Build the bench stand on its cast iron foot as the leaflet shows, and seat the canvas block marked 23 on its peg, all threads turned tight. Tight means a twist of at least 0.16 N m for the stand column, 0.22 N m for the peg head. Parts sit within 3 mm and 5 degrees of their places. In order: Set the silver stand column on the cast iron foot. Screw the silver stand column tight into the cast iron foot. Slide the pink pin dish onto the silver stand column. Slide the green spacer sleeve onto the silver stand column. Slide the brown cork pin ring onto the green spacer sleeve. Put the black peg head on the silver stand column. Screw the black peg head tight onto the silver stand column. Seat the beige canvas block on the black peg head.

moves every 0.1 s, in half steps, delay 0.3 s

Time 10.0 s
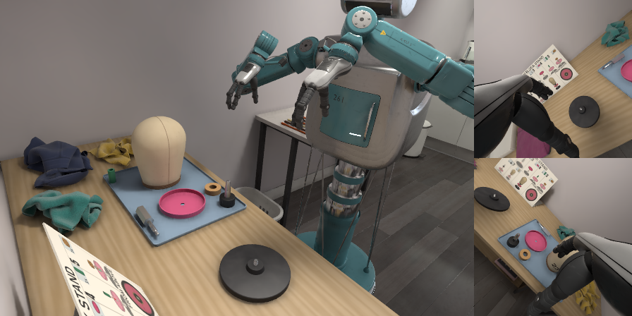C527 R510582525500600500427500432096t515488623i521606624m504606625e510580595 L545558427500600500573500568096t515512623i521394624m504394625e627537419

hold
R500498500 L500504500e494510501
Re493504491 L500512500e488536500
R498498498e485502490 L498522500e482558501
Re477496492 L498530500e478568501
Re472490496 L498536498e478570501
Re472490498 L500536500e478568501
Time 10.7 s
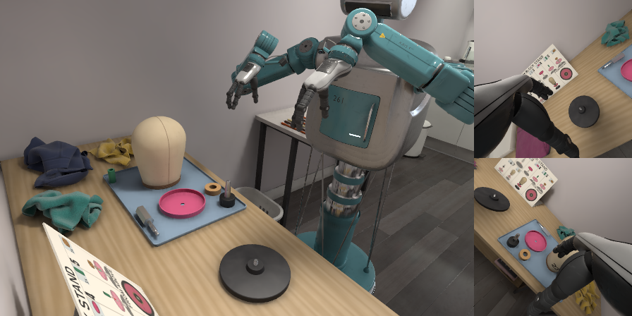C527 R510582525500600500427500432096t515488623i521606624m504606625e510580594 L545560427500600500573500568096t515512623i521394624m504394625e626540419

R502498502e476492498 L500532500e478564501
R502500502e480494499 L502528500e479558503
R500502500e486496500 L502522502e481548505
R500502500e492498499 Le483536507
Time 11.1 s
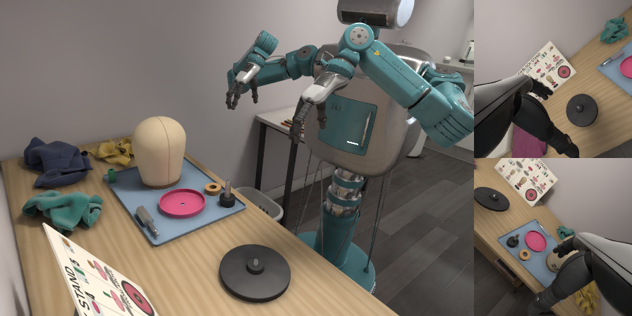C527 R509582524500600501427500432096t515488623i521606624m504606625e505579593 L545567427500600501573500568096t515512623i521394624m504394625e622555419

hold
hold
hold
hold
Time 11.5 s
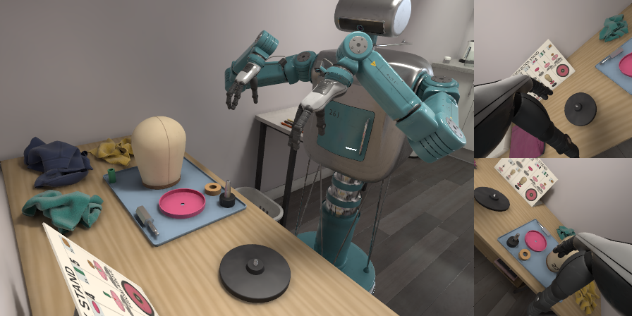C527 R510582525500600500427500432096t515488623i521606624m504606625e502578593 L545571427500600500573500568096t515512623i521394624m504394625e618565420

B501500500
B507497498
B517493495
B530488491
B541483488
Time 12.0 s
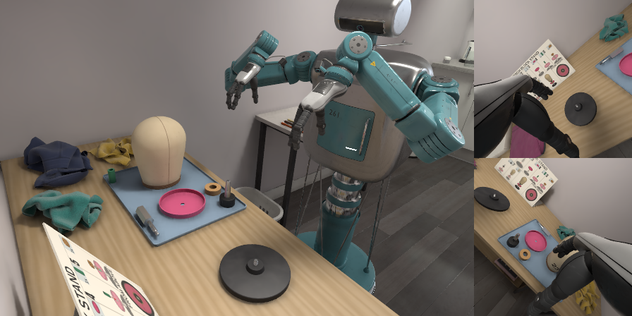C527 R510582525500600500427500432096t515488623i521606624m504606625e501578593 L545571427500600500573500568096t515512623i521394624m504394625e617566420

B550479486
B555477484
B557476483
B556476483
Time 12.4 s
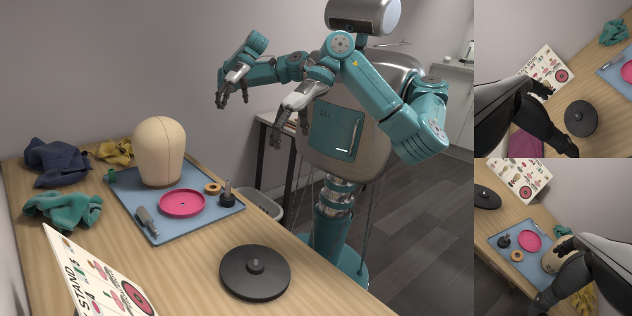C527 R498582523500600500425500434096t515488623i521606624m504606625e491578591 L531571425500600500575500566096t515512623i521394624m504394625e602566416

B552478485
B546481487
B537484489
B526489492
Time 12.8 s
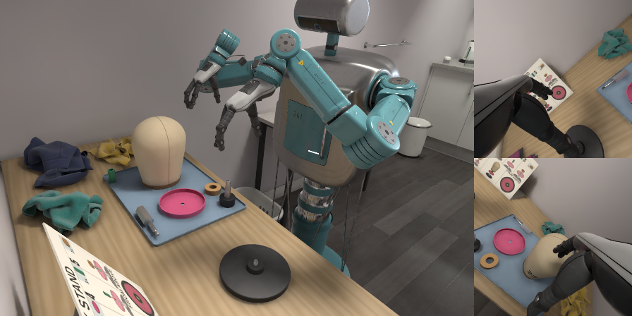C527 R471582521500600500422500438096t515488623i521606624m504606625e468578589 L499571421500600500578500562096t515512623i521394624m504394625e571566409

B514494496
hold
hold
hold
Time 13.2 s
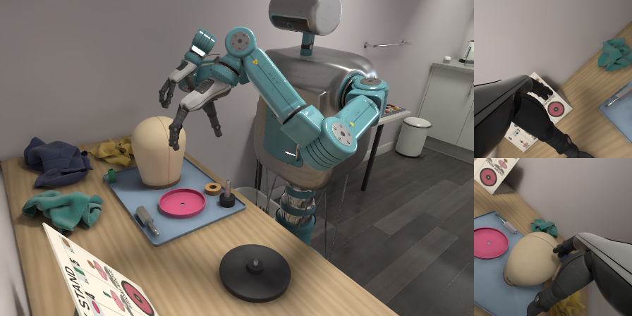C527 R453582520500600501420501440096t515488623i521606624m504606625e453578588 L477571419500600500580499560096t515512623i521394624m504394625e549566405

hold
hold
hold
hold
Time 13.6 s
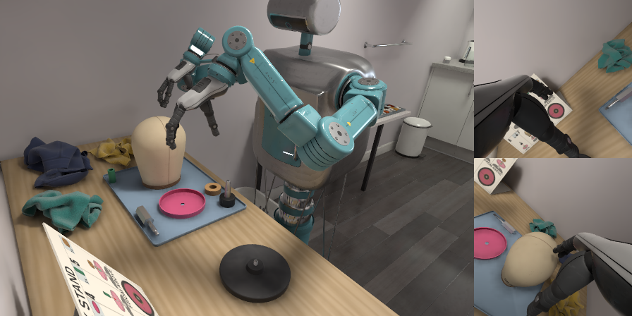C527 R453582520500600500420500440096t515488623i521606624m504606625e452578588 L477571419500600500580500560096t515512623i521394624m504394625e548566405

L495508503502500502500t500495501i500505501m500506500
L487518508503502505500t500489501i500511501m500511500e507504495
L478532513505502509500t500489501i500512501m500512500e511510494
L471544518504502513500t500488500i500512500m500512500e511524498
L466554521506504515500t500488500i500511500m500512500
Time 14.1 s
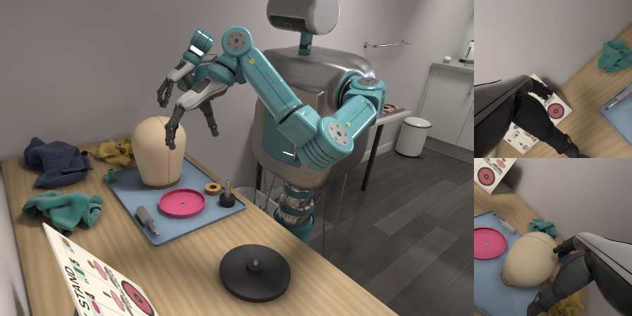C527 R452582520500600500420500440096t515488623i521606624m504606625e452578588 L477571419499600501580500560096t515511623i521396625m504395625e548566405

L464558525507504517500t500488500i500511500m500512500
L462560524509504518500t500487500i500511500m500512500
L462560524507504517500t500489500i500511500m500512500
L464560525507504517500t500497500i500502500m500501500
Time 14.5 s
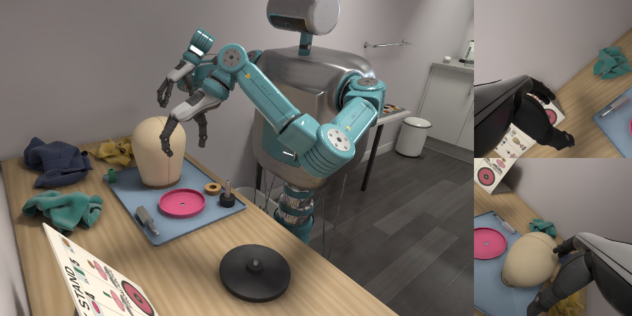C527 R452582520500600500420500440096t515488623i521606624m504606625e452578588 L471580423492600504581504558070t515496624i521412626m504411625e549571404

L464560525507504517500t501486498i500509499m500505499
L464562523507504517500t500499500i500503500m500503500
L464562523507504517500t500498500m500502500
L464562523509502518500t500488498i500509498m500506499
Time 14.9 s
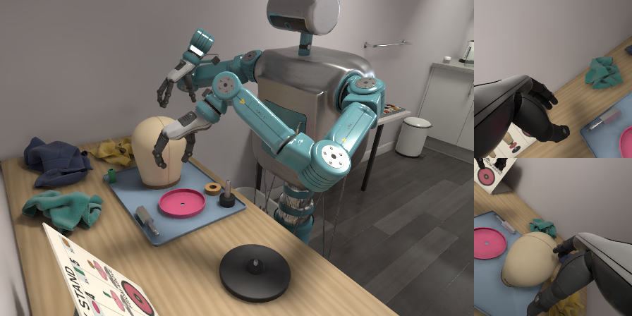C527 R452582520500600500420500440096t515488623i521606624m504606625e452578588 L462592428480597510582511556045t515483624i521424626m504424625e551581407

L466562521507502517500t499501500i500499500m500501500
L466564521507504517500e511540520
L466564521507504517500m500498501e511538522
L466564521507504517500e508540528
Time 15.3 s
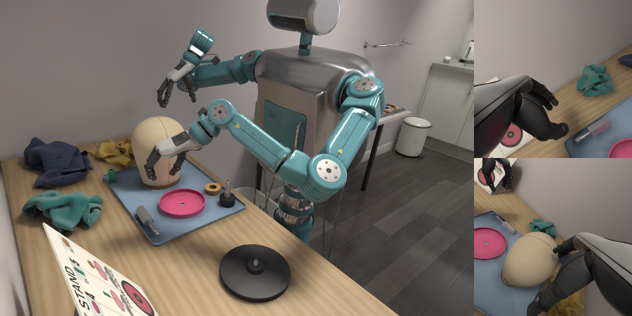C527 R452582520500600500420500440096t515488623i521606624m504606625e452578588 L455603433470594516582517555038t516479624i521427625m504425625e552591411

L468566521507504517500e507542532
L471566520507504517500e507540533
L473566518507502517500e507538533
L475564516507502517500
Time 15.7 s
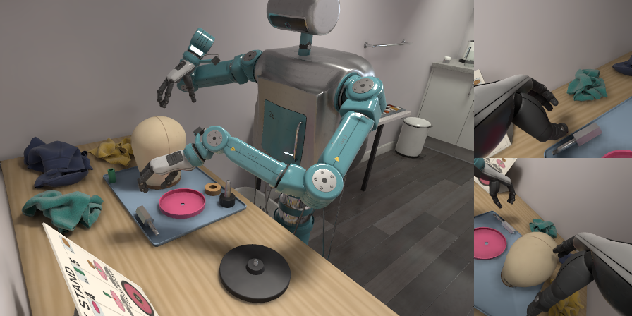C527 R452582520500600500420500440096t515488623i521606624m504606625e452578588 L447618438458588523581524554038t515480624i521426625m504427625e554599416

L480562511508502515500
L487546506506502513500
L493532503503502509500
L497516504
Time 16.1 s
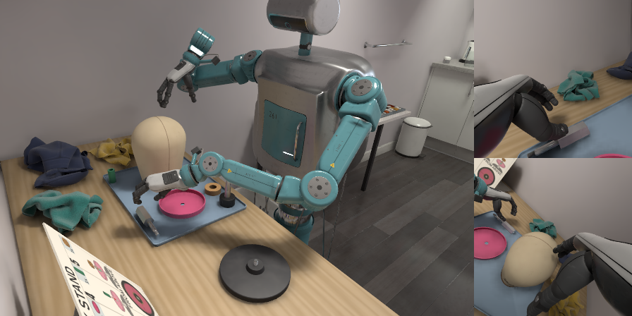C527 R452582520500600501420500440096t515488623i521606624m504606625e452578588 L440632442449581528579531554039t514480624i521426625m504426626e555607423

hold
hold
hold
L500508498
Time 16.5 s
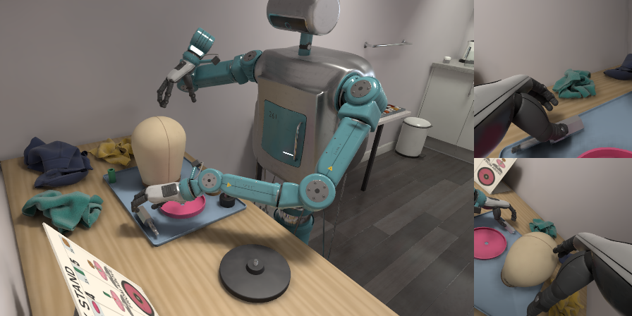C527 R452582520500600500420500440096t515488623i521606624m504606625e452578588 L438639444444577531577534553039t514480624i521426625m504426626e556611427

L500518498
L500532500
L500540500t501497500i500503500m500503500
L500534500t501495500i500505500m500505500
L500520500i500505500m500505500
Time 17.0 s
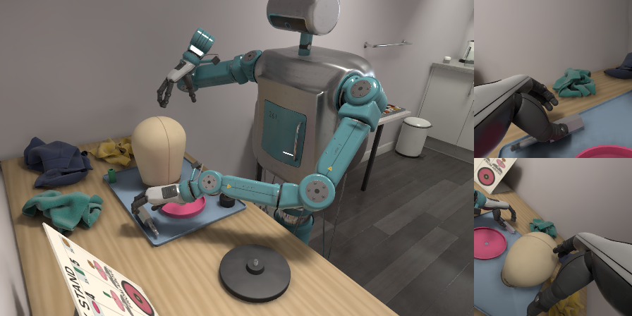C527 R452582520500600500420500440096t515488623i521606624m504606625e452578588 L438640444444577531577534553039t514480624i521426625m504426626e556611428

L500510498t500496500i500505500m500506500
Lt500497500i500505500m500505500
Lt500497500i500505500m500501500
Lt500502500i500505500
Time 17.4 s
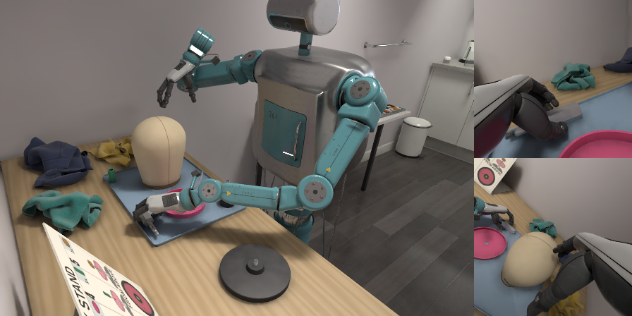C527 R452582520500600500420500440096t515488623i521606624m504606625e452578588 L438647444444577531577534553031t515476624i521430625m504431626e556613431

Lt500497499i500503499m500503499
Lt500489498i500507498m500506498
Lt501481495i499510496m500508497
Lt501480494i499511496m500508497
Li499512496m500508497
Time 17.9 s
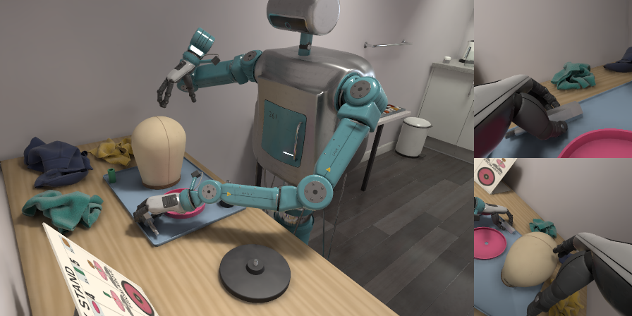C527 R452582520500600500420500440096t515488623i521606624m504606625e452578588 L438648443444577531577534553026t516475624i521435626m504433626e556613431

hold
Lt501482495
hold
hold
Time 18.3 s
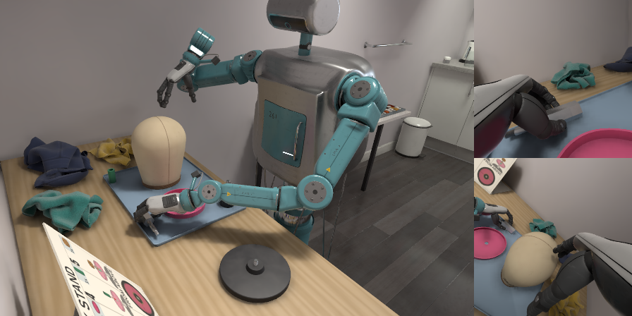C527 R452582520500600500420500440096t515488623i521606624m504606625e452578588 L438648443444577531577534553024t515473624i521435625m504434625e556613431

L500492500
L502482500
L504464501498500500500
L509452497494500497500
L520446491485500492500e506476460
L535448481478502486500e512468449
L551456474473502481500
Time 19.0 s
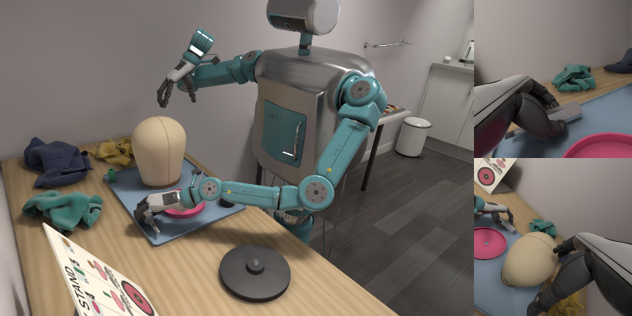C527 R452582520500600500420500440096t515488623i521606624m504606625e452578588 L439644443445577531577534553024t515473624i520436625m504434625e556613429

L562466469469504479500
L566476466467504479500
L568482466467502479500
L568484466465502478500
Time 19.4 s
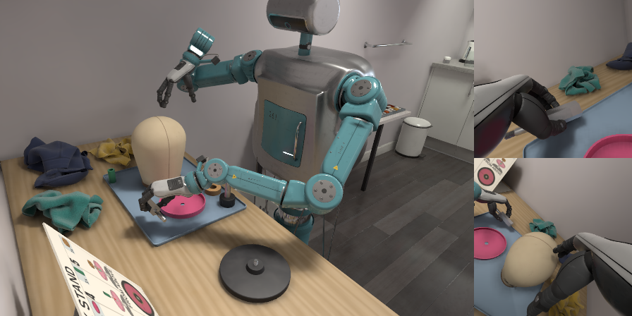C527 R452582520500600500420500440096t515488623i521606624m504606625e452578588 L446634439452585519581535548023t515473624i520436625m504434625e559608420

L568486466465504478500e526468462
L568486464467504479500
L568488464467502477500
L568488464467502477500
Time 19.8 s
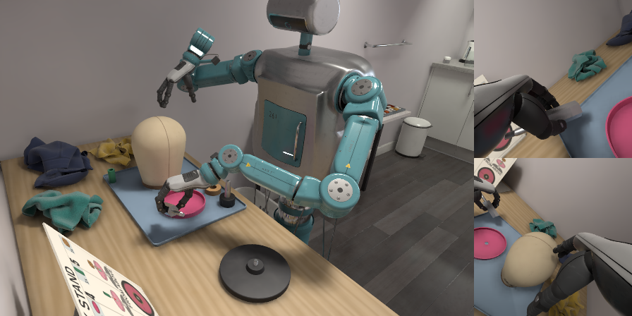C527 R452582520500600500420500440096t515488623i521606624m504606625e452578588 L460630431465594498586533538023t515473624i520436625m504434625e565602412

L570490465467502479500
L570490465465502478500
L570490465465502478500
L568490464465502478500e528472478
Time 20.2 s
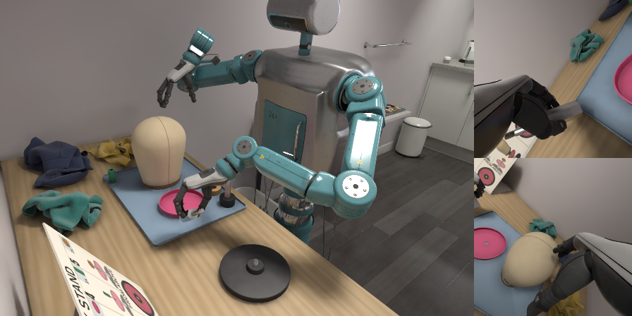C527 R452582520500600500420500440096t515488623i521606624m504606625e452578588 L475628423479595476592528529023t515473624i520436625m504434625e571597405

L568490464467502477500
L568490464467502477500
L570494465467502479500
L570498465467502479500
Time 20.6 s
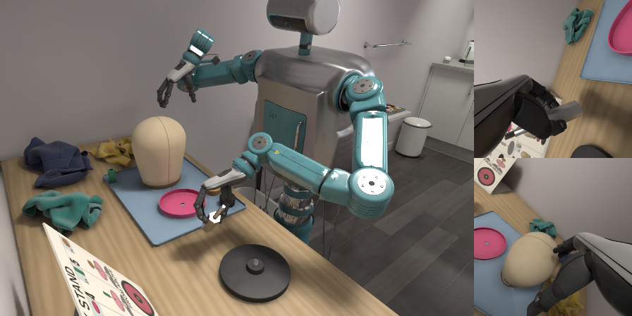C527 R452582520500600500420500440096t515488623i521606624m504606625e452578588 L490625415492588453596520521023t516473624i520436625m504434625e578592401

L566504464467502479500
L558512469469502481500
L548520475474502484500
L533520485482500487500
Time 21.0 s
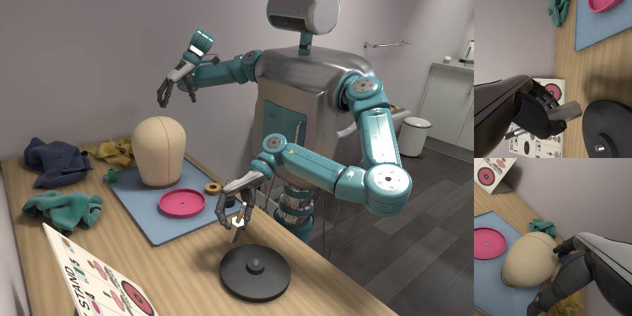C527 R452582520500600500420500440096t515488623i521606624m504606625e452578588 L503624407502577436598511516023t516473624i520436625m504434625e585588397

L520516491487500492500
L507508497
L502504500498500498500
Lt500482495
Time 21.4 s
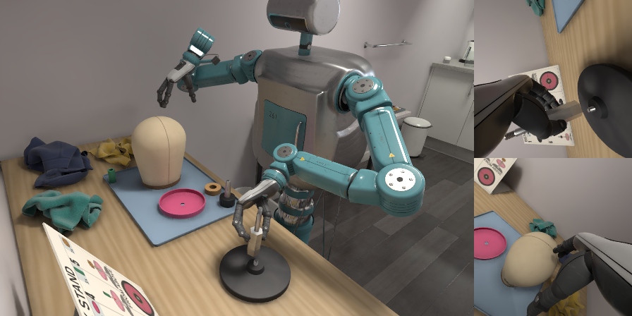C527 R452582520500600500420500440096t515488623i521606624m504606625e452578588 L515626401509561421599502513023t516473624i520436625m504434625e592588397

hold
hold
L500502498
L500504498500500498500e496494497
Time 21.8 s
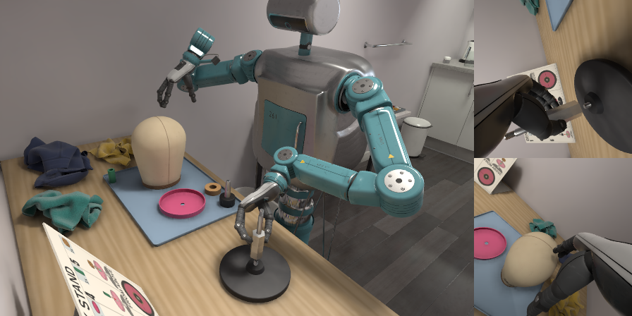C527 R452582520500600500420500440096t515488623i521606624m504606625e452578588 L517628400511557419599500513023t516473624i520436625m504434625e592588397

L500510498
L498514498498500498500
L500520500
L500520500
L500516500
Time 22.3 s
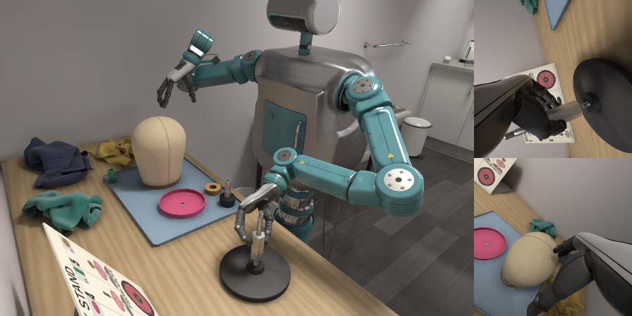C527 R452582520500600500420500440096t515488623i521606624m504606625e452578588 L517629400512557419599499513023t516473624i520436625m504434625e591588397

L500510500
hold
L500500500t499481495m501507498
hold
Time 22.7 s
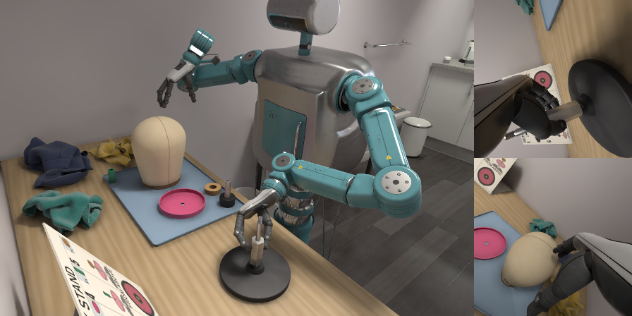C527 R452582520500600500420500440096t515488623i521606624m504606625e452578588 L517633399512557419599498513023t516473624i520436625m504434625e591589398

hold
Lt499490498i500506499m500504499
Lt500500499i500501500m499500500
Lt500501500i500499500m500499500
Lt500501500i500498500m500498500
Lt500501500i500498500m500498500
Lt500502500i500497500m500497500
Lt500507500i500493500m500493500
Lt500506500i500493500
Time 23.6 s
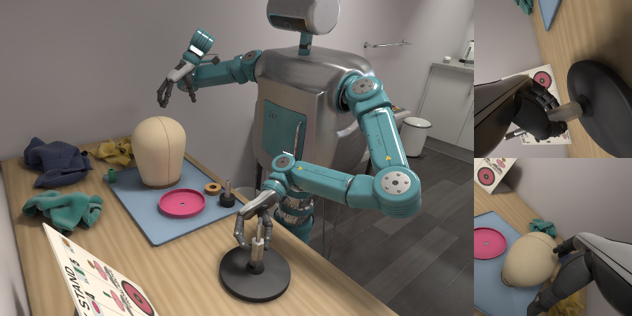C527 R452582520500600500420500440096t515488623i521606624m504606625e452578588 L517633399512557418599498513028t515476624i521433625m504432626e591590398

Lt500503500
Lm500499499
L500500500502500500500
L500498500508500501500
L500494498516500502500
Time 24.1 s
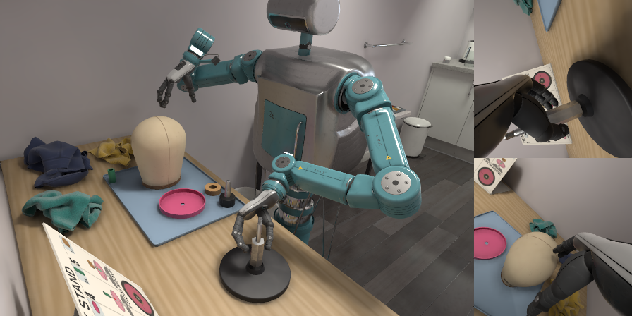C527 R452582520500600500420500440096t515488623i521606624m504606625e452578588 L517633399512557418599498513041t515481624i521426625m504425626e591590398

L501490496524500504500
L501488494530500505500
L501486492534500505500
L501484492536500506500
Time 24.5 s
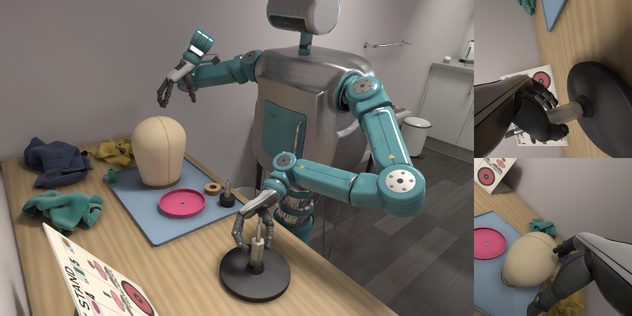C527 R452582520500600500420500440096t515488623i521606624m504606625e452578588 L517633399512561422599498513040t515481624i521426625m504426625e593588397

L501484492536500506500
L501488492536500506500
L501490492536498506500
L501492492536498506500
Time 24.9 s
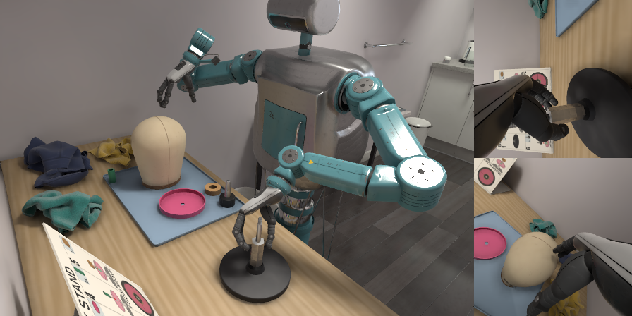C527 R452582520500600500420500440096t515488623i521606624m504606625e452578588 L517631399509578438599498513040t515481624i521426625m504426625e599582395

L501496494535500508500
L501498494537500508500
L501498494538500506500
L501498494536500506500
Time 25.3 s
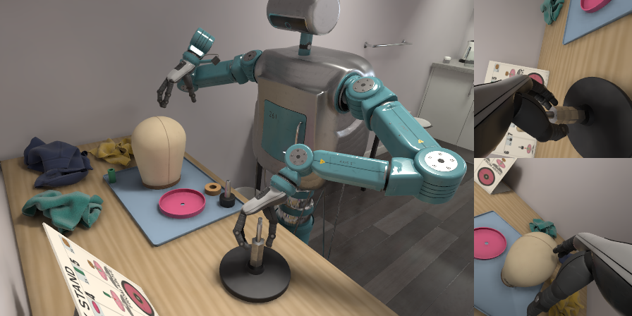C527 R452582520500600500420500440096t515488623i521606624m504606625e452578588 L517629398506593463599499513040t515481624i521426625m504426625e606576394

L501500494532500505500
L501500494526500504500
L501500496520498503500
L500500498512478502500
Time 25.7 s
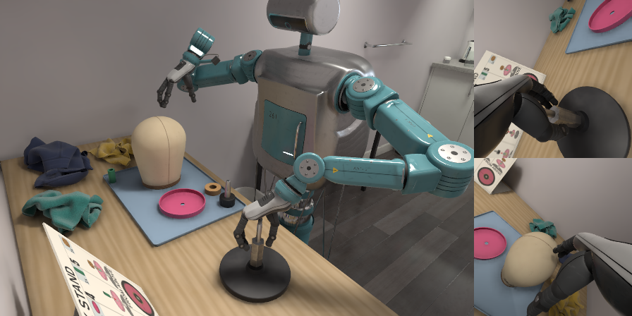C527 R452582520500600500420500440096t515488623i521606624m504606625e452578588 L517629398502599488599500513040t515481624i521426625m504426625e611572394

L500502500504444501500
L500500502500416500500
L498498500500400502500
L498498500500394502500
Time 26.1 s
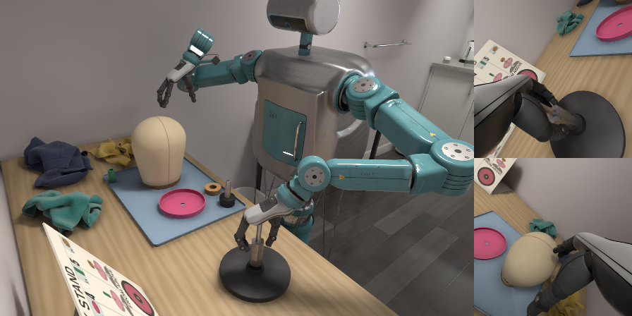C527 R452582520500600500420500440096t515488623i521606624m504606625e452578588 L517629398500600500598500519040t515481624i521426625m504426625e612571395

L498500500498390500500e411548500
L500500500498396498500t500496500i500504500m500503500
L500498500498412498500t500495500i501505500m500504500
L500500502498426498500i501505500m500504500
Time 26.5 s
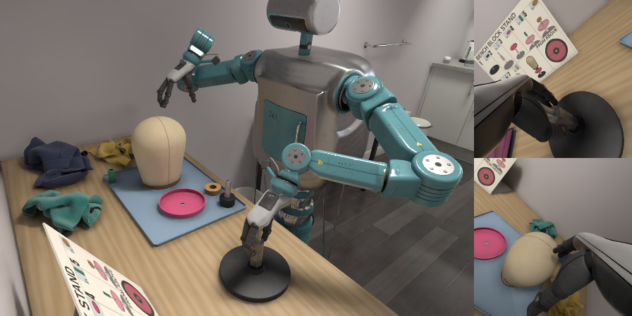C527 R452582520500600501420500440096t515488623i521606624m504606625e452578588 L517629398499600501558499581040t515481624i521426625m504426625e604578395

L500500502498432498500t500496500i500505500m500504500e429492501
L498502502500430498500t500497500i500505500m500504500e426434482
L500498498498424498500t500497500i500503500m500504500e422406482
L502496498498428498500t500497500i500500499m500504500e434422492
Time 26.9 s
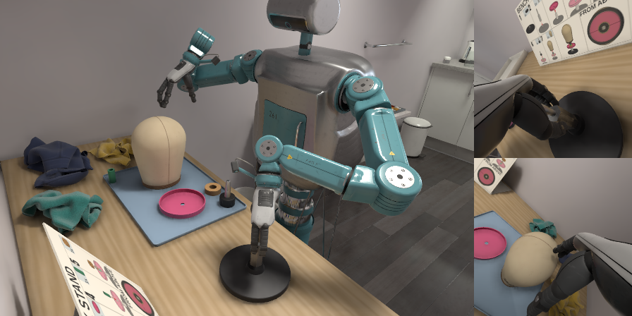C527 R452582520500600501420500440096t515488623i521606624m504606625e452578589 L517629398499600501500499600031t515476624i521431625m504429625e587587397

L502494498498458500500t500496500m500499500e464454498
L502496500500486500500i499500500m500499500
Lt500496499i499505499m500502499e496484497
L500498500500498500500t500489497i499510498m500505499
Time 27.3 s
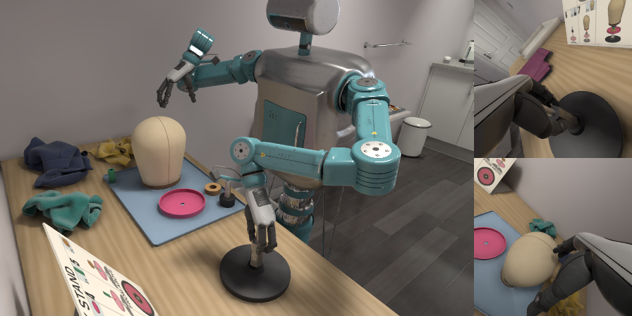C527 R452582520500600501420500440096t515488623i521606624m504606625e452578588 L517629397500600500452500588026t515473624i522432625m504433625e572572394

Lt501482494i500514496m500507498e496486499
L500498500500514500500e505478497
L500498500502552500500t501482494m500507498
L500498500502588500500i499513497e559470483
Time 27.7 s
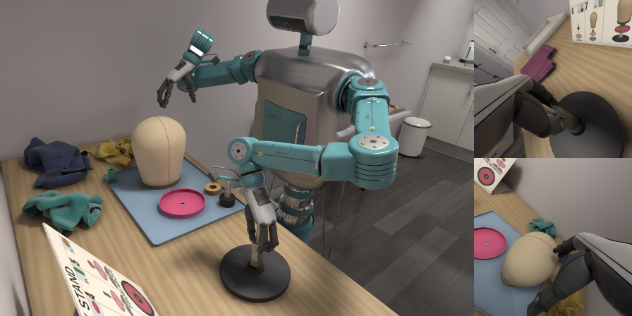C527 R452582520500600501420500440096t515488623i521606624m504606625e452578588 L517628398500600500450500587024t515472624i521433625m504433625e570568394

L500498500500604500500
L500498502500608500500
L500498502500608500500
L500498500502606500500
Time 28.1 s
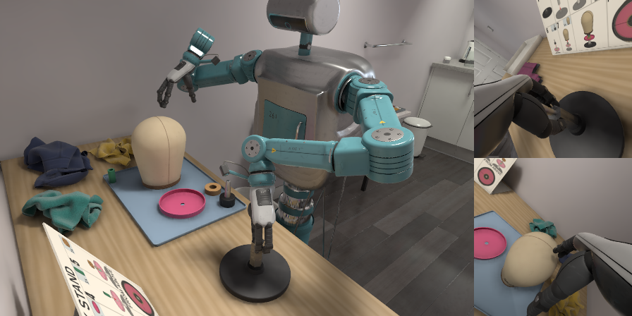C527 R452582520500600500420500440096t515488623i521606624m504606625e452578589 L517628398500600500481500598023t515472624i521434625m504434625e576564392

L500498500502606500500
L500498500502604502500
L502500500502596502500e559484511
L502500500502588500500
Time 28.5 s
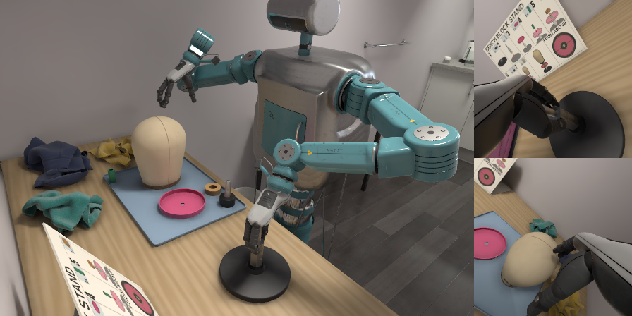C527 R452582520500600500420500440096t515488623i521606624m504606625e452578588 L517628398501600500563499578023t515472624i521434625m504435625e596561390

L500500500502580500500
L500500498502572500500
L500498498500568500500
L500500498500570500500
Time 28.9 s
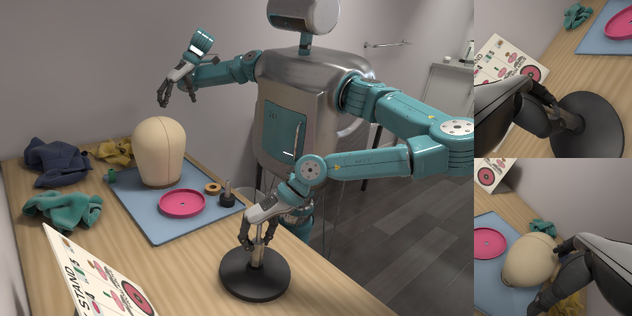C527 R452582520500600500420500440096t515488623i521606624m504606625e452578588 L517628398501600500598499521023t515472624i521434626m504435625e609558392

L498500498500572500500e469500493
L498498498500574500500
L498498498498584500500
L498498500500596500500
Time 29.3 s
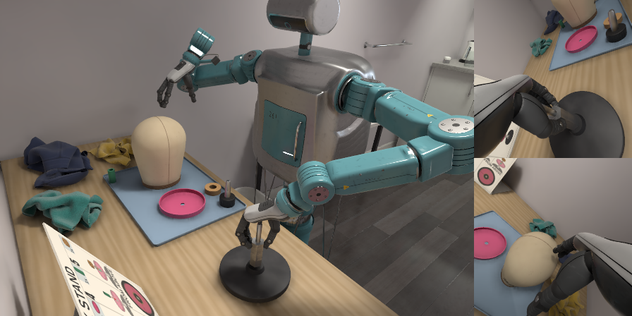C527 R452582520500600500420500440096t515488623i521606624m504606625e452578588 L517628398500600500596500471023t516472624i521434626m504435625e608557392

L498498500500606500500e410512494
L498498500500608500500
L498498500498608500500
L498498500498608498500e395504514
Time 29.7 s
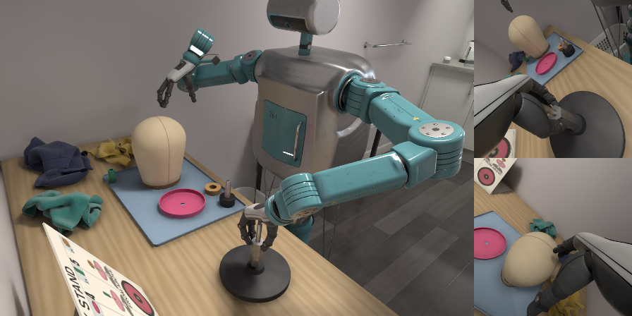C527 R452582520500600500420500440096t515488623i521606624m504606625e452578588 L517628398500600500568500427023t516472624i521434626m504435625e597559391

L498498500498610498500t499481494m501505498
L498498500498610498500
L498498500498608500500e424492522
L498498500498608500500
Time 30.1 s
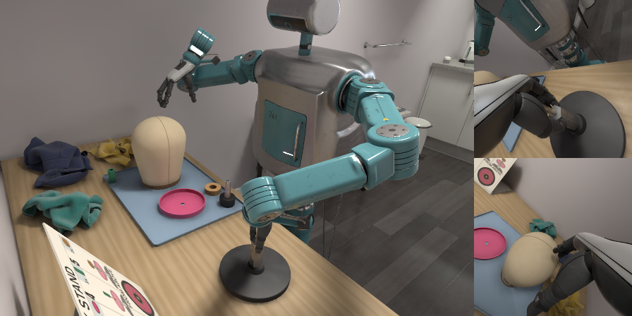C527 R452582520500600501420500440096t515488623i521606624m504606625e452578588 L517628398499600501488501401022t516472624i521434626m504435625e578561392

L498496500496608499500
L498496502496608499500t499483495i500512496e465484515
L498496502496582497500t499492498i500506498m500503499
L498496502498542498500t501500500i499500500m499500500
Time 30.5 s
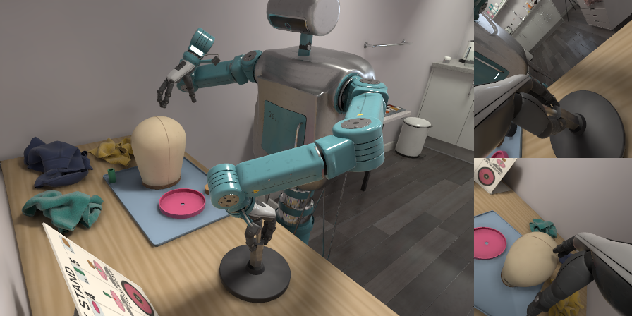C527 R452582520500600501420500440096t515488623i521606624m504606625e452578588 L517629398499600501428500430023t516472624i521434626m504434625e562560396

Lt500501500i499499500m500499500
L498498500t500502500i500499500m500498500
Lt499502500i500498500m501498500
Lt500503500i500497500m500497500
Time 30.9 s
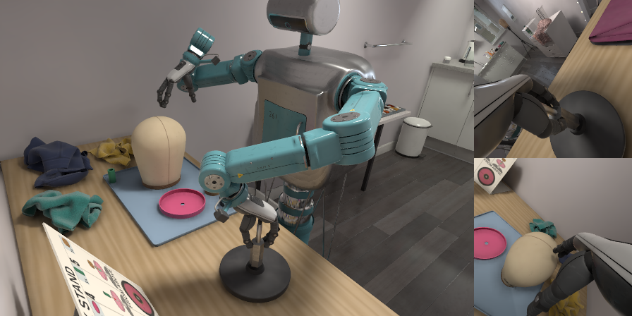C527 R452582520500600500420500440096t515488623i521606624m504606625e452578588 L517628398500600501402500480025t517473624i521433626m504434625e557558398

Lt499507500i500493500m500493500
hold
Li500497500
hold
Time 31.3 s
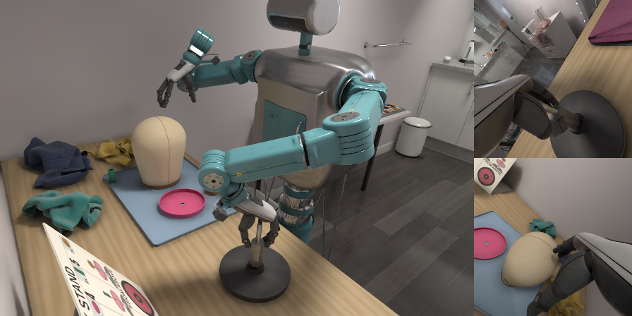C527 R452582520500600500420500440096t515488623i521606624m504606625e452578588 L517628398500600501402500480030t516475624i521429626m504431625e557558398

hold
L500500500500472500500
L500500500500428500500
L500500500500396500500e528510488
L502500500500388500500
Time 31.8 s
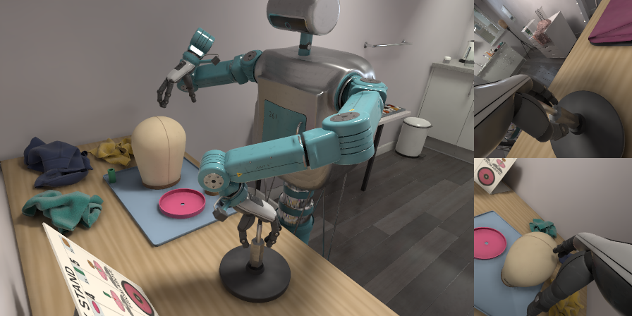C527 R452582520500600500420500440096t515488623i521606624m504606625e452578588 L517628398500600500402500480041t515481624i521425626m504425625e557558398

L500500498500388500500
L500500498500388500500e576502478
L500500500500386502500
L502500500500386502500
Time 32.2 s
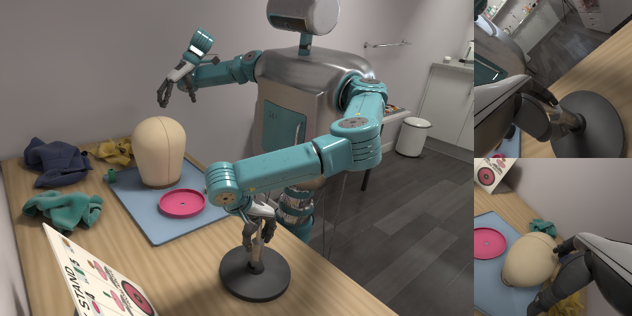C527 R452582520500600500420500440096t515488623i521606624m504606625e452578588 L517628398500600500426500432041t515481624i521425626m504425625e562561396

L502500500502388502500e607492487
L500498500502388502500
L500498502500388502500
L502500500500390500500e590482506
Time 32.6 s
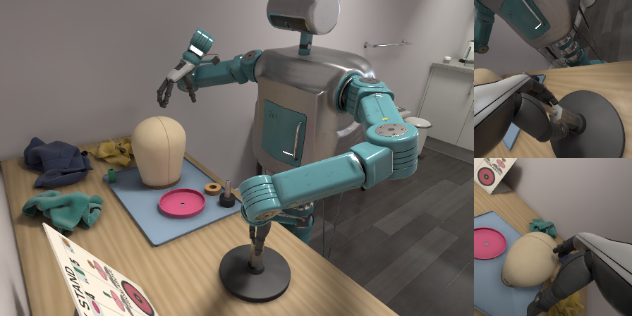C527 R452582520500600500420500440096t515488623i521606624m504606625e452578589 L517628398500600499499499400041t515481624i521425626m504425625e580561391

L500500500500402502500
L500498502500418502500e547476507
L499498504500430502500
L499498504502434502500
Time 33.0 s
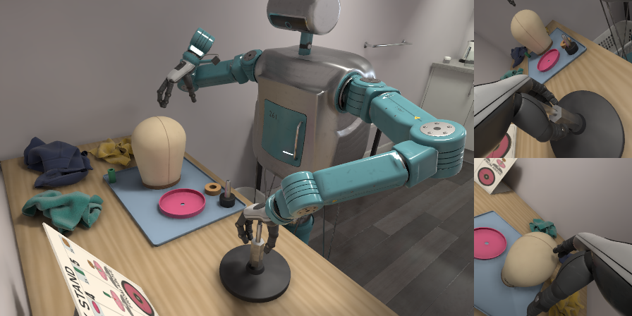C527 R452582520500600500420500440096t515488623i521606624m504606625e452578589 L517628397502600500578499438041t515481624i521425626m504425625e600558391

L500500502502434502500e517510505
L500500502500432500500
L500500500500430500500
L498500500500422502500
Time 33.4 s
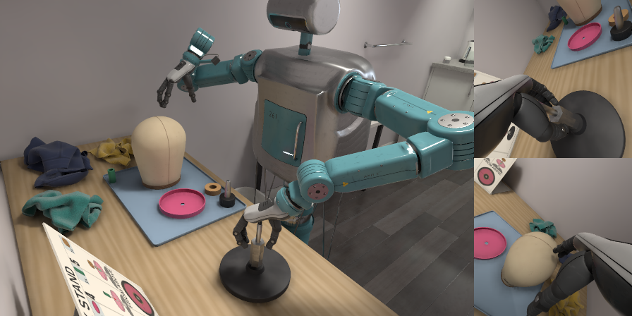C527 R452582520500600500420500440096t515488623i521606624m504606625e452578589 L517628397501600500598499482041t515481624i521425626m504425625e608554392

L498500498500410502500
L498498498500398500500e437508488
L498498500500392500500
L498500500498388500500
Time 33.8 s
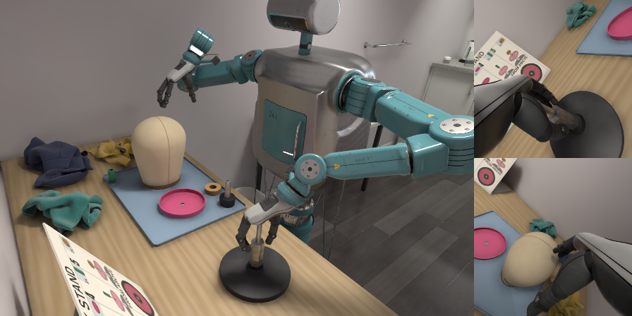C527 R452582520500600500420500440096t515488623i521606624m504606625e452578589 L517628398501600501593499537041t515481624i521425626m504425625e608557392

L500500500498386500500e389512501
L500500500498386498500t500495501i500507500m500505500
L500500500500386498500
L500502502501386496500t500495500i500507500m500505500e406506520
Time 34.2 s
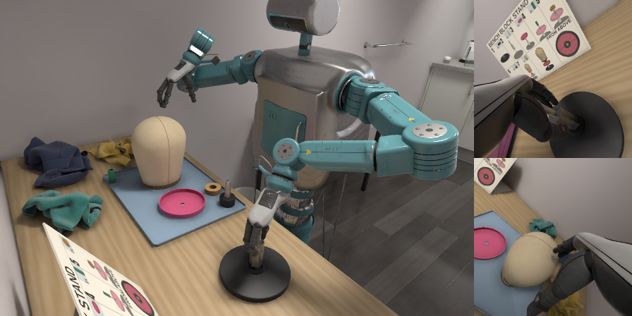C527 R452582520500600501420500440096t515488623i521606624m504606625e452578588 L517628398499600501551499586041t515481624i521425626m504425625e592560390

L500502502501386496500t500494500i500507500m500505500e416490521
L500498502500412498500t500494500i500507500m500505500
L502502502500456498500t500495500i500502499m500505500
Lm500501500
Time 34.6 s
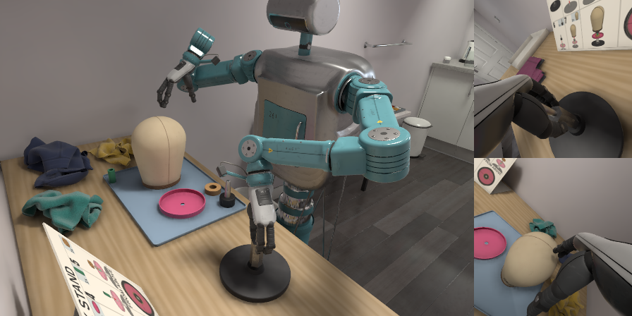C527 R452582520500600501420500440096t515488623i521606624m504606625e452578588 L517628398499600500472499596032t515477625i521431626m504429625e572563393

L501502504502498500500t500492498i499510498m500502499
L499502504502498500500t501484495i499515496m500504498
L500502502t501481494i499517495m500507497
L500502502500526500500t501480493i499518494
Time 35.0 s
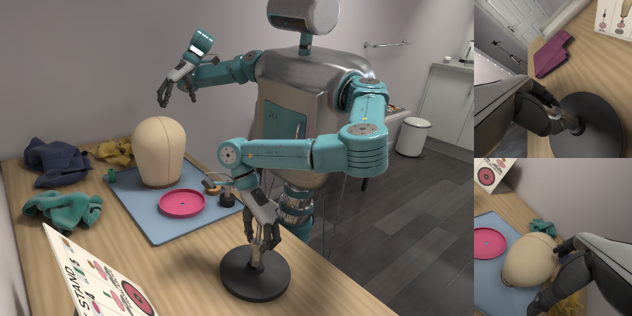C527 R452582520500600500420500440096t515488623i521606624m504606625e452578588 L517628397500600500429500570025t515473625i521433626m504433626e565563395

L500500502500570500500e530480489
L500500502500602500500
L500500502500614500500i500517495
L500500502502616500500e588480483
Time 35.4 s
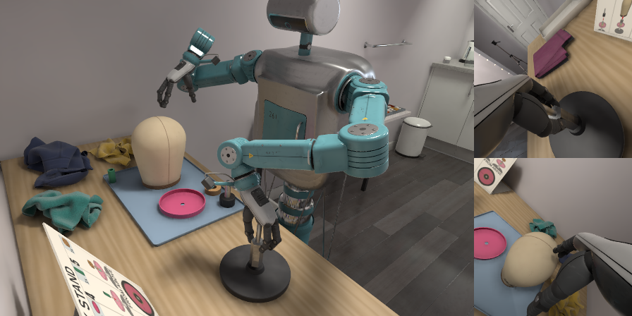C527 R452582520500600500420500440096t515488623i521606624m504606625e452578588 L517628397500600500429500570023t516472625i521434626m504434625e566563395

L500500502502616498500
L502500502500614500500e606484495
L502500502500614500500
L502500502502610500500
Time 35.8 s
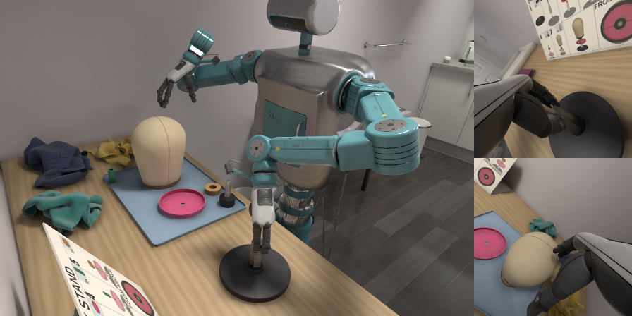C527 R452582520500600500420500440096t515488623i521606624m504606625e452578588 L517628398500600500503500600022t515472624i522435626m504434625e580558391

L502500500502602500500
L502502500502594500500e549488510
L502500500502580500500
L502500500502568500500
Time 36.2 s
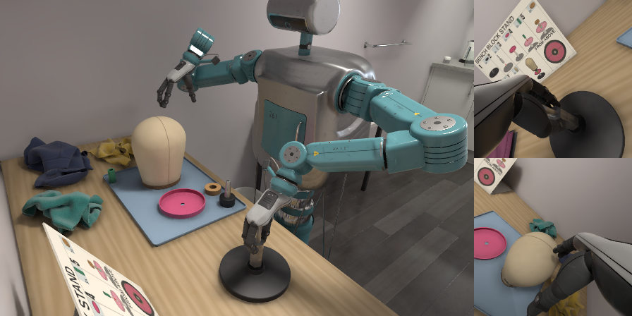C527 R452582520500600500420500440096t515488623i521606624m504606625e452578589 L517628398501600500575500567022t514472624i522435626m504434625e601556391

L500500500500562500500t504480494i498516495
L500500498500560500500
L500500498500562500500
L500500498500564500500
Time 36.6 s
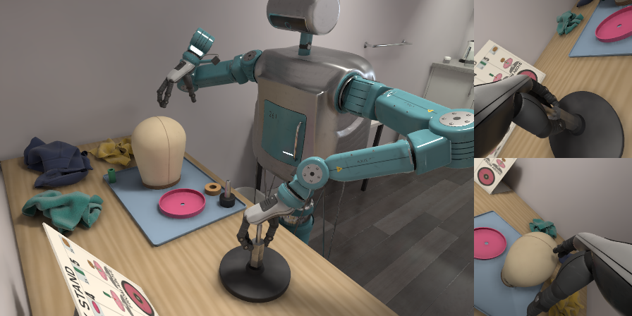C527 R452582520500600500420500440096t515488623i521606624m504606625e452578589 L517629398500600500599500513022t514472624i522435626m504434625e608553392

L500500498500566500500
L500500500498576500500
L500500500498592500500
L500500500500606500500
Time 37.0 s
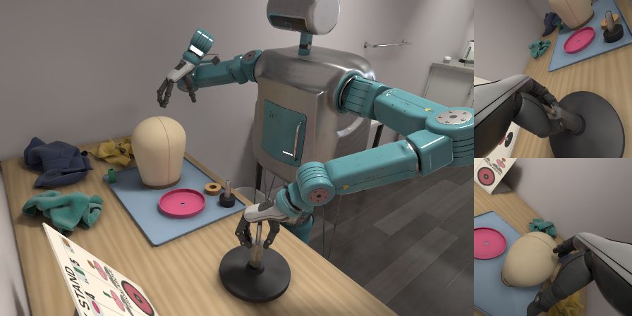C527 R452582520500600500420500440096t515488623i521606624m504606625e452578588 L517628398500600500595500469022t516472624i521435626m504435625e605553392

L498500500500612500500e399510498
L498500500500614500500
L498500500498616498500
L498500500498616498500e394504520
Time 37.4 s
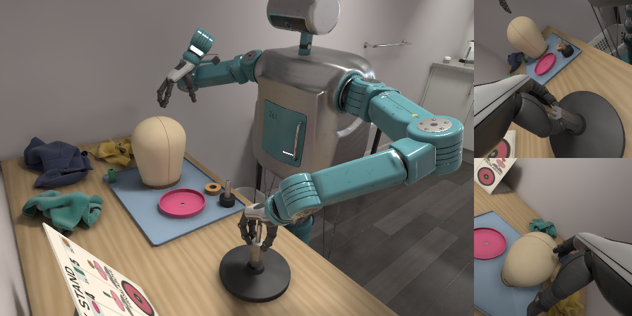C527 R452582520500600500420500440096t515488623i521606624m504606625e452578588 L517629398500600500559500419022t516472624i521435626m504435625e594558390

L498500500498614498500
L498500500498614500500t499479494m500504499
L498498500498616500500e431488526
L498498500496616499500
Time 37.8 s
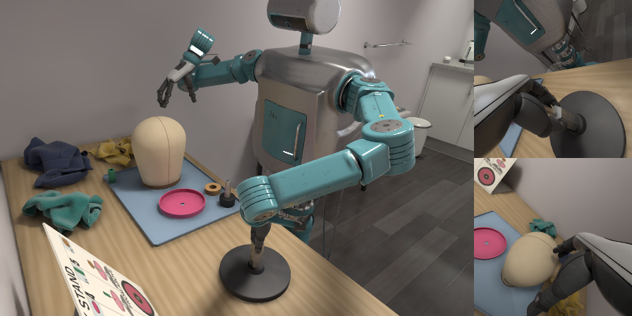C527 R452582520500600501420500440096t515488623i521606624m504606625e452578589 L517629398499600501491501400022t517472624i521435626m504435625e573559393

L498498502496616499500t500480494i499516495
L498498502498588500500t500491498i500508498m500502499
L498498502498544498500t501500500i500501500m500500499
Lt500501500i500499500m500499500
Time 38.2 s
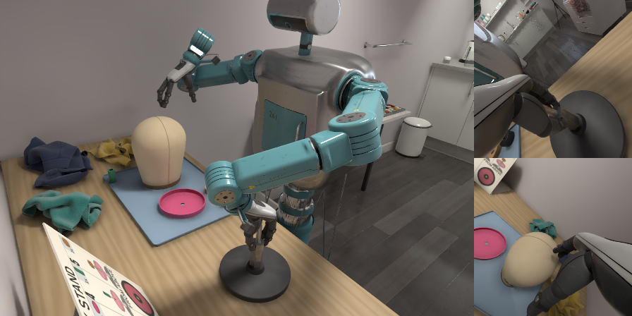C527 R452582520500600501420500440096t515488623i521606624m504606625e452578588 L517629398499600501415500447022t516472625i521435626m504435625e559557397

Lt499502500i500499500m500498500
Lt499502499i500498499m500498500
Lt499503499i500498499m500497500
Lt499508500i499491499m500492500
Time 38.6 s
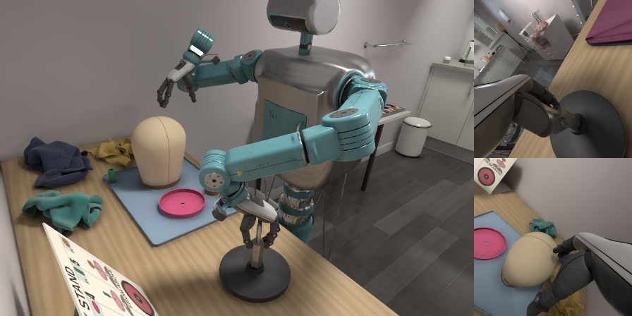C527 R452582520500600500420500440096t515488623i521606624m504606625e452578588 L517628398500600501401500483025t518474625i521433627m504434625e557556399

Lt499506500i500492499m500493500
Li500495500
Lt499501500i501500500
Li500501500
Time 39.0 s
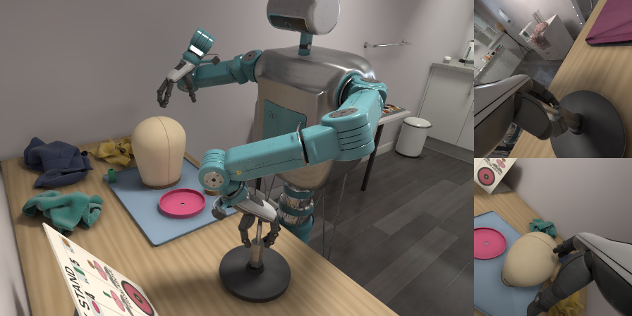C527 R452582520500600500420500440096t515488623i521606624m504606625e452578588 L517628398500600500401500484033t516477624i521429626m504430625e557556399

L500500500500472500500e504502499
L500502500500428502500
L500502498500396500500e526510490
L500500498500386500500
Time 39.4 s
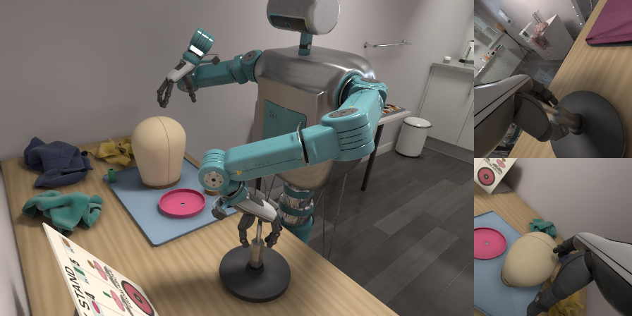C527 R452582520500600500420500440096t515488623i521606624m504606625e452578588 L517628398500600500402500482041t515481624i521425625m504425625e557556399

L500500500500388500500
L500500500502388500500e573506475
L500500500502388502500
L500500500500386502500e601494477
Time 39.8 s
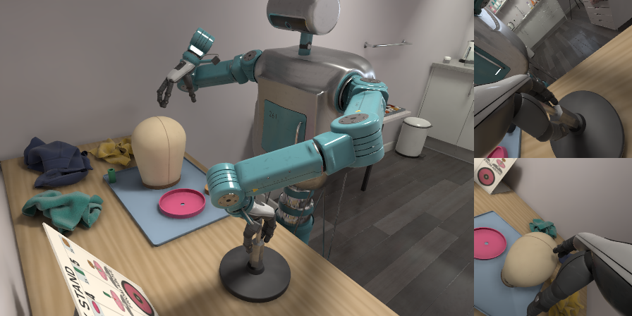C527 R452582520500600500420500440096t515488623i521606624m504606625e452578588 L517628398500600499439500421041t515481624i521425625m504425625e561558396

L502498500500386502500
L502498500502388502500e608486493
L500500500502390502500
L500500500500390500500
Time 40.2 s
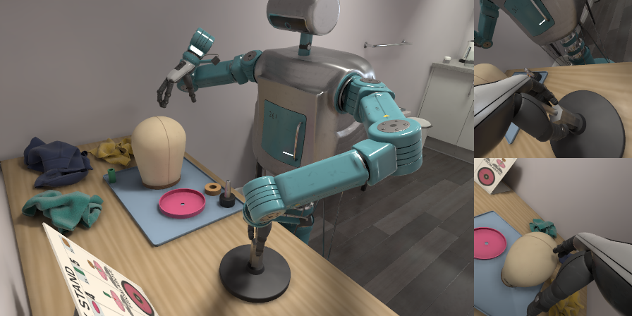C527 R452582520500600500420500440096t515488623i521606624m504606625e452578588 L517629398501600499516499401041t515481624i521425625m504425625e578559391

L502500502500400502500
L500498502499418504500e549478508
L500498502500432502500
L499498504502436500500e528494504
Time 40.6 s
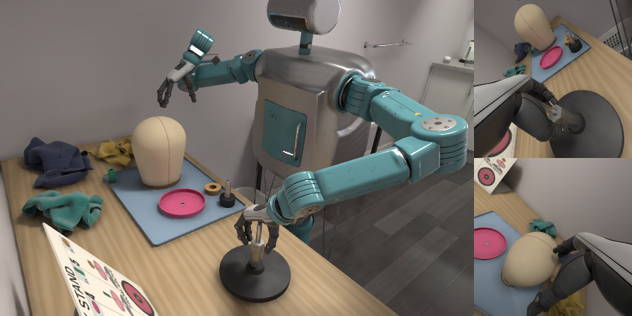C527 R452582520500600500420500440096t515488623i521606624m504606625e452578589 L517629397502600500576499435041t515481624i521425625m504425625e598556391

L499500504502436500500e528514504
L500500502500436500500
L500498500500434502500
L500500500500428500500
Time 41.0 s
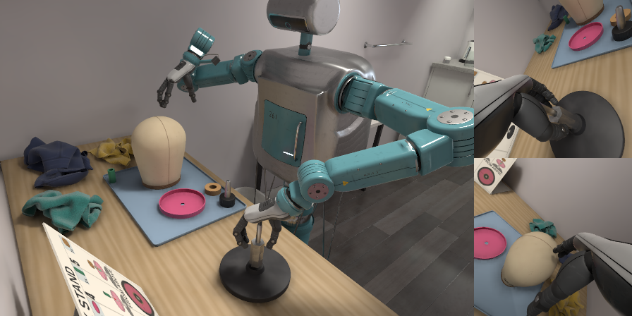C527 R452582520500600500420500440096t515488623i521606624m504606625e452578588 L517629398501600500599499489041t515481624i521425625m504425625e607553392

L498500498500416500500
L496500497500406502500
L498498500498398502500
L498500500498390500500
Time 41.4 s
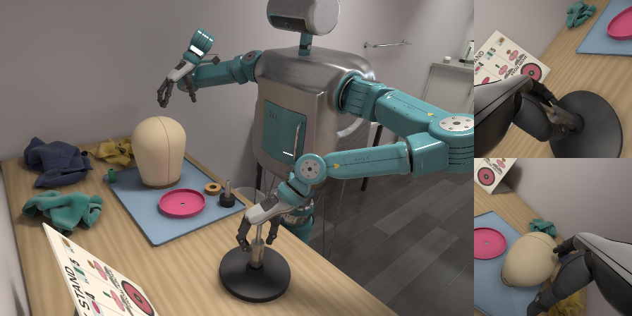C527 R452582520500600500420500440096t515488623i521606624m504606625e452578588 L517629398501600501593499538041t515481624i521425625m504425625e608556392

L498500500500386500500
L500500500500386500500t500497500i500503500m500503500e390514505
L500500500500386498500t500495500i500505500m500504500
L500500502501386496500t500495500m500504500e404514517
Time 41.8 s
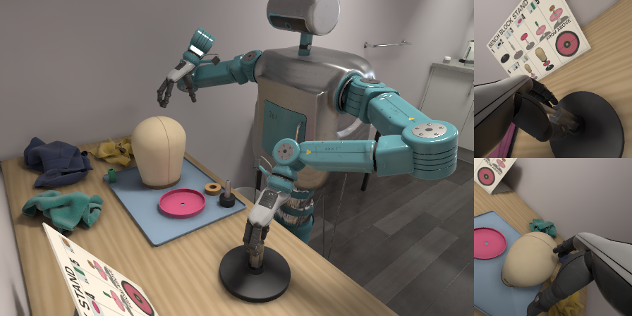C527 R452582520500600501420500440096t515488623i521606624m504606625e452578588 L517628398499600501542500591041t515481624i521425625m504425625e595559390

L500502502501386496500t500496500i500504500m500504500e416514521
L500502502500396498500t500496500i500504500m500504500
L500502502500436498500t500496500i500504500m500504500
Lt500496500i500499500m500504500
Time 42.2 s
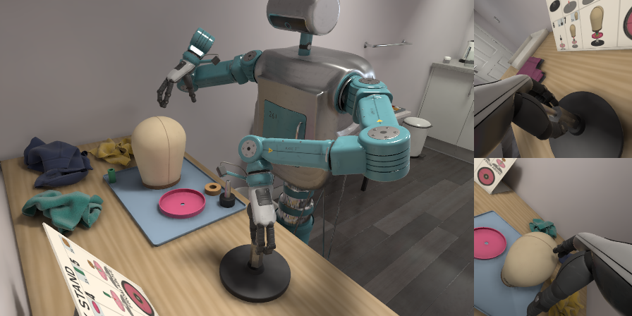C527 R452582520500600501420500440096t515488623i521606624m504606625e452578588 L517628398499600500462499593032t515477624i521429625m504429625e574563392

L500502500t500496500i500499500m500502500
L500502500500500500500t499500500i500501500m501500500
Lt500495498i500505499m501502499
L500502500500510500500t501490497i500508498m500504499
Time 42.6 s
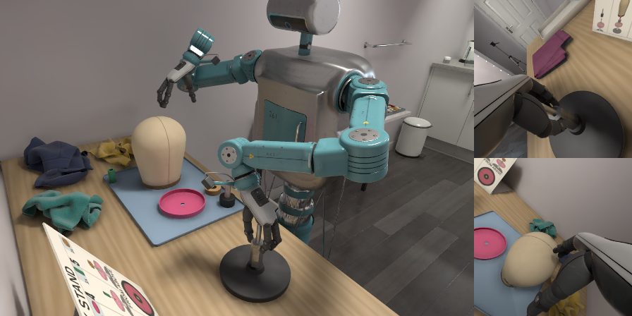C527 R452582520500600501420500440096t515488623i521606624m504606625e452578588 L517629398500600500430500571026t515473624i521432625m504432625e566566395

L500500500500550500500t501486496i499510497m500505498
L500500500500588500500t501488497i499508498e547476483
L500500500500608500500
L500500500500612500500t501486496i500509498
L500500500500612500500t501484495i500510497m500505498e596480485
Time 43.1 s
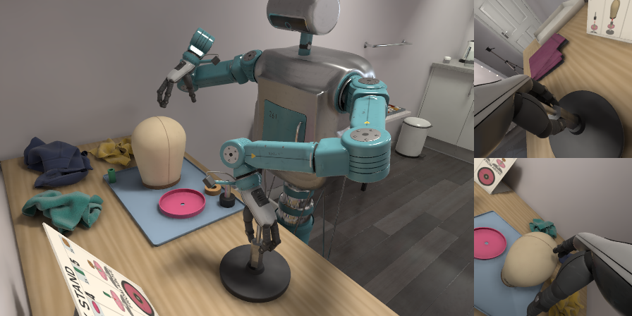C527 R452582520500600500420500440096t515488623i521606624m504606625e452578588 L517629398500600500435500576024t515471624i521433625m504433625e568565394

L500500500500610500500t502482494i500511497m500506498
L500500500502610500500e606482498
L500500500502610500500
L500500500500606502500
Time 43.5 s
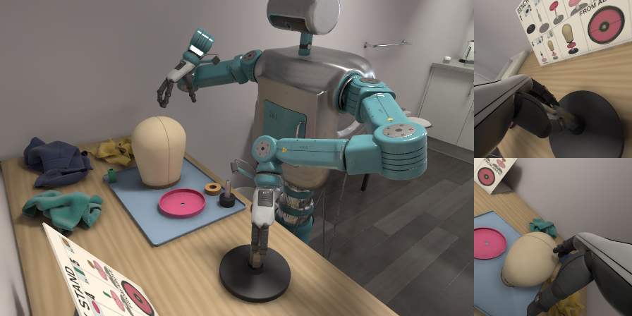C527 R452582520500600500420500440096t515488623i521606624m504606625e452578588 L517629398500600500516500599023t515471624i521433625m504434625e584560391

L500500500502600500500
L500500500502588500500e535482508
L498500502502574502500
L498500502500568502500
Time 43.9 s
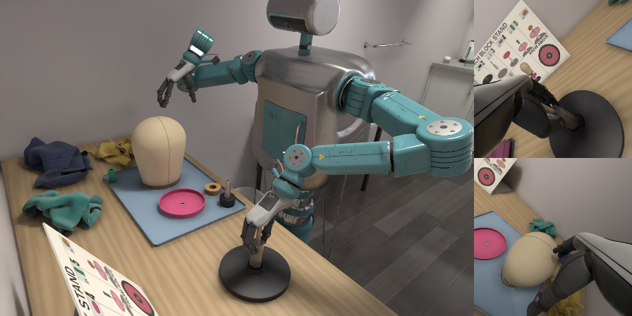C527 R452582520500600500420500440096t515488623i521606624m504606625e452578588 L517629398501600500581500559022t515471624i521433625m504434624e604558391

L498500500500566500500
L498500500500564500500
L498500500500564500500
L498500500500566500500
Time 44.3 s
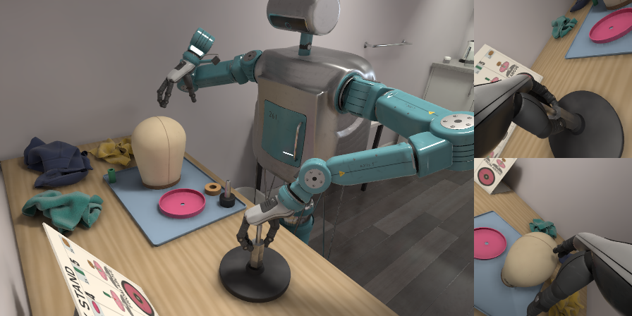C527 R452582520500600500420500440096t515488623i521606624m504606625e452578588 L517629398500600500600500506022t515471624i521433625m503434624e609555392

L498500502500578500500e455508493
L498500502500594500500
L498498502500606500500t500482495m501504499
L498498502500610500500
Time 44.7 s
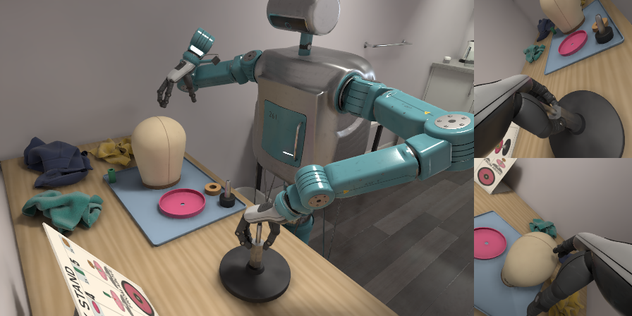C527 R452582520500600500420500440096t515488623i521606624m504606625e452578588 L517629397500600500592500461022t517471624i521433625m504434624e605555391

L498498502500612500500e396508504
L499500504498614498500
L499498504498614498500
L500498502498614498500e403502523
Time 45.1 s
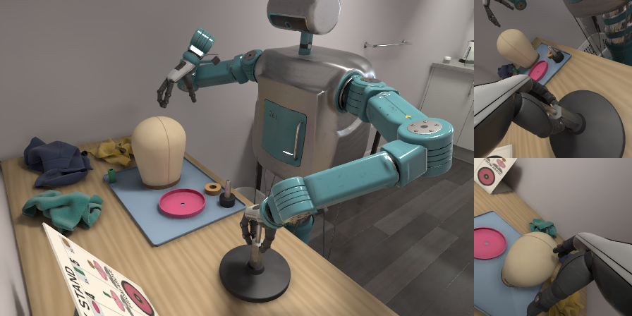C527 R452582520500600501420500440096t515488623i521606624m504606625e452578589 L517629397499600500544500410022t517471624i521433625m504434625e590559390

L500498502498614498500
L500498502498614498500e427492525
L500498502498614498500t499483495i499512497m500505498
L500498502498612498500t499484495i499511497
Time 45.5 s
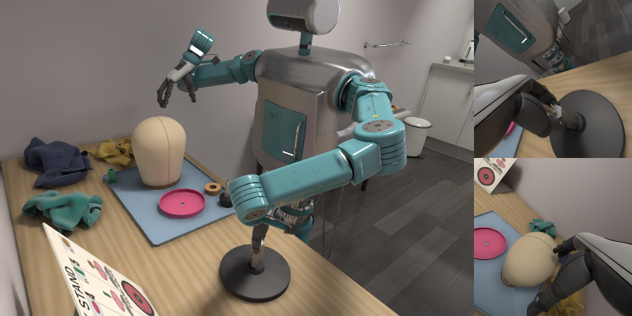C527 R452582520500600501420500440096t515488623i521606624m504606625e452578588 L517629397498600500466500406022t517471624i521433625m504434625e569560394

L500498502496582497500t499493498i500505499m500502499e476486510
L500498502496540497500t500501500i501500500m501500500
Li500499500m500499500
L500498500500500500500t500502500i500498500m500498500
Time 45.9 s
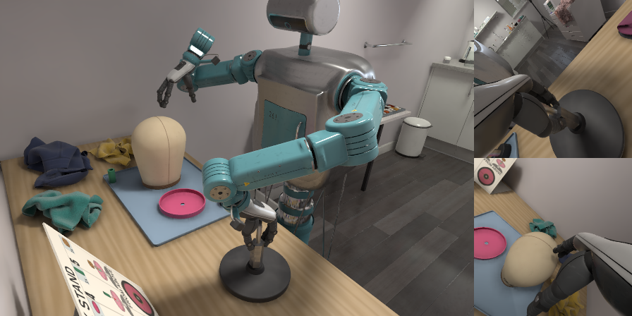C527 R452582520500600501420500440096t515488623i521606624m504606625e452578588 L517629398499600501409499459022t516471624i521433625m504434625e558558398

Lt500502500i499498500m500498500
Lt500504500i500497500m500496500
Lt499507500i500494500m500494500
Lt499507500i500496500
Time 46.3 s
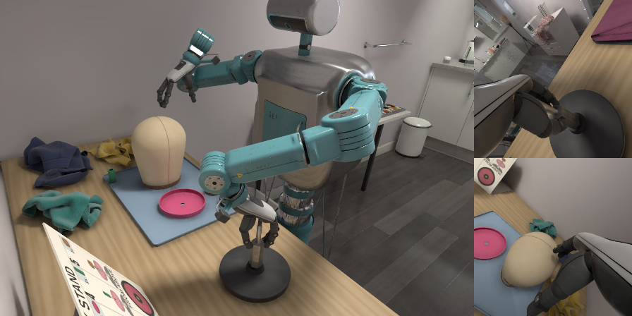C527 R452582520500600500420500440096t515488623i521606624m504606625e452578588 L517629398500600500403500476026t517473624i522431625m504433625e557557398

hold
hold
hold
L502500500
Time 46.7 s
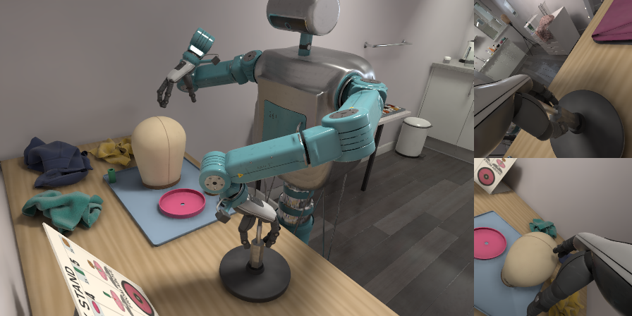C527 R452582520500600500420500440096t515488623i521606624m504606625e452578588 L517629398499600500403499475036t516478624i522426625m504427625e557557398

hold
hold
L500500500500456500500
L500500500500410500500e520514491
L500502498500390500500
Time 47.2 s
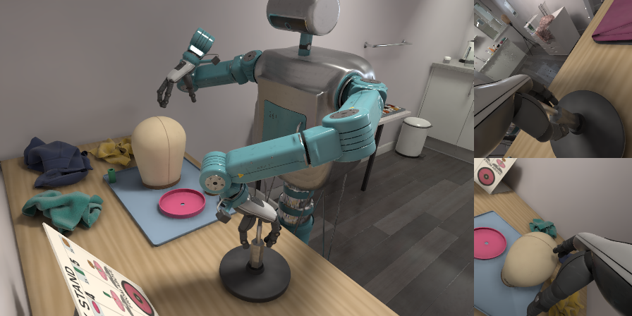C527 R452582520500600500420500440096t515488623i521606624m504606625e452578588 L517629398499600500403500475040t516481624i521426625m504426625e557557398

L502500500500388500500e552510478
L502500500502388500500
L500498500502388500500e581498476
L500500500502388500500
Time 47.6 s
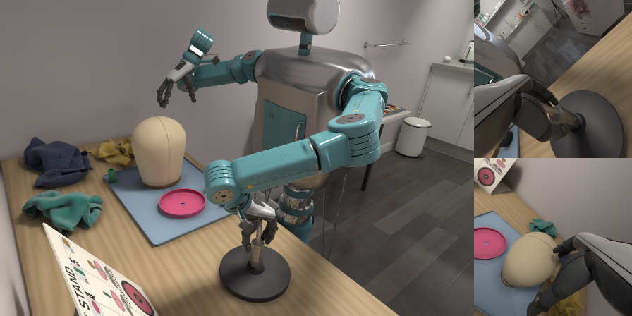C527 R452582520500600500420500440096t515488623i521606624m504606625e452578588 L517629398500600500421500439041t516481624i521426625m504426625e561559397

L500500500500388500500
L502500500500388502500e607492489
L500500500500390502500
L502500502500394502500e594482505
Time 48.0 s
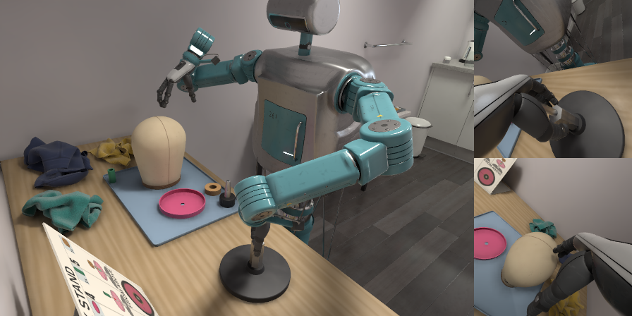C527 R452582520500600500420500440096t515488623i521606624m504606625e452578588 L517629398500600500500500400041t516481624i521426625m504426625e577559392

L502498502500400502500
L500498502500412502500
L500500502500426502500
L500500502502436502500
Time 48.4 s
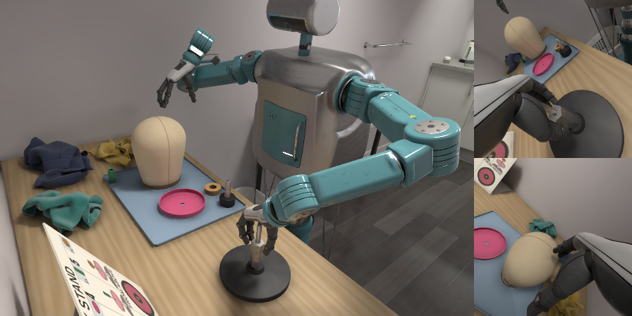C527 R452582520500600500420500440096t515488623i521606624m504606625e452578588 L517629397501600500572499430041t516481624i521426625m504426625e597557390

L499498504502438502500
L499500504500434500500e520516503
L498500502500432500500
L500500498500430500500
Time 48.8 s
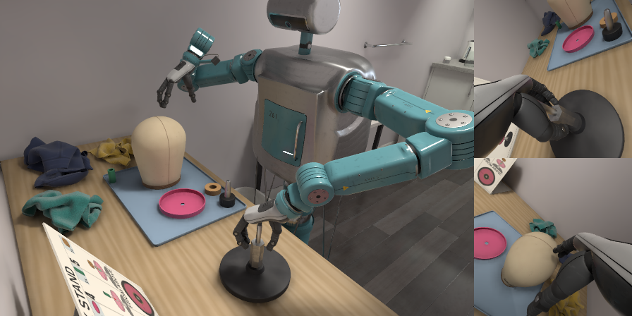C527 R452582520500600500420500440096t515488623i521606624m504606625e452578589 L517629397501600500597499474041t516481624i521426625m504426625e607554392

L498496498500420502500
L498498500498406502500
L498500500498396502500
L498500500500390500500e409512490
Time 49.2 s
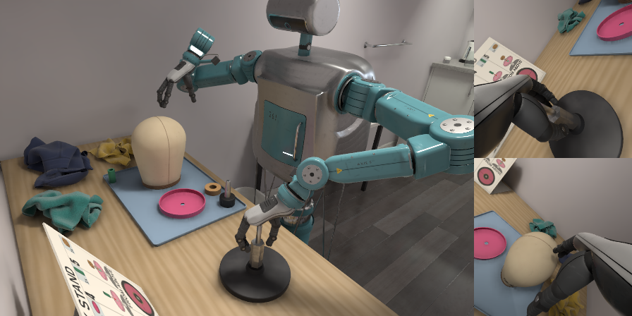C527 R452582520500600500420500440096t515488623i521606624m504606625e452578588 L517629398501600501598499521041t516481624i521426625m504426625e609557392

L498500500500388500500
L498500498498386500500t500499500i500501500m500501500
L500502500500386498500t500495500i500505500m500505500e395518510
L500502500500386498500
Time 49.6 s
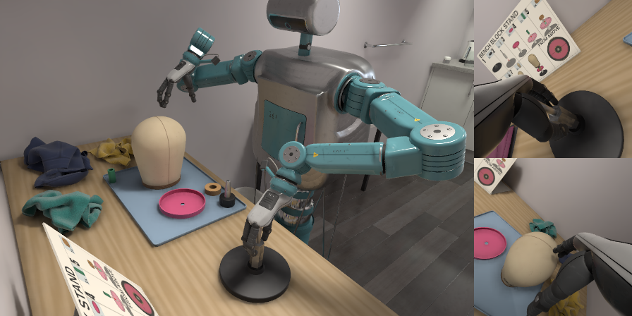C527 R452582520500600501420500440096t515488623i521606624m504606625e452578588 L517629398500600501555499584041t516481624i521426625m504426625e596560390

L500500502501388496500i500505500m500505500e408500520
L502500502501390496500t499496500i500505500m500505500e422494520
L500498502500420498500i500505500m500504500
L500502502500464500500t500497500i499500500m500505500
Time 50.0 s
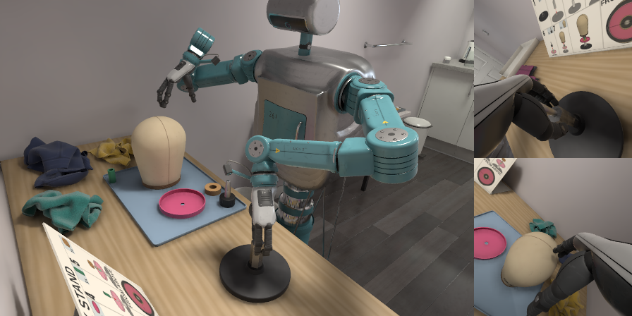C527 R452582520500600501420500440096t515488623i521606624m504606625e452578588 L517629397498600500477499597033t516478624i521429625m504429625e576564392

L500502502500492500500t500496500i500499500m500499500
L500502500500498500500t500496500m500499500
Lt500496499i500505499m500502499
L500500500500502500500t501491497i499510497m500506498
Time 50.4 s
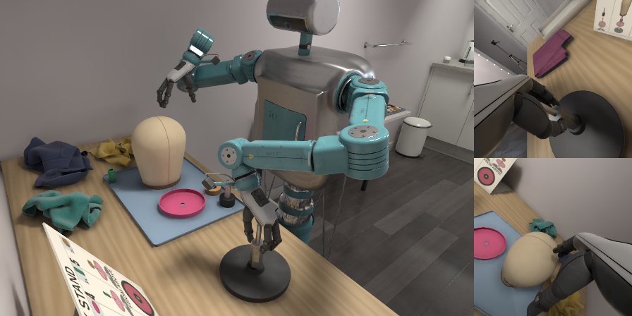C527 R452582520500600501420500440096t515488623i521606624m504606625e452578588 L517629398500600500429500570026t515474624i521433626m504433625e565564395

L500500500500534500500t501489497i499511497m500507498
L498500500500578500500t501488497e534478487
L500500500500606500500
L500500500500612500500t501486496i500511497m501506498
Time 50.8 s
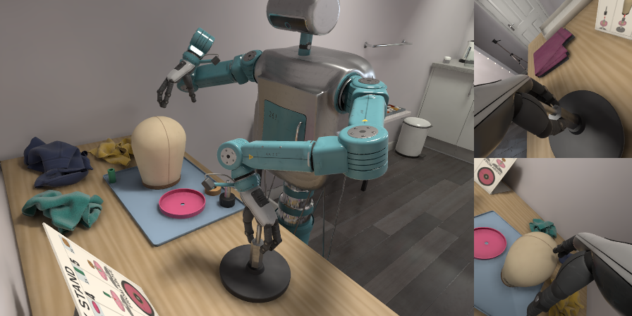C527 R452582520500600500420500440096t515488623i521606624m504606625e452578588 L517629398500600500428500570024t515472624i521433625m504434625e565564395

L500500500500612500500t502484495i500512497e588478483
L500500502500614500500t502482495m501507498
L500498502500614500500
L500500502500614500500e605488504
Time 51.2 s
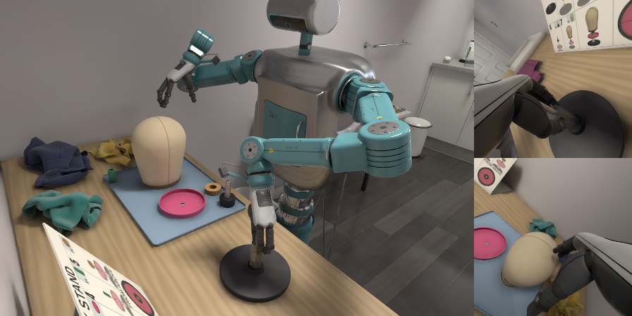C527 R452582520500600500420500440096t515488623i521606624m504606625e452578588 L517629398500600500477500597023t515472624i521434625m504435625e576560392

L500500502500610500500t502483495
L500500502502604500500
L500500502502594500500
L500500502502578500500
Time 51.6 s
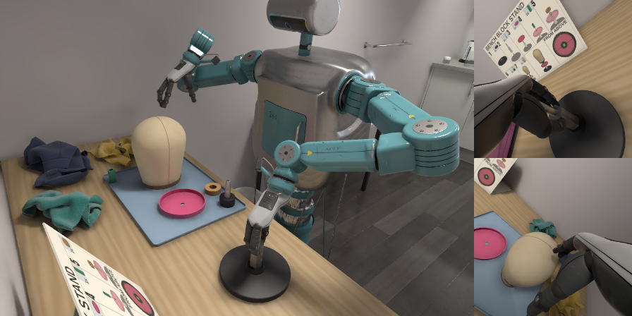C527 R452582520500600500420500440096t515488623i521606624m504606625e452578588 L517629398500600500563500578022t515472624i521434625m504435625e597557390

L500500502502566500500
L500500502500562500500e492484499
L500500502500562500500
L500500502500562500500
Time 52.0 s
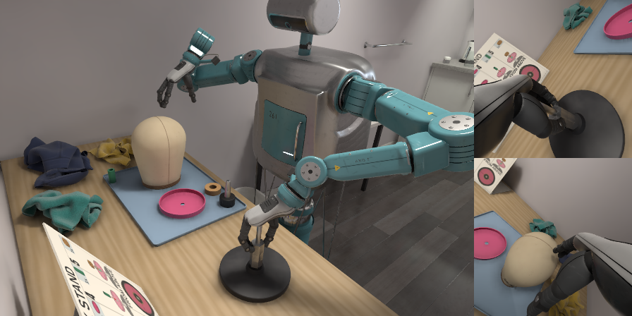C527 R452582520500600500420500440096t515488623i521606624m504606625e452578588 L517629398501600500596500527022t515471624i521434625m504435625e608555392

L500500502500562500500
L500500502500564500500
L500500502500578500500
L500500502500596500500
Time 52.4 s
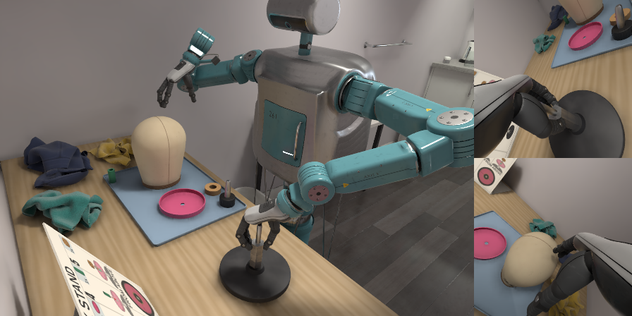C527 R452582520500600500420500440096t515488623i521606624m504606625e452578588 L517629398500600500597500477022t515472624i521434625m504435625e606553392

L500500502500606500500
L500500502500612500500e401512499
L500498502500614500500
L500498502498614500500e393502513
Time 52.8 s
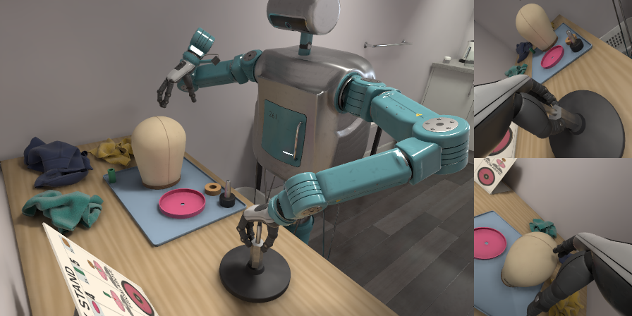C527 R452582520500600500420500440096t515488623i521606624m504606625e452578588 L517629398500600500571500429022t515472624i521434625m504435625e597557390

L500498500498614500500
L502498500498616498500
L500498500496616497500e421494526
L500498500496614499500
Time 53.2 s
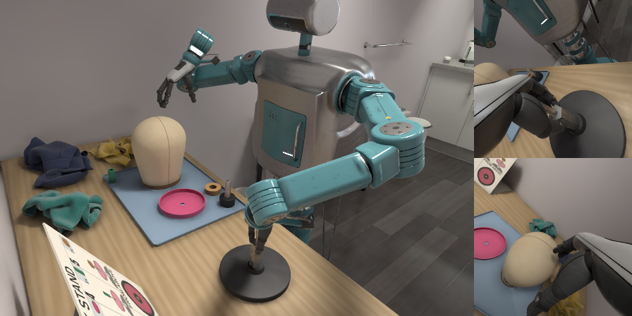C527 R452582520500600501420500440096t515488623i521606624m504606625e452578588 L517629398499600501498501400022t515472624i521435625m504435625e577560392

L500498500496614499500e454480519
L500498498498612500500t501484495i499510497m500505498
L500498498498578500500t500493498i500504499m500502499
L500498498498536500500t500501500i500499500m500499500
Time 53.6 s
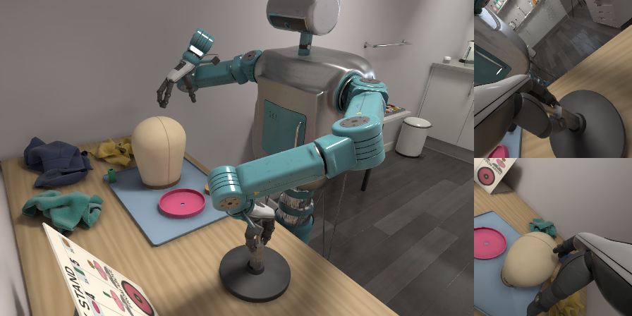C527 R452582520500600501420500440096t515488623i521606624m504606625e452578588 L517629398499600501425500434022t516472624i521435625m504436625e561559397

Li500499500
Lt499502500i500498500m500498500
Lt499502500i500498500m500497500
Lt500504500i500496500m500495500
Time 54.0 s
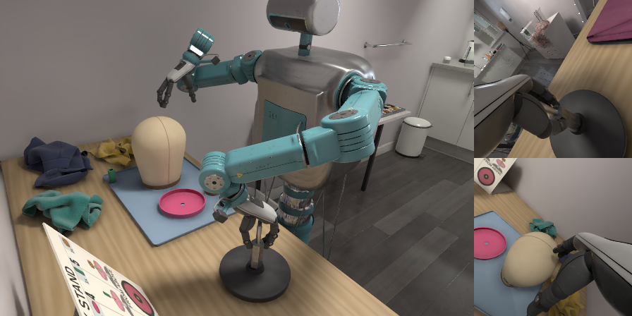C527 R452582520500600500420500440096t515488623i521606624m504606625e452578588 L517629398500600501401500483024t516473624i522434625m504435625e557557398

Lt500506500i500494500m500491500
Lm500493500
Lm500496500
Li500498500
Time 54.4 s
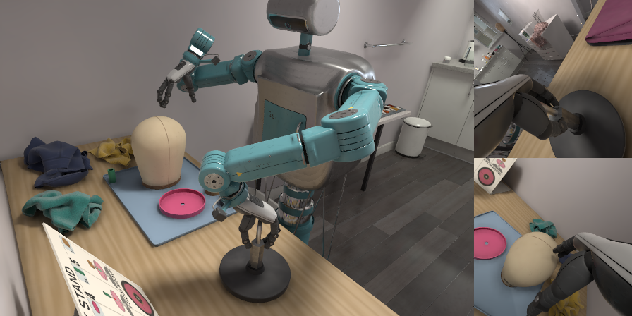C527 R452582520500600500420500440096t515488623i521606624m504606625e452578588 L517629398500600501401500484028t516475624i521431626m504433625e557557398

L500500500500478500500
L500500500500436500500e507506497
L500500500500404500500
L500500500500390500500
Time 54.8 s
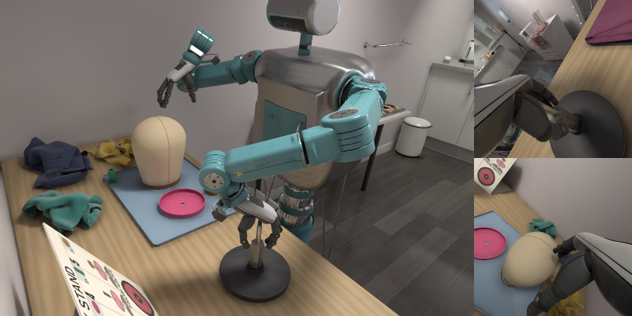C527 R452582520500600500420500440096t515488623i521606624m504606625e452578588 L517629398500600500401500484040t516481624i521426626m504425625e557557398

L500500500500388500500e554510478
L500500500500388500500
L500500500500388502500e583498475
L500500500500388502500
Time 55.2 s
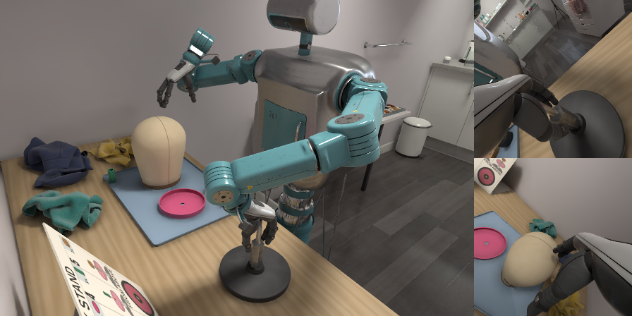C527 R452582520500600500420500440096t515488623i521606624m504606625e452578588 L517629398500600500421500439041t516481624i521425626m504425625e561559397

L502500500500390502500
L502500500502390502500e607488491
L500500500502390502500
L500498500500390502500
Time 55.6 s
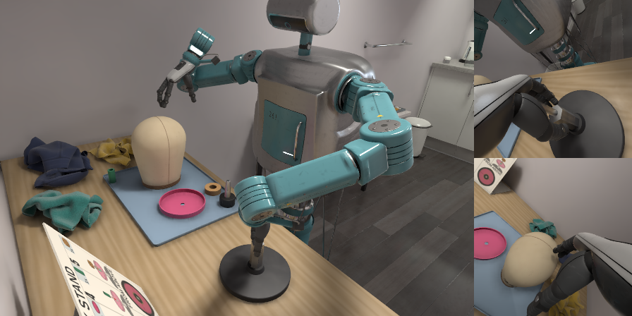C527 R452582520500600500420500440096t515488623i521606624m504606625e452578588 L517629398500600499500499400041t516481624i521425626m504425625e577559392

L502500502500398502500
L500498502500416502500e558480507
L500498502500430502500
L500500502502436502500
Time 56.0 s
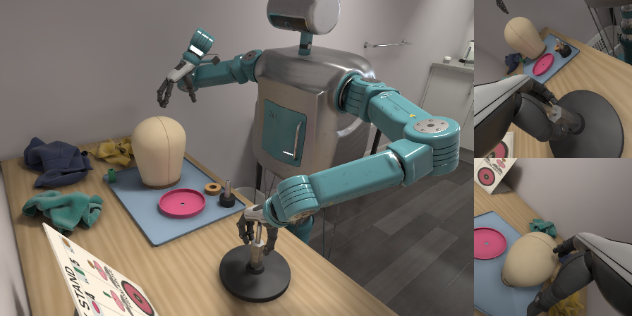C527 R452582520500600500420500440096t515488623i521606624m504606625e452578589 L517629397501600499572499431041t516481624i521425626m504425625e597557390

L499500504502438502500e523502506
L501500504502438500500e519518505
L500500502500436500500e512530504
L498500498500430500500
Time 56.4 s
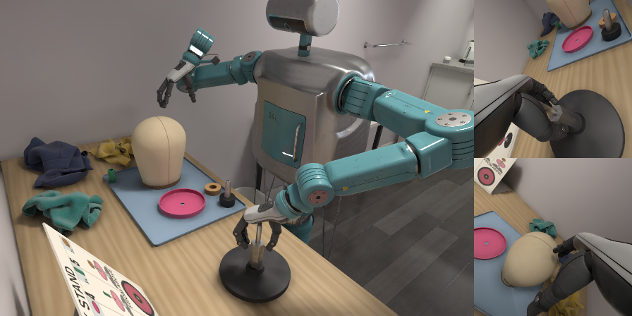C527 R452582520500600500420500440096t515488623i521606624m504606625e451579588 L517629397500600500598500479041t516481624i521425626m504425625e606554392

L498500498500420500500
L498498500500410502500
L498498500498400502500
L498498500498392500500
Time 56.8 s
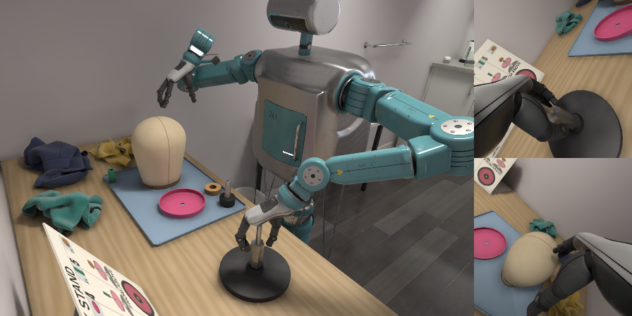C527 R452582520500600501420500440096t515488623i521606624m504606625e452578588 L518629398501600500598499518041t516481624i521425626m504425625e609558392

L498500500500388500500e396516494
L498500500500386500500t500498500i500503500m500502500
L500500498498386498500t500495500i500506500m500505500
L502502500501388496500m500505500e400520515
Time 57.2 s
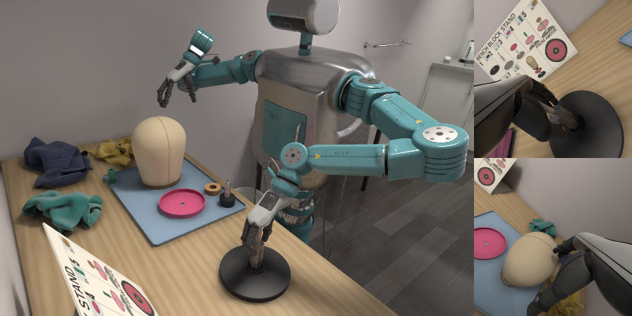C527 R452582520500600501420500440096t515488623i521606624m504606625e452578588 L517629398500600501558500581041t516481624i521425626m504425625e598562391

L500502502500388498500t499496500i500506500m500505500e406498518
L500500502500392498500t499497500i500506500m500505500e420494520
L500500502500428498500t500497500i500506500m500505500
L500502502500472498500t500496500i499500499m500505500
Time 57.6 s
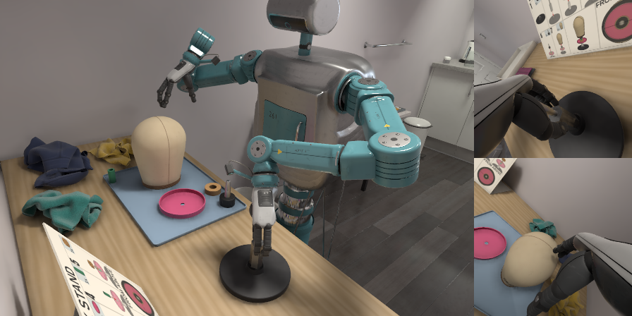C527 R452582520500600501420500440096t515488623i521606624m504606625e452578588 L517629398499600501481499598033t516477624i521430626m504429625e577566392

Lt500496500m500501500
L498500502500498498500t500498500i499505499m500501499
Lt501492498i500511498m500504498
L500500500500506500500t501485496i500515497m500508497
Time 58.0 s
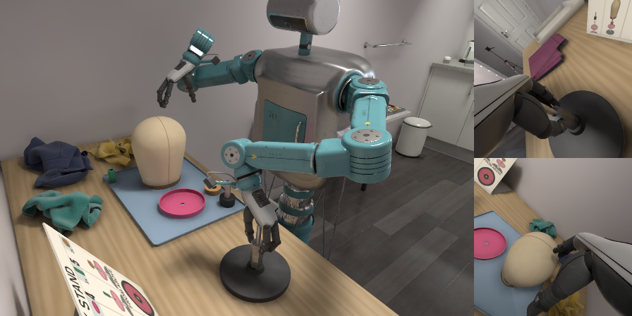C527 R452582520500600501420500440096t515488623i521606624m504606625e452578588 L517629398499600500434500575026t515474624i522433626m504434626e567566395

L500500502500544502500t501482494i500516495m500508497
L498500502500586500500m500508497
L498500502502610500500e568472480
L500500500502616500500t503483495
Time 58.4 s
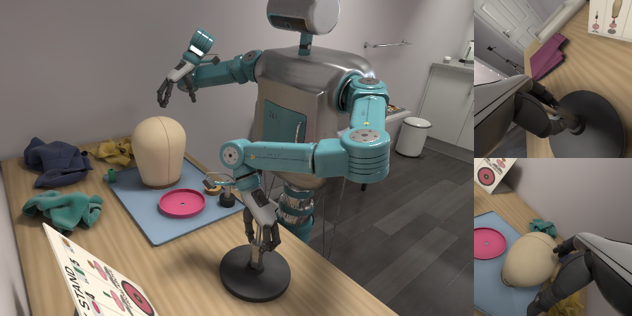C527 R452582520500600500420500440096t515488623i521606624m504606625e452578588 L517629398500600500434500575024t515472624i521434626m504434625e567566395

L500500502500616500500t504482495m501506498
L500500502500614500500e606482493
L500500502502614500500
L500500502502614500500
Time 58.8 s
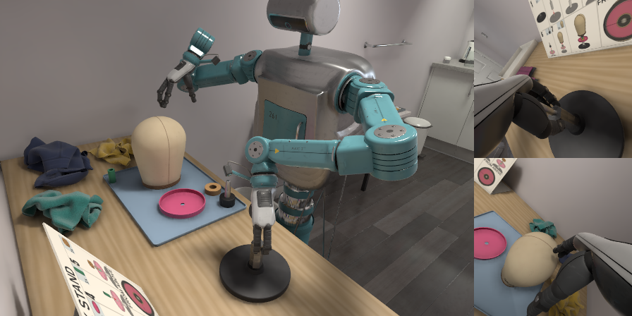C527 R452582520500600500420500440096t515488623i521606624m504606625e452578588 L517629398500600500500500600021t513472624i522435625m503436625e580561391

L500500502500606500500e579486511
L499500504500594500500
L499500504502584500500
L500500502502574500500
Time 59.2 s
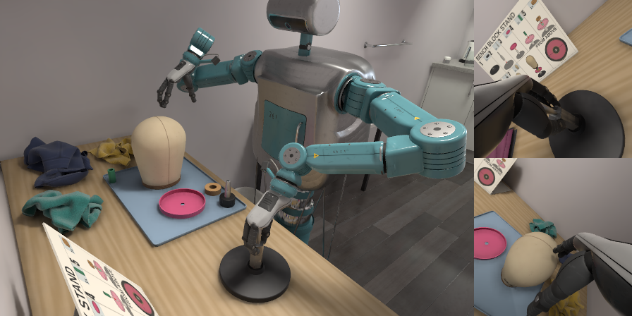C527 R452582520500600500420500440096t515488623i521606624m504606625e452578588 L517629398501600500573499568021t514472624i522435625m504436625e601559391

L500500502502568500500
L500500502500564500500
L500500500500566500500
L500500500500568500500
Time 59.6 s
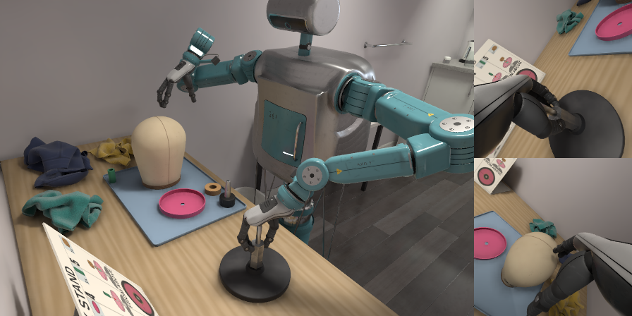C527 R452582520500600500420500440096t515488623i521606624m504606625e452578588 L517629398501600500598499519021t514472624i522435625m504436625e609556392

L500500502500570500500
L500500502500578500500
L500500502500594500500t504481494m500505499
L500500502500608500500e412512494
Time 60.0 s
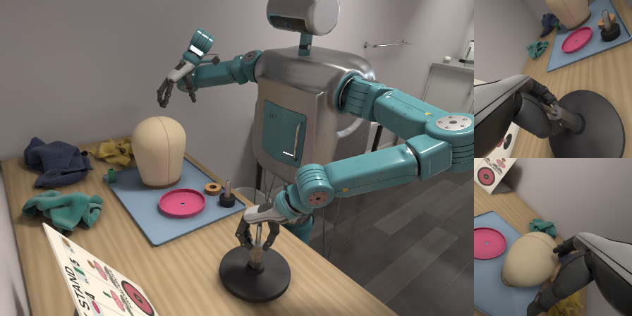C527 R452582520500600500420500440096t515488623i521606624m504606625e452578588 L517629398500600500594500466021t515472624i522435625m504436625e605556392

L500500500500614500500
L500500500500616500500
L500500500498616500500e393506513
L500500500498608500500
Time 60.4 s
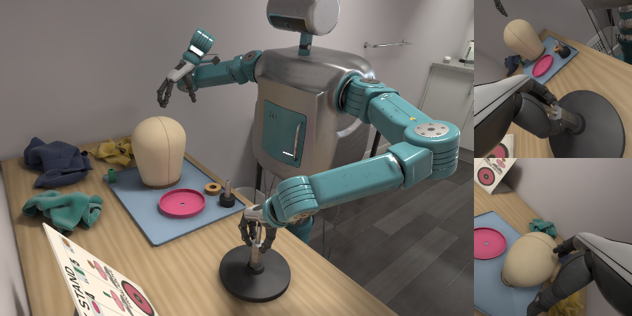C527 R452582520500600500420500440096t515488623i521606624m504606625e452578588 L517629398500600500555500416021t515472624i522435625m504437625e593559390

L500498500498588498500
L502498500498570498500e445494518
L502500498498562500500t498481494i498516496m501502499
L502500498496562499500
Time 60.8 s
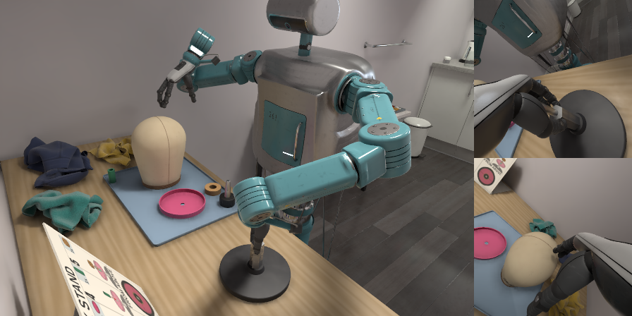C527 R452582520500600501420500440096t515488623i521606624m504606625e452578588 L517629398499600501477501403021t518472624i522435625m504438625e572561393

L502500498496562499500t494481494
L500500498498560500500
L498498498500560500500e478490509
L495498503500552500500t493482494i500514495m500505498
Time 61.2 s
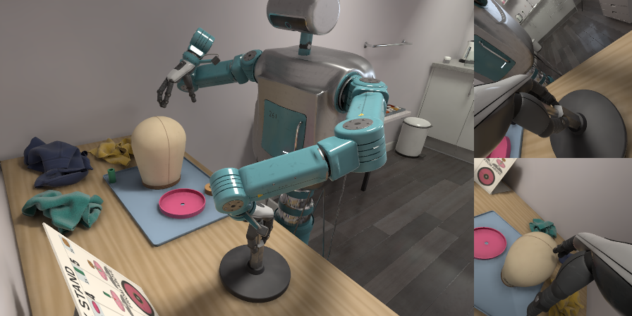C527 R452582520500600500420500440096t515488623i521606624m504606625e452578588 L517629398500600501435500424022t522472624i520434626m504438625e562561396

L495498505500530500500
Lt490484494
hold
L495498505500502502500t488484494
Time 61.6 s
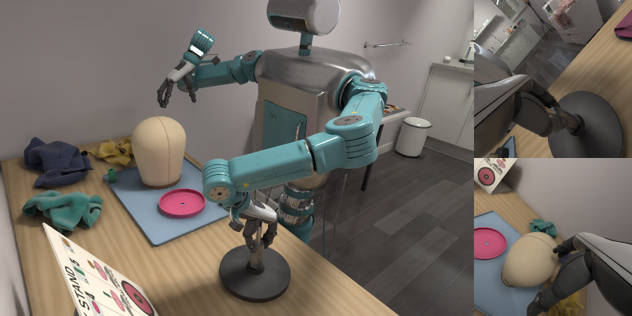C527 R452582520500600501420500440096t515488623i521606624m504606625e452578588 L518630397500600500410501456019t522470624i520437626m504436625e558559398

hold
Lt490486495i500511496m501504498
Lt495494499i500505499m500502500
Lt500501500i500499500m500499500
Lm500499500
Lt499502500i500499500m500498500
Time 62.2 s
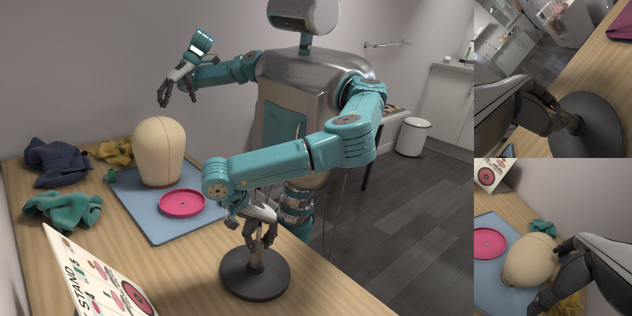C527 R452582520500600501420500440096t515488623i521606624m504606625e452578588 L518630397500600500408501460018t523470623i521437626m504437625e558559398

Lt498502500i500499500m500498500
Lt498504500i499496500m500495500
Lt494510500i499489499m500491500
Lt491511500i500489499
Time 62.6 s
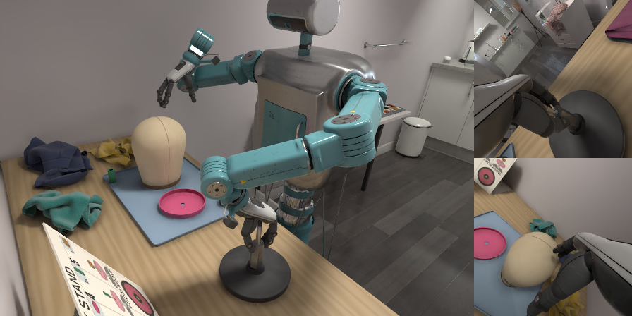C527 R452582520500600500420500440096t515488623i521606624m504606625e452578588 L517629398500600501408500461023t524472624i521434626m503435625e558559398

Lt493507500i500494499m501495500
Lt497501500i501500500
L500494498500498500500
L500486500500494500500
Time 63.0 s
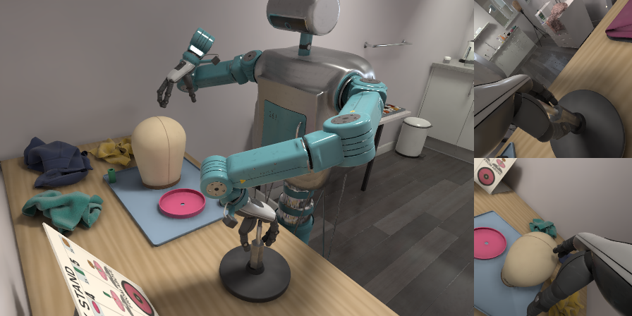C527 R452582520500600500420500440096t515488623i521606624m504606625e452578588 L517629398500600501408500461042t517482624i521424625m503426625e558559398

L500472500500488500500t499499501
L502458500500484500500
L500446500500480500500e513470496
L500440500500476500500
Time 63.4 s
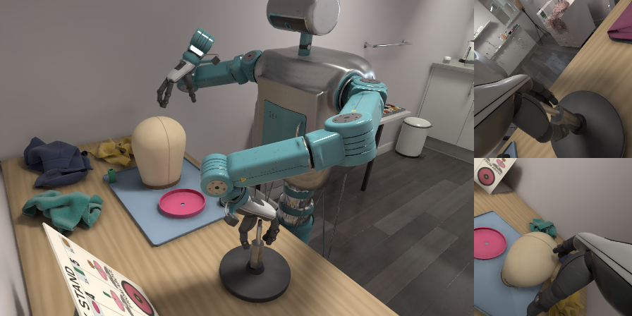C527 R452582520500600500420500440096t515488623i521606624m504606625e452578588 L517627398500600500409500458042t516482624i521425625m504425625e558559398

L500438502500474500500
L499440506500474498500t500498500m500501500
L497446518502472498500t500494500i500506500m500506500
L494458538504470499500i500511500m500511500
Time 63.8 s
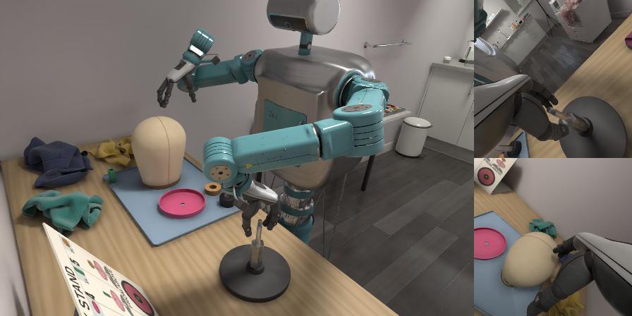C527 R452582520500600500420500440096t515488623i521606624m504606625e452578588 L517617398499600500415500447041t515481625i521425625m504425625e561553397

L491476557506466499500t500494500m500505500e513488496
L486496573506464499500t500494500m500505500e513496496
L485512581506464499500t500495500e509506495
L483520582508464499500t500495498i500503499m500503499e509512495
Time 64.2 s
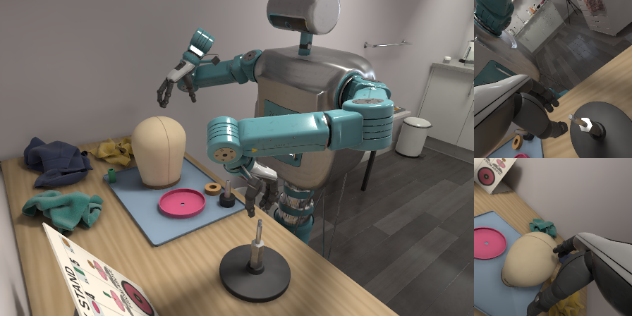C527 R452582520500600500420500440096t515488623i521606624m504606625e452578588 L516606404500600502430501429029t515476625i521432626m504433625e564550396

L479526582508462499500t500498500i500501500m500501500e505516497
L473530579508462499500t500499500e502518498
L464530573508464499500e489520502
L455532568508464499500i500499500e483522505
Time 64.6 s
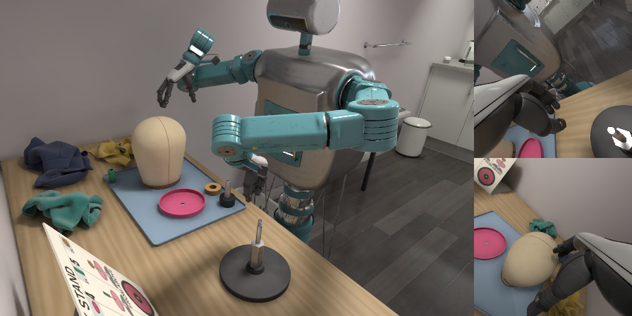C527 R452582520500600500420500440096t515488623i521606624m504606625e452578588 L514607418500600505448505415020t515471625i521436625m504436625e566550395

L444532560508462499500e476522508
L437532553508462501500e470522511
L430532544508462501500e465524515
L424534535508464501500e461526518
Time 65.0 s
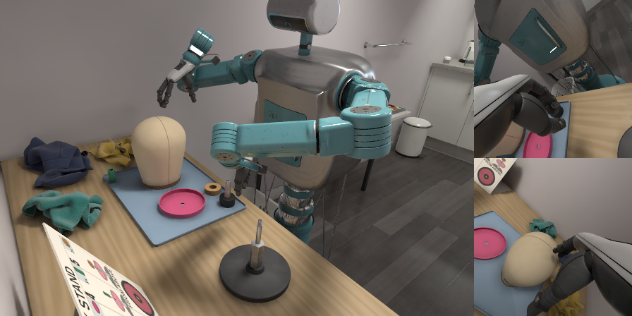C527 R452582520500600500420500440096t515488623i521606624m504606625e452578588 L507613434500599510472510404019t515470625i521437625m504436625e564553395

L421534528506464501500
L421540524506462501500
L426546519506462501500
L435556516506462501500
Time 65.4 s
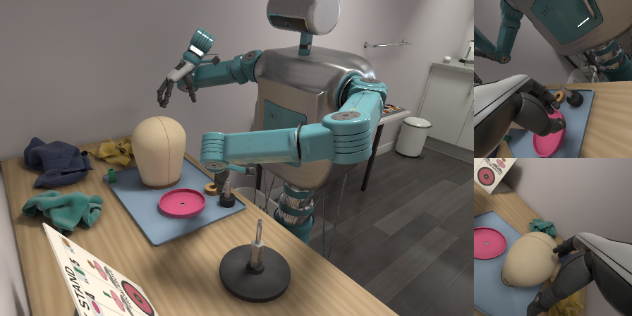C527 R452582520500600501420500440096t515488623i521606624m504606625e452578588 L490620444497599516502516401019t515470625i521436625m504436625e557558399

L445562514506464501500
L458568512506466501500e489540517
L473562506504472501500e494532513
L485548504502480500500
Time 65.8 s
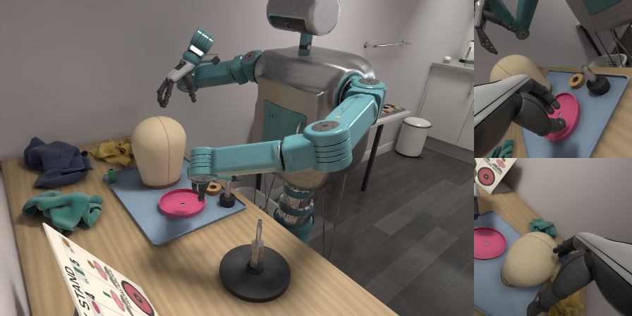C527 R452582520500600500420500440096t515488623i521606624m504606625e452578588 L476630449493598519528520406019t515470625i521436625m504436625e550565403

L494528501
L498512500500496502500
hold
hold
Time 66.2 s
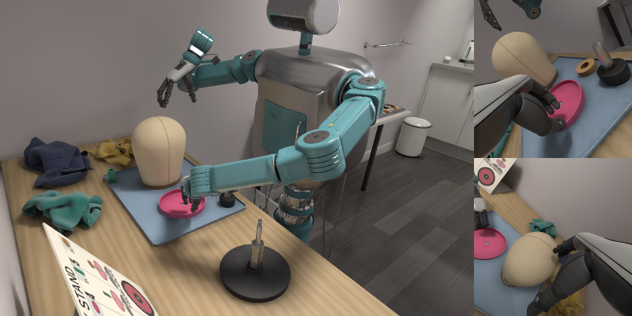C527 R452582520500600500420500440096t515488623i521606624m504606625e452578588 L471640450491597520544522413019t515470625i521436625m504436625e548572406

hold
L500508500
L500516500
L500526500
L498530500t500497500i500502500m500503500
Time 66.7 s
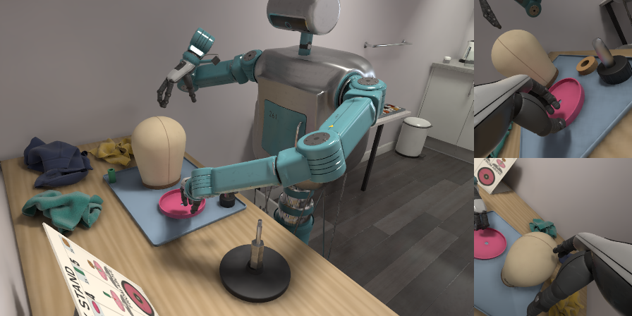C527 R452582520500600500420500440096t515488623i521606624m504606625e452578588 L471641450490597520545523414019t515470625i521436625m504436625e548573406

L500526500t500494500i500504500m500505500
L500516500i500504500m500505500
L500508500t500495500i500505500m500505500
L500504500t500495500i500505500m500505500
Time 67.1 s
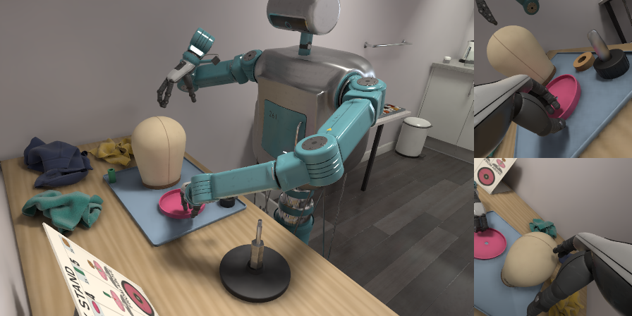C527 R452582520500600500420500440096t515488623i521606624m504606625e452578588 L471646450490597520545523414018t515470625i521436625m504436625e548577408

Lt500495500i500505500m500505500
L500500500500498500500t500495500i500505500m500506500
L500500500500500500500t500495500i500505500m500505500
Lt500498499i500503500m500501499
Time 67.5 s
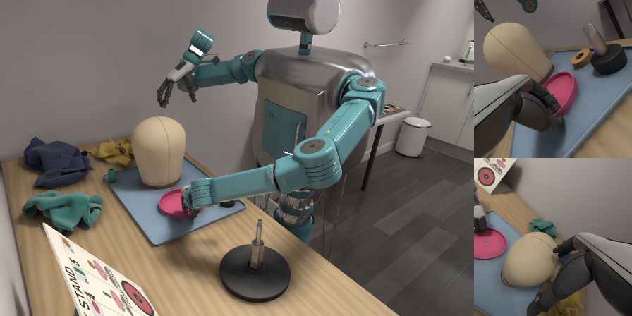C527 R452582520500600500420500440096t515488623i521606624m504606625e452578588 L471648450490597520545523414007t515464625i521441625m504442626e547578408

Lt500493497i499503498m500502498
Lt501487495i499506497m500504497
Lt501484494i499508496m500505497
hold
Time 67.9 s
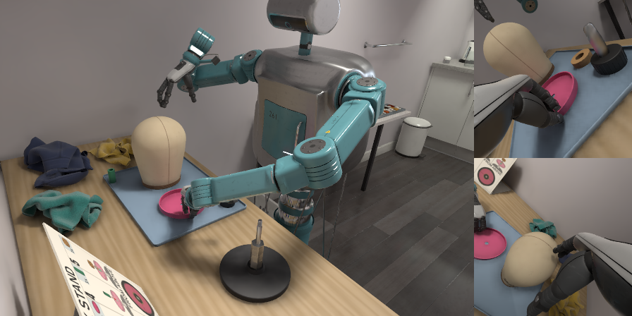C527 R452582520500600500420500440096t515488623i521606624m504606625e452578588 L471648450489597520545523414000t515460625i522446626m504446626e547578408

Lt502486495m500506498
hold
hold
L500492500
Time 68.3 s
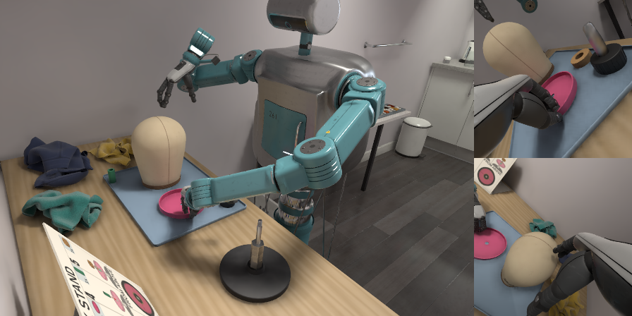C527 R452582520500600500420500440096t515488623i521606624m504606625e452578588 L471649450490597520545523414000t515458624i521447625m504446625e547578408

L500482500
L500466498500498500500e504472486
L501452496500494500500e509460481
L506436487500488500500e523450471
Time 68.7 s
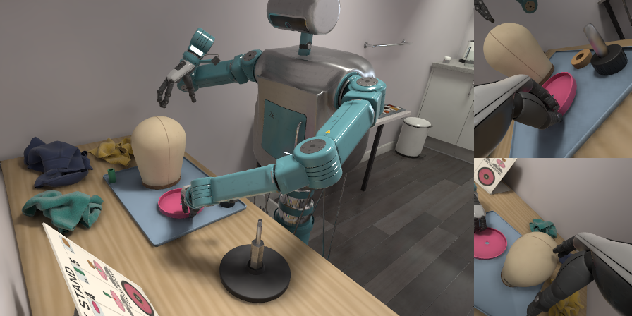C527 R452582520500600500420500440096t515488623i521606624m504606625e452578588 L471648450489597520545523414000t515459624i521447625m504447626e548578408

L512424476502482500500e536444465
L521422457502476500500e551440459
L525426441502472500500e563442461
L534436426502472500500e570450465
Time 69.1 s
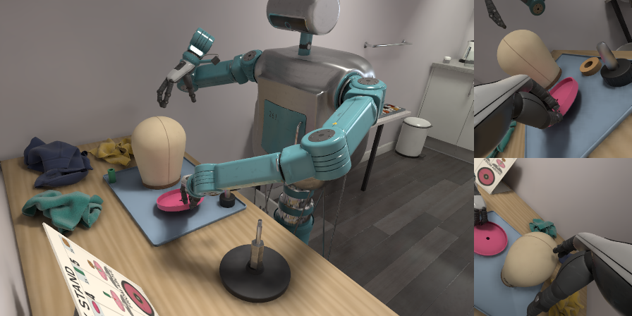C527 R452582520500600500420500440096t515488623i521606624m504606625e452578588 L471639449489597519549522416000t515458624i521446625m504446626e550570404

L537446419502472500500
L544458414500470500500
L546462412500470502500
L556464418502470502500e588472483
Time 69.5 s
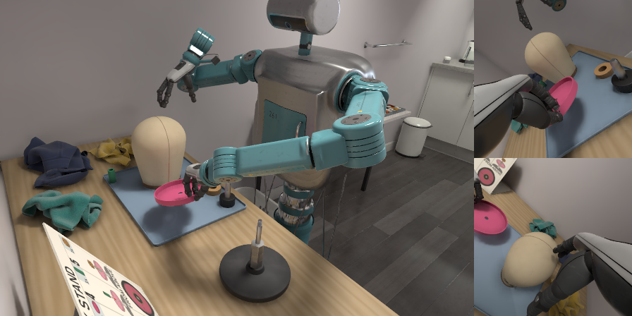C527 R452582520500600500420500440096t515488623i521606624m504606625e452578588 L477622435484597517566523428000t515458624i521446625m504446626e562558396

L563466423502470500500
L569464432500470500500t501487495m501506496
L578464439500472500500
L587464451500472500500
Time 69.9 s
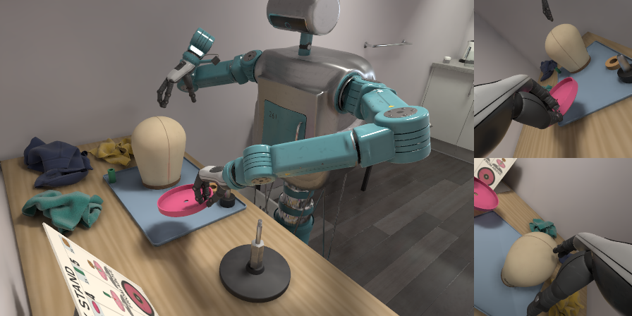C527 R452582520500600500420500440096t515488623i521606624m504606625e452578588 L487614417480597514580525445000t515458624i521446625m504446626e580552391

L591466460502470500500
L596468471502470500500
L599472477502472500500
L598476481500472500500
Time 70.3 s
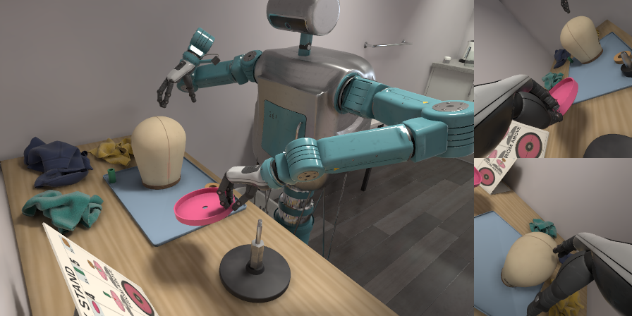C527 R452582520500600500420500440096t515488623i521606624m504606625e452578588 L504607405477597509589525463000t515458624i521446625m504446625e602548391

L592482484500472500500
L577494488500476500500e581546551
L560504489500482498500
L540510492500488498500
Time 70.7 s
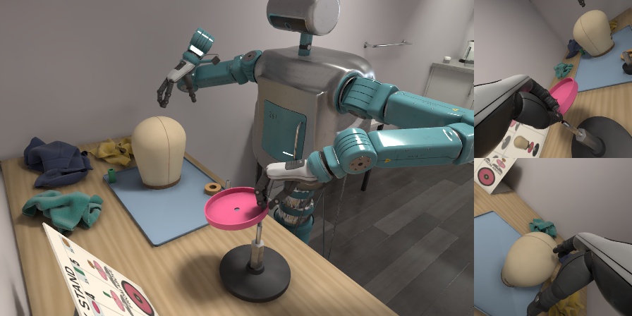C527 R452582520500600500420500440096t515488623i521606624m504606625e452578588 L524601400474597505595526483000t515458624i521446625m504446625e627555399

L521510495500494500500
L509506497
hold
hold
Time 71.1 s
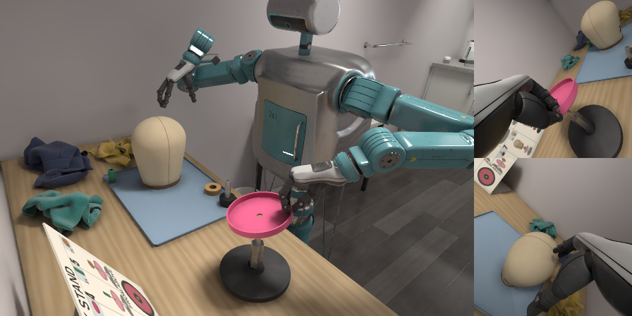C527 R452582520500600500420500440096t515488623i521606624m504606625e452578588 L535602397474597502596526495000t515458624i521446625m504446625e640562408

L500500500
hold
L500502500500498502500
L502502502499498506500
L503504505500500512500
L505506505499502518500
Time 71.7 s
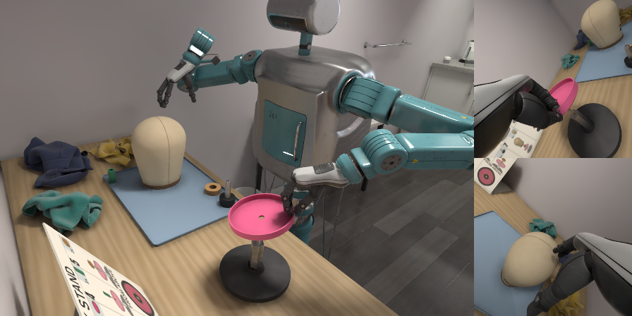C527 R452582520500600500420500440096t515488623i521606624m504606625e452578588 L536602397474597501596526495000t515458624i521446625m504446625e641563409

L505506505499500518500
L504506503498500514500
L502504502498500510500
hold
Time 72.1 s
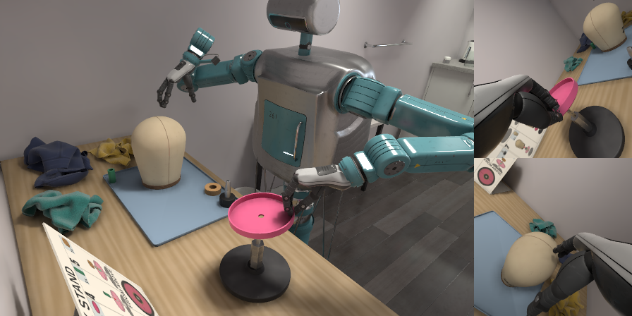C527 R452582520500600500420500440096t515488623i521606624m504606625e452578588 L536603398467594501594533495000t515458624i521446625m504446625e644565412

Lt500488495
hold
hold
L500500500
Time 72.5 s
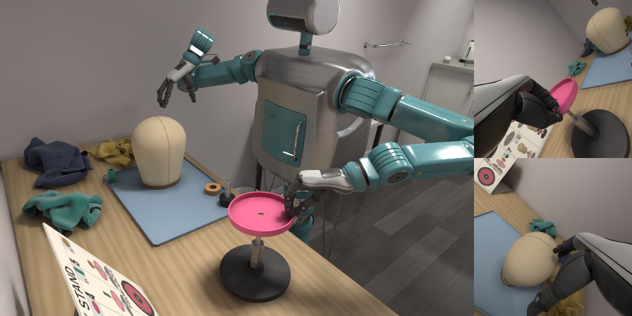C527 R452582520500600500420500440096t515488623i521606624m504606625e452578588 L536604398460592500591540495000t515458624i521446625m504446625e646567415

L500504500
L500508500
L500514500
L500518500
L500518500
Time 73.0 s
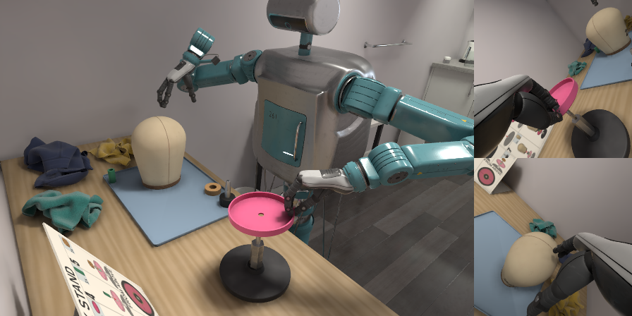C527 R452582520500600500420500440096t515488623i521606624m504606625e452578588 L536604398460592500591540495000t515458624i521446625m504446625e646567415

L500514500
L500510500
hold
hold
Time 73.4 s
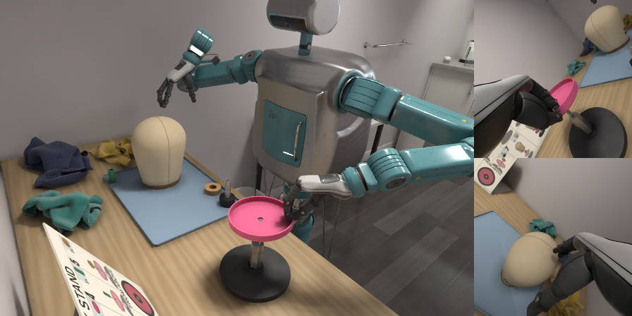C527 R452582520500600500420500440096t515488623i521606624m504606625e452578588 L536608398460592500592540495000t515458624i521446625m504446625e646567414

hold
L500508502
L500520500e497492495
L500530500e493484491
L500538500e492484489
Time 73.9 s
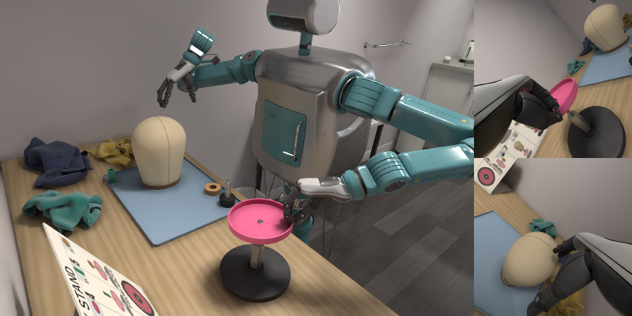C527 R452582520500600500420500440096t515488623i521606624m504606625e452578588 L536609398460592500591540495000t515458624i521446625m504446625e646567414

L500542500e492488489
L500542500e490492488
L500538500e488494488
L500534500e488494488
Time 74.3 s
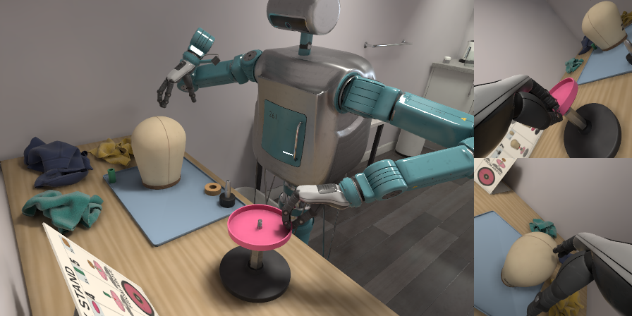C527 R452582520500600500420500440096t515488623i521606624m504606625e452578588 L536615398460592500591540495000t515458624i521446625m504446625e645564413

L502524500e491494491
L502514500
hold
hold
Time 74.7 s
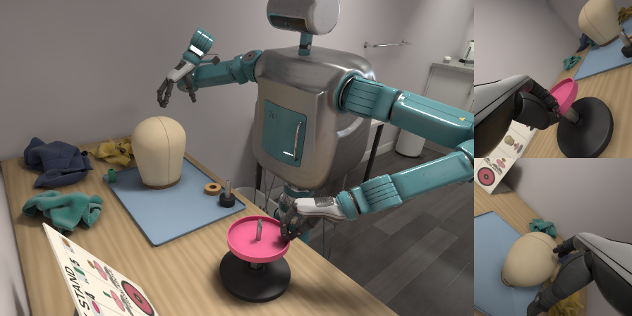C527 R452582520500600500420500440096t515488623i521606624m504606625e452578588 L536622398460592500591540495000t515458624i521446625m504446625e642563410

hold
Lt500494498i500505498m500503498
L498500502500502500500t501500500i500501500m500501500
Lt500501500i500499500m500499500
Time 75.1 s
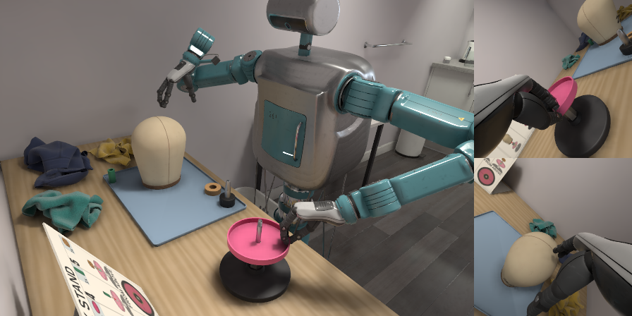C527 R452582520500600500420500440096t515488623i521606624m504606625e452578588 L536625398460592500591540495000t515458624i521446625m504446625e642562410

L500500500500500500500t500501500i500498500m500498500
Lt500502500i500498500m500497500
Lt500503500i500497500m500497500
Lt500509500i500492500m500492500
Lt500509500i500494500
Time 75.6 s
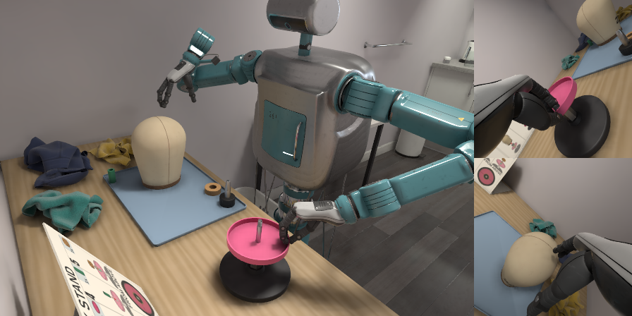C527 R452582520500600500420500440096t515488623i521606624m504606625e452578588 L536625399460592501591540494001t515460624i521443625m504444625e641562409

hold
Rt500501500i500499500m500499500
R491498503t500506501i500494501m500493500e502494512 L500494500
R481494505496500497500t500511501i500489501m500488500e507486530 L500486500
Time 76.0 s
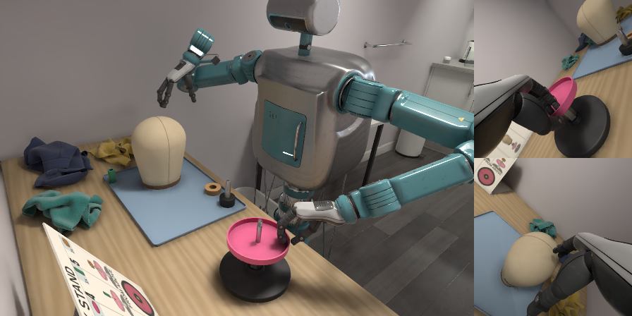C527 R452582520500600500420500440096t515488623i521606624m504606625e452578588 L536625399460592501591540494016t515468624i521437625m504437625e641562409

R460498512493498495500t500515501i500486501m500488500e521476560 L503472496501500496500
R438506519491498493500t500513500i500488500m500488500e532472578 L506460489501500492500
R424520522489498490500t500512500i500489500m500488500e540478581 L512454474501500484500
R418534521487498492500t500513500i500489500m500488500e542488569 L521454455499500478500
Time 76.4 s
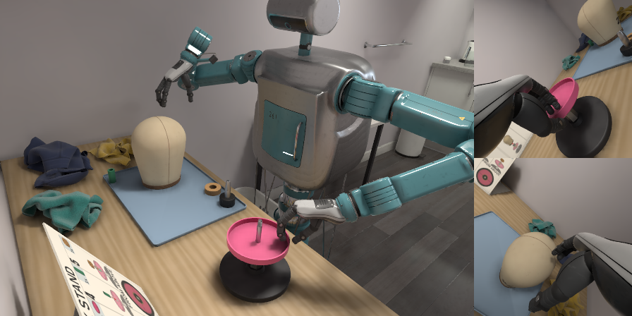C527 R450581520501600499420500440086t515496624i521597625m504597625e452577591 L536623398460592500592540494019t515470624i521437626m504436625e642562410

R416544519487496492500t500512500i500488500m500488500 L530462436500500472500
R415548513487496492500t500505500i500498500m500499500 L538472423499500467500
R417552503487498492500t500498500i500499500m500499500 L538486425499500467500
R420554491489498492500t500502500i500497500m500496500 L533498432499500469500
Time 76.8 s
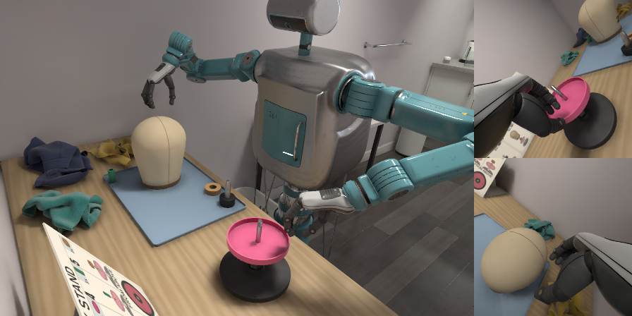C527 R434586525508599492421501438056t515512624i521582626m504583625e460573606 L540614391472596500596528494019t515470624i521437626m504436625e643560411

R425554478489498490500t500510499i500491499m500495499 L524508449500500476500
R429554464487498490500t499500500i500499500m500499500 L515512466501500482500
R436554454487498492500t500502500i500498500m500499500 L507510483500500490500
R444554443489498492500t500498500i500502500m500499500
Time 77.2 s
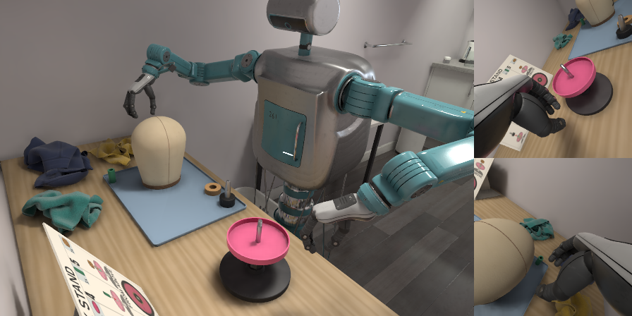C527 R417597525515597483423501436048t515515624i521577626m504578625e462577607 L548611377494600500600506494019t515470624i521437626m504436625e638558407

R449554437489496492500m500498500
R454556434487496492500
R459562439487498492500
R464568444489498492500
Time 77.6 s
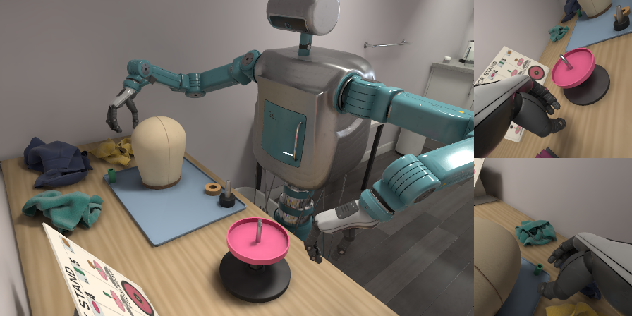C527 R405608515523594476424501435042t515519624i521575625m504576625e458587595 L550613374500600500600500494019t515470624i521437626m504436625e635558404

R471574453489498492500
R477576464489498492500
R485566477491498494500
R494548487494498497500
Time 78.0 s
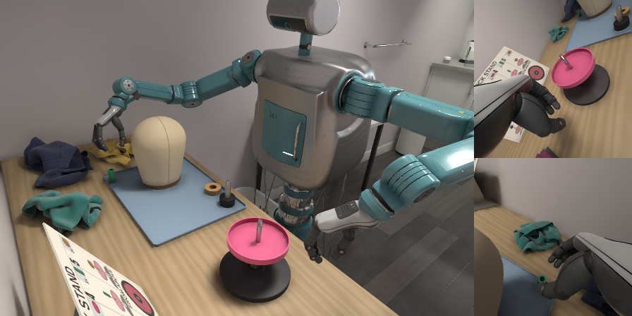C527 R396621503530590468426501433042t515518624i521575625m504576625e455592579 L550613374500600500600500494019t515470624i521437626m504436625e635558404

R499526494
R500510498498500500500
hold
hold
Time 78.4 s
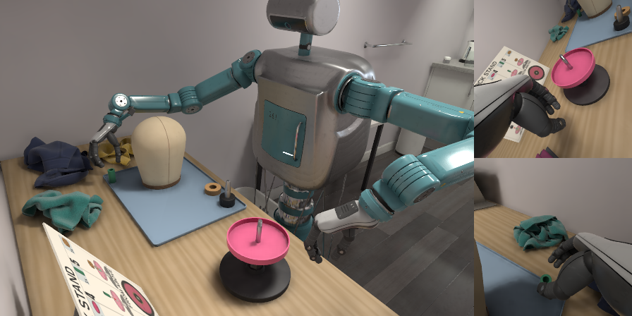C527 R393633499533587464427500432042t515518624i521575625m504576625e455596570 L550613374500600500600500494019t515470624i521437626m504436625e635558404

hold
R500506500
R500516500
R500528498
R500536498502500498500t500502500i500498500m500497500
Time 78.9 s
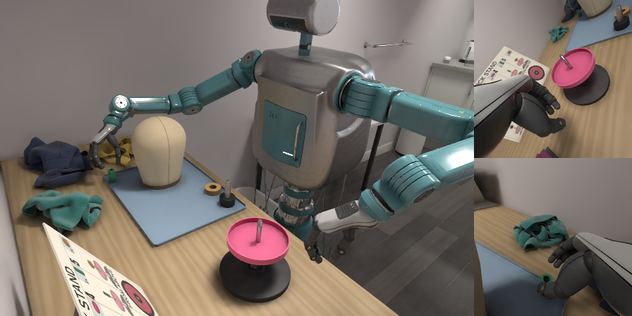C527 R393634499534587463427499432042t515518624i521575625m504576625e456596570 L550613374500600500600500494019t515470624i521437626m504436625e635558404

R500532500t500504500i500496500m500495500
R500520500500500500500t500504500i500496500
Rt500504500i500496500m500495500
Rt500504500i500496500m500495500
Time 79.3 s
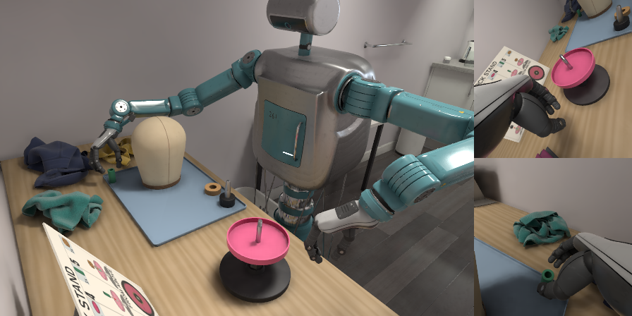C527 R393638498534586463426500432042t515518624i521575625m504576625e456597568 L550613374500600500600500494019t515470624i521437626m504436625e635558404

R498500500i500496500m500495500
Rt500504500i500496500m500495500
Rt500504500i500496500m500495500
Rt500504500i500496500m500495500
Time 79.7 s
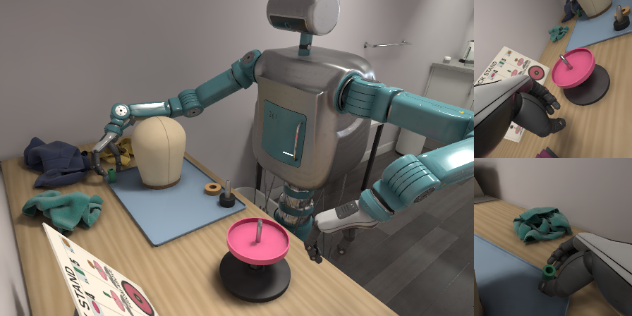C527 R394642498534586463427500432033t515523624i521571625m504570625e456598567 L550613374500600500600500494019t515470624i521437626m504436625e635558404

Rt500504500i500496500m500495500
Rt500504500i500496500m500495500
Rt500499500i500496500m500501500
Rt500502500i500499500m500499500
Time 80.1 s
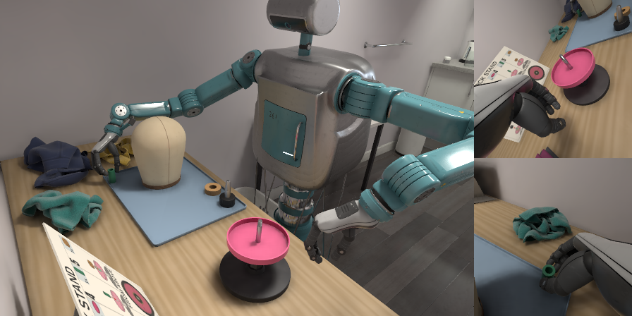C527 R393642498534587463427500432022t515527624i521565625m504563625e456598567 L550613374500600500600500494019t515470624i521437626m504436625e635558404

Rt500507498i500498499m500497499
Rt501513497i500495498m500495498
Rt501511497m500496498
R500496500m500496498
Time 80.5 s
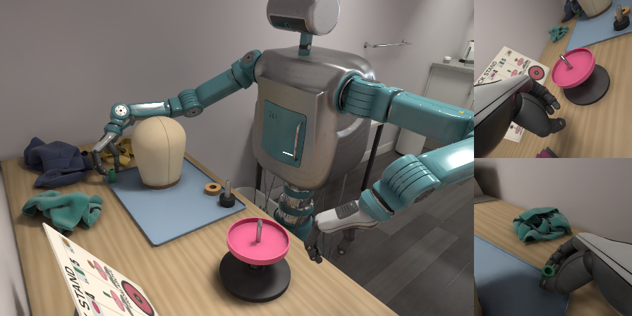C527 R393642498534587463427500432020t515527625i521562626m504561626e456598567 L550613374500600500600500494019t515470624i521437626m504436625e635558404

R502488500
R502470500t500509498i499494498
R500450500500498500500
R500426498
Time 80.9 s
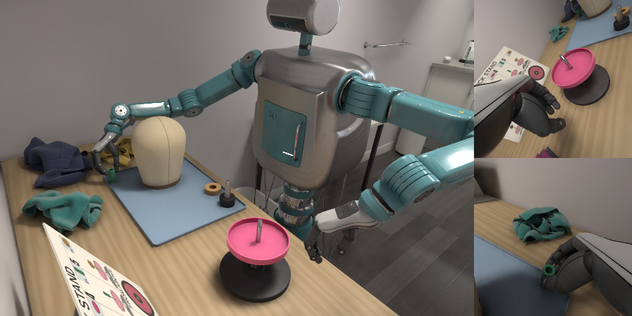C527 R393642498534587463427500432017t516530624i522563625m504560625e456598567 L550613374500600500600500494019t515470624i521437626m504436625e635558404

R503408494500498500500
R506396491500496500500
R508392487
R513392484500496500500t501510497i500493498
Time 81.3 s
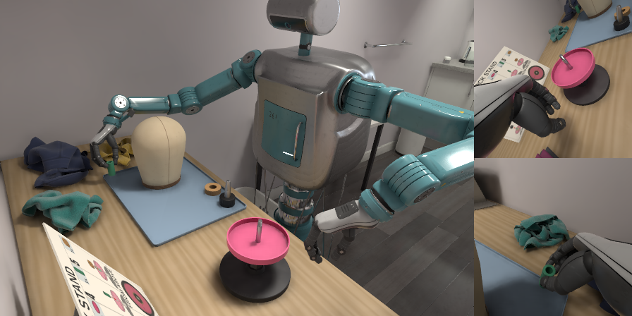C527 R394632498534587464427500432017t515530624i521562625m504560625e455596569 L550613374500600500600500494019t515470624i521437626m504436625e635558404

R518394477500494500500i500494498
R523398467t501511497i500493498
R529402458500496500500t501509498
R536412449498496498500
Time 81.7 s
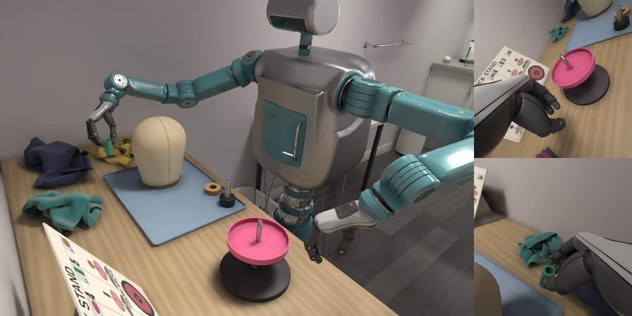C527 R395610496535587465428500430017t515530624i521562625m504560625e451589570 L550613374500600500600500494019t515470624i521437626m504436625e635558404

R542420442498496498500t501511497i499493498e488464464
R549436431500494500500t501513497i499492498m501496499
R555448424
R560464416500496500500
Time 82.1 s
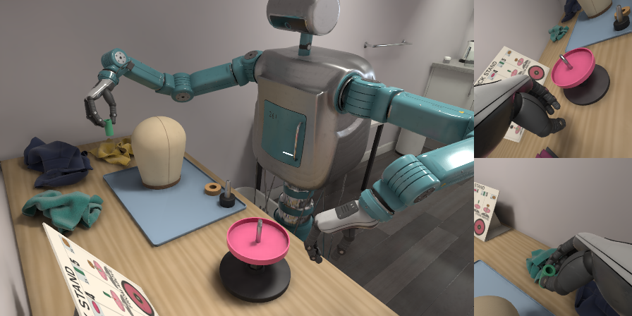C527 R401589488536587465431500428017t515530624i522562625m504560625e448581564 L550613374500600500600500494019t515470624i521437626m504436625e635558404

R562478413500496500500t501511497
R564488413498496500500t501510497i499493497
R566494413498496500500
R570498414500496500500i499493498
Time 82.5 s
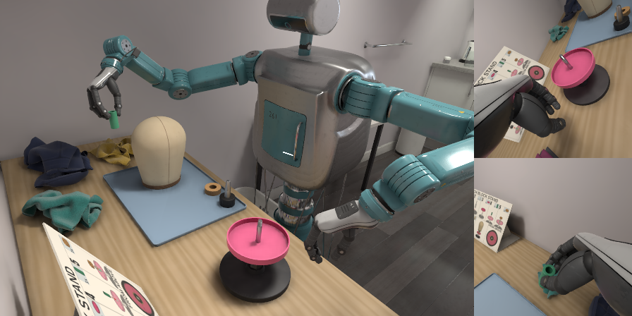C527 R412578472537587467433500426016t515530624i521563625m504560626e447576554 L550613374500600500600500494019t515470624i521437626m504436625e635558404

R574500417500496500500
R578500419500496500500
R579500423498496500500t502511497
R582500428498496500500
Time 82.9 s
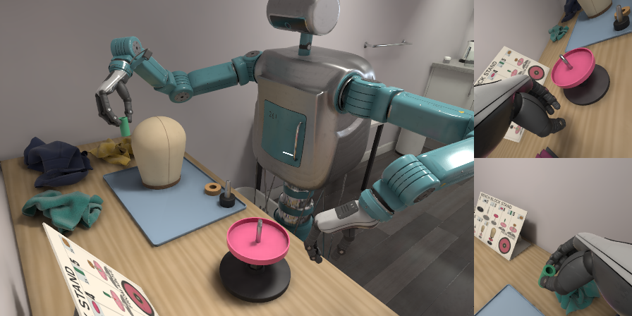C527 R424577456538587468435500424016t515530624i521562625m505560626e449576542 L550613374500600500600500494019t515470624i521437626m504436625e635558404

R586500431500496500500i500492498
R590500433500496500500
R591500437e528492452
R592500442500496500500
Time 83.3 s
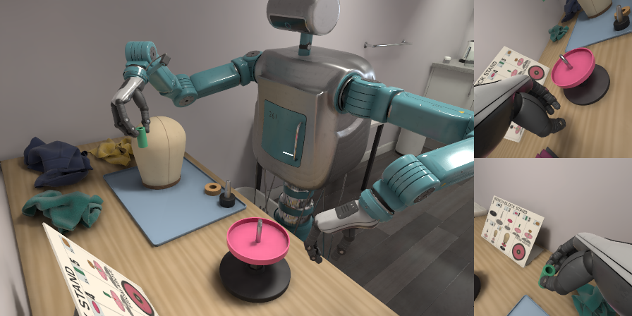C527 R440576439539586468437500422016t515530624i521563625m505560626e454576530 L550613374500600500600500494019t515470624i521437626m504436625e635558404

R596498446t501512496i499491497
R599500449500496500500
R601500451498496500500t501512497e526480462
R601504453498496500500t501509498i499494498m500497499e517462470
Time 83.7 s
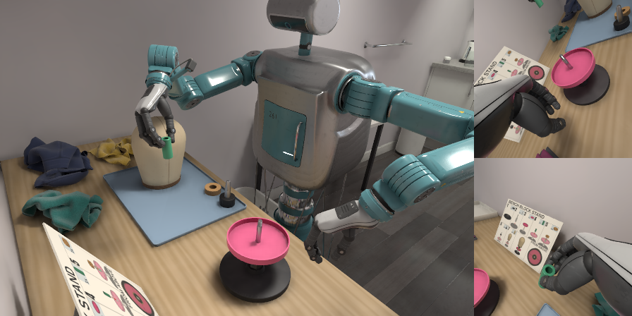C527 R461576424540587470440500420016t516530624i521562626m505560625e460574519 L550613374500600500600500494019t515470624i521437626m504436625e635558404

R600506457500496500500e517452472 L500500500
R600512459500496500500t501511497i500493498e521450469
R600520459500496500500t501513496i500492497m500496498e527454468
R593528460500496500500i500491497e533458469
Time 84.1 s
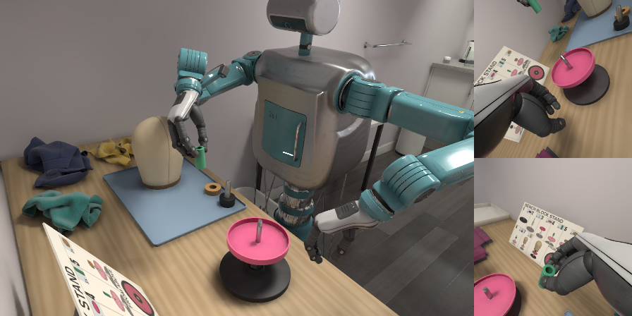C527 R482577413541587471442500419016t516530624i521562625m505560625e466570511 L550613374500600500600500494019t515470624i521437626m504436625e635558404

R585538465498496500500e533460471
R569546470e530470476
R552552478500498498500e527482480
R535550485500498498500e521494485
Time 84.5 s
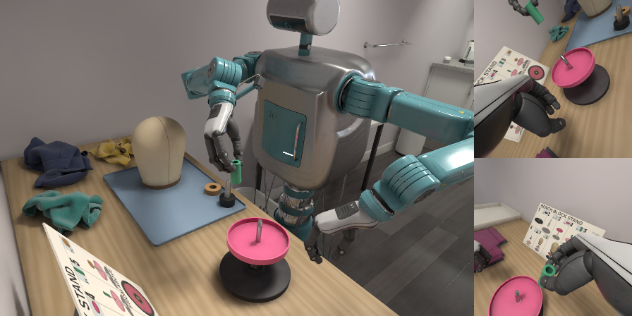C527 R503581404541587473444500417016t516530624i521562625m504559625e472560504 L550613373500600500600500494019t515470624i521437626m504436625e635558404

R522546491500498500500
R511538496t501511498i499493498m500497499
R507528497500498500500t501509498i499494498
R502516498
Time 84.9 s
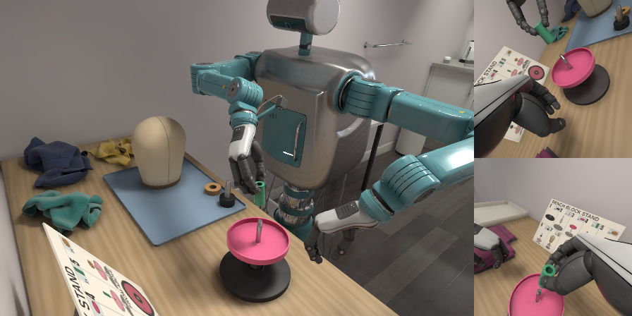C527 R515591399542587473446500416016t516530624i522562625m504559625e478556500 L550613373500600500600500494019t515470624i521437626m504436625e635558404

hold
R500502500
hold
R500500500
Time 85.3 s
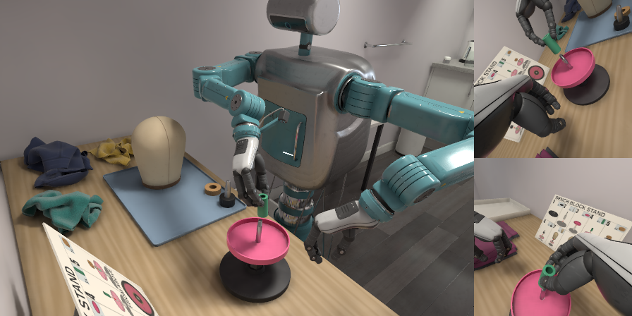C527 R516597398542587474447500415016t516530624i521562625m504560625e479559499 L550613373500600500600500494019t515470624i521437626m504436625e635558404

hold
R500500500501500504500
R500502498503500507500
R500504498504500511500
R500508498506500513500
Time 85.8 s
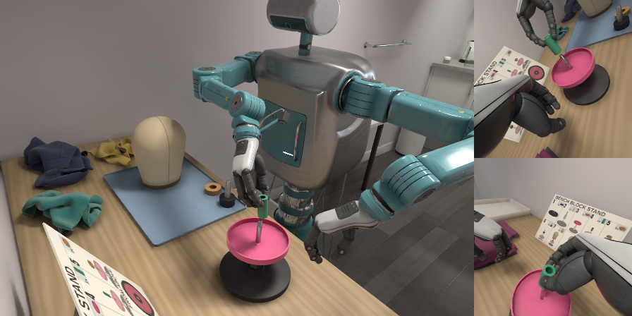C527 R516598398542587474447500415016t516530624i521562625m504560625e479559499 L550613373500600500600500494019t515470624i521437626m504436625e635558404

R502514498504500511500
R500518500503500507500
R500522500
R500524500
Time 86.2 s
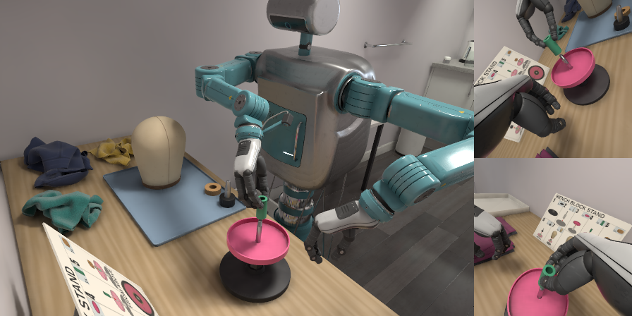C527 R516598398536590476447499415016t516530624i521562625m504560625e481558497 L550613373500600500600500494019t515470624i521437626m504436625e635558404

R502530500
R500536500
R500540500e502516500
R500540500
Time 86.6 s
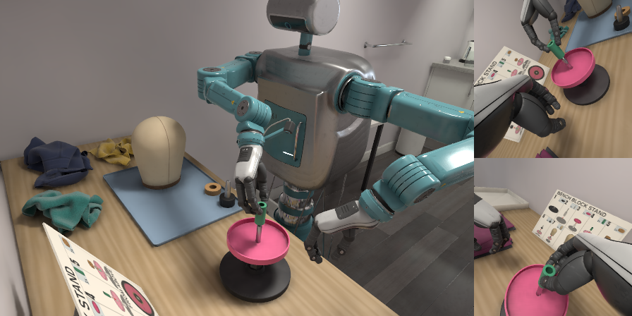C527 R516602398534591478447499415016t516530624i521562625m504560625e482559497 L550613373500600500600500494019t515470624i521437626m504436625e635558404

R500538500
R500536500e506536501
R500526500e504532503
R500516500
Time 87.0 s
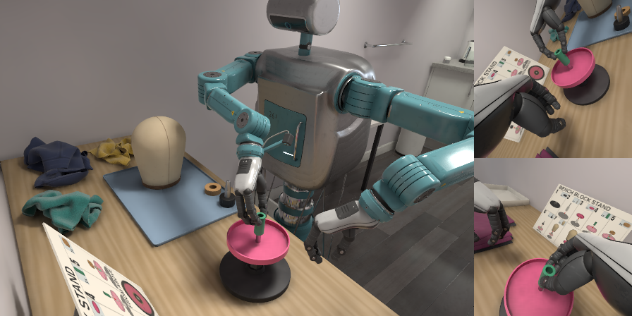C527 R516611398534591477447499415016t516530624i521562625m504560625e483563497 L550613373500600500600500494019t515470624i521437626m504436625e635558404

R498506500
Rt500509498m500498499
hold
hold
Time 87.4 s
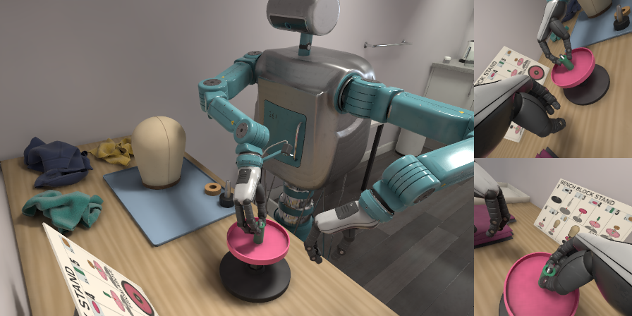C527 R516617398534591477447499415016t516530624i521562625m504560625e484569497 L550613373500600500600500494019t515470624i521437626m504436625e635558404

Rt500505499i500497499m500499500
R500502500500502500500t501500500i500500501m500499500
Rt500499500i500501500m500501500
R500502500500500500500t500498500i500502500m500502500
Rt500498500m500503500
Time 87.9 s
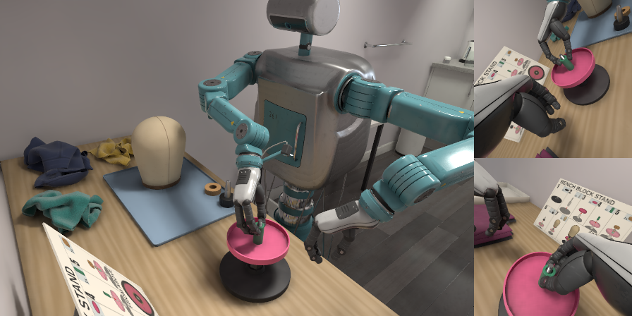C527 R516617398534591477447499415017t515530624i521563625m504560625e484569497 L550613373500600500600500494019t515470624i521437626m504436625e635558404

R500500500t500497500i500503500m500503500
Rt500492500i500508500m500511500
Rt500491500i500510500m500513500
hold
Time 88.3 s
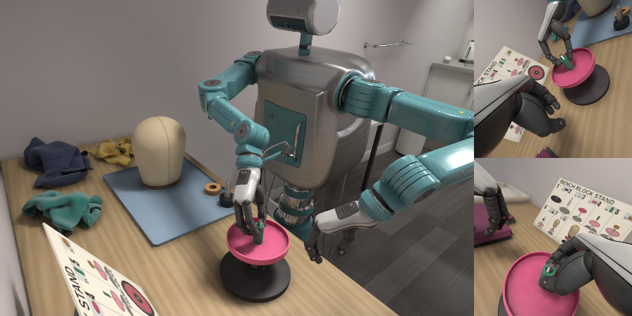C527 R516617398534591477447499416021t515527625i521565625m504562626e484569497 L550613373500600500600500494019t515470624i521437626m504436625e635558404

Rt500497500
hold
Lt500501500i500499500m500499500
R500492500 L497494508500502500500t500507500i500493500m500494500
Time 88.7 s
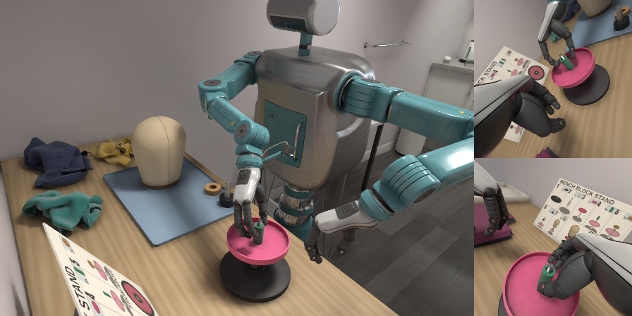C527 R516617398534591477446499416040t515519625i521574625m504574626e484569497 L550613373500600500600500494019t515470624i521437626m504436625e635558404

R500484500 L489486519500506500500t500512500i500488500m500488500
R497466504500498502500 L478478539500510500500t500517500i500484500m500484500
R497450508500496502500 L464476559500516500500t500518500i500482500m500482500
R486438522499490504500 L455478578500518500500t500518500i500482500m500483500
R478436539501484506500 L449484589500520500500
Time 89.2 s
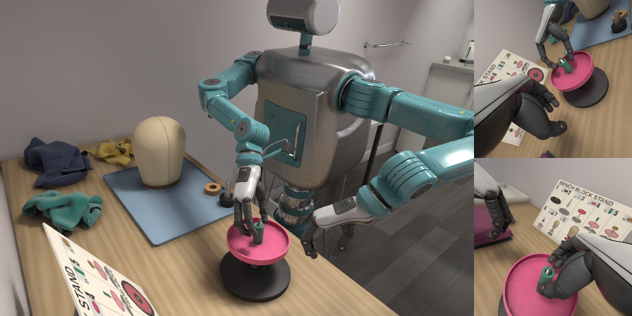C527 R516615398533591477447499416043t515518625i521575625m504576626e484568497 L549611376500600500600500491035t515478624i521428626m504428626e635558404

R462440561501480508500e432462544 L447490593500522500500
R453450578502476511500e422464561 L445496595502522500500
R447460589502472511500e420472572 L445498595502520500500
R445466593502472511500e425478579 L445500595500520500500
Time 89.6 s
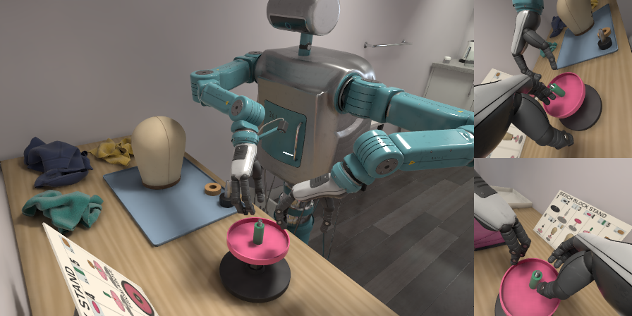C527 R513602404532593480454497411043t515518625i521575625m504576626e477562500 L539607393500600500598500478073t515497624i522408626m504409626e632557402

R445468593502472511500e432480582 L447500595500522500500e436486472
R445470595502472512500e440482586 L447502595502522500500
R445472595502472512500e447484589 L447502593500520500500
R445472595502472511500e455486590 L447504595500520500500
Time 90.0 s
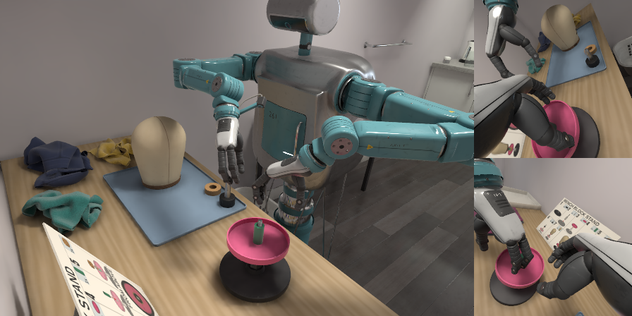C527 R502594423527595486471494404043t515518625i521575625m504576626e461556515 L528607413500600500593500464076t515498624i522408626m504408626e622556397

R445472595502472511500e464488589 L447504595502522502500
R443472594504472511500e469490592 L445504593502522502500
R445472595502472511500e475494593 L447504593500520500500
R445472595502472511500e481496592 L447504595500520500500
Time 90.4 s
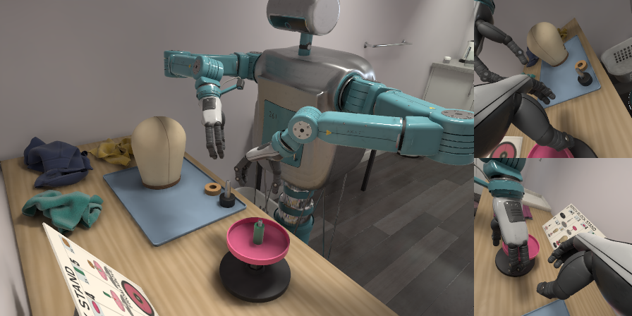C527 R492588440522597490489493401043t515518625i521575625m504576626e450553533 L518607430501600499588499452076t515498624i522408626m504408626e605552392

R445472595502472512500e488498591 L447506595502522500500
R445472595502472512500e494498586 L447508593502522502500
R445476595504472511500e499500583 L447514591500520502500
R442478596504472511500e504502578 L447522591500520502500
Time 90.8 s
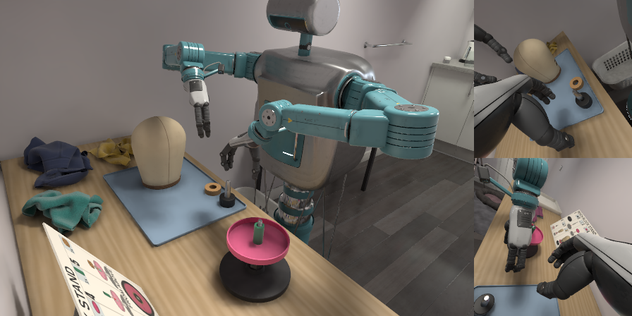C527 R479582463514599495511494401043t515518625i521575625m504576626e445551553 L506609452501600500578499437076t515498624i522408626m504408626e582550391

R445486593502472511500e508504576 L450536587500522500500
R450496587502474511500 L455548580502522500500
R459506568503478509500 L461564569502520502500
R472512546503484507500 L467578556500520502500
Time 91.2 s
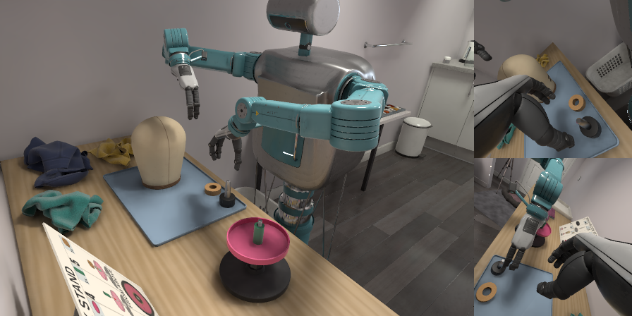C527 R469577480507600498529496404043t515518625i521575625m504576626e444551571 L496611469500600500569500427076t515498624i522408626m504408626e559551398

R484510524 L475588541500520502500
L483590528500518502500
R500502500 L492574515500514502500
L495552505500510500500
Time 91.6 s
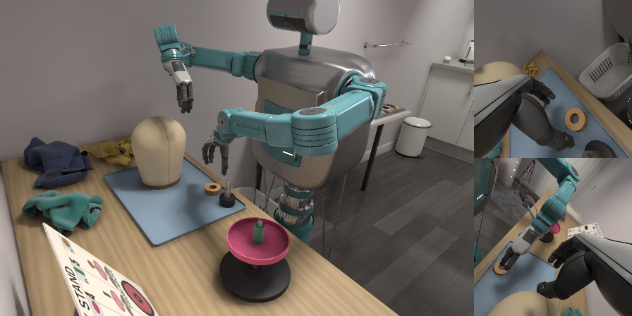C527 R460578496500600500544500410043t515518625i521575625m504576626e447553582 L487626486501600500555500417076t515498624i522408626m504408626e543560408

L498530502502506500500
hold
hold
hold
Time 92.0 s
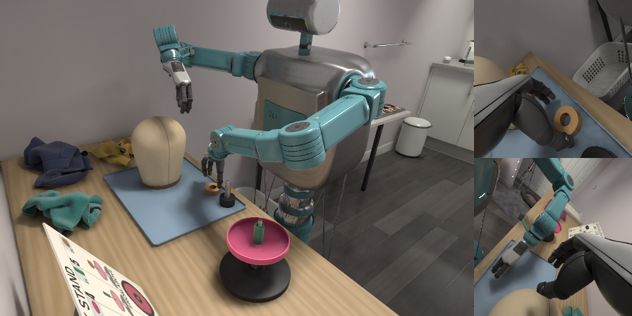C527 R459578496500600500544500410043t515518625i521575625m504576626e447553583 L485640489501600500547500412076t515499624i522408626m504408626e538570414

L500506500
L500516500498500500500
L500528500
L498532500t500496500i500502500m500503500
L500528500t500494500i500504500m500505500
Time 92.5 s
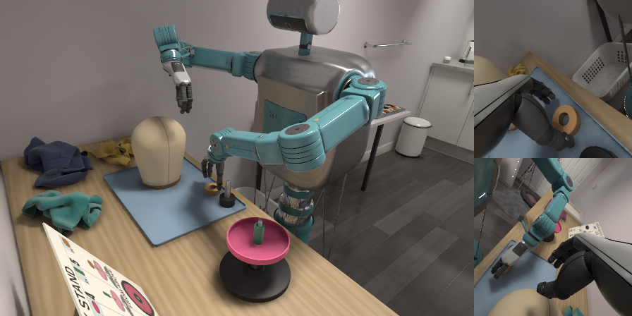C527 R459578496500600500544500410043t515518625i521575625m504576626e447553583 L485641489500600501547501412076t515499624i522408626m504408626e539572414

L500518500t500494500
L500508500t500494500i500504500m500505500
Lt500495500i500504500m500505500
Lt500495500i500504500m500505500e498494500
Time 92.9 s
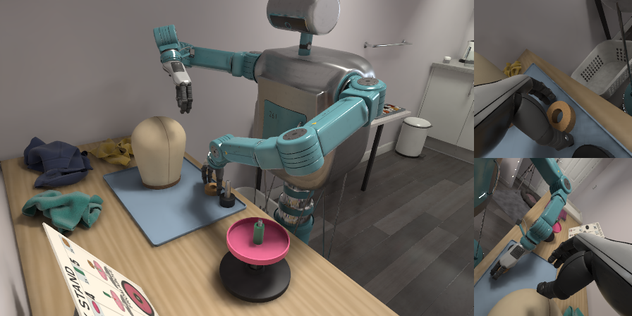C527 R459578496500600500544500410043t515518625i521575625m504576626e447553583 L485647489500600500547500411071t515496624i521409626m504410626e538575415

Lt500495500i500504500m500505500
Lt500496500i500504500m500505500
Lt500496500i500504500m500505500
Lt500496500i500505500m500506500
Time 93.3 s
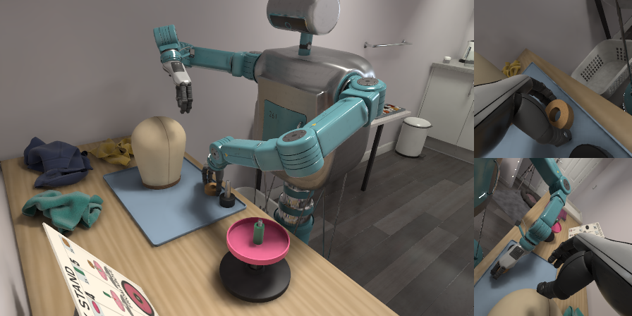C527 R459578496500600500544500410043t515518625i521575625m504576626e447553583 L485648489500600500547500412059t515489624i521414626m504417626e538576415

Lt500496500i500505500m500506500
Lt500501500i499500500m500502500
Lt500496499i500502499m500501499
Lt500490499i500505499m500502499
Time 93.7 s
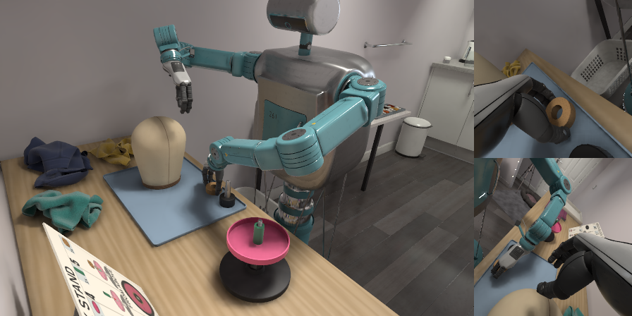C527 R459578496500600500544500410043t515518625i521575625m504576626e447553583 L485648489500600500547500411050t515485624i521419626m504422626e538575415

Lt501485498i500508499m500503499
Lt501487499
L500496500t501487498i499509499m500505499
L500488500i499510499
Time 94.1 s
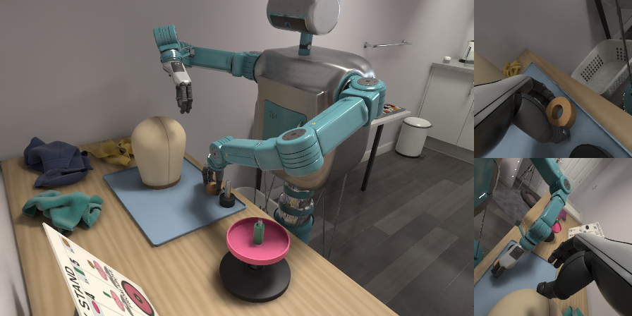C527 R459578496500600500544500410043t515518625i521575625m504576626e447553583 L485648489500600500547500411048t515485624i521420625m504424625e538575415

L499472496
L499450492
L497432479
L496422461
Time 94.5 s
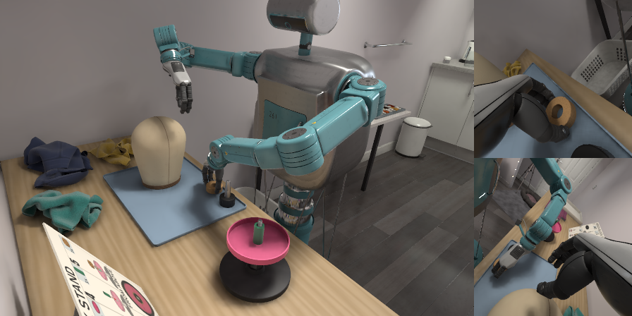C527 R459578496500600500544500410043t515518625i521575625m504576626e447553583 L485647489500600500547500411046t515484624i521420625m504424625e538575415

L496424439e532454463
R500500500 L494432420e541460460
L492442408
L491454401
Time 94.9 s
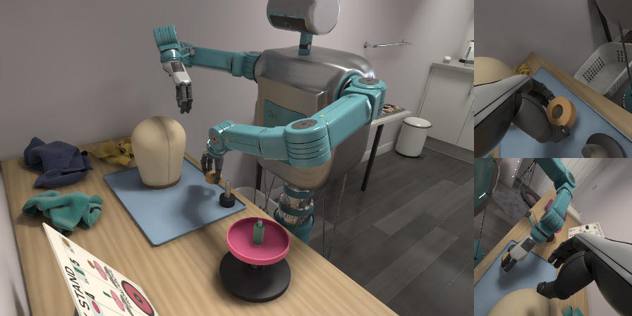C527 R459578496500600500544500410043t515518625i521575625m504576626e447553583 L485632483500600500547500411046t515484624i521420625m504425625e541568411

L494462396
L498466394
L507468394e546490475
L517468395e548486475
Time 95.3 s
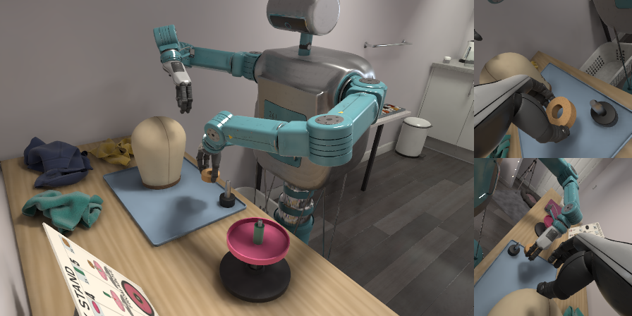C527 R459578496500600500544500410043t515518625i521575625m504576626e447553583 L483621463500600500546500411046t515484624i521420625m504425625e550562403

L526468399e554486476
L536468400e556490478
L547466406e560488479
L557468410e562488481
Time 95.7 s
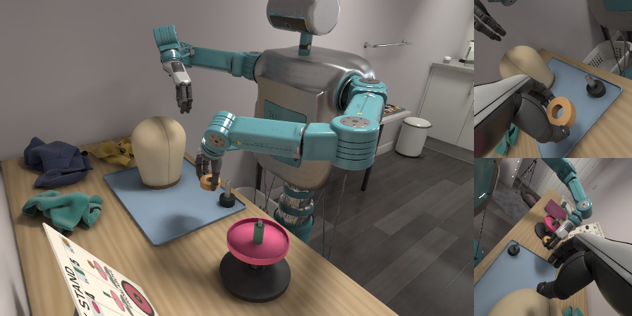C527 R459578496500600500544500410043t515518625i521575625m504576626e447553583 L485614441500600500546500411046t515484624i521420625m504425625e560560397

L564470415e565488484
L569470420e569490487
L573474422e566492490
L572480426t500487498e564494494
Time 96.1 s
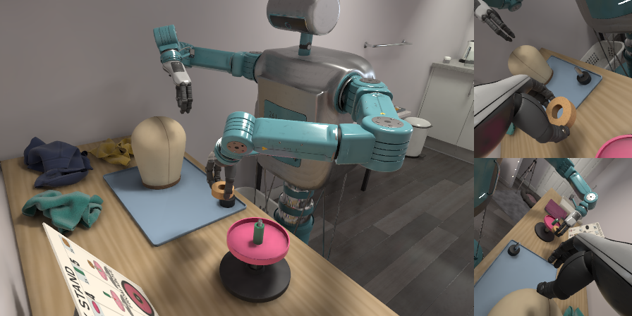C527 R459578496500600500544500410043t515518625i521575625m504576626e447553583 L495607421500600500546500411046t515484624i521420625m504425625e572558393

L565490435e555496497
L553502446e541500498
L537508461500500498500
L522512477
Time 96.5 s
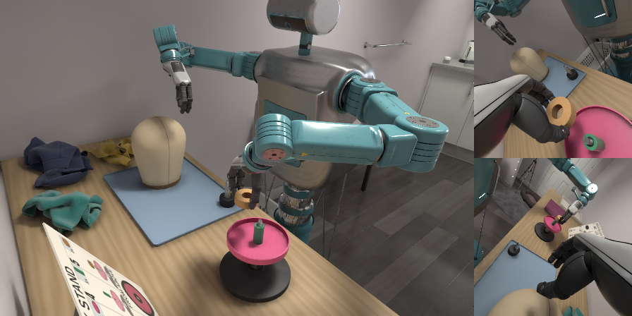C527 R459578496500600500544500410043t515518625i521575625m504576626e447553583 L508602407500600500546500411046t515484624i521420625m504425625e587556390

L512510490
hold
hold
hold
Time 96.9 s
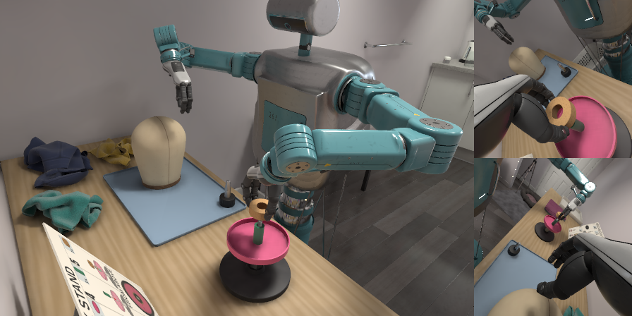C527 R459578496500600500544500410043t515518625i521575625m504576626e447554583 L517604398500600500546500411046t515484624i521420625m504425625e593557390

hold
L496500497
L495500495
L495506495
L495514495
L497522495500500498500
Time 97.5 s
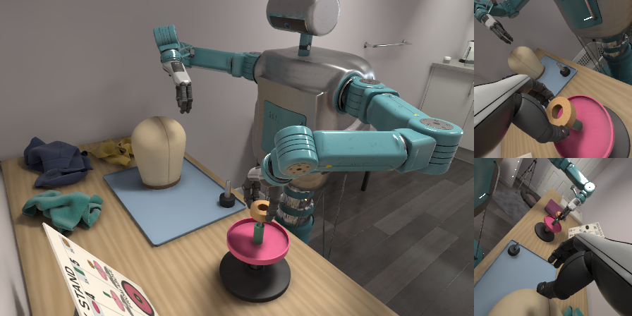C527 R459578496500600500544500410043t515518625i521575625m504576626e447554583 L517604398500600500546500411046t515484624i521420625m504425625e594557390

L498528498
L500530500
L500526502
L500526502
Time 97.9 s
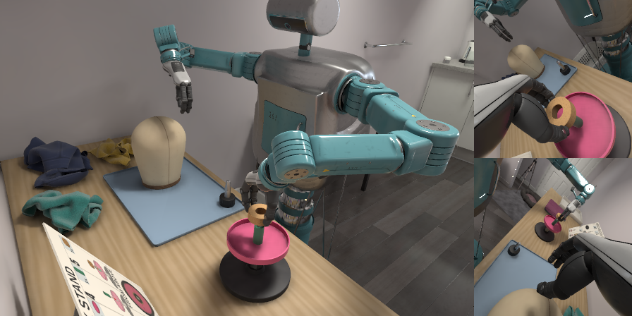C527 R459578496500600500544500410043t515518625i521575625m504576626e447554583 L516607397501600500546500411046t515484624i521420625m504425625e592558390

L500526500
L500532498
L500536500
L500536500
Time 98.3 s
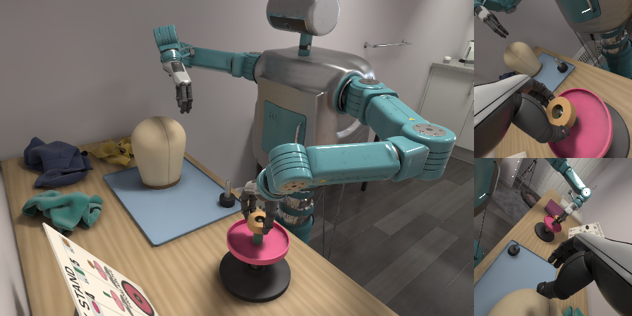C527 R459578496500600500544500410043t515518625i521575625m504576626e447554583 L516612397501600500546500411046t515484624i521420625m504425625e592560390

L500534500
L500526500
L500516500e500500502
L500506500e498494500
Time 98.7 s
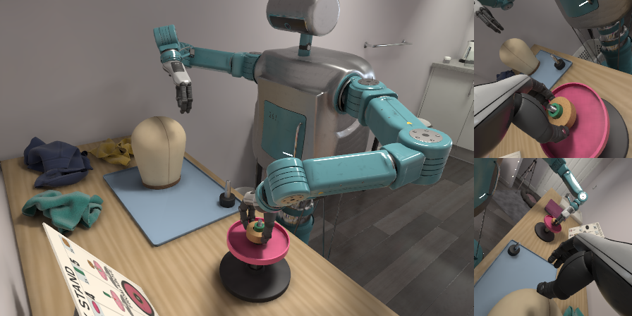C527 R459578496500600500544500410043t515518625i521575625m504576626e447554583 L516620397501600500546500411046t515484624i521420625m504425625e591563390

hold
hold
hold
L500500500
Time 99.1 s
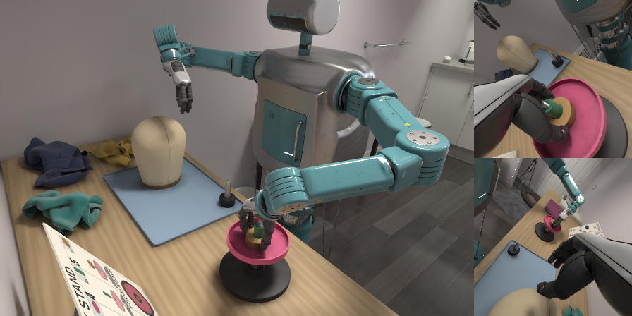C527 R459578496500600500544500410043t515518625i521575625m504576626e447553583 L516623397501600500546500411046t515484624i521420625m504425625e591564391

Lt500493500i500505500m500502500
L500500500500502500500t500499500i500501500m500501500
L500500500t500501500i500499500m500499500
L500500500500500500500t500501500i500498500m500498500
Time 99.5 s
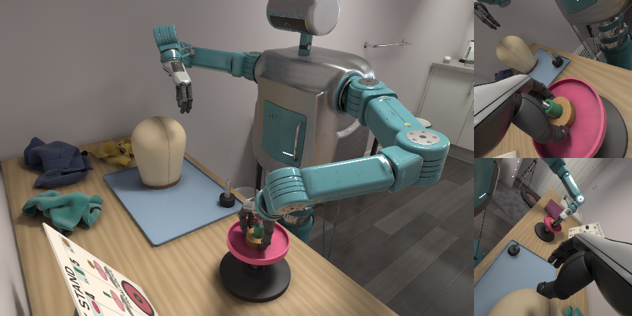C527 R459578496500600500544500410043t515518625i521575625m504576626e447554583 L516623397501600500546500411046t515484624i521420625m504425625e591563390

Lt500502500i500498500m500497500
Lt500502500i500497500m500497500
Lt500508500i500492500m500490500
Lt500512500i500488500m500486500
Li500492500m501488500
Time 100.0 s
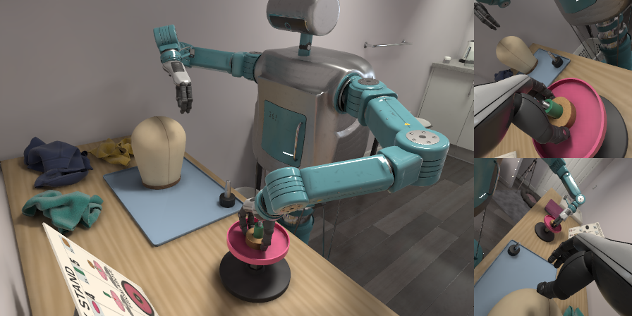C527 R459578496500600500544500410043t515518625i521575625m504576626e447554583 L516623397501600500546500411052t515486624i521418625m503422626e591564390

Li500497500
hold
L500498500
L500490500
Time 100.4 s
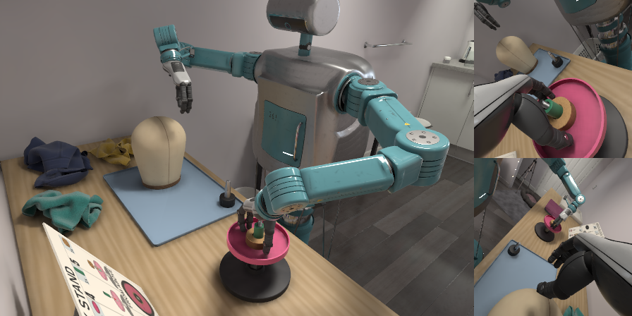C527 R459578496500600500544500410043t515518625i521575625m504576626e447554583 L516623397501600500546500411073t515496624i521407626m503409626e591564390

L500478500
L500464500
L500450500
L500442502
L496440510t500497500i500503500m500503500
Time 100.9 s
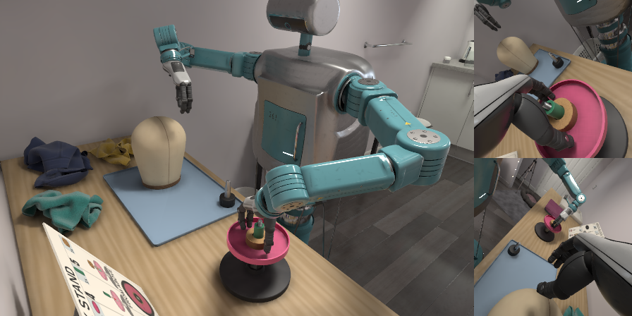C527 R459578496500600500544500410043t515518625i521575625m504576626e447554583 L516622397501600500546500411076t515498624i521407626m504407626e591563390

L491444529500502500500t500496500i500502500m500501499
L488452551500506500500t500499500i499500500
L482470574500508500500t500498500i500501500m500501500e488484500
L478486590502508500500t501500500e478488501
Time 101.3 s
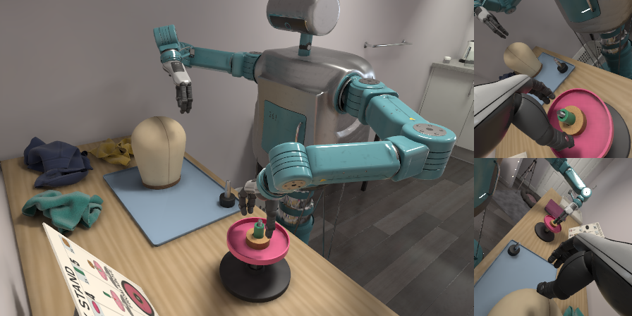C527 R459578496500600500544500410043t515518625i521575625m504576626e447554583 L516610398501600500546500411075t515498624i521408626m504408626e592559390

L474498599502508500500e476496500
L474506603502510500500i500501500m500501500e467500501
L476510603500510500500
L476510603500510502500
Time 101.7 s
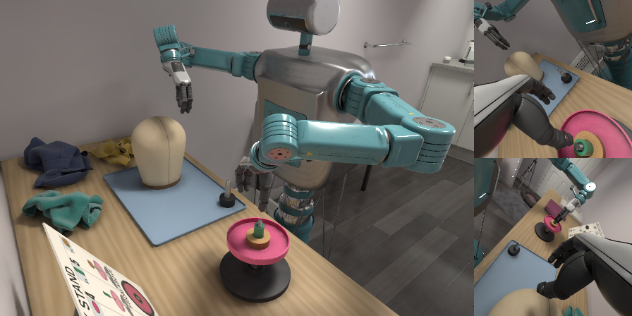C527 R459578496500600500544500410043t515518625i521575625m504576626e447553583 L513603409501600500542499409072t515496624i521409626m504409625e589556390

L476512603502508502500t499500500
L474512603502508500500
L474512601502510500500e433498516
L476518600502510500500e432498520
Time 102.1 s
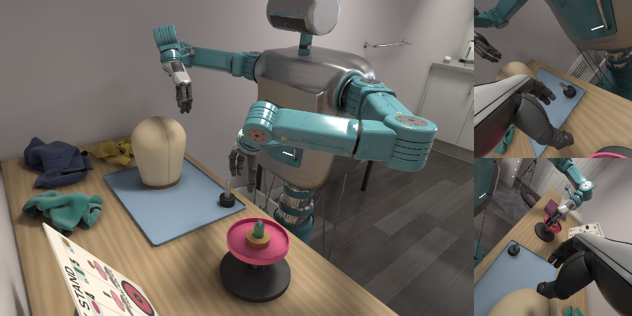C527 R459578496500600500544500410043t515518625i521575625m504576626e447553583 L507605433501600499535499406070t516496624i521411625m504410625e581556391

L477530594500508502500
L480544586500508502500
L483558568502508502500
L489562547502508500500
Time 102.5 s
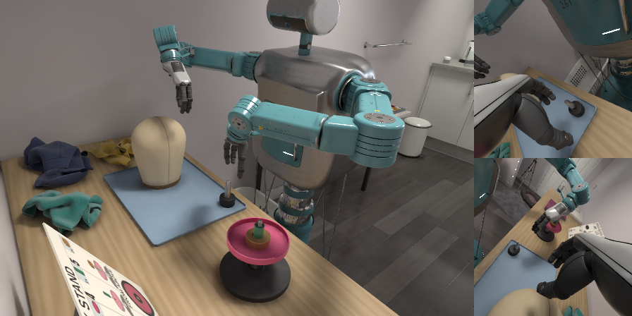C527 R459578496500600500544500410043t515518625i521575625m504576626e447553583 L502607455501600500529500404070t515496624i521411625m504410625e567557394

L494552527
L498536514500504500500e489514506
L499518504
hold
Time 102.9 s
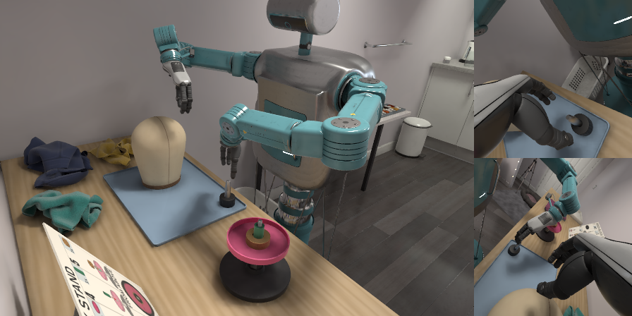C527 R459578496500600500544500410043t515518625i521575625m504576626e447553583 L499617469500600500524500403070t515496624i521411625m504410625e555563400

hold
L500510500
L500522500500500502500
L500540500
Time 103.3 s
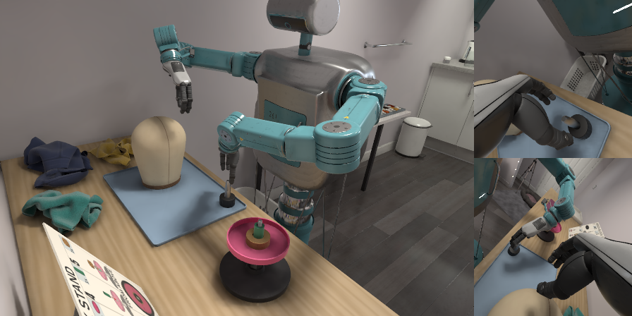C527 R459578496500600500544500410043t515518625i521575625m504576626e447553583 L499623471501600500522500402070t515496624i521411625m504410625e553564401

L500552498
L500558500
L500560500
L500560500e499528508
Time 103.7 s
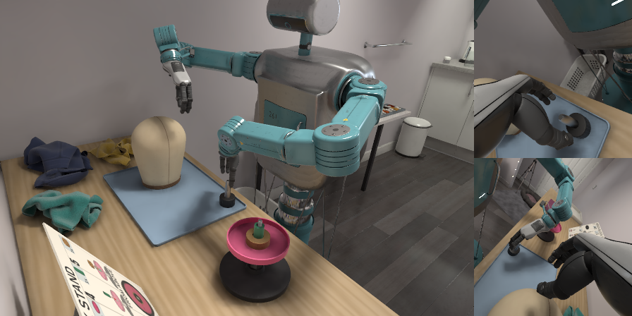C527 R459578496500600500544500410043t515518625i521575625m504576626e447553583 L498628471500600500522500402070t515496624i521411625m504410625e554567401

L500554500t500497500i500502500m500503500e499524508
L500540500t500495500i500505500m500505500e499518506
L500526500t500495500m500505500
L500512500t500495500i500505500m500505500
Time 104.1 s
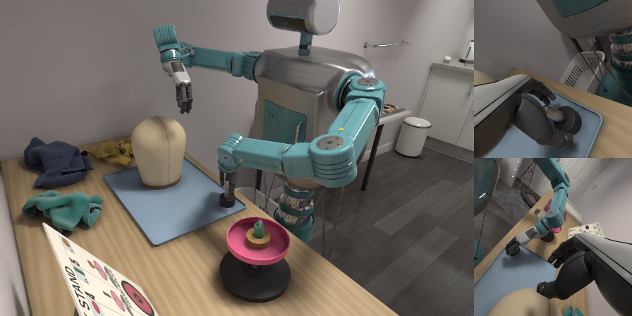C527 R459578496500600500544500410043t515518625i521575625m504576626e447553583 L498640471500600500522500402070t515496624i521411625m504410625e553574403

Lt500495500i500505500m500505500
Li500505500m500505500
L500500500500498500500t500496500i500505500m500505500
Lt500496500i500505500m500505500
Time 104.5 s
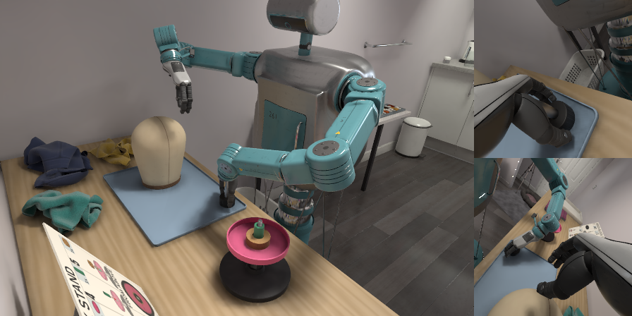C527 R459578496500600500544500410043t515518625i521575625m504576626e447553583 L498646471500600500522500402061t515491624i521415625m504415625e553577404

L500500500500502500500t500496500i500505500m500505500
L500500500500502500500t500501500i500505500m500505500
Lt500498500i500502500m500501500
Lt501490499i500505499m500501499
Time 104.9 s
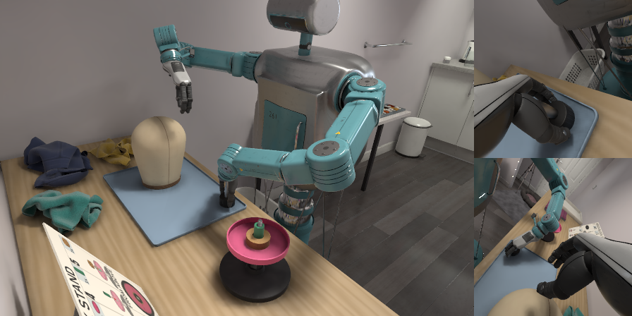C527 R459578496500600500544500410043t515518625i521575625m504576626e447553583 L498646471500600500522500403051t515487624i521421626m504421625e553577404

Lt501482498i500508499m500503499
Lt501481497i500510498m500504499
Lt501481497i499512498m500507499
hold
L500496500
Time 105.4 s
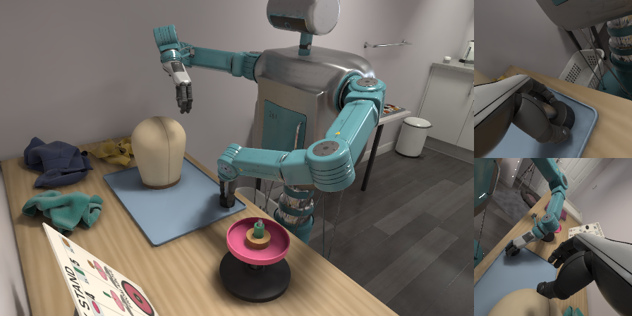C527 R459578496500600500544500410043t515518625i521575625m504576626e447553583 L498646471500600500522500402047t515486624i521424625m504424625e553577404

L500488500
L501474496500498500500
L504456490
L506442475500496500500
L511434455500494500500
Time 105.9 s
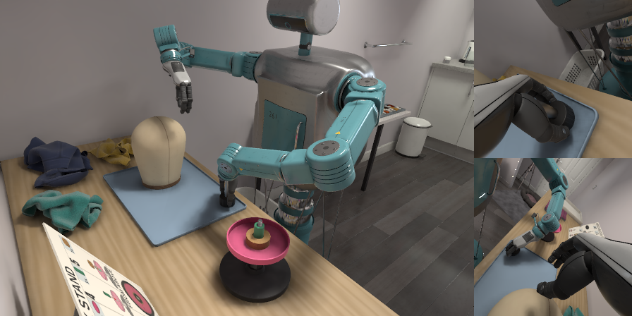C527 R459578496500600500544500410043t515518625i521575625m504576626e447553583 L498646471500600500522500402045t515484624i521424625m504424625e553577404

L516434436500492500500e552458468
L522438423500492498500e562460467
L524444415500492498500e567466470
L524448411500490500500e569474476
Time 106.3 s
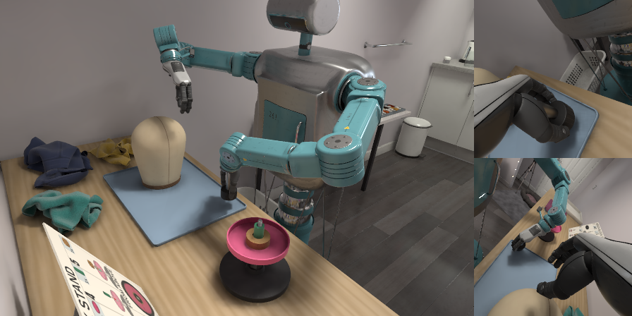C527 R459578496500600500544500410043t515518625i521575625m504576626e447553583 L499636467500600500524500403045t515484624i521424625m504424625e558571399

L523450408500490500500e568476480
L525452409500492498500e561476485
L525452409500492498500e558478489
L523452406500492500500e554480492
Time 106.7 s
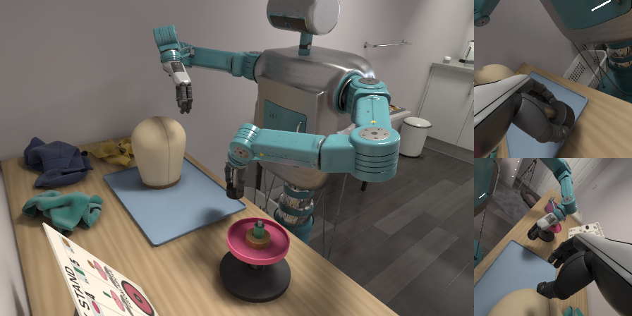C527 R459578496500600500544500410043t515518625i521575625m504576626e447553583 L504622448500600500531500405045t515484624i521424625m504424625e572564393

L525450407500492500500e547480495
L525452409498490498500
L525454409498490498500
L524460411500492500500
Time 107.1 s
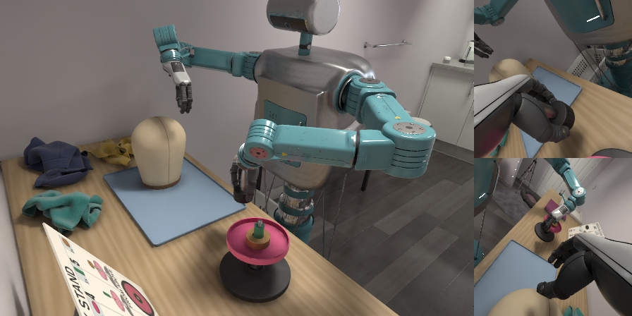C527 R459578496500600500544500410043t515518625i521575625m504576626e447553583 L509614432500600501536501407045t515484624i521424625m504424625e584559391

L521470416500492500500
L517486430
L512498449498494498500
L509506471
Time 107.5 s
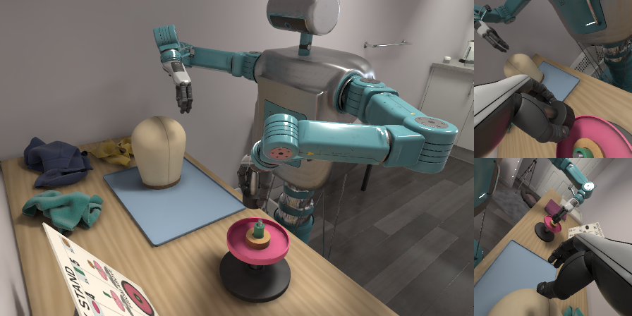C527 R459578496500600500544500410043t515518625i521575625m504576626e447553583 L514604412500600501542501409045t515484624i521424625m504424625e592556390

L504506486
L501504494
hold
hold
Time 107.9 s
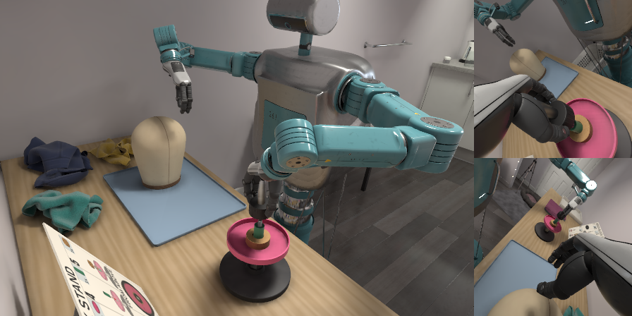C527 R459578496500600500544500410043t515518625i521575625m504576626e447553583 L517601399500600501546501411045t515484624i521424625m504424625e594556390

hold
L500502502500500502500
L500504502
L502510500499500504500
L502514500
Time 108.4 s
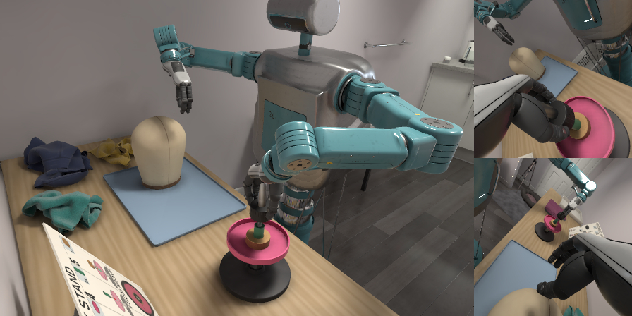C527 R459578496500600500544500410043t515518625i521575625m504576626e447553583 L517602398501600500546500411045t515484624i521424625m504424625e594556390

L500518500e504498501
L500518502
L500514500
L500512500
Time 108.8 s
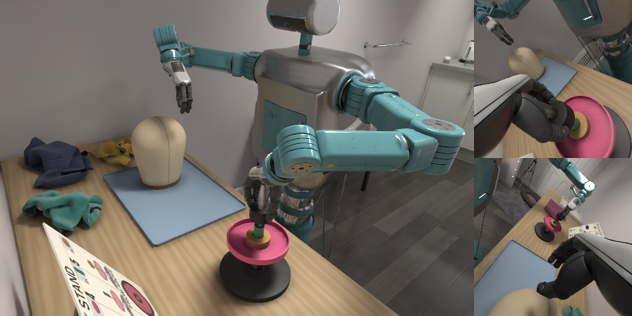C527 R459578496500600500544500410043t515518625i521575625m504576626e447553583 L518604398498600500546501411045t515484624i521424625m504424625e595557390

hold
hold
Lt500486498i500509499m500505499
L500502502500502500500t500495500i500503500m500502500
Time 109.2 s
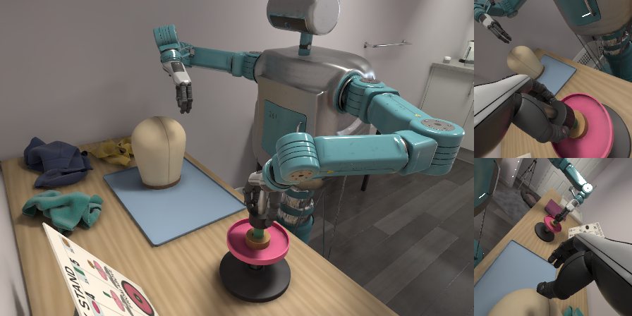C527 R459578496500600500544500410043t515518625i521575625m504576626e447553583 L517607398498600500546501411045t515484624i521424625m504425625e595557390

Lt500501500i500499500m500499500
L500502500500500500500t500501500
Lt500501500i500498500m500498500
Lt500502500i500497500m500497500
L500500500t500505500i500494500m500493500
Lt500511500i500489500m500488500
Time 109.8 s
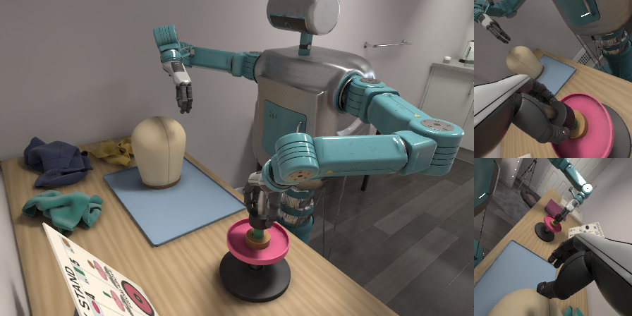C527 R459578496500600500544500410043t515518625i521575625m504576626e447553583 L517607398498600500546501411048t515486625i521423626m504424626e595557390

Lt500508500
Lt500504500
hold
L500502500t501499500m500501500
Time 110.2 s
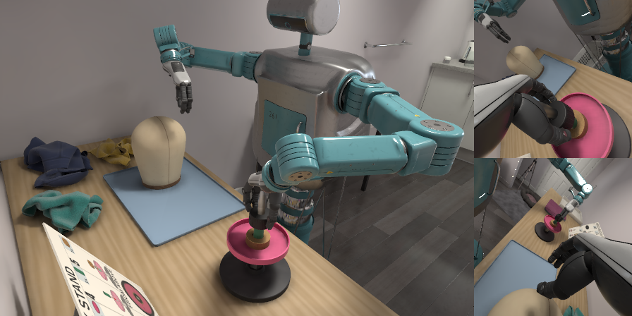C527 R459578496500600500544500410043t515518625i521575625m504576626e447553583 L517608398498600500546501411060t515492625i521417626m504417626e595558390

L500504500t501494500i500503500m500503499
L498506500500500498500t501500500i500499500m500500499
L498508498501500496500t500494500i500504500m500502500
L498506498501478496500t499500500i500501500m500500501
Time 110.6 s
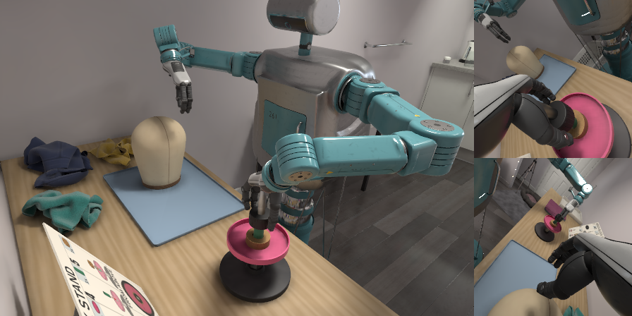C527 R459578496500600500544500410043t515518625i521575625m504576626e447553583 L517608398498600500546501411070t515496625i521411626m504411626e595558390

L500502500500438498500t500496500i500502500m500502500
L502500500500408500500t500502500m500501500
L502500500500398502500
L500500500500400502500
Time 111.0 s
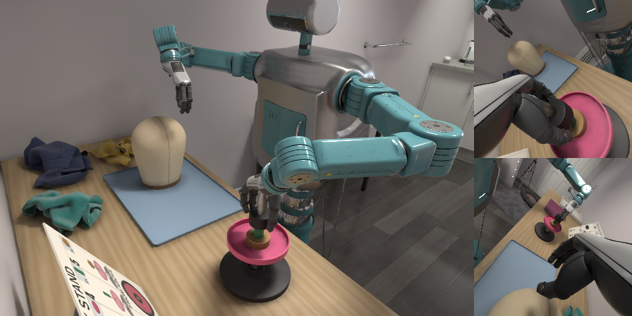C527 R459578496500600500544500410043t515518625i521575625m504576626e447553583 L517609398501600500556500417063t515492625i521414626m504413626e595558390

L498498502500406502500i500499500m500499500
L500498502500412502500e527492508
L500498502502412502500
L500498500502410502500
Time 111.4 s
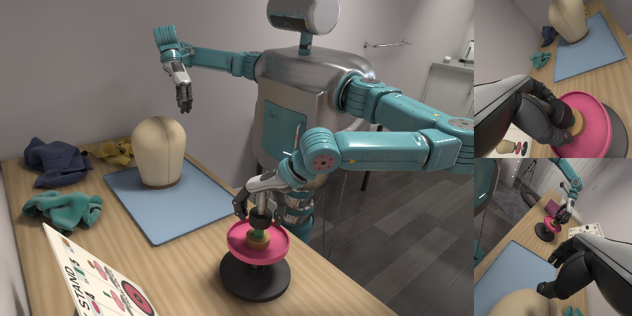C527 R459578496500600500544500410043t515518625i521575625m504576626e447553583 L517609398501600500596499473064t515493625i521414626m504414625e609557392

L498500500500406500500
L498500500500400500500e448494486
L498500500500396500500
L498498498498396500500
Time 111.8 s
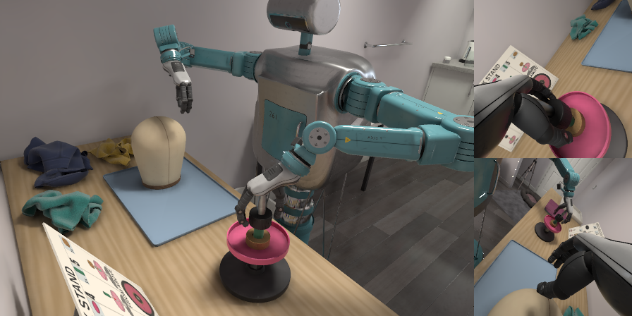C527 R459578496500600500544500410043t515518625i521575625m504576626e447553583 L517609398501600501593499536065t515493625i521413626m504413625e613556393

L498498498498396500500
L500500500498396498500t500499500m500502500e393498497
L500502500500396498500t500496500i500504500m500505500e392486507
L500500500500396498500e399462514
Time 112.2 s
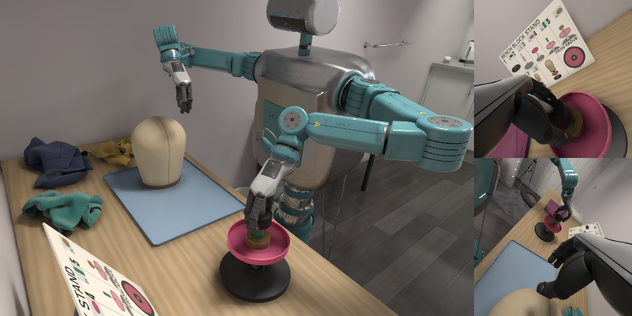C527 R459578496500600500544500410043t515518625i521575625m504576626e447553583 L517609398499600501545500589065t515493625i521413626m504413625e599556391

L500502500500396498500m500505500e410442520
L500500500500400498500t500496500i500504500m500505500e417438527
L500496500500430498500i500504500m500505500e450452520
L500492500500470498500t500496500i500504500m500505500
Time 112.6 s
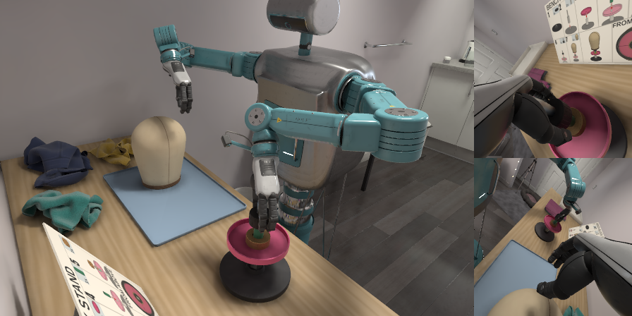C527 R459578496500600500544500410043t515518625i521575625m504576626e447553583 L517609398499600501472499596058t515490625i521416626m504417625e578552391

Lt500496500i500505500m501500500
L500498500500498500500t500496500i500505500m500499500
Lt500496500i500500499
L500500502500504500500t500499500i500502500m500501500
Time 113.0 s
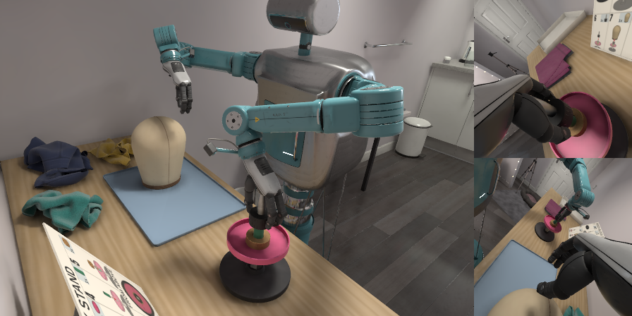C527 R459578496500600500544500410043t515518625i521575625m504576626e447553583 L517609398500600501437500577050t515486625i521420626m504422625e567543395

L500500500500538500500t500494499i500506499m500504499
L500500500500578500500t501488498i500511499m500506499
L500500500500604500500t501485497i500513498m500506499e571486485
L500498500500612500500
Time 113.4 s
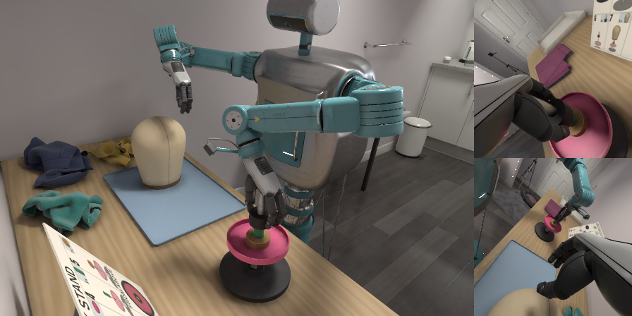C527 R459578496500600500544500410043t515518625i521575625m504576626e447553583 L517608398500600500439499579048t515484625i521420626m504421625e567543395

L500498502500612500500t501485497i500513498m500506499
L500498502500612500500
L500498502502612500500e616520498
L500498502502610500500
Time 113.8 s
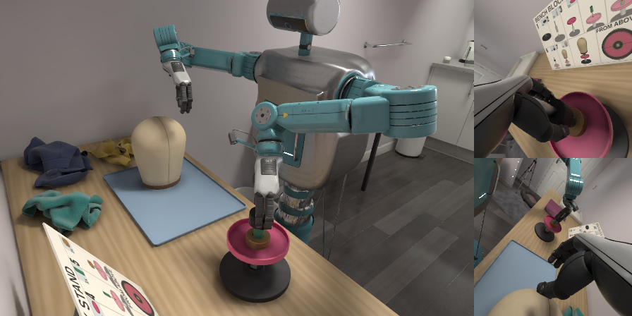C527 R459578496500600500544500410043t515518625i521575625m504576626e447553583 L517609398500600500508500600045t515483624i521422625m504423625e580541392

L500498502500604502500
L500498502502596502500
L500498502502590500500e539506508
L500498502500586500500
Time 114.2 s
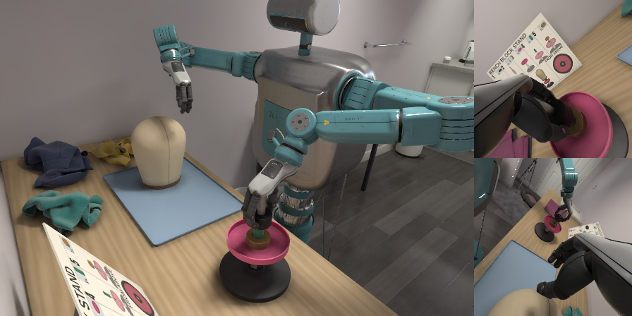C527 R459578496500600500544500410043t515518625i521575625m504576626e447553583 L517609398501600500570499571045t515483624i521423625m504424625e603546392

L500498502500582500500
L500498500500580500500
L500498500500584500500e475518492
L500498502500588500500e459532488
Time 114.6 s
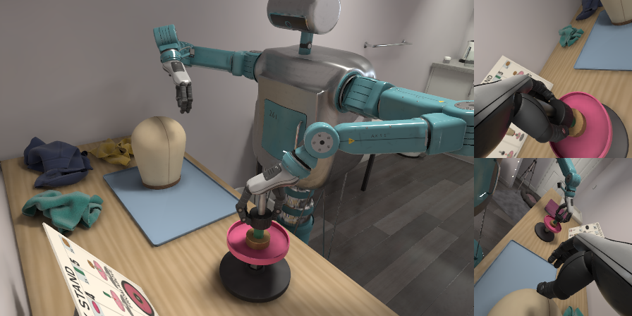C527 R459578496500600500544500410043t515518625i521575625m504576626e447553583 L517609398500600500600500506045t515483624i521423625m504424625e612548394

L500498502500596500500
L500498502500606500500
L500498502500612500500
L500498502500612500500e393502495
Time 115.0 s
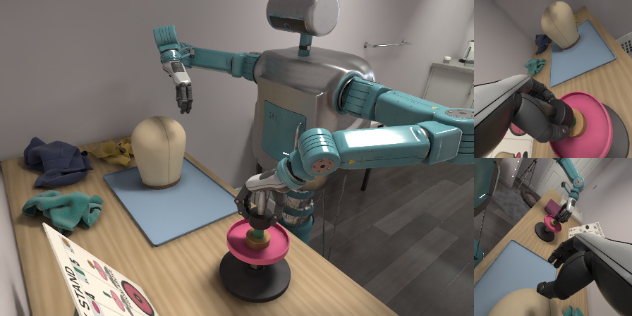C527 R459578496500600500544500410043t515518625i521575625m504576626e447554583 L517609398500600500585500448045t515483624i521423625m504424625e608552392

L500498502500612500500
L500498502498612500500e393490511
L500498502498612498500
L500496502496612497500e409486522
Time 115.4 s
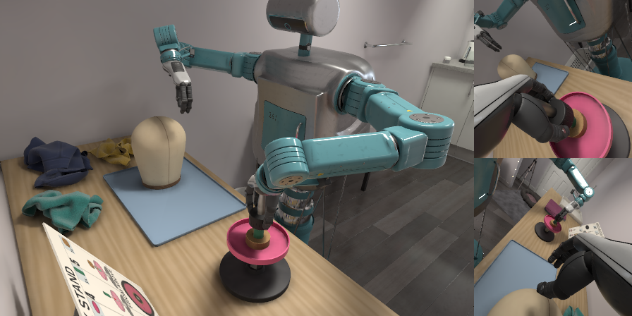C527 R459578496500600500544500410043t515518625i521575625m504576626e447554583 L517609398499600501523501403045t515483624i521423625m504424625e590554390

L500498500498612500500
L500496500498614500500e440472523
L498496500496614499500e452454523
L498496500496608499500t500486498i499509498m501502499e467454519
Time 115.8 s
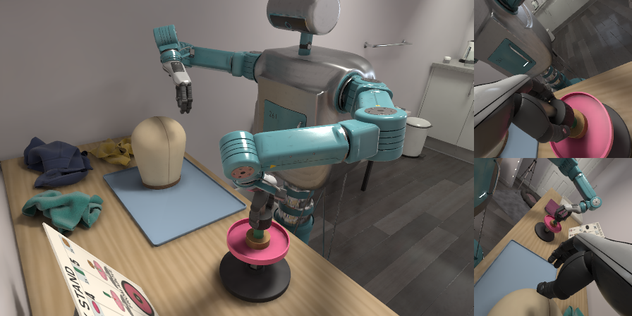C527 R459578496500600500544500410043t515518625i521575625m504576626e447553583 L517609398500600501445501416044t516484624i522424625m504425625e569553393

L500496500498572500500t500495500i500504500m500501500
L500496500498532500500t500501500i500501500m499500500
Lt499502500i500499500m500499500
Lt499502500i500499500m500498500
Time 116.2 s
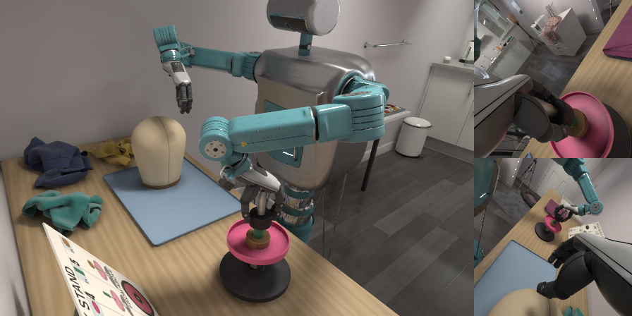C527 R459578496500600500544500410043t515518625i521575625m504576626e447553583 L517609398500600501404501471045t517483624i522423625m504425625e560547398

L500498498498498502500t499502500i500498500m500498500
L500500498t499505500i500496500m500494500
Lt499507500i499491500m500491500
Lt499506500i499493500
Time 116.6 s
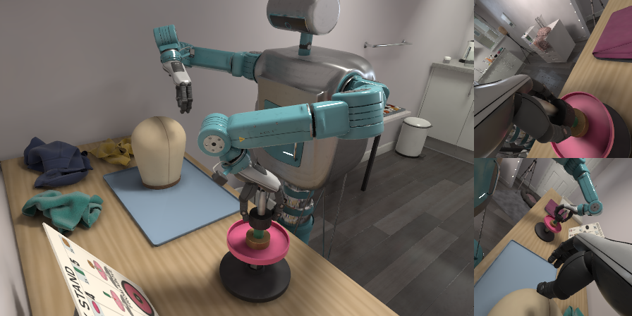C527 R459578496500600500544500410043t515518625i521575625m504576626e447553583 L517608398500600501401500484049t517486624i522421626m504423625e559546398

hold
hold
L500500500500474500500
L500500500500432500500t499500500
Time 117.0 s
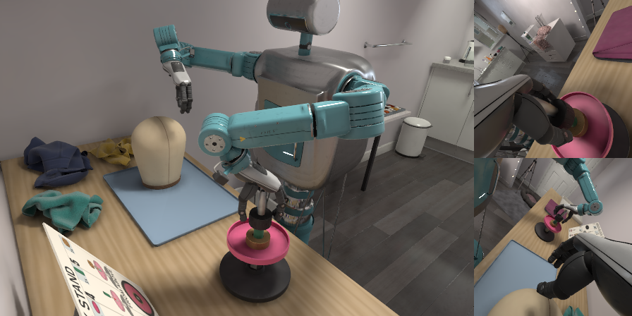C527 R459578496500600500544500410043t515518625i521575625m504576626e447553583 L517608398500600501401500483064t516492624i521413626m504414625e559545398

L500502500500402500500e520512489
L500500498500392500500
L500498500500392500500
L502500500500394500500e564502480
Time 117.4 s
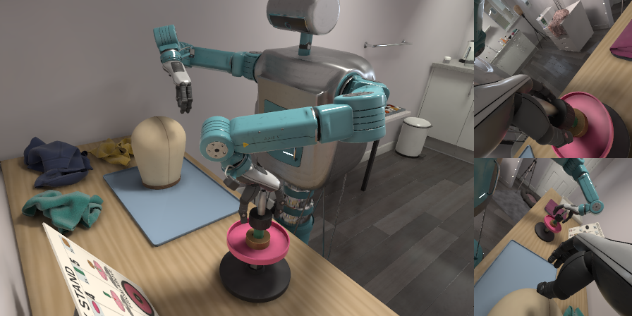C527 R459578496500600500544500410043t515518625i521575625m504576626e447553583 L517608398500600500411500454065t515493624i521413626m504414625e560547398

L502502500502394500500
L500500500502392500500i500501500
L500500500500392500500e598500485
L500500500500392502500
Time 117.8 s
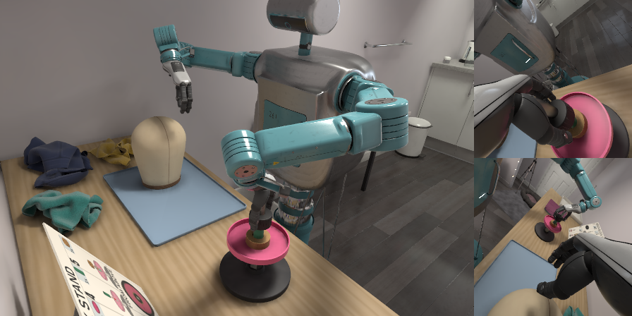C527 R459578496500600500544500410043t515518625i521575625m504576626e447553583 L517608398500600500460500408065t515493624i521413626m504414625e570548394

L502500500500394502500e605494500
L502498500500394502500
L502498502500398502500
L500502502500406502500
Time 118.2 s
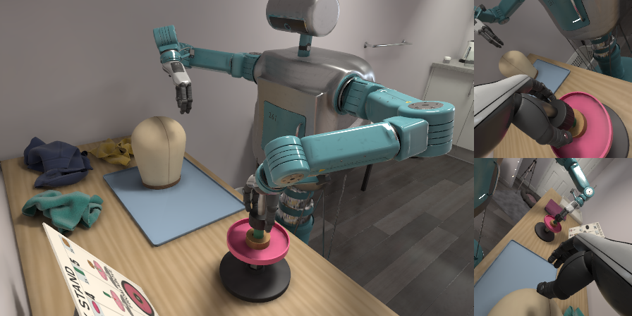C527 R459578496500600500544500410043t515518625i521575625m504576626e447554583 L517609398501600500545499411065t515493624i521413626m504414625e589549391

Re500498500 L500500500500414502500e551490512
L500500502500418500500
Re500500500 L499498504502422500500e525506506
L500500502502422502500
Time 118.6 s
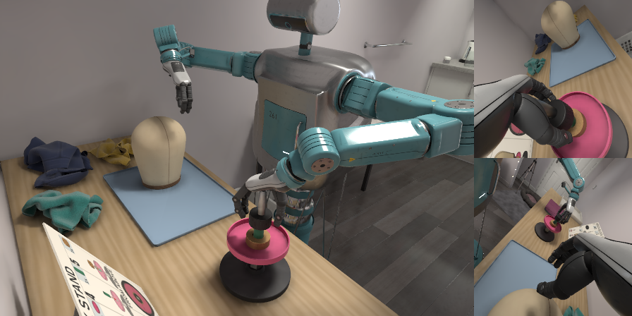C527 R459578496500600500544500410043t515518625i521575625m504576626e447553583 L517609398501600500589499455065t515493624i521414626m504414625e607548392

L500500498500418500500
L498498498500414502500
L498498500498406502500
L498500500500398500500
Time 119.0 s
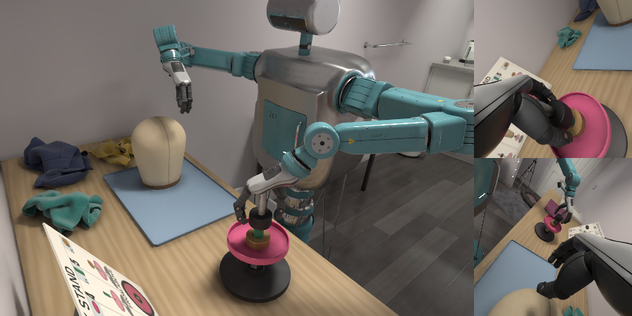C527 R459578496500600500544500410043t515518625i521575625m504576626e447553583 L517609398501600501599499511065t515493624i521414626m504414625e612548394

L498500500500392500500e402470493
L498500500498390500500
L500498500498392500500
L500500500500392498500t500499500m500502500e391486509
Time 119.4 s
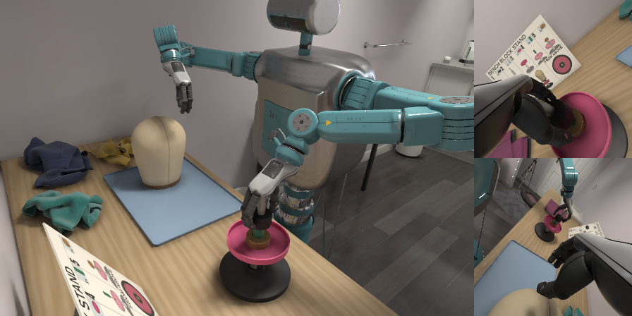C527 R459578496500600500544500410043t515518625i521575625m504576626e447553583 L517609398500600501564499577065t515493624i521414626m504414625e604546392

L500500500500392498500t500495500i500504500m500505500
L500500500500390498500e408494520
L500502502500392498500m500505500e419478526
L500500502500394498500t500496500i500504500m500505500e429472529
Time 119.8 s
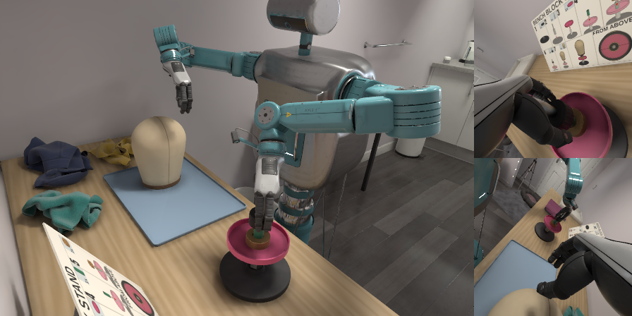C527 R459578496500600500544500410043t515518625i521575625m504576626e447553583 L517608398499600501502499600064t515493624i521414626m504414625e582541392

L500500500500428498500t500496500i500504500m500505500
L500502500500470500500t500496500i500504500m500505500
L502504500500494500500t500496500i500505500m501500500
L500500500500498500500t500496500i500505500m500499500
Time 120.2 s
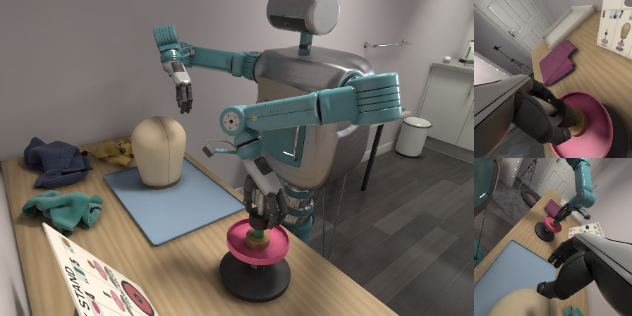C527 R459578496500600500544500410043t515518625i521575625m504576626e447553583 L517608398500600500426500567053t515487624i521419626m504421625e565538397

L498500500t500499500i500501500m500501500
L498500500500504500500t500494499i500505499m500504499
L500500500500536500500t501488498i500509498m500506499
L500500500500576500500t501485498i500511498m500506499
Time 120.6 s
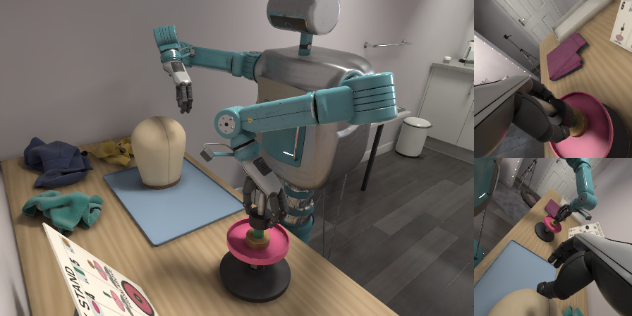C527 R459578496500600500544500410043t515518625i521575625m504576626e447553583 L517609398500600500421500562048t515485625i521422626m504422626e563538398

L500500500500602500500
L500500500500608500500t501484498i500512499m500506499
L498498500500608500500i500512498
L498500500500606500500e598504483
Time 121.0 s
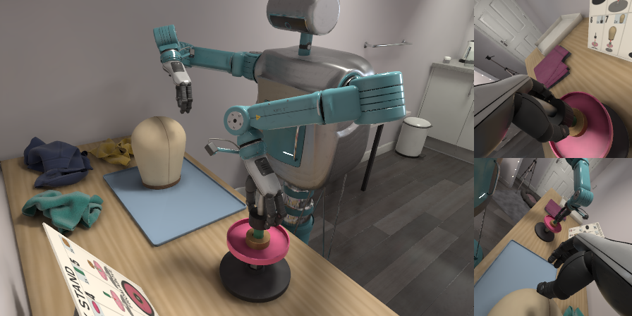C527 R459578496500600500544500410043t515518625i521575625m504576626e447553583 L517609398500600500448500585045t515483624i521423625m504424625e566537397

L500500502500608500500t502484497
L500500502502608500500e615538492
L500500502502608500500
L500500502500606502500
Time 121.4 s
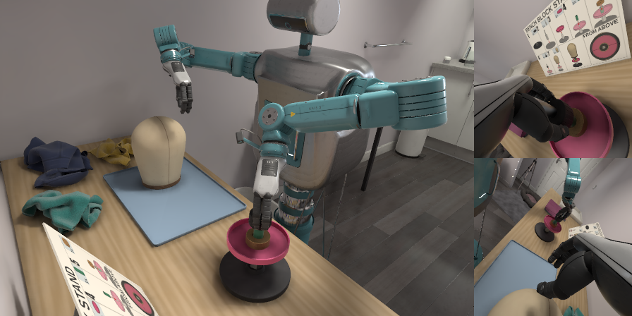C527 R459578496500600500544500410043t515518625i521575625m504576626e447553583 L517609398500600500523500597044t514483625i521424625m504425625e583537393

L500500502500600502500
L500500502502590500500
L500500502502584500500
L500500502500582500500
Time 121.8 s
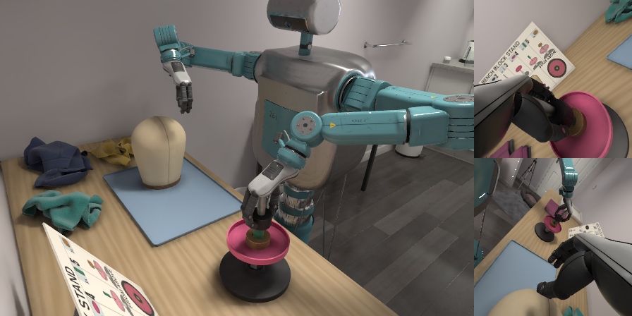C527 R459578496500600500544500410043t515518625i521575625m504576626e447553583 L517609398501600500584500554044t515483624i521423625m504424625e606545392

L500500502500582500500
Re500500502 L498500502500584500500e479524493
L500498502500588502500
L500498502500594500500
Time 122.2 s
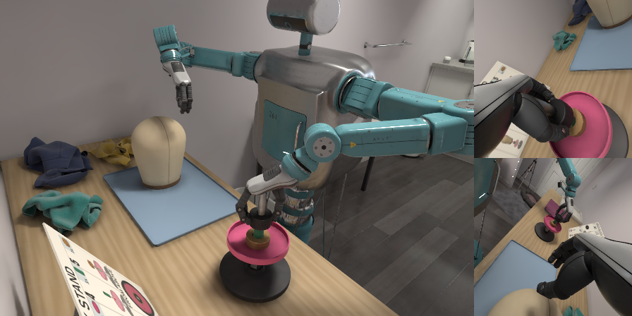C527 R459578496500600500544500410043t515518625i521575625m504576626e447553583 L517609398501600500600499497044t515483624i521423625m504424625e612548394

L500500502500602500500
L500498502500608500500
L500498502500608500500
L500498502500608500500
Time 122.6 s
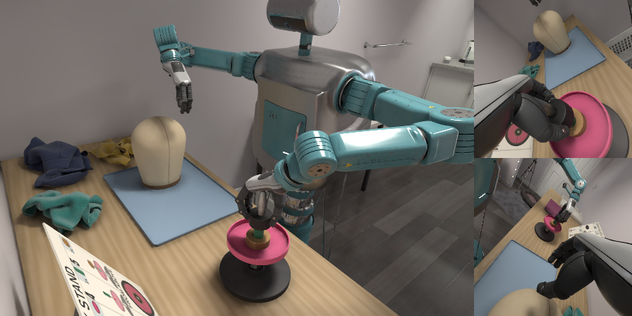C527 R459578496500600500544500410043t515518625i521575625m504576626e447553583 L517609398501600500578499437044t515483624i521424625m504425625e605552392

L500498502500608500500e397498508
L500498502500608500500
L500498502498608500500e408490518
L500498500498610498500
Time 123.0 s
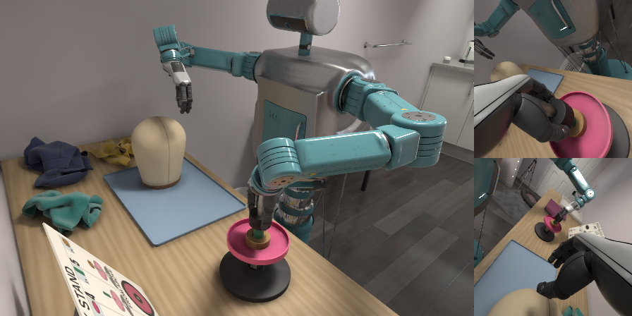C527 R459578496500600500544500410043t515518625i521575625m504576626e447553583 L517609398499600501511501401044t516483624i521424625m504425625e586554390

L500498500498610498500e433482524
L500498500498608500500e448470522
L500498500496608501500e465462519
L500496500496596499500t499489498i499507499m501503499e477464515
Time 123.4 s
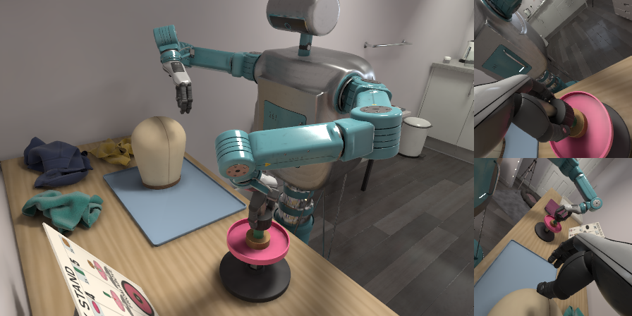C527 R459578496500600500544500410043t515518625i521575625m504576626e447553583 L517609398500600501438501422044t516483624i521424625m504425625e568553394

L500496498498558500500t500497500i500502500m500501500
L500496498498522500500t500501500i500499500m500499500
Lt500502500i500499500m500499500
L500498498498500500500t499502500i500498500m500498500
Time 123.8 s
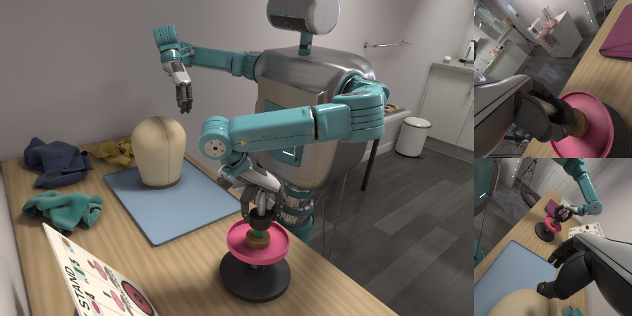C527 R459578496500600500544500410043t515518625i521575625m504576626e447553583 L517609398500600501402500480044t517483624i521423625m504425625e560547398

Lt500502500i500498500m500498500
Lt499506500i500494500m500492500
Lt499507500i500492500m500490500
Li500494500
Lt499503500
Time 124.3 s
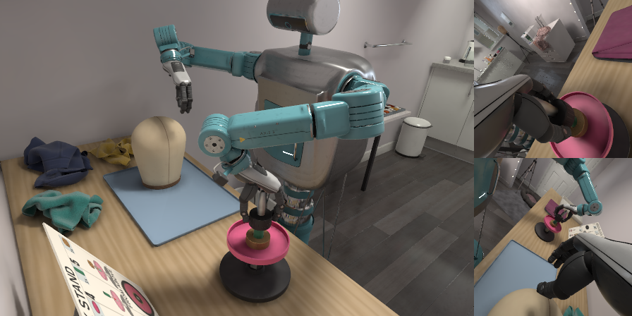C527 R459578496500600500544500410043t515518625i521575625m504576626e447553583 L517609398500600500401500484050t517486625i521420625m504422626e559546398

L500500500500492500500m500499500
L500500500500456500500e502502498
L500500500500418500500
L500500500500396500500e524508488
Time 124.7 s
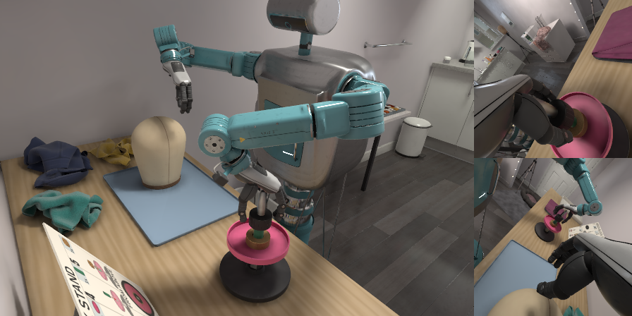C527 R459578496500600500544500410043t515518625i521575625m504576626e447553583 L517609398500600500401500484064t516492625i521413626m504413626e559546398

L500502500500392500500
L500500500500392500500
L500500500500394500500e572502479
L502500498500394500500
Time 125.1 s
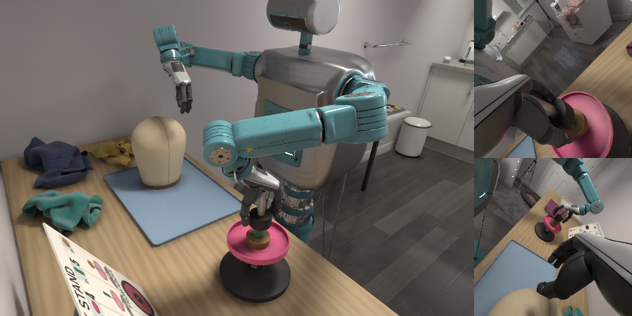C527 R459578496500600500544500410043t515518625i521575625m504576626e447553583 L517609398500600500421500439065t515493625i521413625m504413626e562547397

L500500500500392502500
L500500500502392502500e603500488
L502498500502392502500
L502498500500394502500e601494502
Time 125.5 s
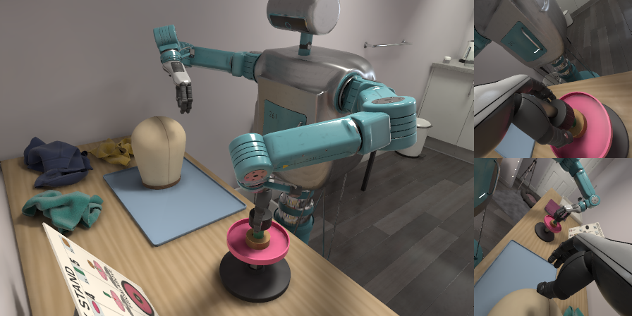C527 R459578496500600500544500410043t515518625i521575625m504576626e447553583 L517609398501600499486500401065t515493625i521413625m504413626e575548392

L500500500500394502500
L500500502500402502500
L500498502500410502500e560492516
L502500502500416500500
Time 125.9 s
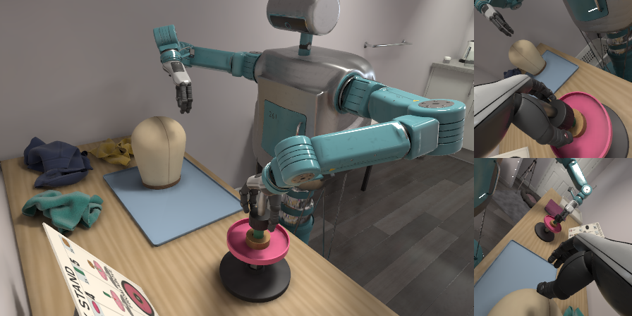C527 R459578496500600500544500410043t515518625i521575625m504576626e447553583 L517609398501600500560499420065t515493625i521413625m504413626e596547391

L502500502502420500500e533502507
Re500504502 L500502502502422500500e522518503
L498500500500420500500
L498498500498416502500
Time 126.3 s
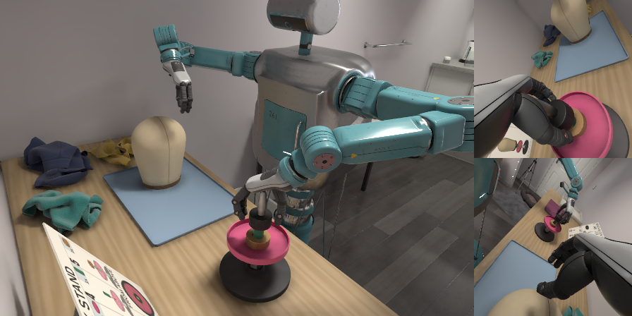C527 R459578496500600500544500410043t515518625i521575625m504576626e447553583 L517609398501600500595499468065t515493625i521413625m504413626e609546393

L498496500498412502500
L498498500500402502500
L498500498500394500500
L498500498500392500500e398472490
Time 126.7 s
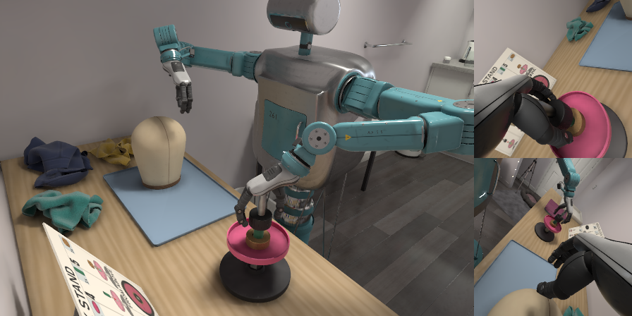C527 R459578496500600500544500410043t515518625i521575625m504576626e447553583 L517609398501600500595499531065t515493625i521413625m504413626e611548393

L498500500500392500500
L500500500498392498500
L500500500498390498500t500496500i500504500m500504500e391490511
L500500500500390498500t500495500i500505500m500505500
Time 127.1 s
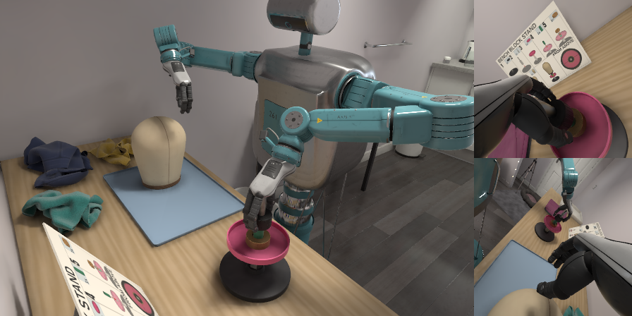C527 R459578496500600500544500410043t515518625i521575625m504576626e447553583 L517609398500600501550499587065t515493625i521413625m504413626e596544391

L500500502500392498500m500505500e413484523
L502502502500392498500t500496500i500505500m500506500e420468530
L500500500500406498500t499496500i500505500m500506500e439472527
L498500500500444498500i500505500m500506500e463482518
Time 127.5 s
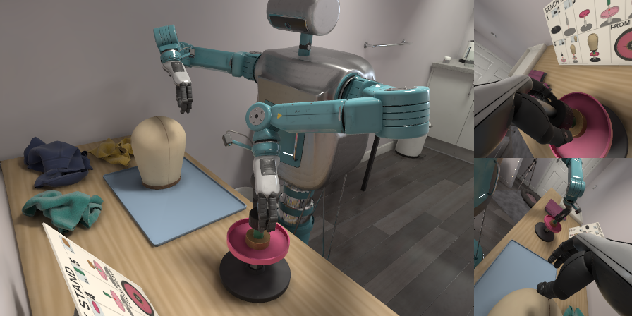C527 R459578496500600500544500410043t515518625i521575625m504576626e447553583 L517609398499600500474499597060t516491625i521416625m504416626e575542393

Lt500496500i500505500m500506500
L500500502500498500500t500496500i499500500m500501500
L500502502500500500500t500496500m500500499
Li499504500m500503499
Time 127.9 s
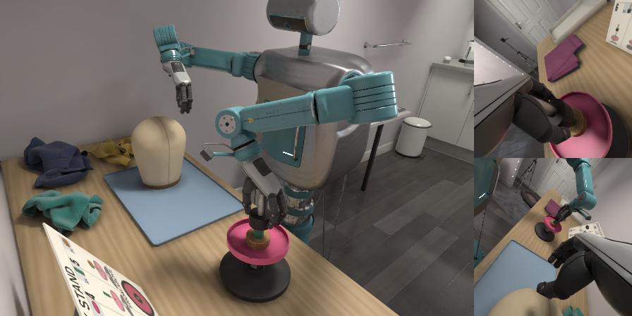C527 R459578496500600500544500410043t515518625i521575625m504576626e447553583 L517609398500600501422500563050t515486625i522421626m504422626e563537398

L500500500500514500500t500491499i500509499m500507499
L502500500500552500500t501486497i500513498m500509498
L500500500500588502500
L500500502500604500500t500484497i500512498m501508498
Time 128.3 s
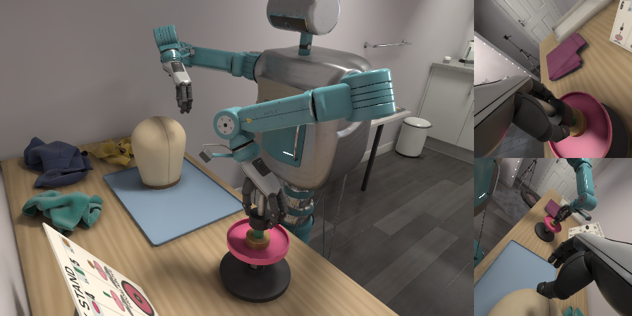C527 R459578496500600500544500410043t515518625i521575625m504576626e447553583 L517609398500600500422500562048t515484625i521421626m504422626e562537399

L500500502500608500500
L500500502500608500500e590498482
L500500502502608500500e606522480
L500500502502608500500
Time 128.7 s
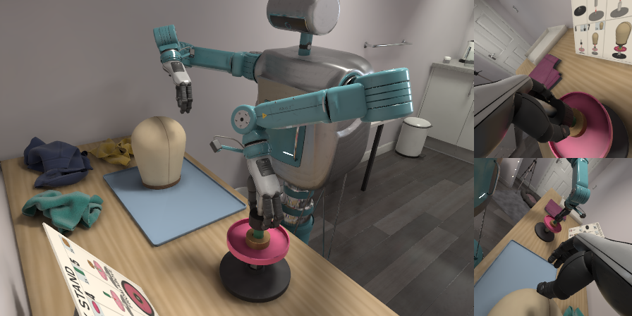C527 R459578496500600500544500410043t515518625i521575625m504576626e447553583 L517609398500600500464500593045t516484624i521424625m504424625e571536396

L500500502502606500500e619552490
L500500502502606500500
L500500502500604500500
L502500502500596502500
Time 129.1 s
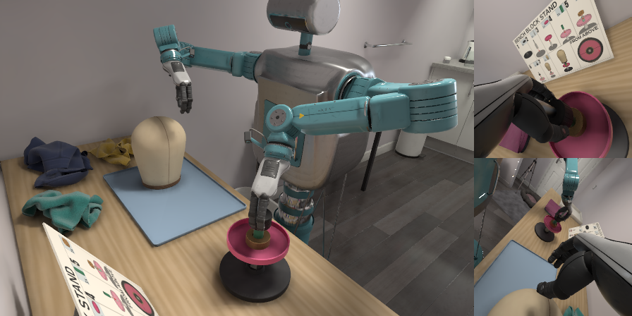C527 R459578496500600500544500410043t515518625i521575625m504576626e447553583 L517609398501600500531499595045t515483624i522424625m504424626e591539392

L502500500502588500500
L500500500502584500500
L500500500502582500500
L500500500500580500500
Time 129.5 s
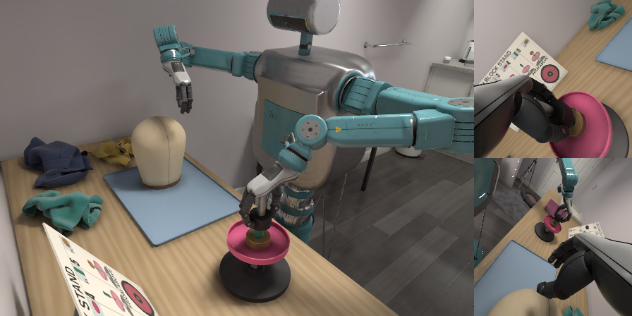C527 R459578496500600500544500410043t515518625i521575625m504576626e447553583 L517609398501600500588499548045t514484624i522424625m504424626e610547393

Re500502500 L498500500500584500500e471524489
L500498500500590500500
L500500500500598500500
L500500502500604500500
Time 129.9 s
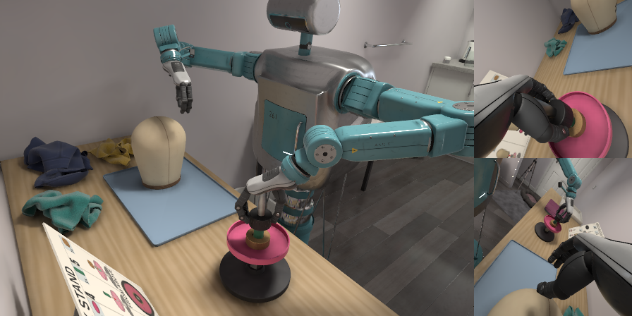C527 R459578496500600500544500410043t515518625i521575625m504576626e447553583 L517609398500600500599500483044t515484624i522424625m504424625e611549393

L500498502500608500500
L498498500500610500500
L498498500500610500500
L500498502498608500500e397494510
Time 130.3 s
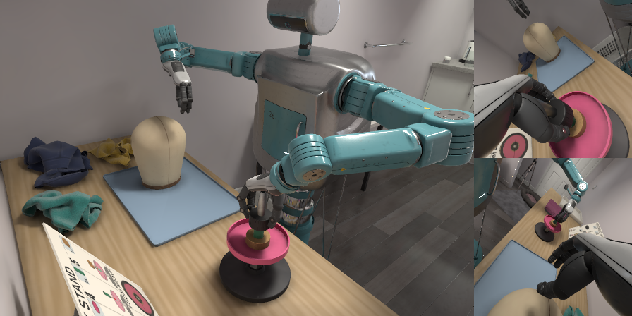C527 R459578496500600500544500410043t515518625i521575625m504576626e447553583 L517609398500600500573500431045t515484624i522424625m504425625e599553391

L500498502498608500500
L498498500498610498500e411488522
L498498500498610498500
L498498502496610499500e438476523
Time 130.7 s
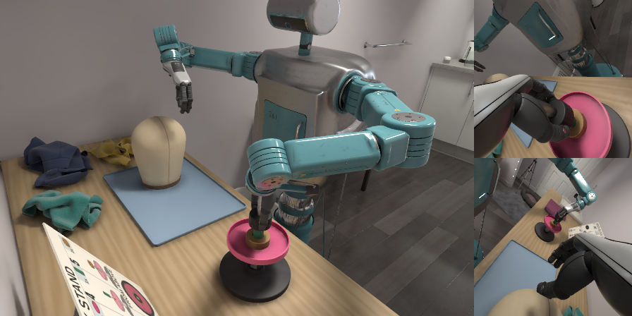C527 R459578496500600500544500410043t515518625i521575625m504576626e447553583 L517609398499600501494501400045t516484624i522424625m504425625e579554391

L498498502498608500500e452468521
L498498500498608500500t499484498i499510499m500506499e465458519
L498498500498582500500t499492499i499505499m500503499
L498496500496542499500t500501500i500501500m500501500
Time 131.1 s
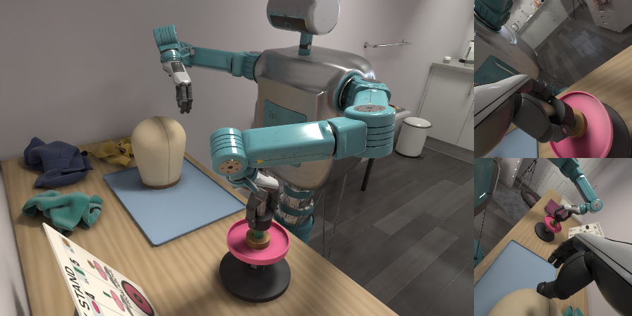C527 R459578496500600500544500410043t515518625i521575625m504576626e447553583 L517609398499600501426500433045t517484624i522424625m504425625e564552396

Li500499500m500499500
L500498500t499502500i500499500m500499500
Lt499502500i500499500m500498500
Lt499504500i500498500m500497500
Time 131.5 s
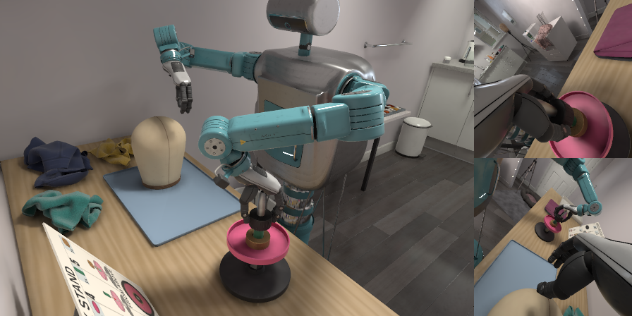C527 R459578496500600500544500410043t515518625i521575625m504576626e447554583 L517609398500600502402500482045t517484624i522423626m504424626e559546398

Lt499508500i500491500m500490500
Li499490499m500491499
Lt499504500i499494500
Li499499500
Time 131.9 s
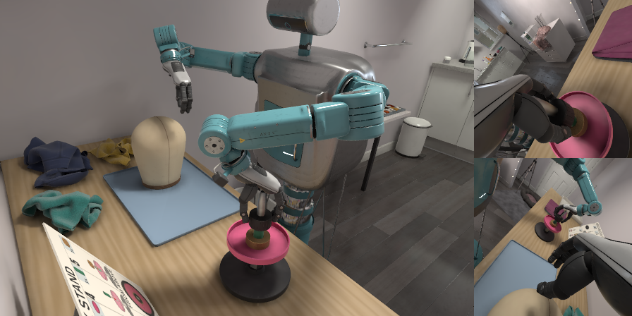C527 R459578496500600500544500410043t515518625i521575625m504576626e447553583 L517609398500600500401500484050t517487624i522421626m504422626e559546398

L500500500500480500500i500501500
L500500500500440500500e505506497
L500502500500406500500
L500500498500394500500e535512485
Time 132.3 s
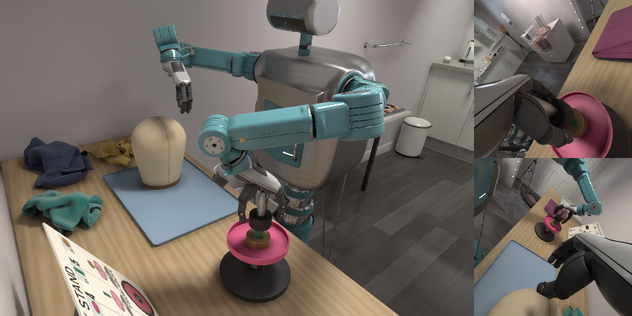C527 R459578496500600500544500410043t515518625i521575625m504576626e447553583 L517609398500600500401500484066t516493625i521412626m504413625e559546398

L500500500502394500500
L500500500502394500500e562504479
L500500500500392500500
L502500500500392500500e588494482
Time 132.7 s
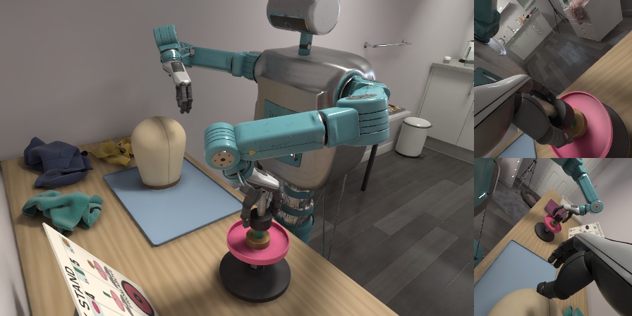C527 R459578496500600500544500410043t515518625i521575625m504576626e447553583 L517609398500600500420500440066t516493624i521413625m504413625e563548396

L502500500500392502500
L500498500500392502500
L500500500500394500500
L500500500500394502500e600492506
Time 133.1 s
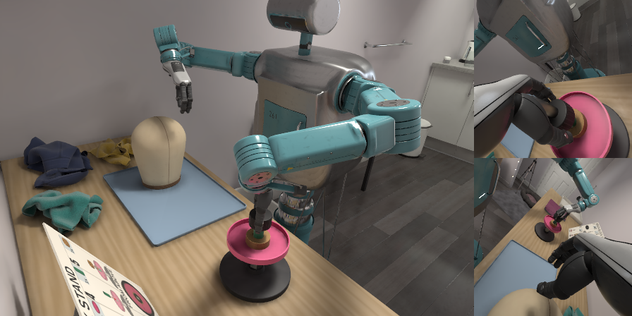C527 R459578496500600500544500410043t515518625i521575625m504576626e447553583 L517609398501600500494500400066t516493624i521413625m504413625e577548392

L502500500500396502500
L502498502500404502500
L500500502500412502500
L500500502500418502500
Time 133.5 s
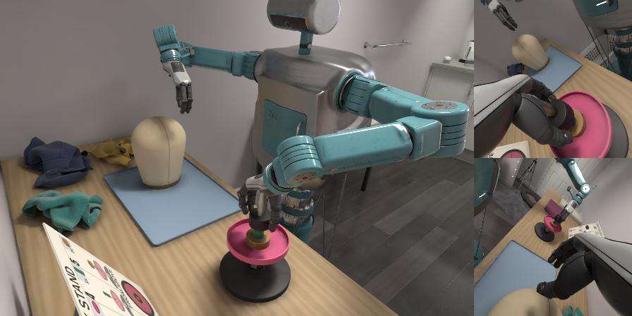C527 R459578496500600500544500410043t515518625i521575625m504576626e447553583 L517609398501600500566499425066t516493624i521413625m504413625e598548391

L500500502502422502500
Re500500502 L500498502502422500500e516514502
L500500502500420500500
L498500498500414500500
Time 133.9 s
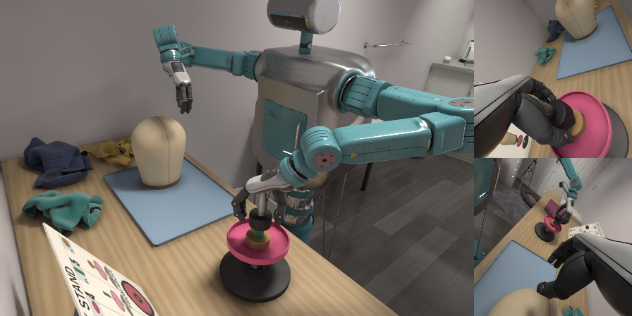C527 R459578496500600500544500410043t515518625i521575625m504576626e447553583 L517609398501600500598499481066t516493624i521413625m504413625e610547393

L496496497498408502500
L498498500498400502500
L498500500500394502500
L500502500500390500500e392474493
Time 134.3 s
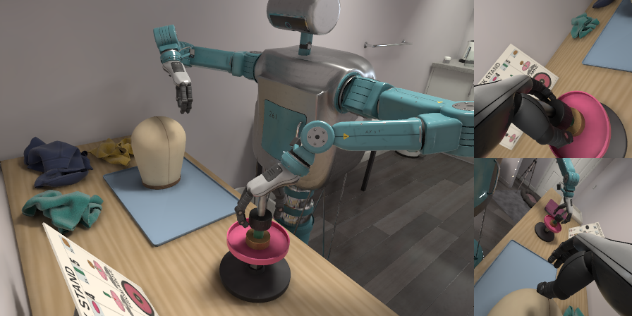C527 R459578496500600500544500410043t515518625i521575625m504576626e447553583 L517609398501600501593499537066t516493624i521413625m504413625e611548393

L500500500500390498500
L500498500498392498500i500501500
L500502500500392498500t500495500i500505500m500505500e395496514
L500502500500392498500e404482521
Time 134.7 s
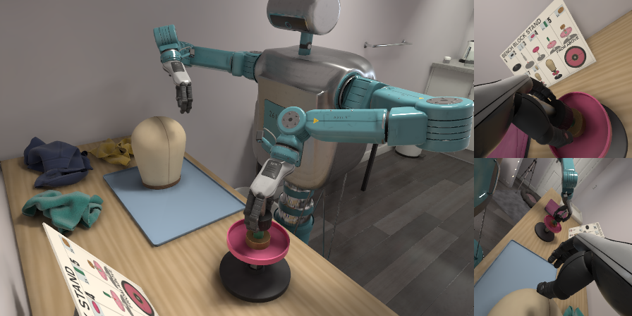C527 R459578496500600500544500410043t515518625i521575625m504576626e447553583 L517609398499600501543499590066t516493624i521413625m504413625e594545391

L500500500500392498500i500505500m500505500e415470527
L500498502500392498500t499496500i500505500m500505500e422464532
L500500502500418498500t499496500i500505500m500505500
L500500500500462498500t500496500i500505500m500505500
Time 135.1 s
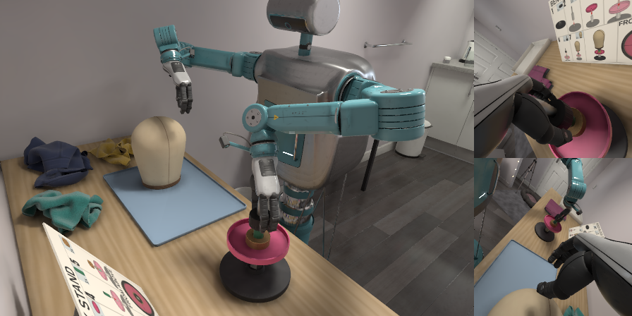C527 R459578496500600500544500410043t515518625i521575625m504576626e447553583 L517609398499600501477499597061t516491625i521416625m504415625e573543394

L500502498500490500500t500496500i499500500m500505500
Lt500496500i500499500m500499500
L500500502500500500500t500497500i500502500m500501500
Lt501492499i500508499m500503499
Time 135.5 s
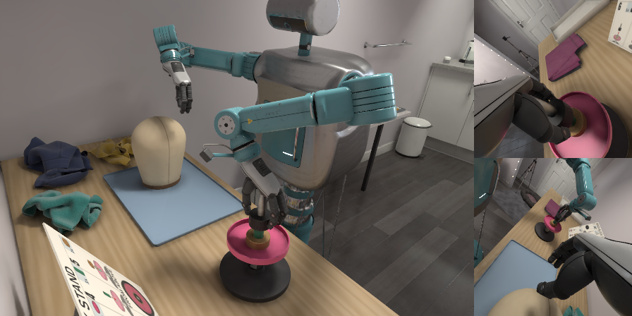C527 R459578496500600500544500410043t515518625i521575625m504576626e447553583 L517609398500600500422500563050t515486625i521421625m504421625e563539398

L500502500500528500500t501487498i500512499m500506499e508490499
L500502500500570500500t501486498m500506499
L500500500500598500500t501485497i499513498m500507499
L500500500500606500500
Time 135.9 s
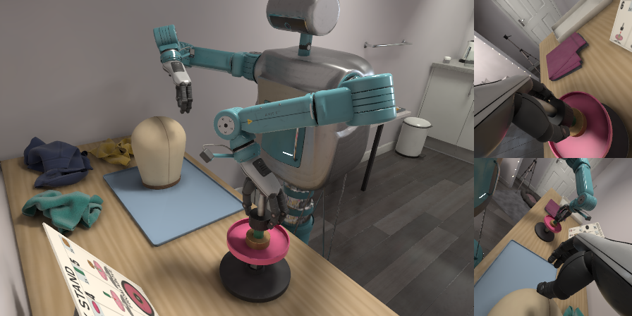C527 R459578496500600500544500410043t515518625i521575625m504576626e447553583 L517609398500600500422500562047t515484625i521421625m504422625e563539398

L500500500502608500500
L500500502502608500500
L500500502502606500500
L500500502502606500500
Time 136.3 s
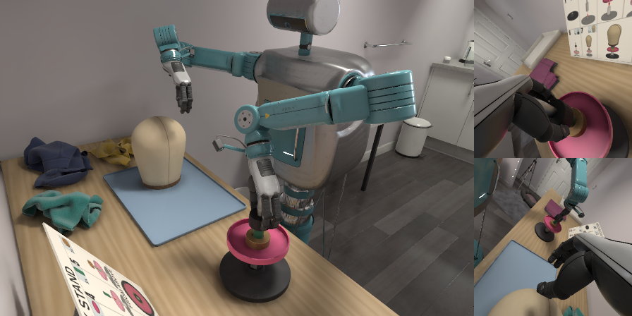C527 R459578496500600500544500410043t515518625i521575625m504576626e447553583 L517610398500600500471500596045t516483624i521423625m504424625e572536395

L500500502502608500500
L500500502500608500500
L500500502500602500500t500484498m501505499
L500500502502592500500
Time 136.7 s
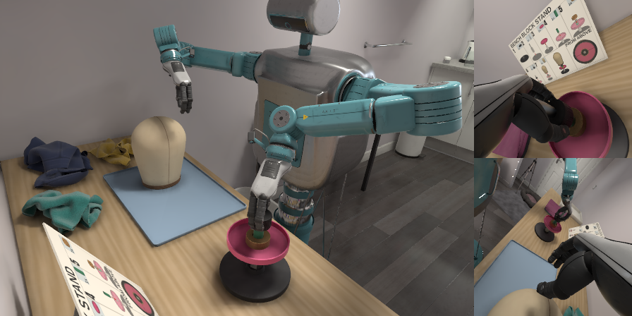C527 R459578496500600500544500410043t515518625i521575625m504576626e447553583 L517610398501600500538500593045t516483624i521423625m503424625e593540392

L502500500502586500500
L500500500502582500500
Re500500500 L500500500500578500500e496514497
L500500500500578500500
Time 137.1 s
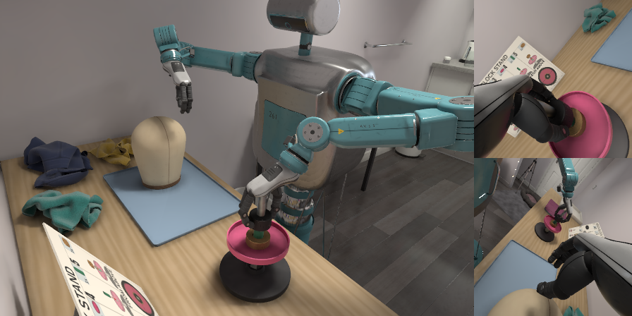C527 R459578496500600500544500410043t515518625i521575625m504576626e447553583 L517610398501600500594499535045t515484624i521423625m504424625e610546393

L500500500500584500500e471526491
L500500500500590500500
L500500500500596500500
L498500500500604500500
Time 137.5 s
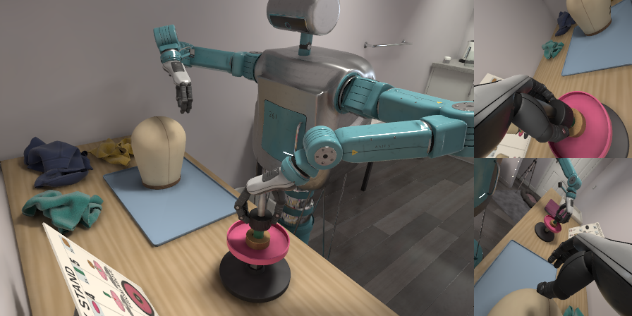C527 R459578496500600500544500410043t515518625i521575625m504576626e447553583 L517610398500600500598500479045t515484624i521423625m504424625e611549393

L498500502500608500500
L500500502498610500500
L500498500498610498500e394498505
L498498500498610498500e395490514
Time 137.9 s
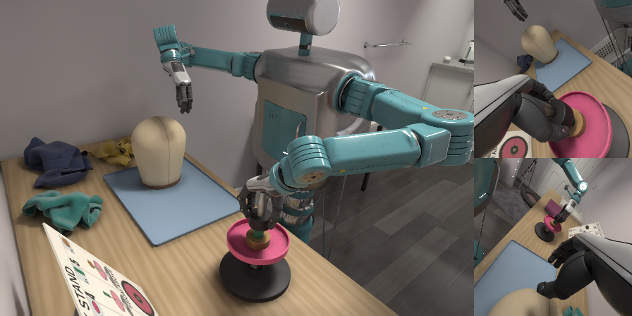C527 R459578496500600500544500410043t515518625i521575625m504576626e447553583 L517610398500600501563501422045t515484625i521423625m504424625e598553391

L498498502498608498500
L500498502498608500500e416488521
L500498500498610500500
L498498500496610499500e444482522
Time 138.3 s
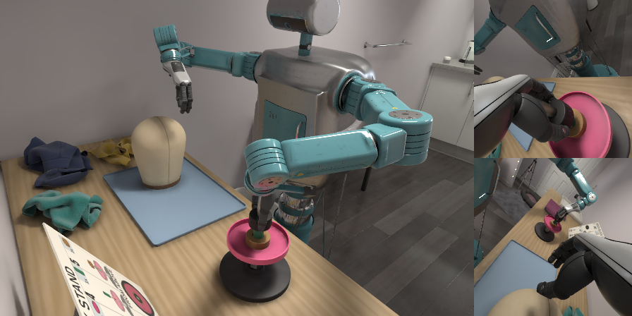C527 R459578496500600500544500410043t515518625i521575625m504576626e447553583 L517610398499600501490501401045t515484625i521423625m504424625e578553391

L498498500496610499500e452468521
L498498500496606499500t498486498i500509499m500504499
L498498500496574497500t499494500i500504500m500502500e482476511
L498498500498534500500t500501500i499500500m500499500
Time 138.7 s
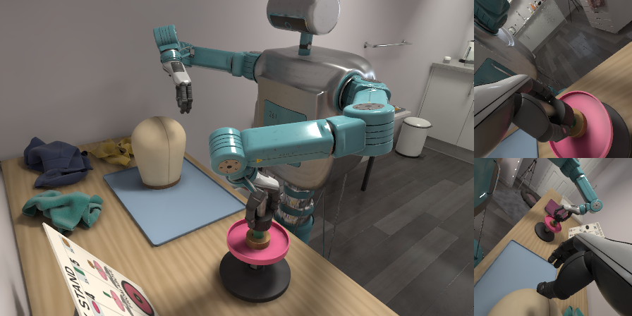C527 R459578496500600500544500410043t515518625i521575625m504576626e447553583 L517610398499600502430501429045t516484625i521423625m504424625e563551396

Li500499500
L500498500t500502500i500499500m500498500
Lt500502500i500499500m500498500
Lt500505500i500496500m500495500
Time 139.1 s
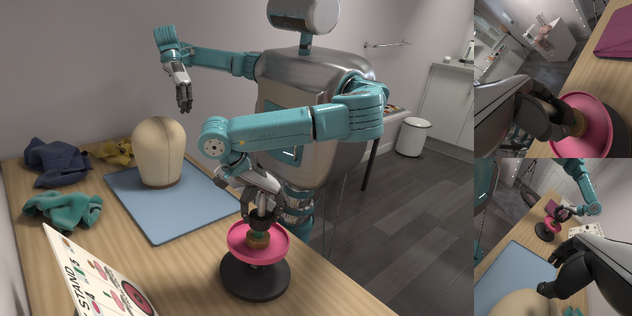C527 R459578496500600500544500410043t515518625i521575625m504576626e447553583 L517610398500600501401500483047t516484625i521422626m504423625e559546398

Lt499508500i500491500m500492500
Lm500493500
Li500497500
L500500500498484498500
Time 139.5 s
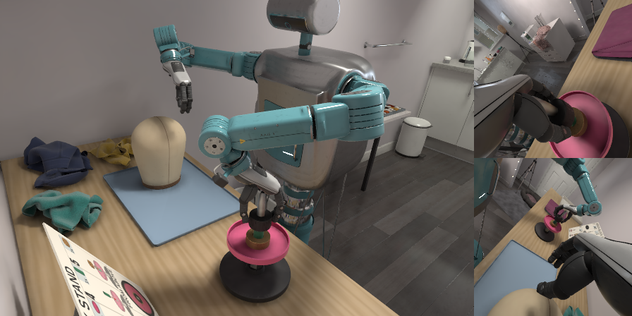C527 R459578496500600500544500410043t515518625i521575625m504576626e447553583 L517609398500600501401500484051t516486625i521420626m504421625e559546398

L500500500500444500500e505506497
L500500500500408500500
L500500498500394500500
L500502498500394500500e548510481
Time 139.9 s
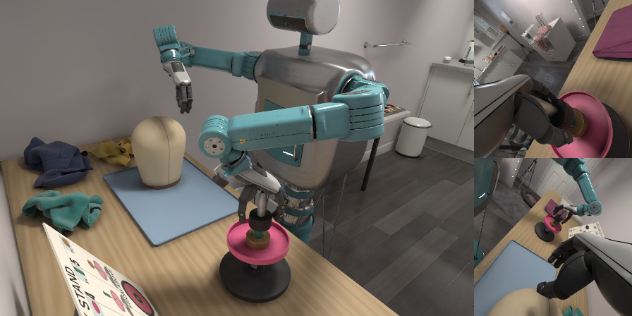C527 R459578496500600500544500410043t515518625i521575625m504576626e447553583 L517609398500600501401500483065t515493625i521412626m504414625e559546398

L500500500500394500500
L500500500500392500500e574496479
L502500500502392500500
L502500500502392502500
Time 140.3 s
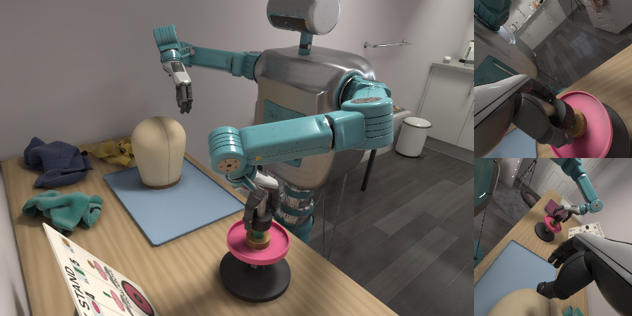C527 R459578496500600500544500410043t515518625i521575625m504576626e447553583 L517610398500600500438500421065t515494625i521413626m504414625e565549395

L502500500500394502500e603500490
L500498500500394500500
L500498500500392500500e600490506
L500500500500396502500
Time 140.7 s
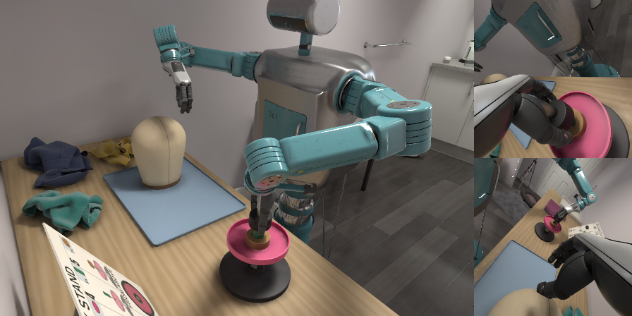C527 R459578496500600500544500410043t515518625i521575625m504576626e447553583 L517610398500600500512500401065t515494625i521413626m504414625e582549391

L502500502500404502500
L502500502500412502500
L500500502500418502500
L500500502500422502500
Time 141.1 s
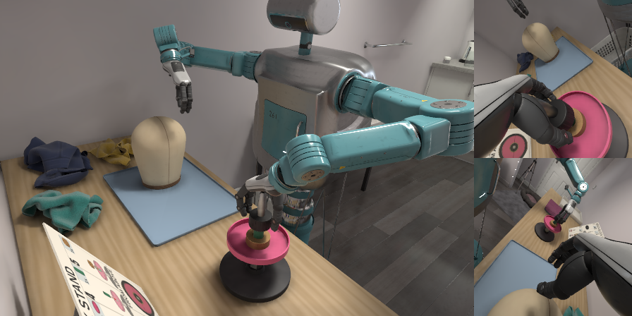C527 R459578496500600500544500410043t515518625i521575625m504576626e447553583 L517609398501600500572499430065t515494625i521413626m504414625e602548391

Re500500502 L500500502500422500500e516512502
L498498502500418500500
L498500498500414500500
L498498500500408502500
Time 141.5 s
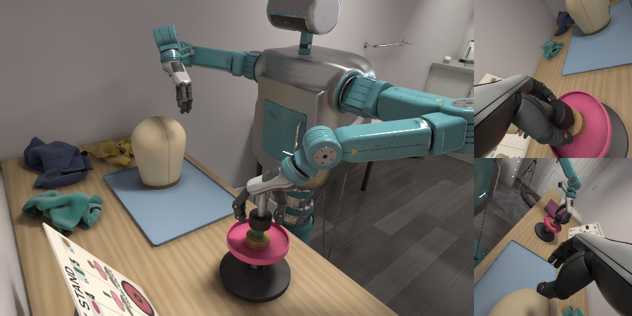C527 R459578496500600500544500410043t515518625i521575625m504576626e447553583 L517610398501600500600499492065t515494625i521413626m504414625e611547393

L498498500500400502500
L498498500500394500500
L498500498498392500500
L498500500498392500500e387482498
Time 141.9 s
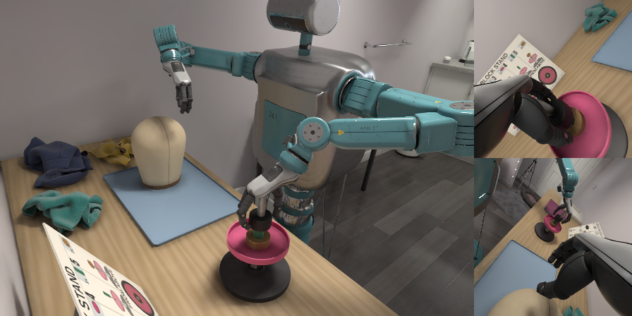C527 R459578496500600500544500410043t515518625i521575625m504576626e447553583 L517610398501600501586499551065t515494625i521413626m504414625e608548393

L500500500500392498500
L500500500500392498500t500497500i500504500m500505500e395490514
L500502502500392498500e402484521
L500502502500392498500i500504500m500505500e410466528
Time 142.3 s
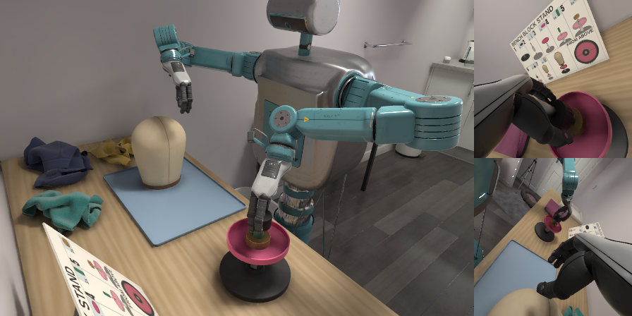C527 R459578496500600500544500410043t515518625i521575625m504576626e447553583 L517609398499600501527500596065t515494625i521413626m504414625e589545391

L500500500500390498500t500497500i500504500m500505500e422460532
L500498500500414498500i500505500m500505500
L500500500500458498500t500497500m500505500
Lt500497500i500505500m500501500
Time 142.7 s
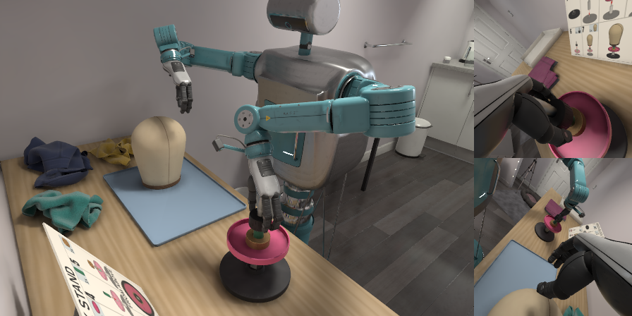C527 R459578496500600500544500410043t515518625i521575625m504576626e447553583 L517610398499600501460499592060t515492625i521417626m504418625e569541395

L500502500500498500500t500496500i500505500m500499500
Lt500496500i500501500
Lt500496500
L500500500500524500500t500495500
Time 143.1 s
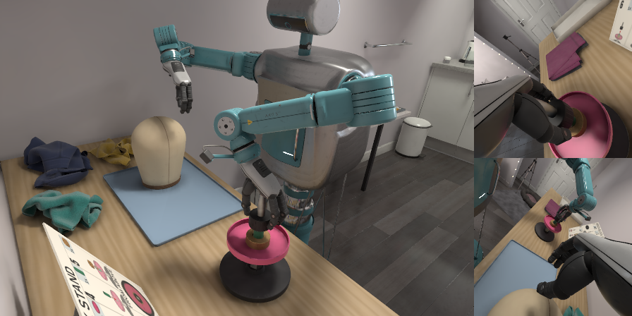C527 R459578496500600500544500410043t515518625i521575625m504576626e447553583 L517610398500600501422500562051t515488625i521422626m504423626e563539398

L500500500500566500500e528484492
L500500500500596500500t500498499i500504499m500502499
L500500500500606500500t500492499i500508499m500504499
L500500500500608502500t500486497i499512498m500506499
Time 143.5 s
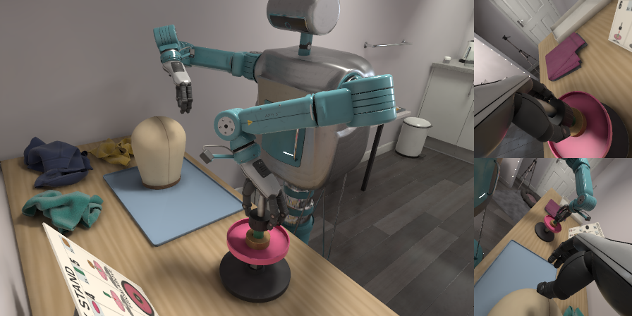C527 R459578496500600500544500410043t515518625i521575625m504576626e447553583 L517610398500600501425500566048t516484625i521421626m504421626e563539398

L500498500500608502500t500484497
L500498502500608500500t501483497i500512498
L500498502502606500500i500512498m501505499e613534490
L500498500502606500500
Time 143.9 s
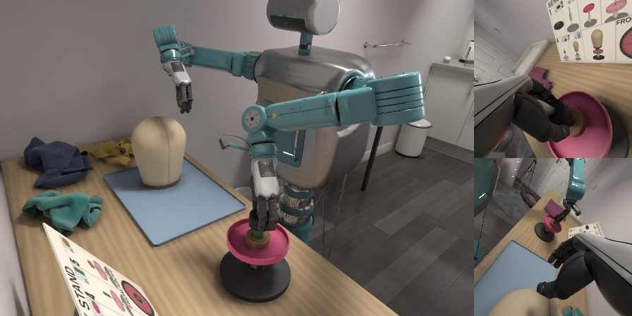C527 R459578496500600500544500410043t515518625i521575625m504576626e447553583 L517610398501600500479500598046t516484625i521423625m504423625e576537394

L502498500500608500500
L500498500500604500500
L500500500502594500500
L500498500502586500500
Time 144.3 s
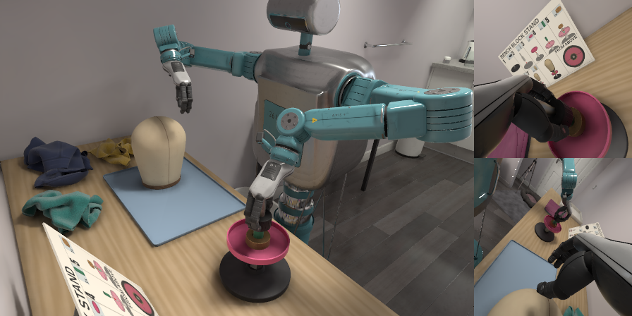C527 R459578496500600500544500410043t515518625i521575625m504576626e447553583 L517610398500600501553499585045t515483624i521423625m504423625e599543392

L500498500502580500500
L500498500500578500500
Re500500500 L500498500500578500500e485516494
Re500502500 L498498500500584500500e471526489
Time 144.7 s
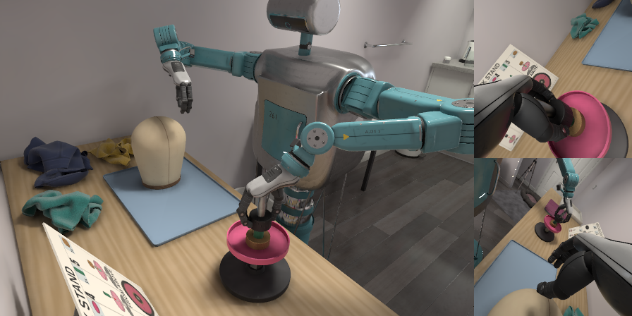C527 R459578496500600500544500410043t515518625i521575625m504576626e447553583 L517610398501600500598499522045t515483624i521423625m504423625e611547393

L498498500500588500500
L498498500500596500500
L500498502500604500500
L500498502500608500500
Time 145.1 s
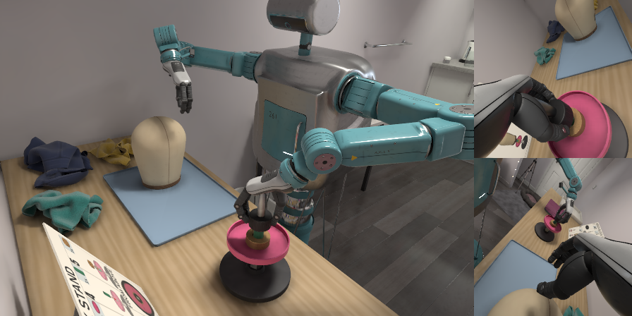C527 R459578496500600500544500410043t515518625i521575625m504576626e447553583 L517610398501600500594499466045t516483624i521423625m504424625e609551393

L498498502500610500500
L498498502498610498500
L500498502498610498500e395492512
L500498502498610498500t498484497
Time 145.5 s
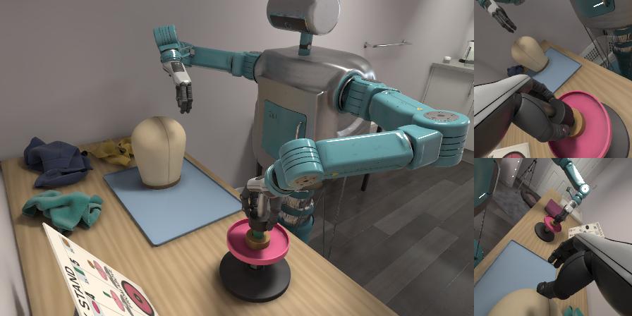C527 R459578496500600500544500410043t515518625i521575625m504576626e447553583 L517610398500600500557500418045t516483624i521423625m504424625e594553390

L500496502498610498500e411484522
L500498502498610498500
L498496502496610499500e440482521
L498496500496610499500e456472519
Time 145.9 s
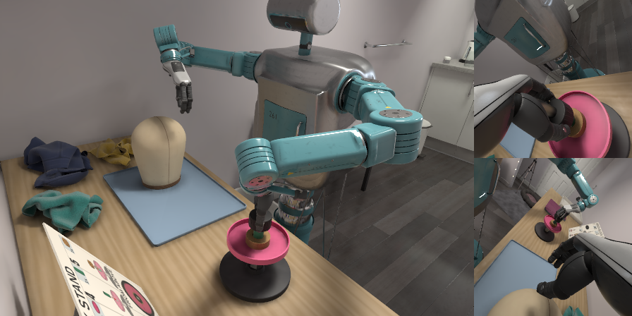C527 R459578496500600500544500410043t515518625i521575625m504576626e447553583 L517610398499600501482501402045t517483624i521423625m504424625e574553392

L500496500496608497500t496485497i500511498m500503499e469464517
L500496498496580497500t498494499i500505499m500501499
L500496498498540498500t499501500i500501500m501500500
L500496500498512500500t498502500i500499500m501499500
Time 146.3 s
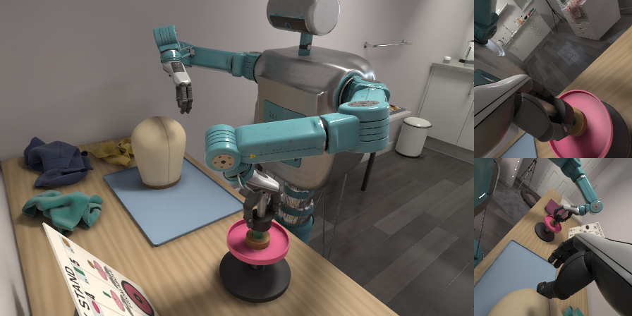C527 R459578496500600500544500410043t515518625i521575625m504576626e447553583 L517610398499600501413500450044t519483624i521422625m504425625e562550397

Lt498502500i500499500m500498500
Lt498502500i500498500m500498500
Lt499504500i500497500m500496500
Lt498508500i500491500m500492500
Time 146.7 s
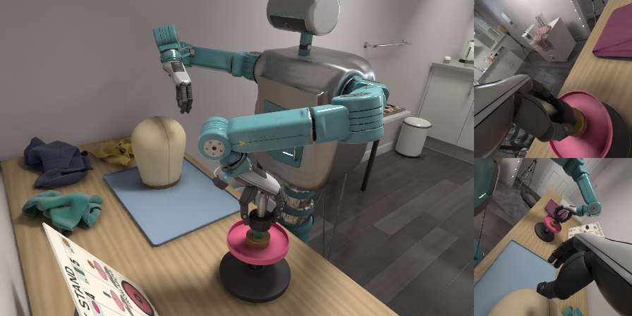C527 R459578496500600500544500410043t515518625i521575625m504576626e447553583 L517610398500600501401500483047t520484624i521421625m504423625e559547398

Lt497507500i500493500
Li500496500m500495500
Lt498502500
L500500500500480500500e498494502
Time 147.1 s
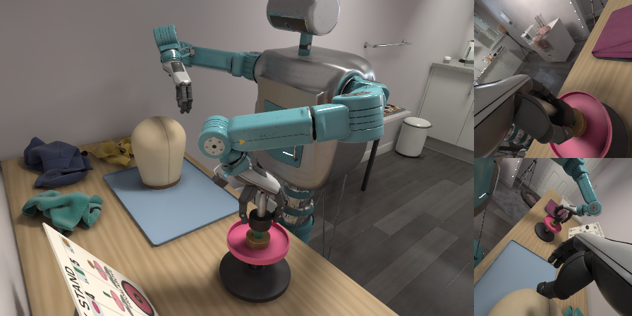C527 R459578496500600500544500410043t515518625i521575625m504576626e447553583 L517610398500600500401500484059t518490624i521415625m504417625e559547398

L500502500500442500500t499500500
L500500500500410500500
L500502498500398500500
L500500498500396500500e543506483
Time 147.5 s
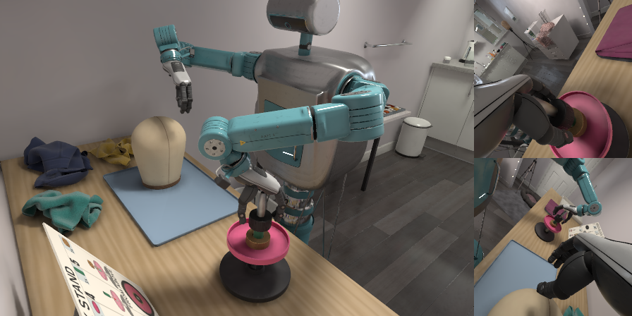C527 R459578496500600500544500410043t515518625i521575625m504576626e447553583 L517610398500600500404500474065t516493624i521413625m504414625e559546398

L502500500500396500500
L502500500500396500500t500495500i500505500m500505500
L502500500502396500500e584500481
L500500500502396502500t500495500i500505500m500505500
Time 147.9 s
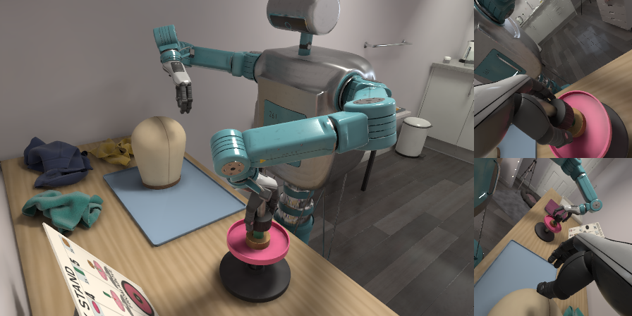C527 R459578496500600500544500410043t515518625i521575625m504576626e447553583 L517610398500600500446500416065t515493624i521413625m504414625e565549395

L500498500500396502500t500496500i500505500m500505500
L502500500500416500500t500496500i500505500m500505500
L500500500502456502500t500496500i500505500m500505500
L500502502t500496500i500505500m500505500e514494500
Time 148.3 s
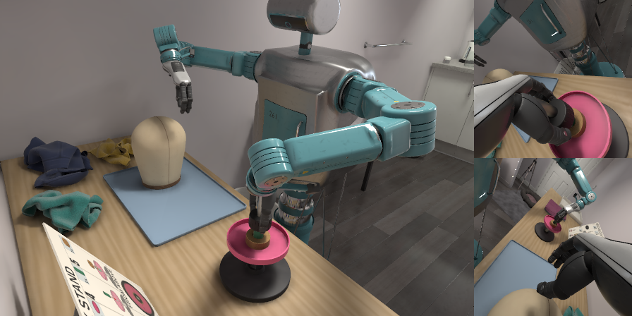C527 R459578496500600500544500410043t515518625i521575625m504576626e447553583 L517610398500600500518500402055t516488624i521418625m504419625e581549391

L500502500500498500500t500501500i500499500m500505500
Lt500499500i500501500m500501500
Lt500492499i500505499m500501499
L500502500500512500500t501485498i500510499m500503499
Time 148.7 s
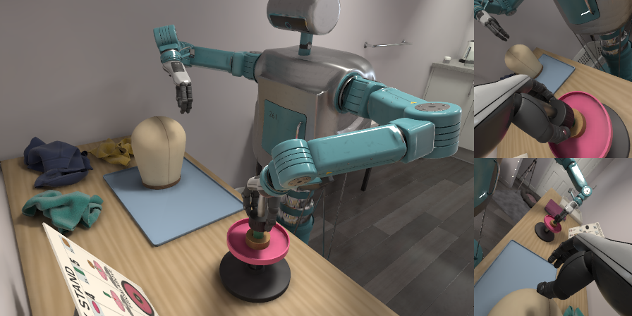C527 R459578496500600500544500410043t515518625i521575625m504576626e447553583 L517610398500600500546500411048t515486625i521423625m504424625e592549391

L500502500500538500500t501483498i500511499m500505499
L500500500500560500500i500512499m500506499
L500500500500568500500t498485498i500512498
L498500502500568500500t495485498m501506499e434498508
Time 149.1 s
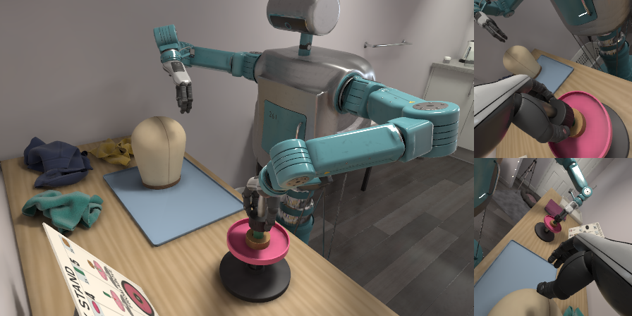C527 R459578496500600500544500410043t515518625i521575625m504576626e447553583 L517610398500600500541500409046t517484624i521423625m504424625e591549391

L498500500500568500500t492486497
L498500500500558500500t489486497
L498500500500534500500t487486497
hold
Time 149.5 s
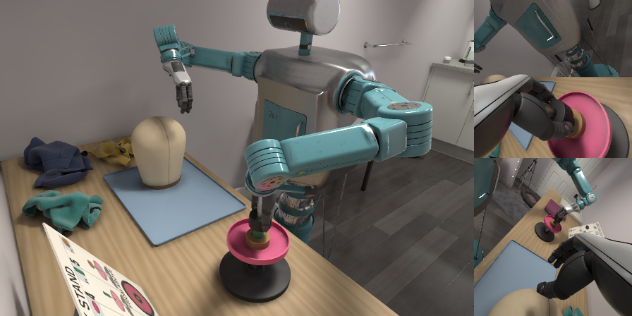C527 R460578496500600500544500410043t515518625i521575625m504576626e447553583 L517610398500600500501500400043t523483625i521424626m503425625e580550391

Lt485486497i500510498
hold
Lt494490498i500507499
Lt496496500i500502500m500502500
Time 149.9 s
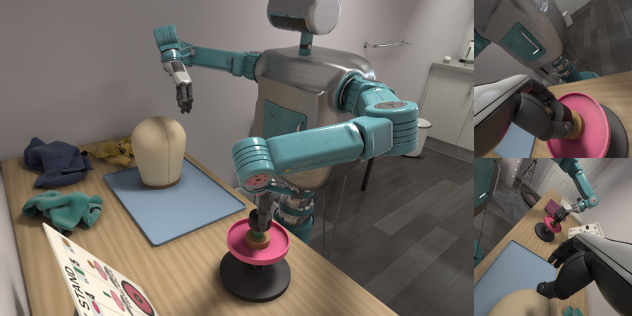C527 R460578496500600500544500410043t515518625i521575625m504576626e447553583 L518610398501600501476501403042t523482624i521425625m504424626e574550392

L492500501500504502500t500501500i500499500m500499500
L492500501t499501500i500499500
Lt499502500i500498500m500498500
L496500501500500500500t498502500i499498500m500498500
Lt498504500i499495500m500495500
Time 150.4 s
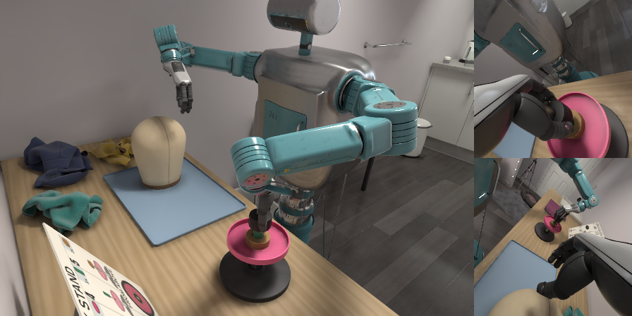C527 R460578496500600500544500410043t515518625i521575625m504576626e447553583 L518610398500600501475501403044t524483624i522425625m504423626e574550393

Lt494510500i499490500m500491500
Lt494508500
Lt495505500i500495500
Lt497501500
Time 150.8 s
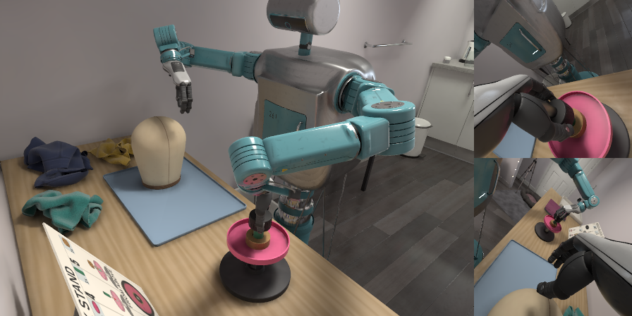C527 R459578496500600500544500410043t515518625i521575625m504576626e447553583 L517610398500600501475501403053t522487624i521420625m504419626e573550393

hold
Le504514499
Le507530497
Lt499500500e507538497
L500500500e504538499
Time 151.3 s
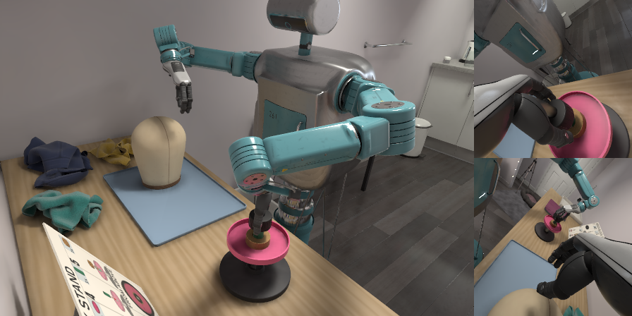C527 R459578496500600500544500410043t515518625i521575625m504576626e447553583 L517610398500600501475501403066t516494624i521413626m504413626e573550393

Le502536500
Le502536500
Le500534502
hold
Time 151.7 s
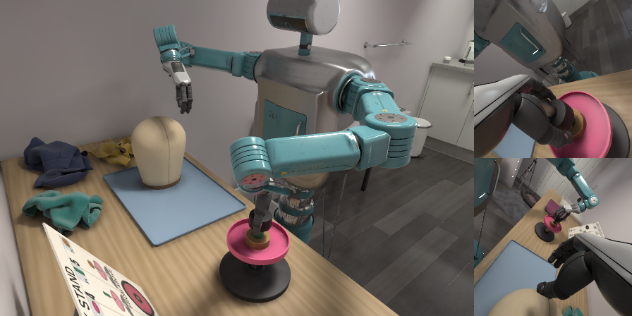C527 R459578496500600500544500410043t515518625i521575625m504576626e447553583 L517610398500600501475501403066t515494624i521413626m504413626e574557392

hold
hold
hold
R496484499498504498500t500499500i500501500m500501500 L498492500
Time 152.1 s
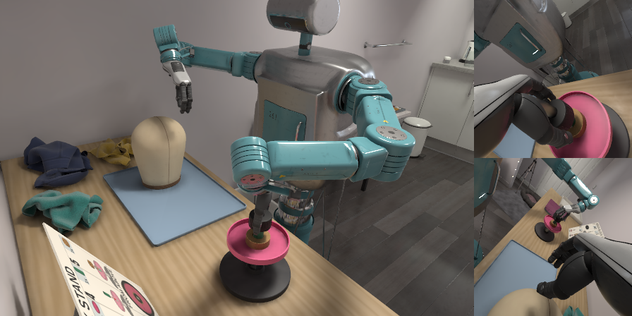C527 R459578496500600500544500410043t515518625i521575625m504576626e447553583 L517610398500600501475501403066t515494624i521413626m504413626e574563392

R492466499499508494500t500493500i500507500m500506500 L500480500
R479444495498516488500t500488500i500512500m500512500 L500462500
R463432490499524484500t500484500i500516500m501516500 L500450500
R439434486497528479500t500482500i500517500m501518500 L500442500
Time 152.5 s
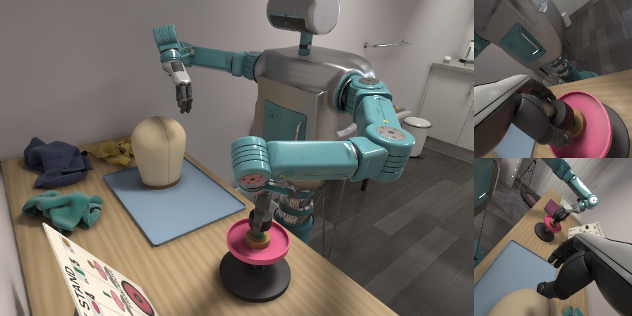C527 R459577496501600500543500410043t515518625i521575625m504576626e447553583 L517610398500600501475501403066t515494624i521413626m504413626e574563392

R420446483497530479500t500482499i500515500m500518500 L500438500t500503500i500497500m500497500e498464500
R405468487497530479500t500486498i500510499m500514499 L497438504500496498500t500509500i500491500m500491500e498462502
R397486496497530479500i500508498 L496442510502490498500t500514500i500486500m500486500e498470500
R400498521497530479500i500504499 L495450521507484497500t500516499i500486499m500484500e502482500
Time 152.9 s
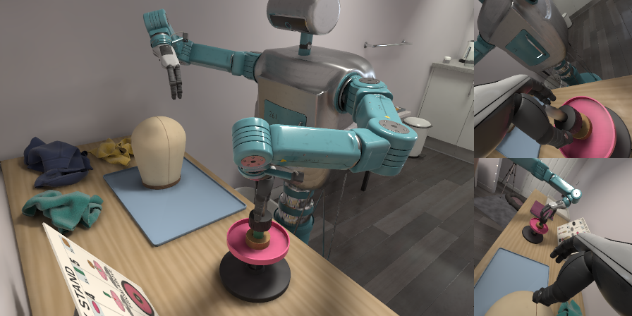C527 R452564494512599497529494404076t515502625i521592626m504593626e446549581 L517600398500600500475500403066t515494624i521413626m504413626e574559392

R410504544497530479500m500501500 L493460533511476496500i500491498m500489499
R427514567497532479500 L489470545511470494500
R445528580497532479500 L488482553513466492500
R460552577497530479500e524526577 L487490559513464492500
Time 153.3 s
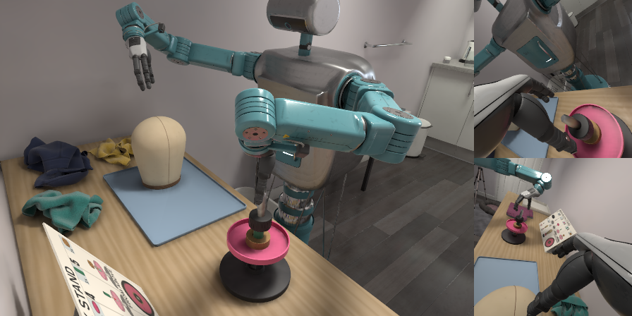C527 R432560494526596491506489401096t515488623i521603625m504606625e446549577 L517588400501600502481503402094t515508624i521398625m504399626e574553392

R471574566497530479500 L487494559515464494500
R482592550497530479500 L487496559515466494500
R486602536497530479500 L487498559515466494500
R490608525498530477500 L485500558513464494500
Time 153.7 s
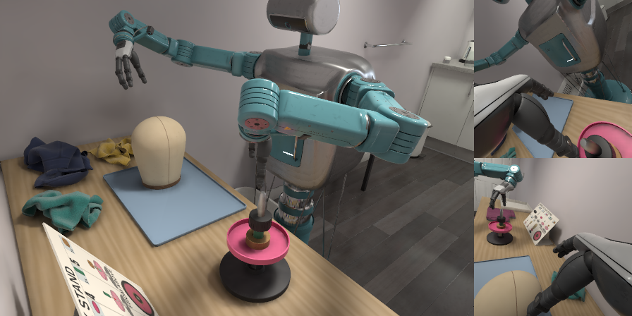C527 R421563507537591483485487402096t515488623i522606624m504607625e449553589 L515583409504599510501510401096t515512623i521398626m504394625e577553392

R493610519498530477500 L485500558513464494500e527502496
R496612514497530479500 L484502560515464494500e523500498
R496612512497530479500 L483502558515466494500
R497608508497528479500 L481506556515466494500
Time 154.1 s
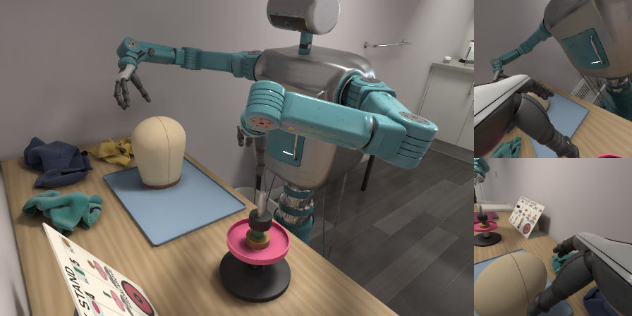C527 R417586517546583470460490409096t515488623i522606624m504606625e455560601 L511583424505597522530520407096t515512623i521399626m504394625e582555391

R499600506497526481500 L479508555513464494500
R499576504498520488500 L475508555513464492500
R499550504499514492500e502506502 L473510554513464494500
R500524500501508496500 L470512552515466494500e498496500
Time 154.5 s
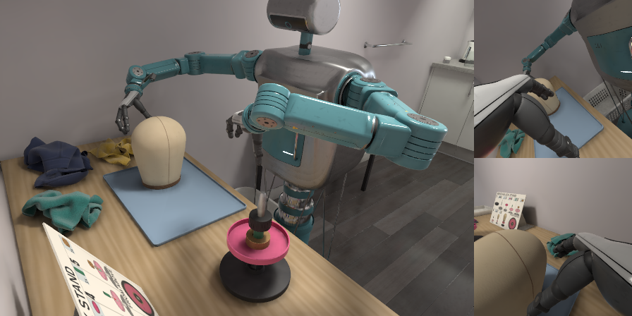C527 R417608519551575458440496420096t515488623i522606624m504606625e458565606 L508583437503594533553526420096t515512623i521399626m504394625e586555390

L468512550515466494500
R500500500 L464514547513464494500
L462516547511464494500
L459518544513464494500
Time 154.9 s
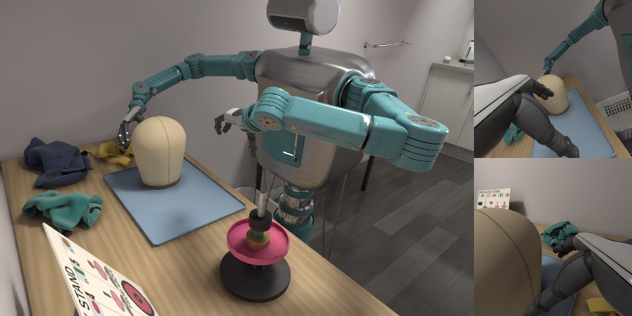C527 R417620519552571452432500427096t515488623i522606624m504606625e459568606 L502585449499591542573529439096t515512623i521399626m504394625e586556390

L459518540513464494500
L462518536511466496500e462450510
L464518533511470496500e457452514
L462520533511472494500e456494509
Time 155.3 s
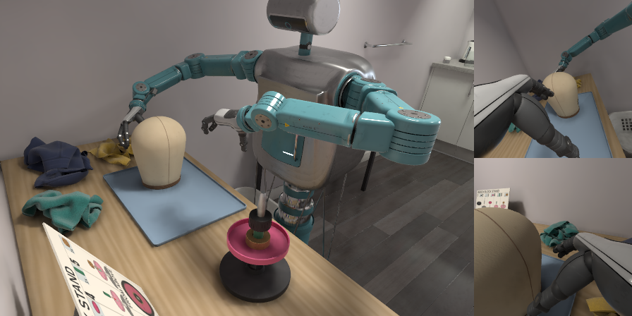C527 R417620519551571452431500427096t515488623i522606624m504606625e459568606 L495587457493587548586529459096t515512623i521399626m504394625e582553391

L459522532511470492500e452550507
L453522531513464494500e452580507
L451522529513462494500
L451522529513462494500
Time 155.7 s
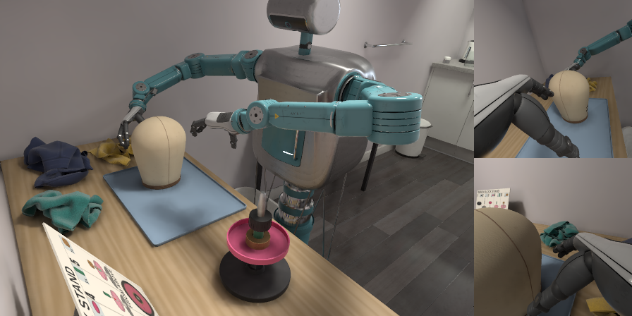C527 R417620519551571452431500427096t515488623i522606624m504606625e459567606 L486592466485583554595527485096t515512623i521399626m504394625e573546393

L451526529513462494500
L451530529513462494500
L453532529513462494500
L457536528513464494500
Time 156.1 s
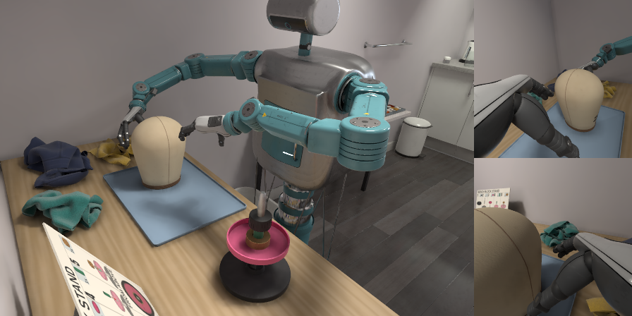C527 R417620519551571452431500427096t515488623i522606624m504606625e459568606 L477596472477579556597523508096t515512623i521399626m504394625e562561396

L459540526513464494500
L462542524513464494500e457552552
L468548523513464494500e461548553
L475550520511466494500
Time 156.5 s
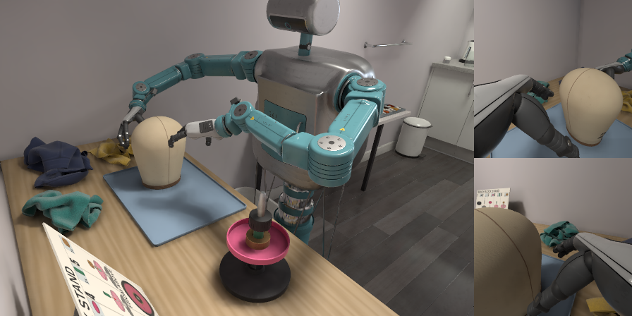C527 R417620519551571452431500427096t515488623i522606624m504606625e459568606 L466603479465575556591515538096t515512623i521399626m504394625e551575404

L481552515511468494500
L486544510509472495500
L493534507507480497500
L497520504505488497500
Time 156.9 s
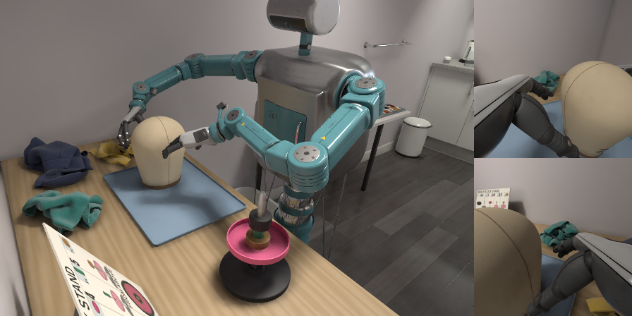C527 R417620519551571452431500427096t515488623i522606624m504606625e459568606 L459612484454572552579506561096t515512623i521398626m504394625e543586415

L500510500
hold
hold
L500500500
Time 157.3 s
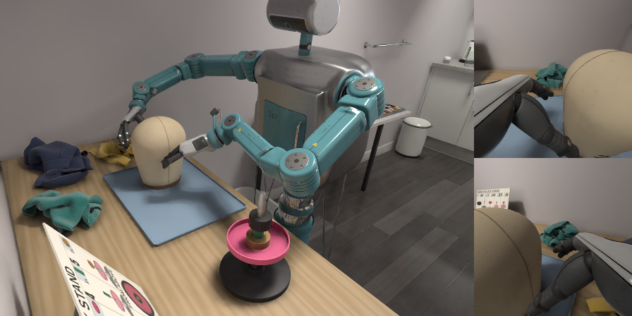C527 R417620519551571452431500427096t515488623i522606624m504606625e459568606 L457619486449571549569500572096t515512623i521398626m504394625e542593422

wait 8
R505502495 L493502505
R512506490 L488506510
R519510485 L481510517
R522510479 L476512521e480500523
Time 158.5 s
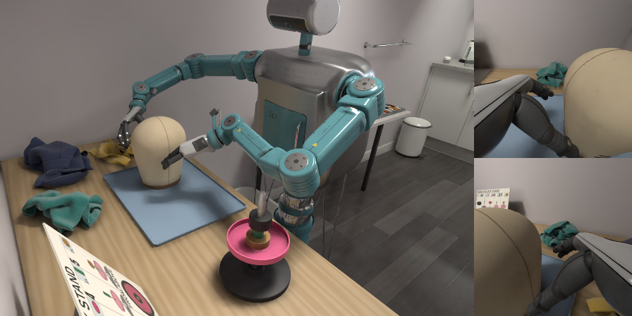C527 R417620519551571452431500427096t515488623i522606624m504606625e459568606 L457620485449571549569499573096t515512623i521398625m504394625e542593422

R522508479 L476510521e480498523
R521506481 L481506517e484498522
R519504485 L483502516500500502500e487498518
R516502488 L486500514
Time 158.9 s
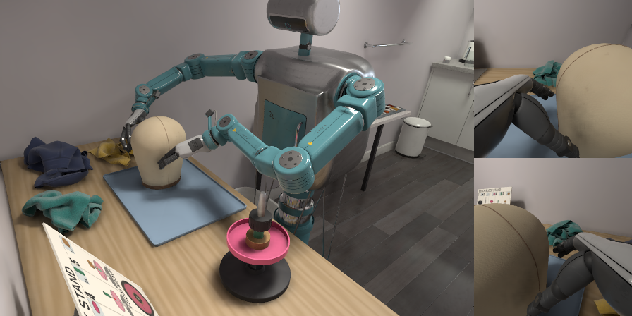C527 R421622515551571452431500427096t515488623i522606624m504606625e459568606 L452622489449571549569499573096t515512623i521398625m504394625e539594426

R510500489 L488500514i502496499
R510500489 L490498513
Rt504502501 L492498511500502500500i503497499
Rt505503502i502499501 Lt503498501i504499500
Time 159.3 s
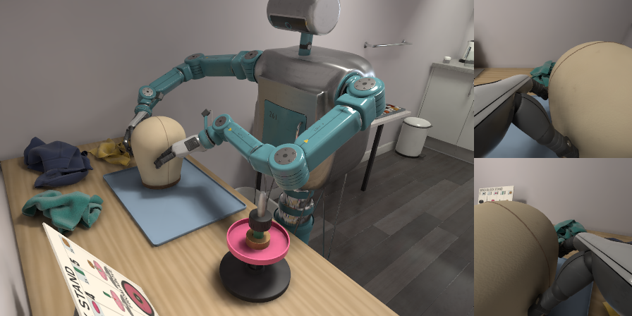C527 R424622513551571452431500427096t513486622i521607624m504606625e459568606 L449622491448571548568500573096t514513622i519396625m504394625e536593429

Rt506504502i502498501 Lt504497501i504500500
Rt507504502 Lt505497501i505501500
Rt508505502i503497501 Lt506496501i505502501
Rt508506502
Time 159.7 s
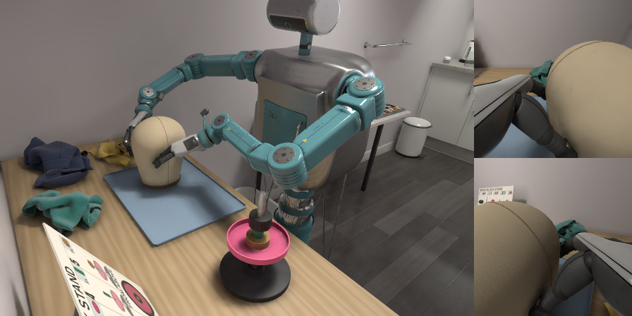C527 R424622512551571452431500427096t511485622i520607623m504606625e459568606 L449622492448571548568500573096t512514622i519392623m504394625e536593430

Rt509506502 Lt507496502i505504502
Li505505502
Rt509507503i503496502 Lt507496501i505506502
Rt509507503 Lt507494501i504506502
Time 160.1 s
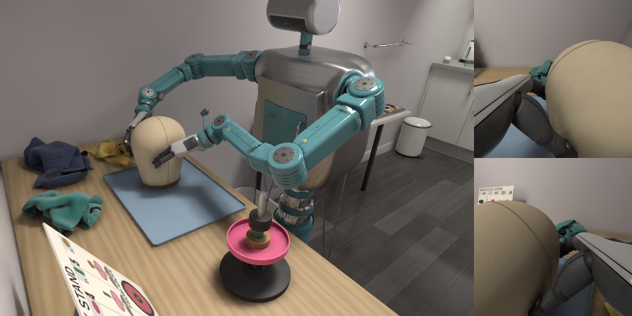C527 R424622512551571452431500427096t512486622i520608623m504606625e459568606 L449623492449571548568499573096t513513622i520390623m504394625e536593430

Rt510508503i503495502 Lt508493502
Rt510508503 Lt508492502
Rt510508503i503494502 Li504507503
Lt508493502i504508503
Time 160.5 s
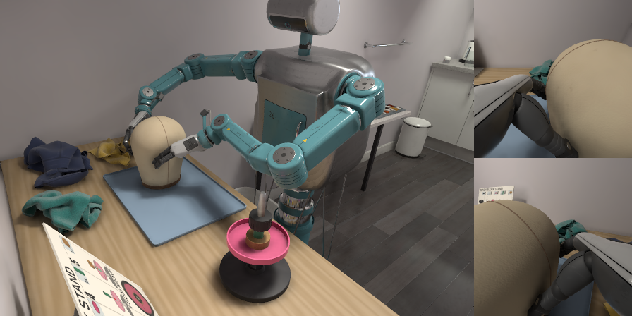C527 R424622512551571452431500427096t513486622i521608623m504606625e459568606 L449623492449571548568499573096t513513622i521391623m504394625e536593430

Rt510509503 Lt509495501i504509503
Rt511509503i502493502 Lt509496501i504510503
Li503510503
Rt511510503 Li503511503
R509496491i502493502 L496492510t509495501
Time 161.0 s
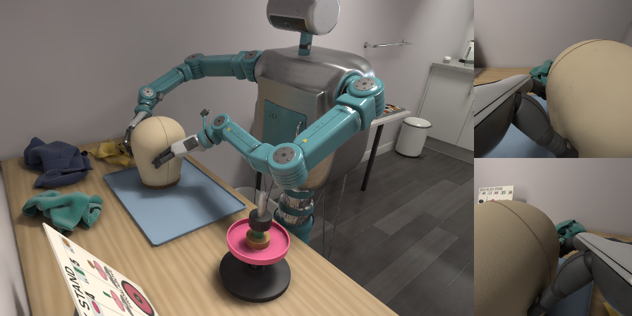C527 R424622512551571452431500427096t514486622i521607623m504606625e459568606 L449623492449571548568499573096t514513622i521391623m504394625e536593430

R509492491i502492502 L496488510i503511503
R509484491t511511503i502491502 L496480510i503512503
R509474491i502489503 L496470510i503514504
R512462490t512511503i502487504 L499458506i502516504
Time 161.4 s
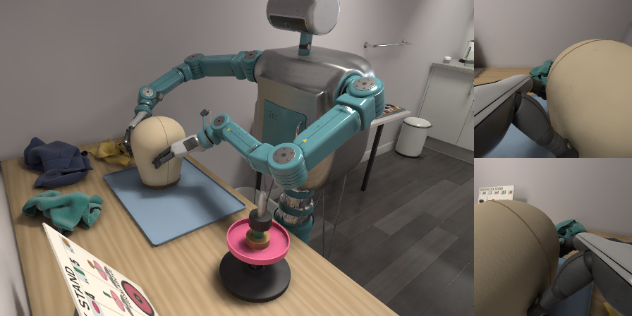C527 R424622512551571452432500427096t514486622i521607623m504606625e459568606 L449623492449571548568499573096t514513622i522392623m504394625e536593430

R514450486i502484504 L502446502t510495501i502518505
R520438477t513512504i502483504 L507434493e493468481
R529430468498502498500t513513504i502484504 L513426484502504502500e498462471
R539428456t513515504 L523424471e511462459
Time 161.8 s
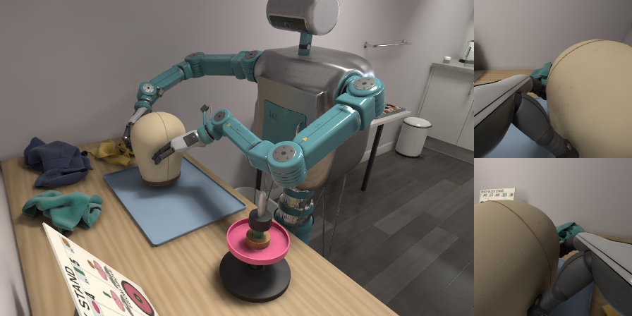C527 R424617512551571452431500427096t514486622i521606624m504606625e459567607 L449618491449571548568500573096t514514622i521393623m504394625e535592429

R549428447498502498500 L531424460502506502500
R557432436498502498500t512517505 L538430449
R562436429498504500500 L544436442500506502500t510494501
R567442423t512518505 L548442439e550468439
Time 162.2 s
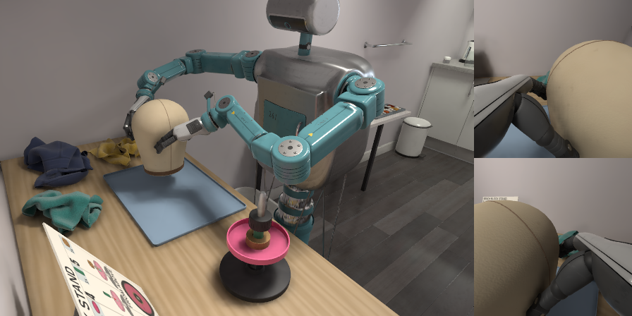C527 R428604506550571451430500428096t515484622i521604624m504606625e459563608 L453604485450571549569499572096t514515621i521394624m504394625e536585423

R567448422498502498500 L550446437502504502500e558466440
R569452420498502498500t513518505 L551450435502504502500e568468442
R569454420498504500500t513519505 L551454433500506502500t510494502i504516504
R571456420498504500500i503485504 L553454433500506502500
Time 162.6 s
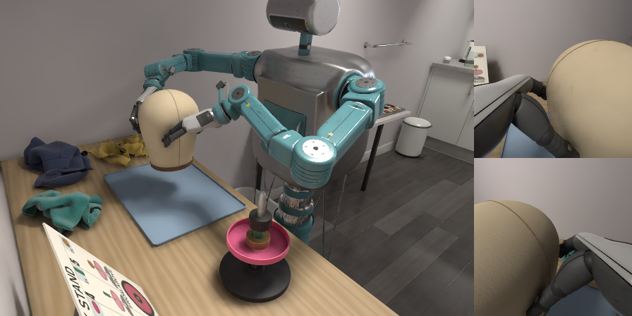C527 R437594495549571450429500430096t515485622i520605624m504606625e457561604 L462594473451571550571500571096t515515621i521394624m504394625e545579410

R569456420t513519505e469484426 L553456433
R570456418498504500500t513520505e470480418 L553456435502506502500t510492502
R570456418e473480413 L555458436
R572456418498504498500t514520505e478480407 L555456436500506502500t510492502
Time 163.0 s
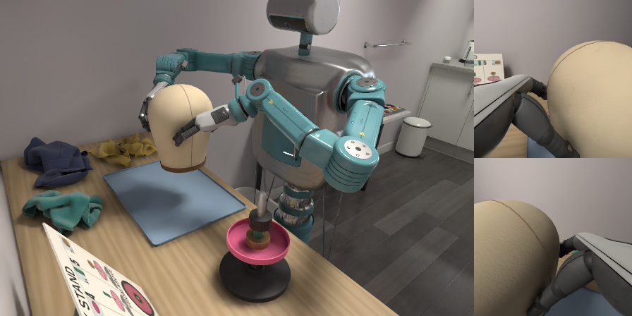C527 R451585478548571449427500432096t514486622i521606624m504606625e451559594 L474585455452571551572500569096t515516621i521395624m504394625e562573398

R571456420t514520505i503484504 L553458435500506500500
R569456420496504499500t514521505 L553456435502506500500t509493501
R572456418 L553458435502506502500
R572456418498504500500t514521504 L553458435500506502500t509493501
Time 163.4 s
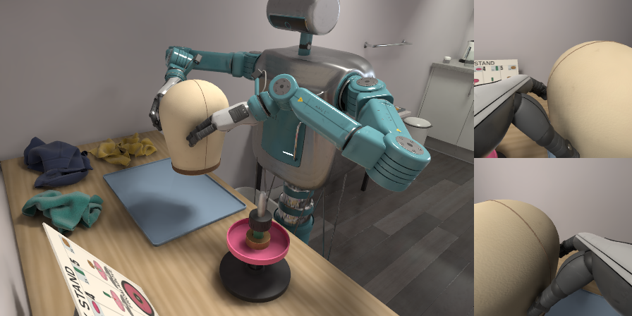C527 R461578465547572449426501433096t514486622i521606624m504606625e445555578 L485578442452571552574500568096t515515621i521395624m504394625e582567392

R571456420498504500500t514521504e513464391 L553458435500506502500t508494501
R569456420498504500500e521462394 L553458435502506502500
R569456420i504484504e528462397 L553458435502506502500
R571456420496504499500 L553458435500506502500
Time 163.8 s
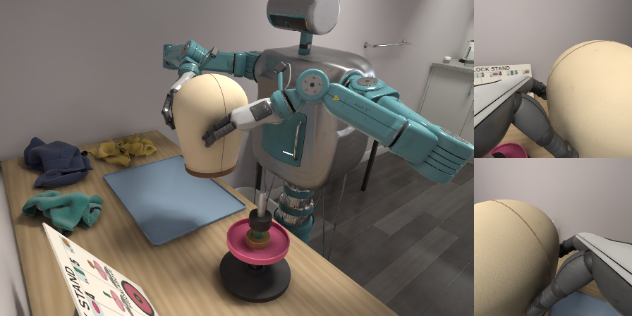C527 R475570447546572447424501435096t515487623i521606624m504606625e444551558 L498569424454571553576499565096t514514621i521394624m504394625e601562391

R571458420t514521504 L553460435500506502500t508494502i504516504
R569460420498504500500t514521504i503483504 L553462435500506502500
R569464422 L552466437500506502500t508493502
R566470425498504500500e557470422 L550474443500506502500
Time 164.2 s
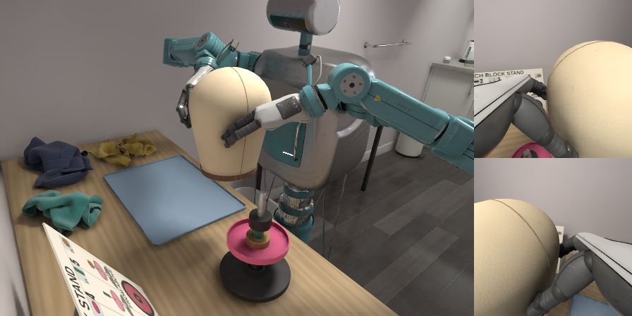C527 R487562432544571446422500437096t515487623i522607624m504606625e449544538 L509562408455571554577499564096t514514621i521394624m504394625e616558394

R559476432 L542480450500506502500
R551486445t514522505 L533488461500506500500
R541494456496502497500 L524496473i505516504
R531498469i502483504e529494470 L514500486
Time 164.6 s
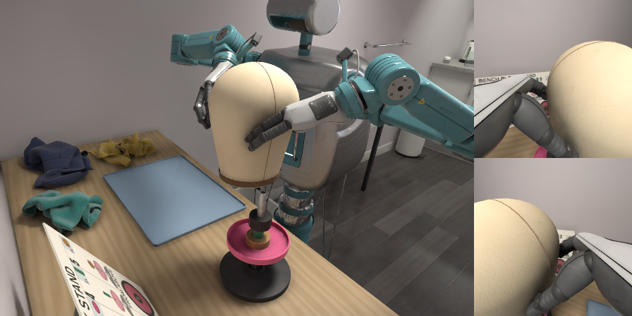C527 R499557417543572445421500439096t515487623i522606624m504606625e459539521 L520556392456571555578500562096t514514621i521394624m504394625e623556397

R524498479t513522505e524486479 L509500497500504502500
R516496486e516486488 L501500506
L496498512
hold
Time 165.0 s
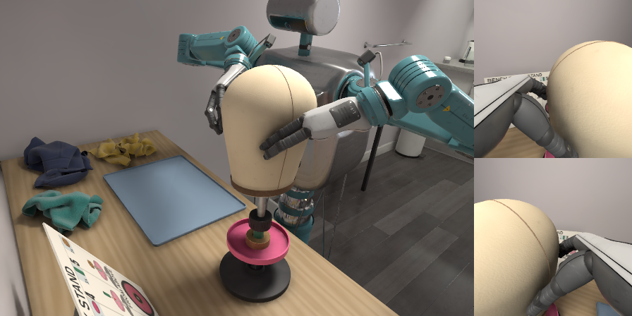C527 R504556410543571444420500440096t516487623i522606624m504606625e466538513 L526556385457571556579499561096t513514621i521394624m504394625e625555398

Rt513522504
R509494495 Lt508493501
Ri502483504
Rt513523504
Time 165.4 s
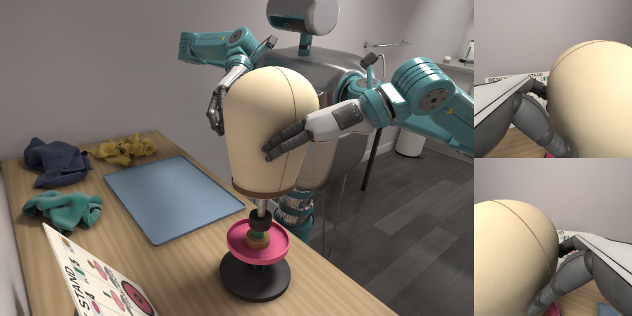C527 R505557409542571444420500440096t515487623i522606624m504606625e467536512 L526557384457571556579500561096t513514621i521394624m504394625e626555399

Li504517504
Ri502483504
hold
hold
Ri502483504 Lt507494501
Lt507494502
Rt514522504
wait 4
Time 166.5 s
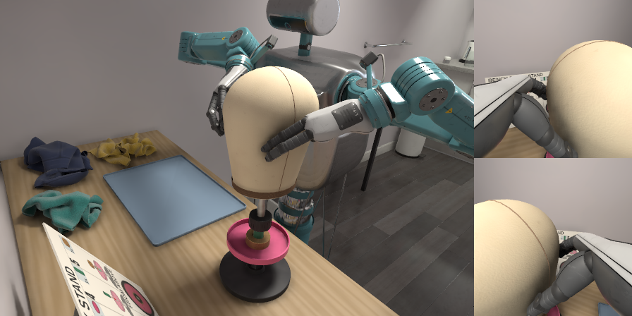C527 R505557409542571444420500440096t515488623i521607624m504606625e467536512 L526557384457571556579500561096t513514621i521394624m504394625e626555399

hold
Rt514521504 Lt508493502
Rt514520504
hold
Rt513519504
Rt513519504
Rt513518504
hold
Rt513517504 Lt508494501
Rt513517504
hold
Rt513516504
hold
hold
Rt513516504
hold
Rt513515504
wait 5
Rt512516504 Lt507494502
hold
hold
Rt512517504
hold
Ri503485504 Lt507492502
Rt512516504
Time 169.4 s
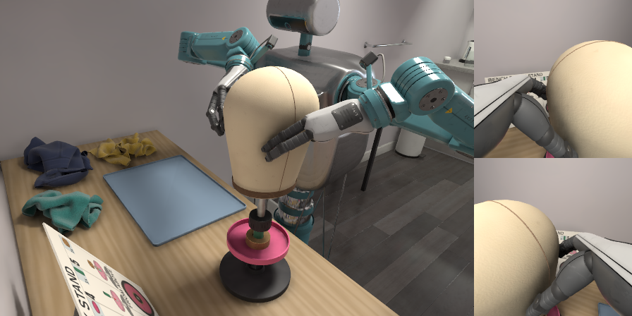C527 R505557409542571444420500440096t515486622i521605624m504606625e467536512 L526557384457571556579500561096t513515621i521394624m504394625e626555399

Li503516504
Rt512515504 Lt507493501
hold
Rt512514504 Lt507494501
Li504517504
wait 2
Rt512515504 Lt508494502
Rt512516504
hold
Rt512517504
Lt508492502
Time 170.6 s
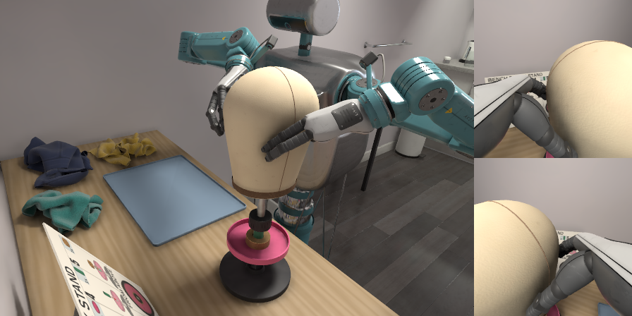C527 R505557409542571444420500440096t515485622i521605624m504606625e467536512 L526557384457571556579500561096t513514621i521394624m504394625e626555399

hold
Rt512516504
Li505516504
R511498498500500500500t511515504 L496498515
R512502500t511514504e506488499 L497502518
R514508500 L499510518
R512512500 L499516518501504504500
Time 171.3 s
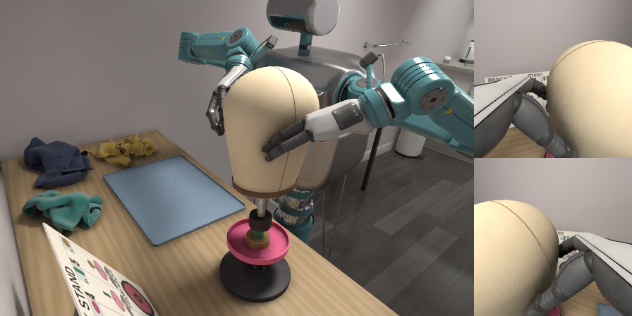C527 R505557409542571444420500440096t515486622i521605624m504606625e467536512 L526557384457571556579499561096t513514621i521394624m504394625e626555399

R511520498t512514504 L496522515
R511520496 L494524513
R511520496 L494520513
R511520496 L494520513
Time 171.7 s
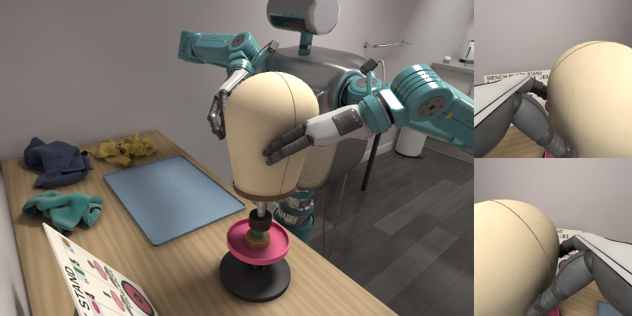C527 R506560410541572444420499440096t514485622i521605624m504606625e467535513 L527560385457571556579500561096t513514621i521394624m504394625e628554400

R509522495t512515504 L494524513
R509526495 L494528513
R511530496e501516494 L494532513
R511532496t512515504e503514492 L496534514i504516504
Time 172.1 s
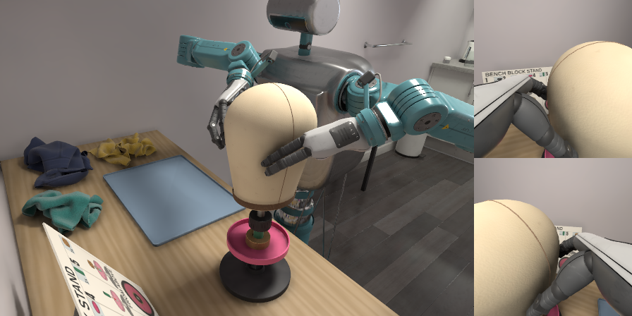C527 R506565410541572444420499441096t514485622i521605624m504606625e466538512 L527565385457570556579500561096t513514621i521394624m504394625e630554401

R511534496e501514496 L496534514
R509530495e501518494 L494530513
R509524495i503485503 L494524515t508494501
R511516496t512514504 L494518513
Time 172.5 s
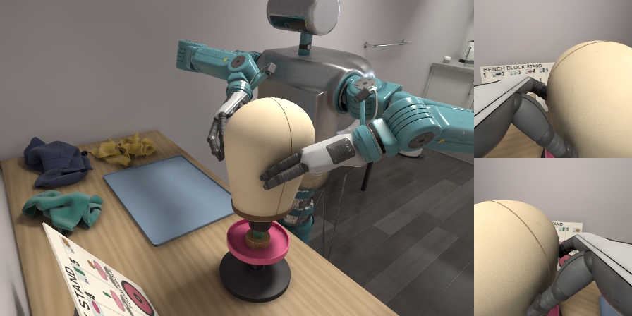C527 R506573410541572444420499440096t515485622i521605624m504606625e465542512 L527573385457570556579500561096t513514621i521394624m504394625e632554402

R511510496 L496510514
R511506496 L496506514i503517504
L494506515500502500500t507494502i503517504
hold
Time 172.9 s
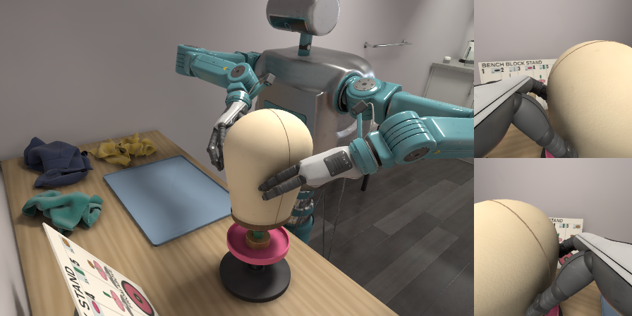C527 R506578410541571443420499440096t516485622i522605624m504606625e464545512 L527578385457570556579500561096t513514621i522394624m504394625e633554403

hold
Rt509515504 Lt506492502i502516504
Rt509516504i500485503
Rt508516504
hold
Ri500485504
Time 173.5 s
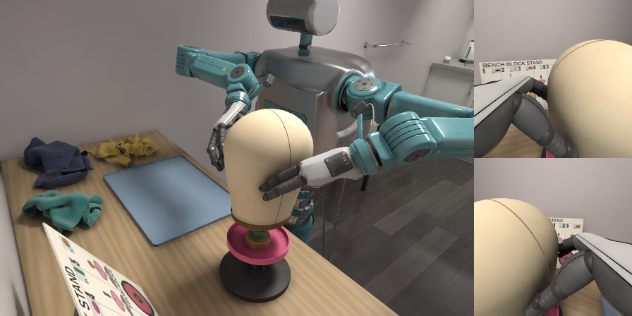C527 R506578410542571443420499440096t517485622i523605624m504606625e464546512 L527578385456570556579501561096t514514621i522394624m504394625e633554403

Rt508515504 Li501517504
Lt506494501
Rt507514504i500484504
hold
Rt507513503
hold
Ri500485503
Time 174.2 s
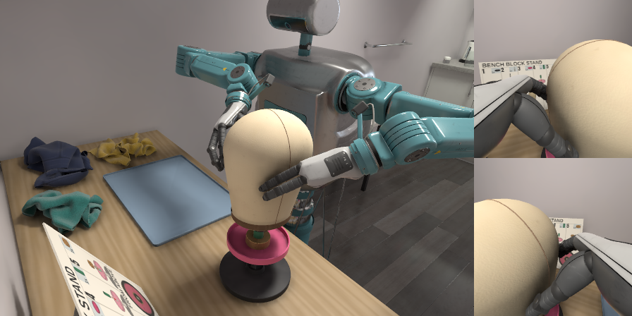C527 R506578410542571443420499440096t516486622i522606624m504606625e464546512 L527578385456570556579501561096t514514621i522393624m504394625e633554403

R509504495t507512503 L494506513
R506504499t507511503 L496506510
R504504503t507510503 L499506506
R499504508t506509502 L506504499
R492502513t505508502 L513502494i500516504
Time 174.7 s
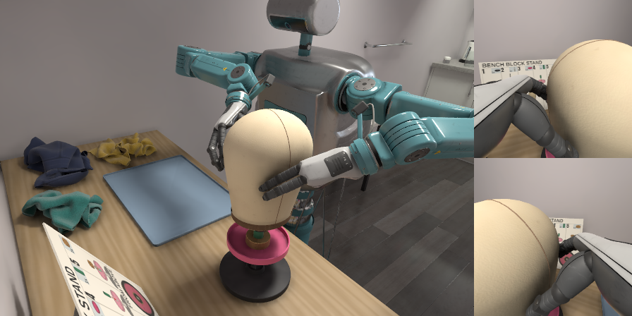C527 R506578410542571443420499440096t515485622i521605624m504606625e464546512 L527578385456570556579501561096t514514621i521393624m504394625e633554403

R488498522t502507501 L522500489t503494501
R487494532t501504501i500491502 L532496487t501497500
R491490545t496498500i500494501e477488533 L551490486t498501501i499508501
R493484558t495495499i500508499e476480539 L563484486t496504501i499502500
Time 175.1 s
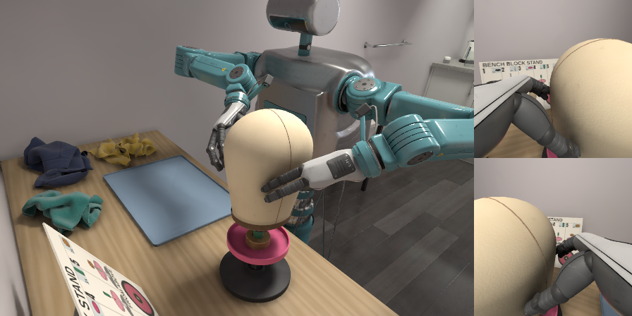C527 R505579411542571443420499440096t520489623i521598626m504606625e463546513 L528578384456570556580501560096t518511622i523398625m504394625e633554403

R497480568t495495499i500514497 L573480485i499489498e537484532
R501478573i500515497 L577480486i499485497
R501480571 L575480488i500488497
R502482565 L569482489i500494498
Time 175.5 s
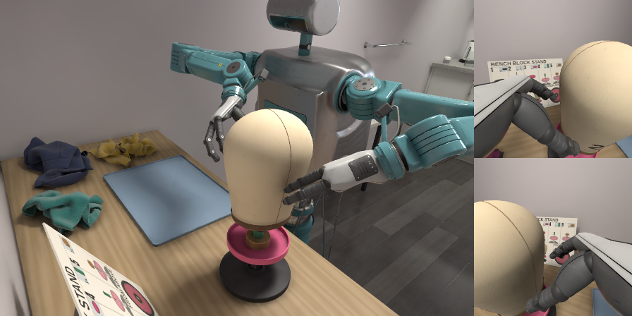C527 R503576420542571443420499440093t518490624i521591628m504606625e458544520 L538577381457570556580501560093t518510623i522410628m504394625e638550407

R500486551 L552486492
R501490533 L533490495
R500496514 L515496496
hold
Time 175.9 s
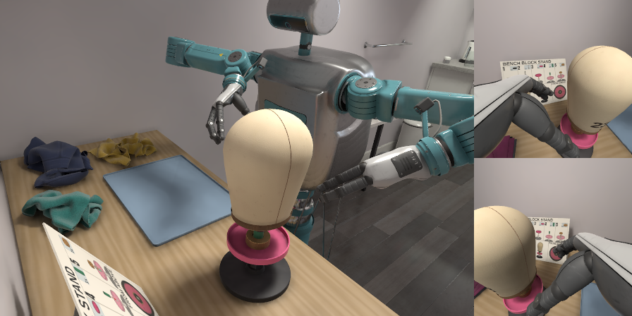C527 R503572435542571443420499440096t515487623i521605624m504606625e453542530 L553572378457570556580501560096t516512623i521396625m504394625e645548414

hold
hold
hold
hold
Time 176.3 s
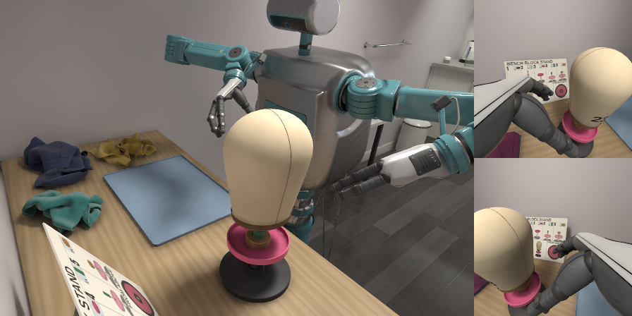C527 R503571440542571443420500440096t515487623i521605624m504606625e452541533 L558571377457570557580501560096t516512623i521396625m504394625e647547415

L500500500
hold
hold
hold
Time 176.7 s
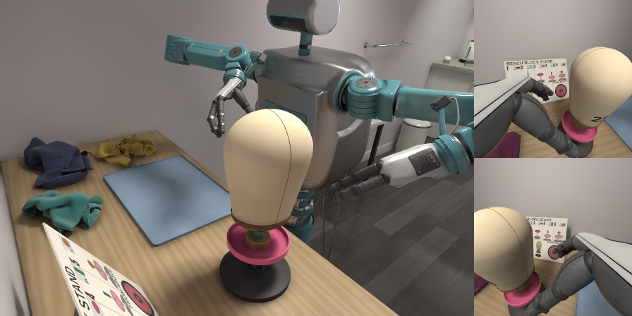C527 R503571439542571444420500440096t515487623i521605624m504606625e452541533 L558571377457570557580501560096t516512623i521396625m504394625e647547415

hold
hold
hold
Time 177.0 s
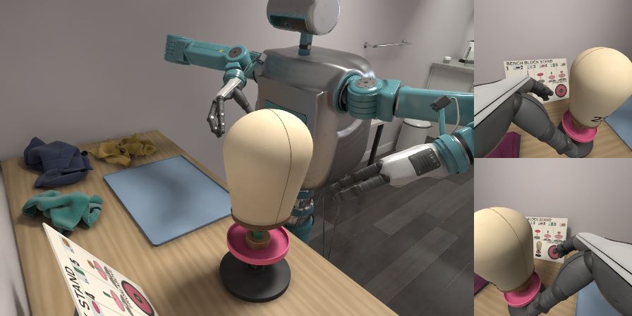C527 R503571439542571444420500440096t515487623i521605624m504606625e452541533 L558571377457570557580501560096t516512623i521396625m504394625e647547415

hold
hold
hold
hold
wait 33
done
